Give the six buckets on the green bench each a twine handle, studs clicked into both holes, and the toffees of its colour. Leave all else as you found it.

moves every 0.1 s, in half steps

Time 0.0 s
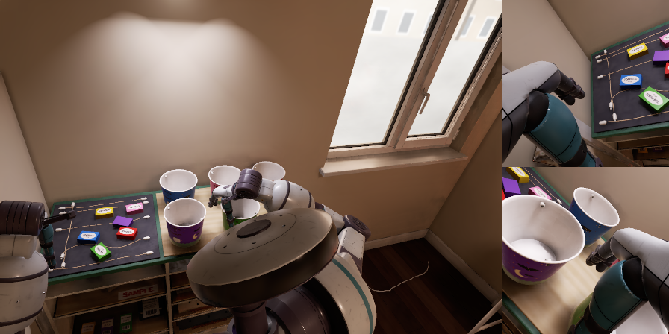C534 R494713481499600501439499579119t521486652i530630654m506630655e617702454 L366692407500600501561501421119t521513652i530370654m506370654e383726314

hold
R500492500e506482502 L500492500
R500476500e513452504 L500474500502500501500e497474495
R500454500502500501500e516424503 L501454498e499454491
R500442500501500502500e515416500 L501442498e501440490
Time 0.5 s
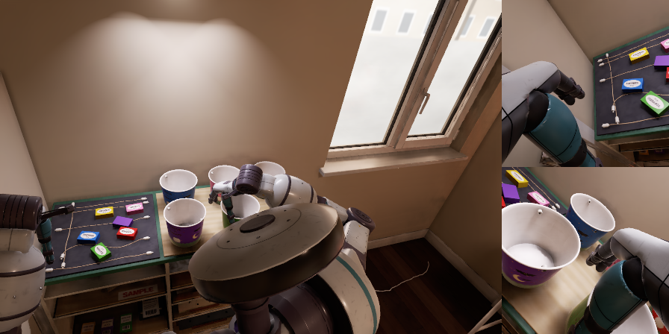C534 R493706481499600502439498579119t521486652i530630654m506630655e619694455 L366685407499600501561502421119t521513652i530370654m506370654e382721314

R502434501501500502500e513416498 L501432498501500502500e500432492
R502444501e510426495 L502440499e504438489
R500452500e509434492 L500452500e509444486
R500456500e507438490 L500458500e512446483
R500458500e508438488 L500460500e512446481
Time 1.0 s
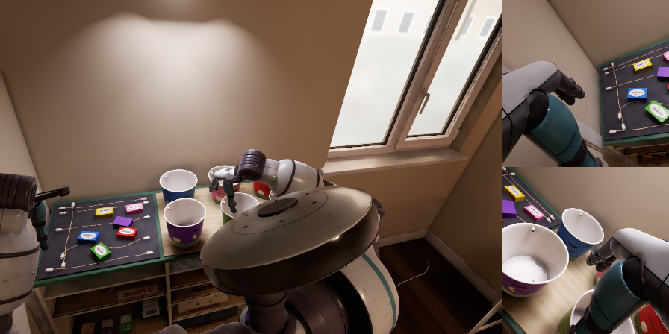C534 R493691482498600502439498579119t521486652i530630654m506630655e621674454 L367670407498600502561503421119t521513652i530370654m506370654e384704311

R501470498e509442486 L500470500e515450478
R502490499498500499500e508450481 L498490499499500498500e521460471
R502508501e505474489 L498512501e517482478
R500512500499500498500e501492496 L499516502499500498500
hold
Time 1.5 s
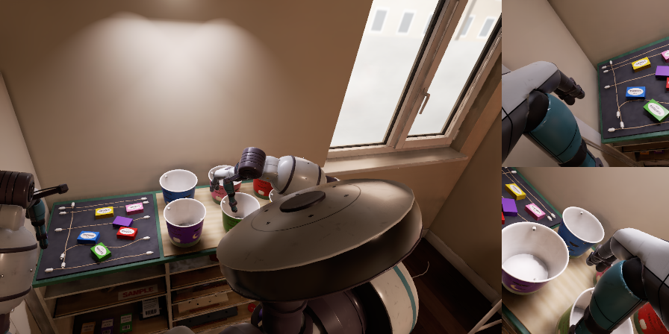C534 R494691481500600500439500579119t521486652i530630654m506630655e622665451 L367671407500600500561500421119t521514652i530370654m506370654e388697306

R497490503
hold
hold
B502497497
B505492492
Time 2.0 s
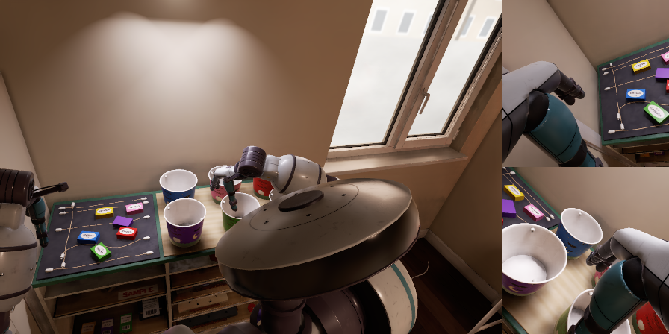C534 R495690482500600501439499580119t521486652i530630654m506630655e622664451 L367669408500600501560501420119t521514652i530370654m506370654e387696307

B509485485
B512479480
B515474475
B518470471
B520467467
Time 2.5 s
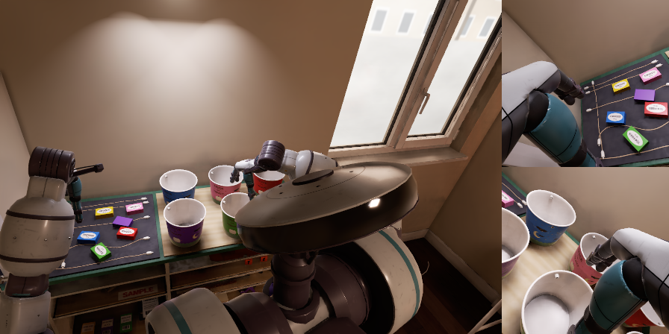C534 R515690498500600501447499585119t521486652i530630654m506630655e638664456 L382669436500600501553501415119t521514652i530370654m506370654e393696330

B521464464
B521463463
B522463463
B521464464
B520465466
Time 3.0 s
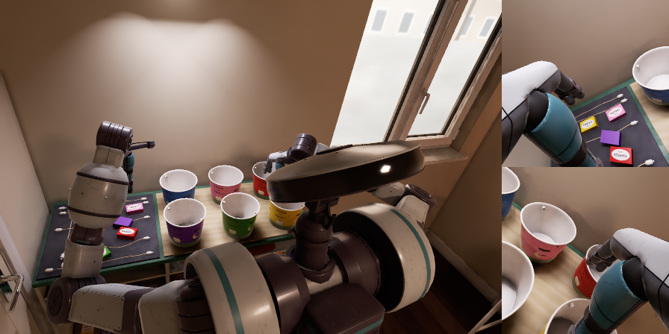C534 R550690520500600501458499591119t521486652i530630654m506630655e665664460 L409669476500600501541500409119t521514652i530370654m506370654e405696369

B518468469
B517472472
B514477477
B511482482
B507488488
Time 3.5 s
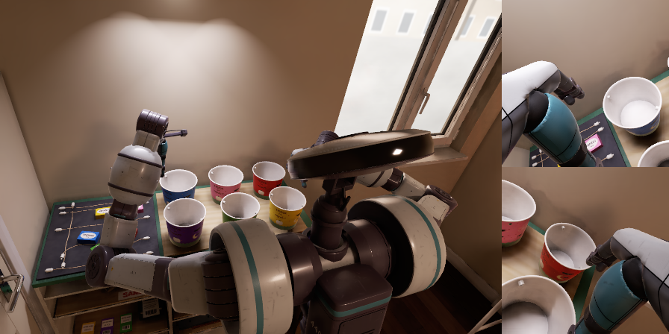C534 R574690531500600500466499594119t521486652i530630654m506630655e686664462 L430669500500600500533500406119t521514652i530370654m506370654e418696396

B503494494
hold
hold
hold
hold
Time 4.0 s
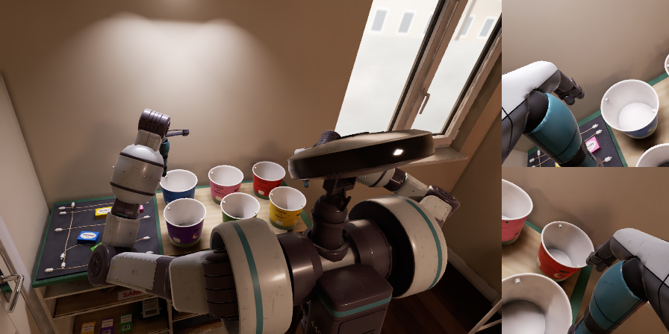C534 R575690531500600501467499594119t521486652i530630654m506630655e688664462 L431669500500600501533501406119t521514652i530370654m506370654e419696398

hold
hold
hold
hold
hold
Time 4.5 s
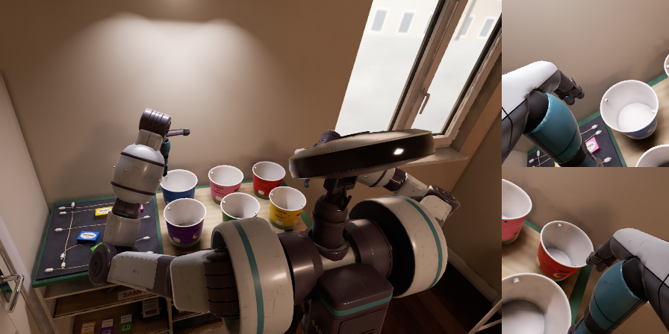C534 R575690531500600501467499594119t521486652i530630654m506630655e688664462 L431669500500600501533501405119t521514652i530370654m506370654e419696398

hold
hold
R498500499499500502500
R495500496497502503500
R490502491496502507500e502496499
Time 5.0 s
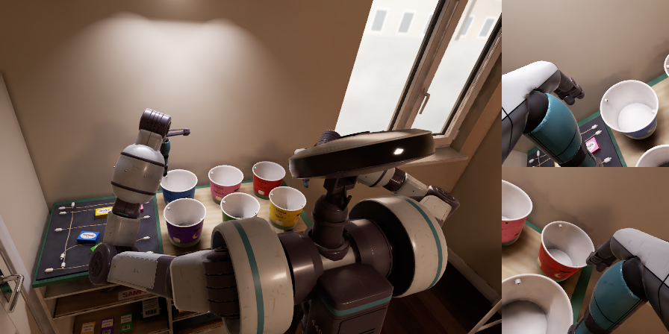C534 R574690531498600499468500595119t521486652i530630654m506630655e688665462 L431669500500600501533501405119t521514652i530370654m506370654e419696398

R485502487492502512500e507492496
R480500483488504517500e507490496
R477500480485508521500e507490496
R474500477484508524500e508488494
R469498472481510528500e513488491
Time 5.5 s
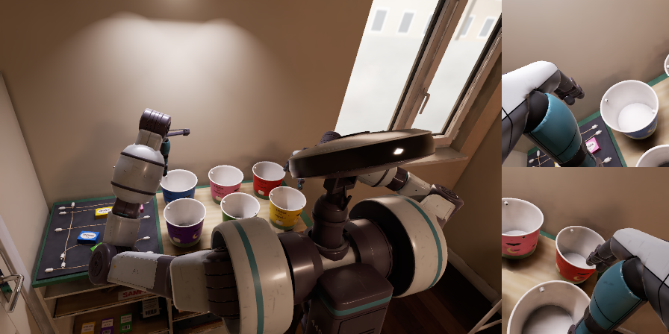C534 R568690525481597488472506596119t521486652i530630654m506630655e689662461 L431669500500600501533501405119t521514652i530370654m506370654e419696398

R466496469476512530500e513486491
R464492466470516535500e513484491
R463484464465518537500e516482488
R464482462463520539500e516482488
R463472464458524541500e519478487
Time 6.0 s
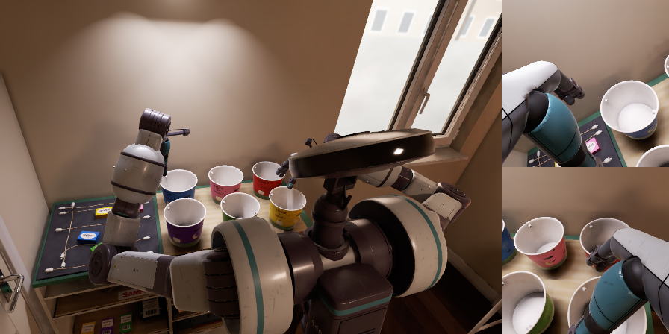C534 R556686514448579468482526595119t521486652i530630654m506630655e693658459 L431669500500600501533501405119t521514652i530370654m506370654e419696398

R465468464453528544500e519478485
R466458469448532547500e520480481
R470452474442534545500e520478481
R474448482436536545500e520474483
R481442492431540548500e523474480
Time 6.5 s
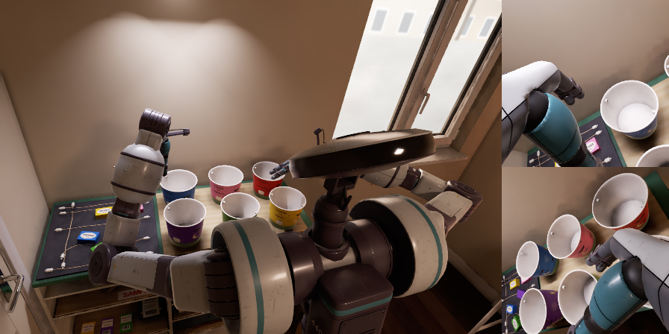C534 R546672507413531460489566574119t521486652i530630654m506630654e698652455 L431669500500600501533501406119t521514652i530370654m506370654e419696398

R491440503426544549500e524476476
R500438515423546547500e522474475
R508438528418548548500e523476474
R519444539416548549500e523478472
R531454549412550548500e521478473
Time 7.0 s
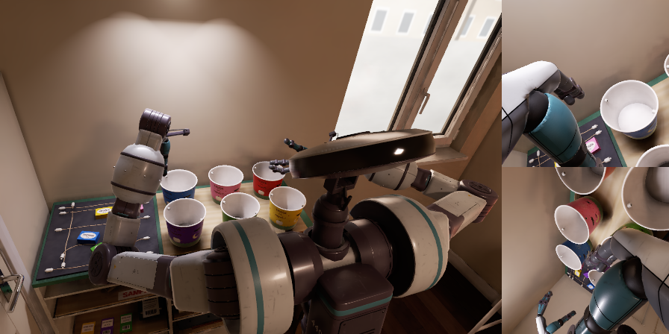C534 R548654515404472502473594519119t521486652i530630654m506630654e704646448 L431669500500600501533501405119t521514652i530370654m506370654e420696398

R542460559409550550500e524474470
R555466565409552551500e525474468
R570474572410556554500e526474464
R585490570409558558500e524472461
R598500568410558560500
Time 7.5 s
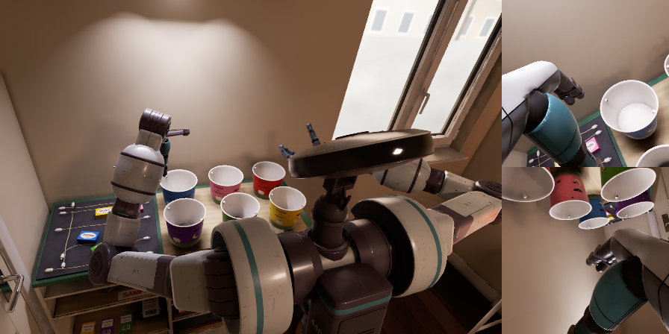C534 R567646536442464573426562473119t521486652i530630654m506630654e710639440 L431669500500600501533501405119t521514652i530370654m506370654e419696398

R609516561412560561500
R616534550414560561500
R620542539418562563500
R621552527422564562500
R619556514429564562500
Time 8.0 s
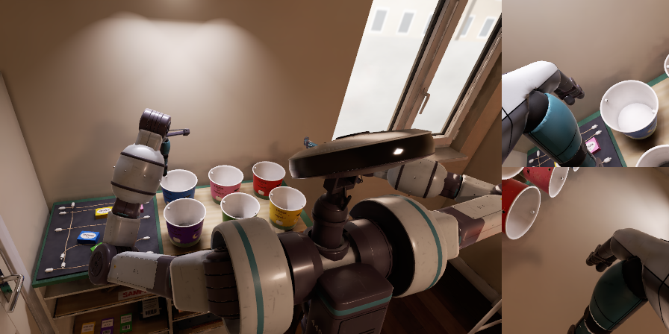C534 R601659549500518598400495501119t521486652i530630654m506630654e716633428 L431669500500600501533501405119t521514652i530370654m506370654e419696398

R611552501438564558500e516484461 Le500498500
R600546489444562554500e513490464
R596544479444564554500e513494466
R582540471450560547500
R565532466459554540500
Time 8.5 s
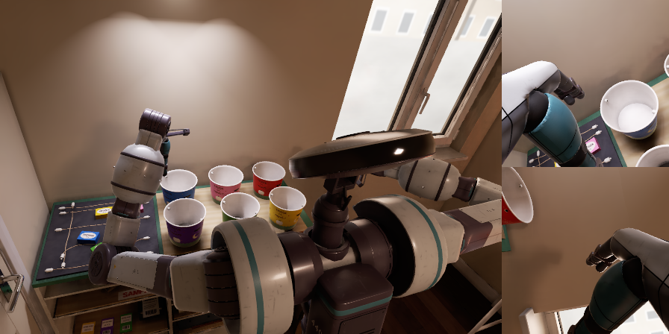C534 R626673543526568569428466560119t521486652i530630654m506630654e720629418 L431669500500600501533501405119t521514652i530370654m506370654e419696398

R556532461460550536500
R549532456462546534500
R541528454465544531500e506502479
R534524456466542527500e504506489
R529518461470538524500e503504490
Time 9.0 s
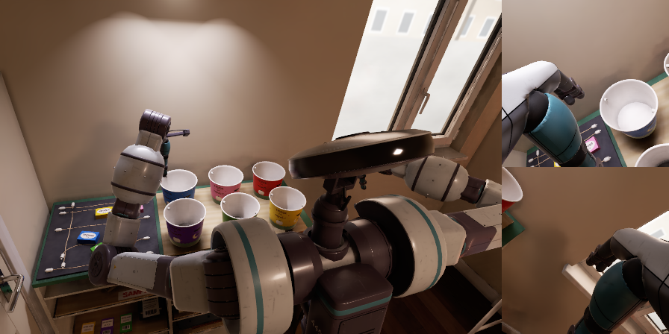C534 R638682530522592531469476592119t521486652i530630654m506630654e721628412 L431669500500600501533501405119t521514652i530370654m506370654e419697398

R523508467475532521500e503498490
R516514469475528520500e501504496
R511498478481526519500
R508502481482522517500
R506498487485518516500
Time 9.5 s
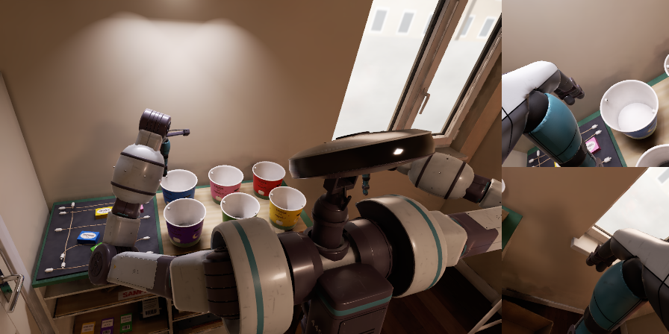C534 R641684522509599509495491600119t521486652i530630654m506630654e722628410 L431669500500600501533501405119t521514652i530370654m506370654e419696398

R505496489488516513500
R503496490488512511500
R502496492491510508500
R502496494494508506500
hold
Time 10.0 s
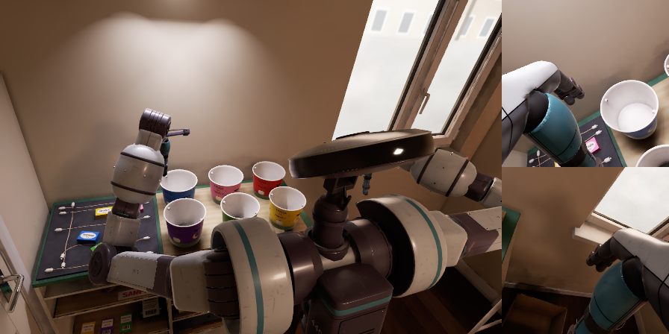C534 R642683519500600501505499600119t521486652i530630654m506630654e722628409 L431669500500600501533501405119t521514652i530370654m506370654e419696398

R501500498498502501500
R500500500
hold
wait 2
Lm500501500
Li498500500m500515501
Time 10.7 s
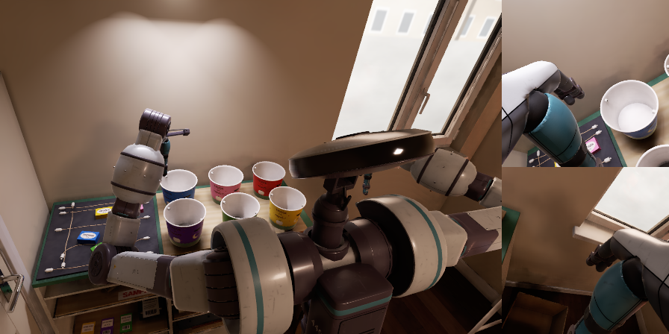C534 R642683519500600500506500600119t521486652i530630654m506630654e722628410 L431669500500600501533501405119t521514652i530370654m506370654e419696398

Li495500500m500552485
Li493500499m502569456
Li494500499m503552446
Lm502521461
Lm501505484
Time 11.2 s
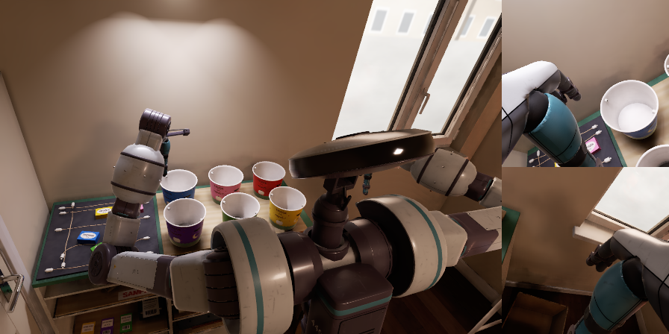C534 R642683519500600500506500600119t521486652i530630654m506630654e722628410 L431669500500600501533501406085t521514652i522371653m508445601e419696398

Lm500501492
Lm500500495
hold
hold
hold
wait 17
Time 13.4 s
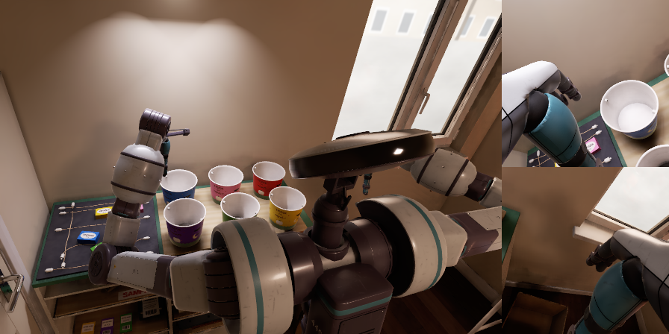C534 R642683519500600500506500600119t521486652i530630654m506630654e722628410 L431669500500600501533501405085t521514652i522371653m508445593e419696398

L494504492499504502500t500499500i500508502e488496484
L487510481501508502500t500495501i500512502e472492462
L475518467501516504500t500492501i500513501e458490433
L464526453502522507500t500491501i500511500e458498418
L456530440503528509500t500490500i500510500
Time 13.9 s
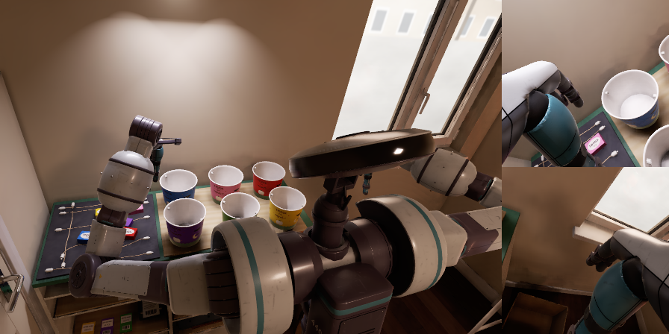C534 R642683519500600500506500600119t521486652i530630654m506630654e722628410 L425673493495600502520503402067t522504653i522388654m508445593e412694386

L450540430501532511500t500490500i500510500
L447536427501534511500t500490500i500506500
L447538427501536511500t500490500i500506500
L448540430501536511500t500489500i500505500
L446540429501534511500t500497500m500500499e491502393
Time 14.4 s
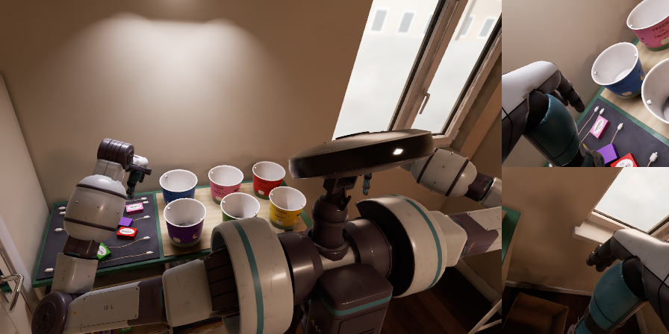C534 R642683519500600500506500600119t521486652i530630654m506630654e722628410 L411683474485599507488505401045t522488653i522399654m508445593e405696357

L446540429503534509500t500488500i501514499m500500497
L447540427501534511500t500499500i500501500m501500500
L447540427501534511500t500499500i500499500m500500501
L446538429501534511500t500501500i499494501e509502417
L446540429501534511500e516508428
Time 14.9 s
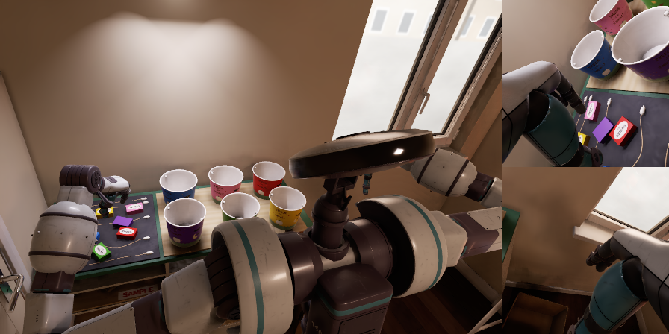C534 R642683519500600500506500600119t521486652i530630654m506630654e722628410 L397694456478596515457504410041t522484653i522401655m508445593e406696331

L448540430500532513500e518508436
L452534437501530511500
L460532446500526508500
L472520462498518508500
L482514476496510505500
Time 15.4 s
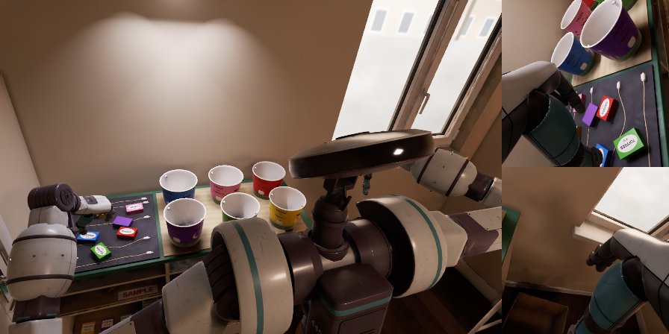C534 R642683519500600500506500600119t521486652i530630654m506630654e722628410 L386701442474594522437501422040t522484653i521400655m508445593e410698317

L491506489498506501500
hold
hold
hold
L499514504
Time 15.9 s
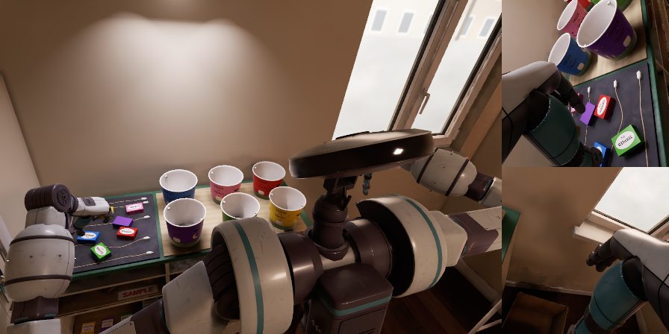C534 R642683519500600500506500600119t521486652i530630654m506630654e722628410 L386702441474594522436500423040t522484653i521400655m508445593e410698316

L498530506
L497556510
L495576515
L496594520
L494600519
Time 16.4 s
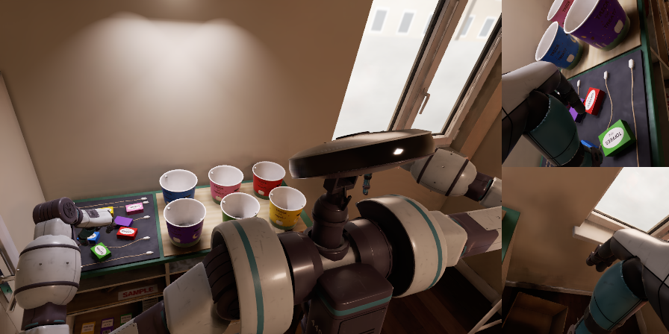C534 R642683519500600500506500600119t521486652i530630654m506630654e722628410 L385720445474594521436500423040t522484653i521400655m508445593e414703317

L493596517e529538509
L491586514
L491570514
L491560510t500497500i500502500
L491544508t500494500i500505500
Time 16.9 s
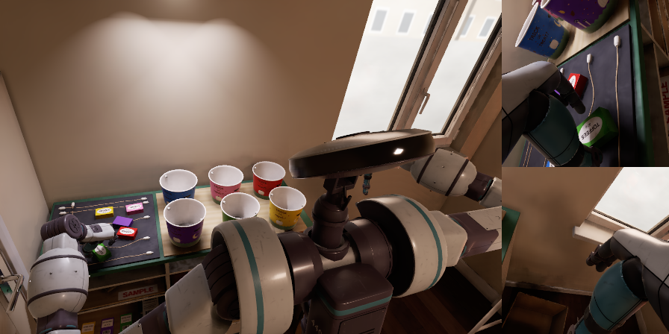C534 R642683519500600500506500600119t521486652i530630654m506630654e722628410 L382740448474594521436500423038t522482653i521402655m508445593e419710319

L494532505
L498516501t499496500i500506500
L500506500t500496500i501506500
Li501507500
Lt500496500i500507500
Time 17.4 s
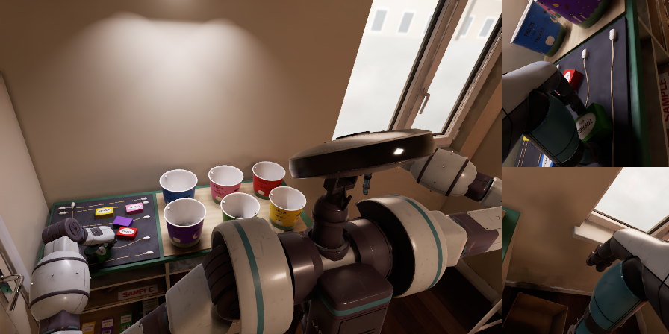C534 R642683519500600500506500600119t521486652i530630654m506630654e722628410 L382743449474594522436500423027t521476653i522411655m508445593e420711320

Lt500496500i500507500
Lt500501500i500502500
Lt500496499i501506498m500500499
Lt501491499i502510498m500500496
Lt501487498i502512497
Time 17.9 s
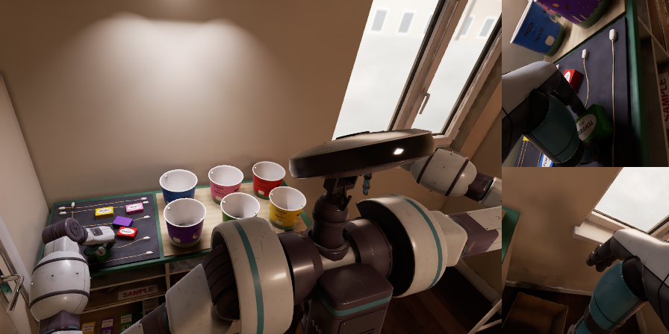C534 R642683519500600500506500600119t521486652i530630654m506630654e722628410 L382743449474594522436500423025t521475653i523414655m508445590e420712320

Lm500500496
L500498500t501487498i501512498m500500496
L500486500m500500496
L500470500m500500496
L500444500
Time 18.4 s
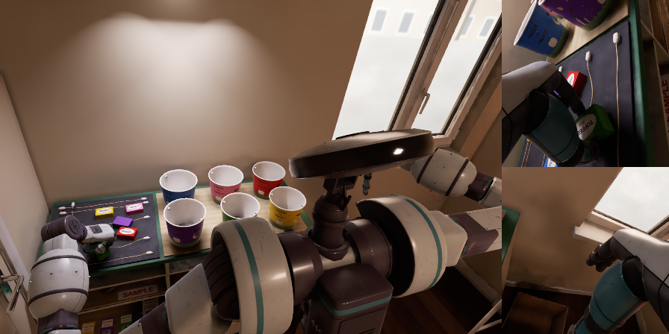C534 R642683519500600500506500600119t521486652i530630654m506630654e722628410 L382739449474594522436500423024t521474653i523414655m508445584e419711320

L499420502m500500496
L501398502e472468510
L507388504m500500496e468466515
L520386508
L537394516497498497500
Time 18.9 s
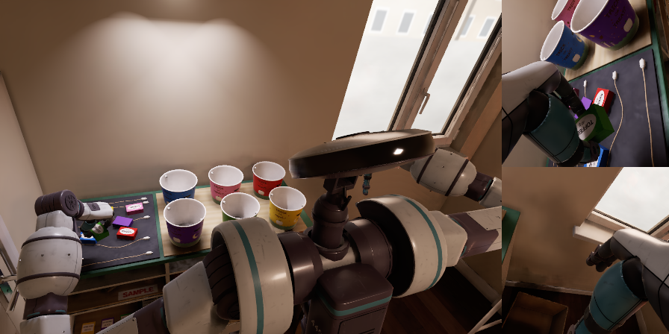C534 R642683519500600500506500600119t521486652i530630654m506630654e722628410 L385712450474594521436500423024t521474653i522414655m509445579e412702322

L559408525497496495500
L578426532495496494500
L595452538496496493500
L602468542496496493500e495504551
L608488544496496493500e504516556
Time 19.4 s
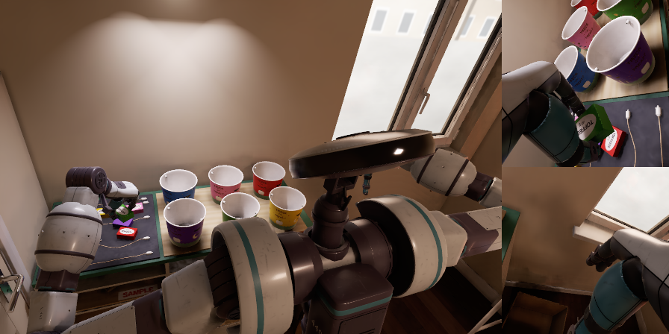C534 R642683519500600500506500600119t521486652i530630654m506630654e722628410 L408697459478596516439500420024t521474653i522414655m509445579e406697332

L608494544496496493500e507518559
L608500544497496491500e510522562
L608500544497496491500e515526567
L610502544496496493500e519528573
L610498544496496493500e525526577
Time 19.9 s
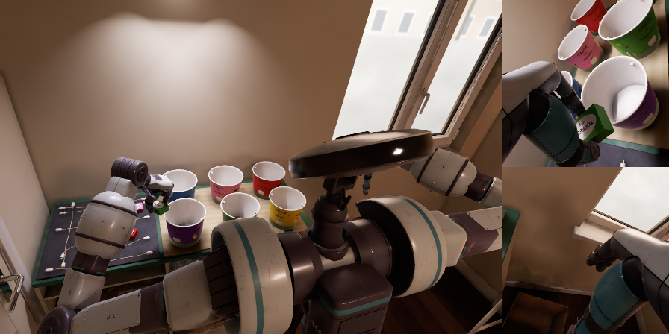C534 R642683519500600500506500600119t521486652i530630654m506630654e722628410 L437697470484598511443500418024t521474653i522414655m509445579e409702350

L610500542496496493500e530528578
L609500542496496493500e534528581
L610502542496496493500e539528583
L610500544496496493500e543528584
L608498544496496493500e547524584
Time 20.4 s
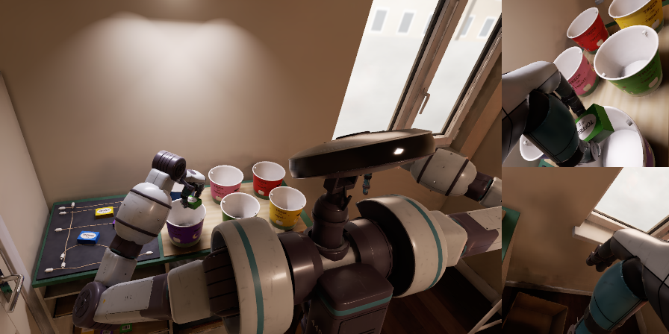C534 R642683519500600500506500600119t521486652i530630654m506630654e722628410 L466697481490599506446500416024t521474653i522414655m509445579e418709372

L609502542496496493500e552524583
L610500542498496493500
L610502542496496493500
L608500544496494493500
L606500543496494493500
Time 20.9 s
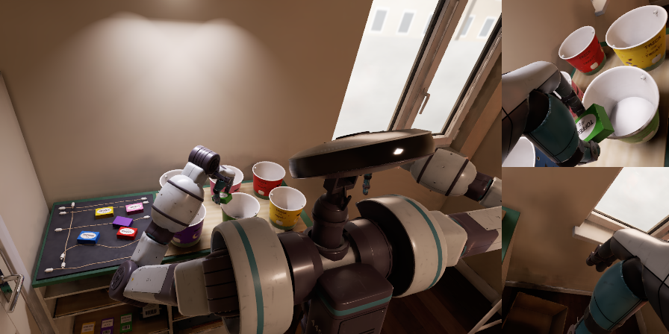C534 R642683519500600500506500600119t521486652i530630654m506630654e722628410 L495698493496600502451499413024t521474653i522414655m509445579e433714395

L598500536498496493500
L584500532500498494500
L562500523499498496500
L540500514e532506525
L517500505
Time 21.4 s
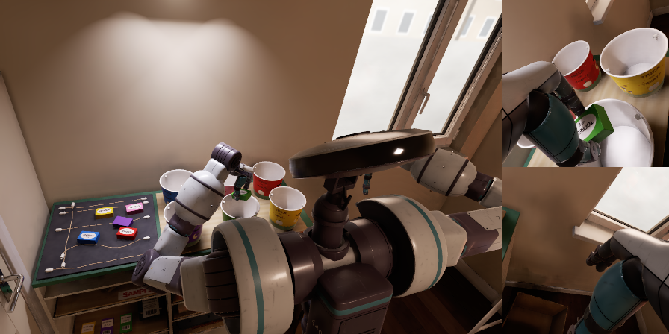C534 R642683519500600500506500600119t521486652i530630654m506630654e722628410 L512698499499600500452499412024t521474653i522414655m509445579e446715408

L504500501501500498500
hold
hold
L501512496
L502526494
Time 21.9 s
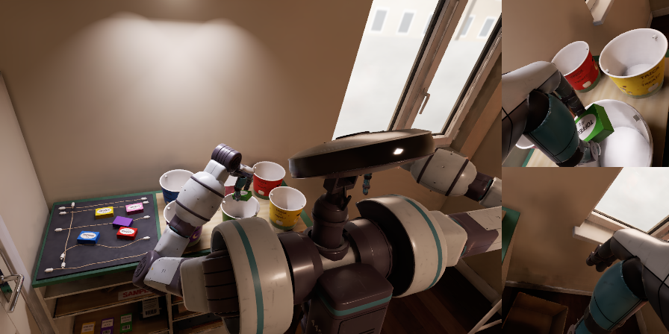C534 R642683519500600500506500600119t521486652i530630654m506630654e722628410 L513700499500600500452500412024t521474653i522414655m509445579e446716407

L502548492
L500566492
L500586494
L501592496
L501594498
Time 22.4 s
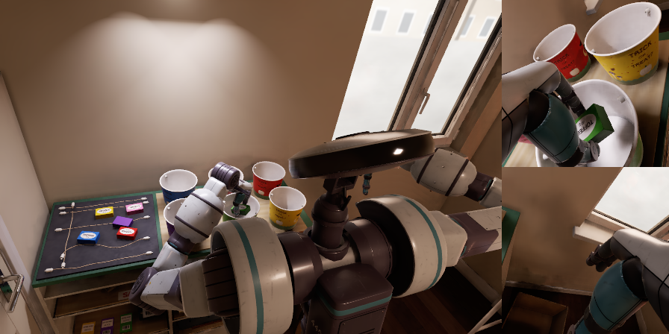C534 R642683519500600500506500600119t521486652i530630654m506630654e722628410 L513719498500600500452500412024t521474653i522414655m509445579e447723396

L500592500
L500580500
L501566498t501490498i501509498m500499500
L499546498t500497500i500503500
L499530498t500501500i500499500m500501500
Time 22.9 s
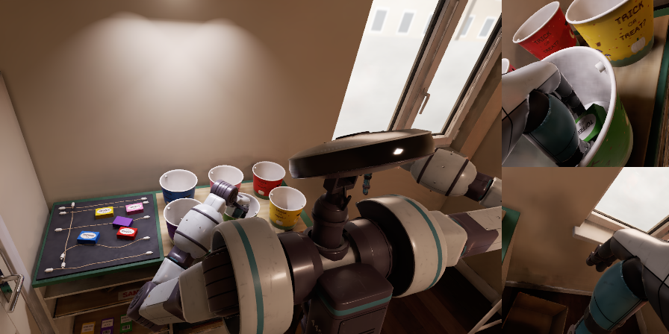C534 R642683519500600500506500600119t521486652i530630654m506630654e722628410 L513737497500600500452500412026t521475653i522413655m508444579e448729386

L500512500m500501500
Lt500501500
Lt500501500i500499500
L500500500t500503500i499497500
Lt500505500i499493500m500500504
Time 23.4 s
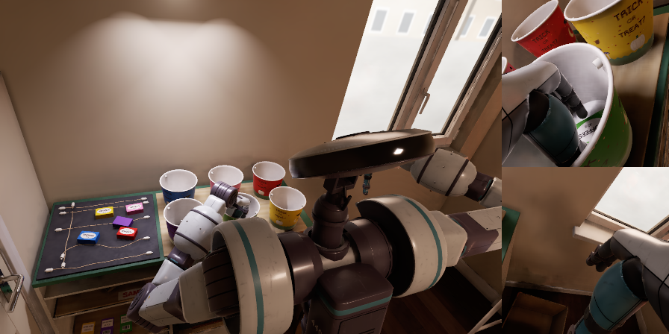C534 R642683519500600500506500600119t521486652i530630654m506630654e722628410 L513738498500600500452500412030t521478653i522410655m509445579e448729385

Lt500503500i499495500m500500507
Lt501500500m500499509
L500498500t500497500m500500508
L500488500m500500506
L499472502m500500503
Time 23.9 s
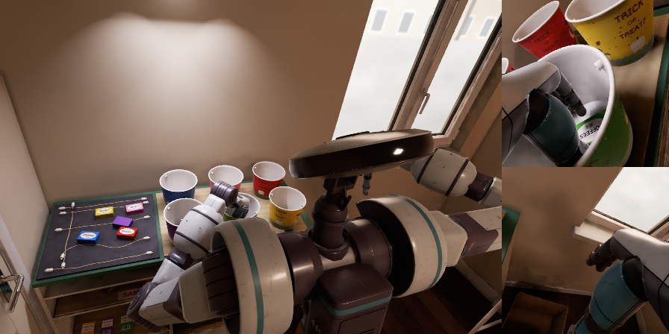C534 R642683519500600500506500600119t521486652i530630654m506630654e722628410 L513736497500600500452500412031t521478653i521406655m509446591e448729386

L499446502m500500502
L500424500
L500408500
L499404502m500500501e501472552
L495400503e499470556
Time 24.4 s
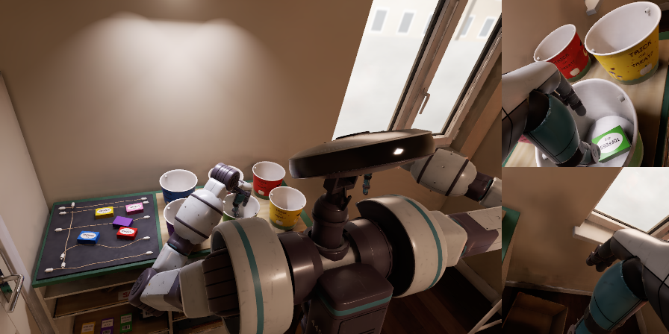C534 R642683519500600500506500600119t521486652i530630654m506630654e722628410 L513715498500600500452500412031t521477653i521406655m509446592e446723395

L483404501498496499500
L449426501498492499500t500504500i500497499
L416452501500486500500t500506500i500494499
L391480500500482500500
L383494500500480500500i500497500
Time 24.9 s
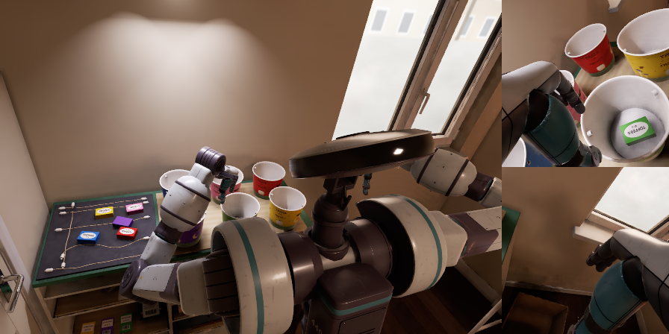C534 R642683519500600500506500600119t521486652i530630654m506630654e722628410 L494701498501600500462500407039t521483653i521401654m509446593e439716398

L381500499499480502500
L383502500499482502500
L383502500500482500500t500501500
L383502500500480500500e467488458
L381500499499480502500e469488463
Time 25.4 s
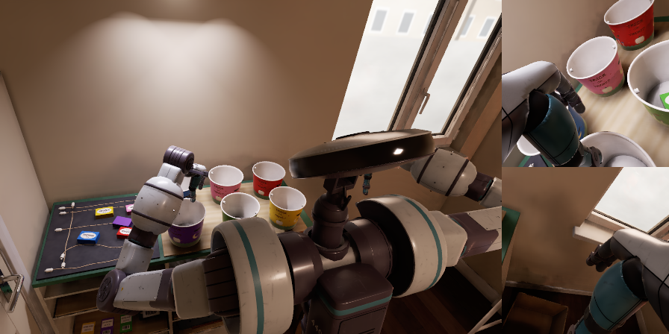C534 R642683519500600500506500600119t521486652i530630654m506630654e722628410 L463701497501600500479500402040t521484654i521400654m509446593e427713386

L380502501499480502500
L382502501499480502500
L383500500499480502500
L383500500501480502500
L383502500502480501500
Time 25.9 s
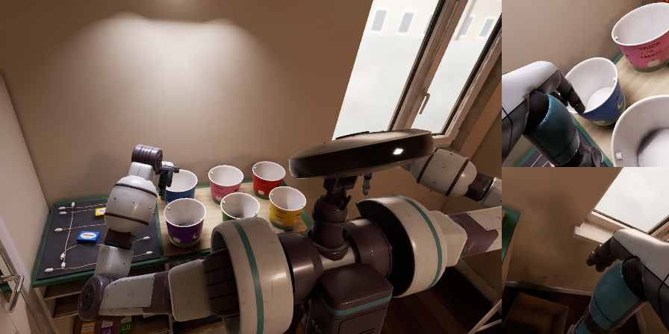C534 R642683519500600500506500600119t521486652i530630654m506630654e722628410 L431701498500600500497500400040t521484654i521400654m509446593e419708378

L381502499499482502500
L383502500499482502500
L383500500501480502500
L383502500501480502500
L381500499501480502500
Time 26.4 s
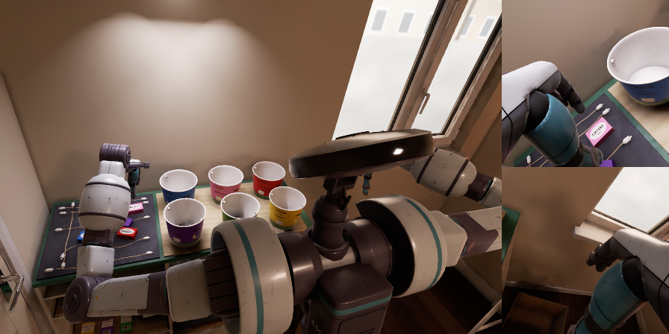C534 R642683519500600500506500600119t521486652i530630654m506630654e722628410 L403702497500600500513500401040t521484654i521400654m509446593e413703373

L383500500500480500500
L385502500499480502500
L385502500501480502500
L395500501501482502500
L410502501501486502500
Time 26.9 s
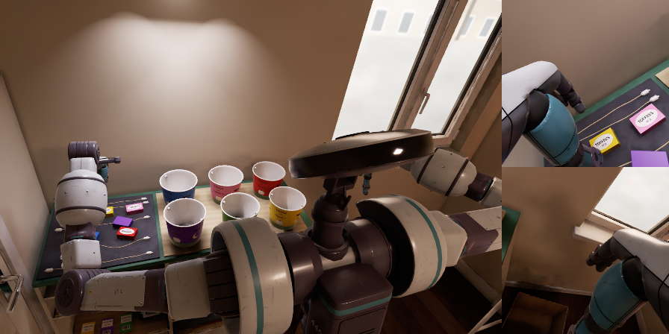C534 R642683519500600500506500600119t521486652i530630654m506630654e722628410 L371702497501600499531499405040t521484654i521400654m509446593e409696375

L435500501501490502500
L460500500501492502500
L483500501
L496500501
hold
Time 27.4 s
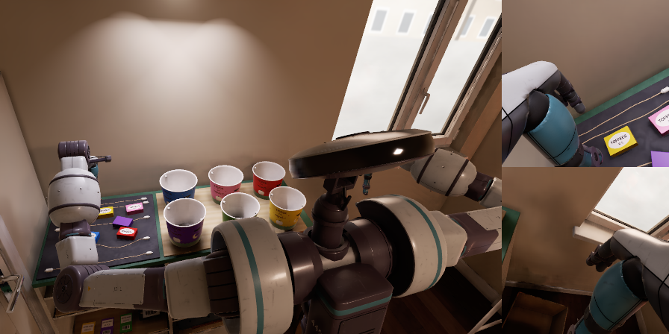C534 R642683519500600500506500600119t521486652i530630654m506630654e722628410 L363702497500600500535500406040t521484654i521400654m509446593e408694376

hold
L498514501501500496500
L495532503503500490500
L492556506505500483500
L489576507510500476500
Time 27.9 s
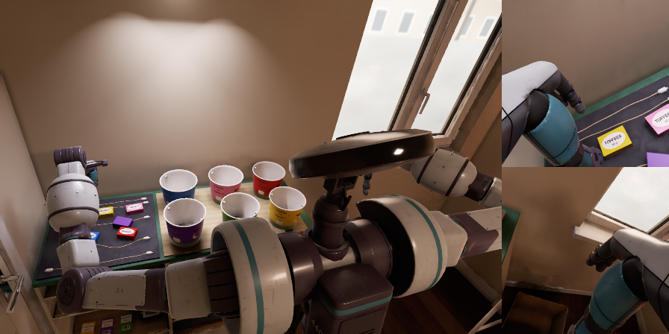C534 R642683519500600500506500600119t521486652i530630654m506630654e722628410 L362710498509600503535499406040t521484654i521400654m509446593e409696376

L487596509511500470500
L487604509512500468500
L493596510512498474500
L500586508507498483500
L508574507505500491500
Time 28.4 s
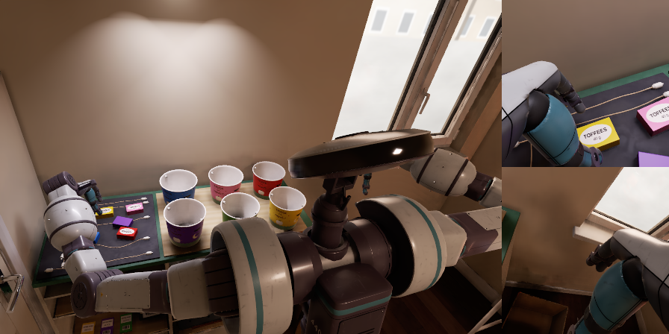C534 R642683519500600500506500600119t521486652i530630654m506630654e722628410 L361734501532594511535499406040t521484654i521400654m509446593e415703379

L511558505t500498500i500502500
L511546504t500495500i500505500
L508532502i500505500
L504518501t500496500i500505500
Lt500496500i500505500
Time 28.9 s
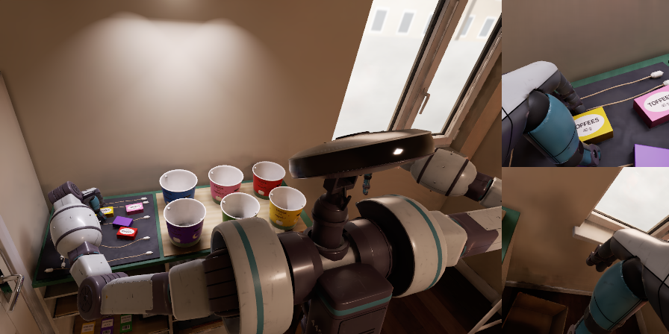C534 R642683519500600500506500600119t521486652i530630654m506630654e722628410 L363743502532594512535500406032t521479654i521406655m509446593e418706379

Lt500496500i500505500
Lt500496500i500505500
Lt500496500i500505500
Lt500495500i500505500
Lt500499500i500499500
Lt501496499i501504499m500500499
L500498500t501492498i501509498m500500496
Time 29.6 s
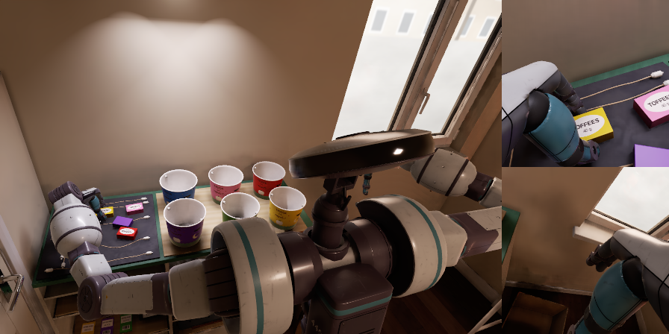C534 R642683519500600500506500600119t521486652i530630654m506630654e722628410 L363743502532594512535500406025t521474654i522411655m509446593e418706379

L498488499t501488498i502513498
L498472499m500500496
L500444500t501488498m500500496
L502418501m500500496
L504396501m500500496
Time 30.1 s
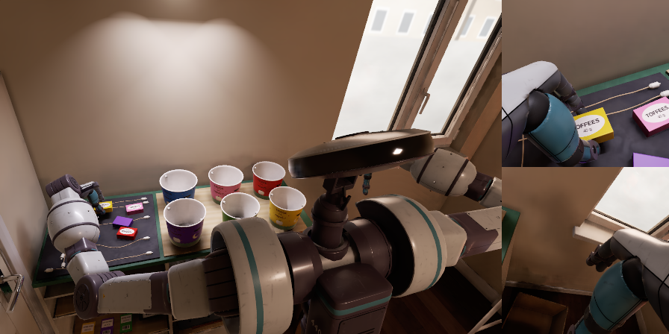C534 R642683519500600500506500600119t521486652i530630654m506630654e722628410 L363733502531594512535500406023t521473653i523413655m509446586e416704379

L510388501
L522388503m500500496e486476510
L541392504498500499500
L567408508498500501500m500500497
L587426508497502503500m500499498
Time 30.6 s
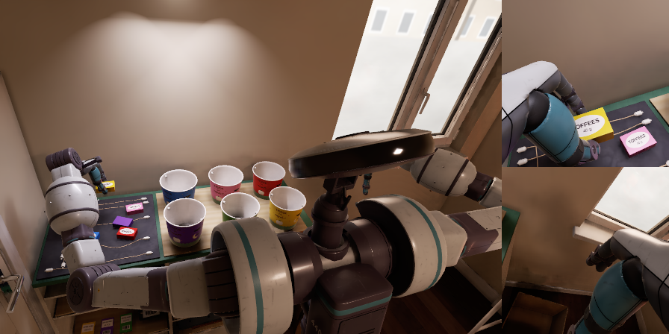C534 R642683519500600500506500600119t521486652i530630654m506630654e722628410 L372704503530595512536500407023t521473653i523413655m509446581e413699380

L604452509499502504500
L612470511499502504500
L618490511497502503500
L618494511497502503500
L619500509497502503500
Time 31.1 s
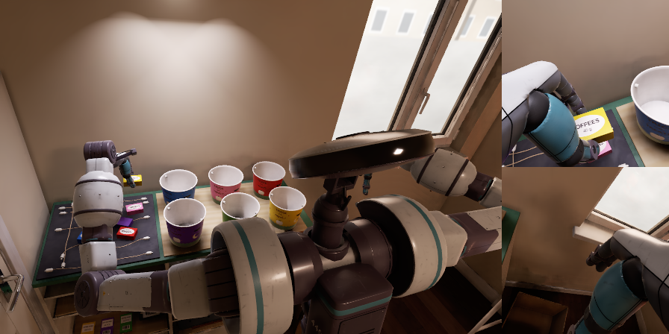C534 R642683519500600500506500600119t521486652i530630654m506630654e722628410 L401697505526596510535500406024t521473653i523413655m509445579e417705380

L619500509499502504500
L619500509498502506500
L620500510496502505500
L620500512497502503500
L618500511499502504500e539522535
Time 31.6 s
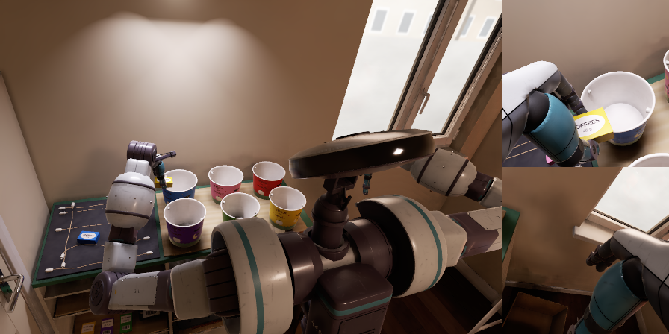C534 R642683519500600500506500600119t521486652i530630654m506630654e722628410 L432697507521597508534500406024t521473653i523413655m509445579e424711385

L619502509498502506500
L619500509496502505500
L619498509496502505500
L618500511498502506500
L619500509499502504500
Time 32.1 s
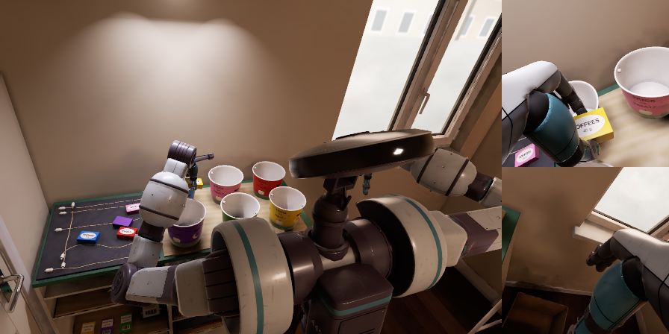C534 R642683519500600500506500600119t521486652i530630654m506630654e722628410 L463698510516599506533501406024t521473653i523413655m509445579e435715395

L619500509497502503500
L619500509496502505500
L620500512498504506500
L620500510498502506500
L619500509498502506500
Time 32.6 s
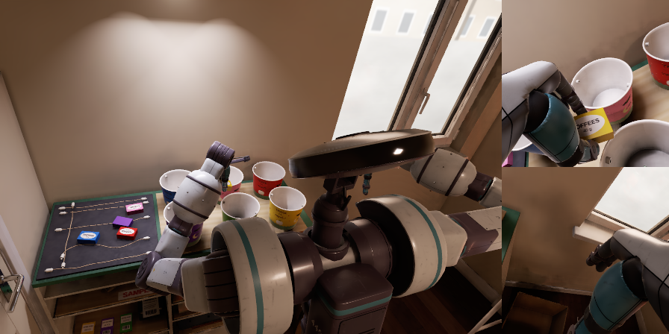C534 R642683519500600500506500600119t521486652i530630654m506630654e722628410 L491698512512599504531500405024t521473653i523413655m509445579e450717409

L619498509498502506500
L619500509498502506500e546480556
L619500509499502504500e515454561
L617500509499502504500e498432568
L616500511497502503500e500422573
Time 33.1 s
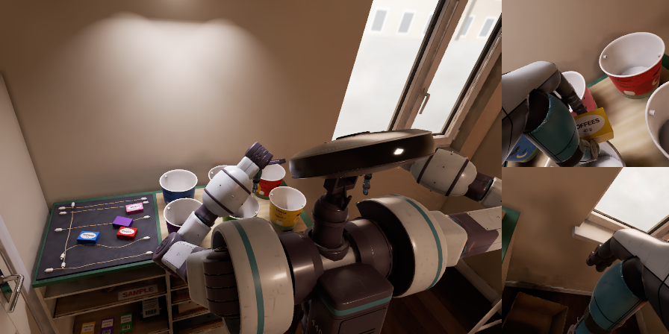C534 R642683519500600500506500600119t521486652i530630654m506630654e722628410 L526698515506600502530500405024t521473653i523413655m509445579e459709425

L616500511497502503500e512416577
L617500509499500504500e522412578
L617500509499502504500e531408576
L606498510499502504500e532402573
L589498509498502501500e531402564
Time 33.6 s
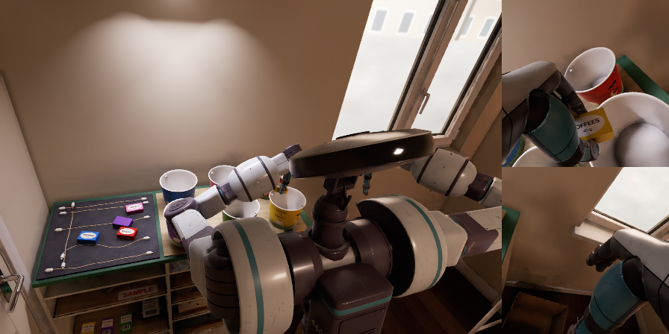C534 R642683519500600500506500600119t521486652i530630654m506630654e722628410 L556698517501600501529501404024t521473653i523413655m509445579e465685445

L565500505498500499500e521420546
L541498504498500499500e514442529
L518496501t503488498i501511498m500499499e504470514
hold
hold
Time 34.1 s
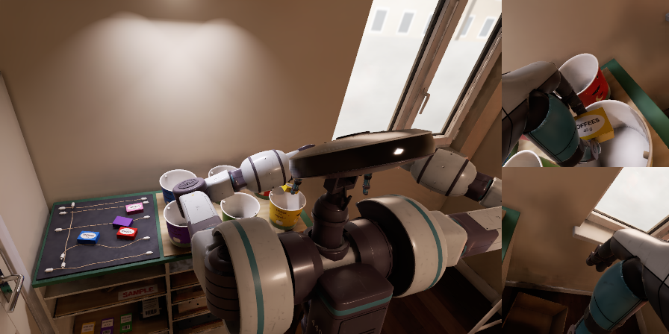C534 R642683519500600500506500600119t521486652i530630654m506630654e722628410 L566698518500600499529500404024t523473653i522413655m509444579e469672452

hold
L502510501t500489498e496496499
L504526499e494490500
L505550497e492492500
L505570497e494512494
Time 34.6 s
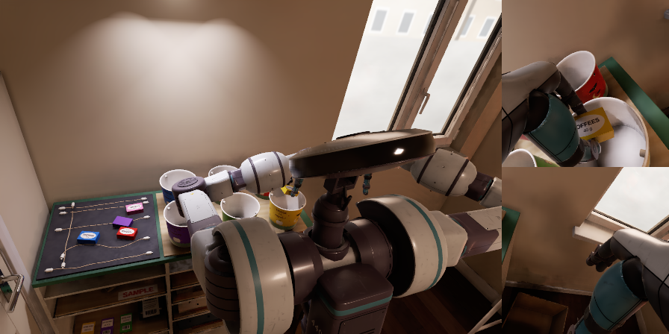C534 R642683519500600500506500600119t521486652i530630654m506630654e722628410 L567703518500600499529500404024t522473653i522413655m509444578e468671452

L502586499e498532487
L500590500e499542483
L500592500e500544481
L501592498e500544481
L500578500e501536484
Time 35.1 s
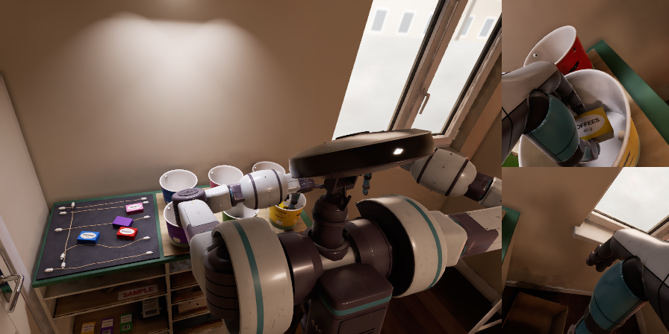C534 R642683519500600500506500600119t521486652i530630654m506630654e722628410 L567727518500600499529499404024t522473653i522413655m509444578e468681448

L500564500t500491498i501509498e500528485
L500544500t500497500i500503500
L501530498502500501500t500501500i500499500
L501514498
Lt500501500i500499500
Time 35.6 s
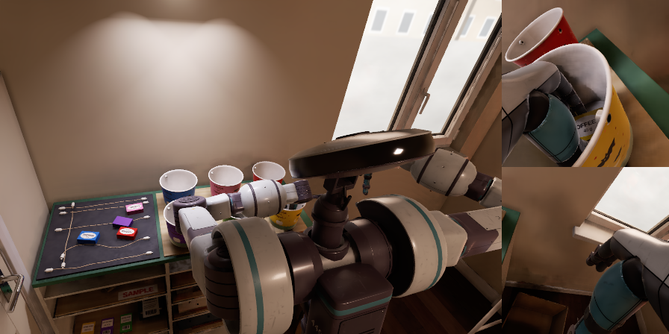C534 R642683519500600500506500600119t521486652i530630654m506630654e722628410 L567738518500600500529500404027t522475653i522411655m509444578e468686446

hold
Lt501503500i500497500
Lt501504500i500497500
Lt500502500i500497500m500501505
L500498500t499500500m500501507
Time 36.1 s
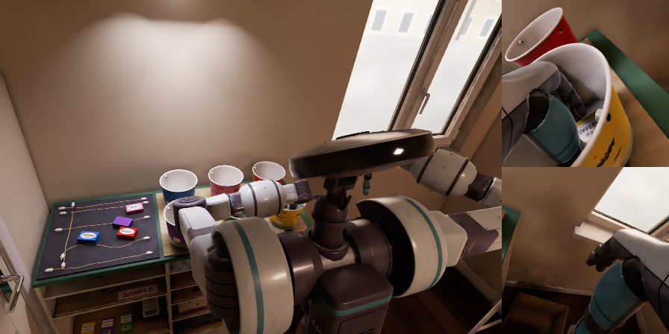C534 R642683519500600500506500600119t521486652i530630654m506630654e722628410 L567738517500600500529500404031t523478653i522408655m509444580e468686446

L499486502m500500507
L499470502m500500507
L500446500t499500500m500501506e496474511
L500424500m500501505e495464517
L499408502m500501503e496456520
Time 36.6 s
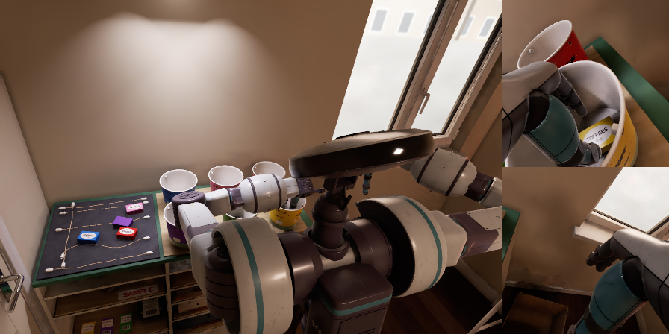C534 R642683519500600500506500600119t521486652i530630654m506630654e722628410 L567727518500600500529500404031t522477653i522407655m509446591e467681448

L500402500m500500502e498454520
L496400501e497452518
L484404499t500501500i499499500e490452514
L450428499497498503500t500504500i499496500e464462501
L415454499496498505500t500506500i499494500e440472486
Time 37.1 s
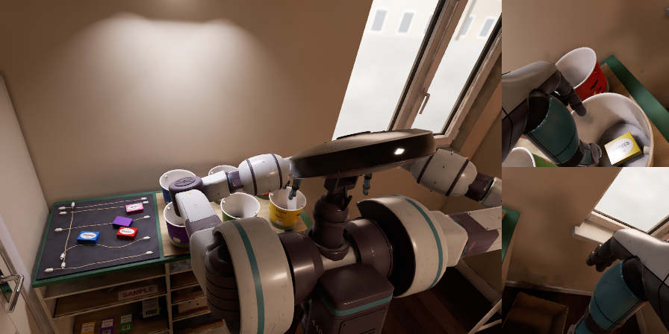C534 R642683519500600500506500600119t521486652i530630654m506630654e722628410 L562703517499600500529500404032t521479653i521406655m509446593e464669451

L390480497496498507500e421482471
L382492497496496507500e416484461
L380502496496496507500e415490455
L382502495498496508500t500501500e418490454
L384502496498498508500e421488451
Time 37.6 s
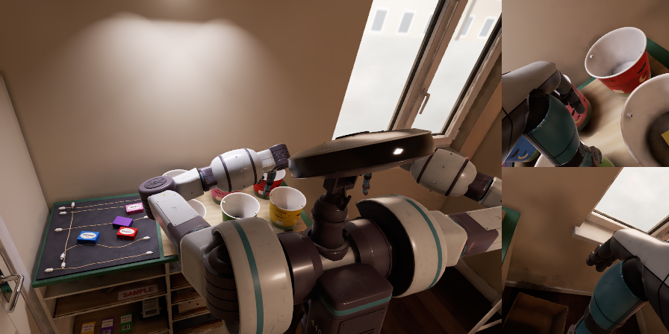C534 R642683519500600500506500600119t521486652i530630654m506630654e722628410 L532701516493600497532500405039t521483653i521401655m509446593e442666441

L384500496496498507500e424486449
L382498497496496507500e427482446
L382502495496496507500e431484445
L382500497498498508500e434484442
L382502497498498508500e437486441
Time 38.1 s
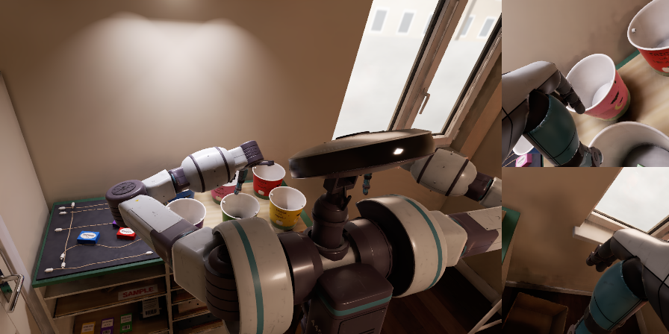C534 R642683519500600500506500600119t521486652i530630654m506630654e722628410 L504701515488599495534499406040t521484653i521401655m509446593e423662427

L382502497498496506500e441484440
L382502495498496506500e445482441
L382500495498496508500e449482440
L382502495496498507500e455484442
L382500497498498508500e459484441
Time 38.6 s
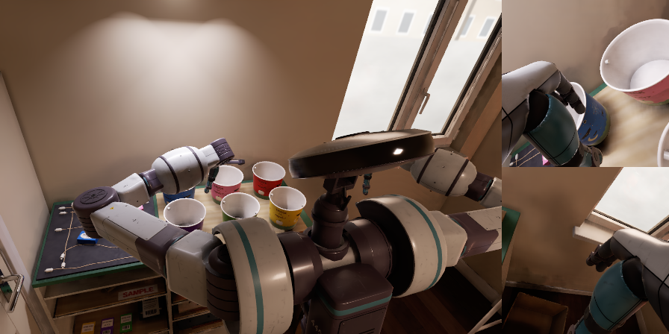C534 R642683519500600500506500600119t521486652i530630654m506630654e722628410 L469701514481598492536499407040t521484653i521401655m509446593e408657411

L382502495498496508500e461486444
L384502496498496508500e465486445
L384502496498498508500e468486448
L382498497498498506500e472484449
L382502495498496506500e475488453
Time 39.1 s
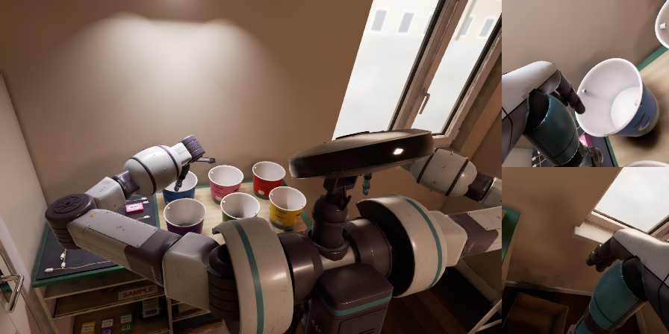C534 R642683519500600500506500600119t521486652i530630654m506630654e722628410 L438702513475596489539499408040t521484653i521401655m509446593e400653397

L382502495498496508500e478488456
L384502496498498508500e481488461
L394500497498498506500e483490466
L407500496500498506500e488492471
L434500498500498506500
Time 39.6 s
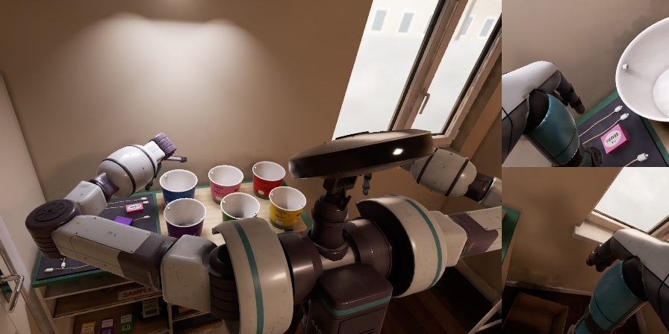C534 R642683519500600500506500600119t521486652i530630654m506630654e722628410 L409702512471594486541499409040t521484653i521401655m509446593e395651387

L459500498
L484502499
hold
hold
hold
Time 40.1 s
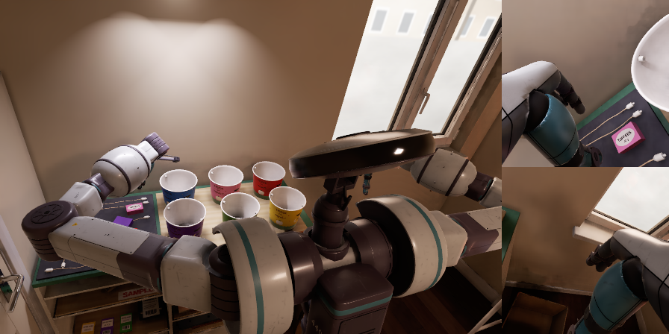C534 R642683519500600500506500600119t521486652i530630654m506630654e722628410 L403702512469594486542500409040t521484653i521401655m509446593e394650386

L498514501
L493530502
L489556503
L486576504
L481596507e508530502
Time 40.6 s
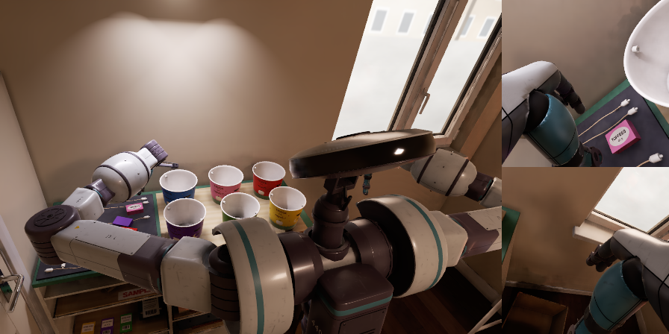C534 R642683519500600500506500600119t521486652i530630654m506630654e722628410 L401712512469594485542500409040t521484653i521401655m509446593e395655386

L479602506e507532504
L480594504e508532502
L484588499e508532500
L484568497
L485562493t500498500i500502500
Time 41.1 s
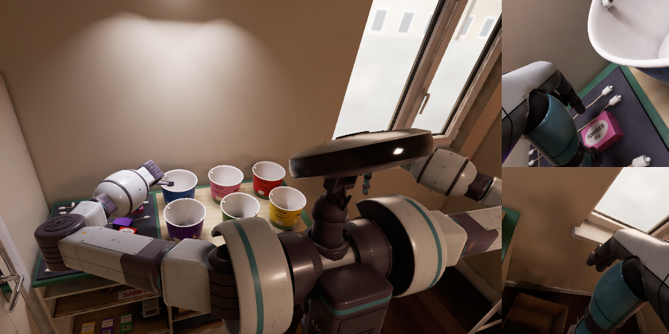C534 R642683519500600500506500600119t521486652i530630654m506630654e722628410 L396736513469594485542499409040t521484653i521401655m509446593e397662387

L489548495t500495500i500505500
L493532496t500495500i501505500
L497516497t500496500i501506500
Lt500496500i501507500
Lt500496500i500506500
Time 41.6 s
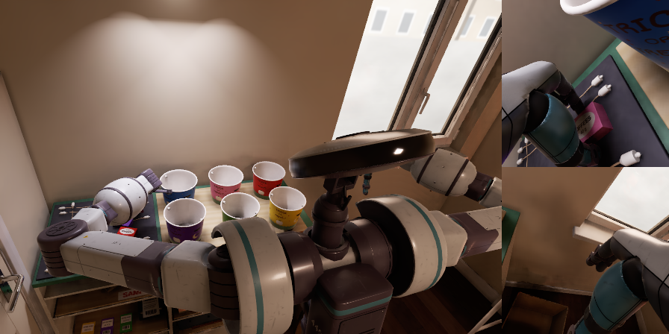C534 R642683519500600500506500600119t521486652i530630654m506630654e722628410 L394743512469594486542500409030t521478653i522408655m509446593e398666386

Lt500496500i500507500
Lt500496500i501507500
Lt500500499i500502500
Lt501496499i501506499m500500499
Lt501491499i501510498m500500496
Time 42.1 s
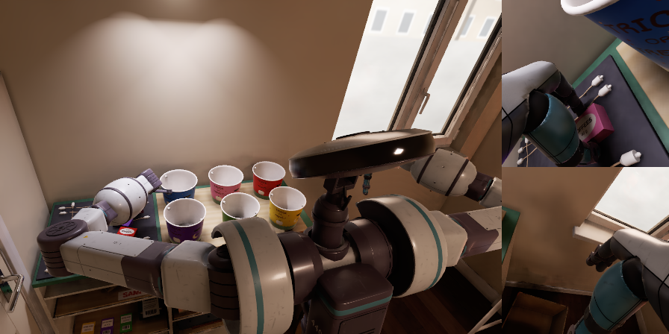C534 R642683519500600500506500600119t521486652i530630654m506630654e722628410 L394743512469594486542500409026t521476653i522413655m509446593e398666386

L500498500t501487498i502513497
L500486500m500500496
L499468502t501486498i502513497m500500496
L499438502m500500496
L502414501m500500496e489462496
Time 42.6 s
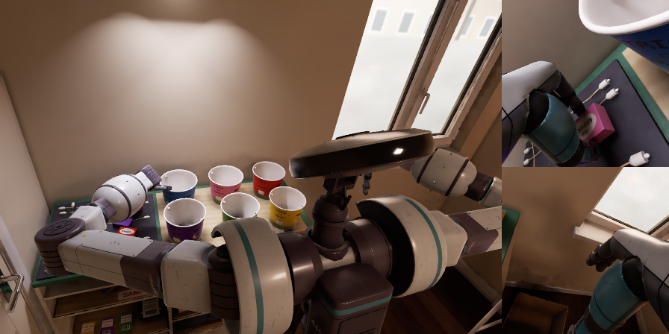C534 R642683519500600500506500600119t521486652i530630654m506630654e722628410 L394737513469594486542500409024t521475653i523415655m509445586e397663385

L502392501e486452498
L506382502t501487498m500500496e488452498
L519384508499500498500e494458506
L536388518499500496500m500500497e499462518
L563408526500502494500m500499497e506474533
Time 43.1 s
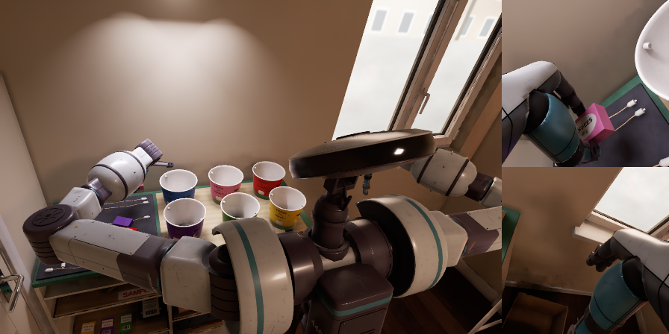C534 R642683519500600500506500600119t521486652i530630654m506630654e722628410 L398707514470595487541500409024t521475653i523415655m509445581e395652386

L586432535502502492500e514486544
L602456542503502490500e521494553
L610478544504502489500e528502559
L612498545503504490500e532510560
L612500545503504490500e534512561
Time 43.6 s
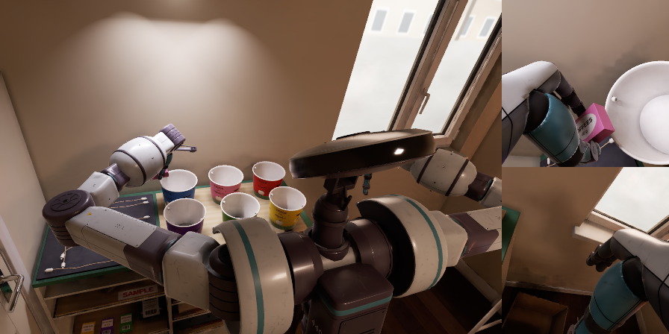C534 R642683519500600500506500600119t521486652i530630654m506630654e722628410 L425697524478597490539500408025t521475653i523415655m509444578e401651399

L612502545504504489500e536514561
L612502545505502489500e538514560
L612500543505502489500e542514561
L612498543505504489500e546512560
L612502543504504489500e549514559
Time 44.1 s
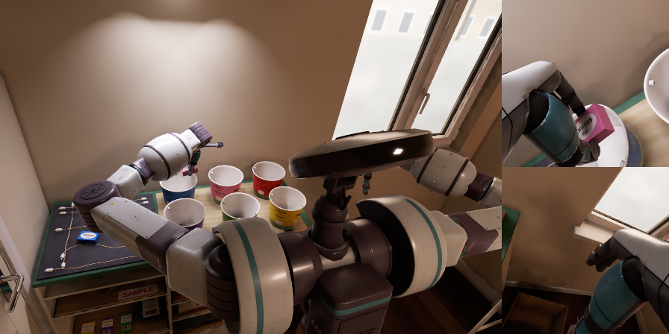C534 R642683519500600500506500600119t521486652i530630654m506630654e722628410 L455698536487599494536499407025t521475653i523415655m509444578e411654416

L614500545505504489500e553512560
L614504544505504489500e555514559
L610502542505504489500e556514557
L601500539505504491500e555512553
L590502534505502491500e549510544
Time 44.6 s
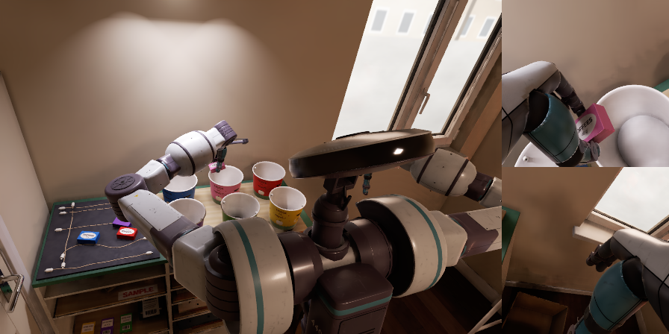C534 R642683519500600500506500600119t521486652i530630654m506630654e722628410 L484698548496600498533499406025t521475653i523415655m509444578e426658431

L566500524504502493500
L540500514
L517500507
L506500502501500498500
L500500500
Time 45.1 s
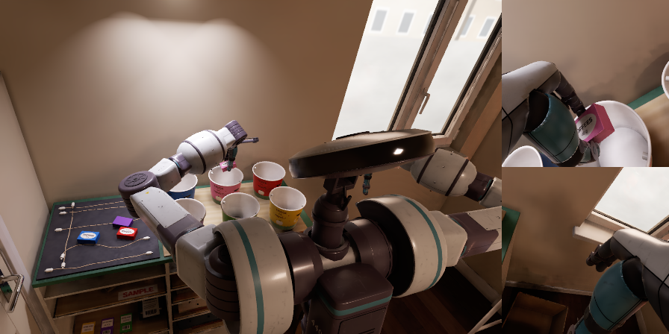C534 R642683519500600500506500600119t521486652i530630654m506630654e722628410 L494698552500600500532500405025t521475653i523415655m509444578e432659436

hold
L500502500
L502512499
L503524497
L504548495
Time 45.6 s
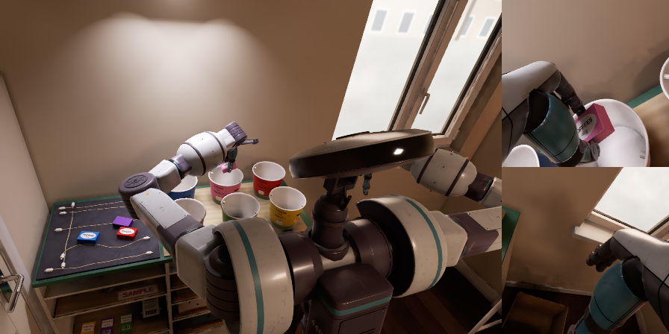C534 R642683519500600500506500600119t521486652i530630654m506630654e722628410 L495701551500600500532500405025t521475653i523415655m509444578e432660436

L503568497
L501586496e504538489
L501590498e505538489
L498594499e508540488
L501592498e509542490
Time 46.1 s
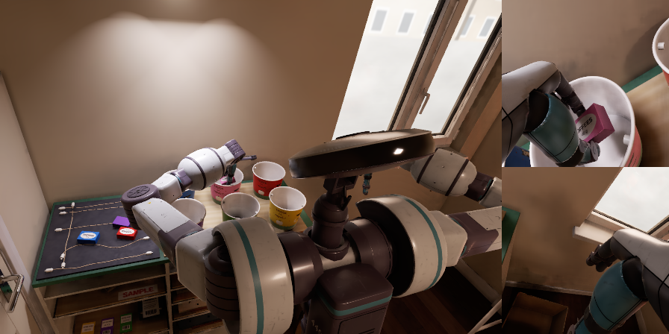C534 R642683519500600500506500600119t521486652i530630654m506630654e722628410 L495722551500600499532499405025t521475653i523415655m509444578e433670433

L500578500e509536492
L501566498t501490498i501510498e509530492
L500546500t500497500i500503500
L500528500t500501500i500499500
hold
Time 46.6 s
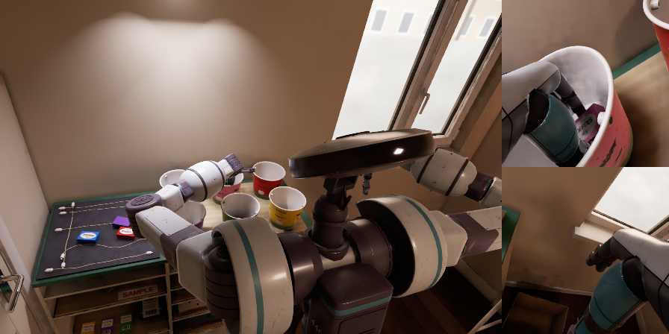C534 R642683519500600500506500600119t521486652i530630654m506630654e722628410 L495738551500600500532499405026t521476653i522413655m509444578e436677431

L500504500t500501500
Li500499500
Lt500503500i500497500
Lt500505500i499493500m500501504
Lt500503500m500501507
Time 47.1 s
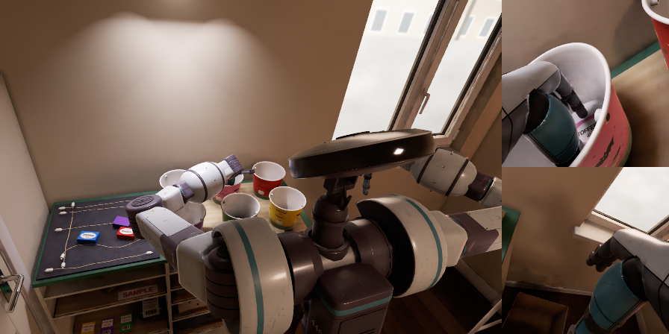C534 R642683519500600500506500600119t521486652i530630654m506630654e722628410 L495738551500600500532500405032t521479653i522409655m509445579e436677431

Lt500499500i499497500m500500507
L500498500m500500508
L500486500t500497500m500500507
L500472500m500500506
L500446500m500500503
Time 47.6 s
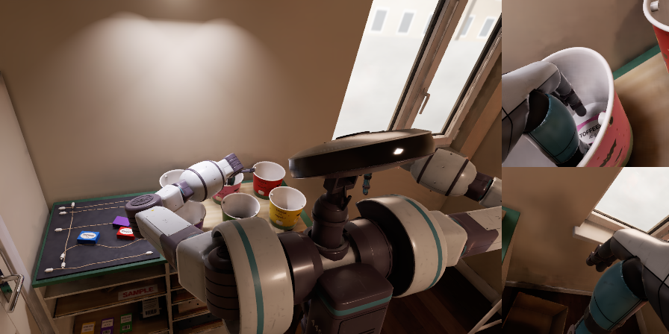C534 R642683519500600500506500600119t521486652i530630654m506630654e722628410 L495736551500600500532500405031t521478653i521406655m509446591e435676432

L498426499e487464509
L500408500e486454510
L500404500e488452511
L496402499e489454509
L488406492t500501500e483456501
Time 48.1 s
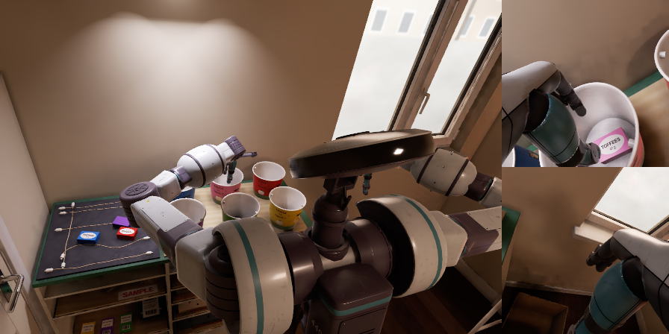C534 R642683519500600500506500600119t521486652i530630654m506630654e722628410 L495712551500600500532500405031t521477653i521406655m509446593e432666434

L460426475500504500500t500504500i500496500e461466477
L430450455498506499500t500506500i500494500e438476451
L408478440498506499500e425490431
L400492436498506499500e425494418
L399502435498506499500e427496411
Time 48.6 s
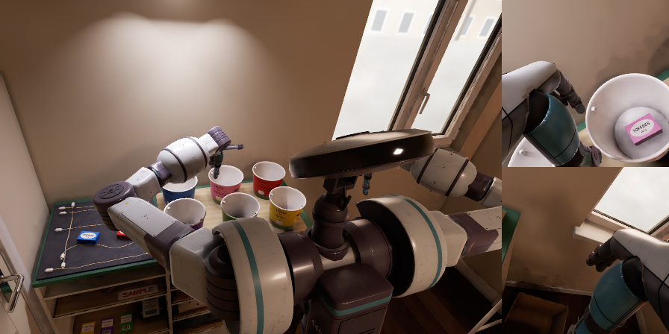C534 R642683519500600500506500600119t521486652i530630654m506630654e722628410 L477701539500600500528500404039t521483653i521401655m509446593e416660420

L400500436498506499500t500501500e430492407
L403504435498506499500e435492407
L403502435500508500500e441490405
L401502434498508499500e446488404
L400500436499506498500e452484404
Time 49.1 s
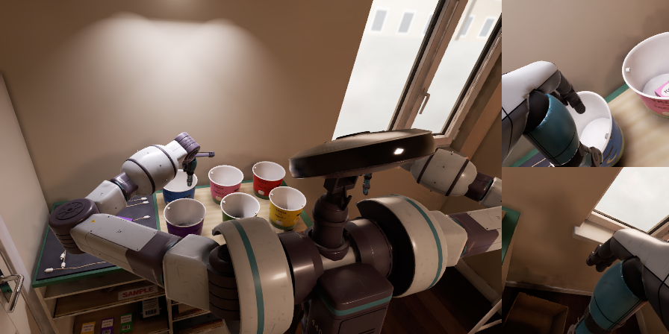C534 R642683519500600500506500600119t521486652i530630654m506630654e722628410 L451701522499600500522500402040t521484653i521400655m509446593e400658395

L400502436499506498500
L400500436500506500500
L403502435498506499500
L403500435498506499500
L400500436500506500500e476472409
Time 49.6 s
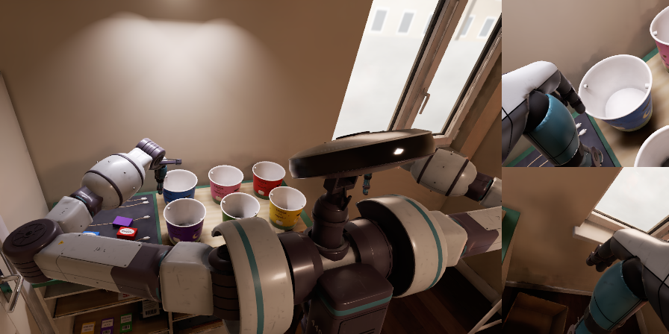C534 R642683519500600500506500600119t521486652i530630654m506630654e722628410 L428701506500600500517500401040t521484653i521400655m509446593e391654370

L400502436500506500500
L400500436501506498500
L403500435499506498500
L401502434498506499500
L400500436500506500500
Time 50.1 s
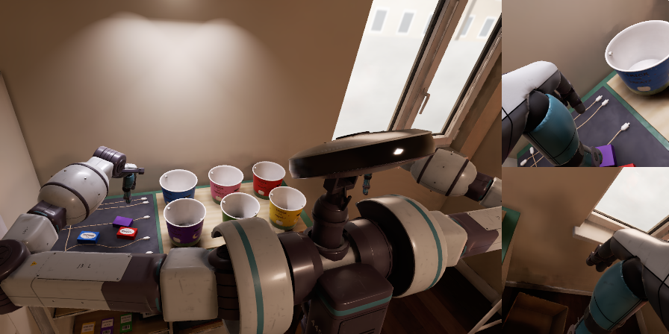C534 R642683519500600500506500600119t521486652i530630654m506630654e722628410 L399702488500600500510500401040t521484653i521400655m509446593e387647348

L400500436500506500500
L401502434500506500500
L403500435500508500500
L404500437498506499500
L411502441498506499500
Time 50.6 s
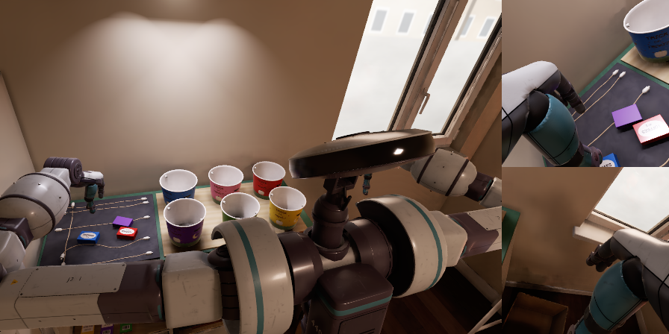C534 R642683519500600500506500600119t521486652i530630654m506630654e722628410 L373702470500600500504500400040t521484653i521400655m509446593e387642332

L425502450
L446500465500504500500
L465500479
L482500490
hold
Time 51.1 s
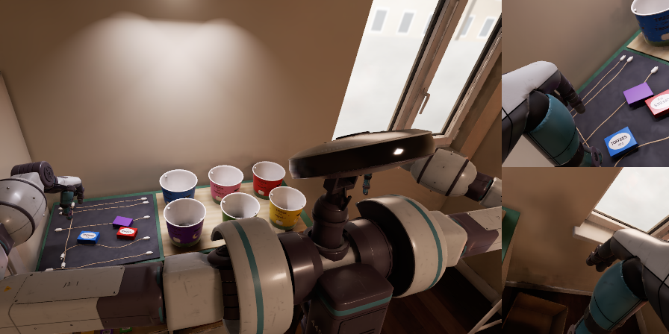C534 R642683519500600500506500600119t521486652i530630654m506630654e722628410 L360702462500600500501500400040t521484653i521400655m509446593e388640327

hold
hold
L502514501
L503530503e499496504
L505556506e499506510
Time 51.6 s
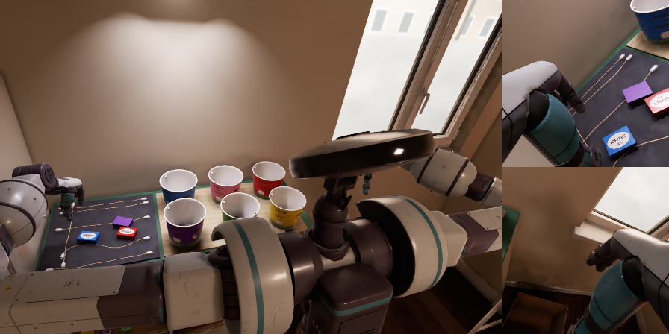C534 R642683519500600500506500600119t521486652i530630654m506630654e722628410 L361705462500600500501500400040t521484653i521400655m509446593e388640328

L505572510e500516515
L509592511500498500500
L507600512
L507598511
L504586507
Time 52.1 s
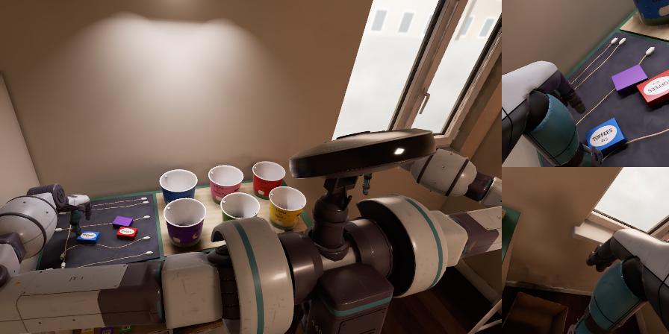C534 R642683519500600500506500600119t521486652i530630654m506630654e722628410 L362728465500600499502499400040t521484653i521400655m509446593e388646333

L503572503
L502560501t500498500i500502500
L502546501t500495500i500505500
L502534501
L499518498t500496500i500506500
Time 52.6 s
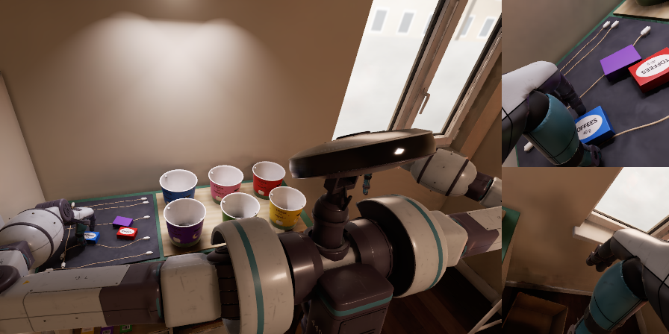C534 R642683519500600500506500600119t521486652i530630654m506630654e722628410 L363742466500600500502500400034t521480653i521404655m509446593e388652336

Lt500496500i501507500
Lt500496500i501508500
Lt500496500i501508500
Lt500496500i501508500
Lt500499499i500504499
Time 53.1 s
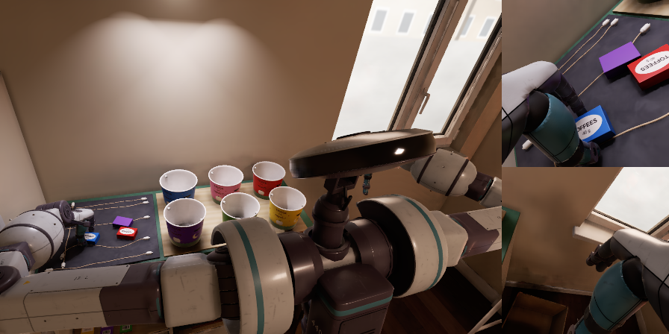C534 R642683519500600500506500600119t521486652i530630654m506630654e722628410 L363743466500600500502500400026t521476654i522413656m509446593e388652336

Lt501494499i501507498m500500498
Lt501489498i501511497m500501496
L500498500t502486498i502512497
L500486500t501486498m500500496
L500470500m500500496
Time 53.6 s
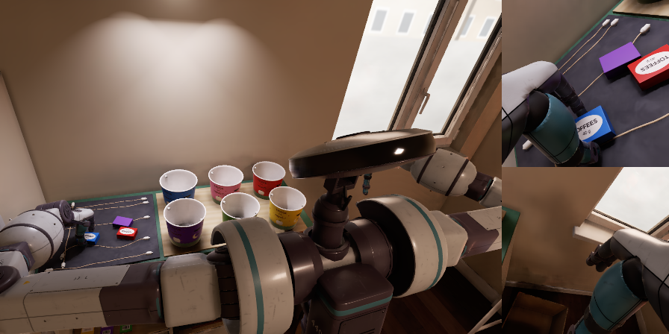C534 R642683519500600500506500600119t521486652i530630654m506630654e722628410 L363742466500600500502500400024t521476653i523415655m509446588e388652336

L499444502m500500496
L502422501m500500496
L505402506e496466486
L510392509m500500496
L523392520
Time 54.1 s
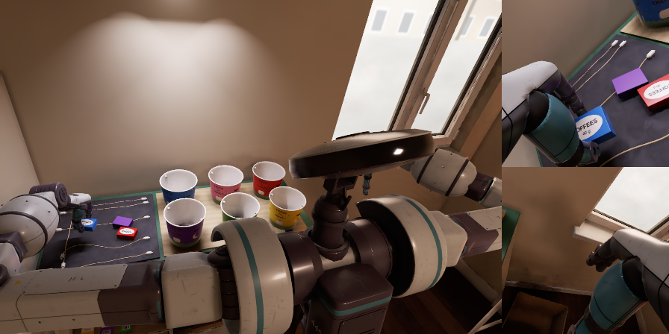C534 R642683519500600500506500600119t521486652i530630654m506630654e722628410 L364721467500600500502500400024t521475653i523415655m509446582e387645333

L536398532
L552416548m500499498
L567434560
L581458571
L584478574e499510565
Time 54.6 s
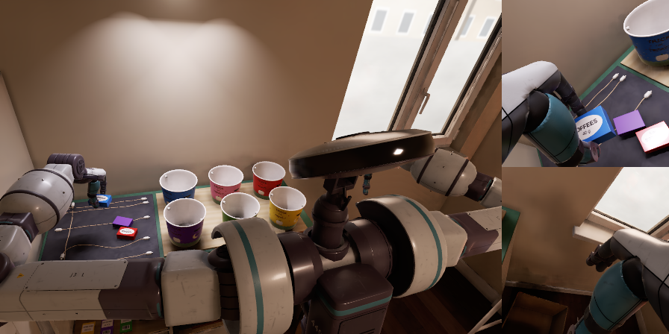C534 R642683519500600500506500600119t521486652i530630654m506630654e722628410 L378701479500600500502500400025t521475653i523415655m509445579e387644340

L587490577
L587496577
L590502576
L590500576
L590500576e513516581
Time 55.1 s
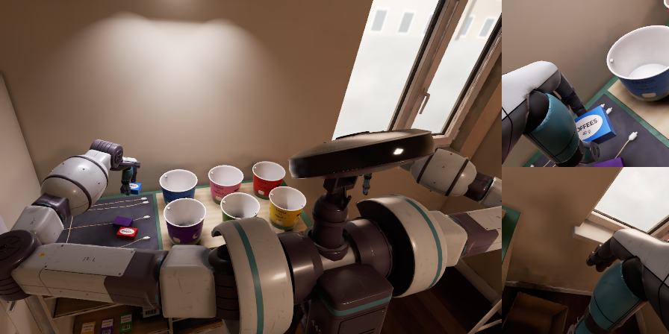C534 R642683519500600500506500600119t521486652i530630654m506630654e722628410 L402700499500600500502500400025t521475653i523415655m509445579e388650360

L588502575e516514582
L588502575e520514586
L588500575e525516587
L590504576e529516589
L586500575e532512587
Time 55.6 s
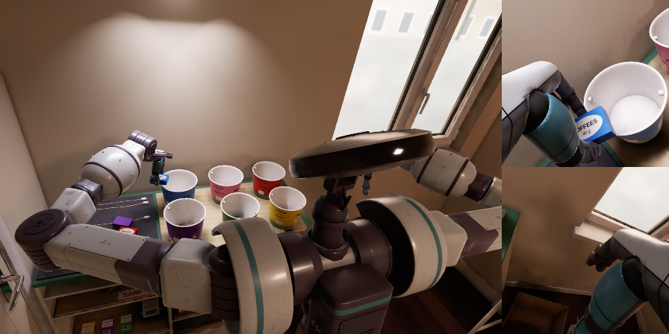C534 R642683519500600500506500600119t521486652i530630654m506630654e722628410 L423700517500600499502499400025t521475653i523415655m509445579e394653383

L579502568e532512579
L568502557e532510566
L548498542t502487498m500499500
L530498526
L514502510
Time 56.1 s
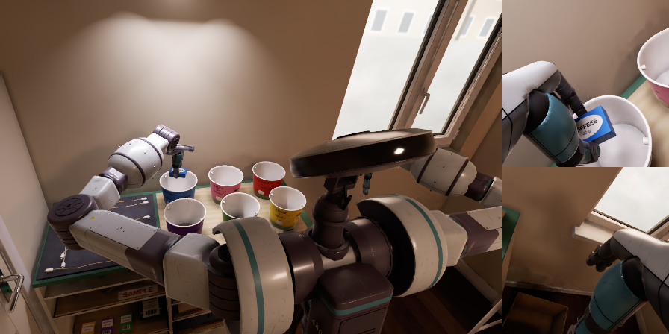C534 R642683519500600500506500600119t521486652i530630654m506630654e722628410 L440701533500600499502499400025t521475653i523415655m509444579e401655399

hold
hold
hold
L501512498
L501526498
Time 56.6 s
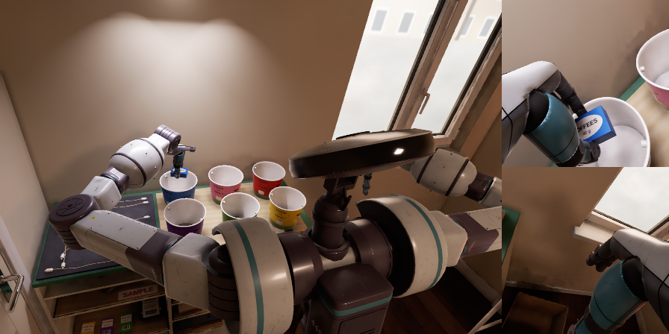C534 R642683519500600500506500600119t521486652i530630654m506630654e722628410 L441701533500600500502500400025t522475653i523415655m509444579e402656399

L501550498
L501570498
L501586498e504532495
L501592498e506532495
L501594498e509536497
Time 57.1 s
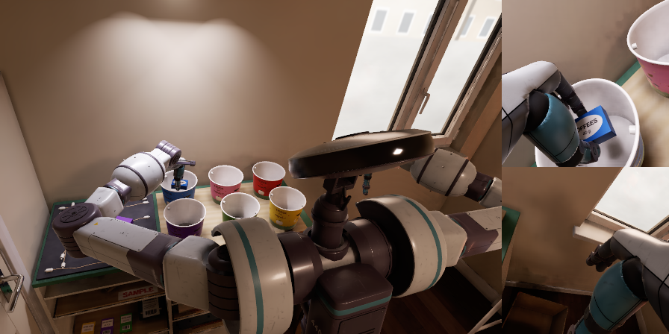C534 R642683519500600500506500600119t521486652i530630654m506630654e722628410 L441720533500600499502499400025t522475653i523415655m509444579e403663398

L500588500e511536497
L501580498e511532497
L501568498t501490498i501509498e509528499
L500544500t500497500i500503500
L501530498t500501500i500499500
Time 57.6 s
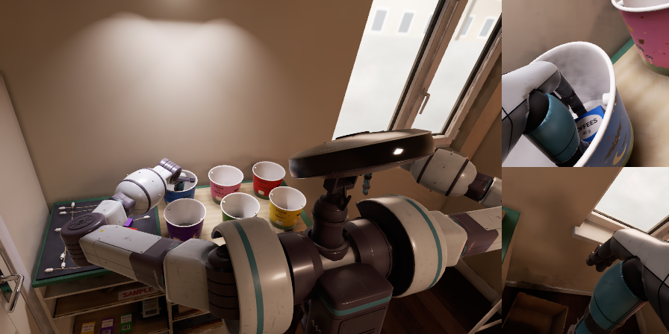C534 R642683519500600500506500600119t521486652i530630654m506630654e722628410 L441739533500600499502499400026t522476653i523415655m509444579e405671398

L500510500
L500504500t500501500
Lt500501500i500499500
Lt500503500i499497500
Lt500504500i499496500
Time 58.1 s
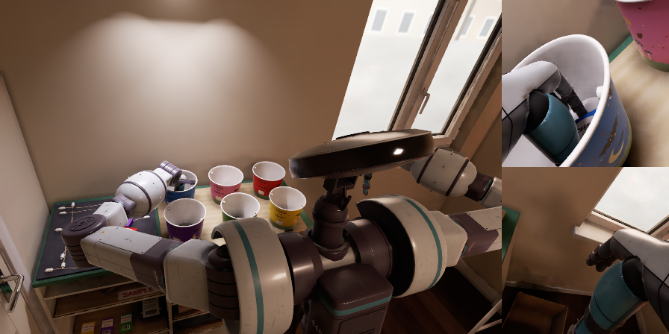C534 R642683519500600500506500600119t521486652i530630654m506630654e722628410 L441741533500600500502500400029t521478653i523413655m509444579e406672398

Lt500503500m500501502
L500498500t500499500i500496500m500501507
L500486500t500497500m500502509
L500472500m500501509
L500448500m500500506
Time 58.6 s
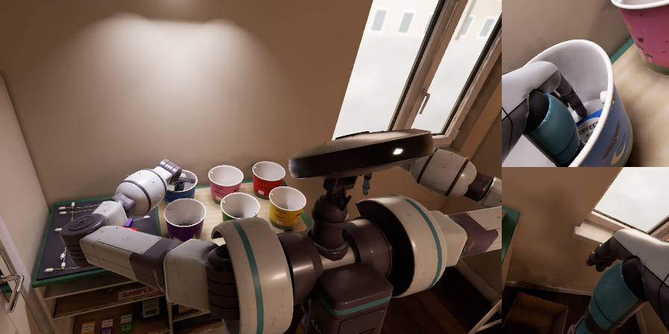C534 R642683519500600500506500600119t521486652i530630654m506630654e722628410 L441738533500600500502500400031t521478653i522407655m509446588e405671398

L500428500t500499500m499499504
L499410502e487460502
L500406500e488456505
L500402500m500500501e491456503
L499402498500498500500t500501500i499499500e491460501
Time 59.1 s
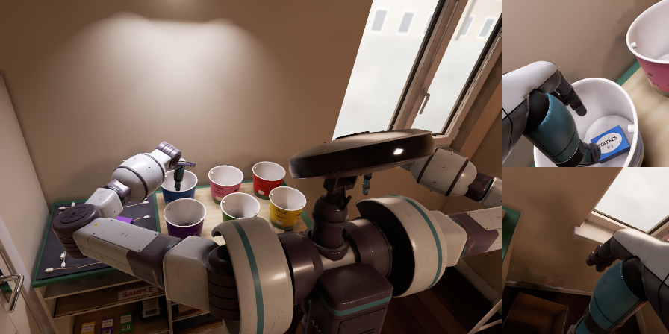C534 R642683519500600500506500600119t521486652i530630654m506630654e722628410 L441715533500600500502500400031t521477653i522406655m508446592e402661398

L490414484500488500500t500505500i499495500e486464491
L480432469498478499500t500508500i500492500
L471460458498470499500t500510500i500490500
L465484450500464500500t500511500i500490500
L465502445500462500500t500511500i500490500
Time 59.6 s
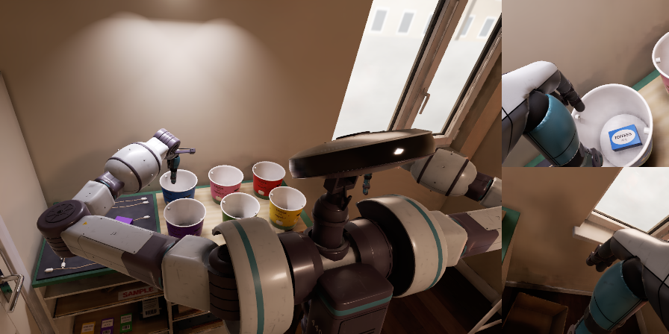C534 R642683519500600500506500600119t521486652i530630654m506630654e722628410 L436701524500600500523500403048t521488653i521395655m508446593e398655391

L464500447499464502500t500508500
L466498448498464501500
L468502446498462501500
L466502446498462501500e487492467
L466502446499462502500e489490469
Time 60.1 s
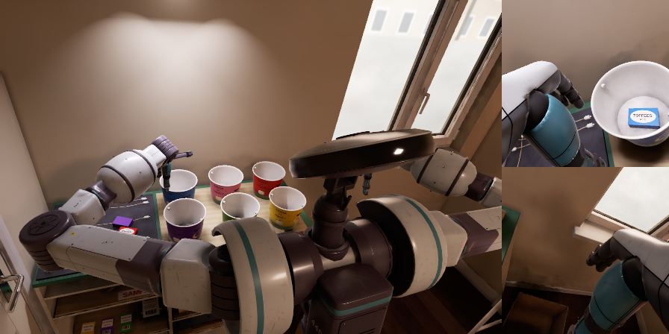C534 R642683519500600500506500600119t521486652i530630654m506630654e722628410 L427701510500600500554500416059t521496653i522388655m508446593e394655381

L464500447500464500500
L466504446498464499500
L466502448498462501500
L466502448498462501500
L466502448498462501500
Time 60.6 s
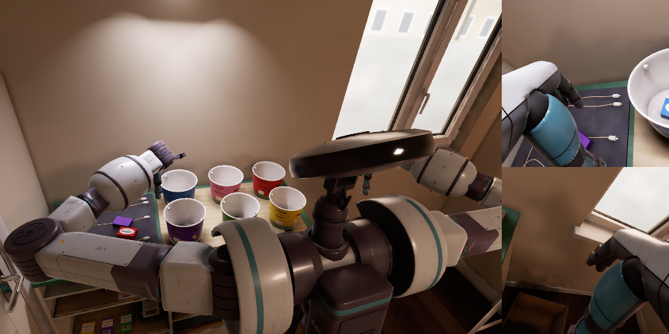C534 R642683519500600500506500600119t521486652i530630654m506630654e722628410 L417701495500600501580500440059t521496653i522388655m508446593e391654373

L468502446498464501500
L466502446498464501500
L465500445498462499500e494492477
L466502446498462499500e494490479
L466502448498464501500
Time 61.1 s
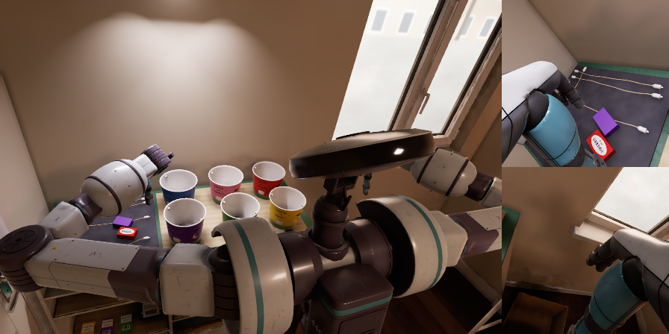C534 R642683519500600500506500600119t521486652i530630654m506630654e722628410 L408701481500600501595500470059t521496653i522388655m508446593e389653365

L470502453498468501500
L474500461498472501500
L482502471498478499500
L489502482498486499500
L494500492
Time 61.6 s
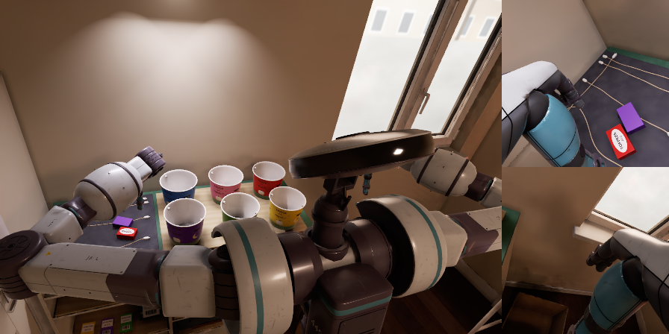C534 R642683519500600500506500600119t521486652i530630654m506630654e722628410 L402702472500600501600500492059t521496653i522388655m508446593e389652361

hold
hold
hold
L498512501
L495530503
L494556506500498500500
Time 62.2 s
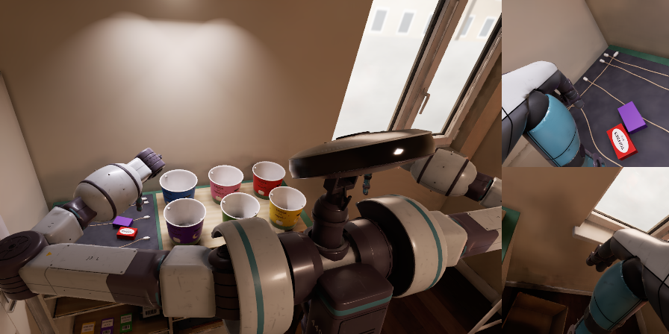C534 R642683519500600500506500600119t521486652i530630654m506630654e722628410 L402705472500600500600500493059t521496653i522388655m508446593e389653361

L491576510
L488592511e506526506
L486598510e506526506
L489594507e508528507
L493588504e508530507
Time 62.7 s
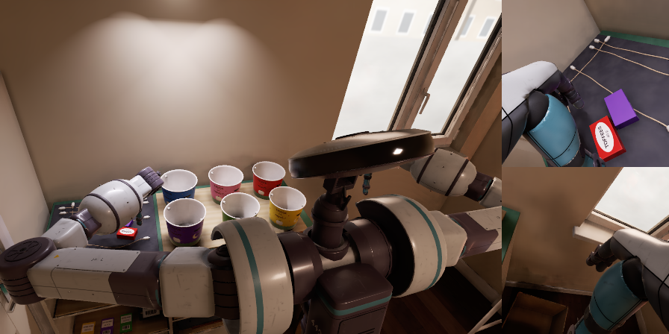C534 R642683519500600500506500600119t521486652i530630654m506630654e722628410 L399728474500600499600499494059t521496653i522388655m508446593e391661363

L495572503e508524507
L500564500t500499500
L500544500t500496500i500503500
L501536498t500496500
Lt500496500i500503500
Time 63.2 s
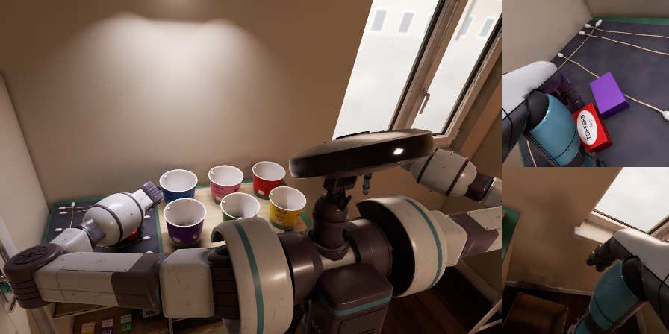C534 R642683519500600500506500600119t521486652i530630654m506630654e722628410 L398743475500600500600500494055t521493653i522391655m508446593e392666364

L500506500t500496500i500503500
Lt500496500i500503500
Lt500496500i500503500
Lt500496500i500503500
Lt500496500i500503500
Lt500496500i500503500
Lt500496500i500504500
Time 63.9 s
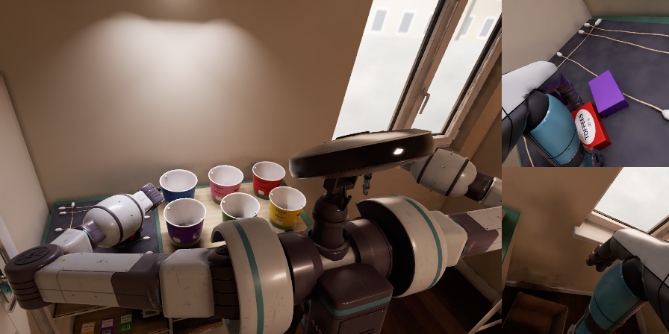C534 R642683519500600500506500600119t521486652i530630654m506630654e722628410 L398743475500600500600500494044t521486653i522397655m508446593e393666364

L500498500t500501500
L500486500t500498500
L500470500t500492499i500506499m500500496
L499440502t501487499i501510499
L501414502m500500496e492468500
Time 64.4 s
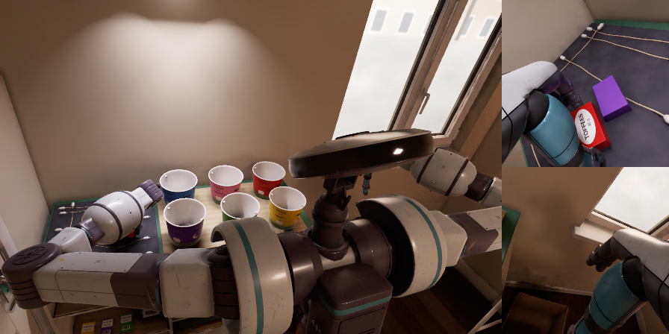C534 R642683519500600500506500600119t521486652i530630654m506630654e722628410 L398737475500600500600500494042t521484653i521398654m508445590e392664364

L505392506t500487499i501513499m500500496e491460503
L514386509498502499500m500500496e493462510
L531390520498508499500m500500496e497470522
L549398532498512499500t501487499m501500496e501478538
L569418546498516499500e508488557
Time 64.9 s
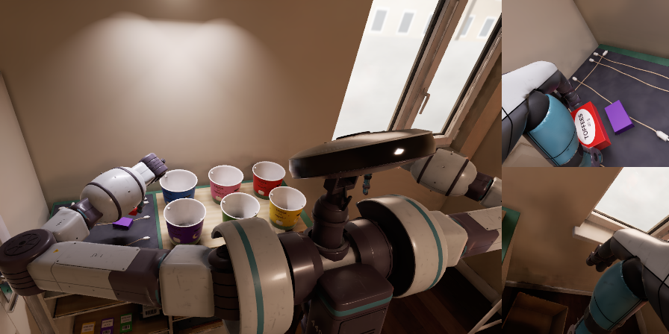C534 R642683519500600500506500600119t521486652i530630654m506630654e722628410 L404709479500600500599500489041t521484653i521399654m509445583e390656367

L585442556498520499500m500500496e514498569
L596462563500524500500e523504576
L601482567500524500500e526508579
L603496565500524500500m500499499e532512581
L603502565500526500500e534514580
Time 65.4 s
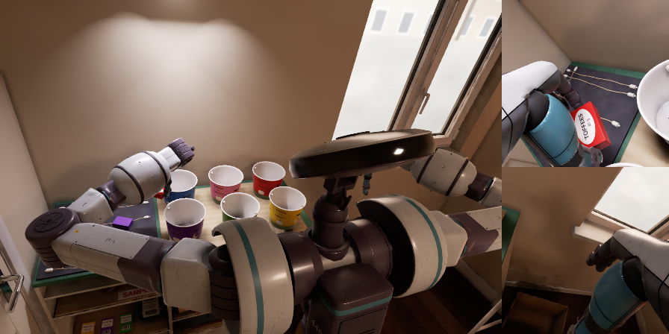C534 R642683519500600500506500600119t521486652i530630654m506630654e722628410 L429700494500600500595500469041t521484653i521399654m509445579e396657387

L601500565500526500500e537512578
L603502565501526498500e540510579
L603500565501524498500e543508578
L603498567501524498500e548506575
L603500565502526499500e550506574
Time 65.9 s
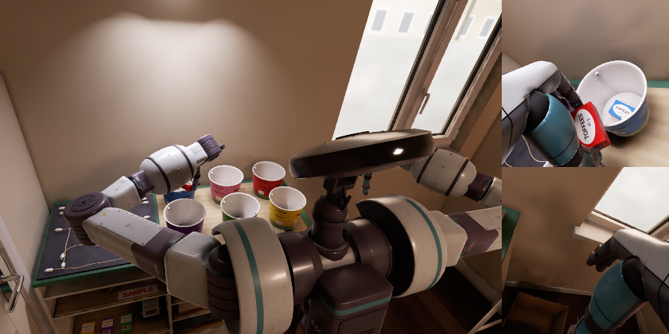C534 R642683519500600500506500600119t521486652i530630654m506630654e722628410 L456700512500600499585499448042t521484653i521399654m509444579e408659409

L603502565502526501500e552504570
L602504563500526500500e555504571
L601498567502524499500e557500568
L603500565502524499500e560500564
L603502565502526499500e564500564
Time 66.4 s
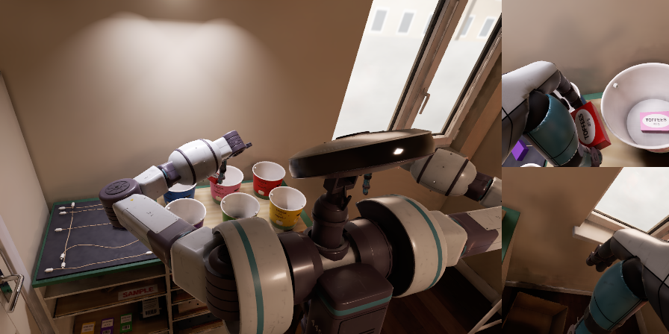C534 R642683519500600500506500600119t521486652i530630654m506630654e722628410 L484700529500600499571500430042t521484653i521399654m509444579e423659428

L603502565502526499500e565498560
L601502565502526499500e568498559
L601500565502526499500e570496557
L601502565502524499500e573496554
L601502565502524499500e578494551
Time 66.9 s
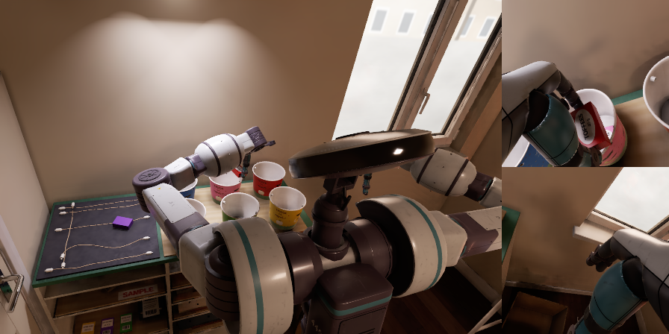C534 R642683519500600500506500600119t521486652i530630654m506630654e722628410 L511701546500600499553499415042t521484653i521399654m509444579e442658444

L601500565502526499500e581494548
L601500565502526499500e585492545
L600502564502524499500e585492543
L592500560502522499500e582492538
L582502553502520499500e573494529
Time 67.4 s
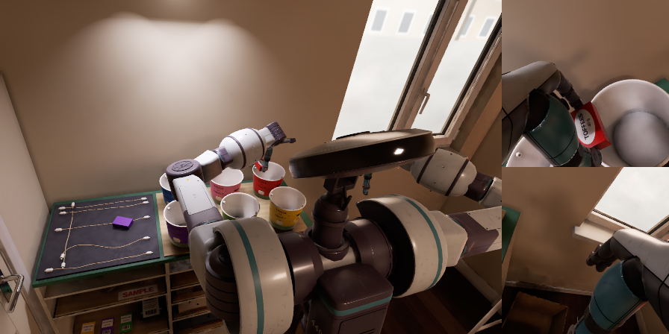C534 R642683519500600500506500600119t521486652i530630654m506630654e722628410 L537701563500600499533499406042t521484653i521399654m509444579e465656456

L559500539502516499500
L535500523502510499500
L512500510
L501500504
hold
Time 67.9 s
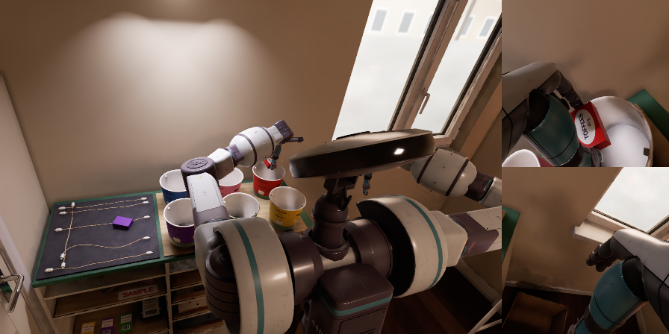C534 R642683519500600500506500600119t521486652i530630654m506630654e722628410 L546701569500600499525499403042t521484653i521399654m509444579e474655459

hold
L502510501
L502526499
L502550499
L502570499
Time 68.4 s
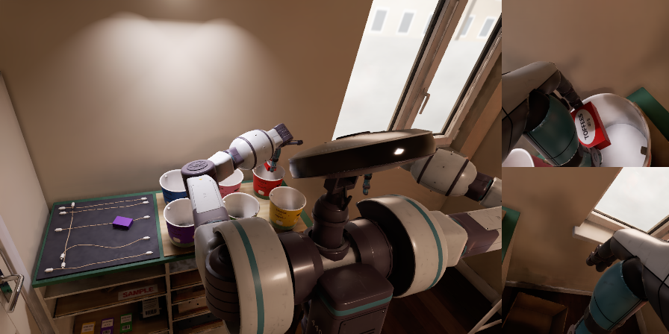C534 R642683519500600500506500600119t521486652i530630654m506630654e722628410 L547704569500600500525500403042t521484653i521399654m509444579e474658458

L504586499e508538494
L502592501e509538492
L500592500e509542490
L501588498e512544489
L501580498e511538491
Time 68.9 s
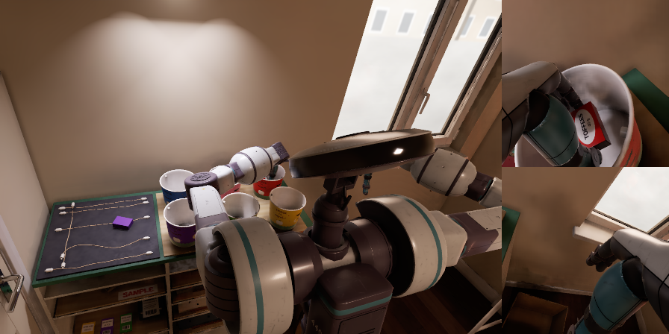C534 R642683519500600500506500600119t521486652i530630654m506630654e722628410 L547730569500600499525499403042t521484653i521399654m509444579e477669456

L500566500t500491499i501509500e511530493
L498546501t500497500i500503500
L500528500t500501500i500499500
L501514498
Lt500501500
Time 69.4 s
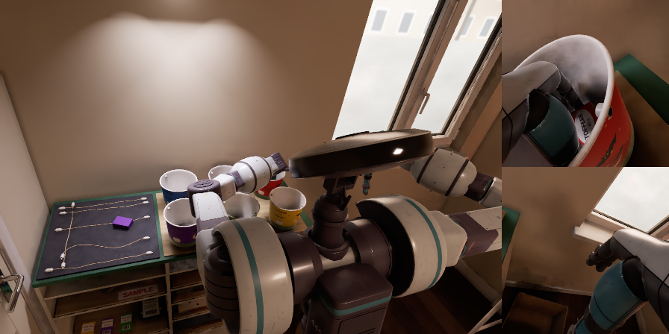C534 R642683519500600500506500600119t521486652i530630654m506630654e722628410 L547741569500600499525499403044t521485653i521397654m509444579e479674455

Lt500501500i500499500
Lt500503500i500497500
Lt500504500i500496500
Li500498500m500501503
L500498500m500501507
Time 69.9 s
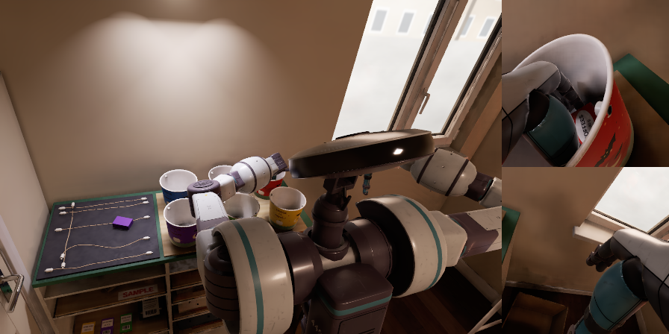C534 R642683519500600500506500600119t521486652i530630654m506630654e722628410 L547741569500600500525500403050t521489653i521393654m509445580e479674455

L500486500i500501500m500502509
L499470502m500500509
L499442502m500500506
L500422500t501500500m500499504e485460508
L500406500e484452512
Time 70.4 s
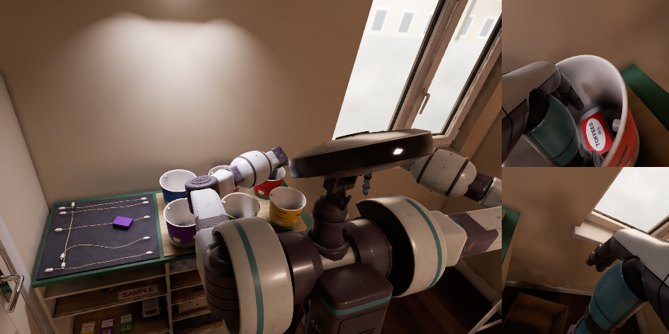C534 R642683519500600500506500600119t521486652i530630654m506630654e722628410 L547730569500600500525500403049t521490653i521394654m509446592e477669456

L500400500e486450510
L499400498e486452510
L490398497t500498500i501502500e479452506
L461418484499502498500t500495500i501505500e450466493
L428444467499506496500i500506500e416482474
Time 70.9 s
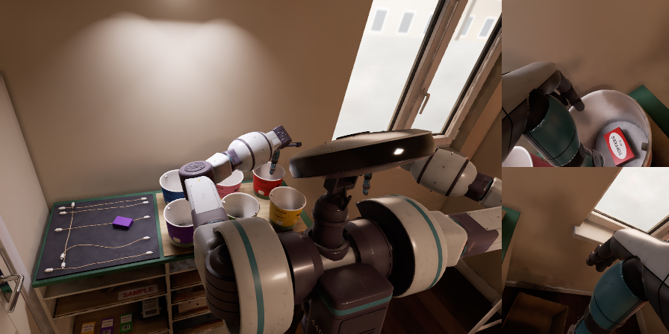C534 R642683519500600500506500600119t521486652i530630654m506630654e722628410 L544705567501600500525500403046t522488653i522397654m509445593e470657457

L403470455500506494500t500499500i500501500e391498458
L390490449500506494500t500496500i500504500m500500499e385510446
L387504446498508493500t500499500i500501500m500500501e385518437
L388502449498508493500t500499500i500502500m500500501e391514431
L388502449498508493500i500499500e397510426
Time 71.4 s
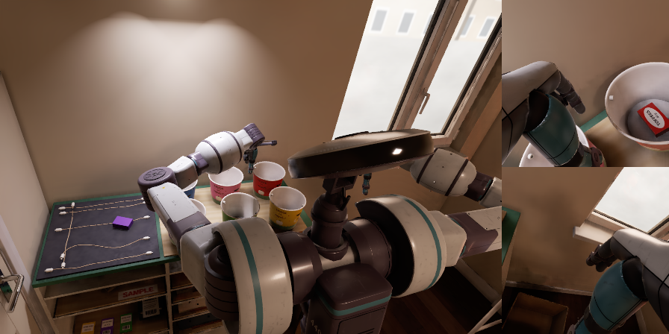C534 R642683519500600500506500600119t521486652i530630654m506630654e722628410 L517701555506600501519500402041t522484653i522401654m509445593e441659443

L389504447499508491500e403510422
L387504446499506491500t500499500e408508417
L386502448498506493500e415504415
L386502448498508493500e421502415
L389506447498508493500e425502412
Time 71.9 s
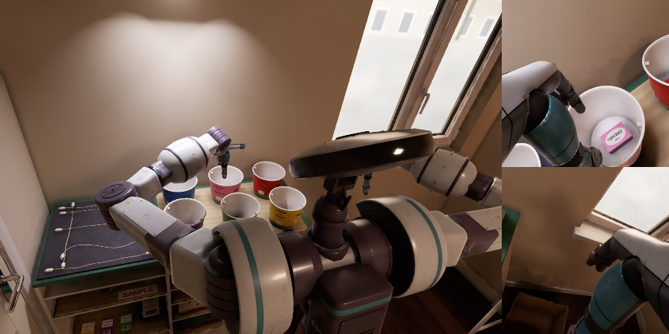C534 R642683519500600500506500600119t521486652i530630654m506630654e722628410 L491701542511599501513499401040t522484653i522400654m509445593e417661421

L389504447499506491500e431498410
L388500449499506491500e438494410
L388500449500508494500e444492410
L389504447500508494500e450494411
L389502447500506494500e456492413
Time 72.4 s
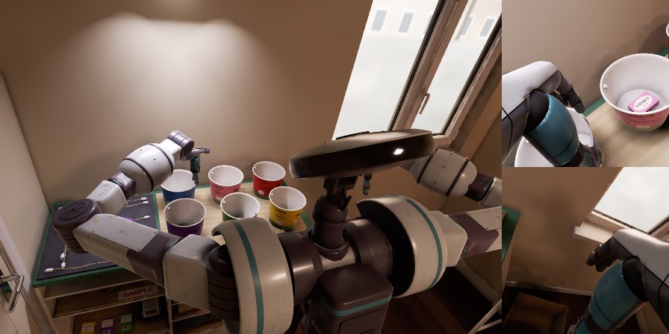C534 R642683519500600500506500600119t521486652i530630654m506630654e722628410 L459701527517598500505499400040t522484653i522400654m509445593e401659397

L388502449499506491500e461490417
L388500449499508491500
L388502449500508494500
L388500449500506494500
L391502447500506494500
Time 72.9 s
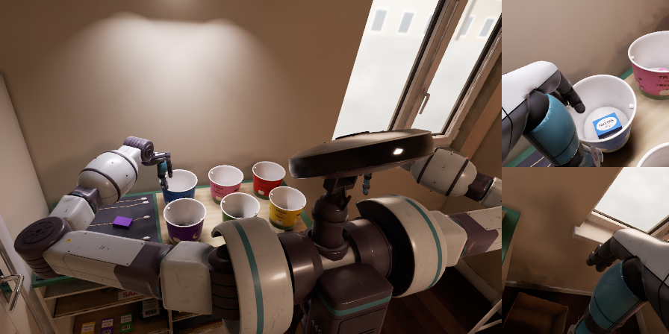C534 R642683519500600500506500600119t521486652i530630654m506630654e722628410 L430701513523597499499499400040t522484653i522400654m509445593e393657376

L389502447498506493500e483486440
L390502449499508491500e487486448
L390500449500508492500
L390502449500506494500
L388502449500506494500
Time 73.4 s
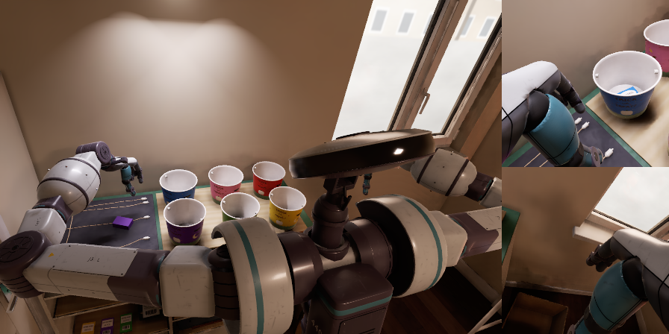C534 R642683519500600500506500600119t521486652i530630654m506630654e722628410 L401702500529596497492500400040t522484653i522400654m509445593e389655363

L390502449500506494500
L400502452500506494500
L414502459499506496500e497492495
L438502470499504498500
L462498482498502499500
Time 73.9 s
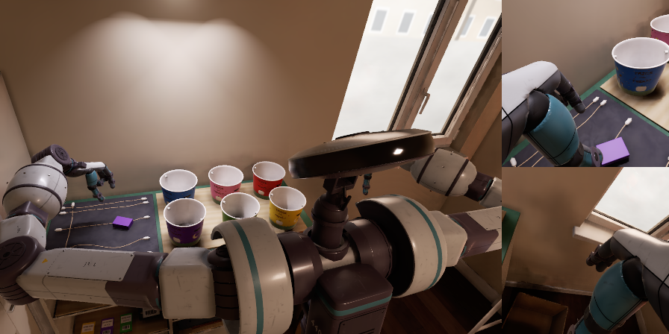C534 R642683519500600500506500600119t521486652i530630654m506630654e722628410 L377702488534594496487501401040t522484653i522400654m509445593e389654359

L483500493498502499500
L494500498
hold
hold
L506512500501500504500
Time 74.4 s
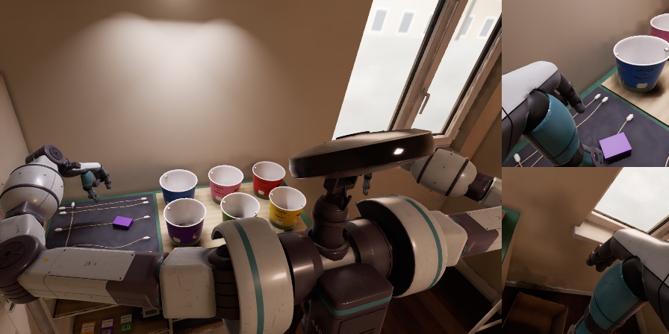C534 R642683519500600500506500600119t521486652i530630654m506630654e722628410 L375702487534594495486500401040t522484653i522400654m509445593e389654359

L514526502501500511500
L529552503503500518500
L541572504503500524500
L549588505505500531500
L551592505506502533500
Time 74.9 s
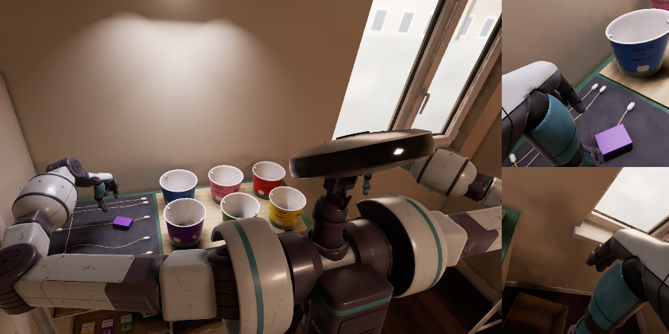C534 R642683519500600500506500600119t521486652i530630654m506630654e722628410 L382717488517599497486500401040t522484653i522400654m509445593e389657354

L545592503504502528500e502512486
L535588502504500522500e503514497
L520576502e504516501
L508566500503500505500t500499500i500502500
L500550500501500502500t500495500i500505500
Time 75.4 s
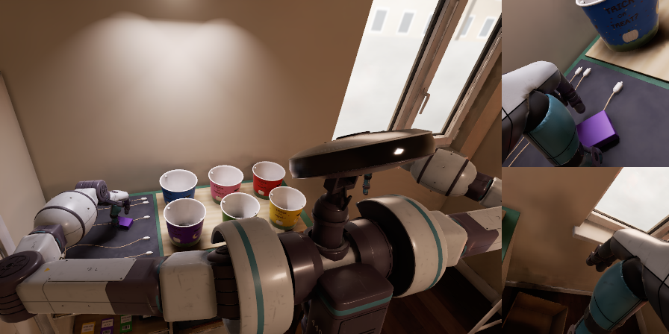C534 R642683519500600500506500600119t521486652i530630654m506630654e722628410 L389738489501600500486500401040t522483653i522400654m509445593e390661353

L501536498
L500516500t500496500i500505500
L500506500t499496500i500505500
hold
Lt500496500i500504500
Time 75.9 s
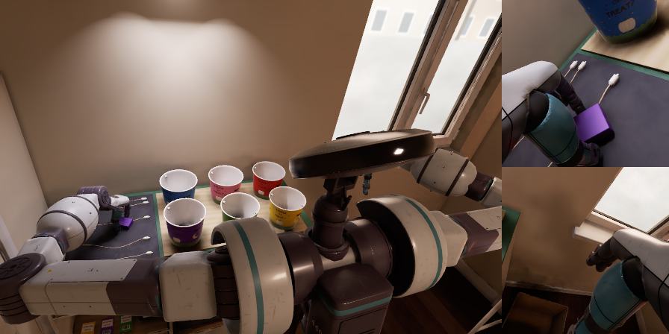C534 R642683519500600500506500600119t521486652i530630654m506630654e722628410 L389743489500600500486500401030t521477653i522408655m509445593e390663354

L500500500t500496500i500504500
Lt500496500i500504500
Lt500496500i500501500
Lt500498500i500502500m500500499
Lt501494499i501507499m500500497
L500498500t501490498i502512498m500501496
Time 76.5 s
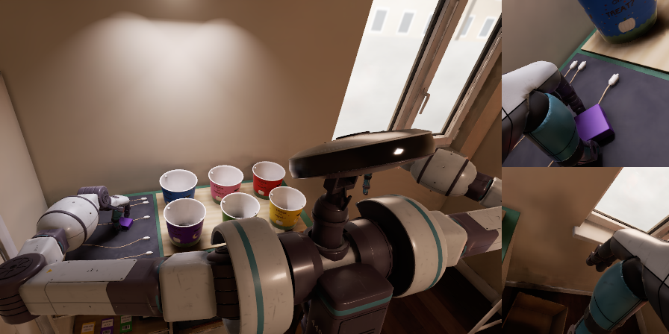C534 R642683519500600500506500600119t521486652i530630654m506630654e722628410 L389743489500600500486500401025t521473654i522411655m509445592e390663354

L500488500t501489498m500500496
L500470500t501487498i502513498m500500496
L500442500m500500496
L502418501m500500496
L506396502m500500496
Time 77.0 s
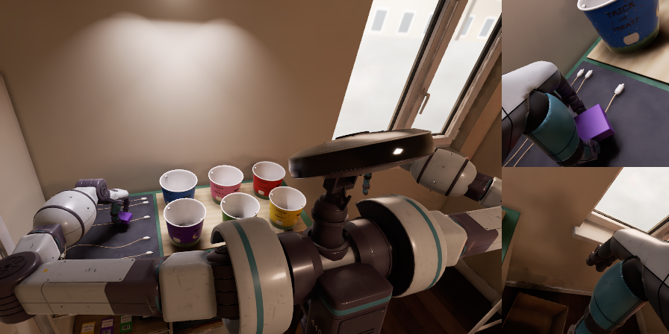C534 R642683519500600500506500600119t521486652i530630654m506630654e722628410 L389732489500600500486500401023t521472653i523412655m509446585e389659352

L515390498
L532390497m500500496e492462491
L552400495e492464491
L575416494e495474494
L595438491m500499498e497484497
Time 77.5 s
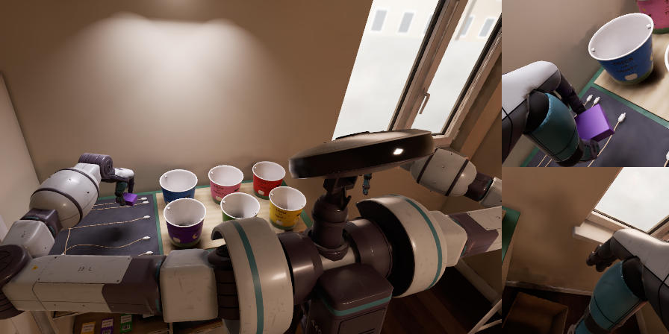C534 R642683519500600500506500600119t521486652i530630654m506630654e722628410 L400706488500600500486500401023t521472653i523412655m509445580e387651349

L607458491
L614482489
L616494490
L617500488
L619502488
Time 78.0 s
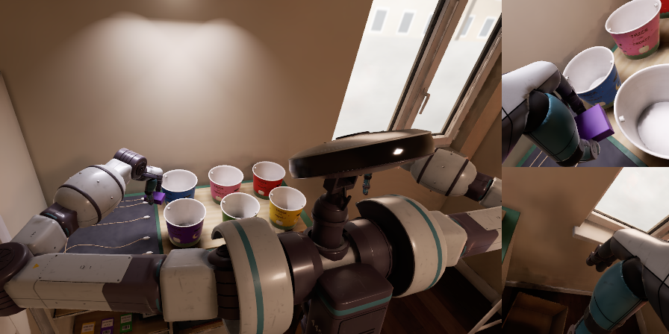C534 R642683519500600500506500600119t521486652i530630654m506630654e722628410 L429700485499600500486500401023t521472653i523412655m509444579e388651351

L617500488e505512533
L606500489e505510533
L593500491
L567502493
L543504496
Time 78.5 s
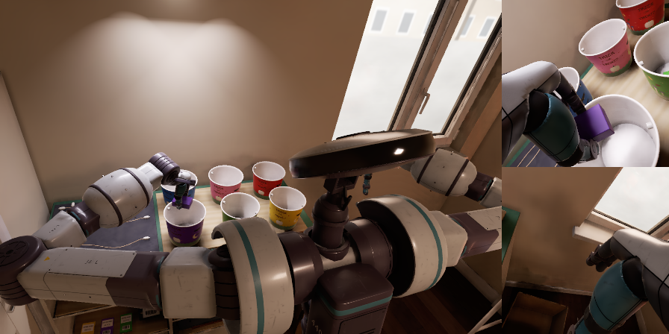C534 R642683519500600500506500600119t521486652i530630654m506630654e722628410 L455701482500600500486500401023t521472653i523412655m509444579e389655359

L519500500
hold
hold
hold
L501510496
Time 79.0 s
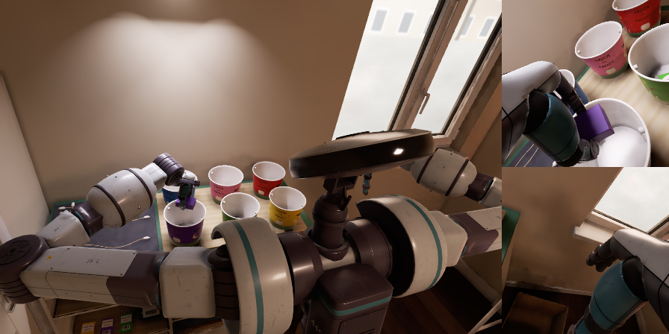C534 R642683519500600500506500600119t521486652i530630654m506630654e722628410 L457701482500600500486500401023t521472653i523412655m509444579e389656361

L504526495
L504550493
L504570493
L502584494
L501590498e506526494
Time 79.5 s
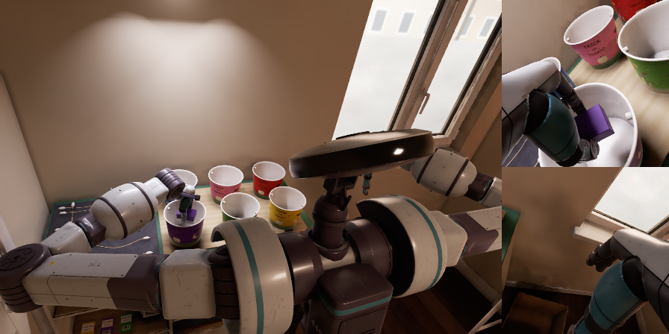C534 R642683519500600500506500600119t521486652i530630654m506630654e722628410 L458717481500600499486499401023t521472653i523412655m509444579e390661359

L501594498e507526496
L501592498
L501582498t502488497i501512497
L501564498t502491498i501509498
L500544500t500497500i500503500
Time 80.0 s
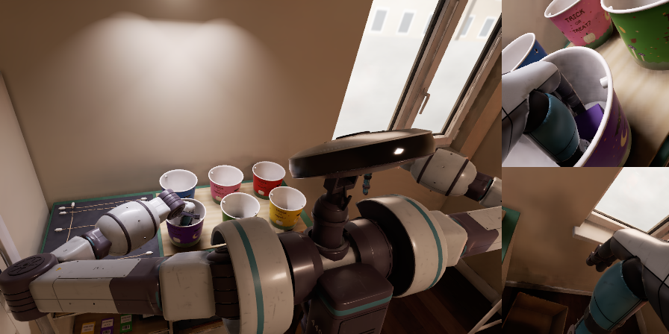C534 R642683519500600500506500600119t521486652i530630654m506630654e722628410 L458738480500600499486499401024t522473653i522412655m509444579e392668358

L500530500t499500500i500499500
L500514500t499500500
Lt500501500i500499500
Lt500501500
Lt500503500i500497500
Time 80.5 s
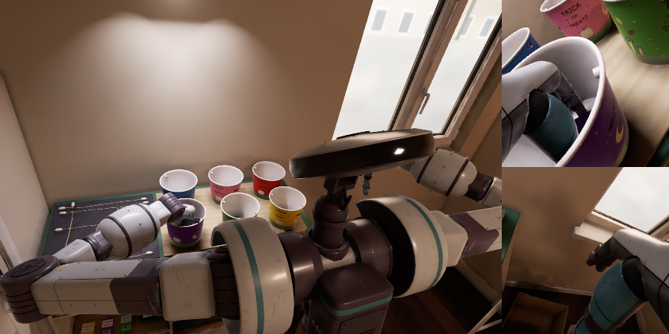C534 R642683519500600500506500600119t521486652i530630654m506630654e722628410 L458741481500600500486500401027t521475654i522410655m509444579e393670358

Lt500504500i500496500m500501504
Lt500503500i499497500m500500507
L500498500m500500507
L500488500m500500508
L500474500i500501500m500500506
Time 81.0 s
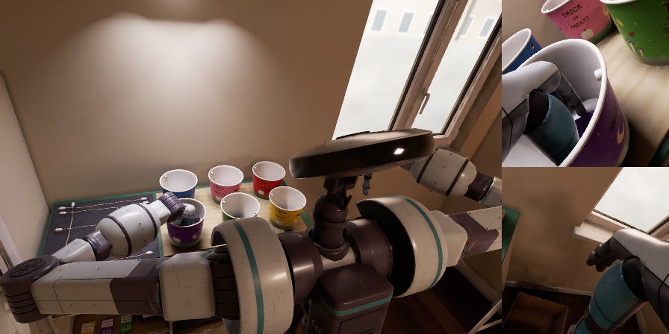C534 R642683519500600500506500600119t521486652i530630654m506630654e722628410 L458739481500600500486500401031t521478653i521406655m509445589e393669358

L500454500m500501505
L502436501m500500502
L500416500m500500502e489464503
L499404502e488460505
L499400502e490462505
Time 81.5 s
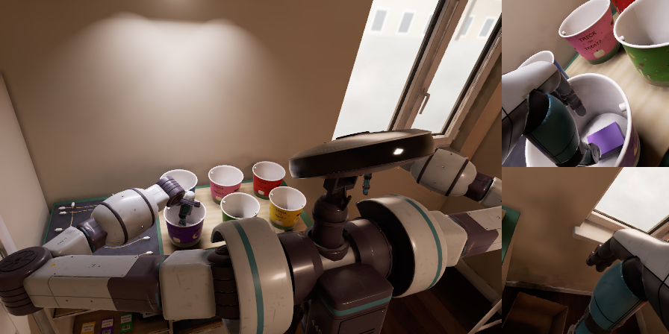C534 R642683519500600500506500600119t521486652i530630654m506630654e722628410 L458719481500600500486500401031t521478653i521407655m509446593e391662358

L502402501e492466506
L500412500
L499426502
L499444502
L500464500
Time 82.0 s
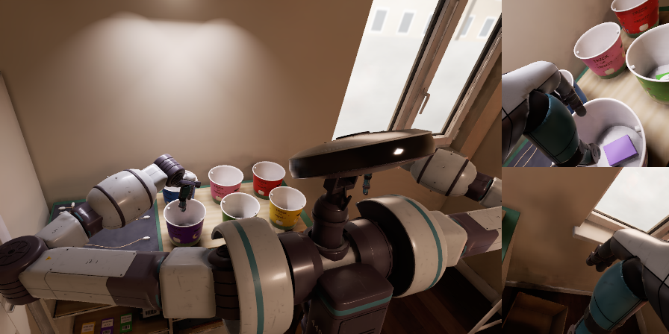C534 R642683519500600500506500600119t521486652i530630654m506630654e722628410 L458699481500600500486500401031t521478653i521407655m509446593e389655360

L500482500
hold
hold
hold
Li500498500
Lt500508501i499489501
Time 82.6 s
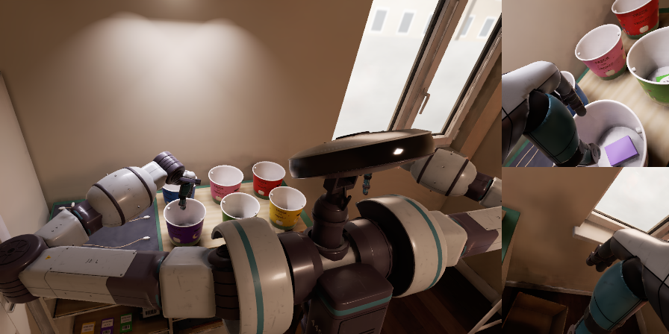C534 R642683519500600500506500600119t521486652i530630654m506630654e722628410 L458698481500600500486500401032t521478654i521405655m509446593e389655360

Lt500521501i499477500
Lt501527500i501474499
Lt501526498i501477497
Lt501517497i501486497
Lt500508498
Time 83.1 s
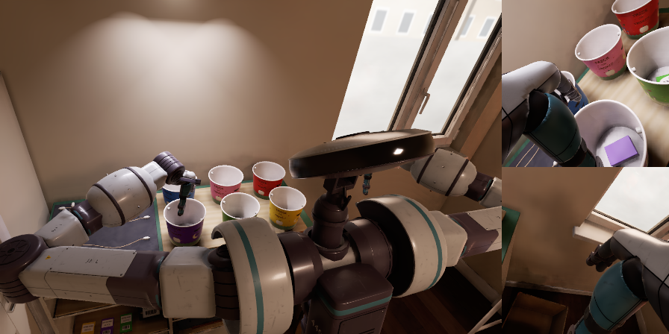C534 R642683519500600500506500600119t521486652i530630654m506630654e722628410 L458698481500600500486500401083t522512652i522372653m509446593e389655360

hold
hold
Rm500499500
Ri497500500m500482500
Ri495500500m501443481
Ri493500499m502434457
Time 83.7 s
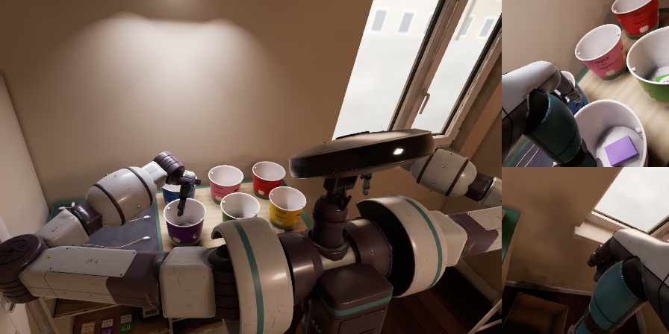C534 R642683519500600500506500600101t521486652i526629653m506587644e722628410 L458698481500600500486500401084t522514652i522374654m509446593e389655360

Rm502451444
Rm502481460
Ri499500500
Rm500499494
hold
hold
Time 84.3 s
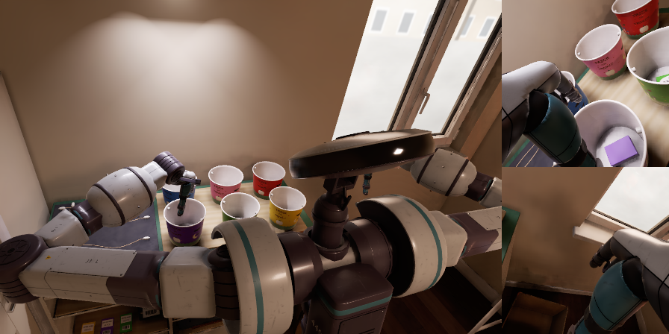C534 R642683519500600500506500600085t521486652i522629653m508554593e722628410 L458698481500600500486500401084t522514652i522374654m509446593e389655360

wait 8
Rt500502501i499492502 L493498496500496500500t500498501i500502501
Rt500505501i500488502 L482494490499490502500t500495502i500505501
Rt500508501i500487501 L466488481499482504500t500492501i500508500
Rt500510501i500489500 L454484473498476506500t500490501i500510500
Rt500511501i500490500 L443480468498470508500t499490500i499510500
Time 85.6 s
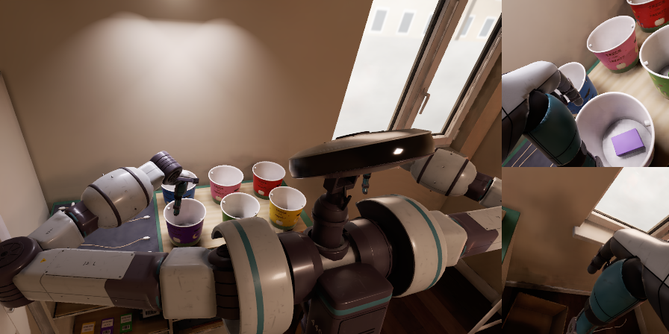C534 R642683519500600500506500600070t522493653i522614655m508554593e722628410 L452696477498600499498499400070t522505653i522384655m509445593e388652356

Ri500490499 L436478464496464507500t499490500i499510500
Ri500490494 L433478465496462507500t500490500i500510499
Rt500502498i501490488 L431476464495462509500t500490500i501510493e495472469
Rt499506499i502491484 L431476464495462509500t501491496i502510487
Rt500509499i503492487 L431476464495462509500t501490489i503509483
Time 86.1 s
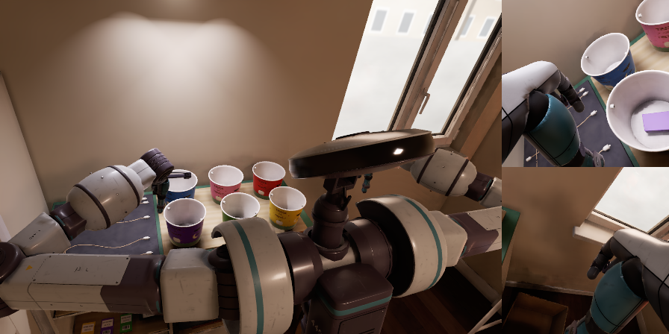C534 R642683519500600500506500600050t522504653i523595642m508554593e722628410 L434690467493600495531497405044t522489653i522402647m509446593e387646346

Rt500508498i502492493 L432478462495464509500t502490485i502508488
Rt501509492i502491498 L432476462495464509500t501494487i501508494
Rt502511485i501490500 L431476464495462509500t501494490i501509499
Rt502511483i500495500 L431476464495462509500t501492495i501505500
Rt501510488i500496500 L431476464495462509500t501490497i501505500
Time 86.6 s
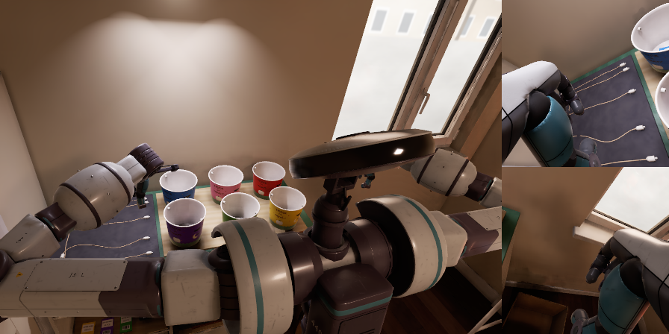C534 R642683519500600500506500600026t524522639i526582635m508554593e722628410 L416684457490599488561497421024t524475634i525415636m509446593e387642339

Rt500510495 L431476464495464509500t500491499i501505500
Rt500509499 L439480469495466509500
L446482473496470507500t500499500i500502500
L462488480496480505500t500499500
Rt500502500 L476492489498488506500t500498500
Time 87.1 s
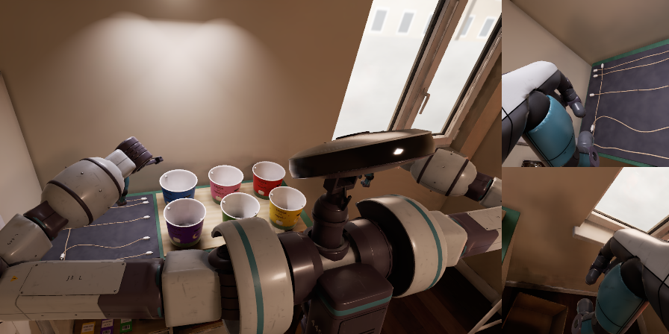C534 R642683519500600500506500600013t524533634i526580635m508554593e722628410 L401679449488598483581499441013t524467633i526420635m509446593e387640336

L489496495499494504500t500500499i500501500
Rt500502499 Lt500498499i500503499m500500498
Rt500500499i500498499 Lt500498500i500500499m499500500
Rt501503498i501495498m500500497 L500502500t500498500i500502499m500500499
Rt500499500i500499500m501500500 Li500498501m500500501
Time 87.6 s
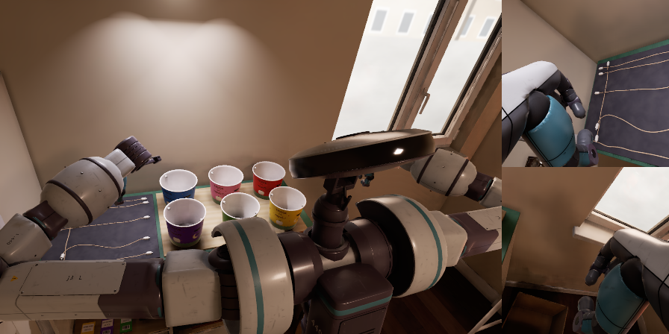C534 R642683519500600500506500600009t524537632i526577634m508554591e722628410 L399678448487597482582500443009t524464633i526422634m509446592e387640336

Rt500501501i500502501m500500501 Li500499501
Rt500500501 L498504506
L500512515501504498500
L501526530504510495500e501502511
L502542547504516493500e500506515
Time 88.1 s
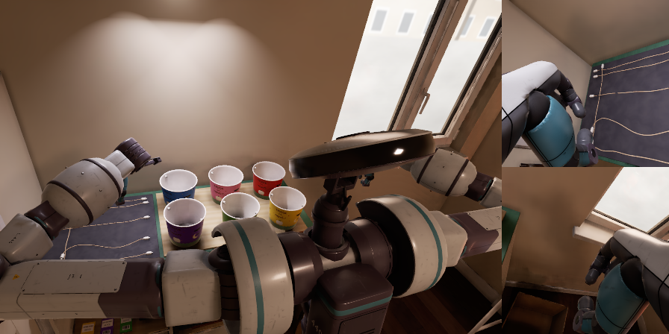C534 R642683519500600500506500600010t524537633i526580635m508554593e722628410 L400682453489598483580499439010t524463633i526421635m509446593e387641337

L502556561507520492500
L502568574509526490500
L500574582509528490500
L501576584512528489500
L501576584512528489500
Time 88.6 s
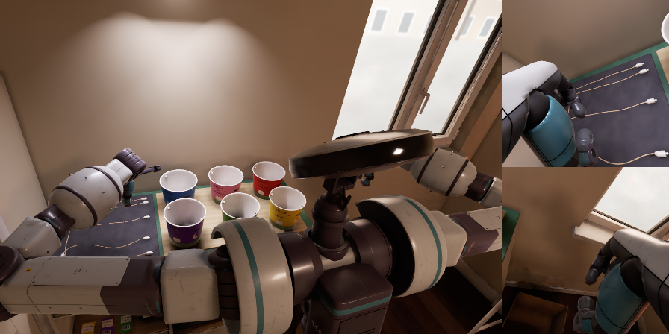C534 R642683519500600500506500600010t524537633i526580635m508554593e722628410 L400700473495599491563497423010t524463633i526421635m509446593e387647345

L501574584512528489500
L501576584512528489500
L502578582512528489500e509532540
L500584575511526491500e509532538
L500592563511522493500
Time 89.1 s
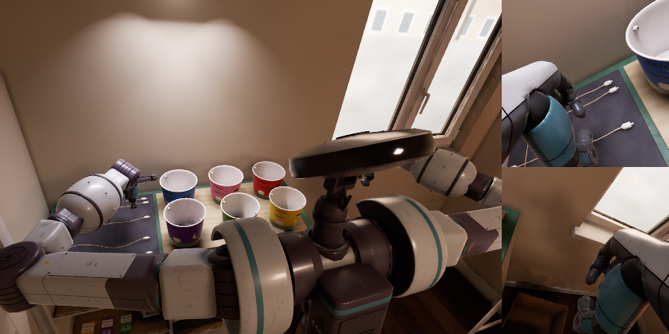C534 R642683519500600500506500600010t524537633i526580635m508554593e722628410 L401721495502600499542498409010t524463633i526421635m509446593e389656356

L501598544508516494500
L501592525506508495500
L501572511505504497500
L499550502
L500526500
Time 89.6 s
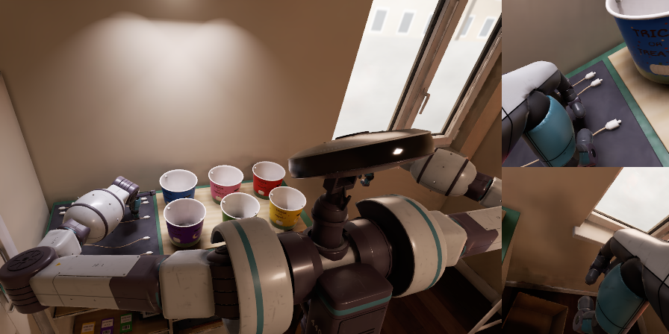C534 R642683519500600500506500600010t524537633i526580635m508554593e722628410 L401740499505600501537499407010t524463633i526421635m509446593e392666361

hold
L502504501
hold
hold
L508506502
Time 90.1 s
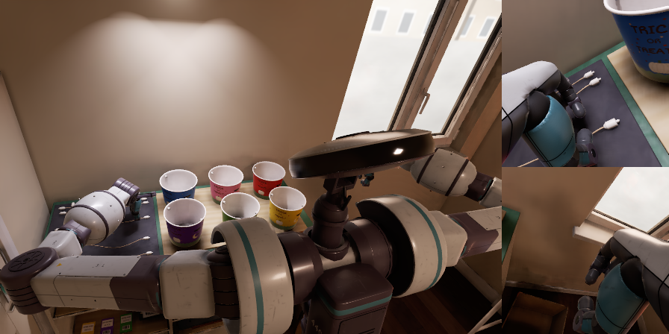C534 R642683519500600500506500600010t524537633i526580635m508554593e722628410 L401741500505600502537500407010t524463633i526421635m509446593e392666361

L517512505
L529522509
L532526512500498500500e507512519
L526528510
L515524507t500499501i500502500
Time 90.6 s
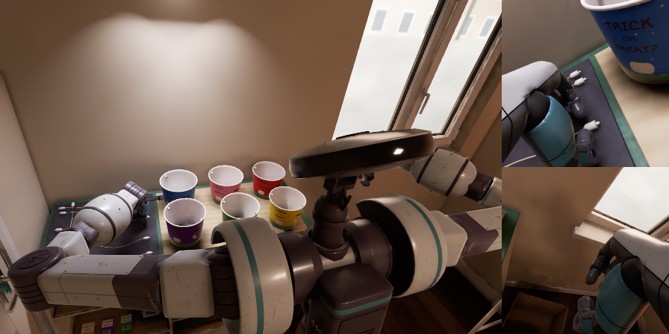C534 R642683519500600500506500600010t524537633i526580635m508554593e722628410 L408747502506600502538499407010t524463633i526421635m509446593e394669365

L506522502t500496501i500505500
L502516501
L502510501t500496500i501505500
Lt500497500i501505500
hold
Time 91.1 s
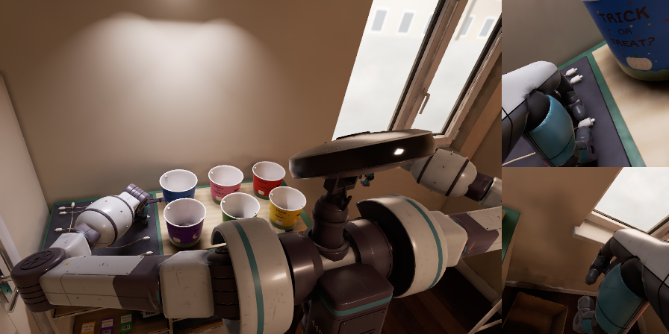C534 R642683519500600500506500600010t524537633i526580635m508554593e722628410 L408749502505600502538500407002t524458633i527427635m509446593e394671365

Lt500497500i500505501
L501506498t500496500
Lt500500499i500501500
Lt501497497i501503497m500500498
Lt501493496i501507496m500501496
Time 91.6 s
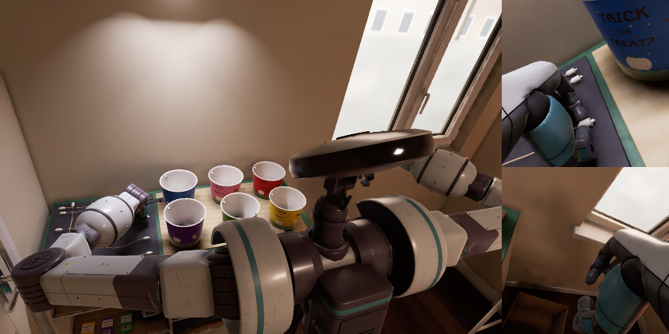C534 R642683519500600500506500600010t524537633i526580635m508554593e722628410 L408749502506600502538500407000t524457633i527429634m509445592e394671365

Lt502490495i502510495
Lt501491496m500500496
R498498499 L501502498t501491496m500500496
R485498500502498499500 L501490498m500500496
R469498499506494495500 L499472498i501509496m500500496
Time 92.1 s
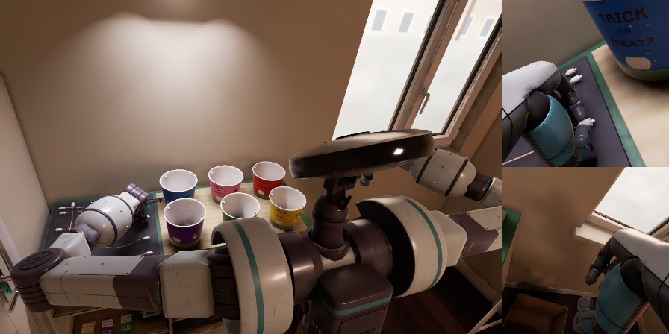C534 R640683519501600501505499600010t524537633i526580635m508554593e722628410 L408748502505600502538500407000t524456632i528430634m509446585e394671365

R444496497509488490500 L485442495t501490496m500500496
R422494495513484485500 L466418489499502502500
R406494494516480482500 L443400482t502490496m500500497
R394496492519478481500 L430394476e480442464
R389496493519478479500 L420388473498502499500m500499498e482440463
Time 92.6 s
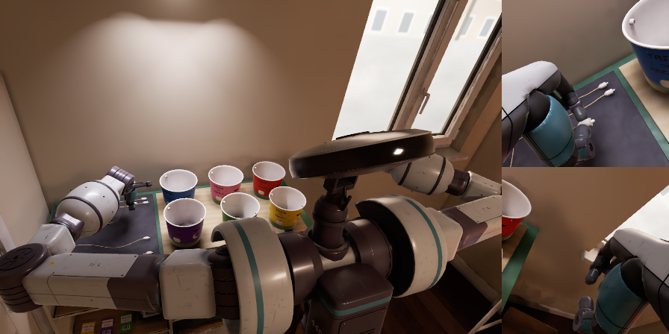C534 R618681518514598516487486598010t524537633i526580635m508554593e717631425 L396724498504600502537500407000t524456632i527430635m509446580e390660359

R389494493519478479500 L418388473498504499500e485446466
R391494494519476481500 L420388475500504500500e489452469
R391498494519476481500 L422390474
R391496494519476479500e428522604 L420384473499502502500
R391496494519478479500e420518605 L420386473
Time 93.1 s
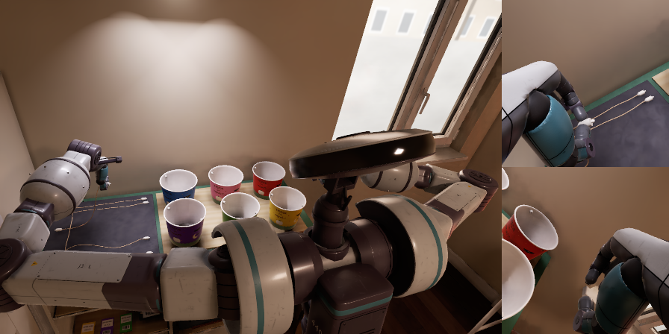C534 R589679517526589537464474589010t524537633i526580635m508554593e702638452 L375694491503600502534500406000t524456632i527430635m509445579e387648351

R391494494519478479500 L424386475498504501500
R391498494519476479500 L428386476
R393496494519476481500 L439376481499502502500
R395496495519478481500e402514579 L452370485499502502500
R395496493519478481500e398508573 L471364491499504502500
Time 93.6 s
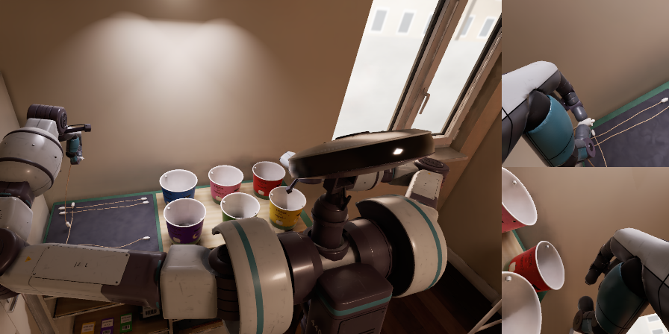C534 R564678517532577555444469576010t524537633i526580635m508554593e677643476 L360665485502600501532500405000t524456632i527430635m509445579e386640352

R394496492519476479500e398506567 L485362495499504502500
R394498492519476479500e398506559 L498364501e502458542
R395496495520476481500e399502550 L507362504499502502500e504454547
R395496495520476481500e403498543 L515362507499504504500e506452554
R395500495519476481500e402496539 L525370508499504504500e510454557
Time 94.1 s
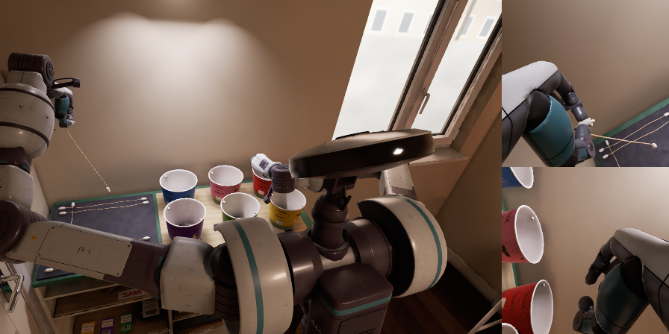C534 R533676515531557576422470555010t524537633i526580635m508554593e650644491 L360626485501600501528501404000t524456632i527430635m509445579e387630363

R395498495519476481500e404492533 L538384514499504504500e513454554
R397496495519476481500e408488528 L551404518499504502500
R397496495519476481500e411486523 L566434523499504502500
R397496495519476481500e413484517 L578462526
R397496495519476481500e416480514 L589482531499502502500
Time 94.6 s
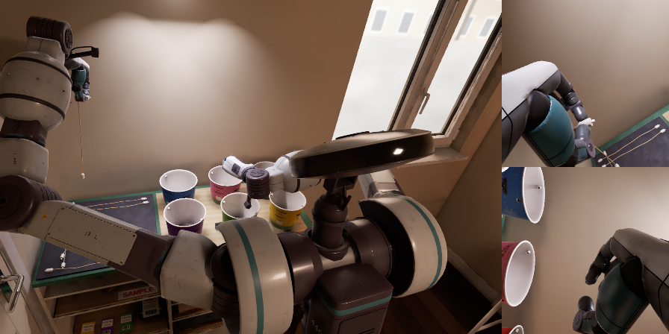C534 R505673515523538590408478533010t524537633i526580635m508554593e625641499 L376606491499600501526501403000t524456632i527430635m509445579e390621374

R399496494519476481500e422480509 L597494532499504502500
R405498496516478482500e429482507 L608502535498504501500
R417496497513480485500e440480505 L618498538
R442500499509484490500e460484502 L627502543499502502500
R465500500506490494500 L631500544499504502500
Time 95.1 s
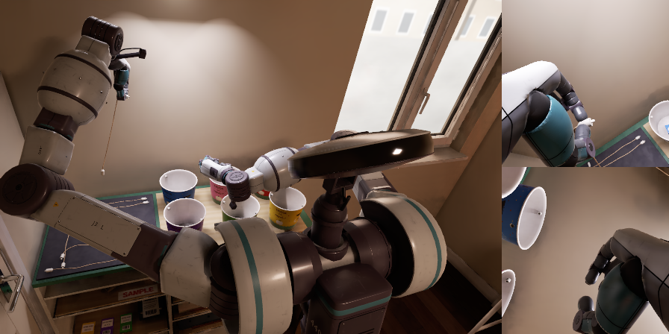C534 R483673514512523597402489515010t524537633i526580635m508554593e606636500 L406607500497600500523501403000t524456632i527430635m509445579e393620384

R485498502503494497500 L635496544
L637498544500504500500e528488565
R502500501 L635500546e533486569
L633500545500504500500e538484572
L633500545500504500500e544484574
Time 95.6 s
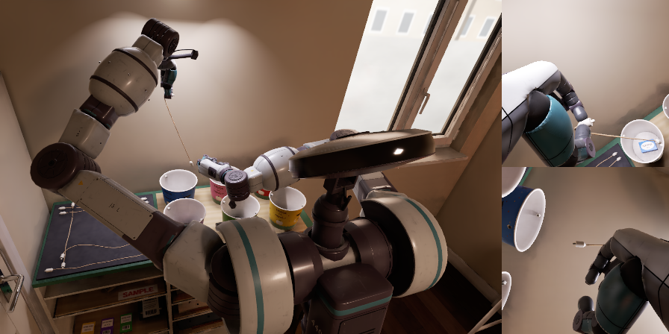C534 R482672514511522597401489513010t524537633i526580635m508554593e605635500 L441606512496600500520501402000t524456632i527430635m509445579e401617402

L633502545e548484575
L629500542500502500500e552482577
L624500540499504502500e555484573
L606498535e550484561
L588498527
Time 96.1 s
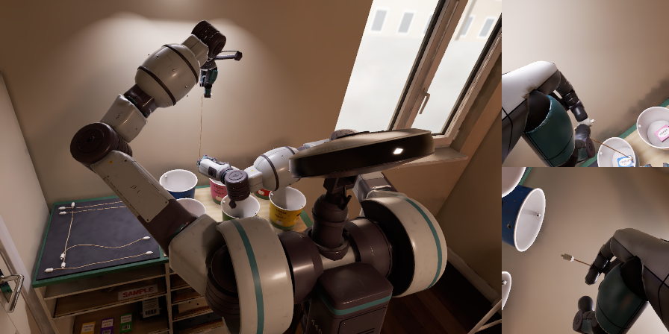C534 R482672514511522597401489513010t524537633i526580635m508554593e605635500 L473606523495600500518501402000t524456632i527430635m509445579e415612421

L567504521
L555500517
L547498517
L543500515
L530500511
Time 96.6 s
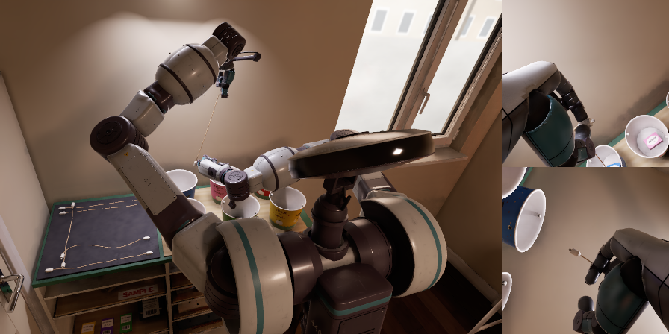C534 R482672514511522597401489513010t524537633i526580635m508554593e605635500 L486606527495600499518500402000t524456632i527430635m509445579e423610430

L519498506
L508500502
hold
hold
hold
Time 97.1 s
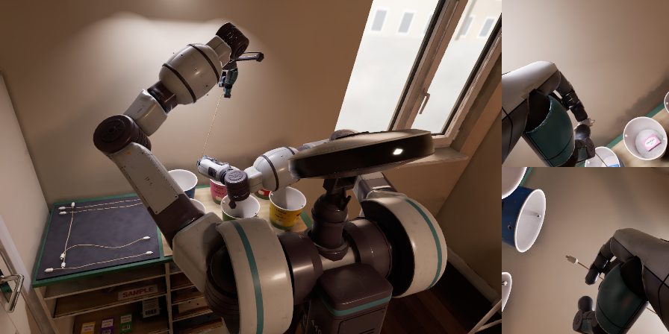C534 R482672514511522597401489513010t524537633i526580635m508554593e605635500 L488606527495600500518501402000t524456632i527430635m509445579e425610431

hold
hold
hold
hold
hold
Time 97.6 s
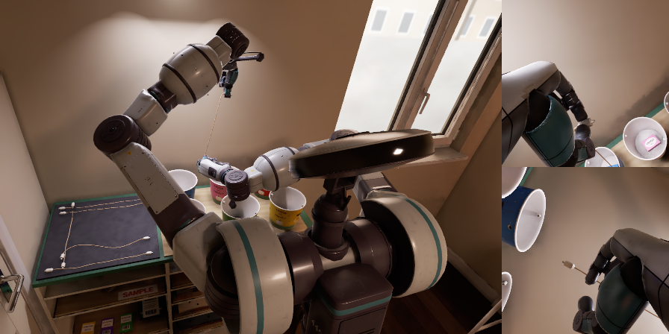C534 R482672514511522597401489513010t524537633i526580635m508554593e605635500 L488606528495600500518501402000t524456632i527430635m509445579e425610431

hold
hold
hold
hold
hold
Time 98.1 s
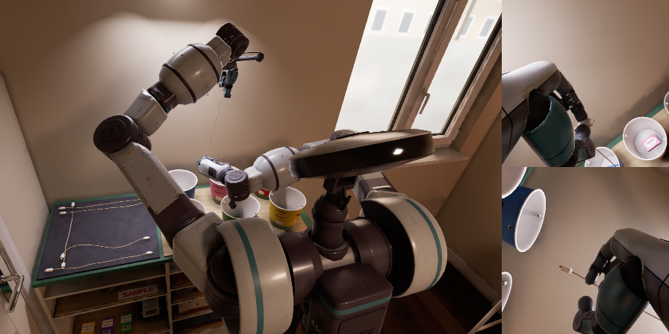C534 R482672514511522597401489513010t524537633i526580635m508554593e605635500 L488606528495600500518501402000t524456632i527430635m509445579e425610431

hold
hold
hold
hold
hold
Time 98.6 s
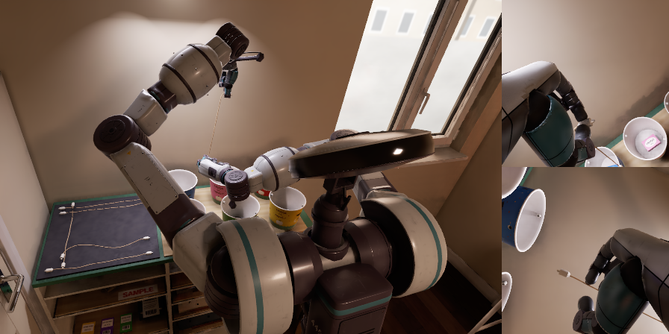C534 R482672514511522597401489513010t524537633i526580635m508554593e605635500 L488606528495600500518501402000t524456632i527430635m509445579e425610431

hold
hold
hold
hold
hold
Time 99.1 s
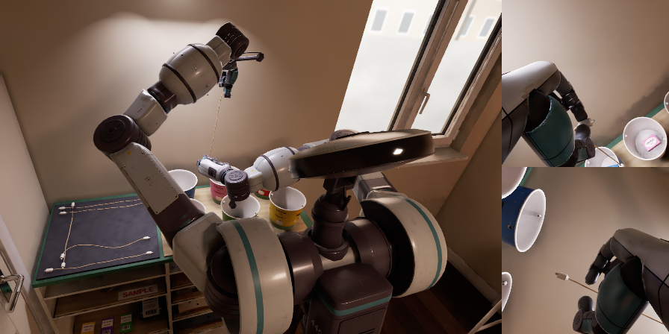C534 R482672514511522597401489513010t524537633i526580635m508554593e605635500 L488606528495600500518501402000t524456632i527430635m509445579e425610431

hold
hold
hold
hold
hold
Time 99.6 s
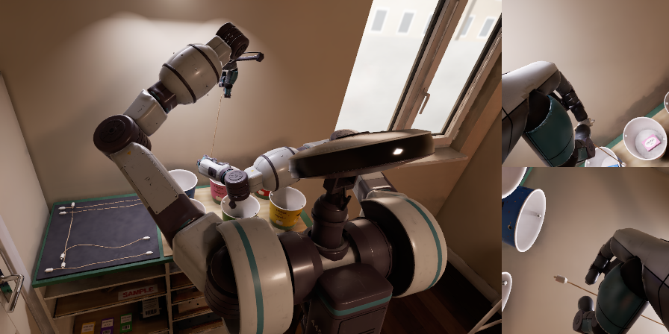C534 R482672514511522597401489513010t524537633i526580635m508554593e605635500 L488606528495600500518501402000t524456632i527430635m509445579e425610431

hold
hold
hold
hold
hold
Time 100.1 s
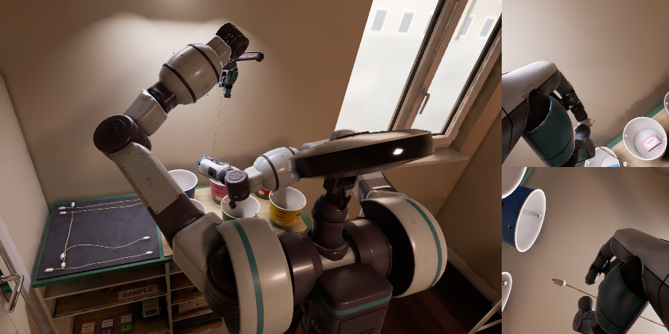C534 R482672514511522597401489513010t524537633i526580635m508554593e605635500 L488606528495600500518501402000t524456632i527430635m509445579e425610431

hold
hold
hold
Lt503491497i502510495m500499499
hold
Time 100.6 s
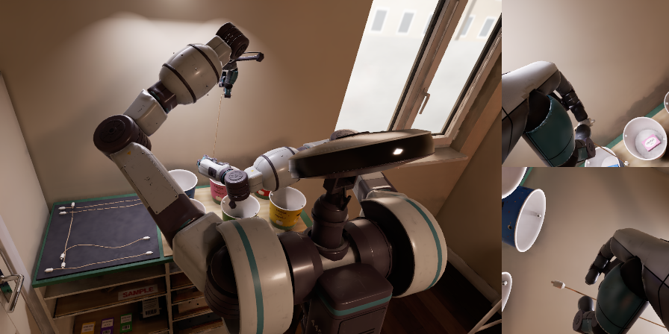C534 R482672514511522597401489513010t524537633i526580635m508554593e605635500 L488606528495600500518501402000t524456633i527431635m509444579e425610431

hold
hold
hold
hold
hold
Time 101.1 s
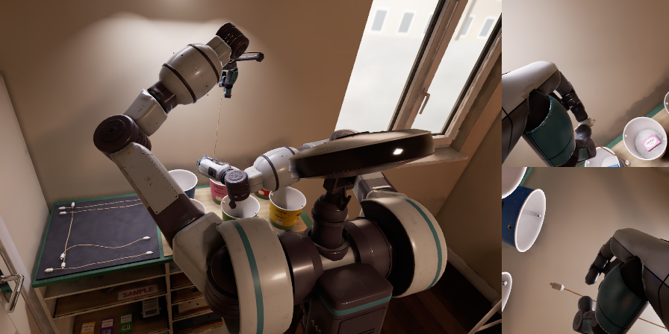C534 R482672514511522597401489513010t524537633i526580635m508554593e605635500 L488606528495600500518501402000t525456633i527431635m509444579e425610431

hold
hold
hold
hold
hold
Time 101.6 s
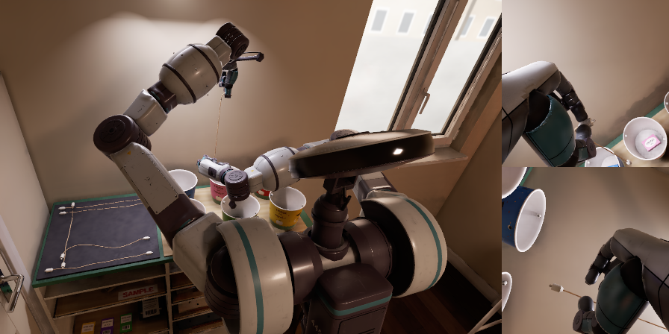C534 R482672514511522597401489513010t524537633i526580635m508554593e605635500 L488606528495600500518501402000t525456633i527431635m509444579e425610431

hold
hold
hold
hold
hold
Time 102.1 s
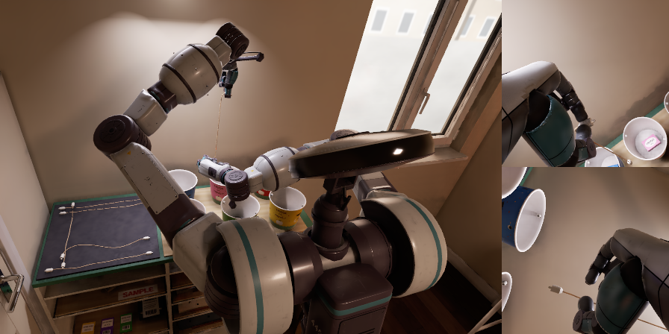C534 R482672514511522597401489513010t524537633i526580635m508554593e605635500 L488606528495600500518501402000t525456633i527431635m509444579e425610431

hold
hold
hold
R500512508t500497500i499502500
R497524518499500502500t500495500i499505500
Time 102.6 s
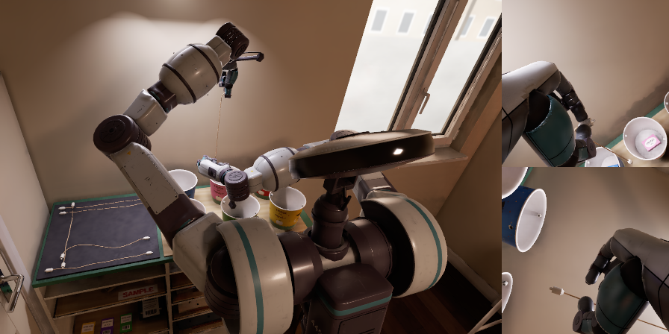C534 R482674515511522597401489513012t524535633i526581635m508554593e605635500 L488606527495600500518501402000t525456633i527431635m509444579e425610431

R496540532501500502500
R495546542501500502500e507524498
R498540547501500502500e511516499
R500522546e515508498
R505510539e517502499
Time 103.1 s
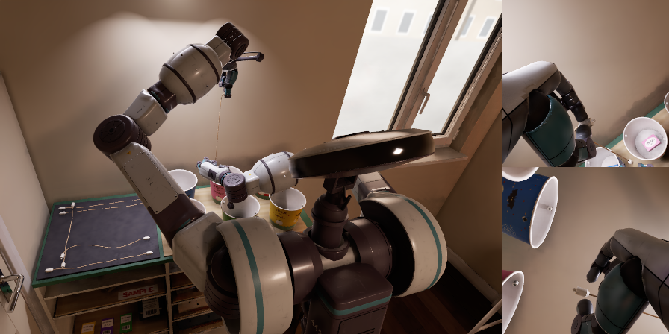C534 R481683526511522597402487514017t524532633i525585635m508554593e607641500 L488606528495600500518501402000t525456633i527431635m509444579e425610431

R503502530e515496500 Lt501490496
R503502518
hold
hold
hold
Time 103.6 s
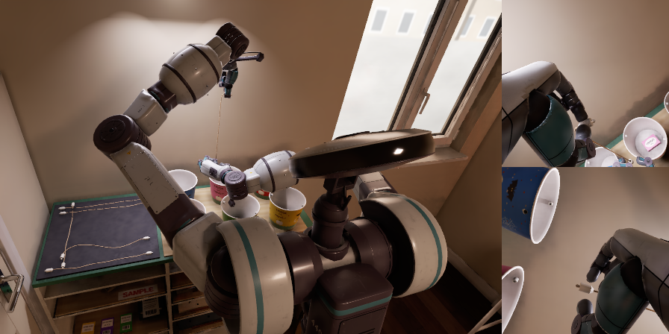C534 R481683529511522597402487514017t524532633i525585635m508554593e609640500 L488606528495600500518501402000t524456633i527431635m509444579e425610431

hold
hold
hold
hold
hold
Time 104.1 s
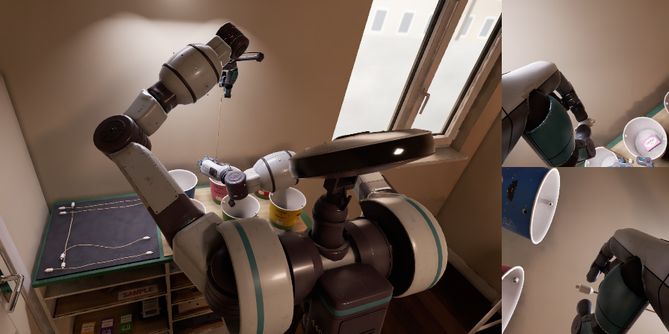C534 R481683529511522597402487513017t524532633i525585635m508554593e609640500 L488606528495600500518501402000t524456633i527431635m509444579e425610431

hold
hold
hold
hold
R497500503t500502500i500498500
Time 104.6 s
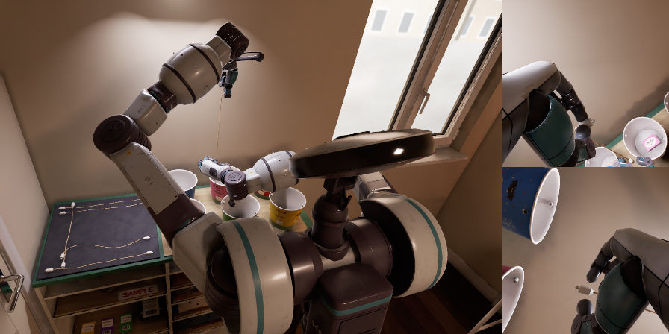C534 R481683529511522597402487513017t524532633i525585635m508554593e609640500 L488606528495600500518501402000t524456633i527431635m509444579e425610431

R494500505501500498500t500505500i501495500
R494500505i501495500
R498500501501500498500i501495500
hold
Rt500501500i500499500
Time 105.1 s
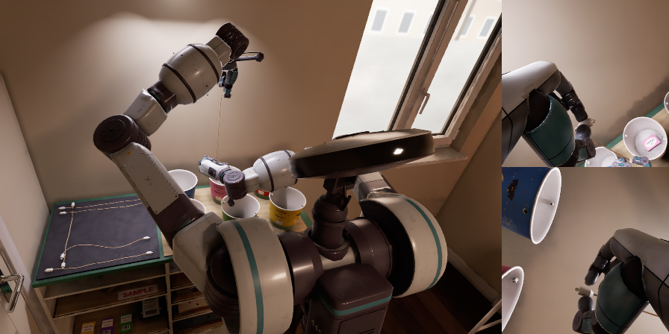C534 R480683530511521597402489513009t524537633i527578635m508554593e608640500 L488606528495600500518501402000t524456633i527431635m509444579e425610431

Rt500498499i500499499
Rt500502498i500496498m500500498
Rt500501500i499500500m500500501
Rt500501500i500498500m501500500
Rt500500501i500502501m500500501
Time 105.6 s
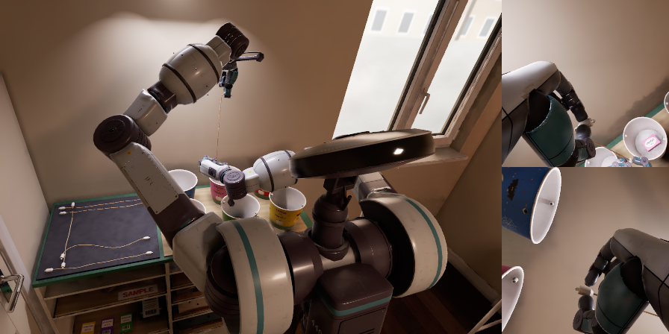C534 R481683530511521597402489513007t524538633i526576635m509554593e608640500 L488606528495600500518501402000t524456633i527431635m509444579e425610431

hold
hold
hold
Rt500502500i500498500
R502502501t500505500i500495500
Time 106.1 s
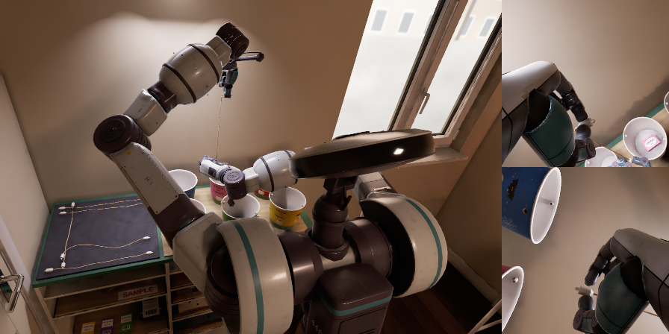C534 R481683530511521597402489513006t524539633i527577635m508554593e608640500 L488606528495600500518501402000t524456633i527431635m509444579e425610431

Rt500505500
Rt500504500i501495500
Rt500503500i501495500
Rt500499499i500499499
Rt501504497i501496497m500500497
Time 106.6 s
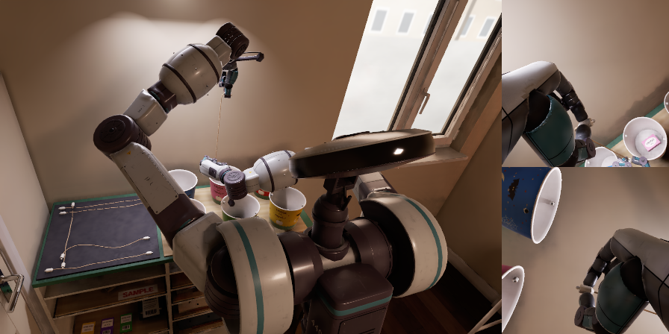C534 R481683530511521597402489513001t524542633i527572635m508554593e608640500 L488606528495600500518501402000t524456633i527431635m509444579e425610431

Rt501508495i501492495m500499496
Rt501509496i501491496m500500496
Rt501510496i501491496m500500496
Rm500500496
Ri502491496m500500496
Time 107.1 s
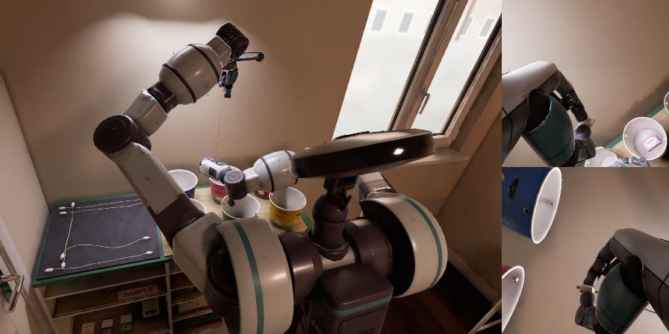C534 R481683530511521597402489513000t524544632i527571634m508554586e608640500 L488606528495600500518501402000t524456633i527431635m509444579e425610431

R500498500m500500496 L500502500
R499496496499502502500 L505512504
R499490489496504505500m500500496 L510526509501502498500
R498482479493508508500 L519550520
R499474470491514514500e479502500 L527574529501504496500e503538511
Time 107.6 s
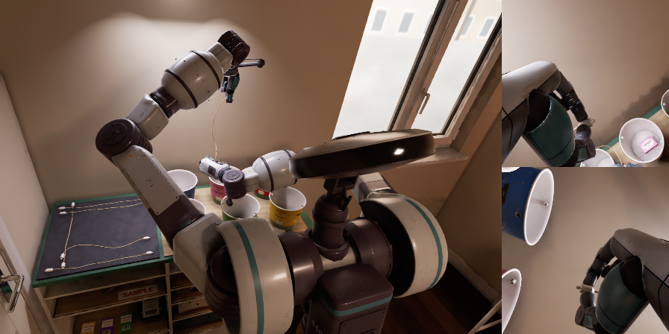C534 R481680527514525596403484518000t524544632i528571635m508554580e607641500 L491614530496600500517501401000t524456633i527431635m509444579e425613432

R498468460488518517500m500502498 L536594538501506496500e506548514
R497462455486520519500 L536604540504506495500e506558514
R496462453485522521500 L527608540504508495500
R494466452485526522500 L510604535504508493500
R491474455482530526500 L475584520503510490500
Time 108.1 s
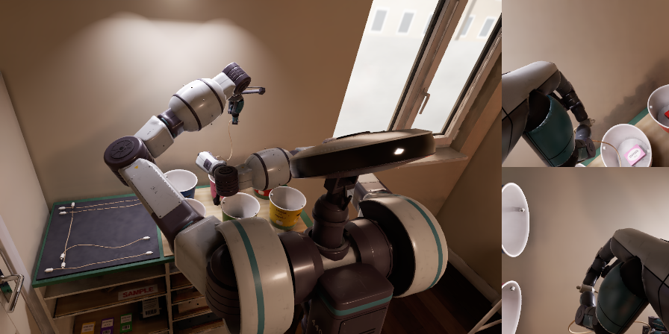C534 R481672515525542587413470539000t524544632i528571635m508556579e598644499 L498641540501600502510502400000t524456633i527431635m509444579e426628435

R486482462481530528500 L438562504503510490500
R483490468481530528500e441534488 L411544491505510491500e441540440
R482494469481532528500e441534486 L402538486505510491500
R484494470479532529500e442536484 L400534484503510490500
R485496473481530528500e449492490 L408532486502508492500
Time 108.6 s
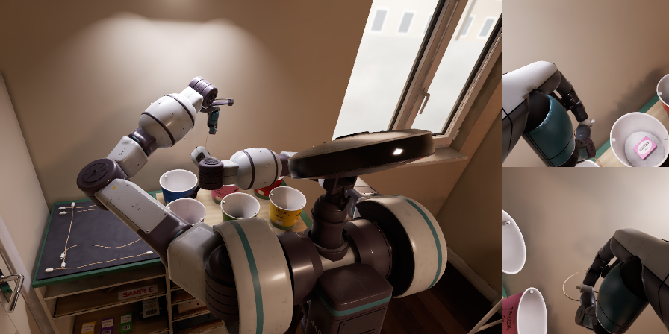C534 R477671506532566568437461567000t524544632i528571635m508556578e584653496 L475652538509600504501504400000t524456633i527431635m509444579e413639421

R490500478485524522500e461408505 L429528486502506494500
R494498486489518515500e470368508 L450518485502504494500
R500500485490516514500e479396502 L463518484501504496500
R499502483490514514500e480432496 L463520484501504496500
R494504477486518517500e475430492 L456522474501504496500
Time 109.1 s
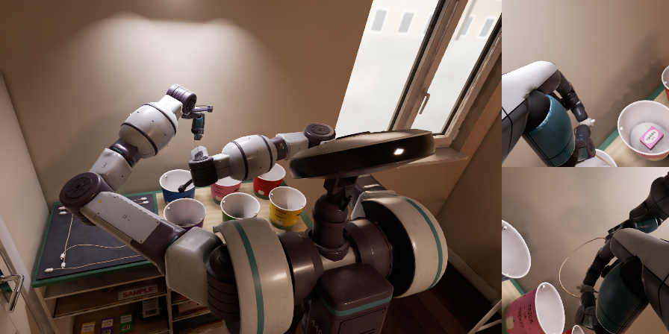C534 R476672500531576557454460579000t524544632i528571635m508556578e576631497 L462657534513599505497506400000t524456633i527431635m509444579e406645410

R490510465482524524500e466426487 L445534456501506496500
R488518452479530527500t503509496e463436484 L438546435502506494500
R488522444479530529500e465456485 L441546421502506494500
R490524438479530529500e471474487 L449544415502506494500
R494528439477530528500e474490490 L453550414499506496500
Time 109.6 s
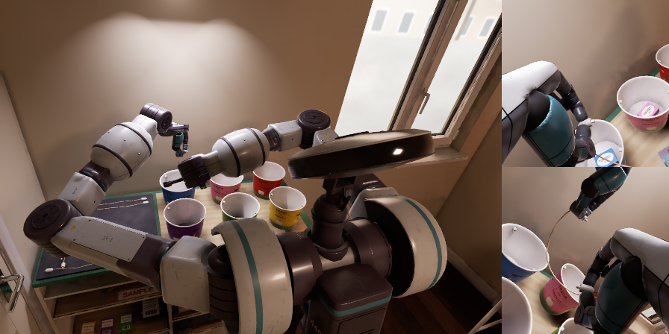C534 R473678487522590537483467593000t525544632i528570635m508556578e568617493 L449667518516598506492508401000t524456633i527431635m509444579e395651388

R494526444477530528500e480492492 L453548416499506496500
R494530444479530529500e481490492 L453550416500506494500
R493530441479530529500e483486493 L453550416500506494500
R492530439479530529500e486484491 L451548414500506494500
R494530439479530529500e490482493 L451546414
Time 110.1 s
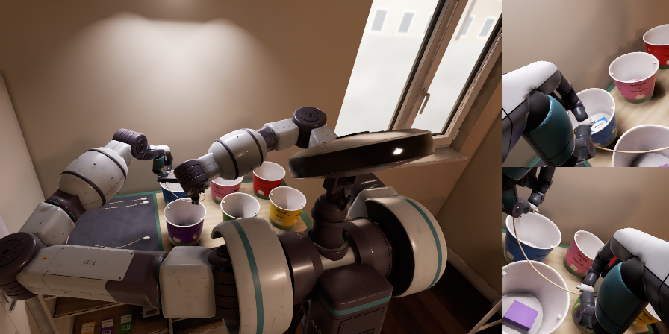C534 R470687469501599512519488597000t525544632i528570635m508556578e563614491 L435681494521598506487509401000t524456633i527431635m509444579e389652360

R495528442479530529500e492478493 L451546416502504494500
R495532442477530528500e493482496 L453552416500506494500
R495532440477528528500e498508501 L451550416500506494500
R494542446480526525500e502542507 L457556422501506498500
R495558455481524521500e501566509 L469570432503504503500
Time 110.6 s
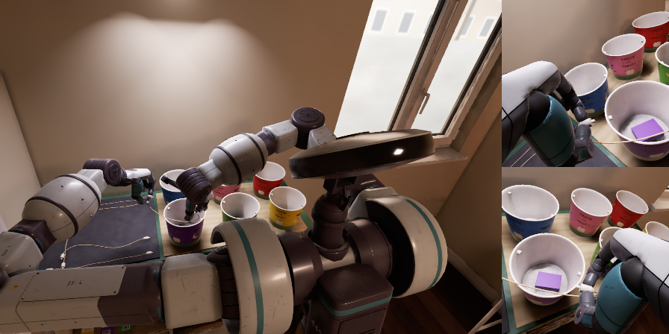C534 R468696453477597496543513589000t525544632i528570635m508556578e561614490 L424695472523597507482511402000t524456633i527431635m509444579e387646333

R499572477486516512500e501566509 L490578459505504512500
R503580503493508504500e506568508 L511580491505502518500
R512566529496502499500e521560513 L530564524505500518500
R523542547 L540538548505500516500
R531522556 L544518560505500512500
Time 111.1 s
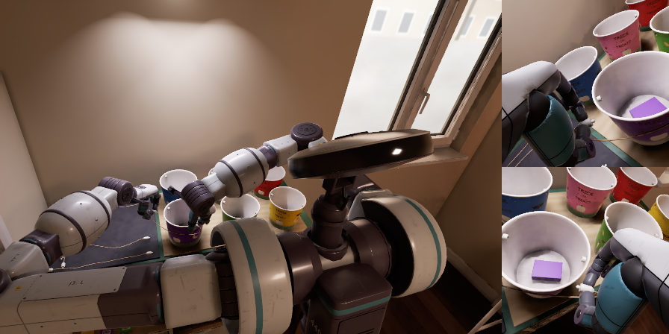C534 R471712458474596492548520586000t525544632i528570635m508556578e565630493 L428711475510599511480513403000t524456633i527431635m509444579e388649332

R531508556 L546504562503500509500
R526504546 L537504551501500509500
R519502533 L526504537502500507500
R509502519 L512502522
R504500507
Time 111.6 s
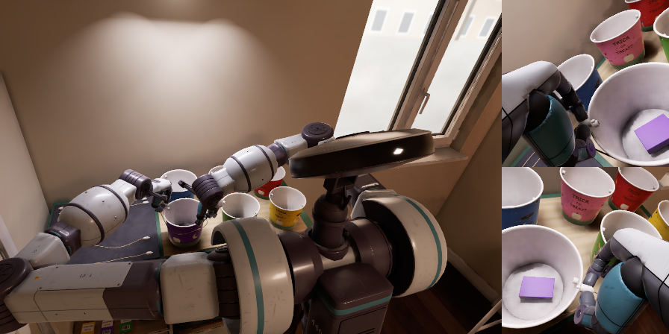C534 R476713467474596492547520586000t525544632i528570635m508556578e575630497 L435712486505599513479514403000t524456633i527431635m509444579e389657345

R500500500501500498500 L500498500502500501500
hold
hold
L498502501
R506502502499500498500 L491504503
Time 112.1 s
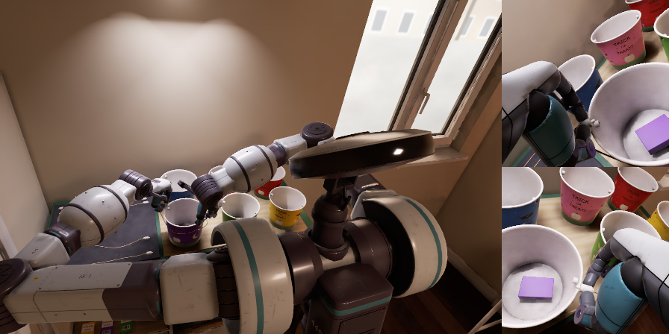C534 R476713467475596492547519586000t525544632i528570635m508556578e575630496 L435712486505599514479514403000t524456633i527431635m509444579e389657345

R513504500497500495500 L482506505499498498500
R516510501498500493500 L477510507497498495500
R516514501498500493500 L476514509
R511524504497500495500e502504501 L484522510499500498500
R506530506 L495528509
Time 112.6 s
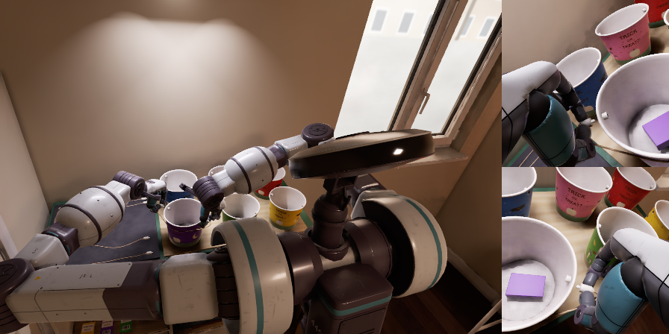C534 R480717468479597490548519586000t525544632i528570635m508556578e576631497 L430716488508599512480513403000t524456633i527431635m509444579e389658346

R503528509 L503528509
R502520513 L509522511
R502510515 L510512514
R502506513 L507506511
R501502509 L505500506
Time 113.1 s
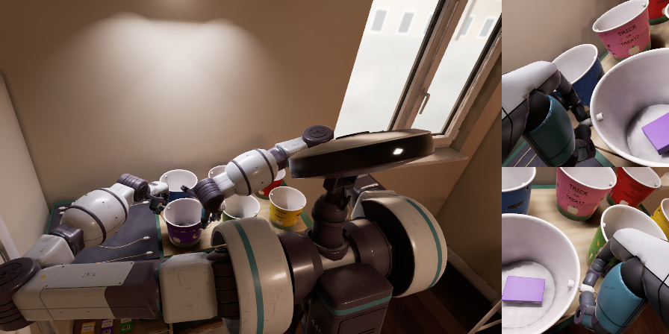C534 R480721471480597490548519586000t525544632i528570635m508556578e577633497 L432720490508599512480513403000t524456633i527431635m509444579e390662349

L501500502
hold
hold
R499502502500498500500 L502500499501500502500
R499502502500496500500 L502498499
R498500501 L502498499501498502500
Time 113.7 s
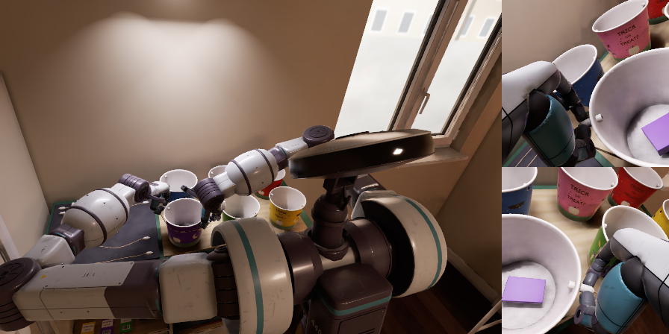C534 R480721471480597490547519586000t525544632i528570635m508556578e578633497 L432720490507599513480514403000t524456633i527431635m509444579e390662349

L502498499
R496500501 L505500497
R495500503 L504500499
L504500499
hold
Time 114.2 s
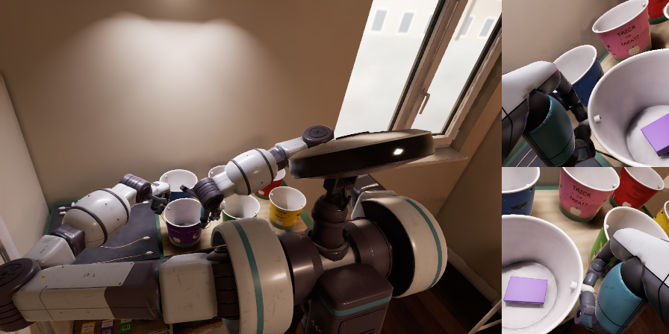C534 R479721472480597490547519586000t525544632i528570635m508556578e577633497 L433720490506599513481514403000t524456633i527431635m509444579e390662349

hold
hold
R496500501500504500500t502511496i501489494 L502500499500498500500t503489494i502511494
R494500500500508500500 L505500497500494500500t503488494
R494500500500510500500t503512496i502488494 L505500497500494500500t503487494i503512494
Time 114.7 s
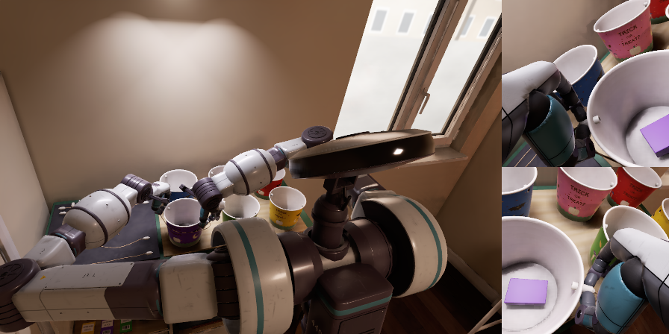C534 R479721472479597491550519585000t524544632i527570635m508556578e577633497 L433720490506599513483514402000t524456633i527431635m509444579e390662349

R494500500500508500500 L507502498500494500500
R494500500 L507502498
hold
R496500501 Li499513492
hold
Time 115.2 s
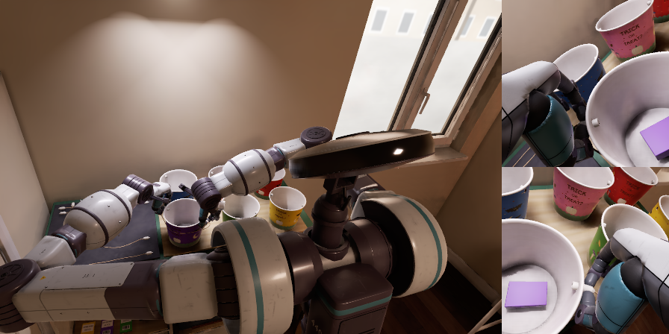C534 R478721472479597491552519583000t525544632i527571635m508556578e576634497 L434720490505599513485514402000t522455633i529431635m509444579e390662349

hold
Lt506488494i502512493
hold
R497500503500496500500 L504502499500496500500
R497500503500490500500 L505502497500490500500
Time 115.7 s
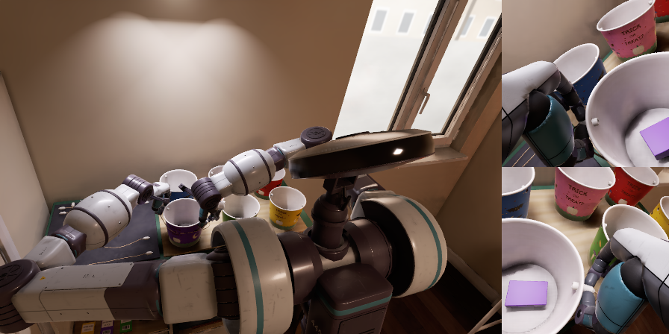C534 R478721472479597491551519584000t524544632i527571635m508556578e576634497 L433719489505599513487514402000t522455633i528431635m509444579e390662348

R497500503500488500500 L507502498500490500500
R494500505500490500500e498488499 L507502496500492500500
R490500505500494500500 L509502497
L511502497499498498500
R489502503 L513502498
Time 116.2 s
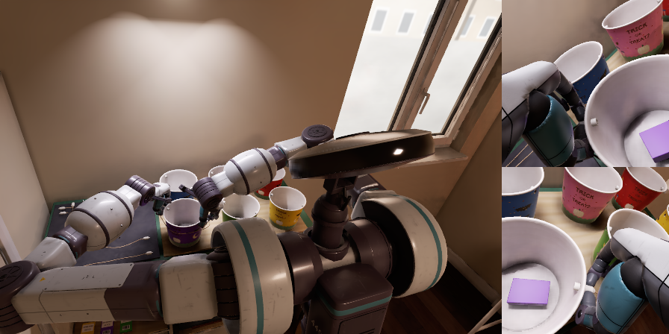C534 R478721472479597490546518587000t524545632i527571635m508556578e577632497 L434720489506599513493513401000t522455633i528431635m509444579e390662348

L513502498
R491500503 L511502497501502498500
R491500501
L511502497499500498500
L513502500499500498500
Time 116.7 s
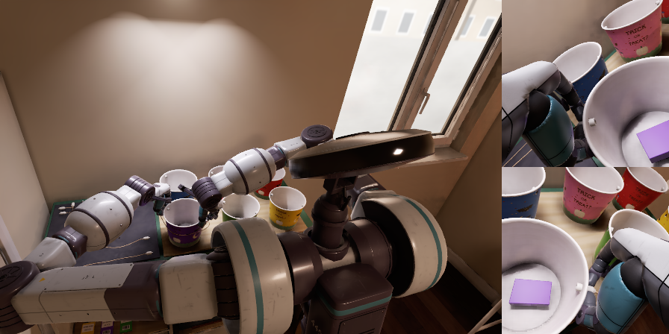C534 R477721473479597490546519587000t523545632i527571635m508556578e576632497 L435720489507599513493513401000t522455632i528431635m509444579e390662348

L513502500
hold
Lt507488495i502513493
R491500501
Rt505510496i502488493
R493500502499496498500t505507498i502491495 L509502497500498500500t506492497i501509495
R493500504499494498500t504504499i501494497 L507502496500496500500t506494498i501507496
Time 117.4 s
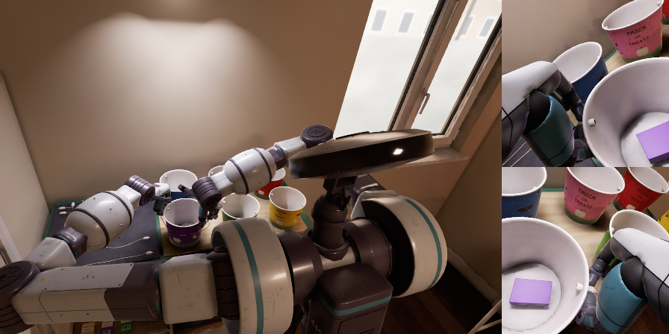C534 R477721473480597490545518588000t523544632i527571635m508556578e576632497 L435720489508599513494513401000t522455633i527430636m509444579e390662348

R495500503500496500500t504503500i501495498 L507502496t505496499i501505498m500500499
Rt503502499i501496498 L505502497t502500500i500502499
R498502499i500497498 L504502499m500501504
R500502500499500502500t502502499i500497499m500499502 L502502501501500502500t502499500m500501506e499494502
R502502499i500498500m500499503 L499502502m500501507
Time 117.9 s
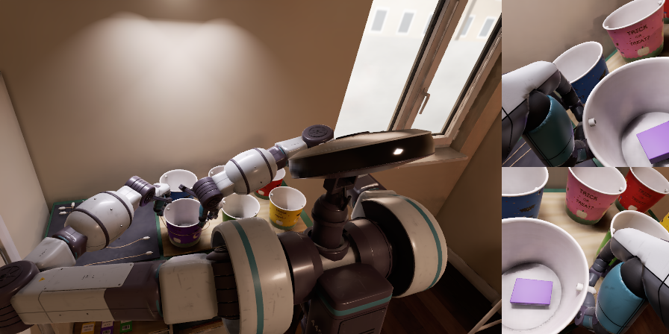C534 R477721473479597490543519588000t524543633i527571635m508556579e577632497 L435720488507599513494513401000t522456633i527430636m509445582e390662348

R503500497501500502500t501502500m500499504 L498502501
R505502497m500500504 L496504501
R505502497t500502500 L494502500499500502500m500500502
R504502499i500498499m500500503
Rt500502499 L496500501
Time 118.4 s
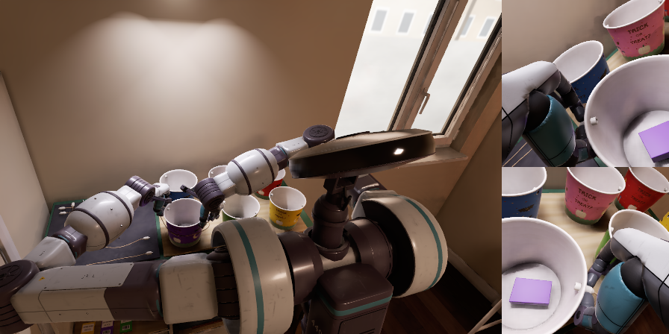C534 R478721473478597490543519588000t525542634i527571636m508555585e578632497 L434720489506599513494513401000t524457634i527430636m509446587e390662348

hold
Rm500500501
Rt500501499i500499499m500500501 Lt500498499
Rt500501500i500499500 Lt500499500i500501500
Rt500500501i500500501m500500499 Lt500501500i500499500
R502500499t500499500i500501500m500500499 L498502501
Lt500501500i500499500
Rt500499499i500501499 Lt500501500i500499500
Rt500497500i500503500 L500500500t500503500i499497500
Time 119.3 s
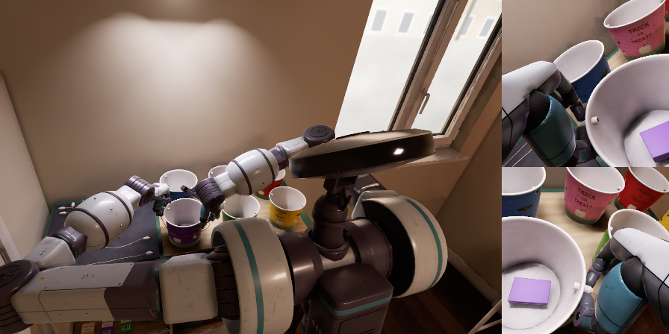C534 R478721472478597490543519588003t525541633i527573636m508555585e578632497 L433720489506599513494513401001t524458634i527428636m509446587e390662348

Rt500494500i499507500m500500502 Lt500507500i499492499m500500501
Rt500495500m500500504 Lt500505500m500500503
Rt499498500m500500505 Lt500501500i500496500m500500504
Rm500500505 Lm500500504
Li500501500
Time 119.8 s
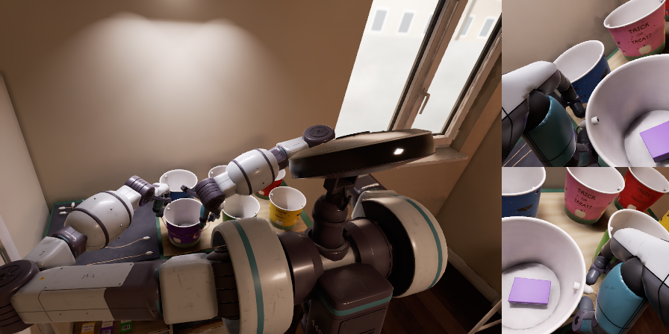C534 R478721472478597490543519588011t524536633i526580636m508554591e578632497 L433720489506599513494513401009t524463634i526421635m509446591e390662348

R502500501t500501500 L498500501
R504500499m500500501 L496500501m500500501
R505500497 L496500501
R506494495 L494492500
R504482493 L492480498
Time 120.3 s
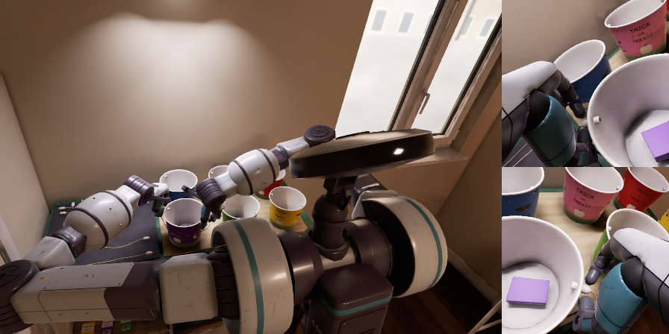C534 R479721472478597490543519588010t524537633i526580636m508554593e579632497 L432719489506599513494513401008t524462634i526422635m509446593e390661348

R503460490 L493454496
R502442488e504464501 L498434493
R500422492e506450500 L500418494500496500500
R499408496e509444499 L500416494498494499500t500501499i500499500
R498410499e511448497 L479436481494484498500
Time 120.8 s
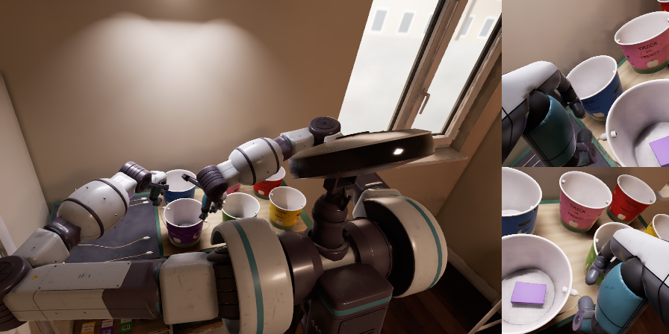C534 R480704470477597491543519588010t524537633i526580636m508554593e581622497 L431702487506599513497514401008t524462634i526422635m509446593e388655346

R500426500e509458499 L454470461490474499500t500501500i500499500
R500446500e507470498 L436494449488466498500
R498462499500500500500e504480499 L431504445488466498500
R498476499 L432520450488466498500
R500494500 L438548451488468498500
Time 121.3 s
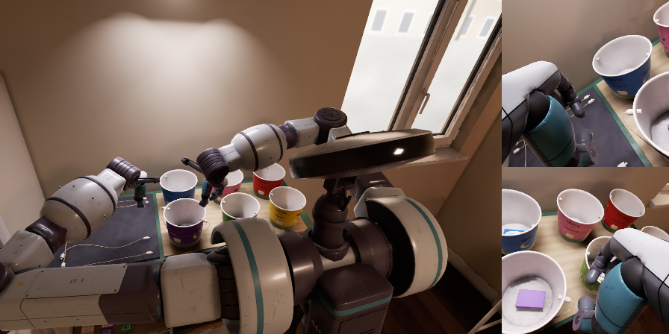C534 R480690470477597490543519588010t524537633i526580636m508554593e582615497 L416700475505600505525504403010t524463633i526421635m509446593e387648335

L454576465492476500500
L471598479496486501500
L488612490498494501500
L497612495
L501602498
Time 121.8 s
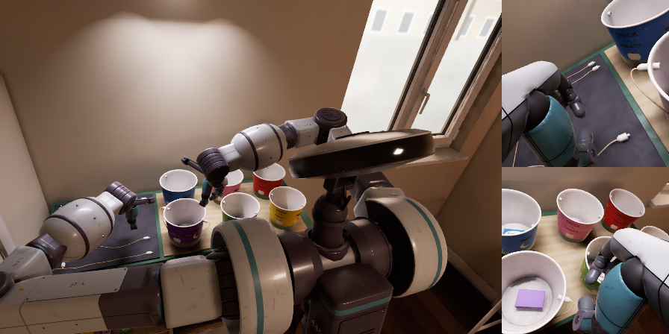C534 R480690470478597490543519588010t524537633i526580636m508554593e582615497 L409722469506600501536499407010t524463633i526421635m509446593e388652333

L501590498e504526514
L500568500
L500542500
L500520500
L502508499
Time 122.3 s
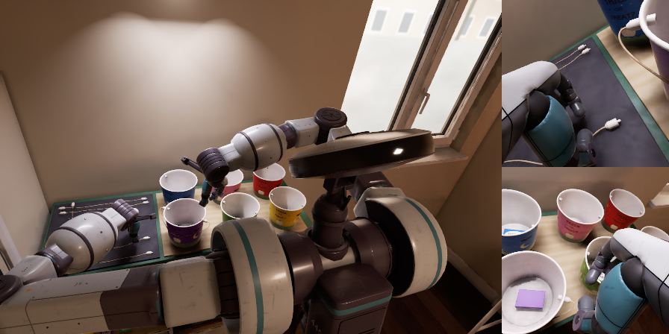C534 R480690470478597490543519588010t524537633i526580636m508554593e582615497 L409741469505600502536500407010t524463633i526421635m509446593e389657335

hold
L500500500
L500500500
L507504504
L517510507
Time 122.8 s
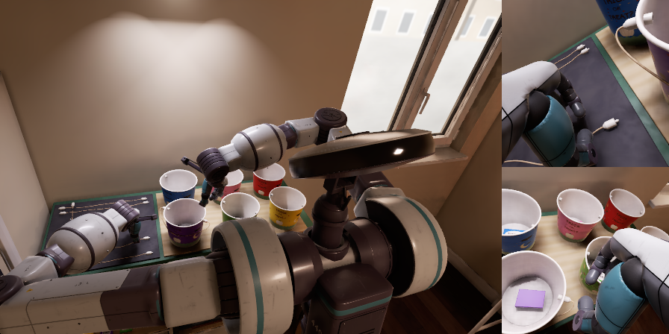C534 R480690470478597490543519588010t524537633i526580636m508554593e582615497 L410741470505600502536500407010t524463633i526421635m509446593e389658335

L526518510500498500500
L530524511
L527528508
L517528505t500498500i500501500
L508524502t500495500i500504500
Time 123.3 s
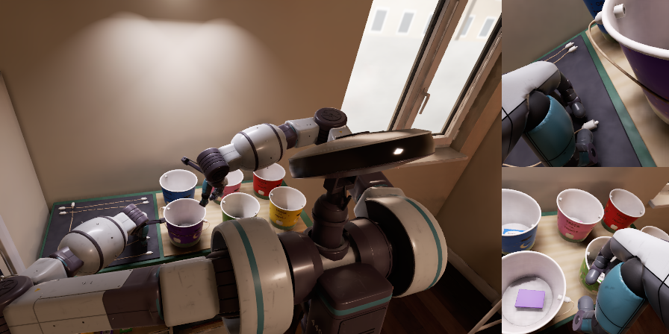C534 R480690470478597490543519588010t524537633i526580636m508554593e582615497 L416748472505600502537500407008t524462633i526421635m509446593e390663339

L504518501t500495500i500505500
L502510501i501505500
Lt500497500i501505500
hold
L501504498t500497500i500504501
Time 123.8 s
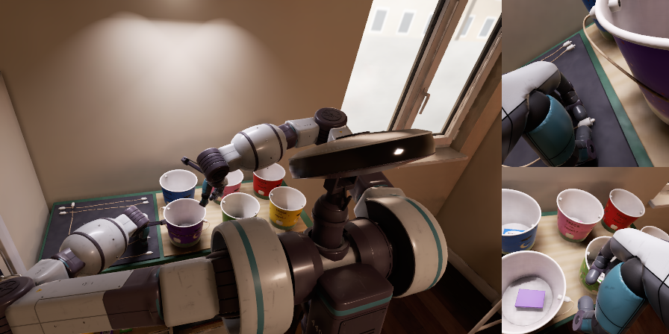C534 R480690470478597490543519588010t524537633i526580636m508554593e582615497 L417749472505600502537500407000t524457634i527428635m509446593e391664339

Lt500500499i500501500
Lt501496498i501504498m500500498
Lt501492496i501508496m500501496
Lt501490495i501509495
Lm500500496
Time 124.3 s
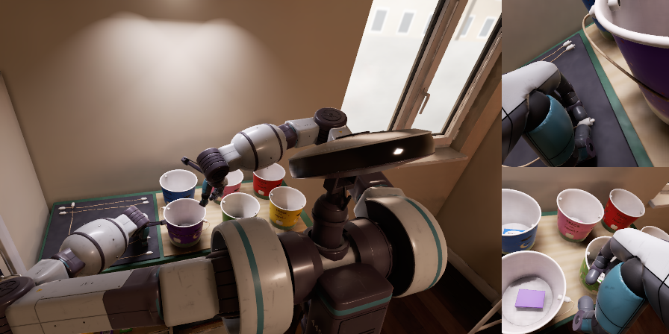C534 R480690470478597490543519588010t524537633i526580636m508554593e582615497 L417749472505600502537500407000t524456632i527430634m509446589e391664339

Lt502490496i502510496m500500496
Lm500500496
R499500502502496499500 L500492500m500500496
R497498503506494495500 L498478499m500500496
R496494507511488493500 L490452497
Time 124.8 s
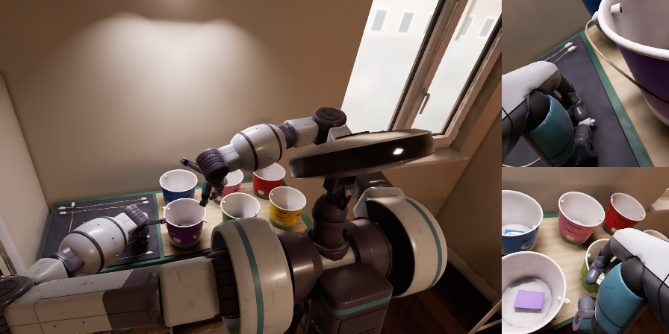C534 R479690471480598492541516590010t524537633i526580636m508554593e581614497 L416746472505600502537500407000t524456633i528430635m509446582e390664339

R495492511514482490500 L481432492m500500497
R494492513519476487500 L462412486500502500500
R491490514521474486500 L444400479m500499498
R491490516522474484500e474458484 L432394475499502502500
R491492516522472484500 L430394474m500498499
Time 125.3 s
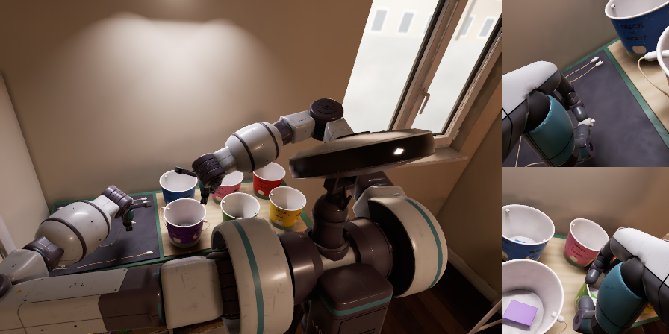C534 R478688475493600507520495598010t524537633i526580636m508554593e576606494 L404722467504600502536501407000t524456633i528430635m509445579e388650330

R491492514524472484500 L430392474498502499500
R493492515524472484500 L431394472498504499500
R491490514521472486500 L432392475
R493490515521474486500 L432392475499502502500
R493492517521474486500e484462483 L432392475
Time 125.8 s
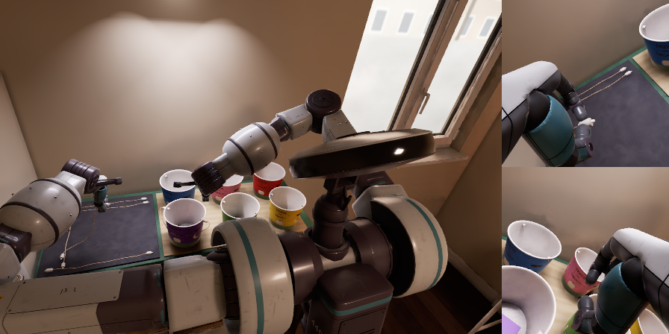C534 R476685480503596526493474596010t524537633i526580636m508554593e571597490 L386693460503600501534500406000t524456633i528430635m509444579e389637320

R493492515523472486500 L432390475500502500500
R493492515524472484500 L438390477500502500500
R493494515522472484500 L445386481498502501500
R493492515521472486500 L460380488498504501500
R495492517521474486500e491466483 L471374493499504502500
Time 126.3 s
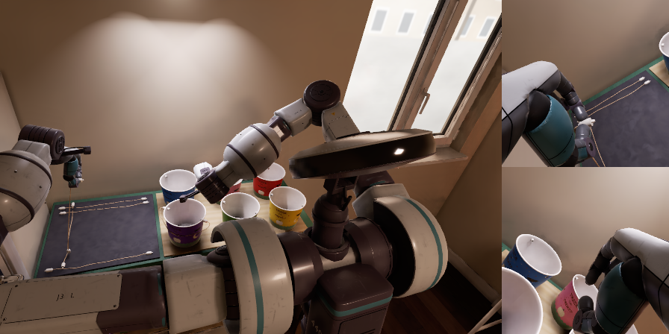C534 R475683485507588547464458584010t524537633i526580636m508554593e568588485 L372663455502600501531500405000t524456633i528430635m509444579e389632317

R497494518521474486500e491466483 L484372497
R495494515522472484500e500482494 L494372500499502502500e491506550
R496494513522472484500e517514514 L503372505e489504564
R495492517521472486500e530534526 L508370509497502503500
R499496518521472486500e537544530 L516376515497504503500
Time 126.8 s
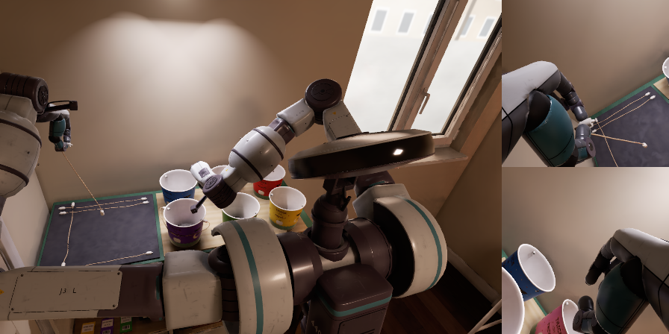C534 R473681489505576565439451562010t524537633i526580636m508554593e569587486 L371629454501600501529501404000t524456633i528430635m509444579e387633330

R497498518521472486500e539546531 L525384522
R497494518521472486500e544544528 L537396528499504502500
R495496515521472486500e548546527 L548420536497504503500
R497496516521472486500e552546527 L560446544
R497496516521470486500e554544523 L569468548499502504500
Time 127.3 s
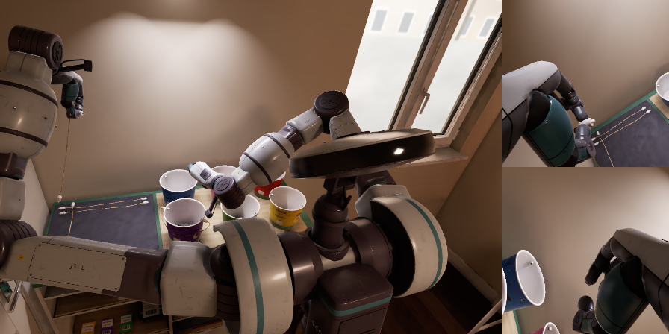C534 R471678494497561579420451535010t524537633i526580636m508554593e580598493 L383607463499600500526501403000t524456633i528430635m509444579e386630353

R499500516522470484500e556540521 L577492555
R499494518523472486500 L583494557499502502500
R498494520521472486500 L590500561499504502500
R497496518521470486500 L595502565499504502500
R499494518521470486500 L602502569499504502500
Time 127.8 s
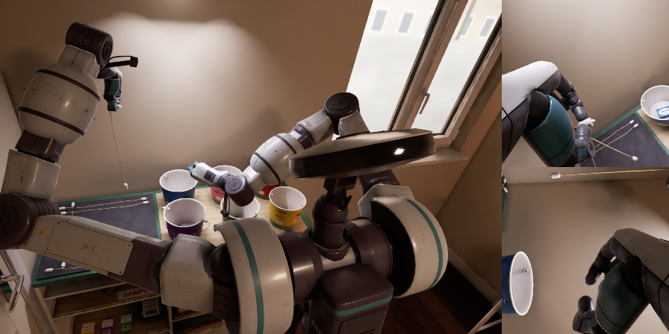C534 R470676499483544588409459502010t524537633i526580636m508554593e591599495 L406606479497600500523501403000t524456633i528430635m509444579e389630371

R500496521519472485500e527464494 L607500573e522490586
R499494523520472483500e529468494 L609500575499502502500e527488588
R498494520520472483500e547500504 L609500575501504502500e533488590
R498492520521472486500e567528512 L609498573e539488590
R500496521521472486500e565530512 L607500573e542486588
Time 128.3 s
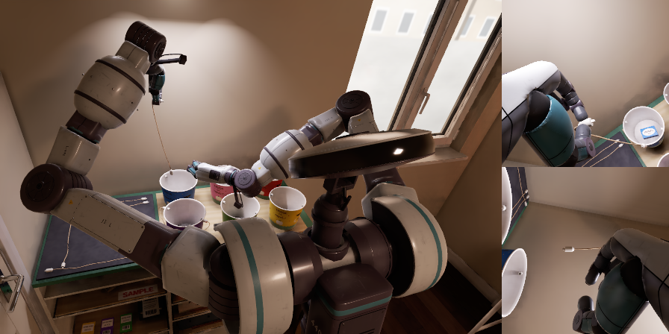C534 R469674504466530589407476473010t524537633i526580636m508554593e601597495 L434606498496600500521501402000t524456633i528430635m509444579e397627395

R500496521519472485500 L606500570500502500500e538468572
R499494518517474486500e544502501 L599502566499504502500e539462564
R498492512513480491500e539510502 L584498555e539470558
R500498506508488494500e530516503 L569500546
R499500504503494497500 L555500538
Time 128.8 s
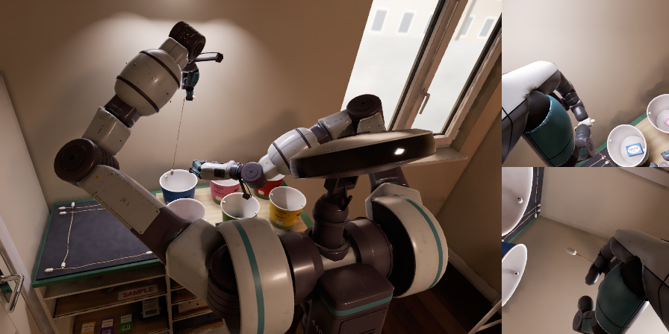C534 R468672508454522586411489455010t524537633i526580636m508554593e611599496 L457606514495600499520500402000t524456633i528430635m509444579e408619413

L544498533
L538502526
R498500499 L535500523
L526500516
L515500511
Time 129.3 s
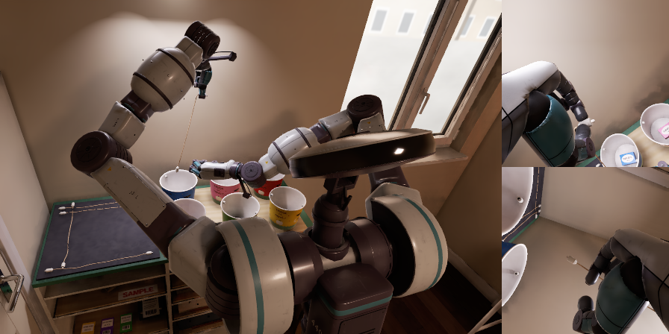C534 R468672508453522586411489455010t524537633i526580636m508554593e612599496 L466606520495600500519501402000t524456633i528430635m509444579e414618421

L507500504
hold
L500500500
hold
hold
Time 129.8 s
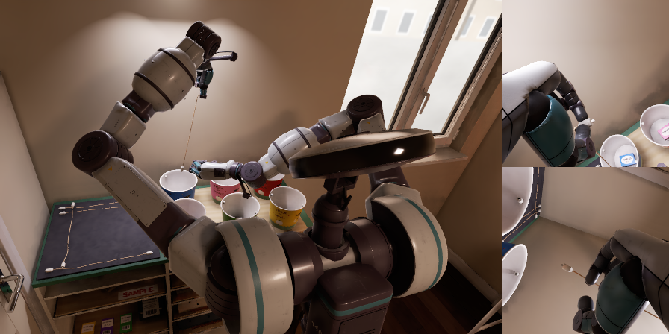C534 R468672508453522586411489455010t524537633i526580636m508554593e612599496 L467606520495600500519501402000t524456633i528430635m509444579e414618422

hold
hold
hold
hold
hold
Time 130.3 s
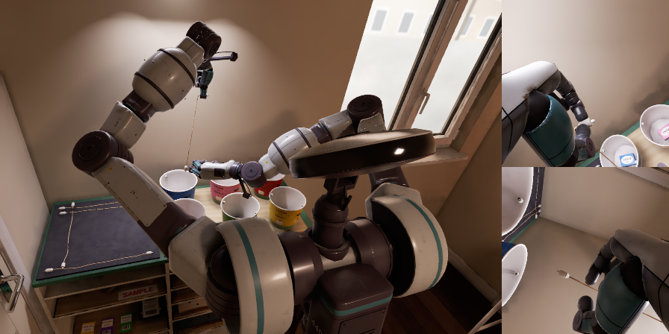C534 R468672508453522586411489455010t524537633i526580636m508554593e612599496 L467606520495600500519501402000t524456633i528430635m509444579e414618422

hold
hold
hold
hold
hold
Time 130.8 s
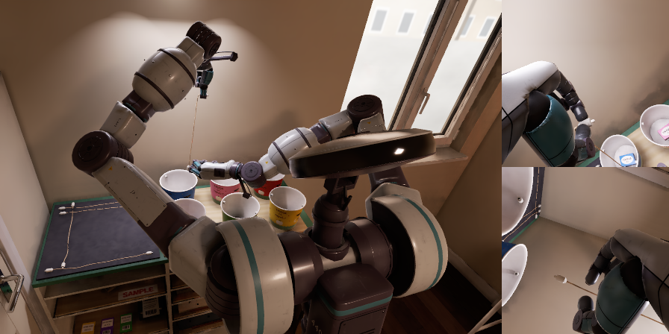C534 R468672508453522586411489455010t524537633i526580636m508554593e612599496 L467606520495600500519501402000t524456633i528430635m509444579e414618422

hold
hold
hold
hold
hold
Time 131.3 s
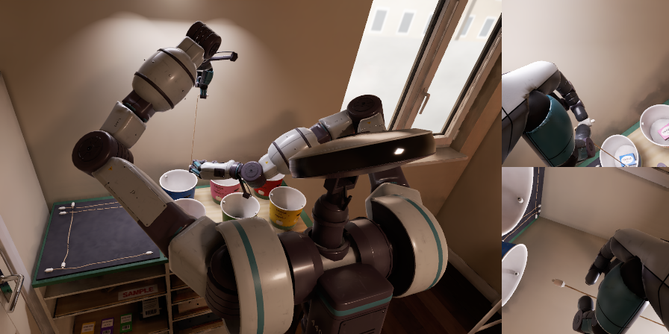C534 R468672508453522586411489455010t524537633i526580636m508554593e612599496 L467606520495600500519501402000t524456633i528430635m509444579e414618422

hold
hold
hold
hold
Lt503491496i501509494
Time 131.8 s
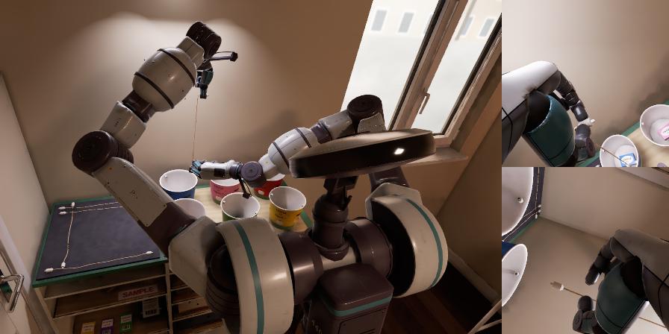C534 R468672508453522586411489455010t524537633i526580636m508554593e612599496 L467606520495600500519501402000t524456633i528430635m509444579e414618422

hold
hold
hold
hold
hold
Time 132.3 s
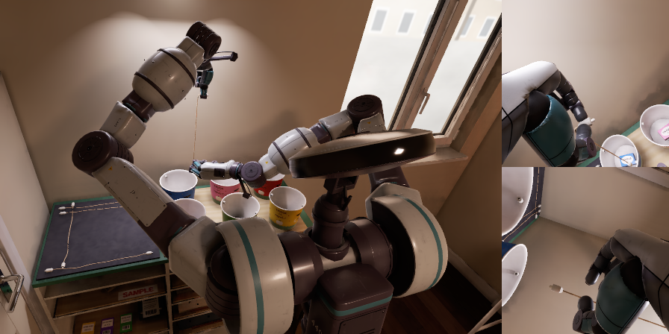C534 R468672508453522586411489455010t524537633i526580636m508554593e612599496 L467606520495600500519501402000t525456633i527430634m509444579e414618422

hold
hold
hold
hold
hold
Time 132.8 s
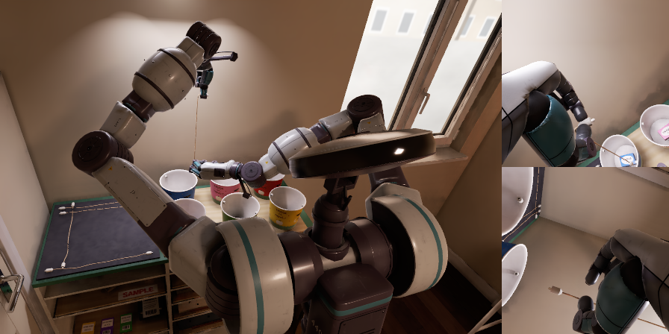C534 R468672508453522586411489455010t524537633i526580636m508554593e612599496 L467606520495600500519501402000t525456633i527430634m509444579e414618422

hold
hold
hold
hold
hold
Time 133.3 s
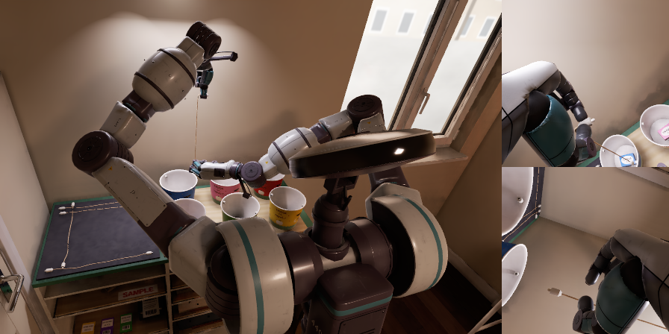C534 R468672508453522586411489455010t524537633i526580636m508554593e612599496 L467606520495600500519501402000t525456633i527430634m509444579e414618422

hold
hold
hold
hold
hold
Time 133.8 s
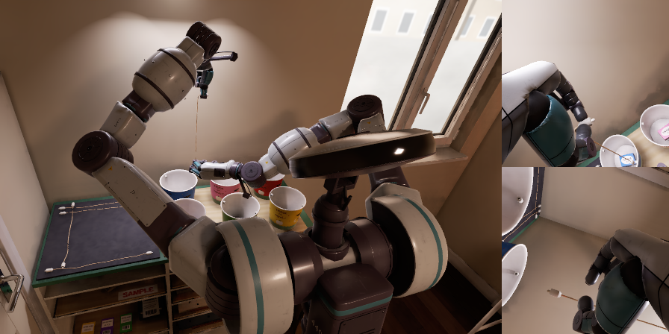C534 R468672508453522586411489455010t524537633i526580636m508554593e612599496 L467606520495600500519501402000t525456633i527430634m509444579e414618422

R500502500
R496508505t500496500i500504500
R493516510t500495500i500505500
R486528517
R480536523499498502500
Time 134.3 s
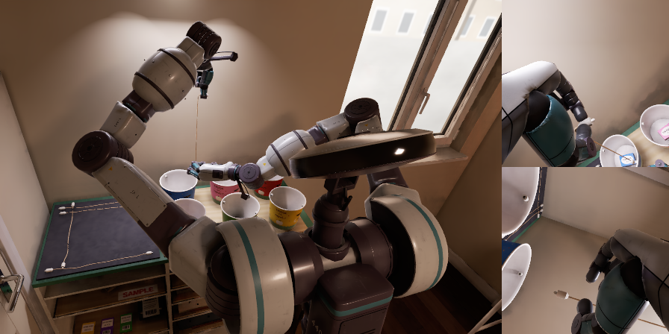C534 R466676510453522586412489455017t524532633i526584636m508554593e610603497 L467606520495600500519501402000t525456633i527430634m509444579e414618422

R476538530
R477532533499500502500
R477520533e484524505
R480510530e486514504
R486502525e491508501
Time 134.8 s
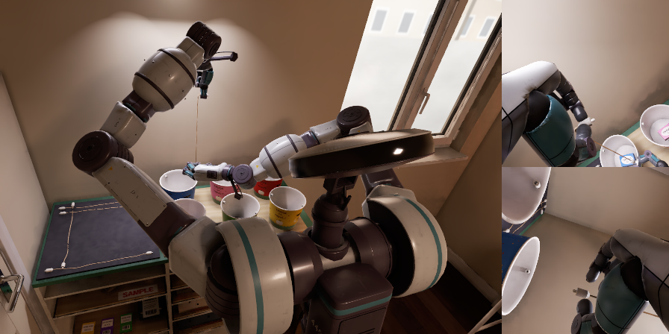C534 R460683519453522585412488455017t524532633i526585636m508554593e606611499 L467606520495600500519501402000t525456633i527430634m509444579e414618422

R490500520e494504500
Re496502499
R499502504
hold
hold
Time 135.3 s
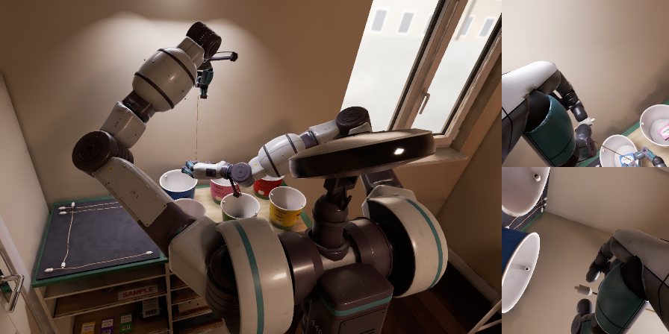C534 R459682521453522585412488455017t524532633i526585636m508554593e606612499 L467606520495600500519501402000t525456633i527430634m509444579e414618422

hold
R498502499t500502500i500497500
R496504501t500505500i500494500
Lt501490496
R498502499i501494500
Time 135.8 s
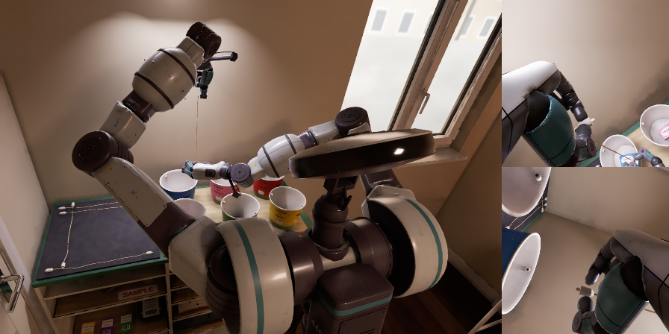C534 R458683521453522585412488455010t524536633i526579636m508554593e605613499 L467606520495600500519501402000t525456633i527430634m509444579e414618422

Ri501494500
Rt500501500i501494500 L500500500
Rt500502500i501494500
Rt500503500i501494500
Rt500504500i501494500
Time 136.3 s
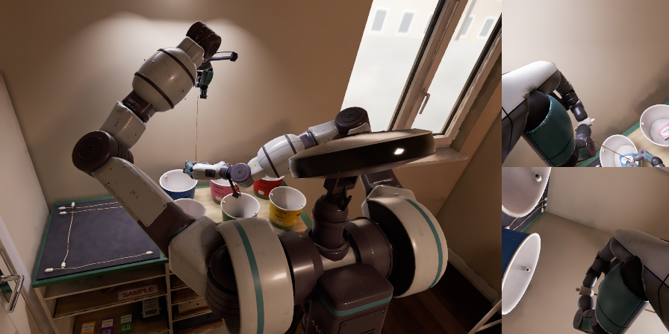C534 R458683521453522585412488455003t524539634i528570636m508554593e605613499 L467606520495600500519501402000t525456633i527430634m509444579e414618422

Rt500505500i500494500
Rt500503498i500496497m500500499
Rt501507495i501493494m500500496
Rt501511494i502490493
Ri502491495m500500496
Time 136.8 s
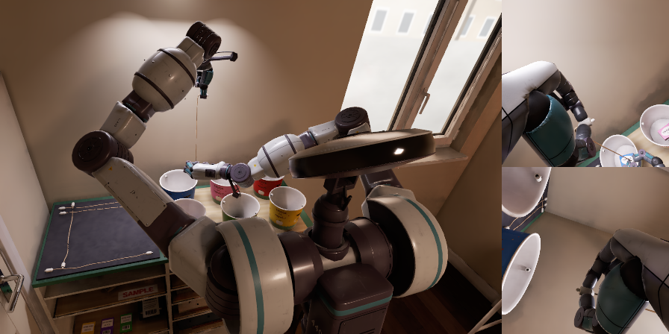C534 R458683521453522585412488455000t524541632i528567635m509554589e605613499 L467606520495600500519501402000t525456633i527430634m509444579e414618422

Rt502512496i502490495m500500496 L500502500
R503496497499502502500m500500496 L502510507
R507492492496506505500t502511496m500500496 L505524516501502498500
R511484485491512508500e498490499 L510548530501504498500
R515476479486516510500m500500496e501484498 L512570541501506498500
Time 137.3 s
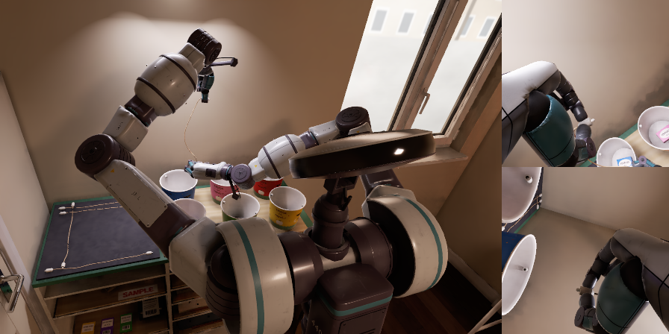C534 R460681519457524587410482460000t524541633i528568635m509555583e606612499 L468614525496600500517501402000t525456633i527430634m509444579e415621423

R517468472484520512500 L517588553501506496500
R522462469481522513500m500500497 L519596560504506495500e509552513
R525464468479526514500m500501497 L519604560504506495500e509556511
R525466468478528518500 L515600553504508495500e506558508
R524472470478530518500 L501578532504510493500e497550495
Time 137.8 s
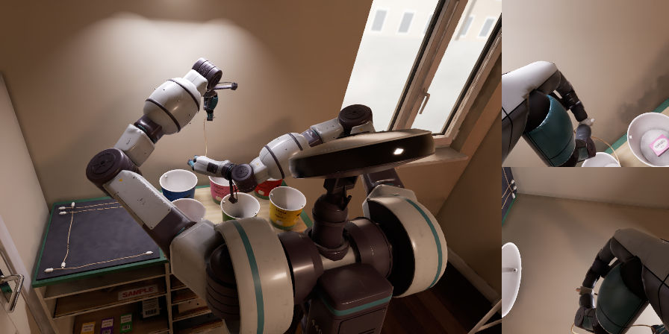C534 R467672511472537589408464486000t524541633i528568635m509556578e607610498 L473638539500600502511502401000t525456633i527430634m509444579e418634427

R525482474475532520500 L485560508504510493500
R521486479475532520500 L473532487504508493500
R521496479473532519500e484526504 L468524474502508492500
R522496484475532520500e480526504 L466518469503510490500
R521494486475534520500e482528505 L466516469502510492500
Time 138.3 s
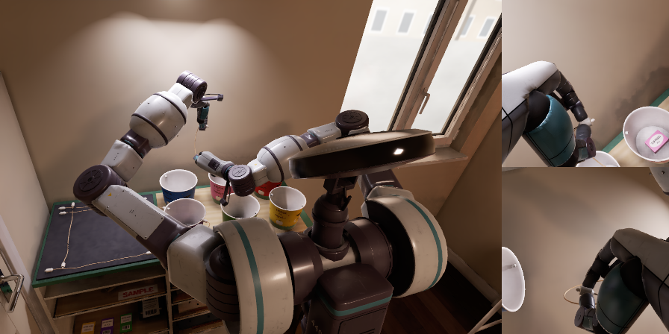C534 R474671506488555583417449522000t524541633i528568635m509556578e605616499 L466646535507600504503504400000t525456633i527430634m509444579e411643418

R523500486473534519500e482534503 L465520470502508492500
R522496488473534519500e485532502 L467514471502508492500
R526500485475532520500e485532502 L472520468502508492500
R527504481473532519500e486536504 L481526465502510494500
R529508480473532519500e489540503 L490532464502508494500
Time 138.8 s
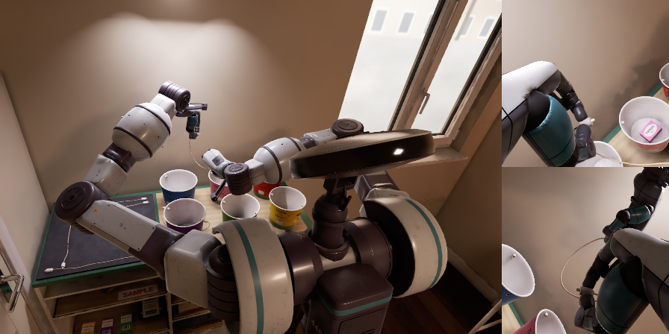C534 R482672501498573568438446557000t524541633i528568635m509556578e602624500 L459652527513599506495507400000t525456633i527430634m509444579e404650406

R532510478472532516500e489542501 L497532463500506494500
R535514475472532516500e492544500 L505538462499506496500
R538520472472532516500e496550499 L515542459501506496500
R539522470472532516500e499552498 L517544457501504496500
R539522470472532516500e501548498 L517544457499504496500
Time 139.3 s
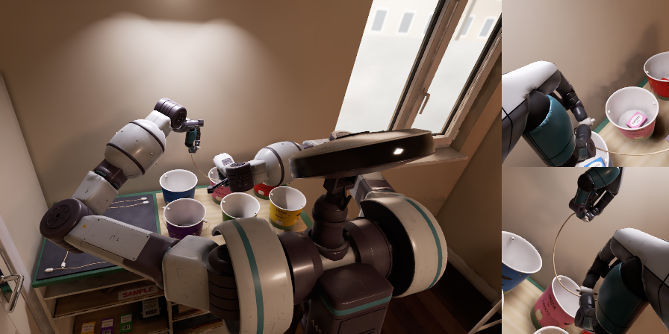C534 R492677493501589546465457583000t524541633i528568635m509556578e603637500 L462662516516598506491508401000t525456633i527430634m509444579e399656395

R539524470470532516500e504524499 L517546457499506496500
R540524473470532516500e510496501 L519546460501506496500
R540520473470532516500e516478501 L517542459501504496500
R542524471470532516500e521476500 L517546457499504496500t501490495i502509495
R542524471470532516500e527474500 L517544457499506496500
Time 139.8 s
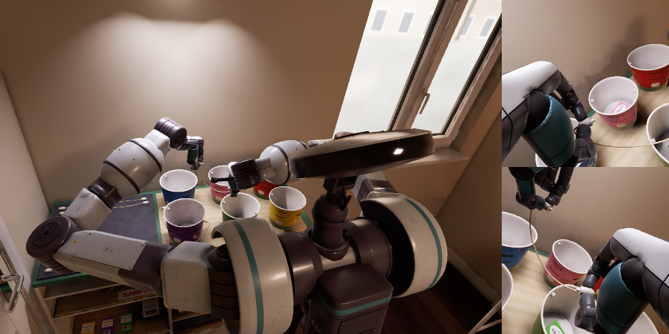C534 R503683484496598521496479598000t524541633i528568635m509556578e607637500 L467675505520598506487509401000t524456633i527430634m509444579e396662384

R542524471470532516500e534472500 L519544458501506496500
R542524471468532517500e540470500 L519544460501504496500
R542524471468532517500e544470499 L519546460499504496500
R544524474468532515500e549468496 L517546459499506496500
R544522474470530516500e555464492 L519544458501506496500
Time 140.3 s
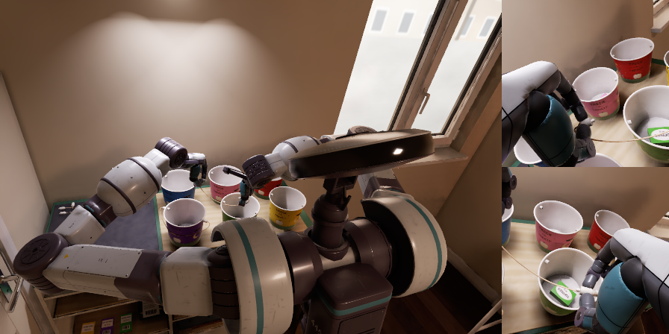C534 R513690476483598497525508597000t524541633i528568635m509556578e618630500 L472686494523597506482511402000t524456633i528430634m509444579e394666373

R542524471469530518500e562476490 L517544457501504496500
R543530469469530518500e566510491 L519548458501504496500
R539544474473528513500e557540490 L520560462502504501500
R532562483479522508500e545554491 L525574472502504507500
R520572502491514501500e525546495 L527576494506504514500
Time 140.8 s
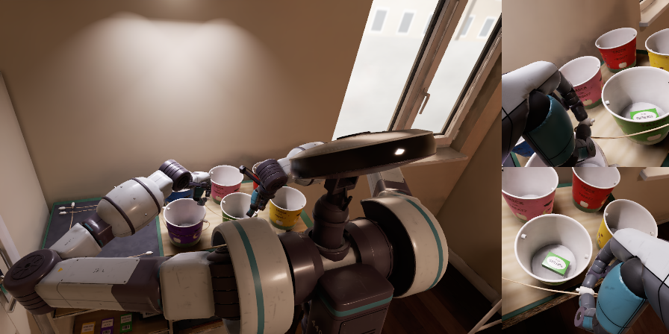C534 R523701469468593481544532584000t524541633i528568635m509556578e633634497 L477702485521597508479513403000t524456633i528430634m509444579e393669363

R513576519499506496500e507540498 L532576512507502519500
R515554538506500494500e511520497 L535552536505500518500
R523528549511500493500e523502494 L538528554504500516500
R529512555514500496500e530494492 L542510561505500512500
R530506551513500498500e530492490 L541504559503500509500
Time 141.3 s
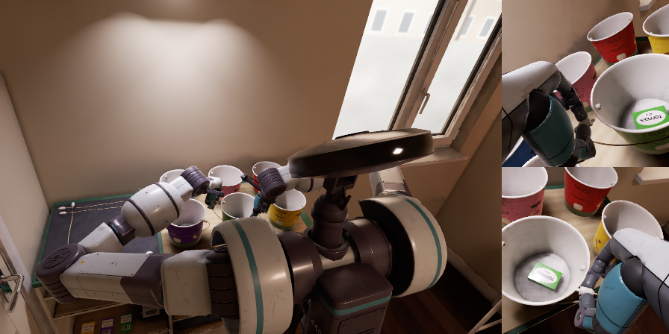C534 R528712480472595489546524586000t524541633i528568635m509556578e637638496 L486712497508599512476514404000t524456633i528430634m509444579e400680376

R523506541509500497500 L530504545502500507500
R515500527507500498500 L519498533503500505500
R507502512 L508500515
L501502504
hold
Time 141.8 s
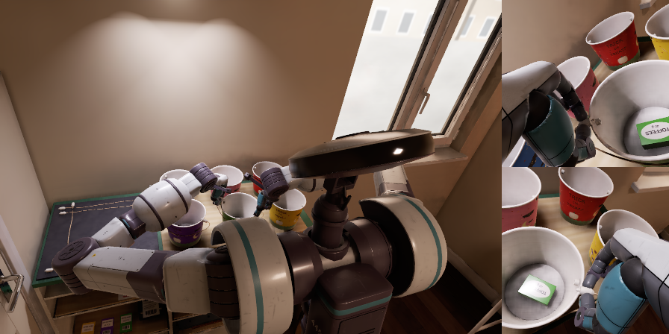C534 R531712485474596492546520586000t524541633i528568635m509556578e642637495 L490712502505599513476514404000t524456633i528430634m509444579e405682385

hold
R508504500501502498500 L493502504501498498500
R516510501501504498500 L483504507499496498500
R518516501499506498500 L479510508499494496500
R518520503499506498500 L481516509499496496500
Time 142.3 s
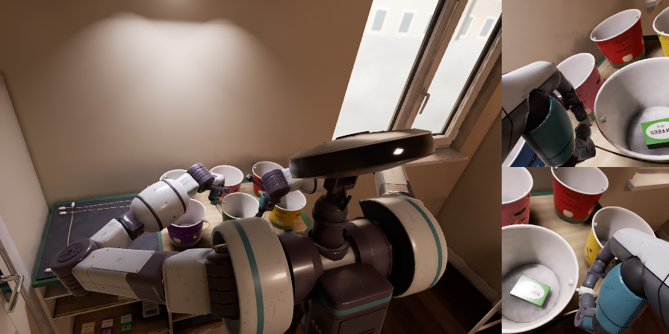C534 R534715486475596493549519585000t524541633i528568635m509556578e643639494 L487714504507599512479514403000t524456633i528430634m509444579e404683384

R511524504 L489524507
R506528506 L498528508
R503526509 L505526510500498500500
R504520514e505502497 L509518513
R502510515 L509508513
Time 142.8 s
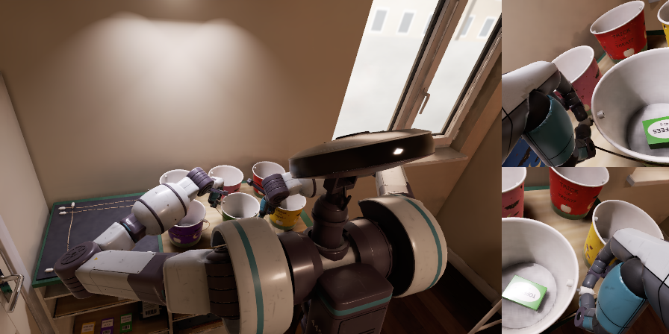C534 R536721488475597493550519584000t524541633i528568635m509556578e644642494 L487719506508599512480513403000t524456633i528430634m509444579e406686384

R500504515 L507504511
L505504506
hold
R500498500t503511495i502490495
hold
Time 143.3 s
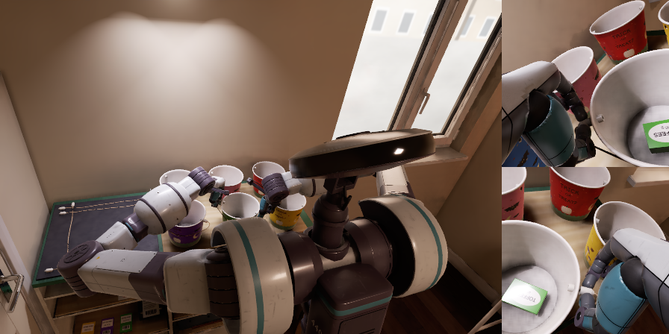C534 R536721490475597493550519584000t524541633i528568635m509556578e645641493 L488720508508599512480513403000t524456633i528430634m509444579e407686386

hold
R501500502499498498500 L501500498501502502500
R501500504497498495500 L502500499
R498500501 L502500499501502502500
R496500501 L502500499
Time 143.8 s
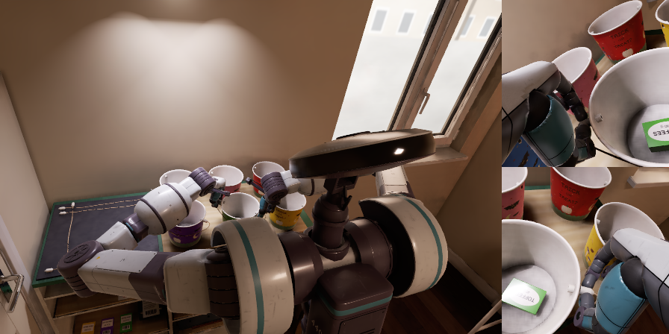C534 R536721490477597492550519584000t525541633i529568635m509556578e644641494 L488720507506599513479514403000t524456633i528430634m509444579e407686386

R496500501 L504500499
R496500501 L504500499
R498500501 L504500499
hold
hold
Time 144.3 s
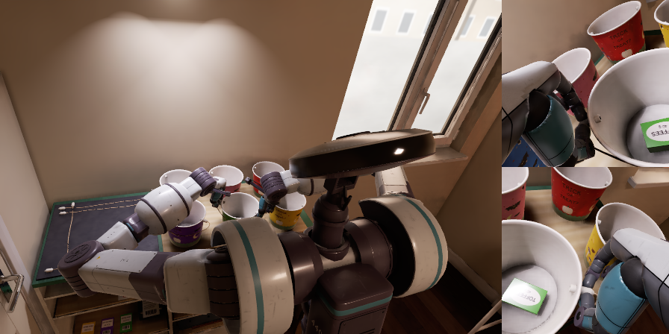C534 R535721490477597492550519585000t524541633i529568635m509556578e643641494 L489720507506599513479514403000t524455632i528430634m509444579e407686386

hold
R496500501500502500500t503513495i501488494 L502500499500496500500t502490495i502511494
R494500500500504500500t503513494 L505500497500492500500t502489495
R493500502500506500500 L507502496500492500500
R493500502 L507502496500494500500
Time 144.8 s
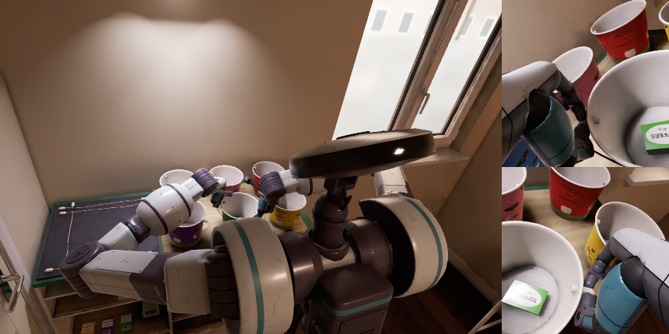C534 R534721490477597492552519583000t524542633i527568636m509556578e642641494 L489720507506599513483514402000t523455632i528430635m509444579e408687386

hold
R496500501501502498500
R496500501
hold
hold
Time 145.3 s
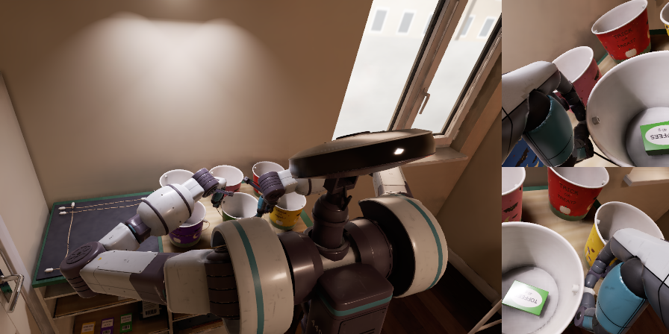C534 R534721490477597493553519582000t524542632i527568636m509556578e641642494 L489720507506599513484514402000t522455632i528430635m509444579e408688386

R494500505500494500500 L507502498
R492500506500488500500 L509502497
R492500506 L510502495499500498500
R491500503 L510502495t505490496
R489500503 L509504497499500498500
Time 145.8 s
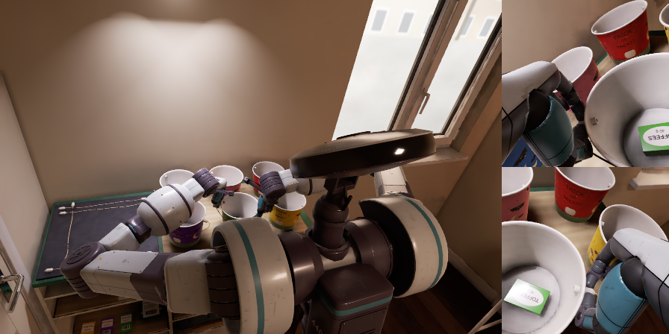C534 R533721491477597492549519585000t524542632i527568636m509556578e642641494 L490720506507599513485514402000t522455632i528430635m509444579e408688386

R489500503 L512504495
R491500503 L512504495499502498500
R493500504 L509502497499502498500
L509502497
L509504497501500498500
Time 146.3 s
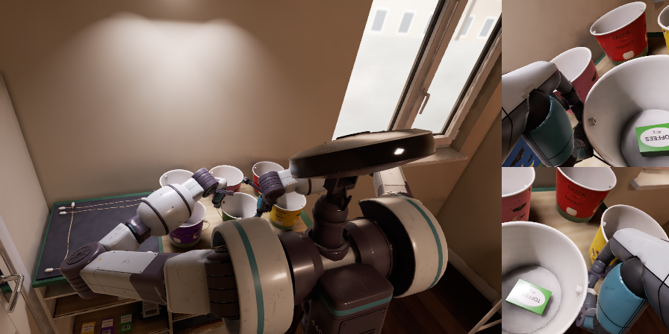C534 R533721491477597492549519585000t523542632i527568636m509556578e642641494 L491720506509599512485513402000t522454632i528430635m509444579e408688386

R493500504
hold
hold
R493500504500498500500t505510496i502489493 Lt506492497i501510494m500500499
Rt505507498i502491495 L507504496500500500500t506494498i501508496
R494498505t505505499i501493496 Lt505496499i500506497
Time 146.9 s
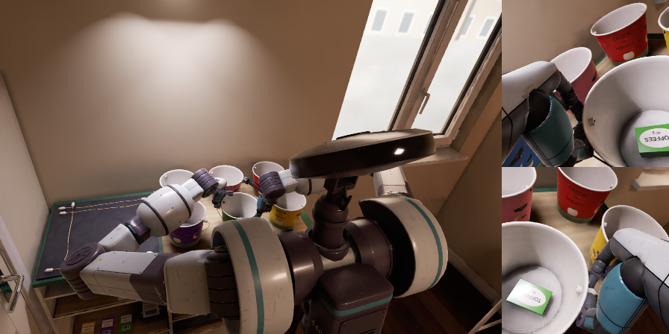C534 R533721491477597492548519586000t522542632i527568636m509556578e642642494 L491720506510599512485513402000t522455632i527430635m509444578e408688386

R495500503t504504499i501495497 L505504497t504498500i501504498
R498500501t504503500i501495498e497492503 L502502499t503499500
R500500500500500500500t504502500i501496498m500500501 L502502499499500502500t503499500i501503499m500500501
R502500501t503502500m500500502 L500502500t502499500i500502499m500501502
R502502499499500502500m500500503 L498502501t502500500m500501503
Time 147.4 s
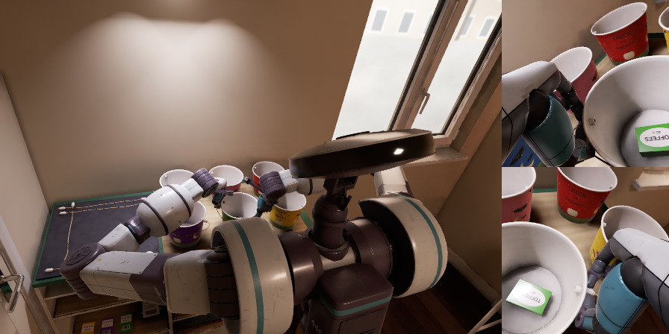C534 R533721491477597492548519586001t523541633i527569636m509556579e643641494 L491720506510599512485513402000t524456633i527429635m509444579e408688386

R502502499t502502499i500497498m500499504 L496502501501500502500m500501504
R504500499m500499504 L496502501t501500500i500501500m500501504e496494501
R504500499500500500500m500499503 L496502501m500500504
Rt500502499m500500503 Lm500500504
Ri500498499
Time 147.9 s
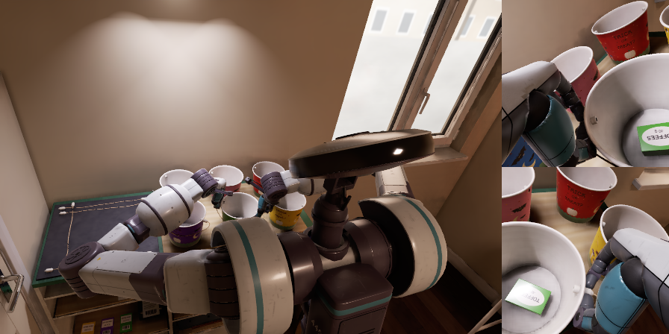C534 R534721491476597492547519586001t525540633i527568636m509554585e644641494 L490720506509599512485514402000t525457633i527429635m509445585e407687386

Rm500500502
Rt500502500m500500501
Rt500501500i500499500m500500499 Li500501500
Rt500499500i500501500m500500499 Lt500501500i500499500m500500499
hold
Rt500499500i500501500 Lt500501500i500499500
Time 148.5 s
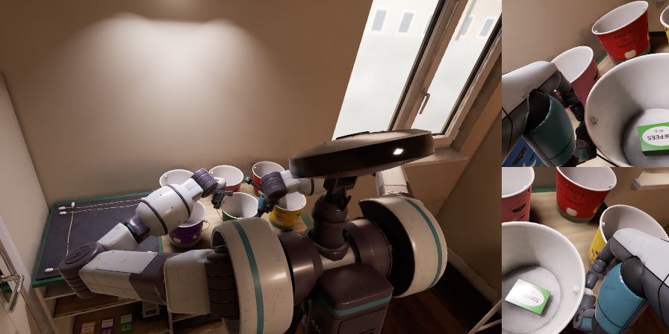C534 R534721491476597492547519586003t525539634i527569636m509554585e644641494 L490720506509599512485514402000t525457633i527428636m509445586e407687386

Rt500499500i500501500 Lt500502500i500499500
Rt500497500i499503500 Lt500504500i499496500
Rt500494499i499509499m500500502 Lt500505500i499493500m500500502
Rt500495500i499509500m500499504 Lt499503500i499495500m500500505
Rt499499500i499506500m500500506 Lm500500505
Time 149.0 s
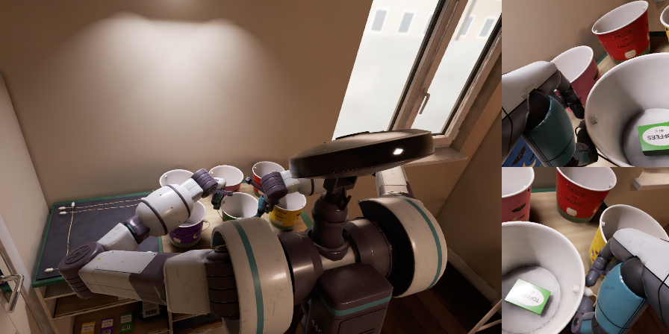C534 R534721491476597492547519586012t525533633i526578635m509554587e644641494 L490720506509599512485514402008t525462633i526422636m509446588e407687386

Lt499500500m500500504
Rt500503500m500501503 L498502501
R502500499 Lm500500502
L496500501
R505500497t500501500 L496498501
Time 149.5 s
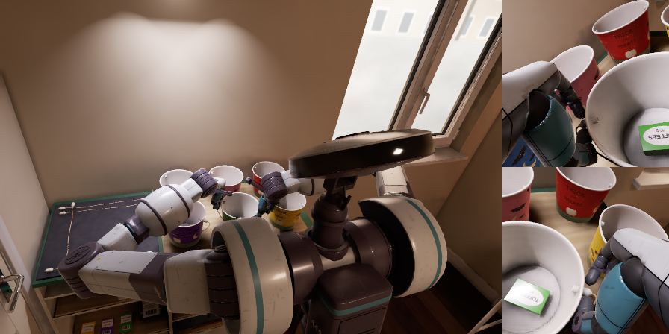C534 R534721491476597492547519586011t524536633i526580636m509555592e644641494 L489720506509599512485514402008t524462633i526422636m509446593e407687386

R506492495 L492488500
R504480493 L490474497
R501458490 L493448496
R501438490e502464501 L498426493
R500418494e504450499 L499414491499498502500
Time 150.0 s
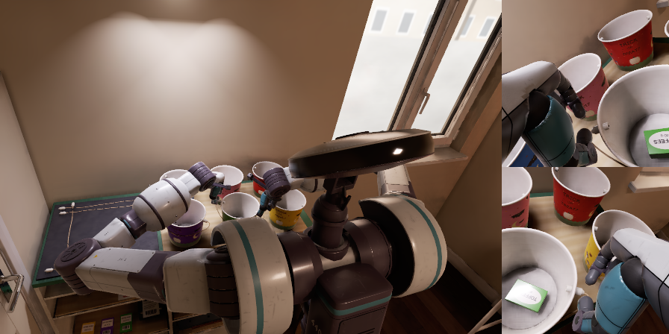C534 R535713489475597492548519586010t524537633i526580636m509555592e646637494 L488710506509599513485514402008t524462633i526422636m509446593e405683386

R499408498e504446499 L488418486498494501500t500501500i500499499
R500416500e504454499 L459448464496488499500
R498430499e502462499 L427478444494484498500i500499500
R496448499 L409494430494482500500
R497462497 L405496427494480500500
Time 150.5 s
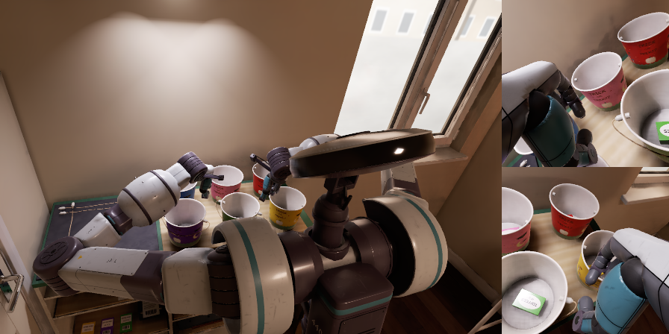C534 R535692489475597492547519586010t524537633i526580636m509555592e647626493 L474698495507599511496511401009t524463633i526420635m509446593e398674376

R501484498 L407502427494480500500
L409500430494480500500e466450400
R501500502 L409500430494480500500e470440399
L407500429494480500500
L407498429494480500500
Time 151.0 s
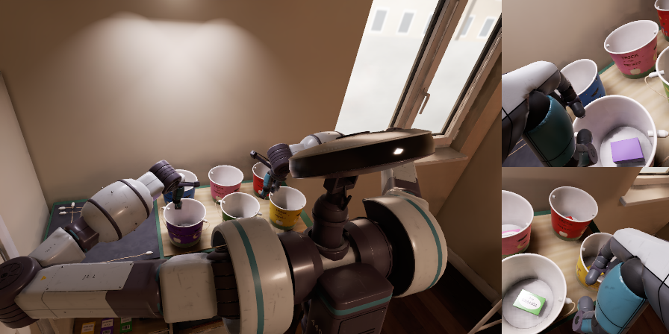C534 R535690489476597492547519586010t524537633i526580636m509555592e647625493 L450698476506600507515507401010t524463633i526420635m509446593e389661348

L407500429494480500500
L407500429494480500500
L409506430494480500500
L414522434494482500500
L422544440494484498500
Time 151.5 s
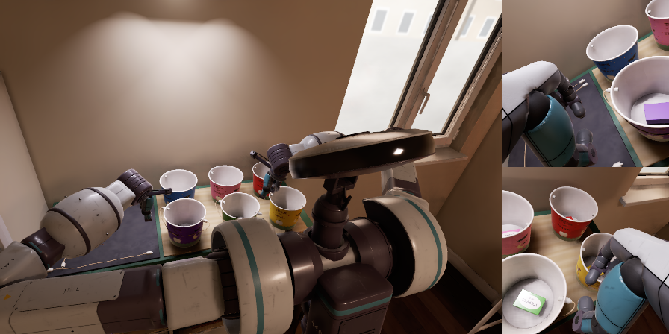C534 R535690488476597492547519586010t524537633i526580636m509555592e647625493 L426700457505600503532501405010t524463633i526420635m509446593e389642322

L443576455496488499500
L465600472498492501500
L485614489
L497614497
L500606500
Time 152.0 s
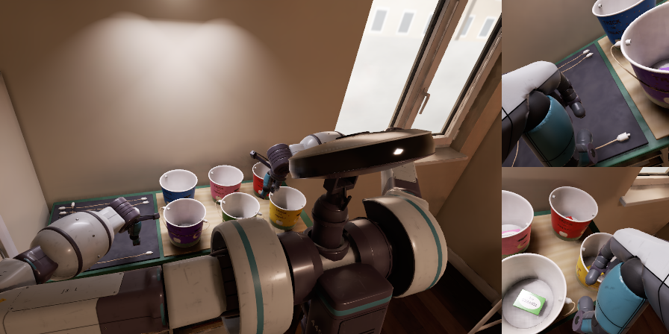C534 R535690488476597492547519586010t524537633i526580636m509555592e647625493 L417722450505600501538499407010t524463633i526420635m509446593e389641318

L502590501
L501566498
L502542499
L500520500
hold
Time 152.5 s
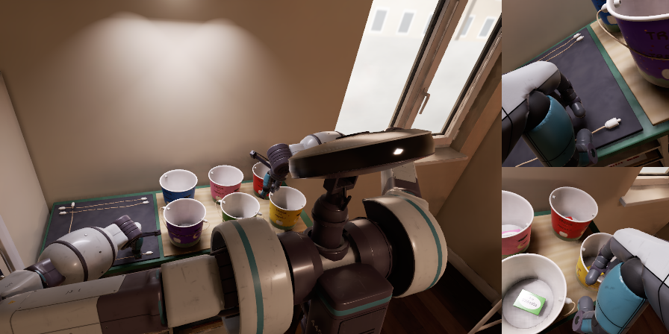C534 R535690488476597492547519586010t524537633i526580636m509555592e647625493 L417741450505600501538499407010t524463633i526420635m509446593e390648321

hold
hold
L510506503
L521512506
L530520511e500524519
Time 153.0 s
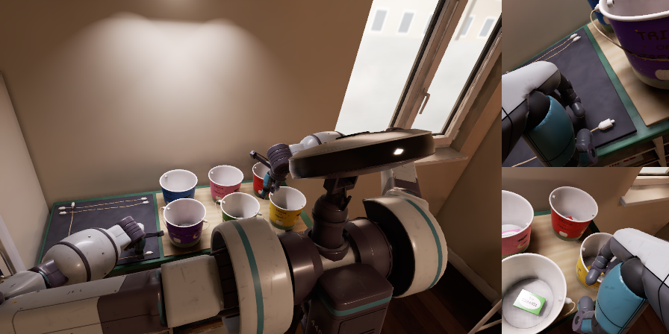C534 R535690488476597492547519586010t524537633i526580636m509555592e647625493 L420742451505600502538500407010t524463633i526420635m509446593e390650322

L532526512500498500500e501528523
L526526510
L517528505t500498500i500502500
L507522504t500495500i500505500
L504518499
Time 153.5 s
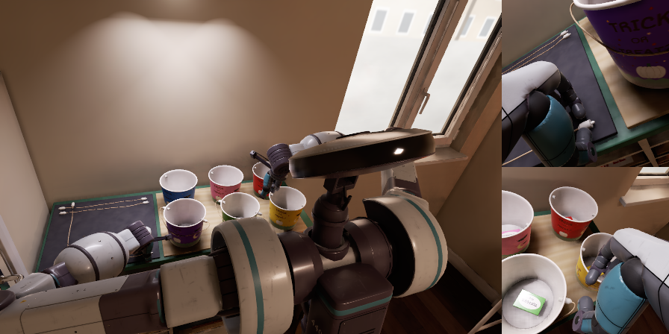C534 R535690488476597492547519586010t524537633i526580636m509555592e647625493 L425749453505600502539499408005t524460633i526424635m509446593e390657326

L501510498i500505500
Lt500498500i500505500
Lt500498500
Lt500497500i500505500
Lt501500500
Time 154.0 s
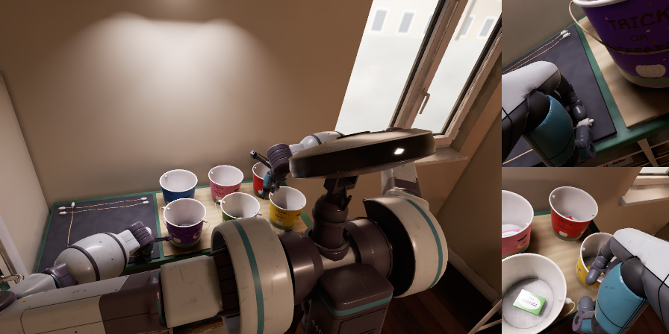C534 R535690488476597492547519586010t524537633i526580636m509555592e647625493 L425749453505600502539500408000t524457633i527428635m509446593e390657326

Lt501498499i501503499m500500499
Lt501494496i501506496m500501496
Lt501490495i502509495
Lm500500496
Lt501491496i502509496m500500496
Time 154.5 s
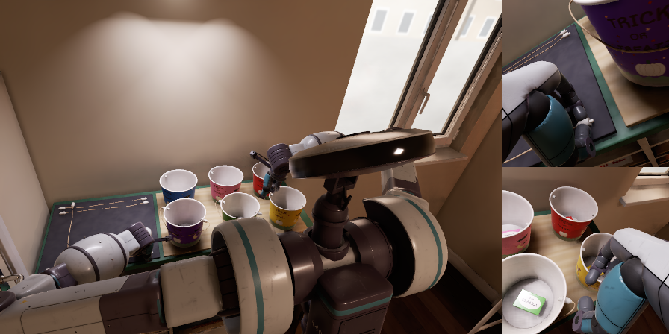C534 R535690488476597492547519586010t524537633i526580636m509555592e647625493 L425749453505600502539500408000t524455632i528430634m509446588e390657326

L500500500t501491497m500500496
R498498501502496499500 L500486500m500500496
R494498505506492495500 L496466499i501509496m500500496
R489494507509488490500 L479434494
R484492510513482485500 L460410488500502500500t502491496i501510495m500500496
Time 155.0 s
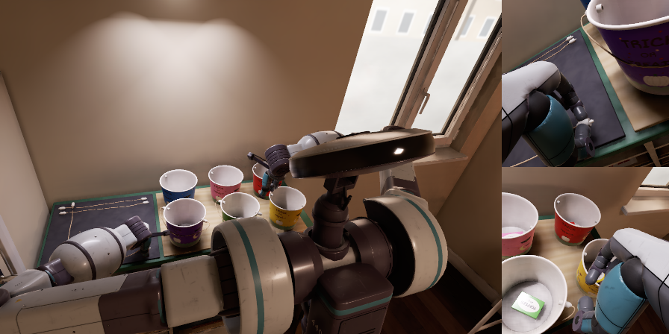C534 R534690490481598495542513590010t524537633i526580636m509555592e644624494 L422740452505600502539500408000t524455632i527430635m509446582e390653324

R479490512518476483500 L437390481
R478490512519474481500e453470511 L422384476499504502500
R478490512519474481500e451456508 L416378474m500498499
R478490512520474481500e449434503 L416378474498504499500
R479490514520474481500e452438500 L416376474
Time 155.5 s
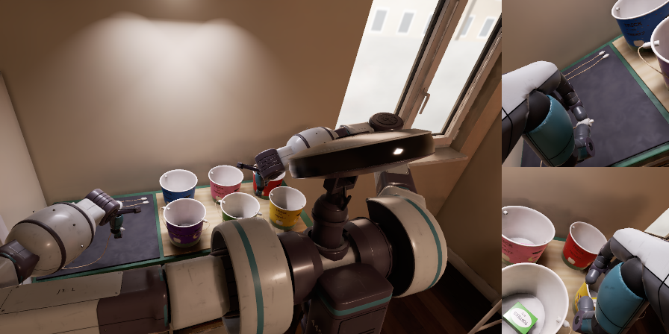C534 R529687494498599510520491598010t524537633i526580636m509555592e633613496 L402709446504600501536500407000t524455632i527430635m509444579e391630311

R479490512519474481500e456456499 L414378474500502500500
R479492512519474481500 L416380472499502502500
R479492512520474481500 L418378475499504502500
R481492513520474481500 L425374479e515472471
R479492512519474481500 L433368481500502500500e510488480
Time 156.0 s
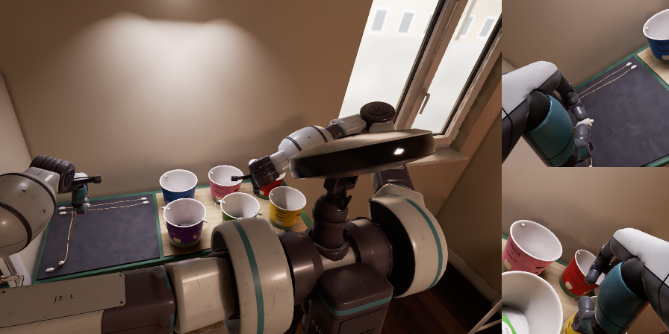C534 R524685498511595529493472596010t524537633i526580636m509555592e622604496 L381676439502600501533500406000t524455632i527430635m509444579e396615300

R479492512519474481500 L447362488499504502500
R479490512520474481500e468466494 L463356493
R482492511520474481500e469466492 L484356499498504501500
R481492513519474481500 L498354506498504501500
R481494513519474481500 L507362511499504502500
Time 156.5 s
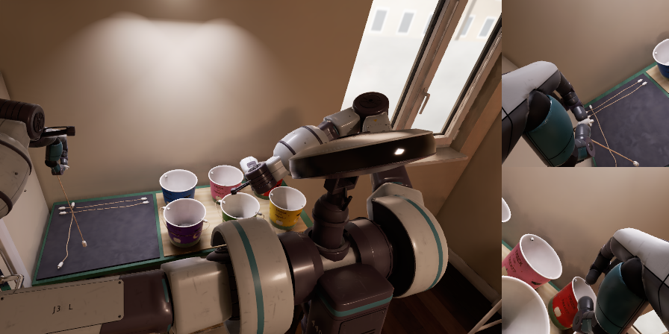C534 R519682501519586547468460586010t524537633i526580636m509555592e614596495 L375641438501600501530501405000t524455632i527430635m509444579e394619304

R483496514516476482500e486488498 L512372514499502502500
R484494512515476484500e492492498 L521386519497502503500
R484494512515476484500e492490498 L532396526497504503500
R486494512517476484500e487480494 L545412537e480544655
R486494512518476483500 L561436548495502503500e490518635
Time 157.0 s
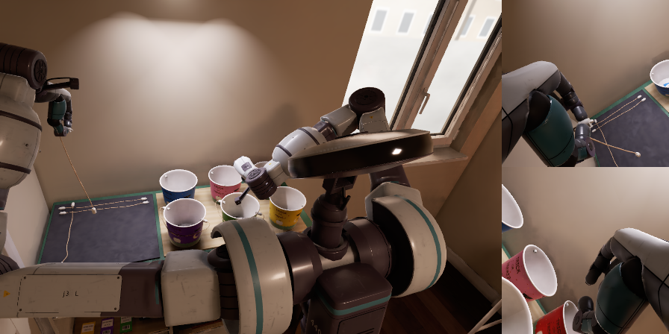C534 R514680506520573565442455568010t524537633i526580636m509555592e610592494 L382610444500600502527502404000t524455632i527430635m509444579e386637335

R486492512519474481500 L575458556497502503500e497496610
R484492512519474481500 L583482563497502503500e501488584
R484496512518474483500e501492496 L588496567499502504500e502480568
R483496514519472481500e523520507 L597500572499504502500e504480570
R485496514519472481500e540538514 L606500579e508476576
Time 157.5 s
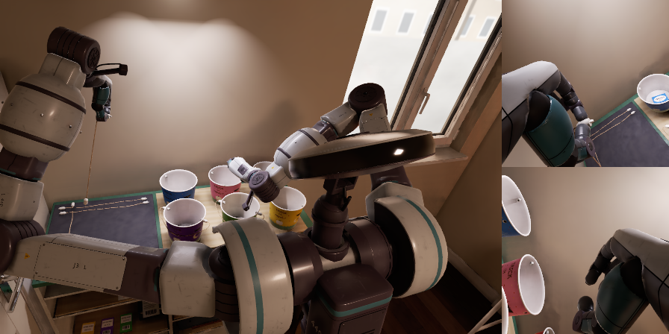C534 R509677509514557581420459543010t524537633i526580636m509555592e609589492 L405607461497600500524500403000t524455632i527430635m509444579e387633358

R486496517519472481500e548546515 L615500588500502500500e513474588
R486494517518472483500e551546511 L621498590501502502500e521478603
R487494515518472483500e555548511 L624502588501504502500e528474601
R485494514519472481500e556550507 L622500588e529460590
R483492514519472481500e555544504 L620498587e532446585
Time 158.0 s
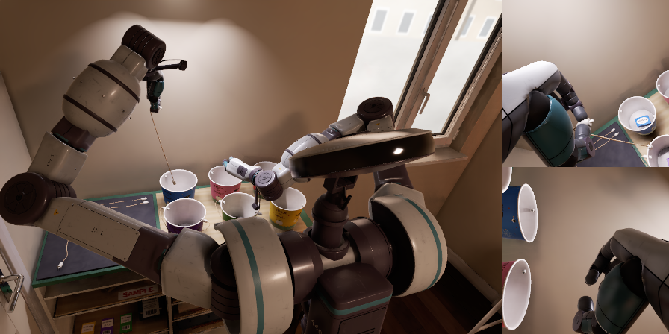C534 R505675514503540592406470516010t524537633i526580636m509555592e621600495 L437606484496600499522500402000t524455632i527430635m509444579e392625383

R485496514519472481500e548532500 L620502587500502500500e541458596
R487496515518472483500e549526498 L619502589502504501500e551472608
R486492517518472483500e540508493 L621500590502504501500e558470604
R489496515515474484500e531500493 L621502590e560454592
R490492514514480488500e531502493 L620496587502504501500e567452588
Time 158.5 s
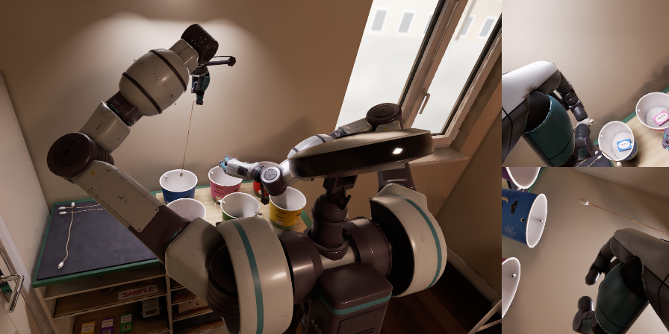C534 R501673518486525596402485490010t524537633i526580636m509555592e630604495 L469606508495600499520500402000t524455632i527430635m509444579e406614410

R494498506509486490500e528514496 L615500583e573468589
R497498503504490495500e521514498 L606502577502502501500
R499502504501494498500 L588502567
L573502556502502501500
L556496542
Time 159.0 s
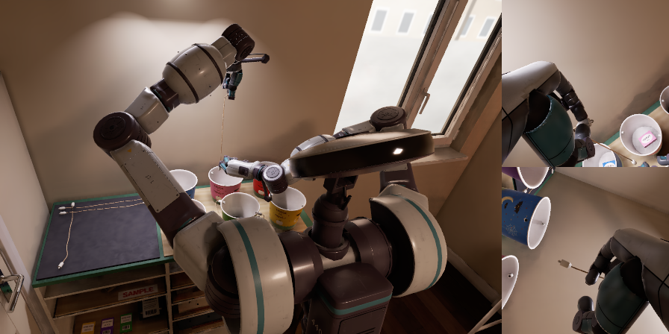C534 R500672519482522596402489484010t524537633i526580636m509555592e634606494 L493606526494600499518500402000t524455632i527430635m509444579e425608431

R499498498500500500500 L546500533
L541500529
L536500526e528490519
L526500518
R500502500 L514500510
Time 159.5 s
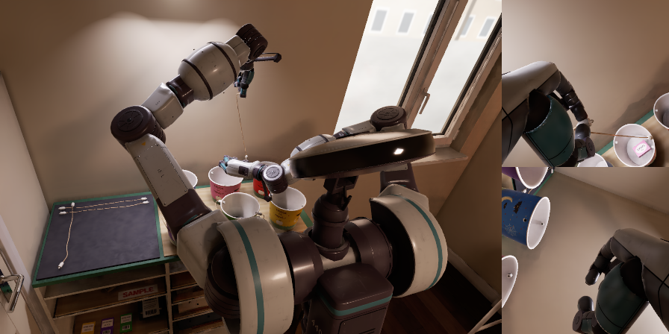C534 R500672519482522596402489484010t524537633i526580636m509555592e635606494 L503606532494600499518500402000t524455632i527430635m509444579e434605438

hold
hold
R498498499 L498498499
L500500500502500501500t502491497i502511494
hold
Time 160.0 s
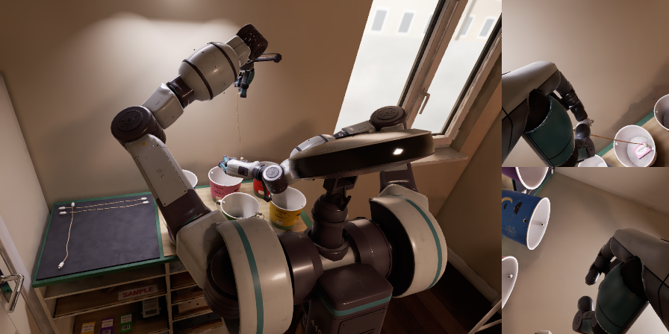C534 R500672519482522596402489484010t524537633i526580636m509555592e634606494 L503606532494600500518501402000t524455632i527430635m509444579e434605438

hold
hold
hold
hold
hold
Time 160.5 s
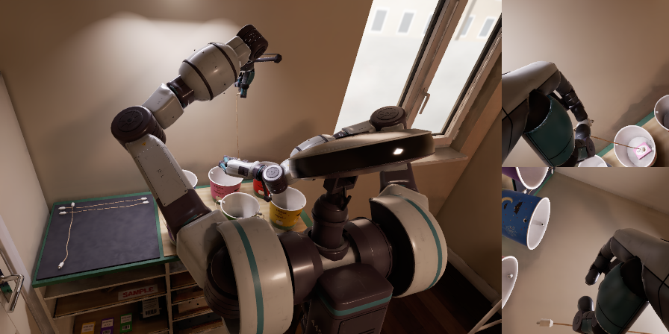C534 R500672519482522596402489484010t524537633i526580636m509555592e634606494 L503606532494600500518501402000t524455633i527430635m509444579e434605438

hold
hold
hold
hold
hold
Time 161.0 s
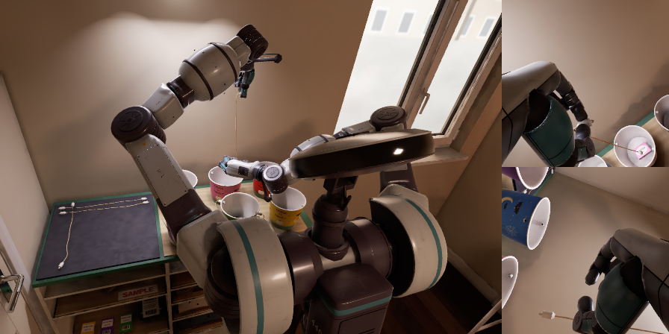C534 R500672519482522596402489484010t524537633i526580636m509555592e634606494 L503607532494600500518501402000t524455633i527430635m509444579e434605438

hold
hold
hold
hold
hold
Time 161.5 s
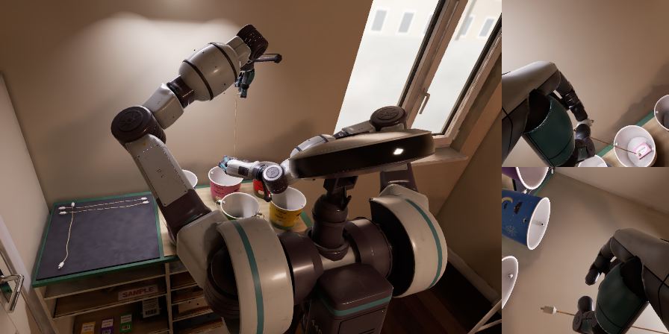C534 R500672519482522596402489484010t524537633i526580636m509555592e634606494 L503606532494600500518501402000t524455633i527430635m509444579e434605438

hold
hold
hold
hold
hold
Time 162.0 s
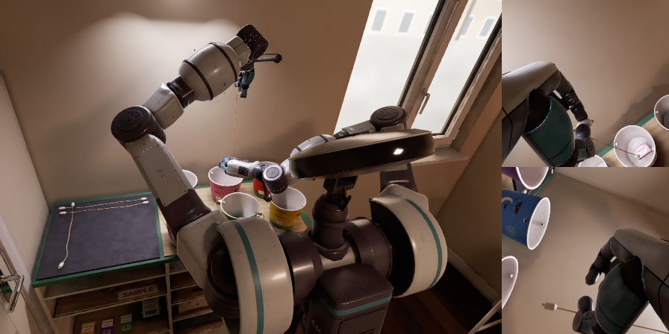C534 R500672519482522596402489484010t524537633i526580636m509555592e634606494 L503606532494600500518501402000t524455633i527430635m509444579e434605438

hold
hold
hold
hold
hold
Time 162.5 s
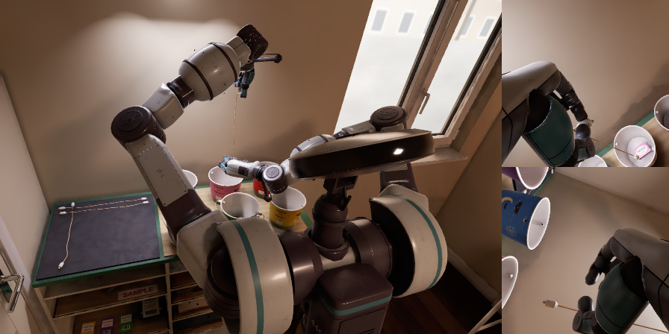C534 R500672519482522596402489484010t524537633i526580636m509555592e634606494 L503606532494600500518501402000t524455633i527430635m509444579e434605438

hold
hold
hold
hold
hold
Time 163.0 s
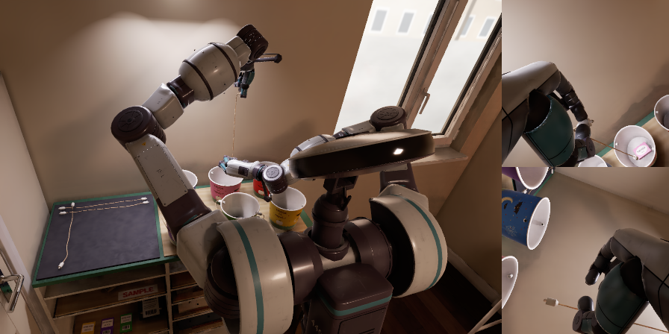C534 R500672519482522596402489484010t524537633i526580636m509555592e634606494 L503606532494600500518501402000t524455633i527430635m509444579e434605438

hold
hold
hold
hold
hold
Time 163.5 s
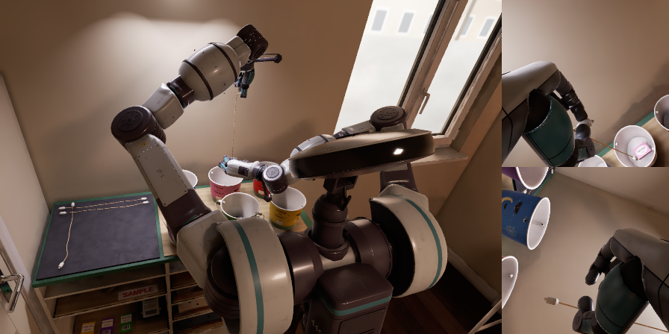C534 R500672519482522596402489484010t524537633i526580636m509555592e634606494 L503606532494600500518501402000t524455633i527430635m509444579e434605438

hold
R498508506t500498500i500502500
R498518514t500495500i500505500
R495530524501500498500
R494536532
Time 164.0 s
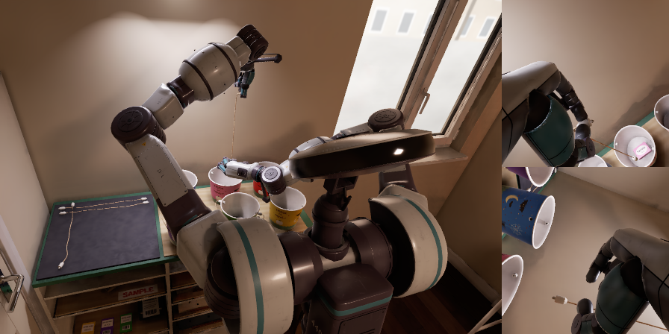C534 R499676521482522596402490484016t524533633i526584636m509555592e634609495 L503606532494600500518501402000t524455633i527430635m509444579e434605438

R493538537502500499500e489522507
R492534539e490518505
R492520539
R495510538
R497504530
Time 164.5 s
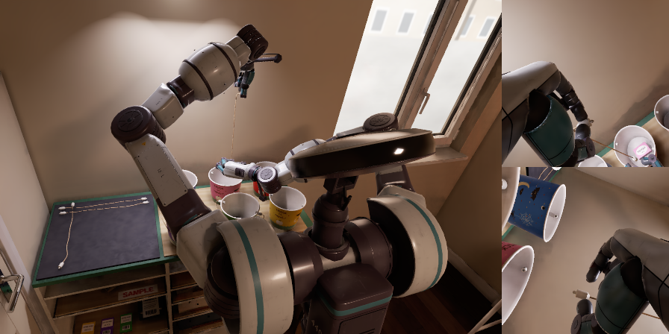C534 R497683532482521596402491484018t524532633i526585636m509555592e632614496 L503607532494600500518501402000t524455633i527430635m509444579e434605438

R497500522
R498500512
R499500504
hold
hold
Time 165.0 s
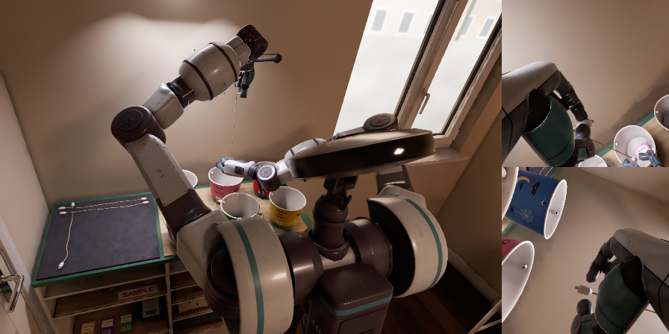C534 R497683535482521596402491484018t524532633i526585636m509555592e632614496 L503607532494600500518501402000t524455633i527430635m509444579e434605438

hold
R495502503t500502500i500498500
R492502506498500501500t500505500i500494500
Re491496501
R498500501
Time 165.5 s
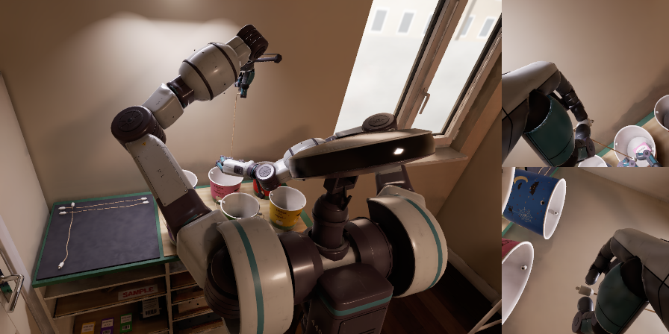C534 R496683535482522596402490484011t524536633i526579636m509555592e631614496 L503607532494600500518501402000t524455633i527430635m509444579e434605438

hold
hold
Rt500496500i500499500
Rt500499499i501496498m500500499
Rt500498500i501498500m500500501
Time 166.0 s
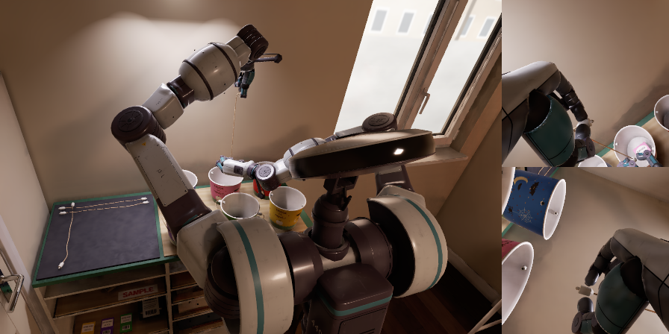C534 R496683535482522596402490484010t524535633i527577635m509555592e631614496 L503606532494600500518501402000t524455633i527430635m509444579e434605438

Rt500503500i501495500m500500501
Rt500504501
R501498498t500505500i500495500
Rt500504500i500495500
Rt500504500i500495500
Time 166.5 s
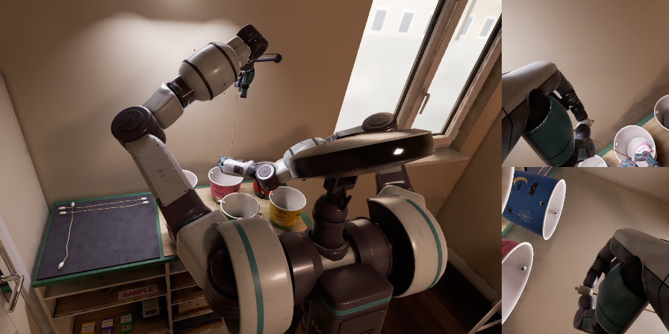C534 R496683535482522596402490484003t524539633i527571636m509555593e631614496 L503606532494600500518501402000t524455633i527430635m509444579e434605438

Rt500504500i501495500
Rt500503498i500497498m500500499
Rt501507496i501494496m500499496
Rt501510494i502491493
Rm500500496
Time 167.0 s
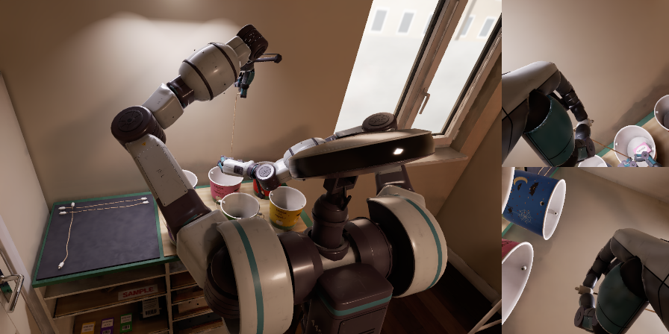C534 R496683535482522596402490484000t524542632i528568634m509554589e631614496 L503607532494600500518501402000t524455633i527430635m509444579e434605438

Rt501511495i502490495m500500496
Rt502511496i502490496m500500496
Rm500500496 L501502502
R503496497498502501500m500500496 L506510506
R507492492496506505500 L512524514501502498500
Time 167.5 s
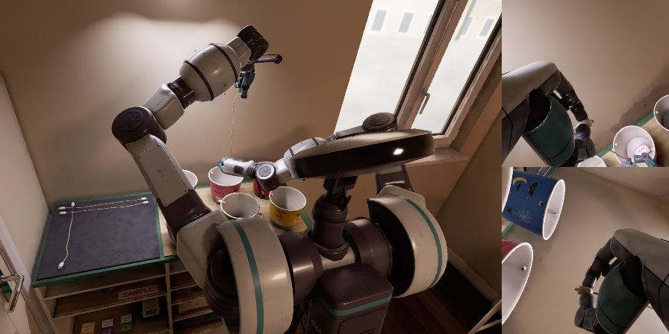C534 R496682535483523596402489485000t524542633i528568635m509554583e631614496 L503608533494600500518501402000t524455633i527430635m509444579e434606438

R513484485493510508500m500500496 L523544526501504498500
R519480479491514510500 L532564539501504496500
R525472474488518513500 L544582549501506496500
R526468470486520517500m500502498e509494497 L548592555502506494500e525548527
R528466469486522517500e507492496 L549598557502506494500t503491497e527550527
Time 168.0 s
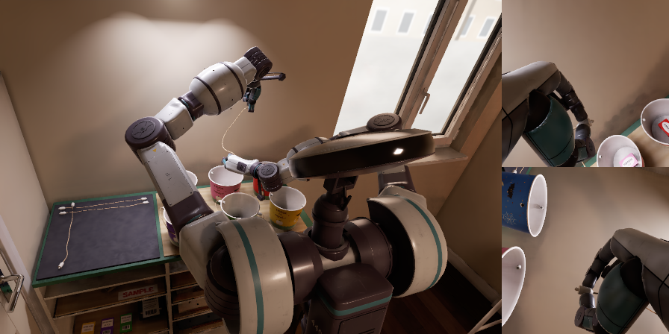C534 R502676528493532595403476501000t524542633i528568635m509555579e634614496 L514627545498600501513501401000t524455633i527430635m509444579e440616444

R529466467484524518500e507496498 L544594553502508494500e526552523
R530472470481526521500e506506500 L529586542504510493500
R533478475480530523500e504512501 L509570526504510493500
R531486482480532523500e499518502 L485550508503510490500
R529490488480532525500e497520503 L470530495503510490500
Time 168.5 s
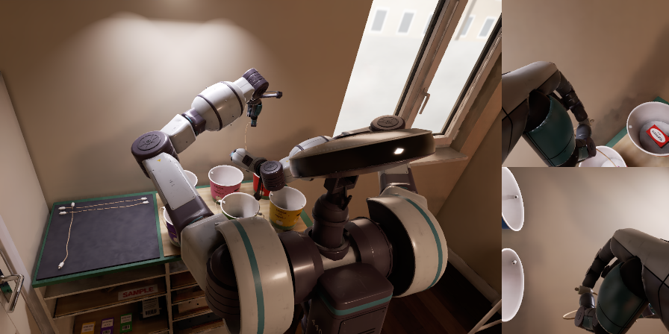C534 R512670522507549587413460530000t524542633i528568635m509556578e636615495 L518645553504600502504502400000t525455633i527430635m509444579e441628447

R529496488478532525500e497522503 L462524488503510490500
R530500490478534525500e496524505 L462528488503510490500
R531494493478534525500e498520501 L463516491503510490500
R534500492478532525500e502522501 L466526487502510492500
R535502490478532525500e504522501 L474528484502510492500
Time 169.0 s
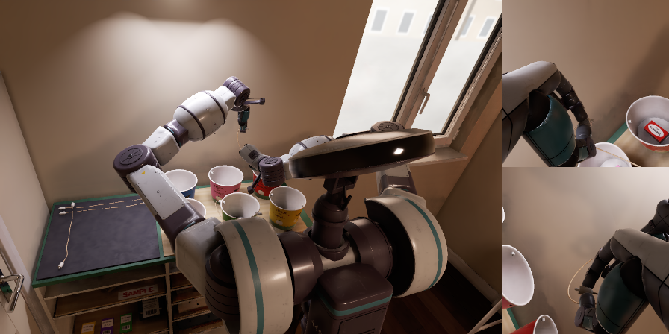C534 R520671518516569571437452561000t524542633i528568635m509556578e638621495 L508652549511599504495505400000t525455633i527430635m509444579e431637439

R538504486476532522500 L481528480500508494500
R539506483475532521500 L493530475500508494500
R544512480475532521500 L505536470502506494500
R546518479475532521500 L513540464501506496500
R549520475473532521500e527526494 L520538462501506496500
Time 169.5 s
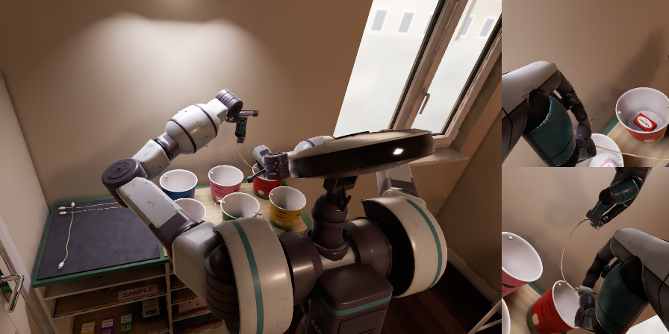C534 R532674512517586547467460585000t524542633i528568635m509556578e643628495 L509660542516599505489506401000t525455633i527430635m509444579e424645432

R550522474471530520500e531524489 L523540461499506496500
R550522474471530520500e536526486 L523544459499504496500
R549522475473530521500e539526483 L525538460501504496500
R552524474471532520500 L526544458499506496500
R550524474471530520500 L523542459499506496500
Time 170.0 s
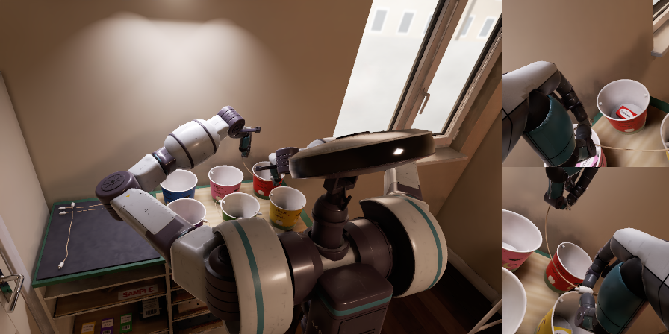C534 R545681504507598520498481598000t524542633i528568635m509556578e653635490 L515672531520598504485507401000t525455633i527430635m509444579e420654427

R550524474471530520500 L523542461499506496500
R552524474471530520500 L523542461499504496500
R552524472471530520500 L523542459499504496500e488524479
R552524472473530521500 L526542458501506496500
R552526472471530520500t503511496e568510456 L526542458501506496500
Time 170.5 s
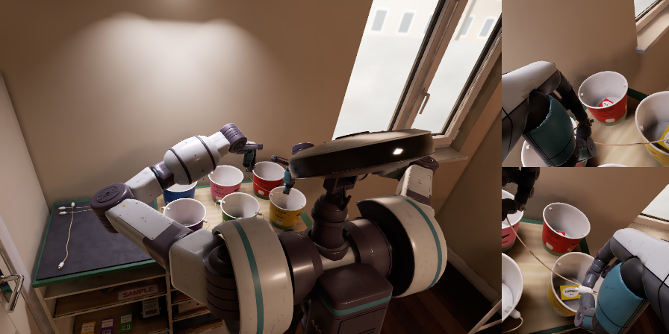C534 R558688496489599494526508596000t524542633i528568635m509556578e669642482 L522683520523597504481509402000t525455633i527430635m509444579e417661421

R554526473471530520500 L523542459499506496500
R554524473471528520500 L523540461499504496500
R552526472471528520500 L525542460501504496500
R552528474473528521500 L525544460501506498500
R547544477478526516500 L526558464501506502500
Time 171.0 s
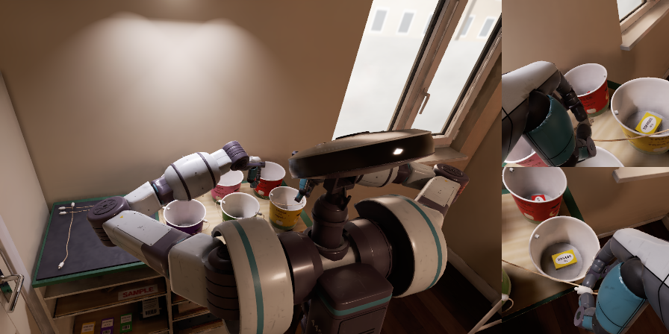C534 R570695488467591476545538581000t524542633i528568635m509556578e689643466 L528694510526597504477510403000t525455633i527430635m509444579e416669416

R541562483484522510500 L528570471504504507500
R527574500496514501500 L531580489507502512500e521534506
R517572518506504494500 L532574510509502517500e533526523
R519554535516500488500 L537552535507500517500e546518541
R527530548520500489500 L543528551506500514500e554508554
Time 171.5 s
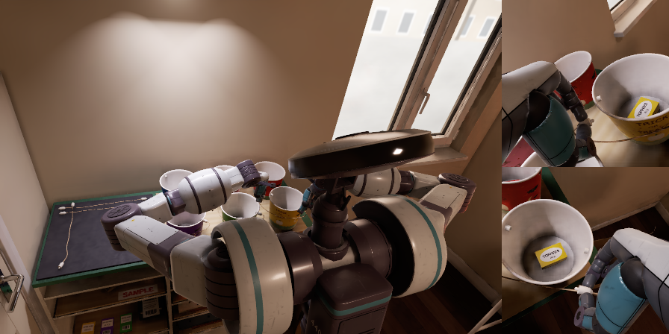C534 R577711492467592481552535578000t524542633i528568635m509556578e694647460 L536711512514599509474513404000t525456633i527430635m509444579e423678419

R532512552522500490500 L546510556505500512500e556500557
R533506548521500492500 L544506553503500509500e553498552
R526504537517500493500 L535502542505500506500e542498540
R516502528512500495500 L522500530503500503500
R506500514507500496500 L508500515
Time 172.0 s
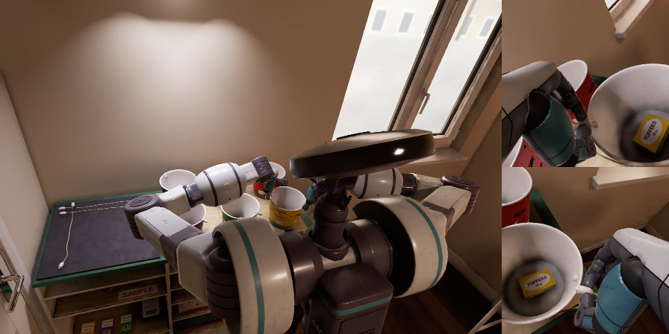C534 R584713503473596494554521582000t524542633i528568635m509556578e696647458 L545712523508599512473513405000t525455633i527430635m509444579e435677431

L501500504502500501500
L498500499
hold
R502500501 L500500500
R508504502499502498500 L491502503500502500500
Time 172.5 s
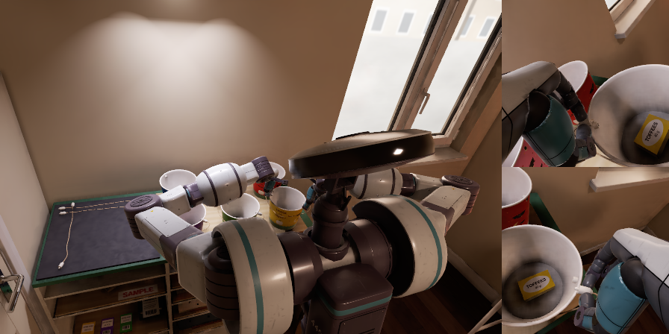C534 R584713503474596494554519582000t524542633i528568635m509556578e696647458 L545712523508599512473514405000t525455633i527430635m509444579e435677431

R514506502497504495500 L482504505499506498500
R518510501497504491500 L475508507497508495500
R518516503497502491500 L475512507497508495500
R513524504498502493500 L484522505
R509530505e498502501 L496528505500502500500
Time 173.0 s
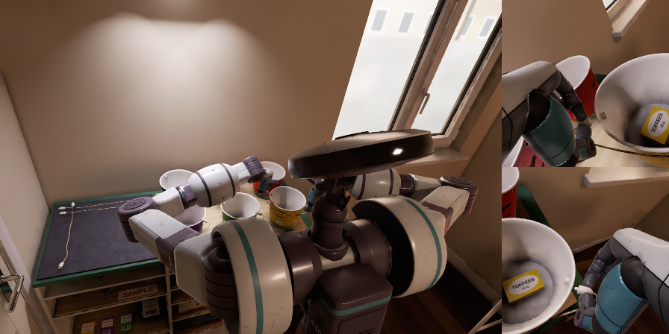C534 R589717503480598493557518580000t525542633i528568635m509556578e696648458 L540716525511599510468513406000t525455633i527430635m509444579e431677428

R505526510t503511495 L508526509t500491496
R504518516 L510518514
R502512515 L511514512
R500506513 L507508511
R501500509
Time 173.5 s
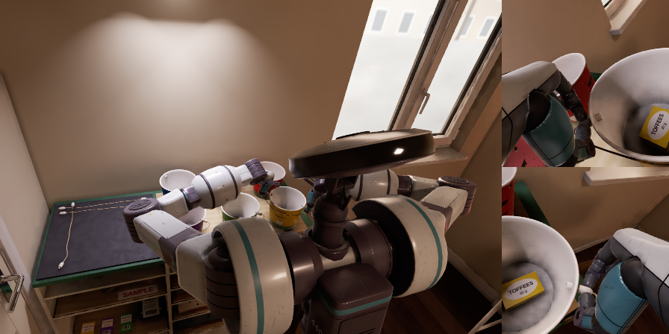C534 R589721507480598493557518580000t525542633i528568635m509556578e695649458 L542720528510599510468513406000t524455633i527430635m509444579e434679429

hold
hold
hold
R499500502499494502500 L502500501500494500500
R498500501501488502500 L502500501500490500500
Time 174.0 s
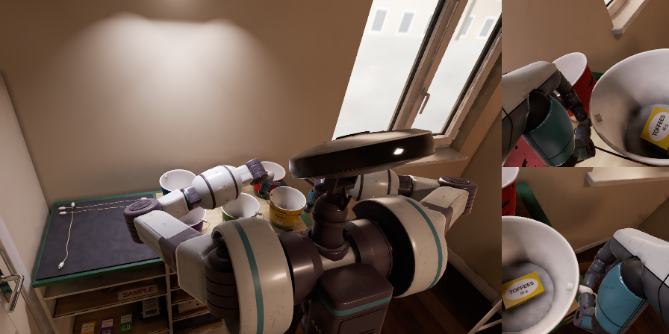C534 R589721507479598492555518582000t525542633i528568635m509556578e696649458 L542720528510599511470513405000t524455633i527430635m509444579e435680429

R498500501501490502500 L504500499500492500500
L505498497
R497498503 L505500497
R495500503
L502502499
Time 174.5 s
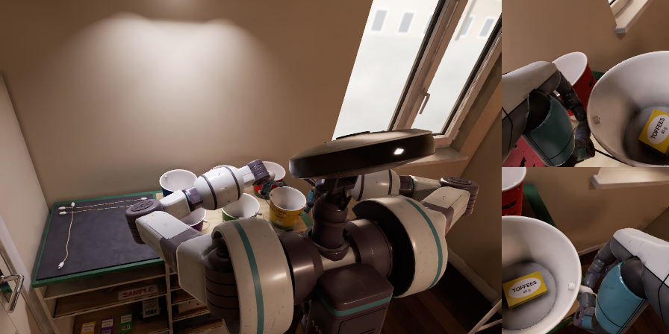C534 R589721508479597492552518583000t525542633i528568635m509556578e696648457 L543720527510599511473513405000t524455633i527430635m509444579e436681430

hold
hold
hold
R496500501500502500500t504512495i502489494 L502500499500496500500t503489496i503512493
R493500502500504500500t504513494i502488493 L505500497500492500500t503489495i503513492
R493500502500504500500 L507500496500492500500
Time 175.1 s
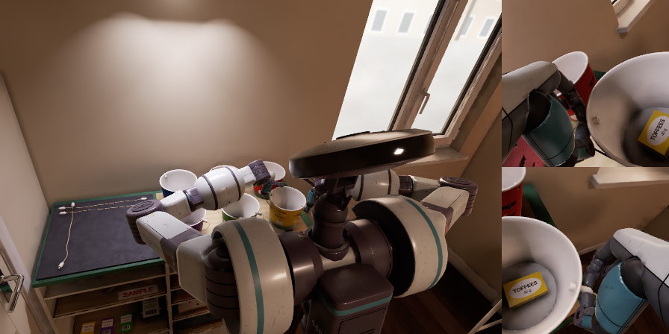C534 R588721508479597492553518583000t525542633i530568635m509556578e696649458 L543720527510599511475513404000t523455633i529430635m509444579e437681430

R493500502 L508500494500494500500
hold
hold
R496498501
hold
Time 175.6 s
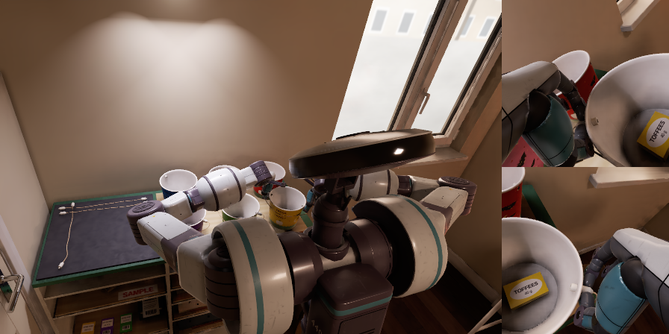C534 R588721508478597493554518582000t525542633i530568635m509556578e695649458 L544720527509599511478513403000t523455633i530430635m509444579e437682430

L507500498500498500500
L506500495500494500500e503500505
R496500501500502500500 L506500495500490500500e505502504
R495500503 L508500494500490500500
R493500504 L510500495500492500500
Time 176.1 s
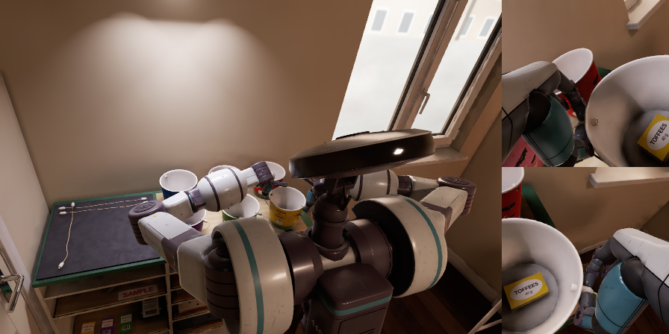C534 R588721508478597493555518582000t525542633i530568635m509556578e695649458 L543719527509599512484513402000t523455633i530430635m509444579e438682430

R491500503 L512502493
R491500503 L512500493501500498500t505489496
R491498503 L512500493
R491498503 L512500495499500498500
R489498503 L514502496499502498500
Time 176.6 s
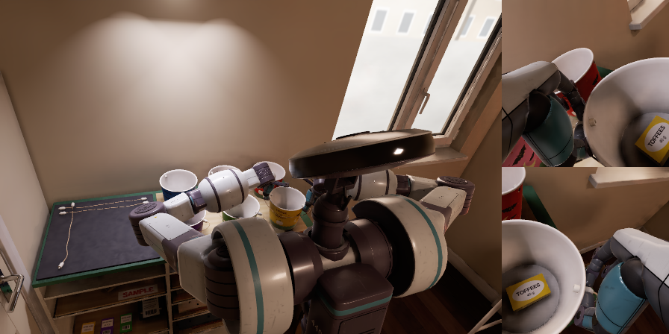C534 R587721508478597493555518581000t524542632i530568635m509556578e695649459 L544720526510599512486513402000t522454633i530430635m509444579e439684430

R489500503 L512502495499502498500t506490495
L512500495501500498500
R491498503 L512500493501500498500
R491498503
Rt506512496i500487493
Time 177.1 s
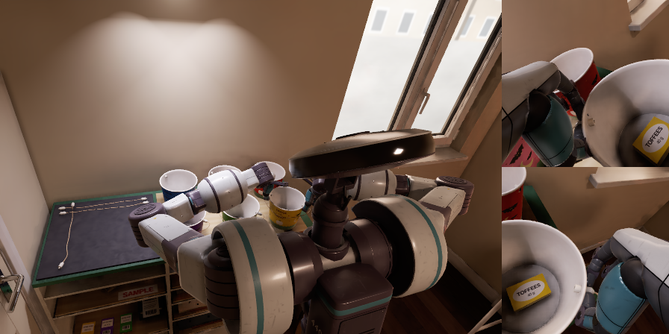C534 R586721508478597493555518581000t524543632i530568635m509556578e694650459 L545720526512599511487513402000t522454633i530430635m509444579e438684429

R491498501500498500500 Lt507490496
hold
Rt507512495i502488494
hold
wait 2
Rt506509496i502491495 Lt507493497i500510494m500500499
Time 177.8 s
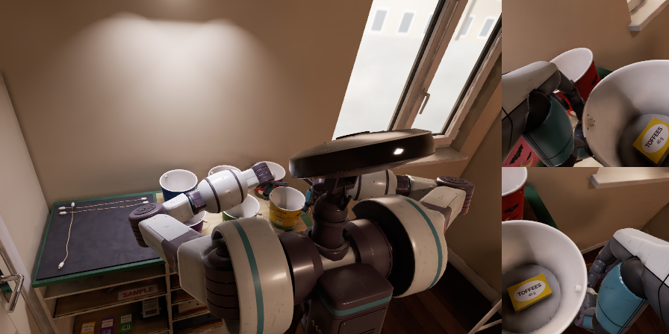C534 R586721508478597493554519582000t524542633i527569636m509556578e694650459 L545720526512599511487513402000t522454633i530430635m509444579e438684429

R493500502500498500500t504507497i501493496 L510500495502500501500t506495498i499507496
Rt503505498i501494497 L508500494t505496498i499505497
R496500501t503503499i501495498 Lt504497499i500504498
R498500499t502502499i501496498 L505500497499500502500t504498499i500503498
R500500500500500500500m500499501 L502500499i501503499m500500502
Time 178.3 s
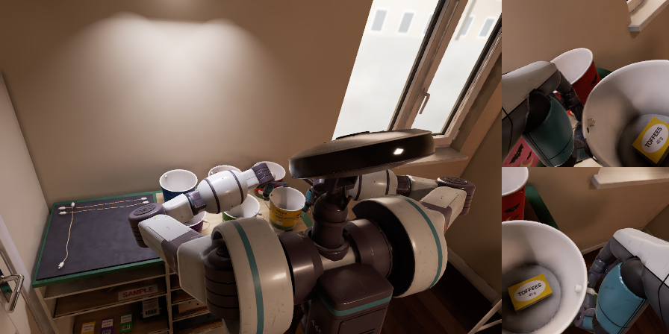C534 R586721508477597493554519582001t524541633i527569636m509556578e695650459 L545720525512599511487513402000t522456633i527430635m509444578e438684429

R502500499m500499503 L500500500t503498499i500502499m500501503
R503500497t501502500i500497499m500499504 L499500502501498502500t503498500m500501504
R505500497501500502500t501502500m500500504 L498500501t503499500m500501504
Rm500500503 L496500501m500500503
R504500499m500500503 L498500501499500502500m500500503
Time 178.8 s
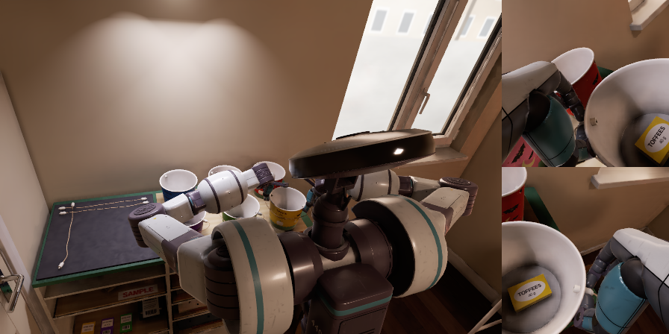C534 R587721508476597494553519582001t524540634i527569636m509555584e696649457 L544720526511599512487513402000t525457633i527429635m509445584e438684429

Li500501500
Ri500498499m500500502 Lm500500502
L498500501t500498500
Rt500502499 Lt500499500
Rt500501500i500499500
Rt500499500i500501500m500500499 Lt500500499i500500499m500500499
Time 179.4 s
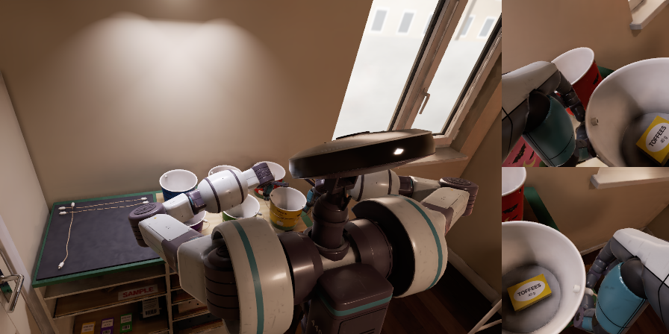C534 R587721508476597493553519582002t524540634i527569636m509555586e696649457 L544720526511599512487513402000t525457634i527429635m509445586e438684430

Lt500501500i500499500
Rt500499500 Lt500501500
Rt500499500i500501500 Lt500502500i500498500
Rt500497500i499503500 Lt500504500i499496500
Rt500493499i499509499m500500502 Lt500505500i499493500m500500502
Rt500495499i499509499m500500503 Lt499503500i499495500m500500505
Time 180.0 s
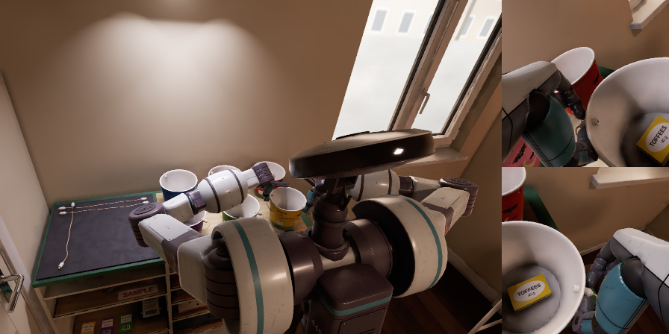C534 R587721508476597494553519582011t524534633i526576636m509555586e696649457 L544720526511599512487513402007t525462633i526423635m509445586e438684430

R501500498t500498500m500500506 Lt499501500m500500506
Rt500502500i500502500m500500505
R502500499t500503500m500500504 L500500500m500500503
hold
R504500499 L498500501
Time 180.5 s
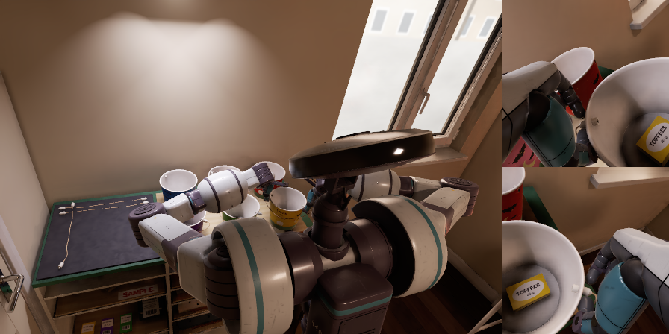C534 R588721508476597494553519582011t524536633i526580635m509555592e697649457 L544720526511599512487513402008t524462634i526422635m509446593e438684430

R507500498 L495498503
R506492494 L492488500
R505478491 L493472496
R503456490 L495444494e489468509
R501438490 L497422497e489456515
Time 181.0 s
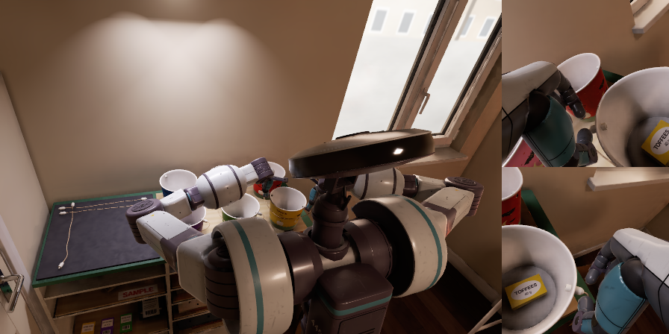C534 R589714506476597494553519582011t524536633i526580635m509555592e698647455 L542711525511599512487513402008t524462634i526422635m509446593e436681430

R500418494 L485414500500498500500e487452515
R499410496 L468424503498496499500t500501500i500499500
R498414499 L430450504496492501500
R498428501e498474506 L397480502496488501500
R498450501 L379500500496488501500
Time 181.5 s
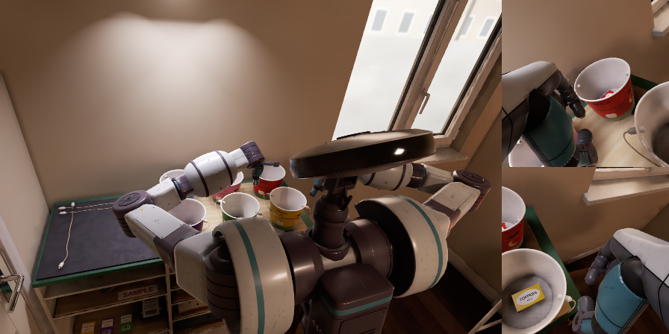C534 R589694505476597494553519582011t524536633i526580635m509555592e699641455 L526698526510599511494511401009t524463633i526421635m509446593e428672428

R498464501 L375500497498488499500e435484440
R500482500 L377498498498488501500e439480439
L379498498496486501500e445482441
L381502499496486501500e451484443
L379502500496488501500
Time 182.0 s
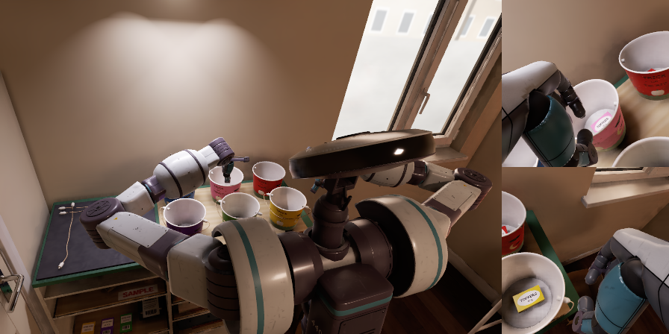C534 R589691505476597494553519582011t524536633i526580635m509555592e699639455 L493698525508599509505509401009t524463633i526421635m509446593e413668412

L377500500496488501500
L377500498496488501500
L377500498498486501500e463482449
L379500498498486501500e467478450
L379500498498488501500e470482453
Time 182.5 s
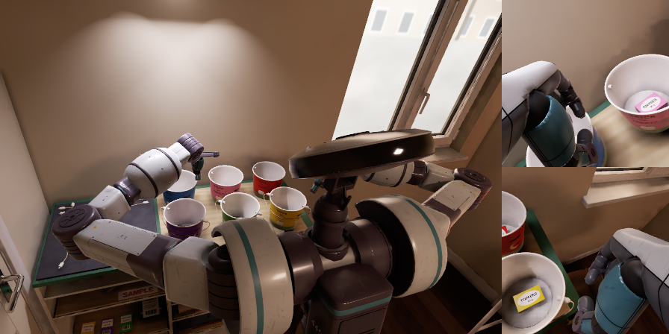C534 R589690505476597494553519582011t524536633i526580635m509555592e699639455 L461698525507600507517506402009t524463633i526421635m509446593e403664398

L379498498498488501500e476484457
L377504498496486501500e478486462
L377498500496486501500e481484465
L379502498498488501500e482486469
R500500500 L379500498498488501500e485486473
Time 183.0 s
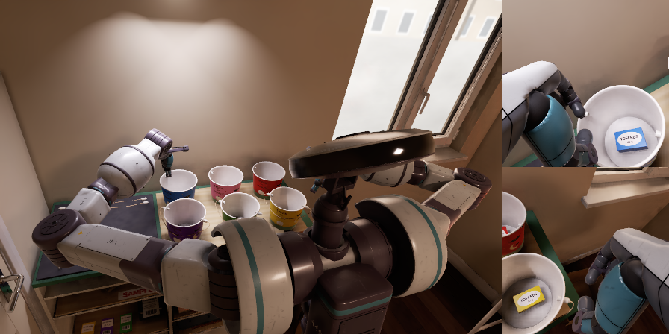C534 R589691505476597494553519582011t524536633i526580635m509555592e699639455 L429699524506600504528502404009t524463633i526421635m509446593e397660388

L379500498498486501500e488488478
L379498498498486501500e491486483
L384518498498488501500e493496488
L390536497498488501500e497504491
L416568499498492501500e502518492
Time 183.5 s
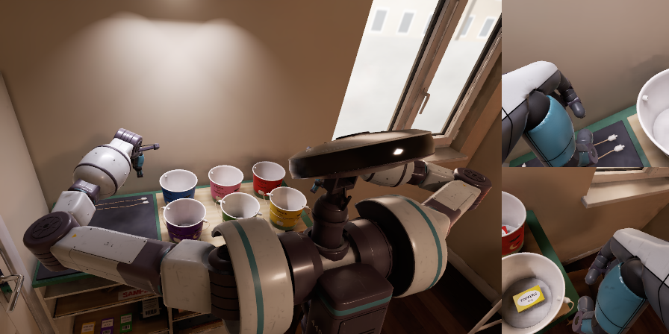C534 R589690505476597494553519582011t524536633i526580635m509555592e699639456 L398703524506600502538499408009t524463633i526421635m509446593e395658384

L448598499499494502500e507530496
L477618499e509540497
L494620500e511544499
L502614499e514544502
L504598499e514538502
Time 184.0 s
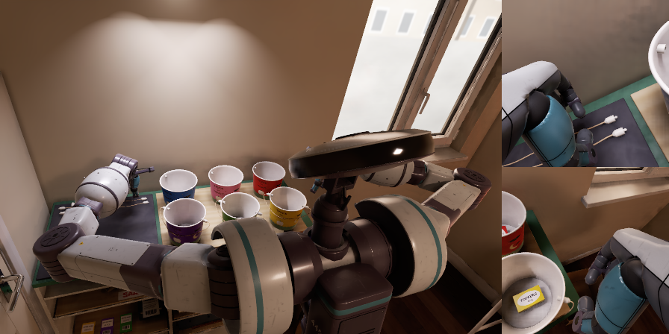C534 R589690505476597494553519582011t524536633i526580635m509555592e699639456 L393732524506600501540499408009t524463633i526421635m509446593e398668384

L504570501e511526504
L503550497
L501522498
hold
hold
hold
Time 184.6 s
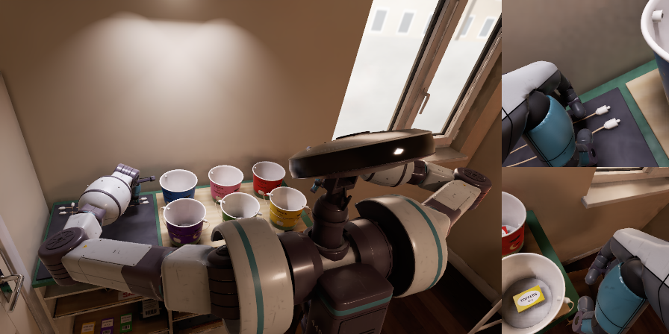C534 R589690505476597494553519582011t524536633i526580635m509555592e699639455 L393741523505600502540500408009t524463633i526421635m509446593e399672384

L505512504500502500500
L509522505
L509532505
L507532504
L513522504
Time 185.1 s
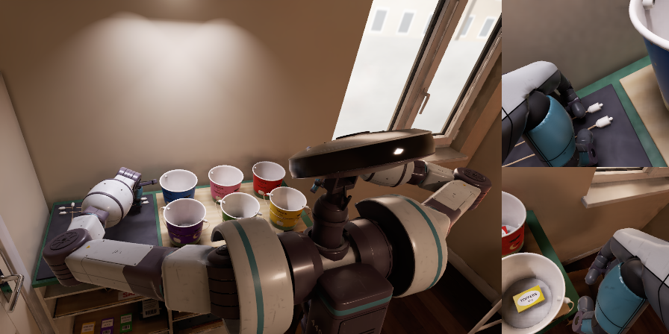C534 R589690505476597494553519582011t524536633i526580635m509555592e699639455 L395746525505600502539500408009t524463633i526421635m509446593e401674385

L521508506
L525500508
L524502503
L519500493
L513500485500502500500
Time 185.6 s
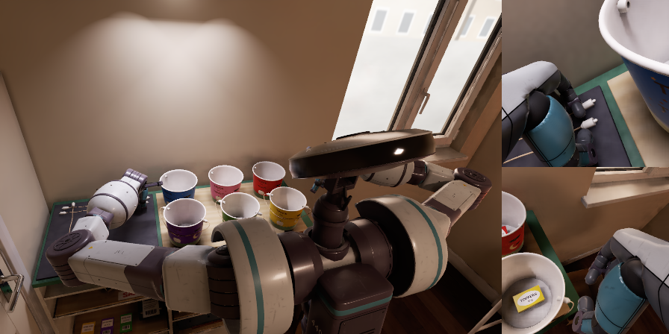C534 R589690505476597494553519582011t524536633i526580635m509555592e699639455 L401747525505600502539500408009t524463633i526421635m509446593e402676386

L508500480
L506500479
L505500478
L506502479
L505500483
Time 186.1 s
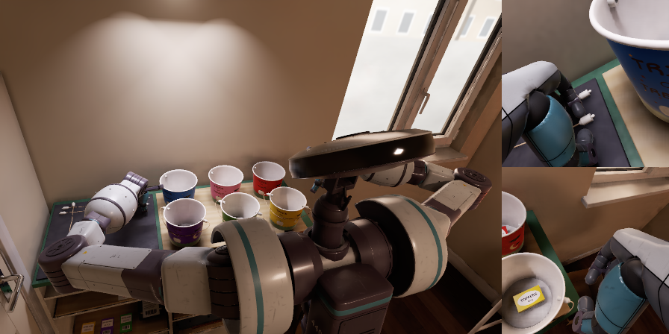C534 R589690505476597494553519582011t524536633i526580635m509555592e699639455 L403748520505600502538500408009t524463633i526421635m509446593e400676380

L504500487e492492491
L502500499
L499500510
L498498514
L496500511
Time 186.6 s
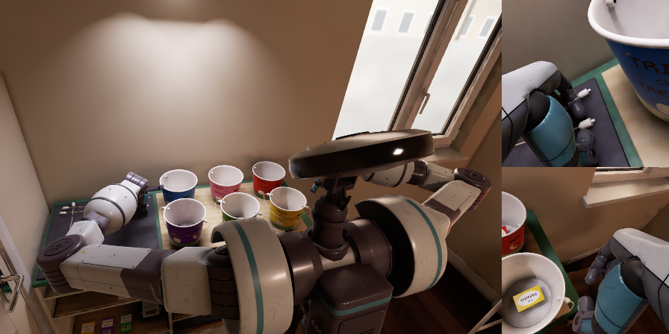C534 R589690505476597494553519582011t524536633i526580635m509555592e699639455 L403747520505600502538500408009t524463633i526421635m509446593e399675381

hold
hold
hold
hold
L500500500
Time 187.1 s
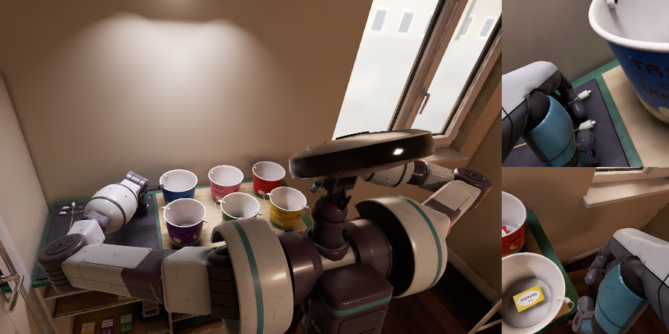C534 R589690505476597494553519582011t524536633i526580635m509555592e699639456 L403748520505600502538500408009t524463633i526421635m509446593e400675381

hold
hold
hold
hold
hold
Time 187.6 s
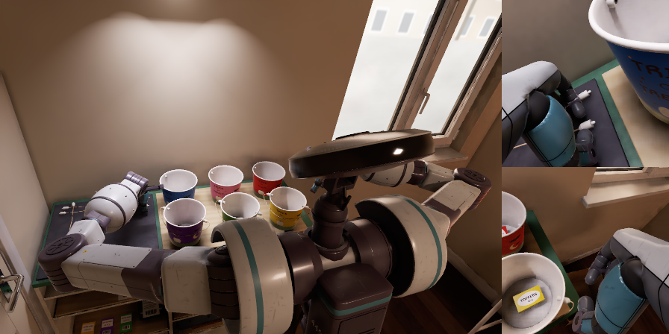C534 R589690505476597494553519582011t524536633i526580635m509555592e699639456 L403748520505600502538500408009t524463633i526421635m509446593e400675381

L500504500
L498508499t500498500i500502500
L498512499t500494500i500505500
L498510501500502500500t500495500
L499506502t500496500i501505500
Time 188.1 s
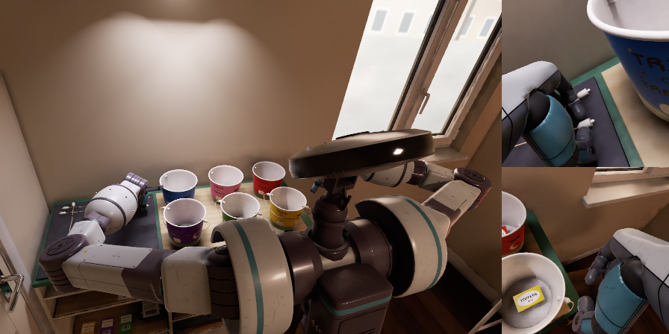C534 R589690505476597494553519582011t524536633i526580635m509555592e699639456 L402749521505600502538500407003t524459633i526424635m509446593e400675382

L501506498t500498500i501505501
Lt500498500
Lt500497500i500505500
Lt500500499i500502499
Lt501496497i501505497m500500497
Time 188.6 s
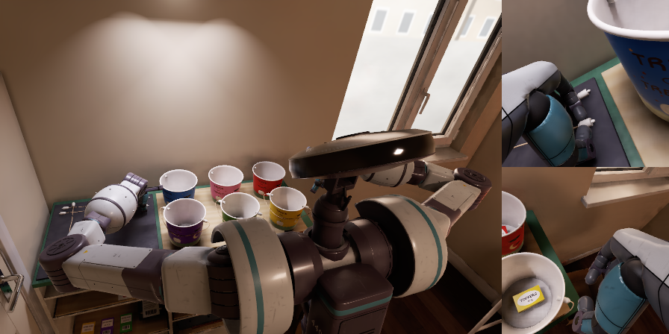C534 R589691505476597493553519582011t524536633i526580635m509555592e699639456 L402749521505600502538500407000t524457634i527428635m509446593e400675382

Lt502492495i502508495m500501496
Lt502490495i502509495m500501496
Lt501491496i501509496m500500496
Lm500500496
R498500499 L500502500m500500496
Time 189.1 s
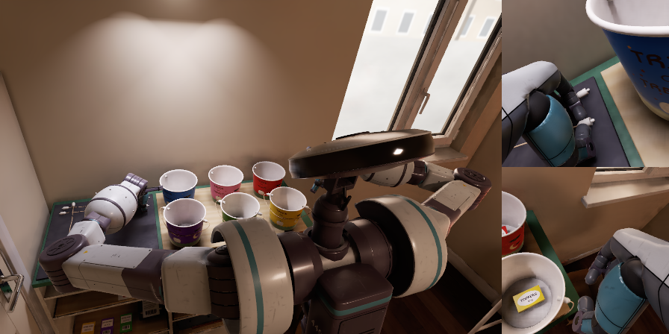C534 R589690505476597494553519582011t524536633i526580635m509555592e699639456 L402749521505600502537500407000t524455632i527430634m509446586e400676381

R490498499501496496500 L500492500t501491496m500500496
R479496500504492493500 L498476499m500500496
R460494500509486490500 L490452499
R444492499515480486500 L478434495i502509496m500499497
R430492495516476482500 L459418490
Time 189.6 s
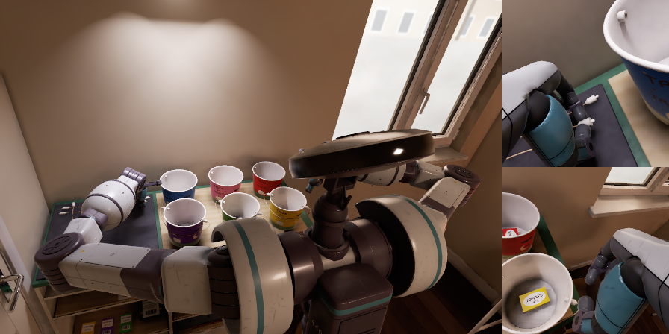C534 R582689505483599498546510588011t524536633i526580635m509555592e692641463 L400740520505600502538500407000t524455632i527430634m509446581e398672380

R426492496519474479500 L438408485498502501500e479450481
R423492497519474479500 L426402481i501509496m500499499e479446481
R424490495519472479500 L428400482500502500500e481452481
R424492495519472479500e417496560 L428400482500502500500e484458483
R426492496519472481500e416494556 L428400482e487460488
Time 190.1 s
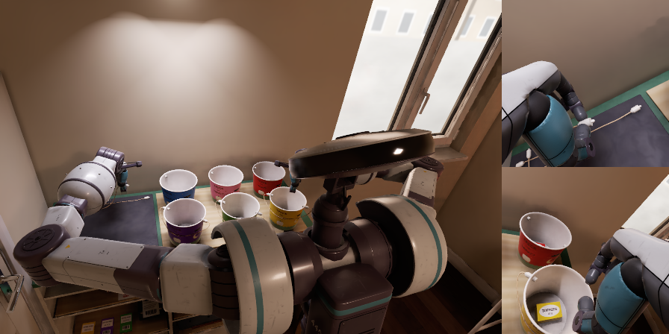C534 R563687504501599513523487596011t524536633i526580635m509555592e671642481 L383715515504600501536500407000t524455632i527430635m509444579e393660375

R426490496519474481500e416492549 L428396482499502502500e488458490
R426494494519474481500e415492545 L429404480e491462495
R424492495519472481500 L428400482499502502500e492462498
R426492496519472479500 L430400483e494462505
R426492496519472479500 L434398484499502502500e497462510
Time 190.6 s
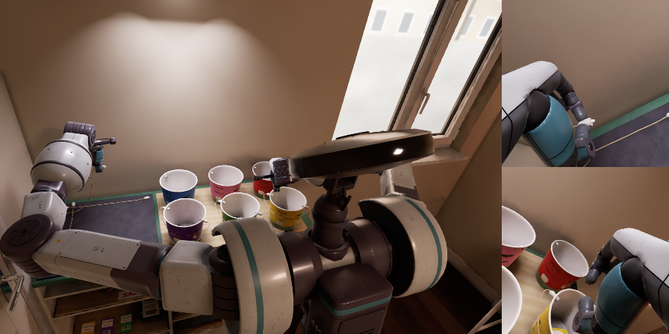C534 R544684504514594531495469595011t524536633i526580635m509555592e648639492 L364689510503600501535500406000t524455632i527430635m509444579e391650374

R426492494519472481500 L438392485e498460514
R428494495519474481500 L445390487499502502500e500458519
R430494495519474481500 L457388489e501456523
R428492497519472481500 L473378494499502502500e504452526
R428494495517472480500 L487378496499502502500e506450529
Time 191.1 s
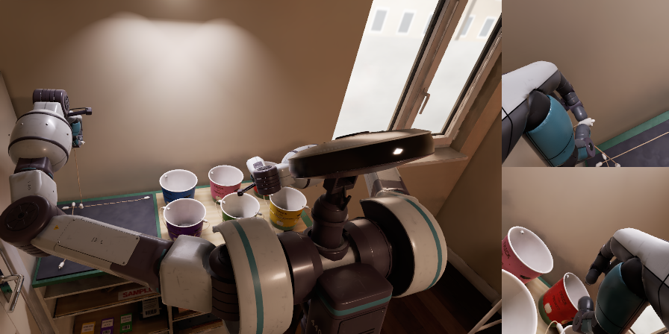C534 R524682504521583551466457584011t524536633i526580635m509555592e628633498 L351659507502600501533500406000t524455632i527430635m509444579e391638379

R428494495517472480500 L498376499499502504500e509448532
R430492495519472481500 L504376501499502504500e510442535
R430494497519472481500 L510376501
R430494497519472481500 L515380500499502502500
R430494497518472483500e446466500 L524386503499504502500
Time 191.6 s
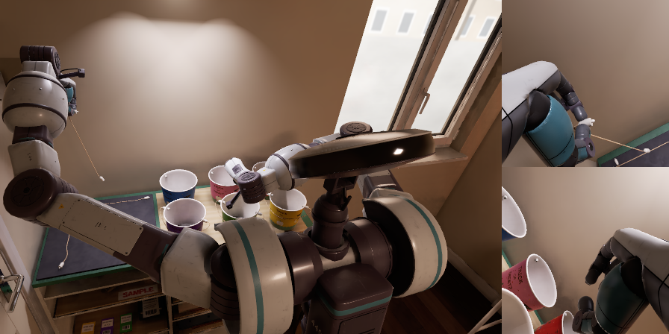C534 R505679503521568570439454564011t524536633i526580635m509555592e610626500 L352626507500600501531501405000t524455632i527430635m509444579e394624387

R430492495518472483500e447460496 L534398504499504504500
R430494495517472480500e449464495 L551420503499504504500
R432494496517472480500e454466494 L567442506
R432496498517472480500e456468495 L577470507498502501500
R430492497517472480500e458466493 L583484509498502501500
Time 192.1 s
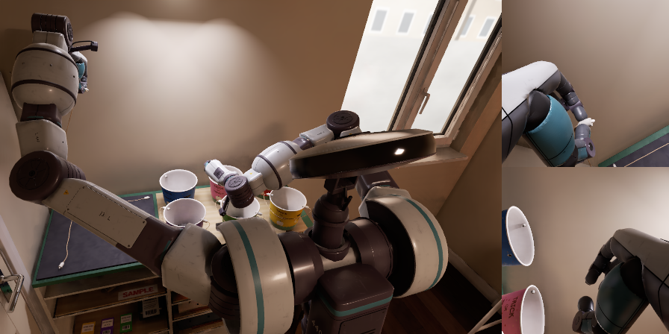C534 R487677502514552584417459539011t524536633i526580635m509555592e595616499 L366607508498600501528501404000t524455632i527430635m509444579e396616391

R431492500517472480500e461466492 L591494509499504502500
R432492498519470481500e464464489 L602498508
R432494498519470481500e464466489 L610500509500504500500
R434492498517472480500 L619498509
R434494498517472480500e482500497 L622502512498502501500e507500517
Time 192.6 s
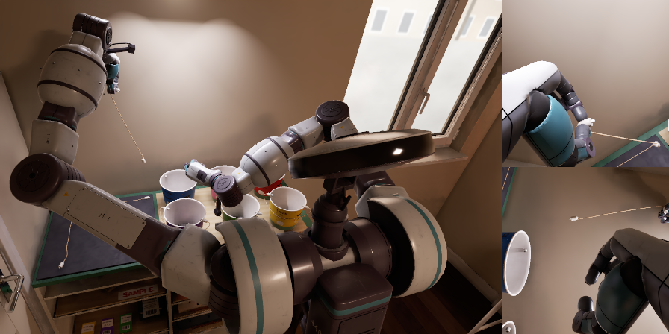C534 R467674502500535594405472510011t524536633i526580635m509555592e584607496 L394606510496600501525502403000t524455632i527430635m509444579e396618392

R434494498516472482500e496530505 L626502514498502501500e512496522
R439496502514474481500e500534506 L627498514500504500500e514494529
R447496502514476483500 L626502514498504499500e517496534
R460496502510480488500 L618500511e520492537
R473496498506486494500 L610498509500502500500
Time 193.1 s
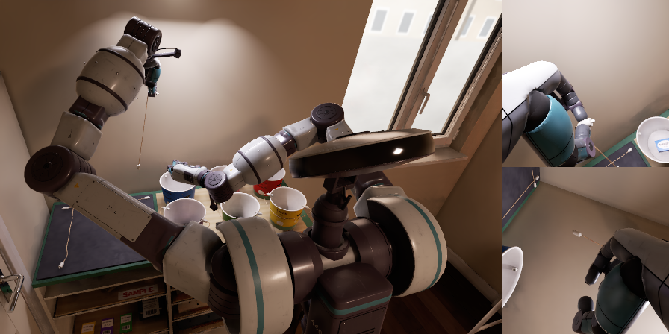C534 R452672502484523596402488487011t524536633i526580635m509555592e580610496 L426607513494600500523501403000t524455632i527430635m509444579e400617400

R488498498 L594500508500502500500
L579502508
L563500507
L553500506
L543500503
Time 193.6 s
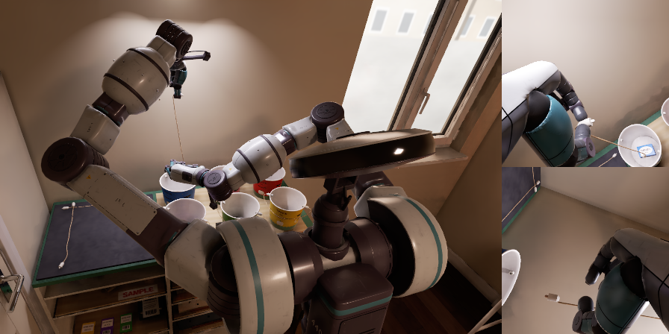C534 R450672502482522596402489484011t524536633i526580635m509555592e580609495 L446607515494600500523502403000t524455632i527430635m509444579e405616408

L537500503
L527498502e506492508
L516500501
L506500500
hold
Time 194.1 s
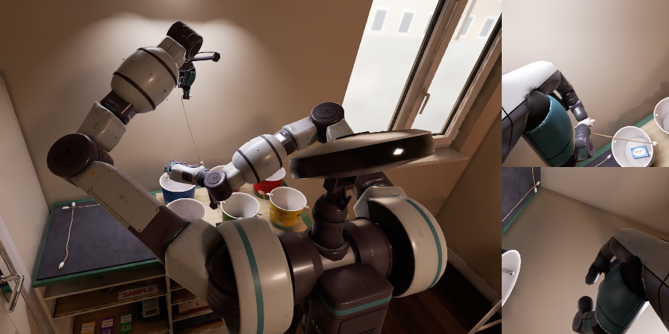C534 R450672502482522596402489484011t524536633i526580635m509555592e580610496 L452607515494600500522501403000t524455632i527430635m509444579e406614410

hold
hold
hold
hold
hold
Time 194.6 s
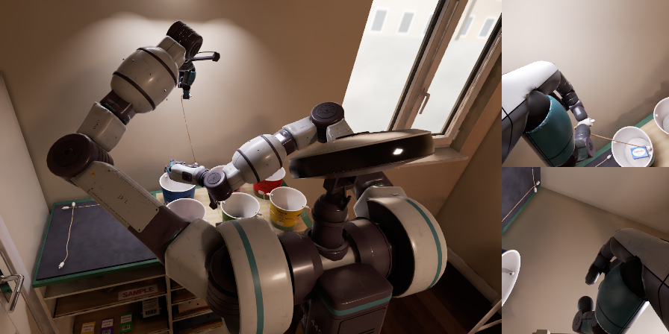C534 R450672502482522596402489484011t524536633i526580635m509555592e580610496 L452607515494600500522501403000t524455632i527430635m509444579e406614410

hold
hold
hold
hold
hold
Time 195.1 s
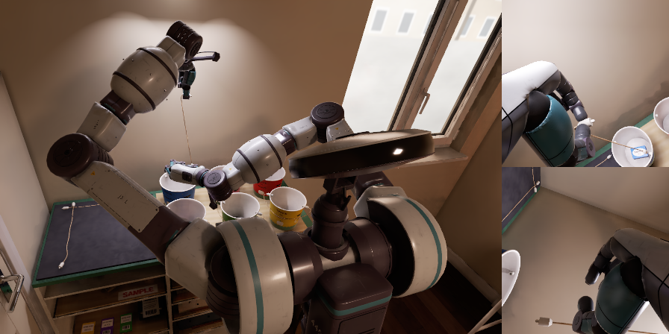C534 R450672502482522596402489484011t524536633i526580635m509555592e580610496 L452607515494600500522501403000t524455632i527430635m509444579e406614410

hold
hold
Lt502491497i502510495
hold
hold
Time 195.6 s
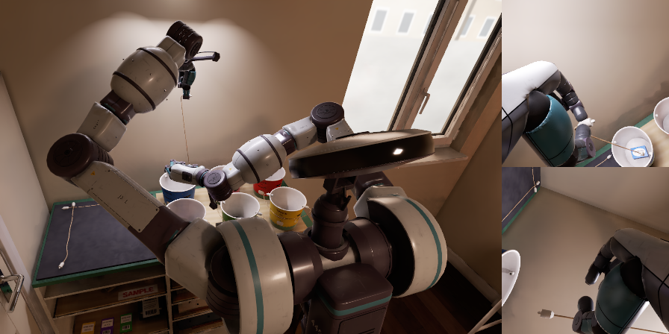C534 R450672502482522596402489484011t524536633i526580635m509555592e580610496 L452607515494600500522501403000t524456633i527430635m509444579e406614410

hold
hold
hold
hold
hold
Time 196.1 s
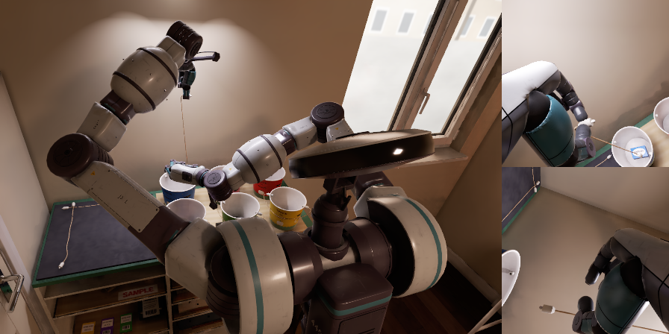C534 R450672502482522596402489484011t524536633i526580635m509555592e580610496 L452607515494600500522501403000t524456633i527430635m509444579e406614410

hold
hold
hold
hold
hold
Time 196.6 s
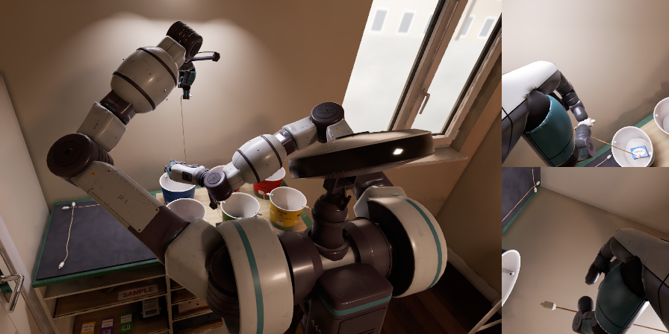C534 R450672502482522596402489484011t524536633i526580635m509555592e580610496 L452607515494600500522501403000t524456633i527430635m509444579e406614410

hold
hold
hold
hold
hold
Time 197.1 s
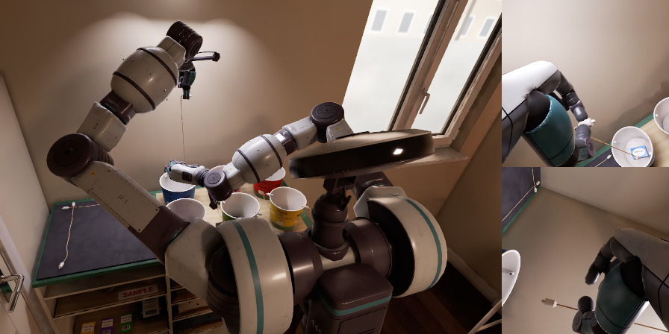C534 R450672502482522596402489484011t524536633i526580635m509555592e580610496 L452607515494600500522501403000t524456633i527430635m509444579e406614410

hold
hold
hold
hold
hold
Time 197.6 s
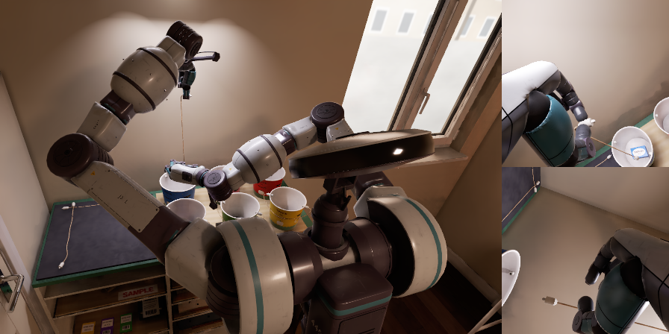C534 R450672502482522596402489484011t524536633i526580635m509555592e580610496 L452607515494600500522501403000t524456633i527430635m509444579e406614410

hold
hold
hold
hold
hold
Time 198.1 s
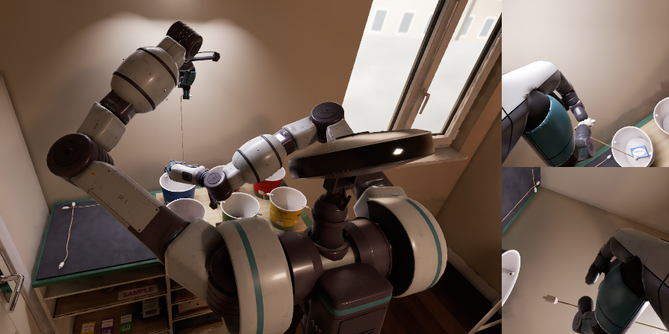C534 R450672502482522596402489484011t524536633i526580635m509555592e580610496 L452607515494600500522501403000t524456633i527430635m509444579e406614410

hold
hold
R498508506t500498500i500502500
R496518513t500495500i499505500
R495532522502500499500e504544507
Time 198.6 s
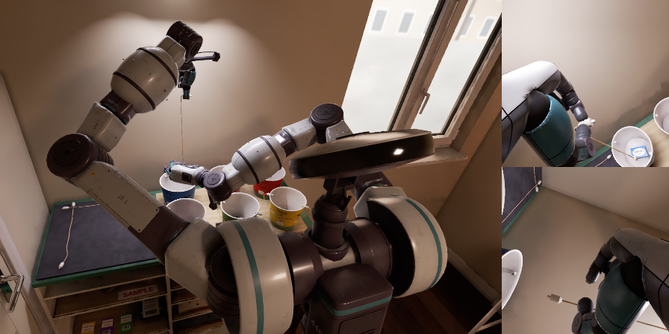C534 R449674504482522596402489484016t524533633i526583635m509555592e580611496 L452607515494600500522501403000t524456633i527430635m509444579e406614410

R493540529e511566512
R493542537502500499500e510558509
R493536542e505536504
R492520539e504516501
R493512536e504508501
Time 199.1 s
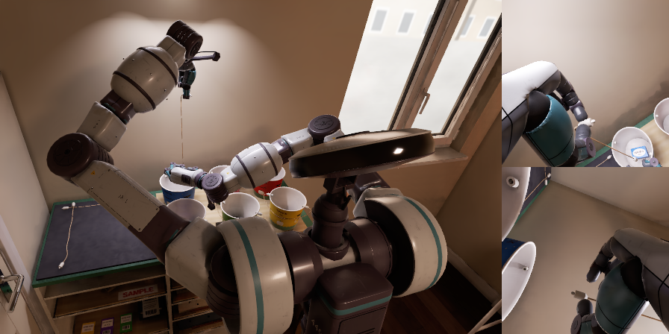C534 R447683513482521596402490484018t524532633i525585635m509555592e582622498 L452607515494600500522501403000t524456633i527430635m509444579e406614410

R495506530e504504501
R497500524
hold
hold
hold
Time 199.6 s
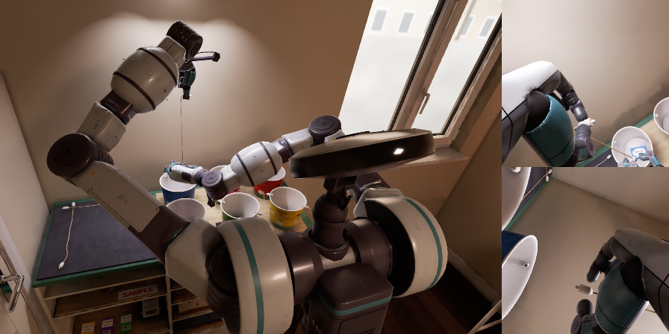C534 R447683517482521596402490484018t524532633i525585635m509555592e583623498 L452607515494600500522501403000t524456633i527430635m509444579e406614410

R500500500502500501500
hold
hold
R496498501t500501500i500498500
R491496501t500505500i501495500
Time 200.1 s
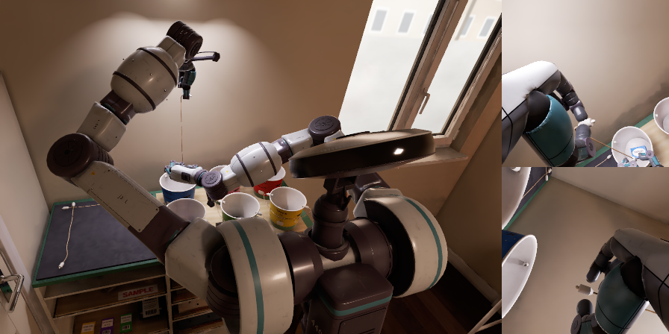C534 R446683518482520596402490484017t524532633i525584635m509555592e582623498 L452607515494600500522501403000t524456633i527430635m509444579e406614410

Ri501495500
Ri501495500
Ri501495500
Rt500501500i500495500
Rt500502500i500495500
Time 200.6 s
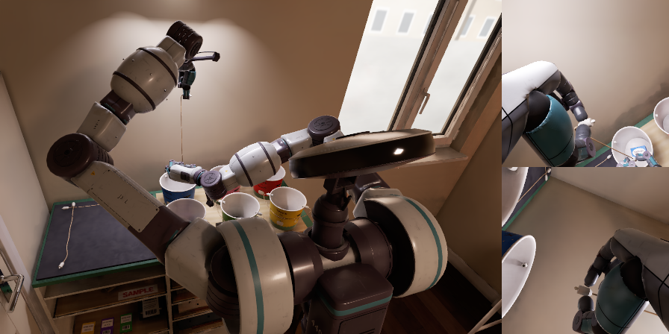C534 R446683518482520596402490484008t524537633i527575635m509555592e582623498 L452607515494600500522501403000t524456633i527430635m509444579e406614410

Rt500503500i500495500
Rt500504500i501495500
Rt500504500i501495500
Rt500504500i501495500
Rt500501499i500498499
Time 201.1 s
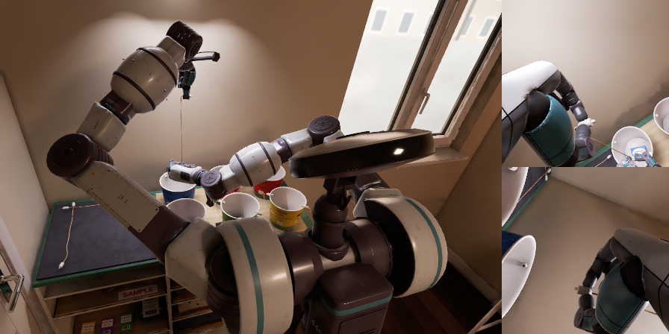C534 R446683518482520596402490484001t524541634i528569636m509555592e582623498 L452607515494600500522501403000t524456633i527430635m509444579e406614410

Rt501505497i501495496m500500497
Rt501509495i501491494m500499496
Rt501510496i502491495m500500496
Rt501511496i502490495m500500496 L502502501
R501496496498502501500m500500496 L505510506500502500500t503490495
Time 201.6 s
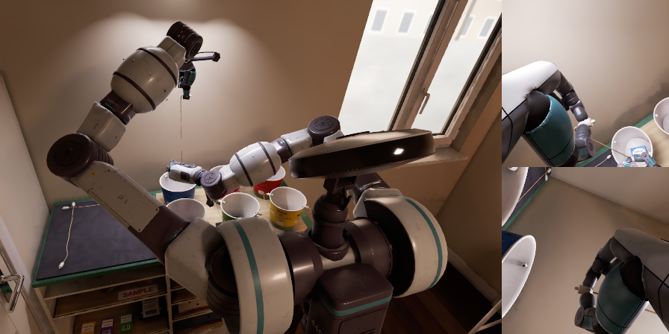C534 R446683518482520596402490484000t524542632i528569635m509555587e582623498 L453607515494600500522501403000t524456633i527430635m509444579e406614410

R501492490496506505500m500500496 L509524513502504499500
R504484480493510508500m500500496 L515548526503504497500
R504478472490514512500e488504498 L520570536504504495500
R506468466486520517500m500500496e482504497 L528588544504508495500
R507464463486522519500e478508495 L531598549506510494500
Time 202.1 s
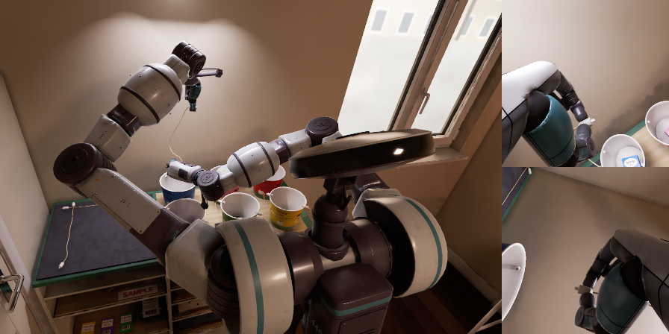C534 R448677511492528596402479498000t524542632i527569635m509555581e580624497 L458623524498600503517503402000t525456633i527430635m509444579e407623412

R507462458483526520500e475514494 L526602550508510494500
R505466462483528522500t502510496m500501498e469522492 L517598547509510492500
R503472471482530524500e465528491 L493578536509510490500
R497482482480532525500e461534490 L468558522509512490500
R494490492480532525500e461540490 L445538510509512490500
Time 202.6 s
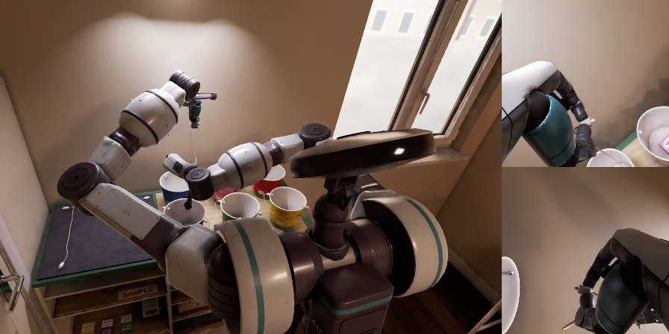C534 R450671504508545589412461527000t524542632i527569635m509556578e573630496 L458644534505599509508509401000t525456633i527430635m509444579e406637411

R492494498482532526500e462540488 L432528502509512490500
R494496500482532526500e462540486 L427522500509512490500
R496494501480532525500 L429520501509512490500
R495496503480532525500 L431524500509510490500
R497500503480532525500 L435526501509510492500
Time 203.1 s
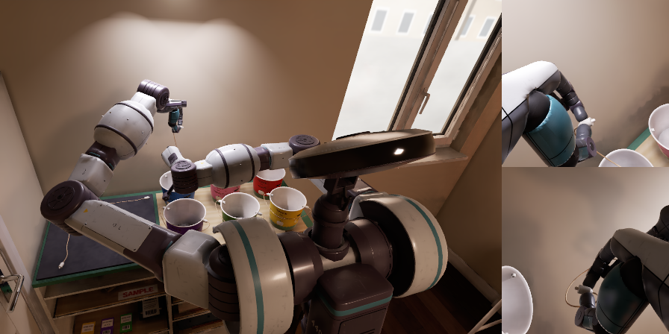C534 R449671504518563576432452556000t524542632i527569635m509556578e564641492 L441649535513598515499516401000t525456633i527430635m509444579e400645400

R495502503482532526500 L437528500509510492500
R495504503482532526500e469532484 L444530497507510492500
R496512501480530525500 L451538495506510494500
R498512501480530525500 L458538493506508494500e490520472
R500520500480530525500e476532482 L465542491506506494500t501490496e492520470
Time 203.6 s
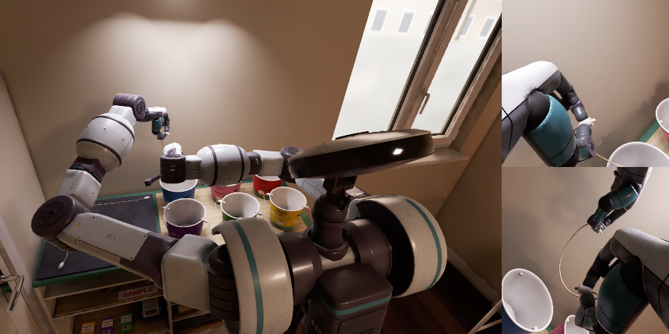C534 R448674503519582554467454582000t524542632i527569635m509556578e557652488 L426659534522595520491523403000t525456633i527430635m509444579e397651393

R500522500482532524500e479506487 L468546490504506495500e494522473
R499522502482532524500e484472497 L472546489504506495500
R499524502480530525500e489456503 L472548489504506495500
R501522502480530525500e493458504 L469548491506506495500
R501522502478532525500e496474501 L469546491506506495500
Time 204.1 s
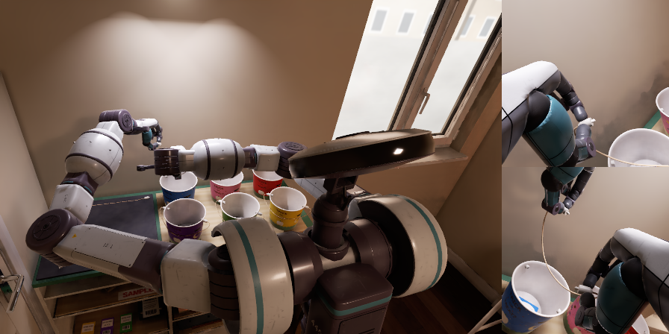C534 R448681502511594533501466594000t524542632i527569635m509556578e553646487 L419671532527594523487527405000t525456633i527430635m509444579e396657386

R500526500477532526500e498490501 L472550489504506495500
R501524502477530526500e501490502 L472546489504506495500
R502524501478530525500e507488504 L472548489504508495500
R504522501480530525500e509486505 L471548491504508495500
R502526501480530525500e511486505 L469548491504506495500
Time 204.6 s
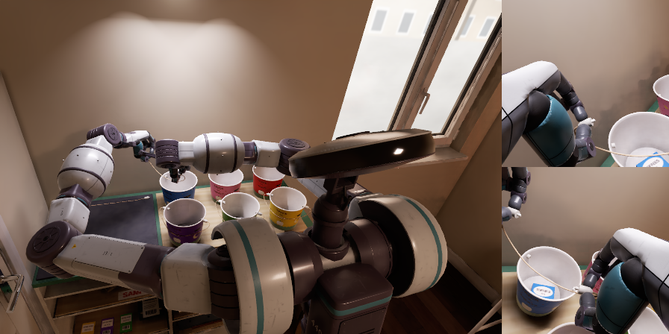C534 R447688502494599513533489594000t524542632i527569635m509556578e554643488 L411683529533591524482531407000t525456633i527430635m509444579e396664382

R502528501478530525500e514486509 L470548489504506495500
R502528499477530526500e518486510 L472548489506506495500
R504530499478530525500e522488511 L474552490505506497500
R503542503481528521500e519498508 L481560492506506502500
R505562506483522516500e513526504 L492576493508504507500
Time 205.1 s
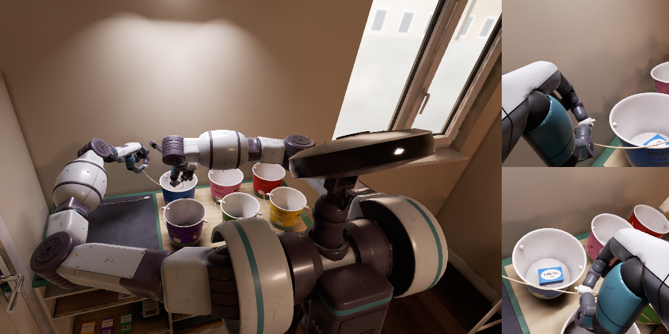C534 R447698501474597499556516581000t524542632i527569635m509556578e559641490 L405697527535590527477536410000t525456633i527430635m509444579e398671380

R507578512488512507500e512544502 L510584501509502513500
R511572524494504500500e512540502 L527572513509500517500
R522548536499500498500e520522504 L542544532509500517500
R535528544e532510510 L549526544509500513500
R540512548e538502514 L551508551505500510500
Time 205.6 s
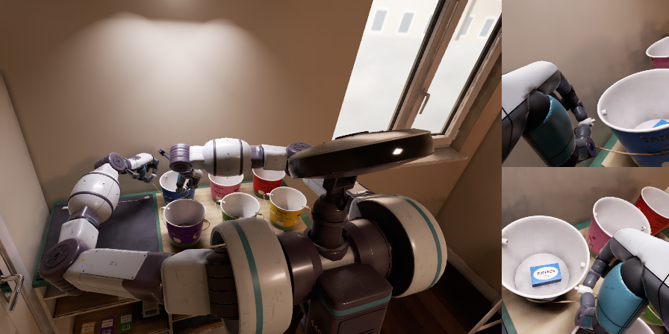C534 R452711509474596496559519578000t524542632i527569635m509556578e564648491 L413711534524591534472540413000t525456633i527430635m509444579e401678381

R538510547e538502514 L548508548503500509500
R529506536e530500511 L536504540
R518502524 L523502528503500503500
R507500511 L510500514
hold
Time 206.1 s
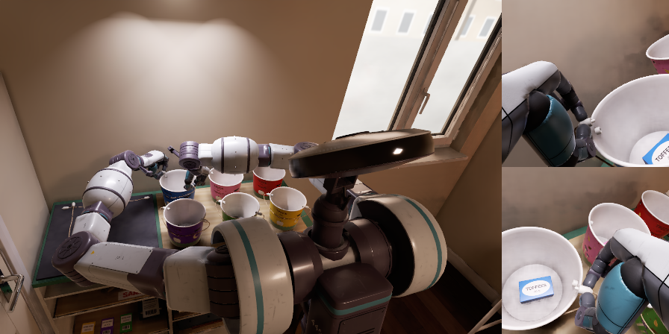C534 R458712517474596496559519578000t524542632i527569635m509556578e570649494 L420712542520591536470541414000t525456633i527430635m509444579e404680388

hold
hold
R507504498499502498500 L491502501
R514508496 L482504505498502499500
R518514495497504497500 L475508507499502498500
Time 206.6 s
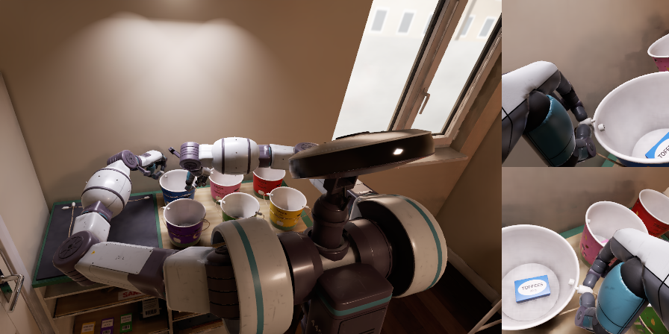C534 R460713516475597496560519578000t524542632i527569635m509556578e571649494 L418712542521591535470540414000t525456633i527430635m509444579e405680389

R520520498497504495500 L476514509499502498500
R513526500 L487524509
R505528504 L498526508
R503526509 L504526507
R504520514 L509518511
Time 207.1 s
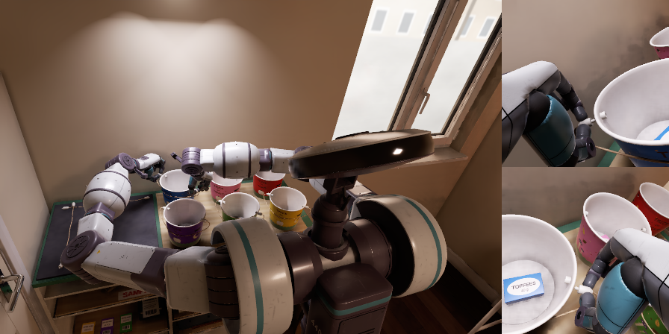C534 R462720517477597495562519576000t524542632i527569635m509556578e572653494 L416718544522591535470540414000t525456633i527430635m509444579e408682392

R504512514 L511510512
R504506514 L512506510
L506502506t501489495i502510495
Rt503510496
hold
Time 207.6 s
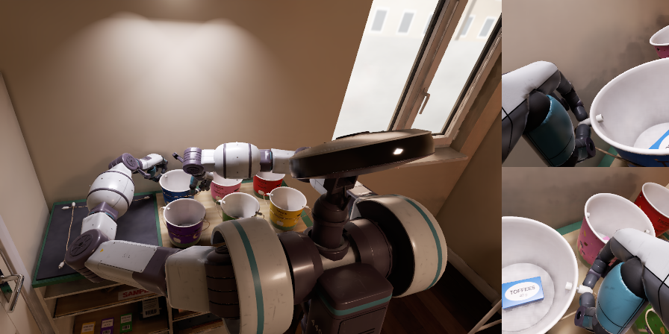C534 R463721519477597495562519577000t525542632i527569635m509556578e573653494 L418719546522591535470540414000t524455633i528430635m509444579e409683394

hold
hold
R499500502498496499500 L500500500500496500500
R499498504499494498500 L500500500500494500500
R497498503 L502500499
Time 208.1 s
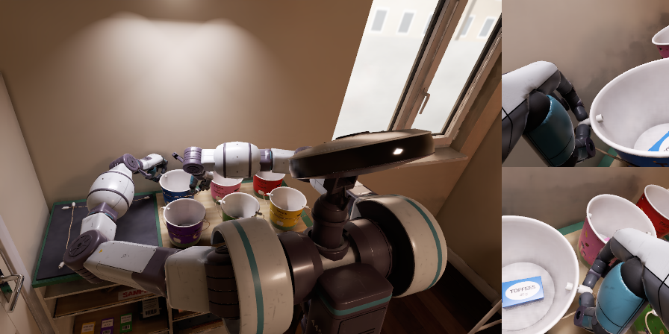C534 R463721520478597494560519578000t525542632i527569635m509556578e573653494 L418719546521591535472540413000t524455633i528430635m509444579e408683394

R496500501500498500500
R496502501 L503500497
R497500503 L503500497
Re496492499
hold
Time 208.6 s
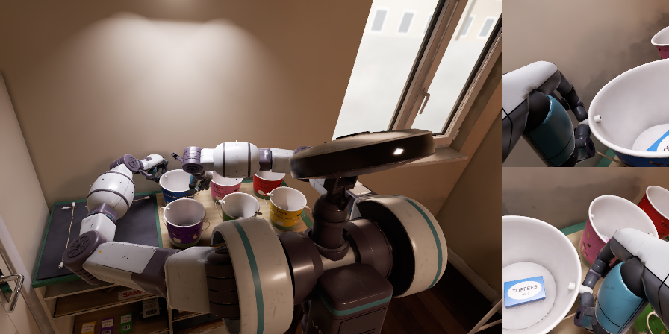C534 R462721520478597494559519578000t525542632i527569635m509556578e572653494 L418719546521591535472540413000t524455633i528430635m509444579e408683393

L502500501
hold
hold
hold
hold
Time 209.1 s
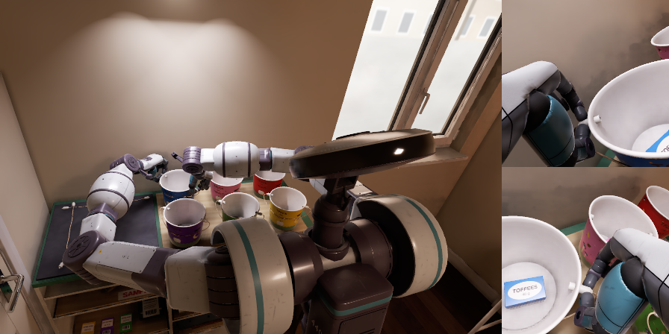C534 R462721520478597494559519578000t525542632i527569635m509556578e572652494 L418719546521591535472540413000t524455633i528430635m509444579e408683393

L498500499500494500500
R501500498500502500500t502511496i502488494 L498500499500490500500t502488494i502512493
R501500498500504500500t502512495i502488493 L499500498500488500500
R498500499 L501502496500488500500e488490486
R493500502 L506500495
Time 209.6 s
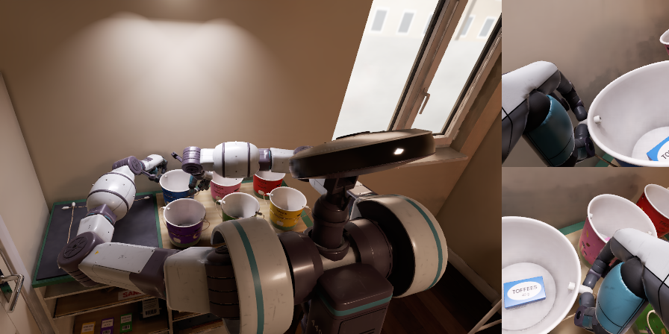C534 R462721520478597494561519577000t524542632i527569635m509556578e572652493 L418719545518591537480540411000t523455633i528430635m509444579e407682390

R492500506 L508500494
R493500504
hold
hold
hold
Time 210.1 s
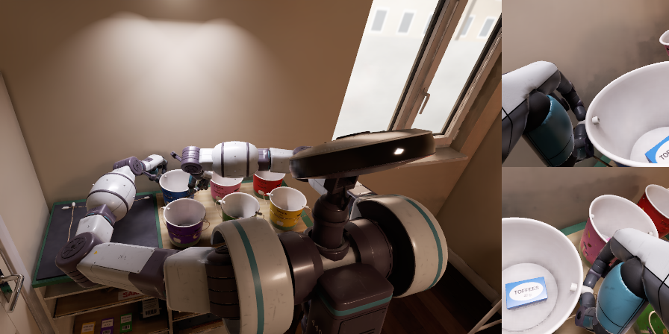C534 R461721520477597494561519577000t524543632i527569635m509556578e571652493 L419719545518591537480540411000t523454632i528430635m509444579e406681389

hold
R495500503 L506502500500506500500
R493500504 L509502499500510500500
R492500506 L511502499500508500500
R492500506 L511502497499504498500
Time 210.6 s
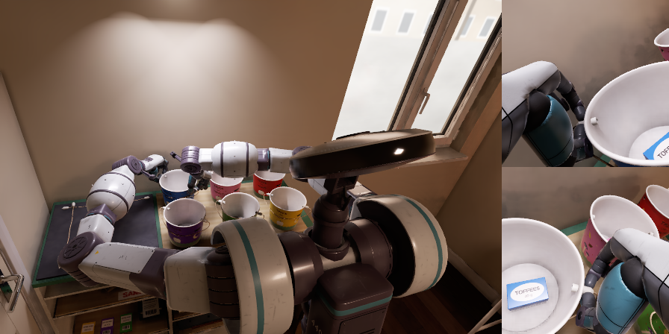C534 R461721521477597494561519577000t523543632i527569635m509556578e570652493 L419719545520591536476540412000t521454632i528430635m509444579e407682390

R490500505
L509504497t506488494i502513493
R491498503 L509504497499500498500
L512504495
L511502497499502498500
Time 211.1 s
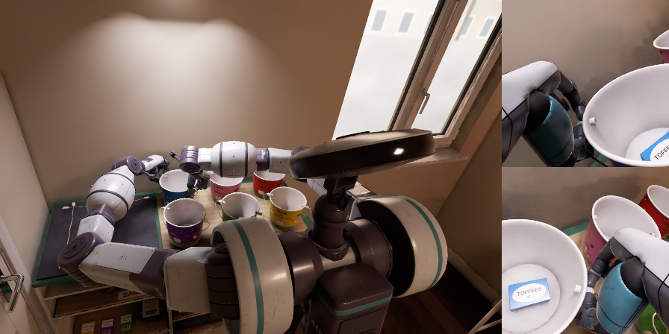C534 R460721521477597494561519577000t522543632i527569635m509556578e569653493 L420719544522591535477540411000t523454632i530430635m509444579e407682390

R493498504t506511496
hold
hold
hold
Rt506508498i502491495 Lt504491496i499510495
R493498502t506506499i501493497 L509502499502500501500t504494497i499508496m500500499
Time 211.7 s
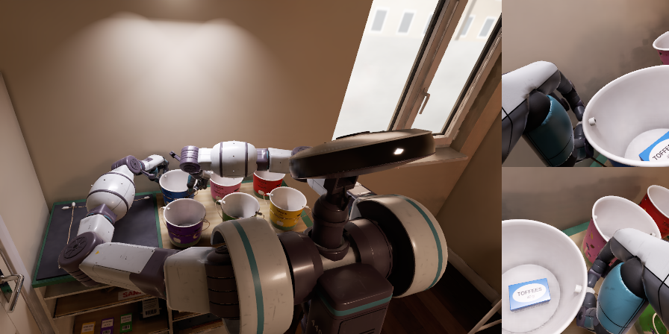C534 R460721521477597494561519577000t522543632i527569635m509556578e569653493 L420719544523591534477539411000t522454632i528430635m509444579e407682391

Rt505504499i501494497 L507502498t505495498i500506497
R498500501500500500500t503503499i501495498 L502502499t504496499i501505498
R500500500i501496498 L500502500499500502500t503497499i501504498
R502500499t502502499i500497498m500500502 L499502502m500500502
R503500497500500500500i500497499m500500503 L498502501501500502500t502498499i501503498m500501503
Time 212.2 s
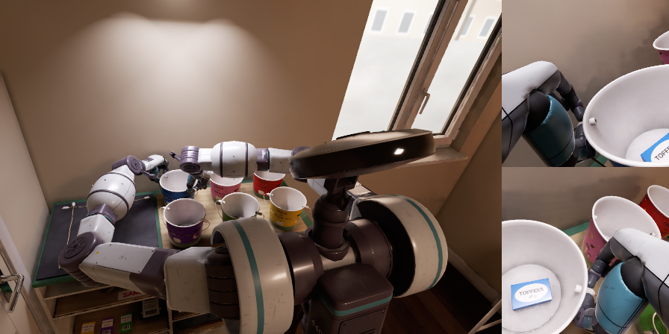C534 R460721521477597494561519577001t524541633i527569635m509556579e570653493 L420719544522591535477540411000t524455633i527430636m509444579e407682391

R505502497501500502500i500498499m500499504 L495502503i500503498m500501504
R507502498m500499504 L493502502t501498500m500501504
R507500498t500502499 L493500502i500502499m500500503
Rm500500503 Lm500500503
Lt499498499
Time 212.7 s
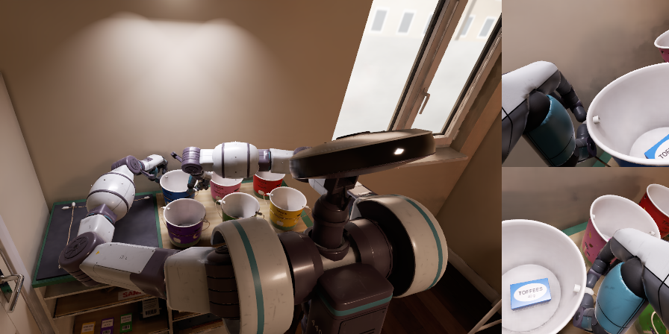C534 R461721520476597495560519577001t525540633i527569636m509554585e571653493 L419719545522591535477540411000t525456633i527430635m509445585e407682391

Rm500500502 L498502501m500500502
Rm500500502 Lm500500502
Rt499501500i500499500m500500501 Lt500499500m500500501
R502500501t500501500m500500499 Li500501500m500500499
Rt500499500i500501500 Lt500501500i500499500
hold
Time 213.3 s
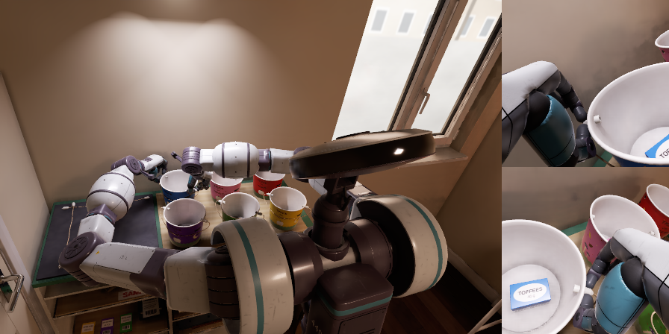C534 R461721520476597495560519577003t525539634i527570636m509554585e571653493 L419719545522591535477540411000t525456633i527429635m509445585e407682391

Ri500501500 Lt500502500i500498500
Rt500499500i500501500
Rt500497500i499503500 Lt500504500i499496500
Rt500492501i499508499m500500502 Lt500505500i499494500m500500502
Rt500495500i499508500m500500505 Lm500500505
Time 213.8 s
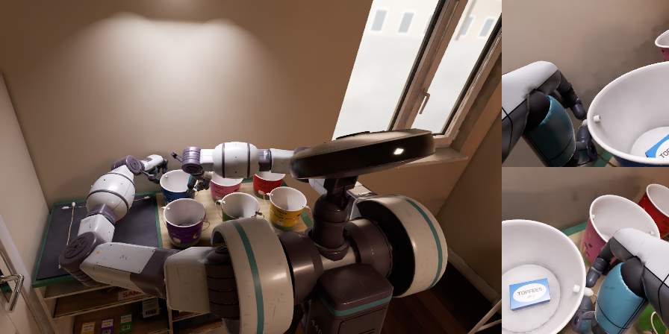C534 R461721520476597495560519577011t525534634i526576635m509554586e572653493 L419720545522591535477540411006t525461633i526424635m509446586e407682391

Rt499499500i499506500m500500506 Lt500502500m500500506
Rt499502499
Rt499503500m500500503 Lm499500503
Rt500502500
R502500499 Lm500500501
R503500497
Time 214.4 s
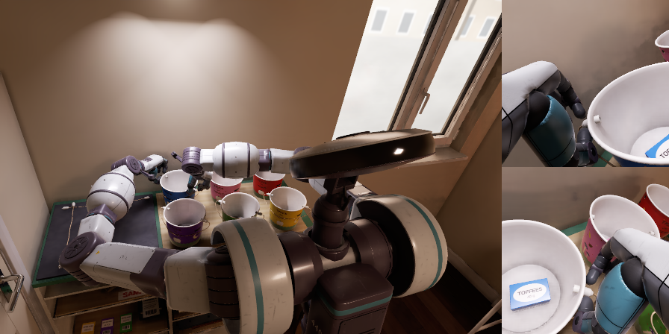C534 R461721520476597495560519577011t524536633i526580636m509554593e572653493 L419720545522591535477540411008t525462633i526422635m508446593e407682391

R505500497 L499500502
R506498495 L498498501
R506492494 L494488498
R505480491 L493472496
R501458490e505474506 L495444496
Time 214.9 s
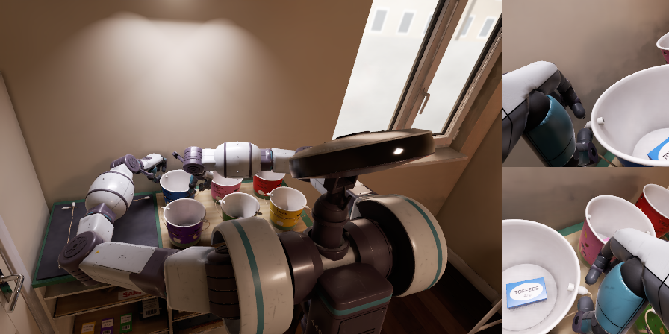C534 R462719519476597495560519577011t524536633i526580636m509554593e573652494 L418717545522591535477540411008t525462633i526422635m509446593e406681391

R500436487e502462507 L497424497
R500416494e502454507 L495414496498494499500
R499408496e500454506 L488424492497486497500t500501500i500498500
R500414500e499456504 L471452487497474495500
R500430500e499462502 L454484480496466493500
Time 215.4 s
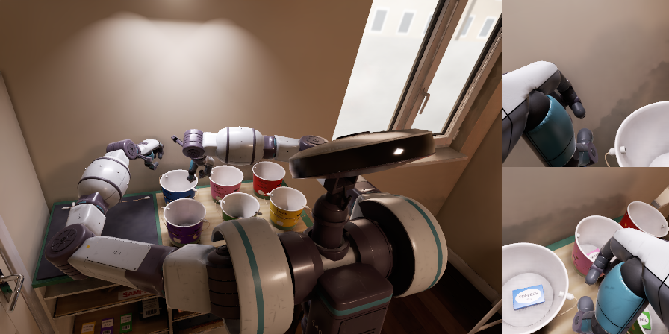C534 R463698517476597495560519578011t524536633i526580636m509554593e574641496 L415698543520591536487539409009t525463633i526421635m509446593e401672387

R498450501e499464502 L445500475496462493500
R498466499e499466502 L443500474496462493500
R499482502e499478502 L445502475496462493500
L445498475496462493500
L447500475496462493500
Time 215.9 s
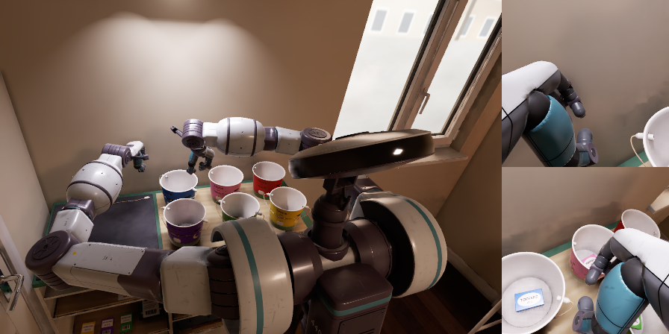C534 R462690517476597495560519578011t524536633i526580636m509554593e574635496 L400699536514591538522535409009t524463633i526420635m509446593e396669378

L446498477496462493500
L444500477495462494500
L445500475494462494500e496496486
L445500475494462492500e497496491
L444500477494462492500e499498496
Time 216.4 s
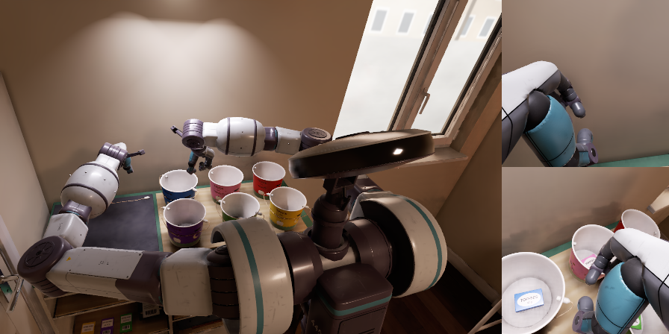C534 R462690517476597495560519578011t524536633i526580636m509554593e573635496 L385698530508592538554528421010t524463633i526420635m509446593e395669373

L447504475494462494500
R500500500 L446500477495460494500
L444500477494460494500
L444502477494462494500
R500500500 L446500477494462494500
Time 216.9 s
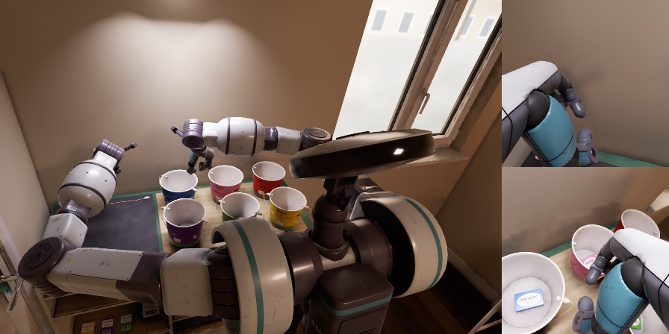C534 R462690517476597495560519578011t524536633i526580636m509554593e574635496 L370698523501593536580520444010t524463633i526420635m509446593e395670373

L447502475494462492500
L447502475494462492500e502492520
L444500477494462494500
L444498477494462494500
L446502477492462491500
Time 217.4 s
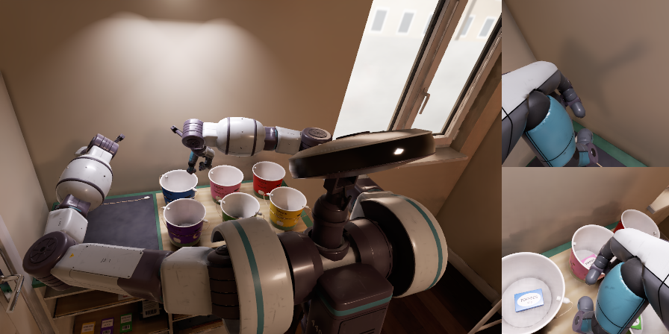C534 R462690517476597495560519578011t524536633i526580636m509554593e573634496 L355698516497595532596512474010t524463633i526420635m509446593e396668378

L448502478492462491500
L446500477494460494500
L446504477494460494500
L446508479494462492500e510488541
L444524477494462492500e512488543
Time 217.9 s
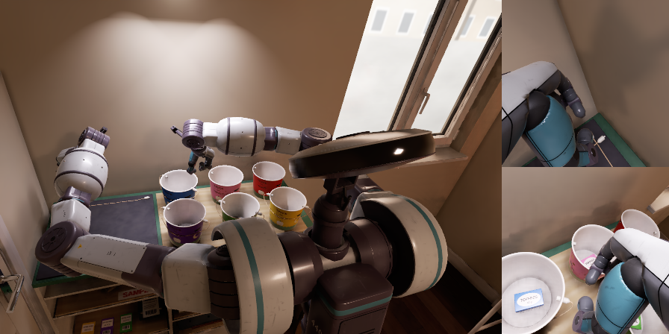C534 R462690517476597495560519578011t524536633i526580636m509554593e573635496 L340699510495596526600503508010t524463633i526420635m509446593e399667387

L446544477494462494500
L452572479494466494500
L461598484494472494500
L472614489495480496500
L485616493498488499500
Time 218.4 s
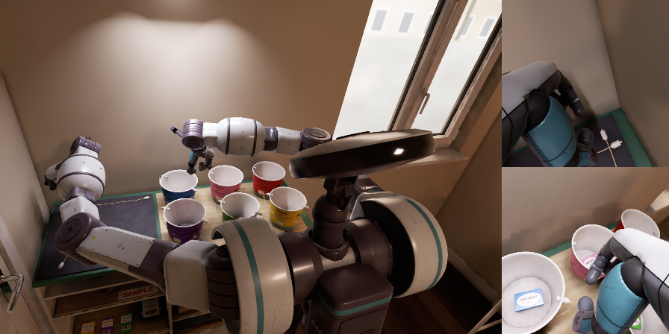C534 R462690517476597495560519578011t524536633i526580636m509554593e573635496 L328719505494598520594498535010t524463633i526420635m509446593e405670398

L495610496e522532517
L501598498e519526514
L500568500e515520511
L502548499500500500500e510516507
L502522501e503508503
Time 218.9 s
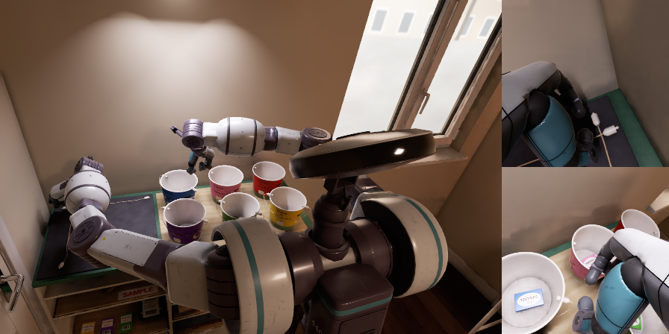C534 R462690517476597495560519578011t524536633i526580636m509554593e573635496 L327740504494598520593498537010t524463633i526420635m509446593e410676401

hold
hold
L501500498
L500502500
L497506510500498500500
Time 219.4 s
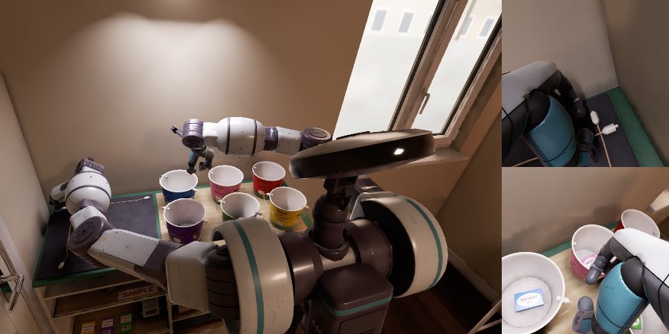C534 R462690517476597495560519578011t524536633i526580636m509554593e574635496 L327741504494598520593498538010t524463633i526420635m509446593e410677401

L495512522504494501500
L496518534506490502500
L496522539505490504500
L499522529505492504500
L501524511
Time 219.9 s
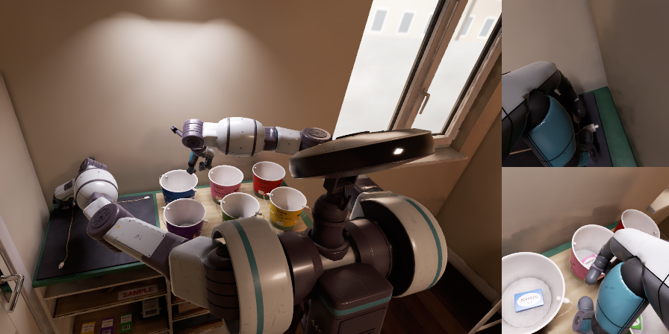C534 R462690517476597495560519577011t524536633i526580636m509554593e573634496 L326746512491597524590497544010t524463633i526420635m509446593e418674415

L502520492
L504510487
L500508492
L499512502t500498500i500501500
L499512510t500495500i500504501
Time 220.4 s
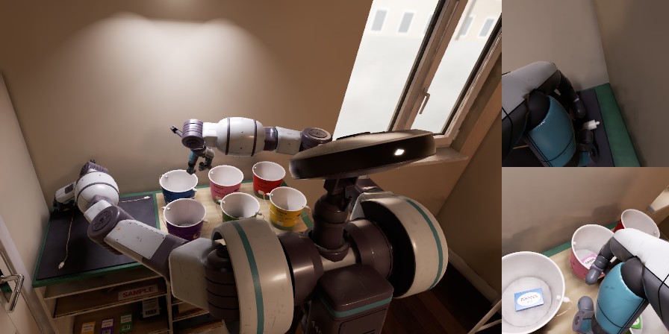C534 R462690517476597495560519578011t524536633i526580636m509554593e573634496 L326748511490597524590498544009t525463633i527421635m509446593e418676414

L498512508
Li500504500
L500504500t500498500i501505500
hold
Lt499497500i500505500
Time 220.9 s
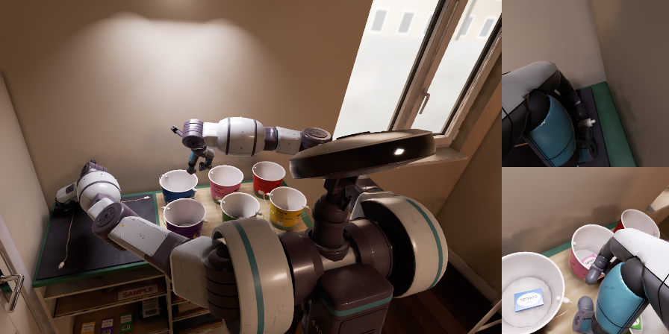C534 R462690517476597495560519578011t524536633i526580636m509554593e574635496 L326749512490597524590498544001t525458633i527427635m509446593e419675416

Lt499497500i500505500
Lt500500499i500501499
Lt501496498i501504497m500500497
Lt501492496i502508495m500501496
Lt501490496i502509495m500500496
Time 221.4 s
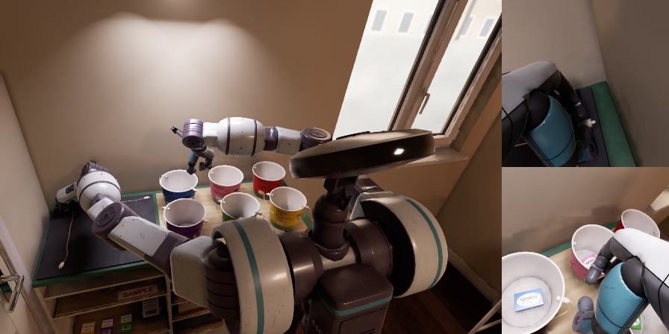C534 R462690517476597495560519578011t524536633i526580636m509554593e573635496 L326750512490597524590498544000t525457632i528430634m509446590e419675416

Lt501490496i501509496m500500496
Lm500500496
Lt501490496m500500496
Lm500500496
Lt501489496i502509496m500500496
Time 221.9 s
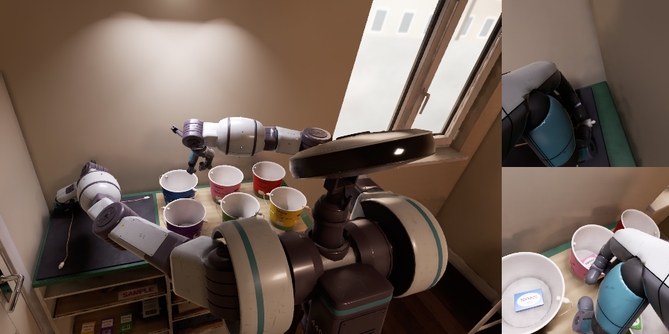C534 R462690517476597495560519578011t524536633i526580636m509554593e574635496 L326749512490597524590498544000t525456632i527431634m509446584e419675416

hold
Lm500499497
hold
hold
hold
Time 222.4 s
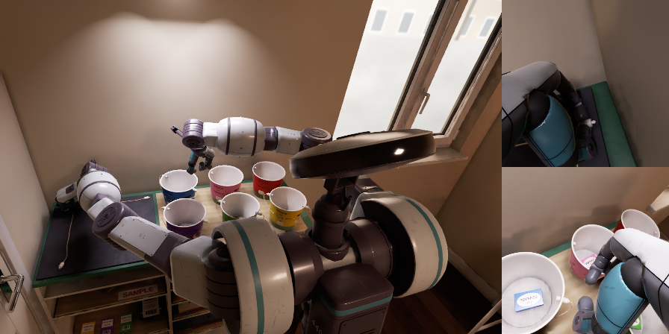C534 R463690517476597495560519578011t524536633i526580636m509554593e574635496 L326749512490597524590498544000t525456633i528431635m509445580e419675416

R498500499502496499500 L498490499
R498498499506492495500 L499472498
R499494498511486491500 L502442486500504500500t501492496i501508496m500499499
R500492494514480488500 L510420468500510500500t501495498i500505498
R499492489517476484500 L515406444500516500500t501494497i500506497e426500379
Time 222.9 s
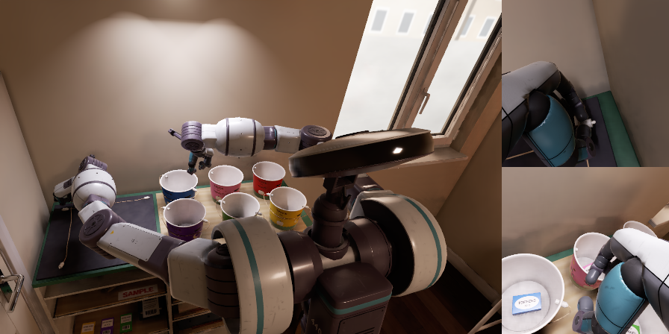C534 R463689517482598500553510584011t524536633i526580636m509554593e573632496 L327739509490597524591499542000t524456633i528431635m509444579e412676405

R499492489517476484500 L521402431498520499500t501492496i501508496e427488371
R499490491520474483500 L523396425499522498500t502491495i502509495e433476371
R500494494520474483500 L528394423497524497500t502490495e441468377
R500492494520472483500 L526388422499524498500e450458382
R502492494520472483500 L526386422499524498500t501489495i501510495e457448388
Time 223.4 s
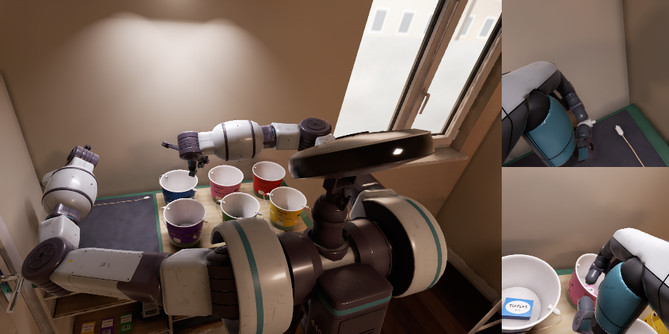C534 R463687516495599515531487594011t524536633i526580636m509554593e571624495 L333711490493597525597501524000t525456633i528431635m509444579e395670372

R502492492520472481500 L525388420497524497500
R503494490520474481500 L527388418497524497500
R500490494520474483500e497464495 L526384422497524497500
R500492494518472483500e498464493 L525382426497526497500
R502494492520472483500e500466494 L524378434497526497500
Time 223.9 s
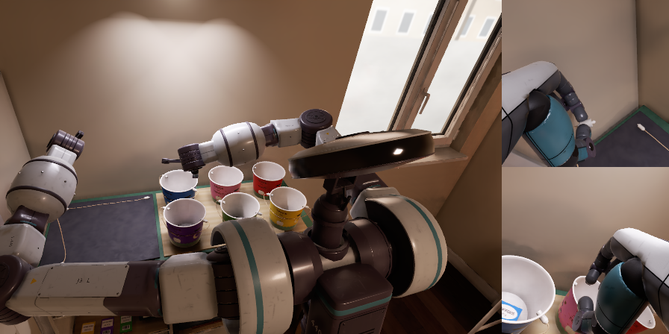C534 R463685514505594533503467594011t524536633i526580636m509554593e570615494 L341681469498597523600502502000t524456633i527431635m509444579e388654345

R502494492520472483500 L523372444499528498500
R502496492520472483500 L521368460499530498500
R502494492520472481500 L516362474498530499500
R502494494519472481500 L514362488496530499500
R502494494518472483500e502464494 L511362497496532499500e496476534
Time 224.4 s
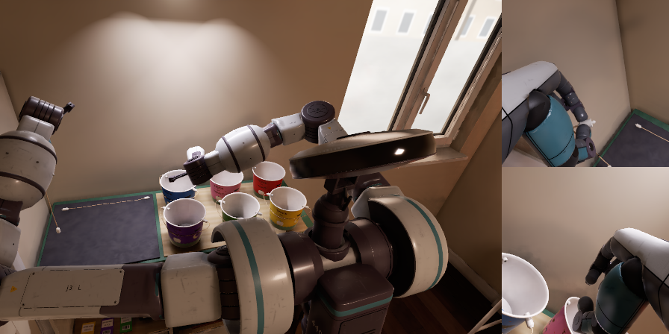C534 R464682513510585552473452583011t524536633i526580636m509554593e570608492 L346647459503598521597502477000t524456633i527431635m509444579e387643337

R504494495520474483500 L511362505498532499500
R504494493520472483500 L515364511498532499500t502490495
R504492493520472483500 L528376517498534499500
R504496493518472483500e522498505 L544394526498536501500t502490496i502509496
R504498493518472483500e536528518 L559422533498536501500t502489495
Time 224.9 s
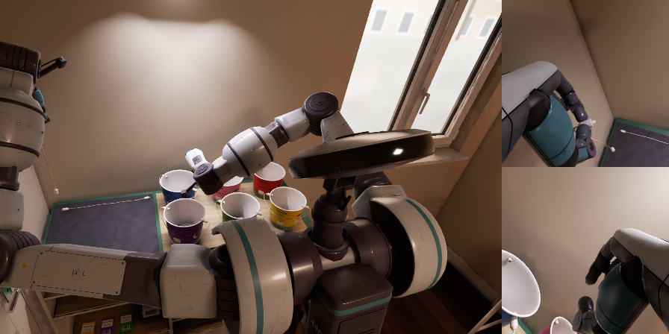C534 R465680512507572569446445563011t524536633i526580636m509554593e572601491 L353613462509598518586502448000t525456633i527431635m509444579e386637355

R506498495518472483500e545544522 L572450539498534501500t501492496i501507496
R506496495520472483500e549546524 L581476544498530501500t501494497i501506497
R503494497520472483500e550540520 L586488545499526502500
R506496494520472483500e544518514 L596498548500524500500t501494498i501505498
R506494495520472483500e534488504 L603500553498526499500t501493497i501506497
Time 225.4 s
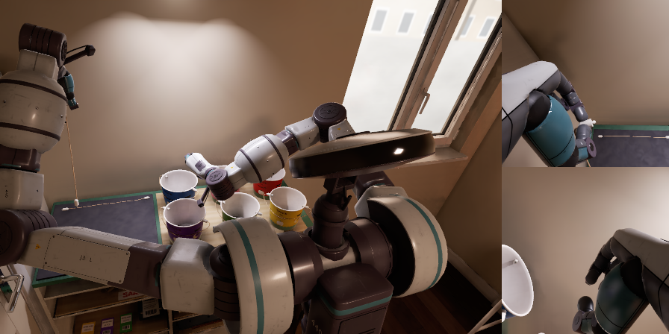C534 R466678511499557582424446537011t524536633i526580636m509554593e584610496 L374606473511598513569502427000t525456633i528431636m509444579e388636367

R506494495520472483500 L614500558498526499500t501492496i501507496
R506494495520472483500 L619500562498526499500t501491496i501508496
R507496496518472483500e526462496 L622502565498526499500t501492496i501507496e516488557
R507496498518470483500 L624500565498524499500t502491496i502508496e515476553
R507494496518470483500 L625498564500524500500t502490495i502509495e520482563
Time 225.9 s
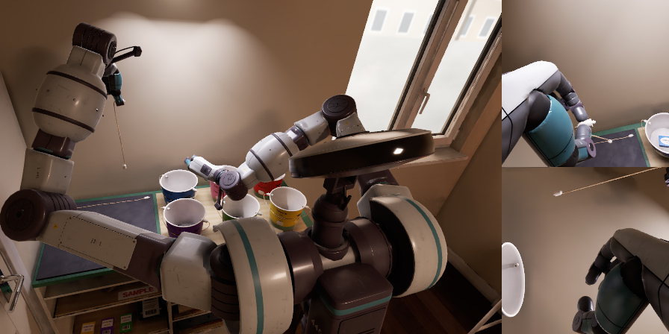C534 R466676510485542589410456505011t524536633i526580636m509554593e590601495 L406606489513599508550501413000t524456633i527431635m509444579e392634383

R507496496518472483500 L625500564500526500500t502489495i502510495e528494578
R507494498518472483500e540486500 L624500565500526500500e535496582
R505494497518472483500e551500503 L622498565498526499500t501491496i501508496
R507494498518472483500e558514508 L622502565498524499500t501492496i501507496
R506494500518472483500e558514508 L617500561500522500500t501495498i501504498
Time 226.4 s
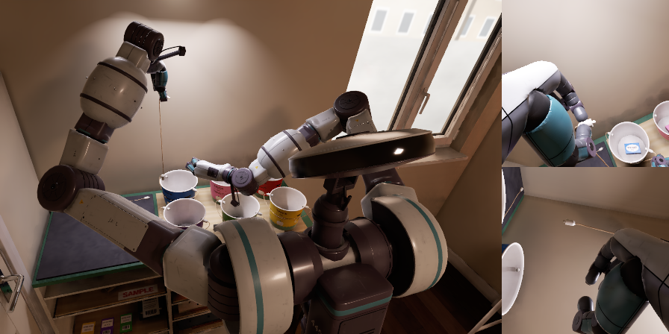C534 R467674508468530590407473476011t524536633i526580636m509554593e601598495 L438606506513599504529500404000t525456633i527431635m509444579e402632405

R506496500517472484500e555512504 L602502550500518500500i501504498
R505492497517474486500e552510501 L584498540500512500500
R503494497512480489500e540506500 L565498533t501494497i500506497
R501498498507488492500 L554502527501502498500t501495498i500505498
R500500500504494495500 L545500522
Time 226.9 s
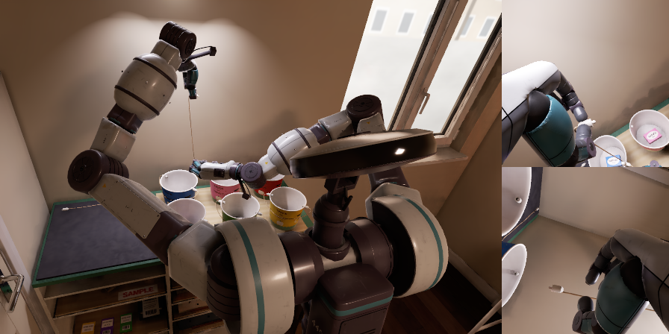C534 R468672508454523586411489456011t524536633i526580636m509554593e611599496 L460606517513599502519499402000t525456633i527430636m509444579e411630419

L540498521
L528502517
L522502511
L509500505
hold
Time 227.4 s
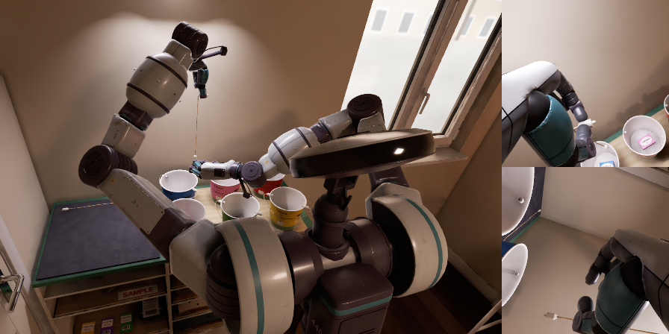C534 R468672508453523586411490455011t524536633i526580636m509554593e611599496 L467606520513599502519500402000t525456633i527430636m509444579e415629424

L498500499
hold
hold
hold
hold
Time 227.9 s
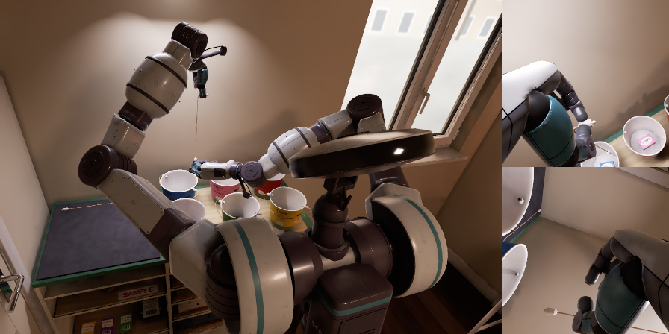C534 R468672508453523586411490455011t524536633i526580636m509554593e611599496 L467606520514599502519500402000t525456633i527430636m509444579e415629424

hold
hold
hold
hold
hold
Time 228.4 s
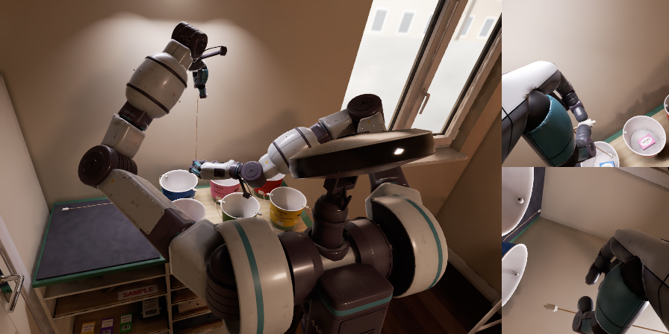C534 R468672508453523586411490455011t524536633i526580636m509554593e611599496 L467606520514599502519500402000t525456633i527430636m509444579e415629424

hold
hold
hold
hold
hold
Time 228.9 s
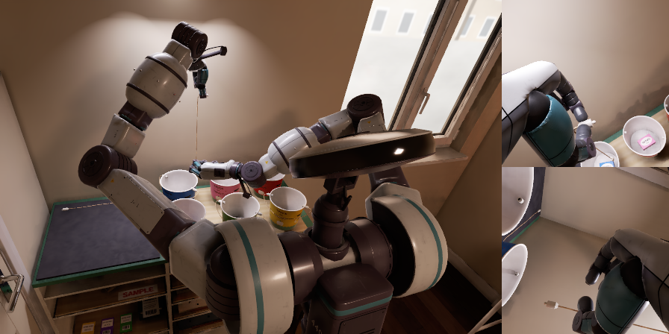C534 R468672508453523586411490455011t524536633i526580636m509554593e611599496 L467606520514599502519500402000t525456633i527430636m509444579e415629424

hold
hold
hold
hold
hold
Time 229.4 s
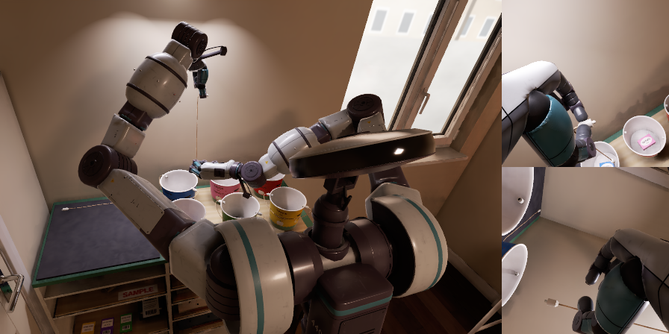C534 R468672508453523586411490455011t524536633i526580636m509554593e611599496 L467606520514599502519500402000t525456633i527430636m509444579e415629424

hold
hold
hold
hold
hold
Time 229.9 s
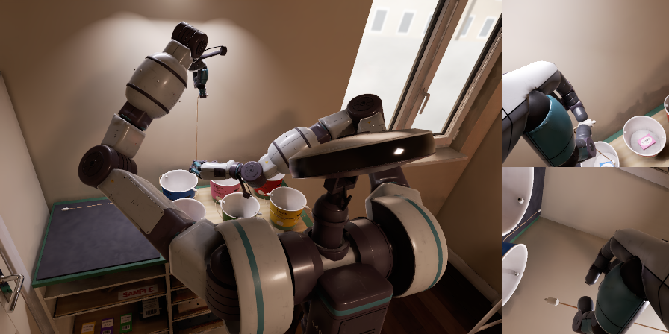C534 R468672508453523586411490455011t524536633i526580636m509554593e611599496 L467606520514599502519500402000t525456633i527430636m509444579e415629424

hold
hold
hold
hold
hold
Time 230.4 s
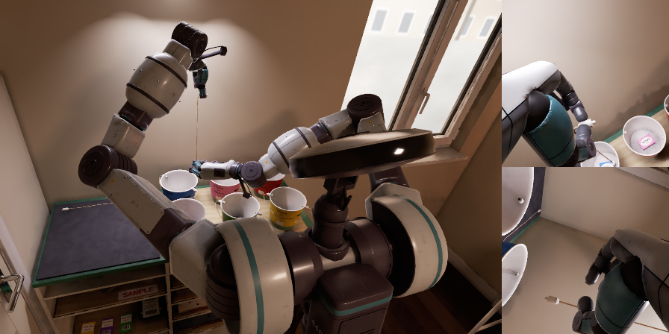C534 R468672508453523586411490455011t524536633i526580636m509554593e611599496 L467606520514599502519500402000t525456633i527430636m509444579e415629424

hold
hold
hold
hold
hold
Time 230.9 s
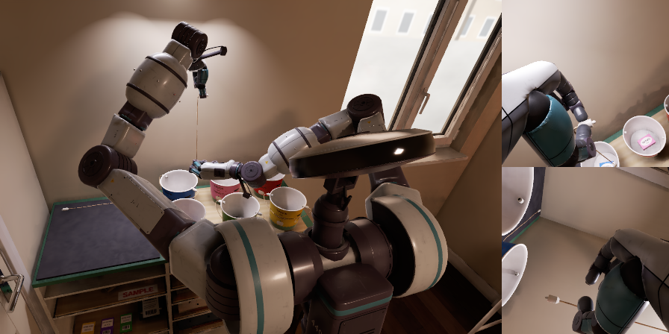C534 R468672508453523586411490455011t524536633i526580636m509554593e611599496 L467606520514599502519500402000t525456633i527430636m509444579e415629424

hold
hold
R496508507502500501500t500497500i500503500
R492516512t500495500i500505500
R487530521502500501500t500496500
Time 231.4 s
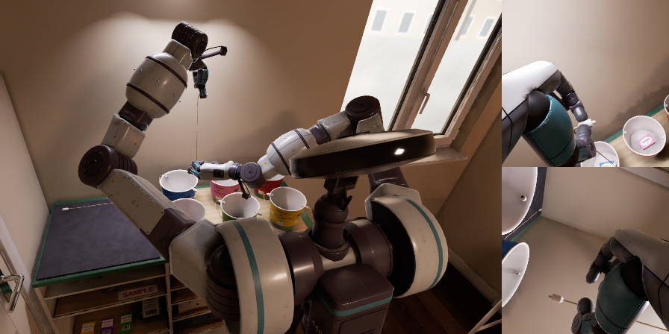C534 R467674509453522586411490455016t524533633i526584636m509554593e611601496 L467606520514599502519500402000t525456633i527430636m509444579e415629424

R484536526504500501500
R479538533
R479534535504498499500e483532507
R479522535e482520505
R482510532502500501500e484512504
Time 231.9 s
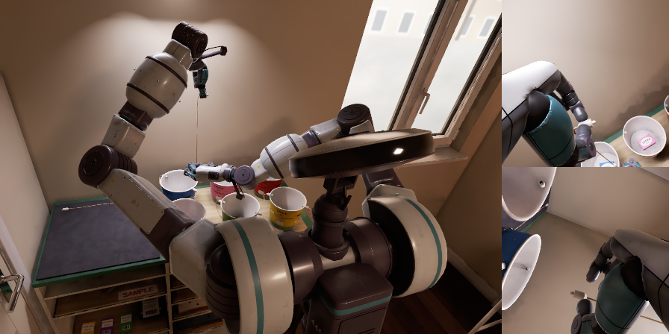C534 R461682519453519586412491454017t524532633i526585636m509554593e606609498 L467606520514599502519500402000t525456633i527430636m509444579e415629424

R485502527
R490498520
R495500511
hold
R500500500
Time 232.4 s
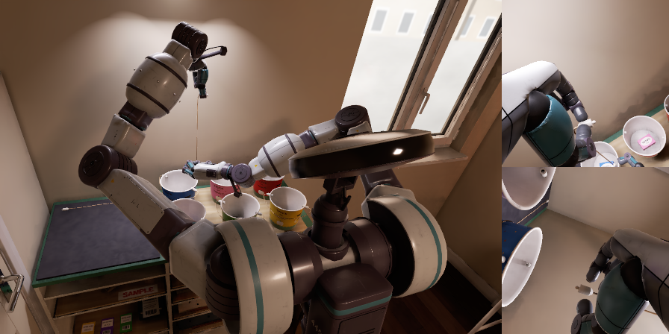C534 R460683522453519586412491454017t524532633i526585636m509554593e605611499 L467606520514599502519500402000t525456633i527430636m509444579e415629424

hold
hold
hold
R496502499t500504500i500496500
R494502498t500505500i500494500
R496502499
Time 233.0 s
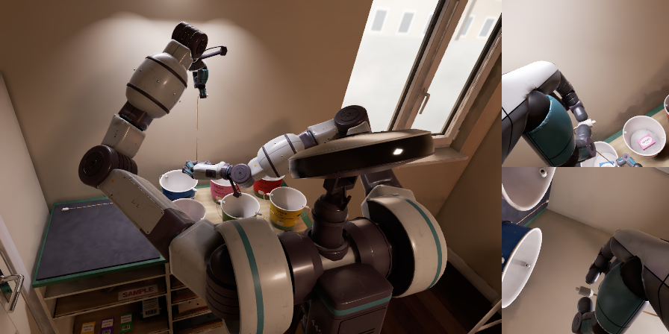C534 R459683522453519586412491454011t524536633i526580636m509554593e604611499 L467606520514599502519500402000t525456633i527430636m509444579e415629424

Ri501494500 L500500500
Ri501494500
Rt500501500i501494500
Rt500502500i501494500
Rt500503500i501494500
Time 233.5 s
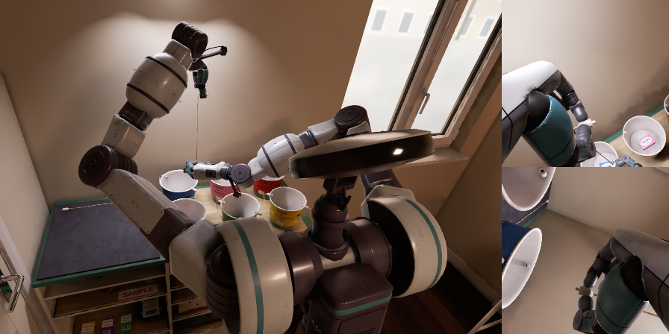C534 R459683522453519586412491454004t524538634i527571636m509554593e604611499 L467606520514599502519500402000t525456633i527430636m509444579e415629424

Rt500504500i501494500
Rt500505500i500495500
Rt500502498i500498498
Rt501506496i501494495m500500497
Rt501510494i502490493m500499496
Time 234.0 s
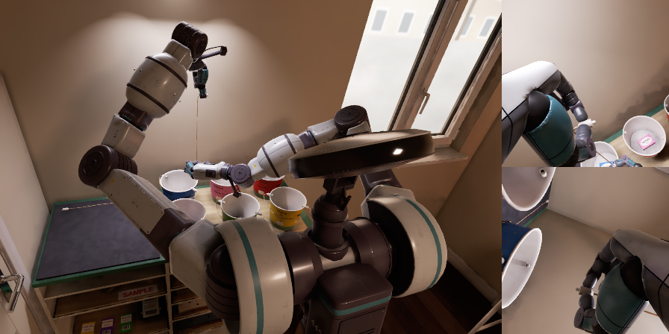C534 R459683522453519586412491454000t524541633i528568635m509554591e604611499 L467606520514599502519500402000t525456633i527430636m509444579e415629424

Rm500499496
Rt501511496i502490495m500500496 L500502500
R501496496498502501500m500500496 L502512507
R505492491494506505500m500500496 L505526516501502498500
R512482483491512508500m500500496 L511550531501504498500
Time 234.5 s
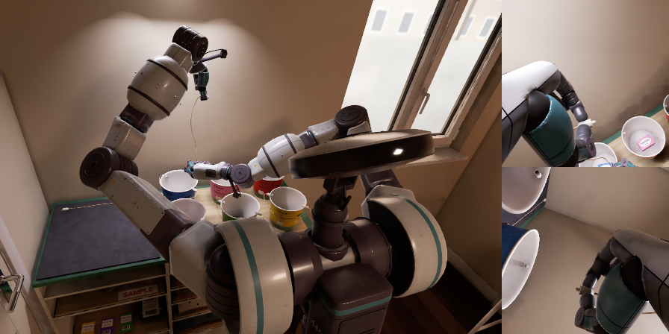C534 R460681521455520587411488457000t524541632i528568635m509554585e604611499 L468610523514599503518500402000t525456633i527430636m509444579e415631424

R516474474486518510500e501488496 L516572545501506496500
R521466467483522516500m500500496e501484496 L521590555501506496500
R523464465480526517500 L522600559502508494500i501506497
R525468466478528518500 L517604560502508494500t500493497i501507496
R524468470476530518500t502510496m500502498 L508596555504508493500i502508496
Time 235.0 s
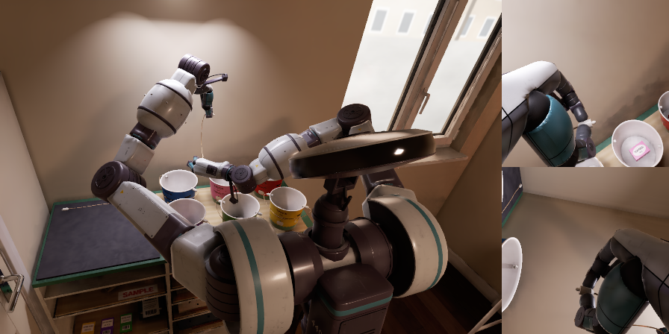C534 R466673512471531590407469481000t524542632i528568635m509554580e605609498 L473634537519598502512499401000t524456633i527431636m509444579e419645427

R522474482475532520500e491512501 L493572536504510493500t501491496i502509495e497544489
R519484491475534521500e486520504 L476550516504510493500t502490495
R515490498475534521500e484528505 L462528501504510493500t502489495i502511494
R513496504475534521500e482532505 L458522493504510493500t501491495i501509495
R512496508475534521500e482532503 L456518493502510492500t501494497i501506497
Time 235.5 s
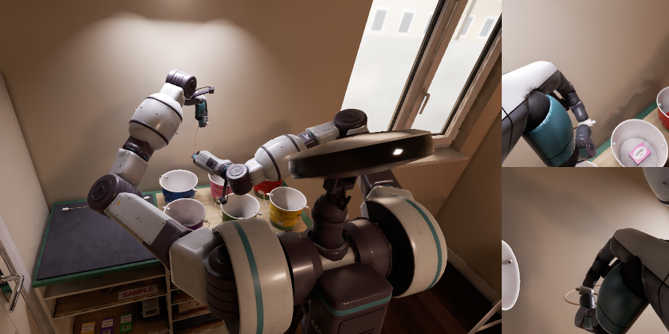C534 R472671511489550586415451517000t524541632i528568635m509556579e603615499 L466645540525597502502502400000t524456633i527431635m509444579e417653423

R514496509475534521500e484532504 L456518495502510492500t501495498i501505498
R516498509475534520500e484532504 L460520494502510492500
R516502509475534520500e486534504 L463526493502510492500
R516498509475534521500e489532503 L466522496502508492500i500505497
R518504510475534521500e491534501 L472526496502508494500
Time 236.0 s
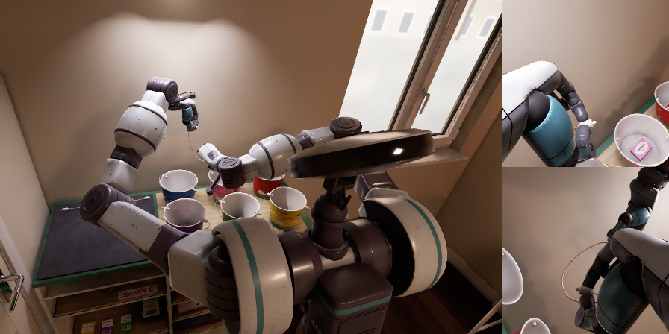C534 R477671513501569572435445553000t524541632i528568635m509556579e600623500 L456650539531595502494504400000t524456633i527431636m509444579e413658417

R522512511475534521500e493540502 L482538497502508494500
R524516511475532521500e498540501 L492538500502506494500
R526520510475532520500 L498546499499506496500
R526522510475532520500 L502546501501506496500
R526522512473534519500 L504548501501506496500
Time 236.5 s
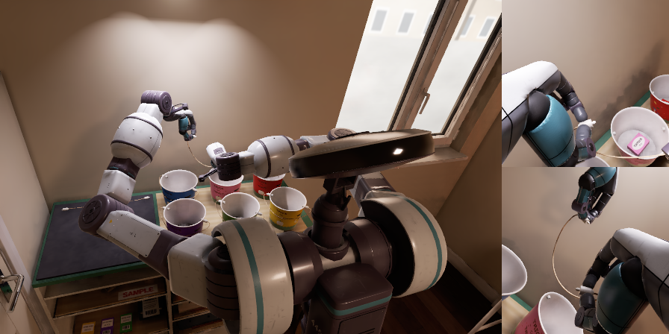C534 R484677515505585552465452581000t524541632i528568635m509556579e601634500 L455662538535594501488506401000t524456633i527431636m509444579e413665413

R528524511473534521500 L506548500501506496500
R528524511475532521500e511540497 L506548500501504496500
R528524511475532520500e514538496 L504548499501504496500
R528524511475532520500e514540496 L504548501501506496500
R530526511473532519500e516544495 L504548501501506496500
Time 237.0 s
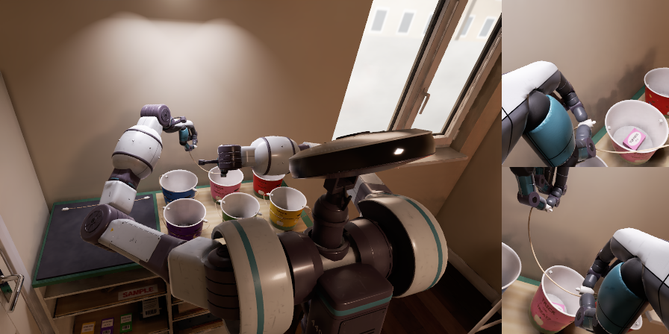C534 R490683516500595531496469595000t524541632i528568635m509556579e604646499 L456673538538593501484507402000t524456633i527431636m509444579e414672411

R530528511473532519500e519546493 L504552499501506496500
R530524511475534521500e522524496 L504548501501506496500
R531526509475534521500e527496500 L504548499501506496500
R532526512473532519500e535478502 L504550499501504496500
R532524512473532519500e537470503 L504548499501504496500
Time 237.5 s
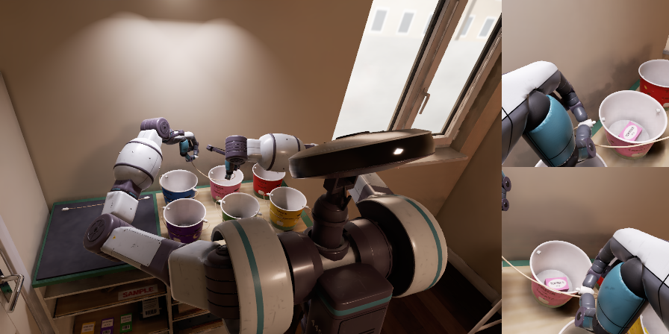C534 R499691519486599507531498595000t524541632i528568635m509556579e611650499 L457687539541591499479509403000t524456633i527431636m509444579e416680408

R532526510473532521500e538490499 L504550499501506496500
R528544511474530517500e535524494 L508564500502506501500
R525558514477524514500e528542490 L514572502505504506500
R516572515486514506500e517542491 L523578507506502514500
R514576521494506500500e511536493 L529578515509502519500
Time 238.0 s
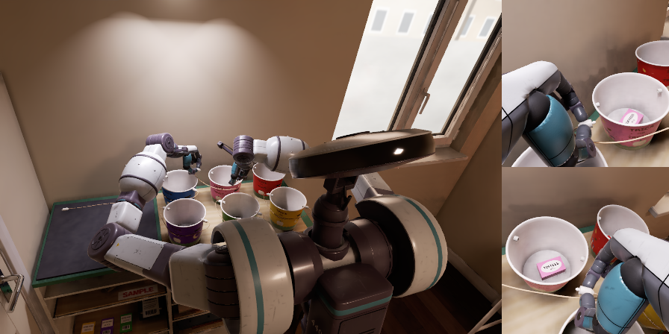C534 R504705522474596493549520585000t524541632i528568635m509556579e619655497 L461705540536593501474511404000t524456633i527431636m509444579e418687406

R519558535499502498500e514522494 L538556533507500519500t501494497
R526532550e523508494 L542530548506500514500
R531512556e526496496 L544508560507500512500t501493497i501506497
R532510552 L544510555503500509500t501492496i501507496
R527508542 L535506544502500507500t502491496i502508496
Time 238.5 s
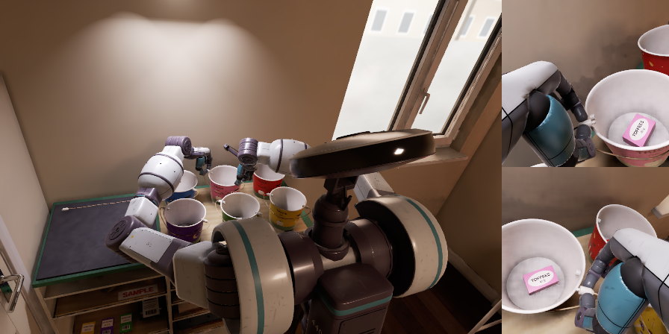C534 R511712534475597492550520584000t524541632i528568635m509556579e624657496 L471712553525597505472512405000t524456633i527431635m509444579e427688416

R516502530 L522500532503500505500t502490495i502509495
R507500512 L510500516t502491496i502508496
Lt501494498i501505498
L498500499502498501500t500495498i500504498
R500500500
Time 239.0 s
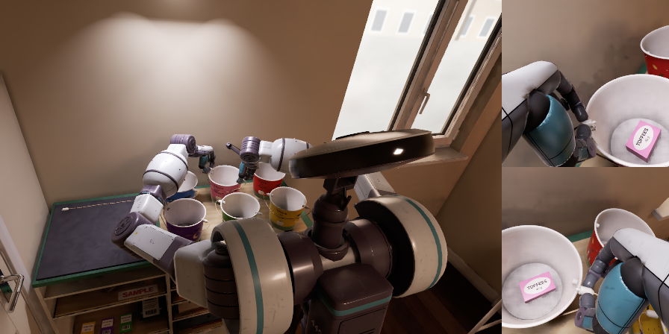C534 R513712537475597493550519584000t524541632i528568635m509556579e626657496 L473712556524597506473513405000t525456633i528431636m509444579e430687420

Lt501495497
hold
hold
Rt503511496
R502500499 L494500500
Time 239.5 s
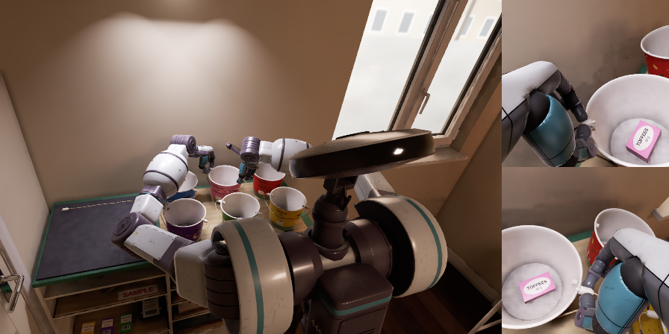C534 R513712537475597493550519584000t524542633i528568635m509556579e626657496 L473712556524597506473513405000t525456633i527430636m509444579e430687420

R508504500499502498500 L487500502
R515508500499504498500 L477502506499500498500
R516512501499506498500 L472506508499498498500
R514520502 L475516507499498498500
R510528503499502498500 L488526507
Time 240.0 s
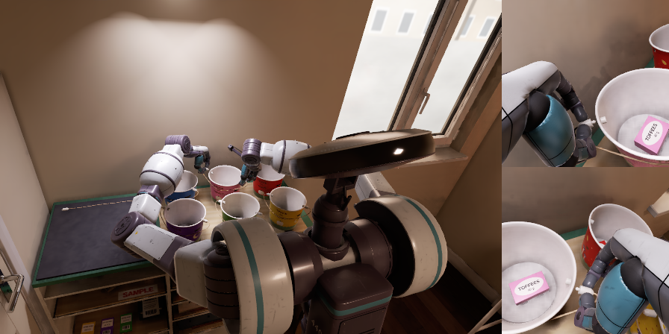C534 R516716537476597493553519583000t524542633i528568635m509556579e628658495 L467714557525597506474512404000t525456633i527430636m509444579e429687420

R506530508 L500530506
R502524513 L507524511
R502516515e498498499 L509516513
R502510515 L510508514
R502502513 L508504509
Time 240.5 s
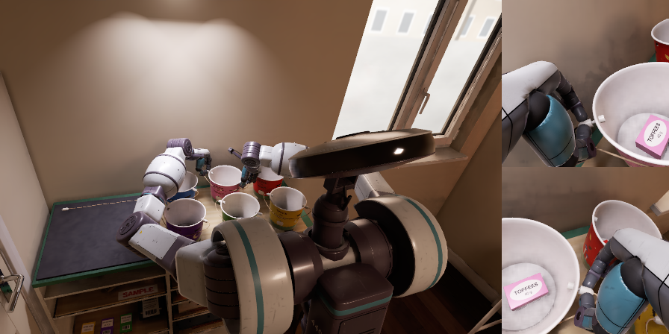C534 R517720540477597492553519582000t524542633i528568635m509556579e627660495 L469719560525597505474512404000t525456633i527430636m509444579e433688422

L503502503
R500500500
hold
hold
R499502502501496498500
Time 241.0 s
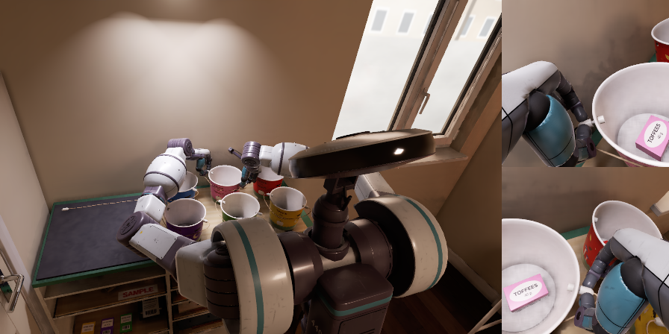C534 R517721541477597492553519583000t524542633i528568635m509556579e627660495 L470719560525597506474512404000t525456633i527430636m509444579e433688422

R499502502499492498500 L502500501500498500500
R499500502499494498500 L502500499
R497498503 L502500499
L502500499
R496500501 L504500499
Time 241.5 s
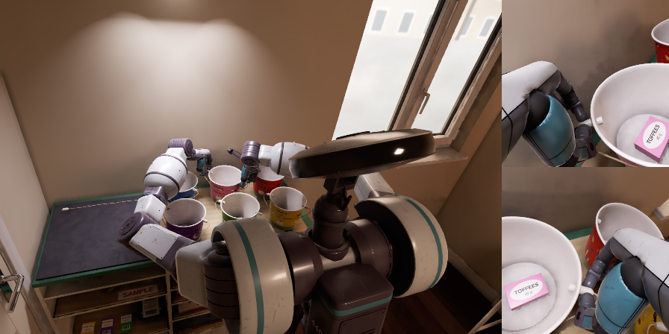C534 R517721541479597491551519584000t524542633i528568635m509556579e627659495 L470719560525597506475512404000t525456633i527430636m509444579e433689422

R498500501
R498500501
hold
hold
R498500501i502489494 L502500499501496498500i501506497
R496500501500502500500t503512495i502488494 L505500497501492498500t501494498
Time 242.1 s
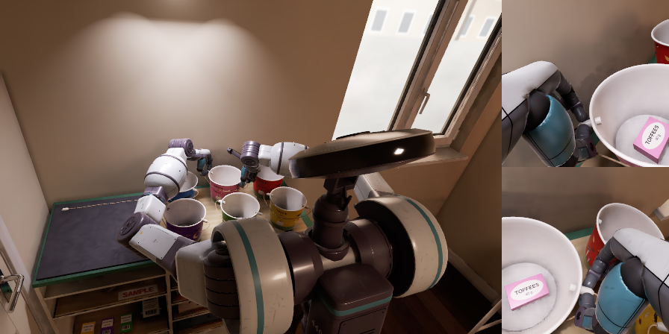C534 R516721542479597491551519584000t524542633i528568635m509556579e626659495 L471719560526596506476513404000t525456633i527430636m509444579e433689421

R493500502500504500500 L506502495500492500500t501493498i501507497
R491500501 L506502495t501492497i501508496
R494500500500502500500 L507502498498498499500t502491496i502509495
Lt502490495i502511494
L506502500500500500500t502489495i502512493
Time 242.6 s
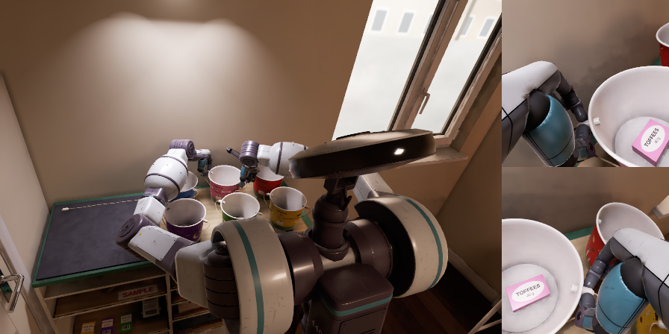C534 R516721542478597492553519583000t524542633i527568635m509556579e625660495 L471719560526596507480512403000t524456633i527430636m509444579e432690420

Lt503487494i503513492
hold
hold
hold
hold
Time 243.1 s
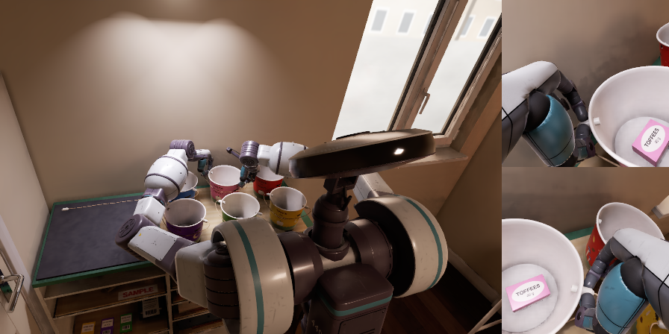C534 R516721542478597492552519583000t524542633i527568635m509556579e625660495 L471719560526596507480513403000t524455633i529430636m509444579e432690420

hold
L506502500500506500500
L506502500500512500500
R493500502 L508502500500514500500
R491500501500502500500 L511502499498512499500
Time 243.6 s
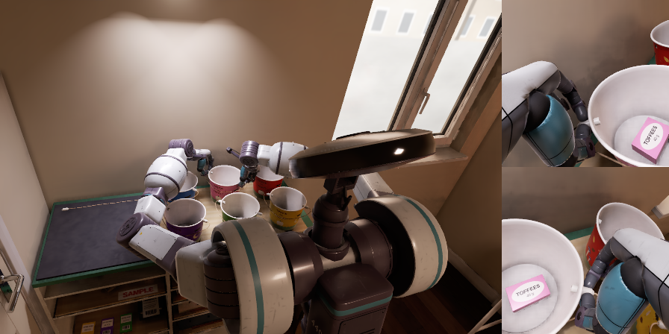C534 R515721542478597492553519583000t524542633i527568635m509556579e625660495 L471719560526596506474513404000t524455633i529430636m509444579e433689421

R491500501 L511502497
R491500503 L513502498499502498500
R491500503 L513502498499502498500
R489500503 L514504496499502496500
hold
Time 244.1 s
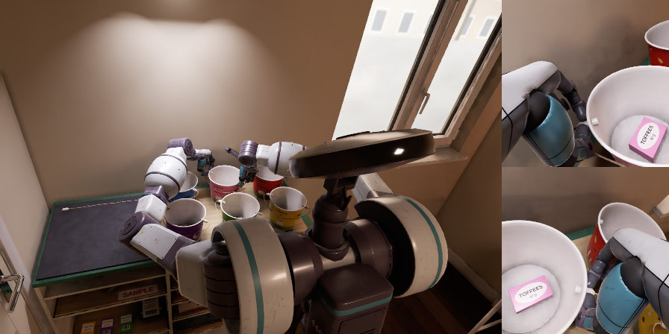C534 R514721542478597492553519582000t523542632i527568635m509556579e624660495 L472719559528596504472512405000t523455633i529430636m509444579e434689422

R491500501 L514504496499502498500
R491498501 L514502496499502498500
L515502498499502498500
Lt506488494
hold
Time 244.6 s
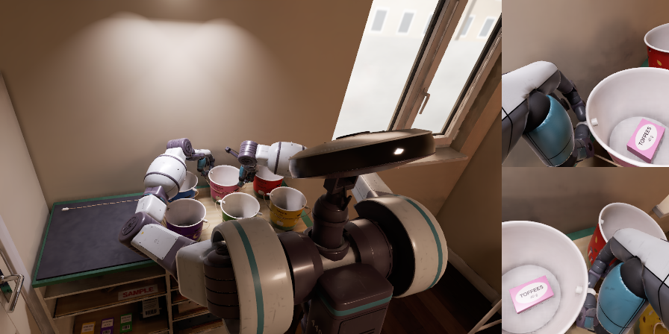C534 R514721542478597492553519582000t522542632i527568636m509556579e624660495 L472719559530595503472512405000t523455633i529430636m509444579e434689423

L514502496500500500500
R493500502
L511504497
hold
hold
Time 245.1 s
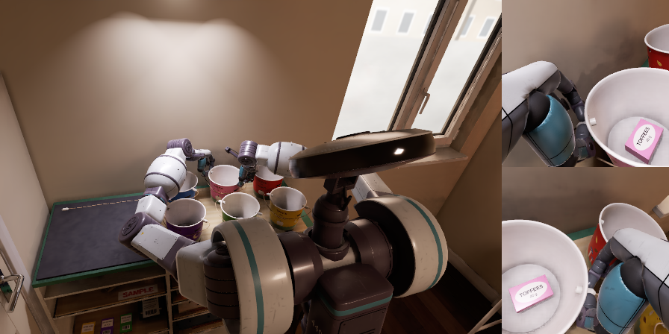C534 R514721542478597492553519583000t522542632i527568636m509556579e624660495 L472719559531595503473512405000t524455633i529430636m509444579e434689422

hold
Rt507512496i503488493
hold
Rt506507498i500491495 L511502499t504491496i500510495
R493498502500500500500t505504499i497492496m500500499 L510502501501502504500t503494497i499507496e495494503
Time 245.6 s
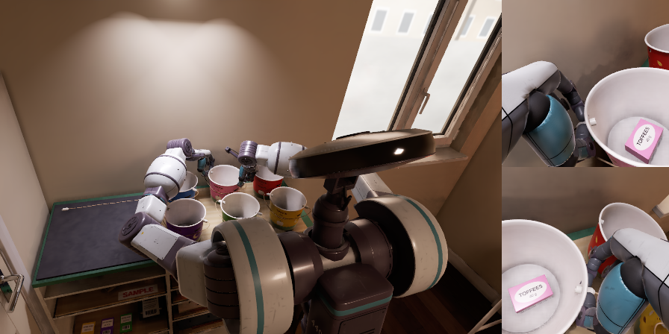C534 R514721542478597492553519582000t523543633i531568636m509556579e624660495 L472719559531595503473512405000t524455633i529430636m509444579e434689422

Rt503500500i497497498m500501497 L508502500t503495498i500506497
R498500499t502500500i500498499m500500502 L506500500t502496498i500504498
R500500500500500500500m500499506 L504500501501502502500t502497499
R502500499m500498508 L502500501t501498499i500503499m500501502
R502500499502500501500 L498500499501500502500m500501503
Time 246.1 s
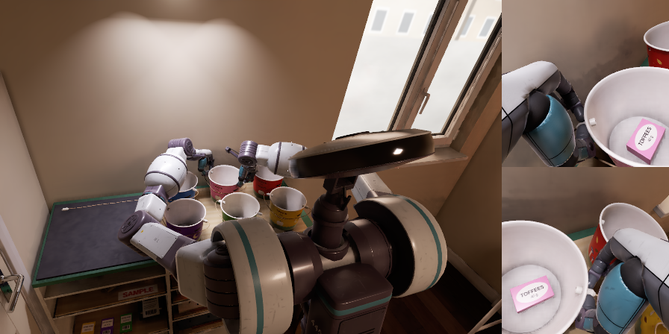C534 R514721542477597492553519583001t523540633i527568636m509555583e624661496 L473719560529596503471512405000t525456633i527430636m509444579e434688423

R505500497m500500504 L496500501501500502500m500501504
R507502498499500502500 L493500502501500502500t501498499m500501503
R507502498499500502500 L493498502501500502500m500500503
Li500502499m500500503
L498500501t499498499
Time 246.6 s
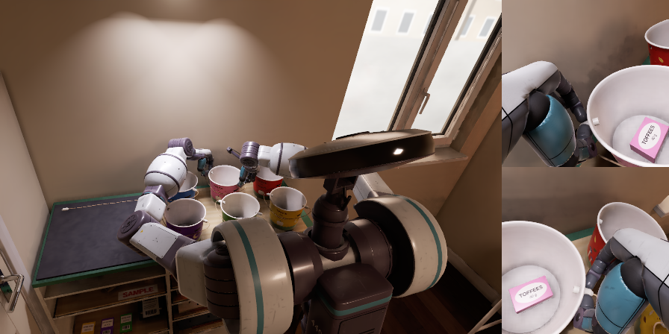C534 R515721542476597493553519583002t524539634i527568636m509555587e626661495 L472719560527596504471512405000t526456633i527430636m509445584e433688423

Lm500500502
hold
Ri500499499m500500501
Rt500501500i500499500 Lt500499500i500501500
Rt500499500i500501500m500500499 Lt500501500i500499500m500500499
Rm500500499
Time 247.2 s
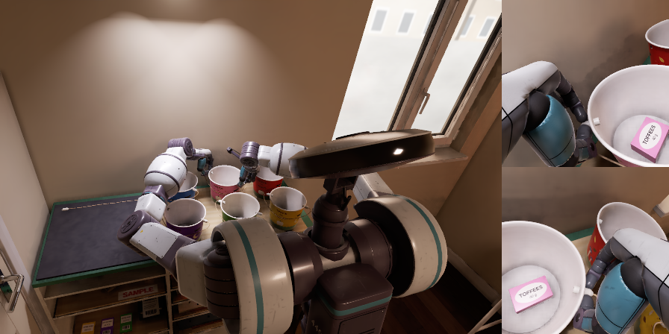C534 R515721542476597493553519583003t524538634i527569636m509555587e626661495 L471719560527596504471512405000t525457633i527430636m509445586e433688423

Rt500499500i500501500 Lt500501500i500499500
Rt500499500i500501500 Lt500502500i500498500
Rt500497500i499503500 Lt500503500i499497500
Rt500494500i499507500m500500502 Lt500506500i499493500m500500502
Ri499509499m500500504 Lt499504500m500500504
Rt500499499m500500505 Lt499502500m500500505
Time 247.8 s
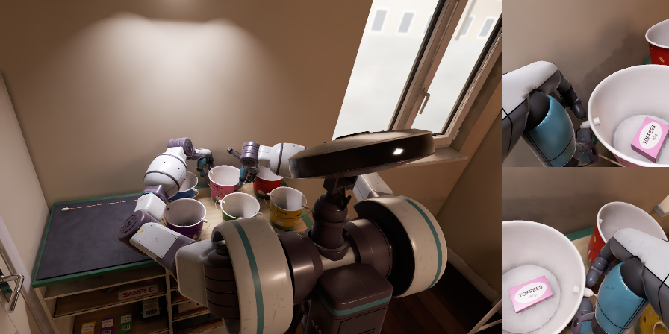C534 R515721542476597493553519583013t524533634i526578635m509555590e626661495 L471719560527596504471512405008t525463633i526423636m509446588e433688423

Rt500502500 Lt499500500i500499499m500500505
R502500499t500503500
Rt500503500m499500501 L498500501t500499500
R502500499
R505500497 L496498501
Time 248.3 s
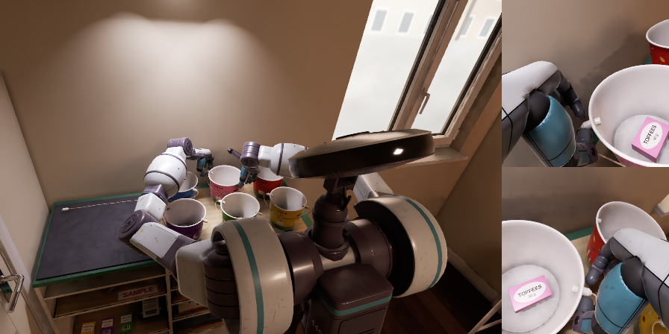C534 R515721542476597493553519583010t524537633i526580635m508555592e626661495 L471719560527596504471512405007t524462633i526422635m509446592e433688423

R506492495e508490500 L494490500
R504482493e508486502 L492478498
R503460490e505478504 L495450496
R502444488e505474506 L496430493m500500501
R500418494e502464507 L489414495499496502500
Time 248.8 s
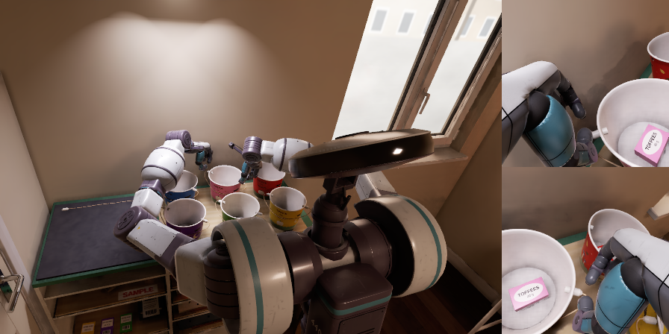C534 R516711539476597493553519583010t524537633i526580635m508555592e628657496 L469707560527596505471513405007t524462633i526422635m509446593e431684423

R499408496e498460508 L476422490497490503500t500501500i500499500
R498412499e496460507 L444448479496480505500t500502500i500498500
R498426499e496464507 L410478466494472505500
R498446499e496474505 L391500458494468506500t500501500
R498462499 L388500457494468506500
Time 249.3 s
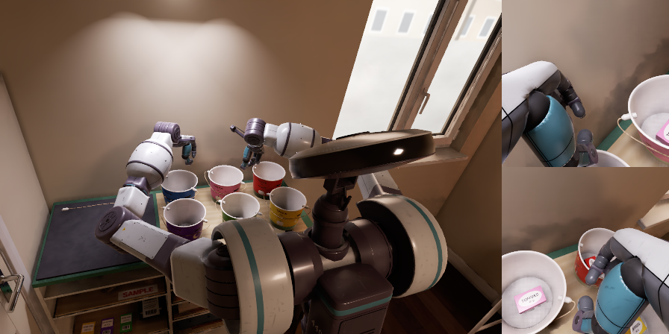C534 R516692539476597493553519583010t524537633i526580635m508555592e628648497 L449699552521598506493507401010t524463633i526420635m509446593e421679416

R499478502 L389494460493468508500
R502492501 L391500460493468508500
R502500501 L393502461493468508500
L389500460493466508500
L390498458493466508500
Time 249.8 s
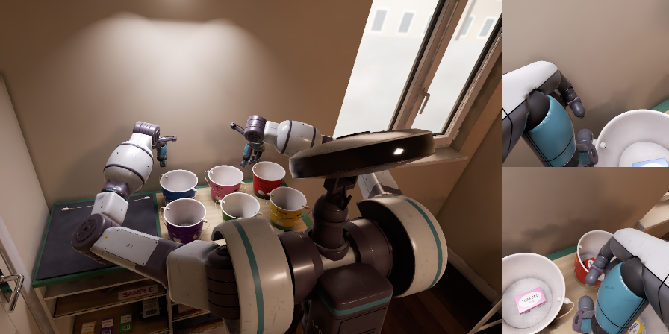C534 R516690539476597493553519583010t524537633i526580635m508555592e627646498 L420698541513599505523502403010t524464633i526420635m509446593e410676404

L390502458493468508500e470480461
L393514461493468508500e473482465
L399528462493470508500
L423562470494478506500
L453594481496486505500
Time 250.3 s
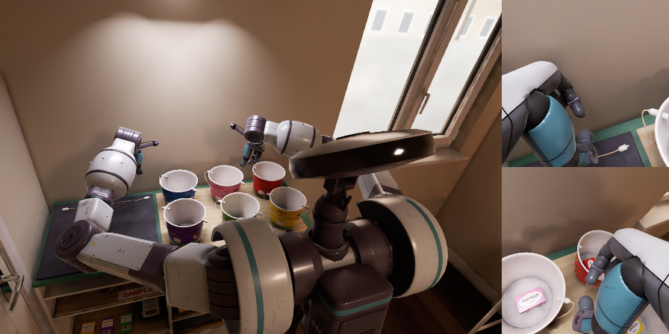C534 R516690539476597493553519583010t524537633i526580635m508555592e627646497 L395707532507600502546499411010t524464633i526420635m509446593e405674394

L480614492499492504500
L494620498
L500610500e515536492
L502600501
L502572501
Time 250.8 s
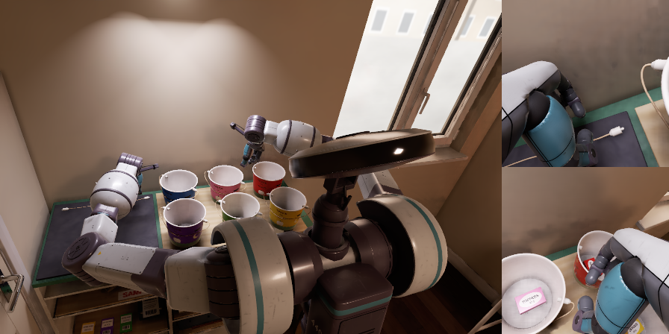C534 R516690539476597493553519583010t524537633i526580635m508555592e627646497 L393735531505600502548499412010t524464633i526420635m509446593e408684392

L502552499
L500522500
L501508498
hold
hold
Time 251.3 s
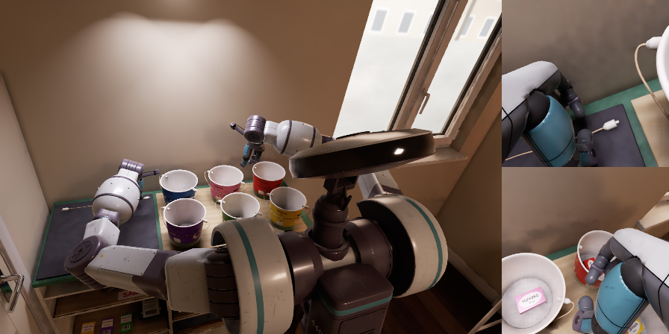C534 R516690539476597493553519583010t524537633i526580635m508555592e627646497 L393740531505600502548500412010t524464633i526420635m509446593e410686391

L507508504
L516516509
L527524515
L529528515500502500500
L524530511
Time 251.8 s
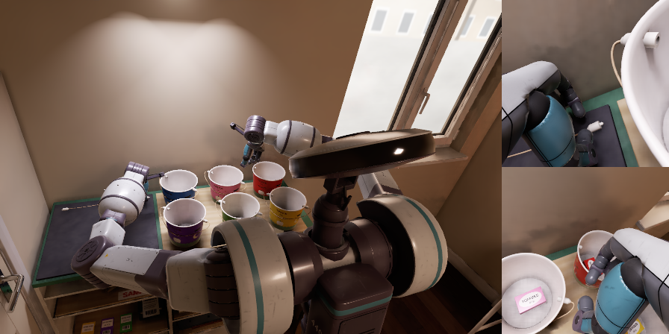C534 R516690539476597493553519583010t524537633i526580635m508555592e627646497 L398744534505600502548499412010t524464633i526420635m509446593e412689394

L513528506t500498500i500502500
L506520502t500494500i500505500
L504516501t500495500
L502510501i501505500
Lt500498500i501505501
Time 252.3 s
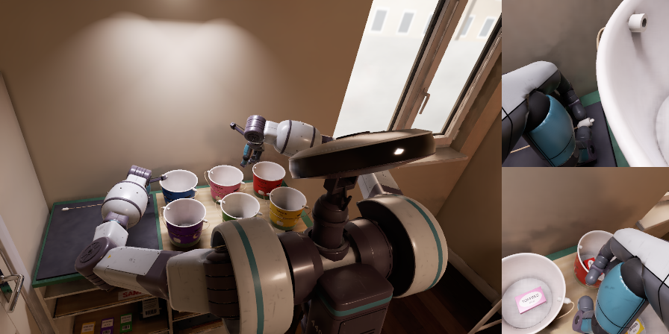C534 R516690539476597493553519583010t524537633i526580635m508555592e627646497 L400749535505600503547500412002t524458633i527426635m509446593e414691395

Lt500498500
Lt500497500i500505500
Lt500501500i500501500
Lt500497498i500504498m500500498
Lt501493496i501507496m500501496
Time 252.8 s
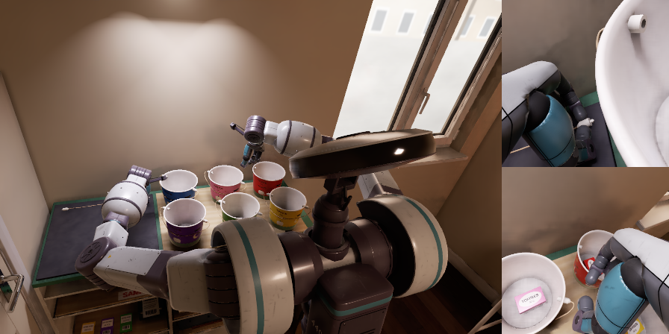C534 R516690539476597493553519583010t524537633i526580635m508555592e627646497 L400749535505600503547500412000t524457633i527429635m509446592e414691395

Lt501490495i502510495
Lm500500496
Lt502490496i502509496m500500496
Lm500500496
Lm500500496
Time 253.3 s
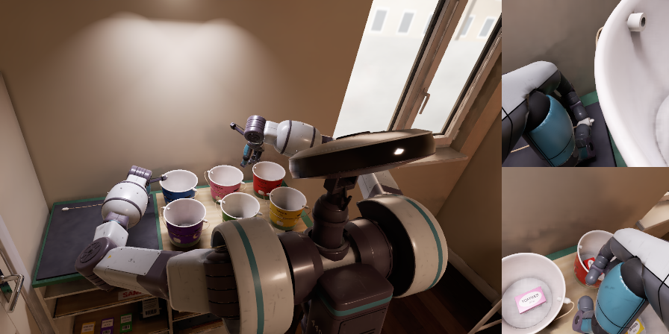C534 R516690539476597493553519583010t524537633i526580635m508555592e627646497 L400749535505600503547500412000t524455632i528430634m509446585e414691395

Li501510496m500500496
hold
Lm500500496
hold
hold
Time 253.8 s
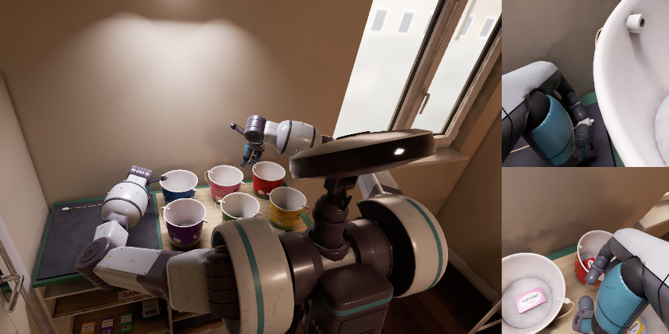C534 R516690539476597493553519583010t524537633i526580635m508555592e627646497 L400749535505600503547500412000t524455633i527430635m509446580e414691395

Lm500498499
hold
hold
hold
hold
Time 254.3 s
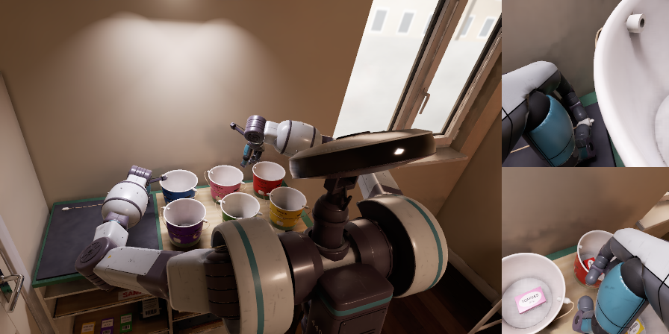C534 R516690539476597493553519583010t524537633i526580635m508555592e627646497 L400749535505600503547500412000t524455633i527430635m509444579e414691395

hold
hold
hold
hold
R498498499502498499500 L498490499
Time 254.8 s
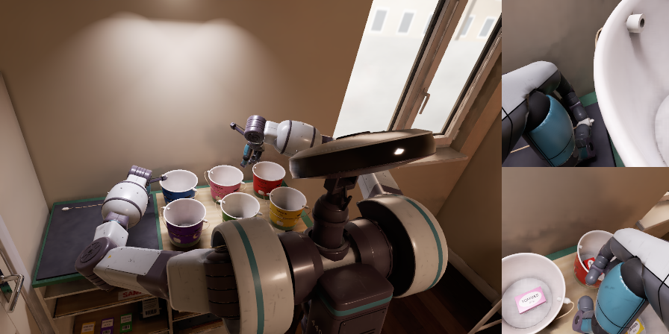C534 R516690539476597493553519583010t524537633i526580635m508555592e627646497 L400749535505600503547500412000t524455633i527430635m509444579e414691395

R498496499504494493500 L498472499
R497494495508488488500 L492440498e480474496
R496492493511482485500 L485416493499502502500e474462496
R495492490513478479500 L472394489e471454493
R495488490515476478500 L464378487498504499500e470448495
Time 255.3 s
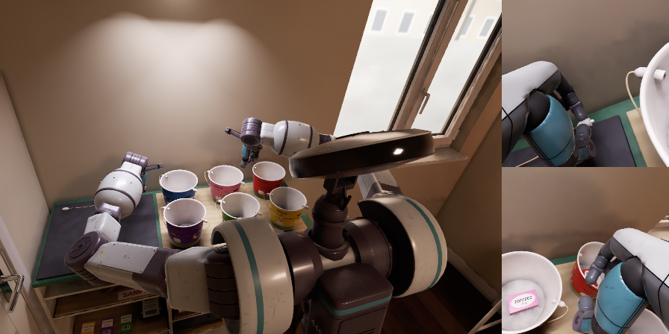C534 R516688538490600500542504591010t524537633i526580635m508555592e625643498 L396729533504600503547500411000t524455633i527430635m509444579e409684393

R495490490515474478500 L458370487498506499500e472444496
R495494490516474476500 L458372487e473444498
R497490491516474476500 L458370487499504502500
R497492489513474477500 L459370485499506502500
R497490491515476478500 L460368486
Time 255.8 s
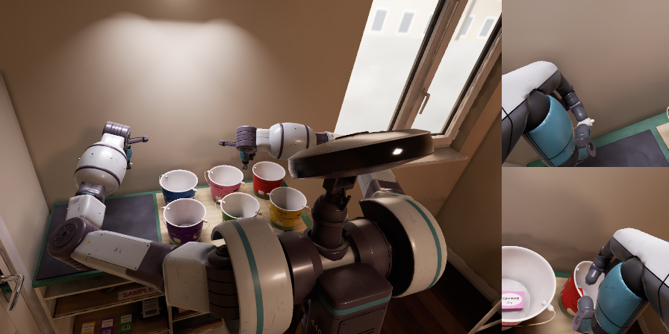C534 R516685536510598514518484597010t524537633i526580635m508555592e622636499 L385694529503600502542501409000t524455633i527430635m509444579e402670393

R495492490515476478500e489468501 L462368486498504501500
R495492488515474478500 L469370491498506501500
R497490489515474478500 L475366492
R497494489516474476500 L485366493499504502500e497432524
R497494491516476476500 L493364496499506502500e500428527
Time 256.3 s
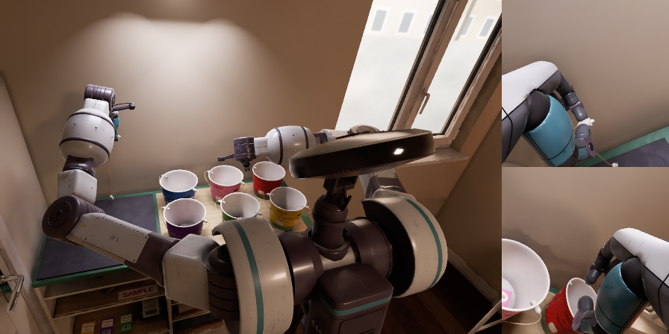C534 R515683534526591533490469594010t524537633i526580635m508555592e619628499 L378659526502600501538501408000t524455633i527430635m509444579e400654397

R497490491515476478500 L501360498499506502500e505428533
R499494489513474477500 L506366500498504501500e511430539
R499494489513474477500 L510366501498504501500e515426540
R499490489515476478500 L518364503499506502500e519422539
R501494490515476478500 L529376503499506504500e522428538
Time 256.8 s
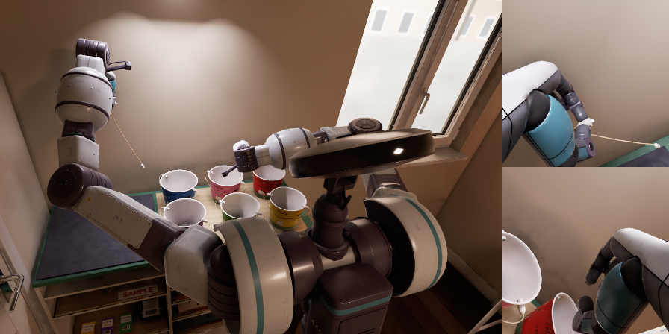C534 R515680532534578552462461584010t524537633i526580635m508555592e618621499 L381623526501600501533500406000t524455633i527430635m509444579e403634407

R500496487513474477500 L542392505499506504500e523436534
R499494489513474477500 L559414506499506502500
R499490489515474478500 L575438508499506502500
R501494490515474478500e506472495 L585470509499504502500
R501494490515474478500e506468495 L593488510499504502500
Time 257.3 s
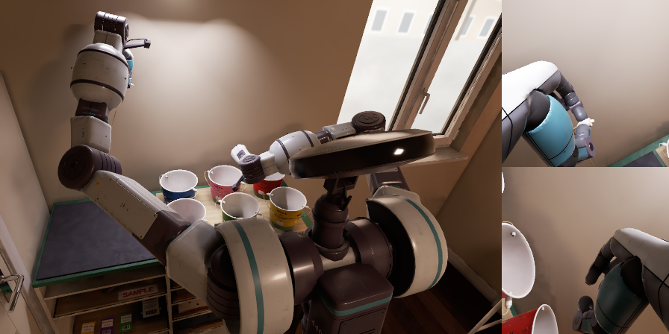C534 R515678529535562570435462566010t524537633i526580635m508555592e619614498 L399607528499600500529501404000t524455633i527430635m509444579e408624414

R500494492515476478500e508470494 L602496508499504502500
R501494490513476477500e511472493 L612498509500504500500
R501492490513474477500e513470491 L624496511500504500500
R504496489513474477500e512472493 L630502513498504499500
R505496491515474478500e517472493 L636502515498504499500
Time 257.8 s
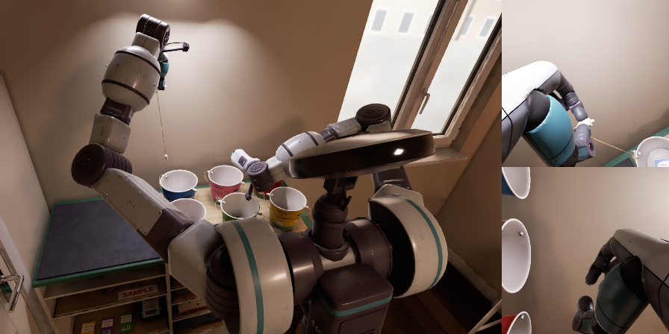C534 R515675527528544585415470543010t524537633i526580635m508555592e621607497 L430606531497600501526501403000t524455633i527430635m509444579e413626421

R502494492515474478500e516472490 L636500513498504499500
R502492492515476478500e517472491 L638498513498506501500
R503496490513476477500e527492494 L636502513
R502496492513476479500e541512496 L636502513500504500500e545486545
R502494494512478483500e545522497 L638496513500504500500e539468535
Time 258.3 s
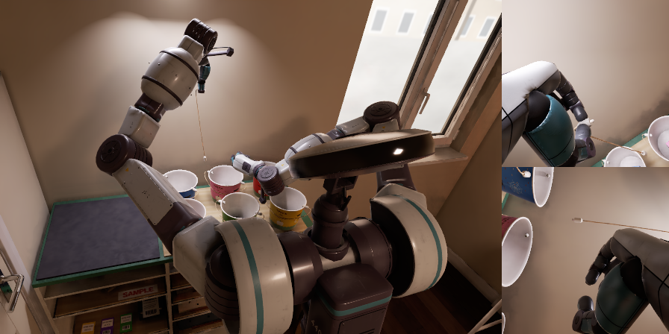C534 R515673526515526595403484520010t524537633i526580635m508555592e628603495 L467606534496600500522501402000t524455633i527430635m509444579e424625433

R503496497509484486500e539522497 L639496511500504500500e547464538
R503498497505490491500e528518498 L637500511500504500500e548458534
L631498511500504500500e552458535
L620500512500504500500e559472539
L604502509e557486539
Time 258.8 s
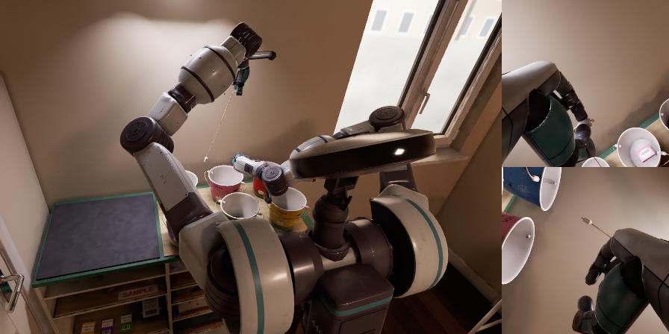C534 R515672525511523597402489514010t524537633i526580635m508555592e633606494 L501606537495600500518501402000t524455633i527430635m509444579e438615443

L587500508500502500500e544474526
L571500507e531464514
L557498505e526472510
L549496503e528484511
L543500503
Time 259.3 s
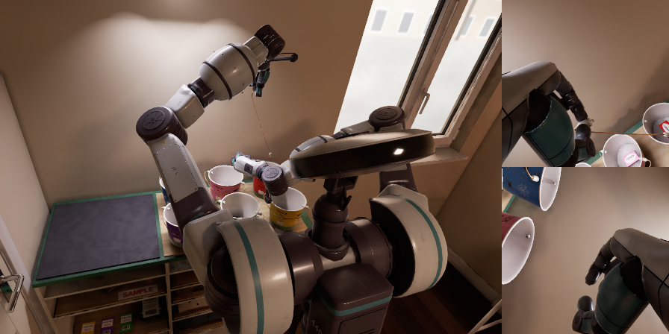C534 R515672525511523597402489514010t524537633i526580635m508555592e633606494 L518606538495600500518501402000t524455633i527430635m509444579e447608448

L532500504
L518502503
L508502502
hold
hold
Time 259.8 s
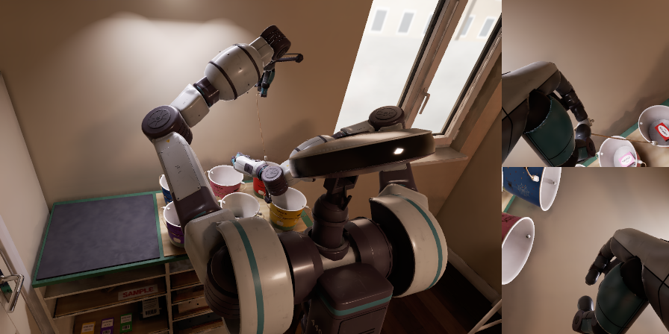C534 R515672525511523597402489514010t524537633i526580635m508555592e633606494 L522606539495600500518501402000t524455633i527430635m509444579e451608449

hold
hold
hold
L500500500
hold
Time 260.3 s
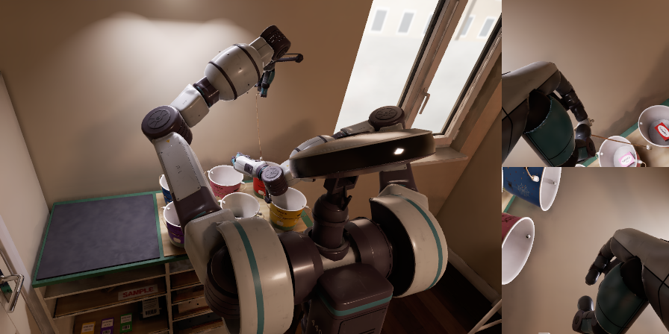C534 R515672525511523597402489514010t524537633i526580635m508555592e633606494 L522606539495600500518501402000t524455633i527430635m509444579e451608449

R500498500
hold
hold
hold
hold
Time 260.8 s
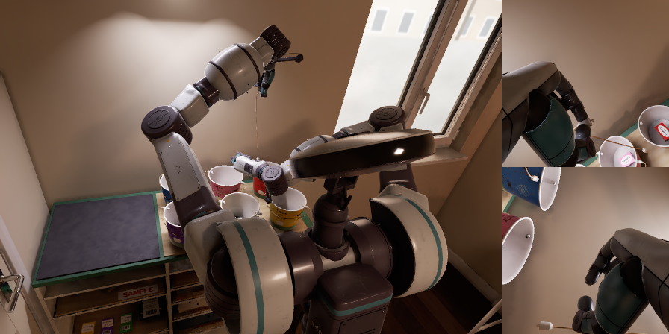C534 R515672525511523597402489514010t524537633i526580635m508555592e633606494 L522606538495600500518501402000t524455633i527430635m509444579e451608449

hold
hold
hold
hold
hold
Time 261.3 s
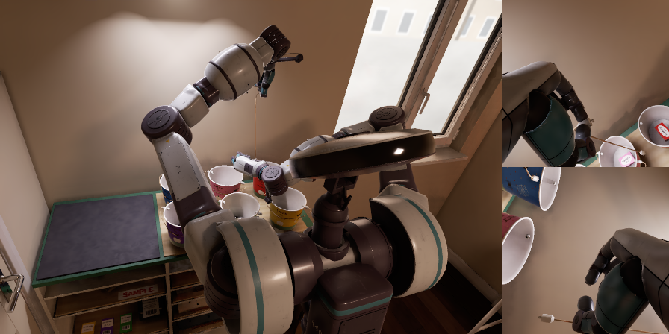C534 R515672525511523597402489514010t524537633i526580635m508555592e633606494 L522606538495600500518501402000t524455633i527430635m509444579e451608449

hold
hold
hold
hold
hold
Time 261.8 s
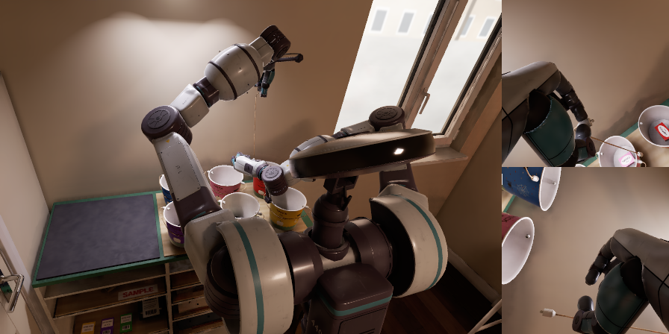C534 R515672525511523597402489514010t524537633i526580635m508555592e633606494 L522606539495600500518501402000t524455633i527430635m509444579e451608449

hold
hold
hold
hold
hold
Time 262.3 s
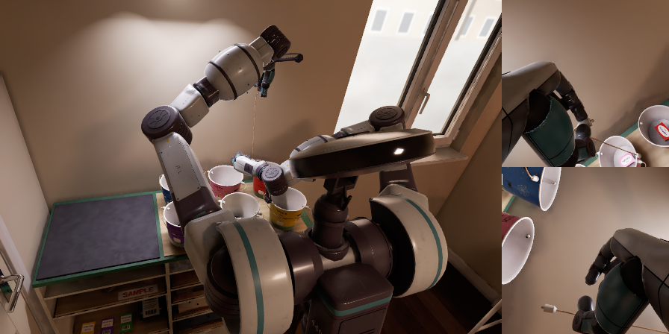C534 R515672525511523597402489514010t524537633i526580635m508555592e633606494 L522606539495600500518501402000t524455633i527430635m509444579e451608449

hold
hold
hold
hold
hold
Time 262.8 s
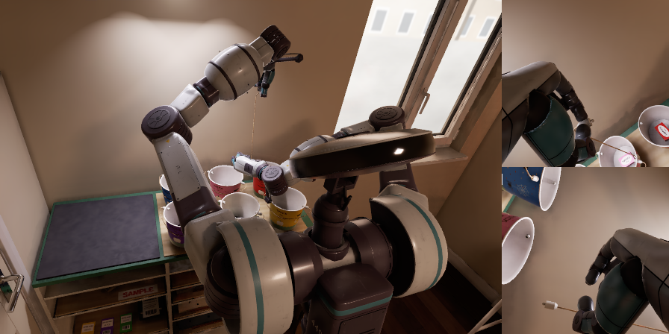C534 R515672525511523597402489514010t524537633i526580635m508555592e633606494 L522606539495600500518501402000t524455633i527430635m509444579e451608449

hold
hold
hold
hold
hold
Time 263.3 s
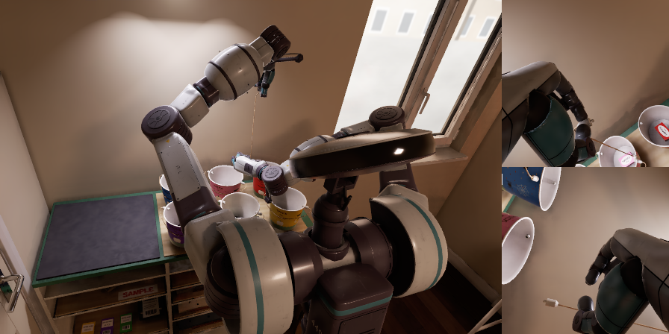C534 R515672525511523597402489514010t524537633i526580635m508555592e633606494 L522606539495600500518501402000t524455633i527430635m509444579e451608449

hold
hold
hold
hold
hold
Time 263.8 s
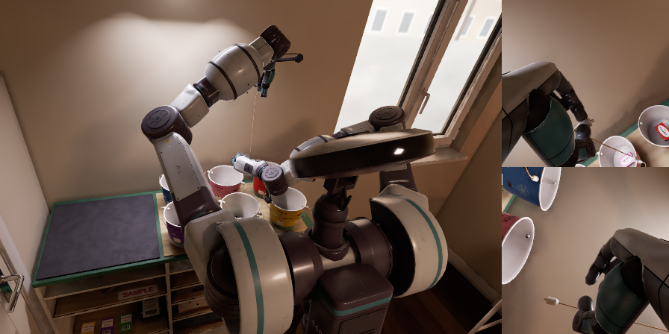C534 R515672525511523597402489514010t524537633i526580635m508555592e633606494 L522606539495600500518501402000t524455633i527430635m509444579e451608449

hold
hold
hold
hold
hold
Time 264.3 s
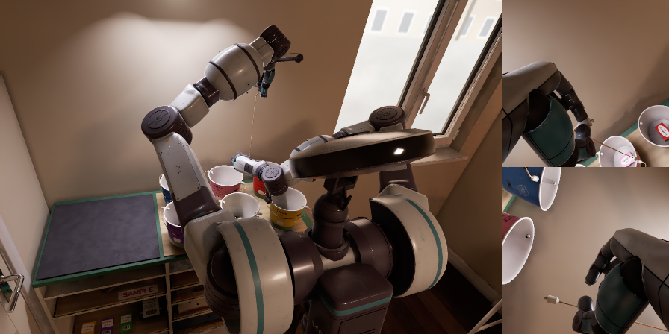C534 R515672525511523597402489514010t524537633i526580635m508555592e633606494 L522606539495600500518501402000t524455633i527430635m509444579e451608449

hold
R500508506501500498500t500497500i500503500
R500518513t499495500i499505500
R501530523502500499500
R503538530503500497500t500497500
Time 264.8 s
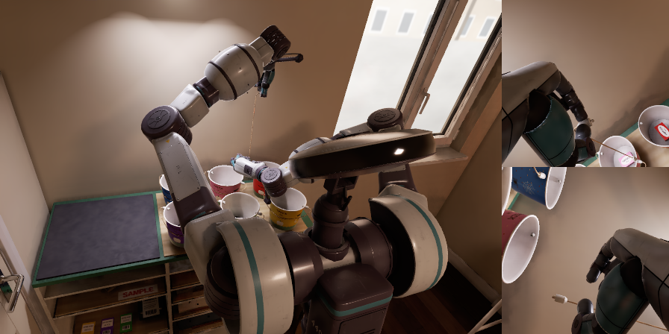C534 R515676529511521597401490514017t524532633i525584635m508555592e633609495 L522606538495600500518501402000t524455633i527430635m509444579e451608449

R503538537e509538505
R504532541501498496500e520546502
R505522539501498498500e521536500
R505510537e515516498
R503502530e509502499
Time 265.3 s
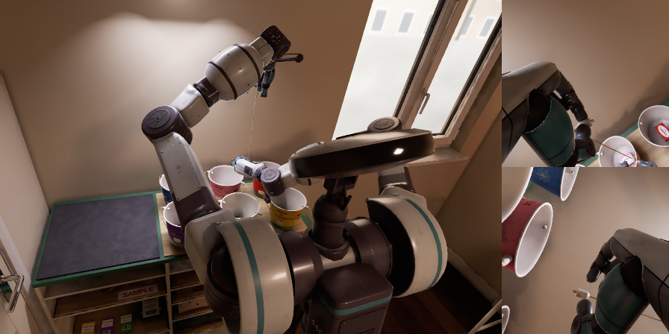C534 R516682539512520597401492513018t524532633i525585635m508555592e636617496 L522606539495600500518501402000t524455633i527430635m509444579e450608449

R502500521
R501500511
hold
hold
hold
R497502503499500502500t500502500i500498500
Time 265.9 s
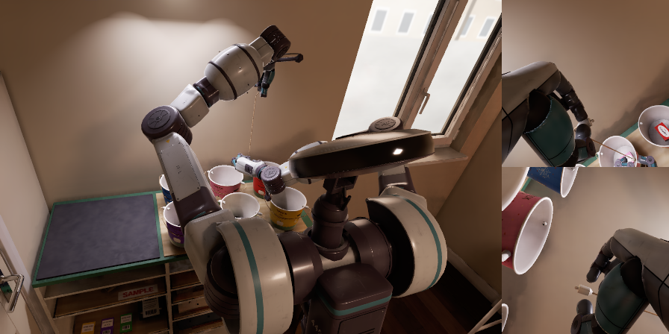C534 R516682541511520597401492513018t524532633i525585635m508555592e637617495 L522606539495600500518501402000t524455633i527430635m509444579e450608449

R496502507t500505500i501495500
R496502505499500502500
Ri501496500
Ri500498500
Rt500501500
Rt500498500i500499500
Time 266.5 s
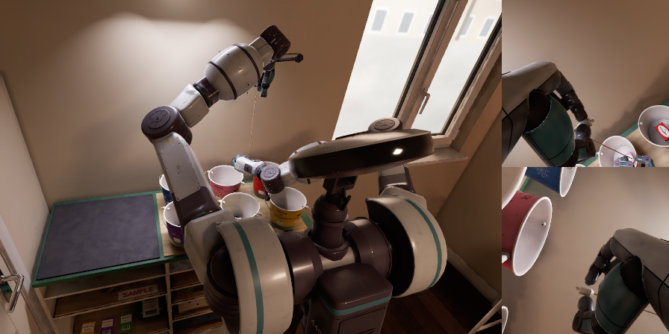C534 R516683542511521597401491513010t524537633i526579635m508555592e637618495 L522606539495600500518501402000t524455633i527430635m509444579e450608449

Rt500502498i500495498m500500499
Rt500502500i500498500m500500501
R498500499t500504500i501496500
R496498499t500503501i500496501
Rt500503500
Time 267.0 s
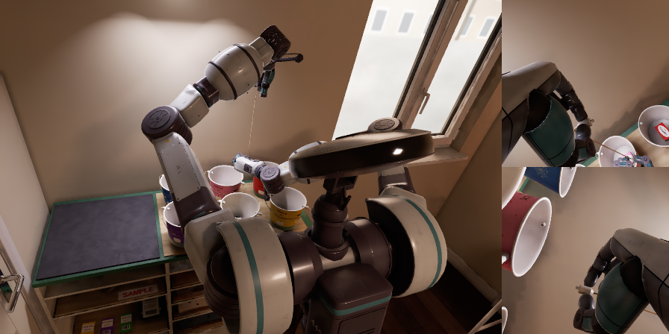C534 R515683542511521597401491513003t524540633i527573635m508554593e637618496 L522606539495600500518501402000t524455633i527430635m509444579e450608449

Rt500503500i500495500
Rt500504500i501495500
Rt500500499i500499500
Rt501504497i501496497m500500497
Rt501508496i501492495m501499496
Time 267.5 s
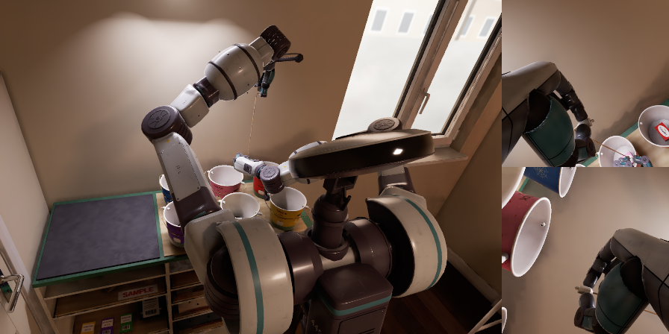C534 R515682542511521597401491513000t525542632i527570635m508554591e637618496 L522606539495600500518501402000t524455633i527430635m509444579e450608449

Rt501510496i502491495
R501500498m500500496
Rt501510496i502490495m500500496
Rm500500496 Lt502491496i502510494
Rm500500496 L502502501
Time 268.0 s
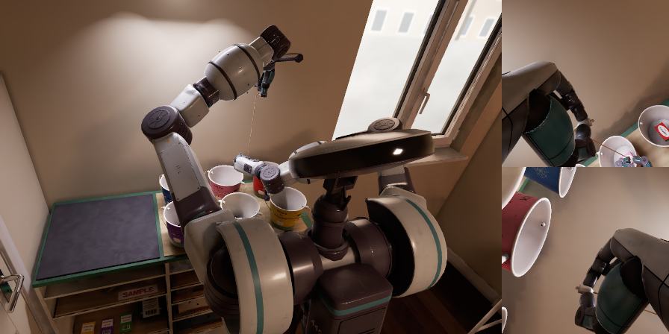C534 R515682541511521597401491513000t524543632i528570635m509554585e637618496 L522606539495600500518501402000t524456633i527430635m509444579e450608449

R503496497498502501500 L506510506501502498500e495490494
R504492493496506505500m500500496 L515524511e494484492
R509484486495510509500 L527542521501504498500e504500501
R513482477493512510500t502510496m500501497 L541564529501506496500
R518474474491516514500 L553582539504506495500
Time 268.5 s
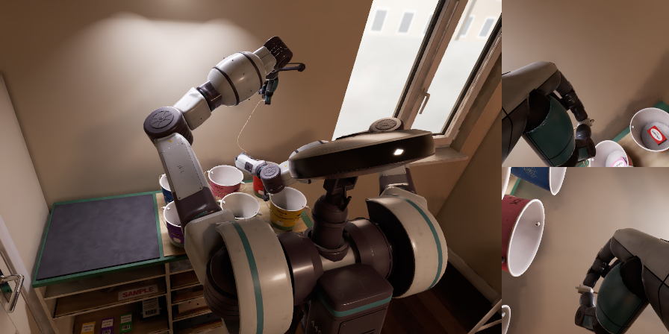C534 R518679537516527595403485521000t524543632i528570635m509555580e637617495 L529617543497600500514501401000t524456633i527430635m509444579e452609450

R521466471490518518500e505494497 L557590545504506495500
R522466469490520518500 L559596545504508495500
R520466469488522519500 L554594544504508495500
R520472475487526523500 L531586541504510493500e514554510
R521476486485530527500 L502574540505510491500e492550500
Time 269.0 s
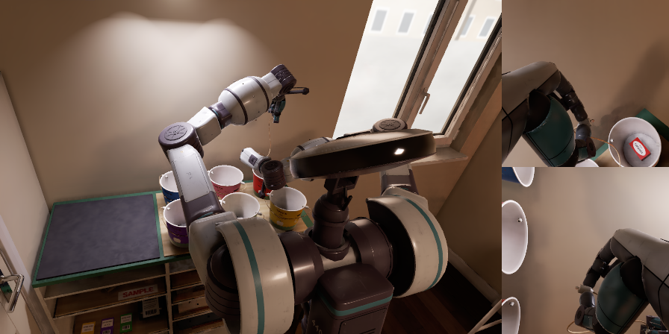C534 R524671530528541587414471542000t524543632i528570635m509555580e639617495 L541640555502600503507503400000t524456633i527430635m509444579e459623456

R518486497484532526500 L470556537505512491500
R513494506481532528500 L447546530505512491500
R512494510483532528500e488518505 L435534526505512491500
R514496509483532528500e490514505 L437532522505512491500e458552479
R516498509483532528500 L443532522505512491500
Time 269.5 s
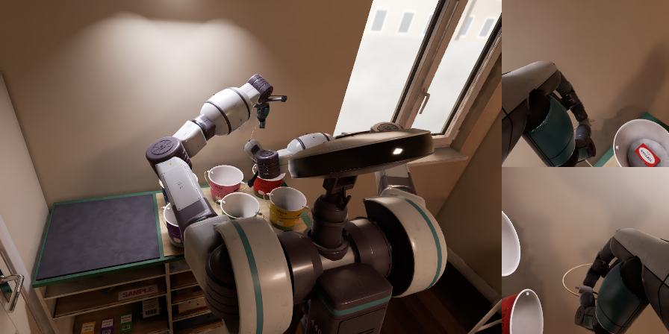C534 R529671531536564568439461569000t524543632i528570635m509555580e638622496 L528651563510599506496506400000t524456633i527430635m509444579e451635452

R520500510483532528500 L445538523505512491500
R521500513484532526500 L452534519505510491500
R522506511484532526500 L459538512504508493500
R522516509483532528500e507526498 L470542503504508495500
R526520510485532529500 L475544499502508494500
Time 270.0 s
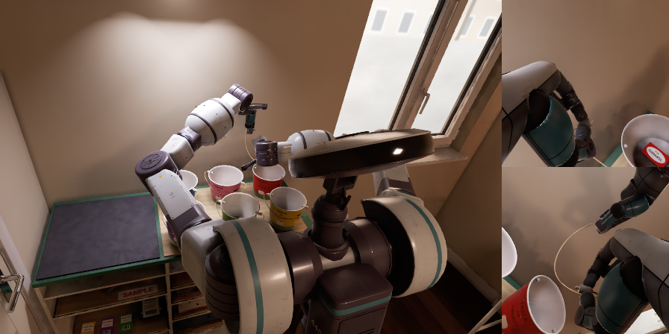C534 R535674533533582546472462588000t524543632i528570635m509555580e639629496 L518661566516598508488510401000t524456633i527430635m509444579e443646447

R528522511485530529500 L485544493502508494500
R529528509483530528500 L490550491502508494500
R531528509483530528500 L490548491504506495500
R529526509483530528500e523528493 L490546491504506495500
R529528509482532526500e524526491 L491546489501506496500
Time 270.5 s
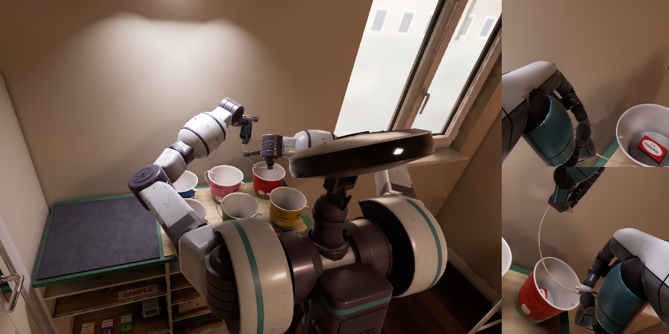C534 R542681534519595524507474596000t524543632i528570635m509555580e645638494 L515673564522597509482513402000t524456633i527430635m509444579e438656442

R531528509482532526500e526528489 L490548491501506496500
R531526509483530528500e532530485 L490544491502508494500
R531532509483530528500e534532483 L491552489500508494500
R531530509483532528500e534530483 L490548491502506494500
R531528509483532528500 L490544491503506497500
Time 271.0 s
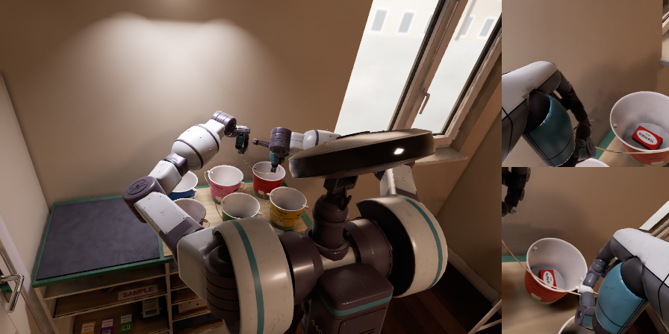C534 R548688536500600507536493593000t524543632i528570635m509555580e653646490 L513684562526596509477515404000t524456633i527430635m509444579e435664437

R533532508483530528500 L491552489501506496500
R531532508483530528500 L492548491501506496500
R529546509484526524500 L497560491504506499500e493528481
R524566511486522517500 L506576494506506506500e496530484
R518576516491514508500 L518582501509504513500
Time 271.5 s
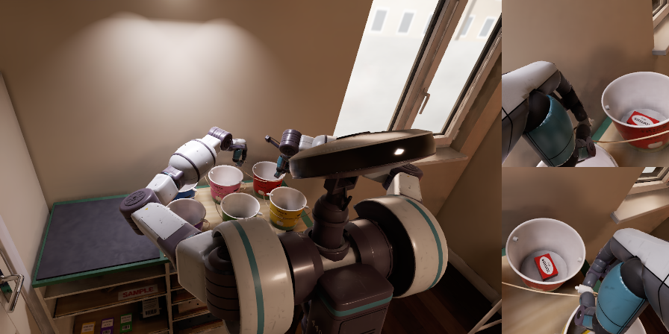C534 R555702538477597494558518580000t524543632i528570635m509555580e661654484 L512702560525596511471519406000t524456633i527430635m509444579e433672432

R514576523496504501500e505524491 L529574515509500517500
R520552536e506510494 L540550533507500517500
R531528547e511500493 L546526548506500514500
R537514551e512498493 L549512553505500512500
R535506549e512496495 L545504551505500510500
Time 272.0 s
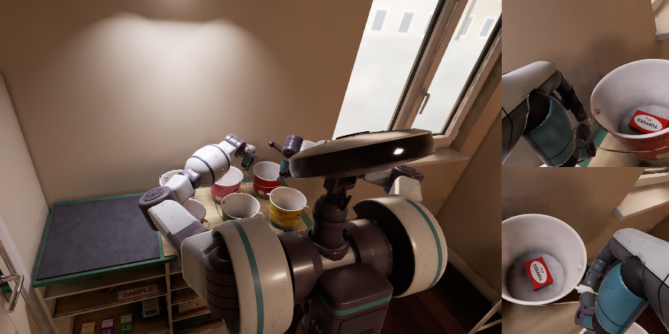C534 R562712549478597493558519579000t524543632i528570635m509555580e663657483 L523712570513598517468520407000t524456633i527430635m509444579e445675439

R526504537e507496496 L535502542
R517504526 L522502530503498503500
R508498515 L510496516503498503500
hold
R499500498
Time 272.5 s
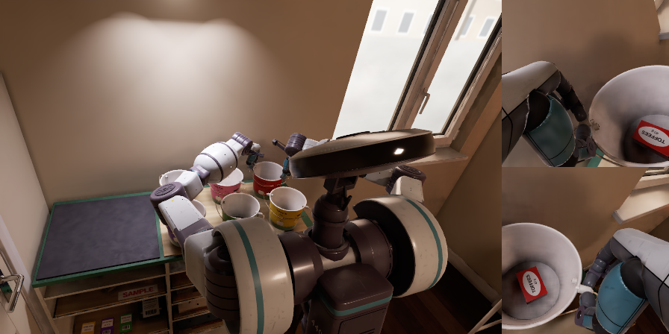C534 R565713554478597493558519579000t524543632i528570635m509555580e665657482 L527712576510598518469520407000t524456633i527430635m509444579e452673444

hold
hold
hold
R506504500 L491502503
R513506500 L482504505
R517512499500498500500 L475508507499500498500
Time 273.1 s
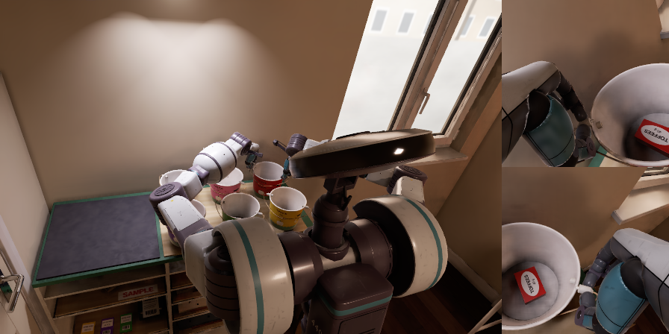C534 R567713553478597494558519579000t524543632i528570635m509555580e666657481 L525712576510598518469521407000t524456633i527430635m509444579e452673444

R519516500500496500500 L477514507
R516526503 L483522507
R509530505 L496528505
R503526509 L506526508
R502518515 L509520513
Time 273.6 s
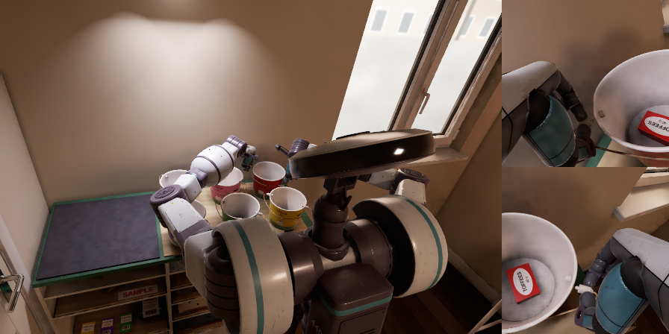C534 R570719554478597493556519580000t524543632i528570635m509555580e668659479 L522718578511598518469520407000t524456633i527430635m509444579e453675444

R502510515 L510510514
R502508513 L510506509
R501502509t503510496m500501499 L505502506
R501500502
L500500500
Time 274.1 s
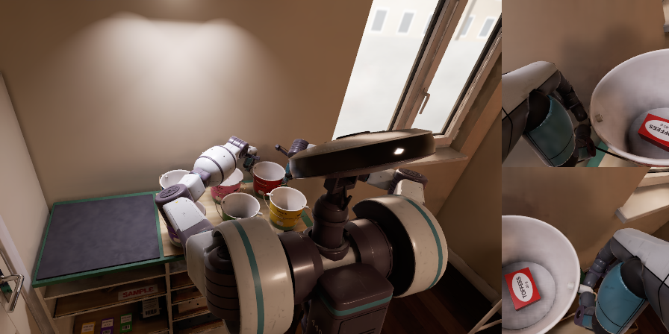C534 R570721557478597493556519580000t525543632i528570635m509556579e667659480 L524720580511598518469520407000t524456633i527430635m509444579e456675445

hold
hold
R499500502499496498500 L500500500501500498500
R499498502497492497500 L501498498
R499498502497494497500
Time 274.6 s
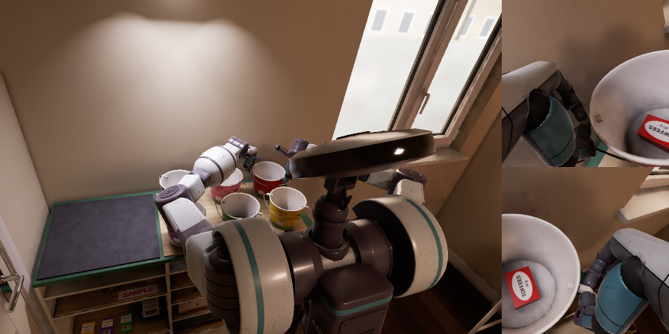C534 R570721557479597492554519582000t525543632i528570635m509556579e666659480 L524719580512598518469521407000t524456633i527430635m509444579e456676445

R498500501 L503500497
R496500501 L505500497498500499500
R496500501 L507500498
hold
R498502501
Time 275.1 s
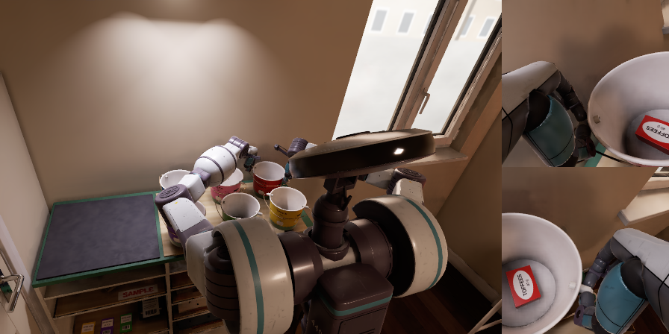C534 R569721558480598491554519582000t525543632i528570635m509556579e666659481 L525719580512598517469520407000t524456633i527430635m509444579e456676445

hold
hold
R498500501500502500500t502511496 L502500499500498500500t501490496i502511494
R495500503500504500500t502512495i502489494 L505500497500494500500t501489495
R493500502500504500500 L507500496500494500500t502489495
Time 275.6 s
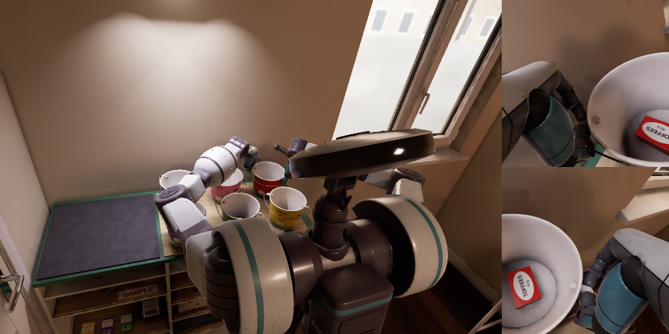C534 R569721558480598491555519581000t525543632i528570635m509556579e665659481 L525719579512598518471520407000t523455633i527430635m509444579e456676445

R491500501 L507500496500494500500i502512493
hold
hold
hold
R493500502 L507502496500498500500
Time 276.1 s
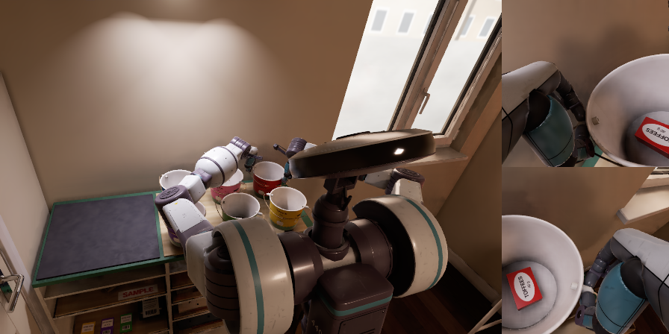C534 R569721558479597491556519581000t524544632i527570635m509556579e665659481 L525719579511598518474520406000t523455633i527430635m509444579e456676445

R491500503500498500500 L510502495
R491500503 L512502495501498498500
R491500503 L512502495
R488500505 L512502495
Re491494508 L512502495499500498500
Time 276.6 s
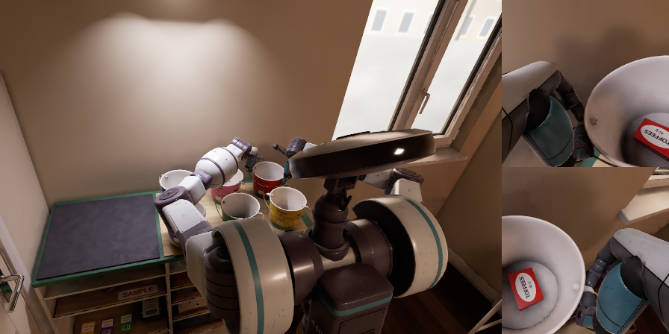C534 R568721558479597491555519581000t524544632i527570635m509556579e664660481 L526719579512598518475521405000t522455633i527430635m509444579e456677444

R488500505502500501500 L514504496
R491500503 L512504495
R491498503 L514502496501502498500
hold
R491500503500498500500
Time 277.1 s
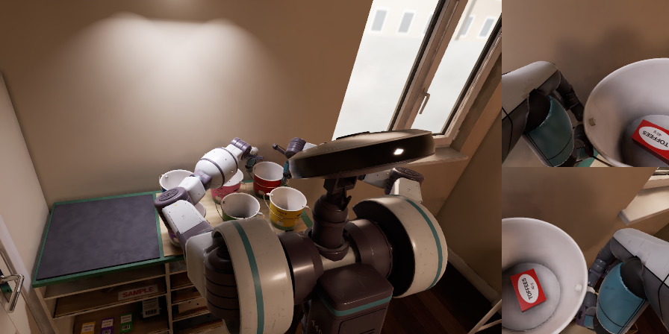C534 R567721559479597492556519581000t523544632i527570635m509556579e664659482 L526719578514597517476521405000t522455632i527430635m509444579e456678444

hold
hold
hold
Rt506510496i502490495 L509502497500500500500t505491496i502510494e499494502
R493498504498496499500t505507498i501493497 L507502496500498500500t505494498i502508496m500500499
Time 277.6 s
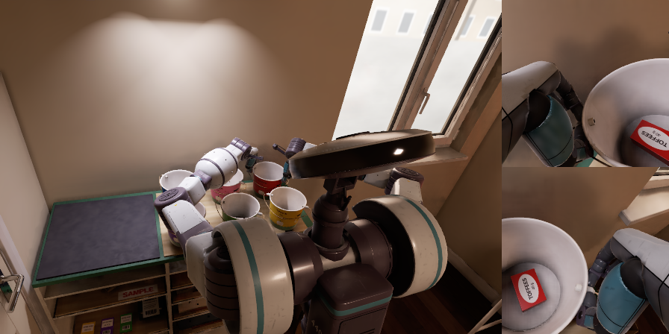C534 R567721559479597492555519581000t523544632i527570635m509556579e664659482 L527719578514597517476520405000t522455632i527430635m509444579e455678444

R495498503t505505499i501495498 Lt504496499i501506497
Rt504503499i501496498 L507502498t504497499i501504497
R498500501500500500500t503503499 L504502499t503498499i501504498
R500500500t502502500i500497499 L502502501t502499500i500503499m500500501
R502500499t501502500m500499502 L500500500501500502500m500501502
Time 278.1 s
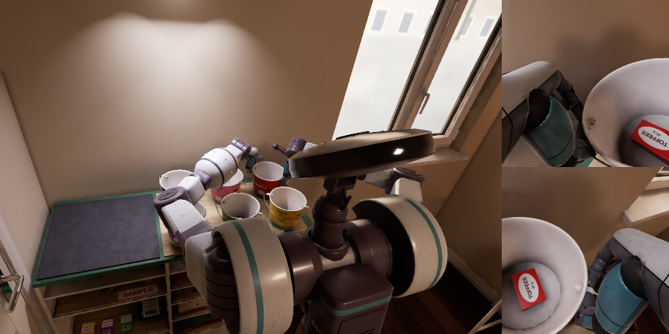C534 R567721559479597491554519582000t524543633i527571635m509556579e664659481 L526720578515597517477520405000t524456633i527429635m509444578e455677444

R502500499502500501500t501502500m500499503 L498500501t501499500i500502499m500501503
R505502497t501502499m500499504 L495502503m500501504
R505502497i500498499m500500504 L495502503499500502500m500500504
Rt500502499m500500503 Lt500499500i500501500m500500504
Rm500500503
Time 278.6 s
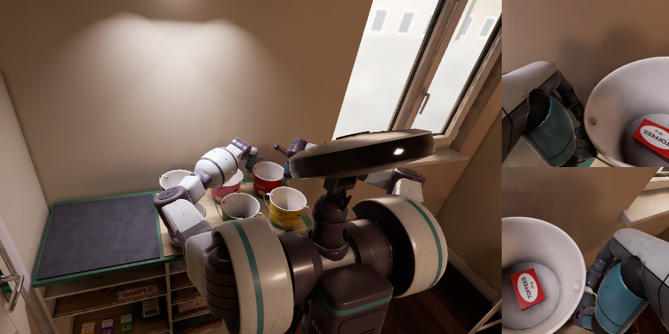C534 R568721558478597492554519582000t526542633i527571636m509555584e665659481 L526719578513598517477520405000t525457633i527429635m509445584e455677444

Rt499502499 Lm500500503
Rm500500502 Lt500499499
Rt499501499i500499499
Rt500501500i500499500m500500499 Lt500499500i500501500m500500499
Rt501500500i500501500m500500499 Lt500500501i500499500
R502500499t501499500 Lt500501500
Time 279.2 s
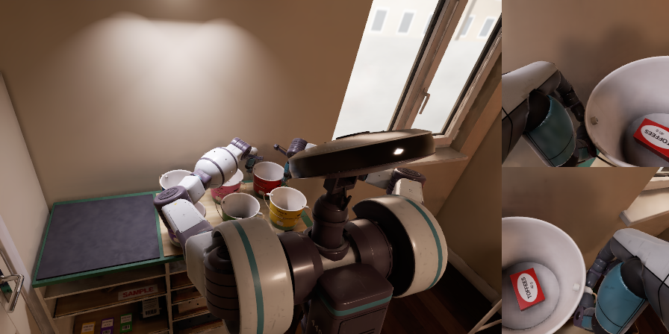C534 R568721558478597492554519582001t525541633i527571636m509555585e665659481 L526719578513598517477520405000t525457634i527429635m509445586e455677444

Rt500499500i500501500 Lt500502500i500499500
R502500501t500499500i500501500 Li500498500
Rt500497500i500503500 Lt500504500i499496500
Rt499496500i499507500m500500502 Lt500504500i499494500m500500502
Ri499505500m500500505 L500500500m500500504
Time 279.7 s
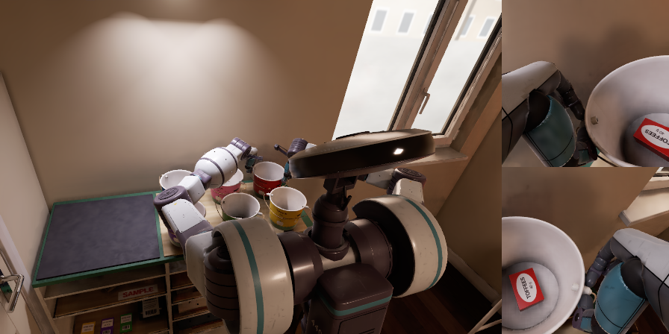C534 R569721558478597492554519582007t526538633i527575636m509555586e666659481 L525720578513598517477520405006t525461633i526424635m509445586e455677444

Rt499499500m500500505 Lm500500505
Rt499501500m500500504 Lm500500504
Rm500500503 Lt499500500m500500503
hold
hold
R502500499 L498500501
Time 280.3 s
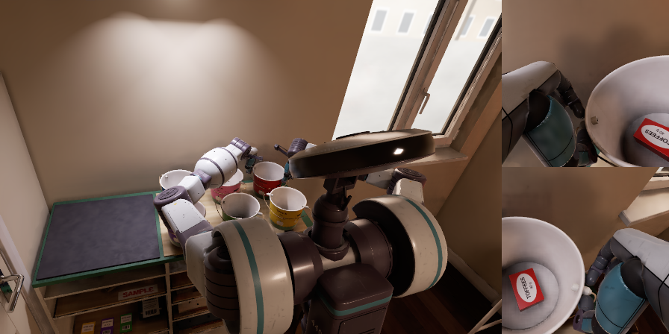C534 R569721558478597492554519582008t524538633i526578636m509554593e666659481 L525720578513598517477520405008t524462634i526422635m509445592e455677444

R505500497
R505500497 L495498503
R506490495 L494490500
R504478493 L492478498
R501452490 L492454493
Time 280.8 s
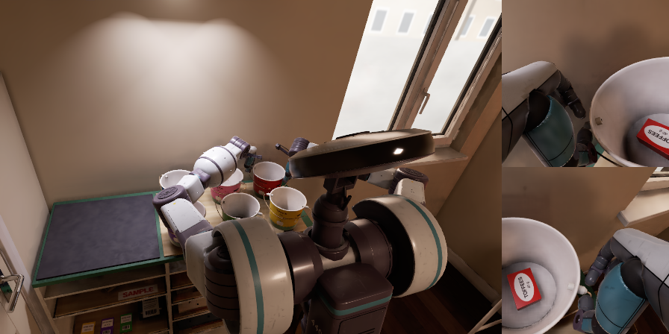C534 R570719557478597492554518582008t524538633i526578636m509554593e667658480 L524717579513598518477520405008t524462634i526422635m509445592e454676444

R500430487 L490432493
R499408491e507462504 L494410494
R501400490e505458506 L501400490
R508402473e515460498 L511406472
R517414451e529466488 L518418449
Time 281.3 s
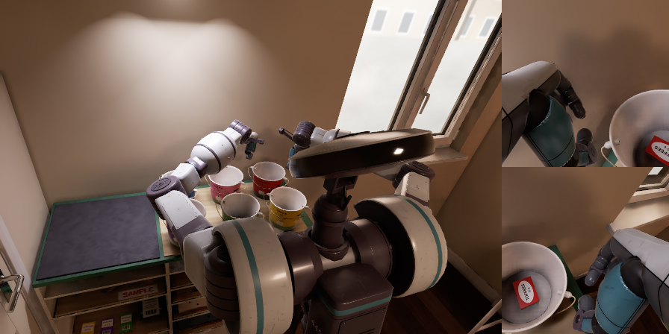C534 R570696553478597493554518582008t524538633i526578636m509554593e670649480 L524695575513597518477521405008t524462633i526422636m509445592e449667445

R527438427e542476478 L525442424e458486481
R530456409t500499500i500502499e550482467 L530456409t500501500i500498500e456494474
R533468399t500495500i499505499e554484462 L533472401t500505500i499495500e459502471
R533472401t500491502i499508500e552484461 L534476402t500508500i499492499e466506475
R529478413496500501500t500489501i499510500e545486464 L531480413t500510500i499490499e473504479
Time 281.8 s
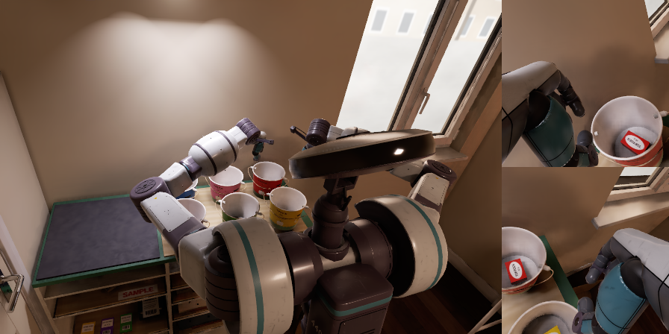C534 R578683530478597494554517582015t524533634i526583635m509554593e683644472 L531683552513597519477521405015t524467633i526417635m509445592e438666439

R527484427t500489502i499510502e537488469 L524484428t500511502i498490502e479502485
R518486447t498490507i498510507 L518486449t497511508i497490508e486498490
R511492466t497490512i497509511 L512494468t496511513i497490513
R505496485t498492514i497509515 L507498485t498509514i497491514
R501502496t499494510 Lt500507510i499495509
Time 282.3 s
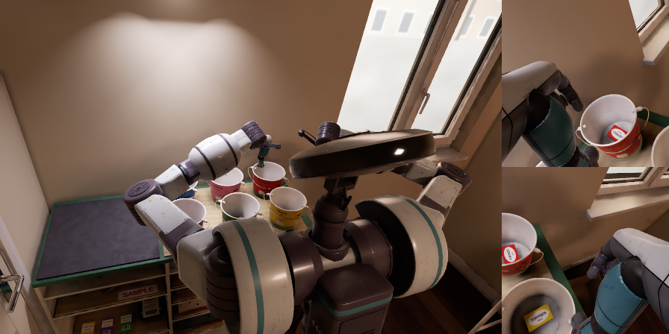C534 R583680518478597492554519582041t521516647i522600648m509554593e689642466 L535680540513597518477521405042t520484647i521399649m509445592e435666436

R500502500t500497505i499503505 Li500498504
Rt500497502i500500501 Lt500503502
Rt500499501 L500498500t500501501
Lt501500500
hold
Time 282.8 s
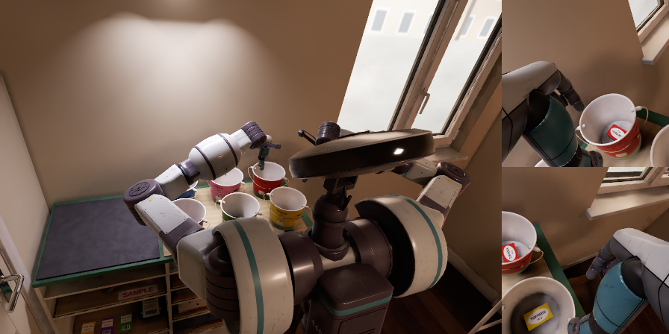C534 R583680518478597492554519582046t521512653i521603653m509554593e689642466 L535680540513598518477520405047t521488652i521397653m509445592e435666436

Lt500499500
hold
hold
Lt499500500
hold
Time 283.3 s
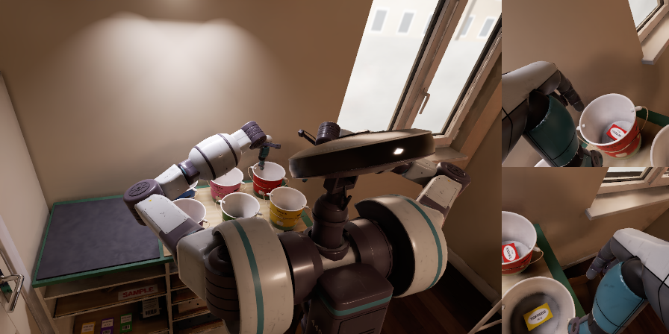C534 R583680518478597492554519582046t521512653i521603653m509554593e689642466 L535680540513598517477520405046t521487652i521397653m509445592e435666436

hold
hold
hold
hold
hold
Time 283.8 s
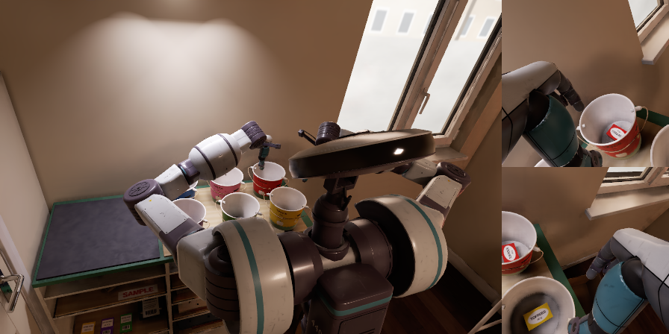C534 R583680518478597492554519582046t521512653i521603653m509554593e689642466 L535680540513598517477520405046t521487652i521397653m509445592e435666436

done
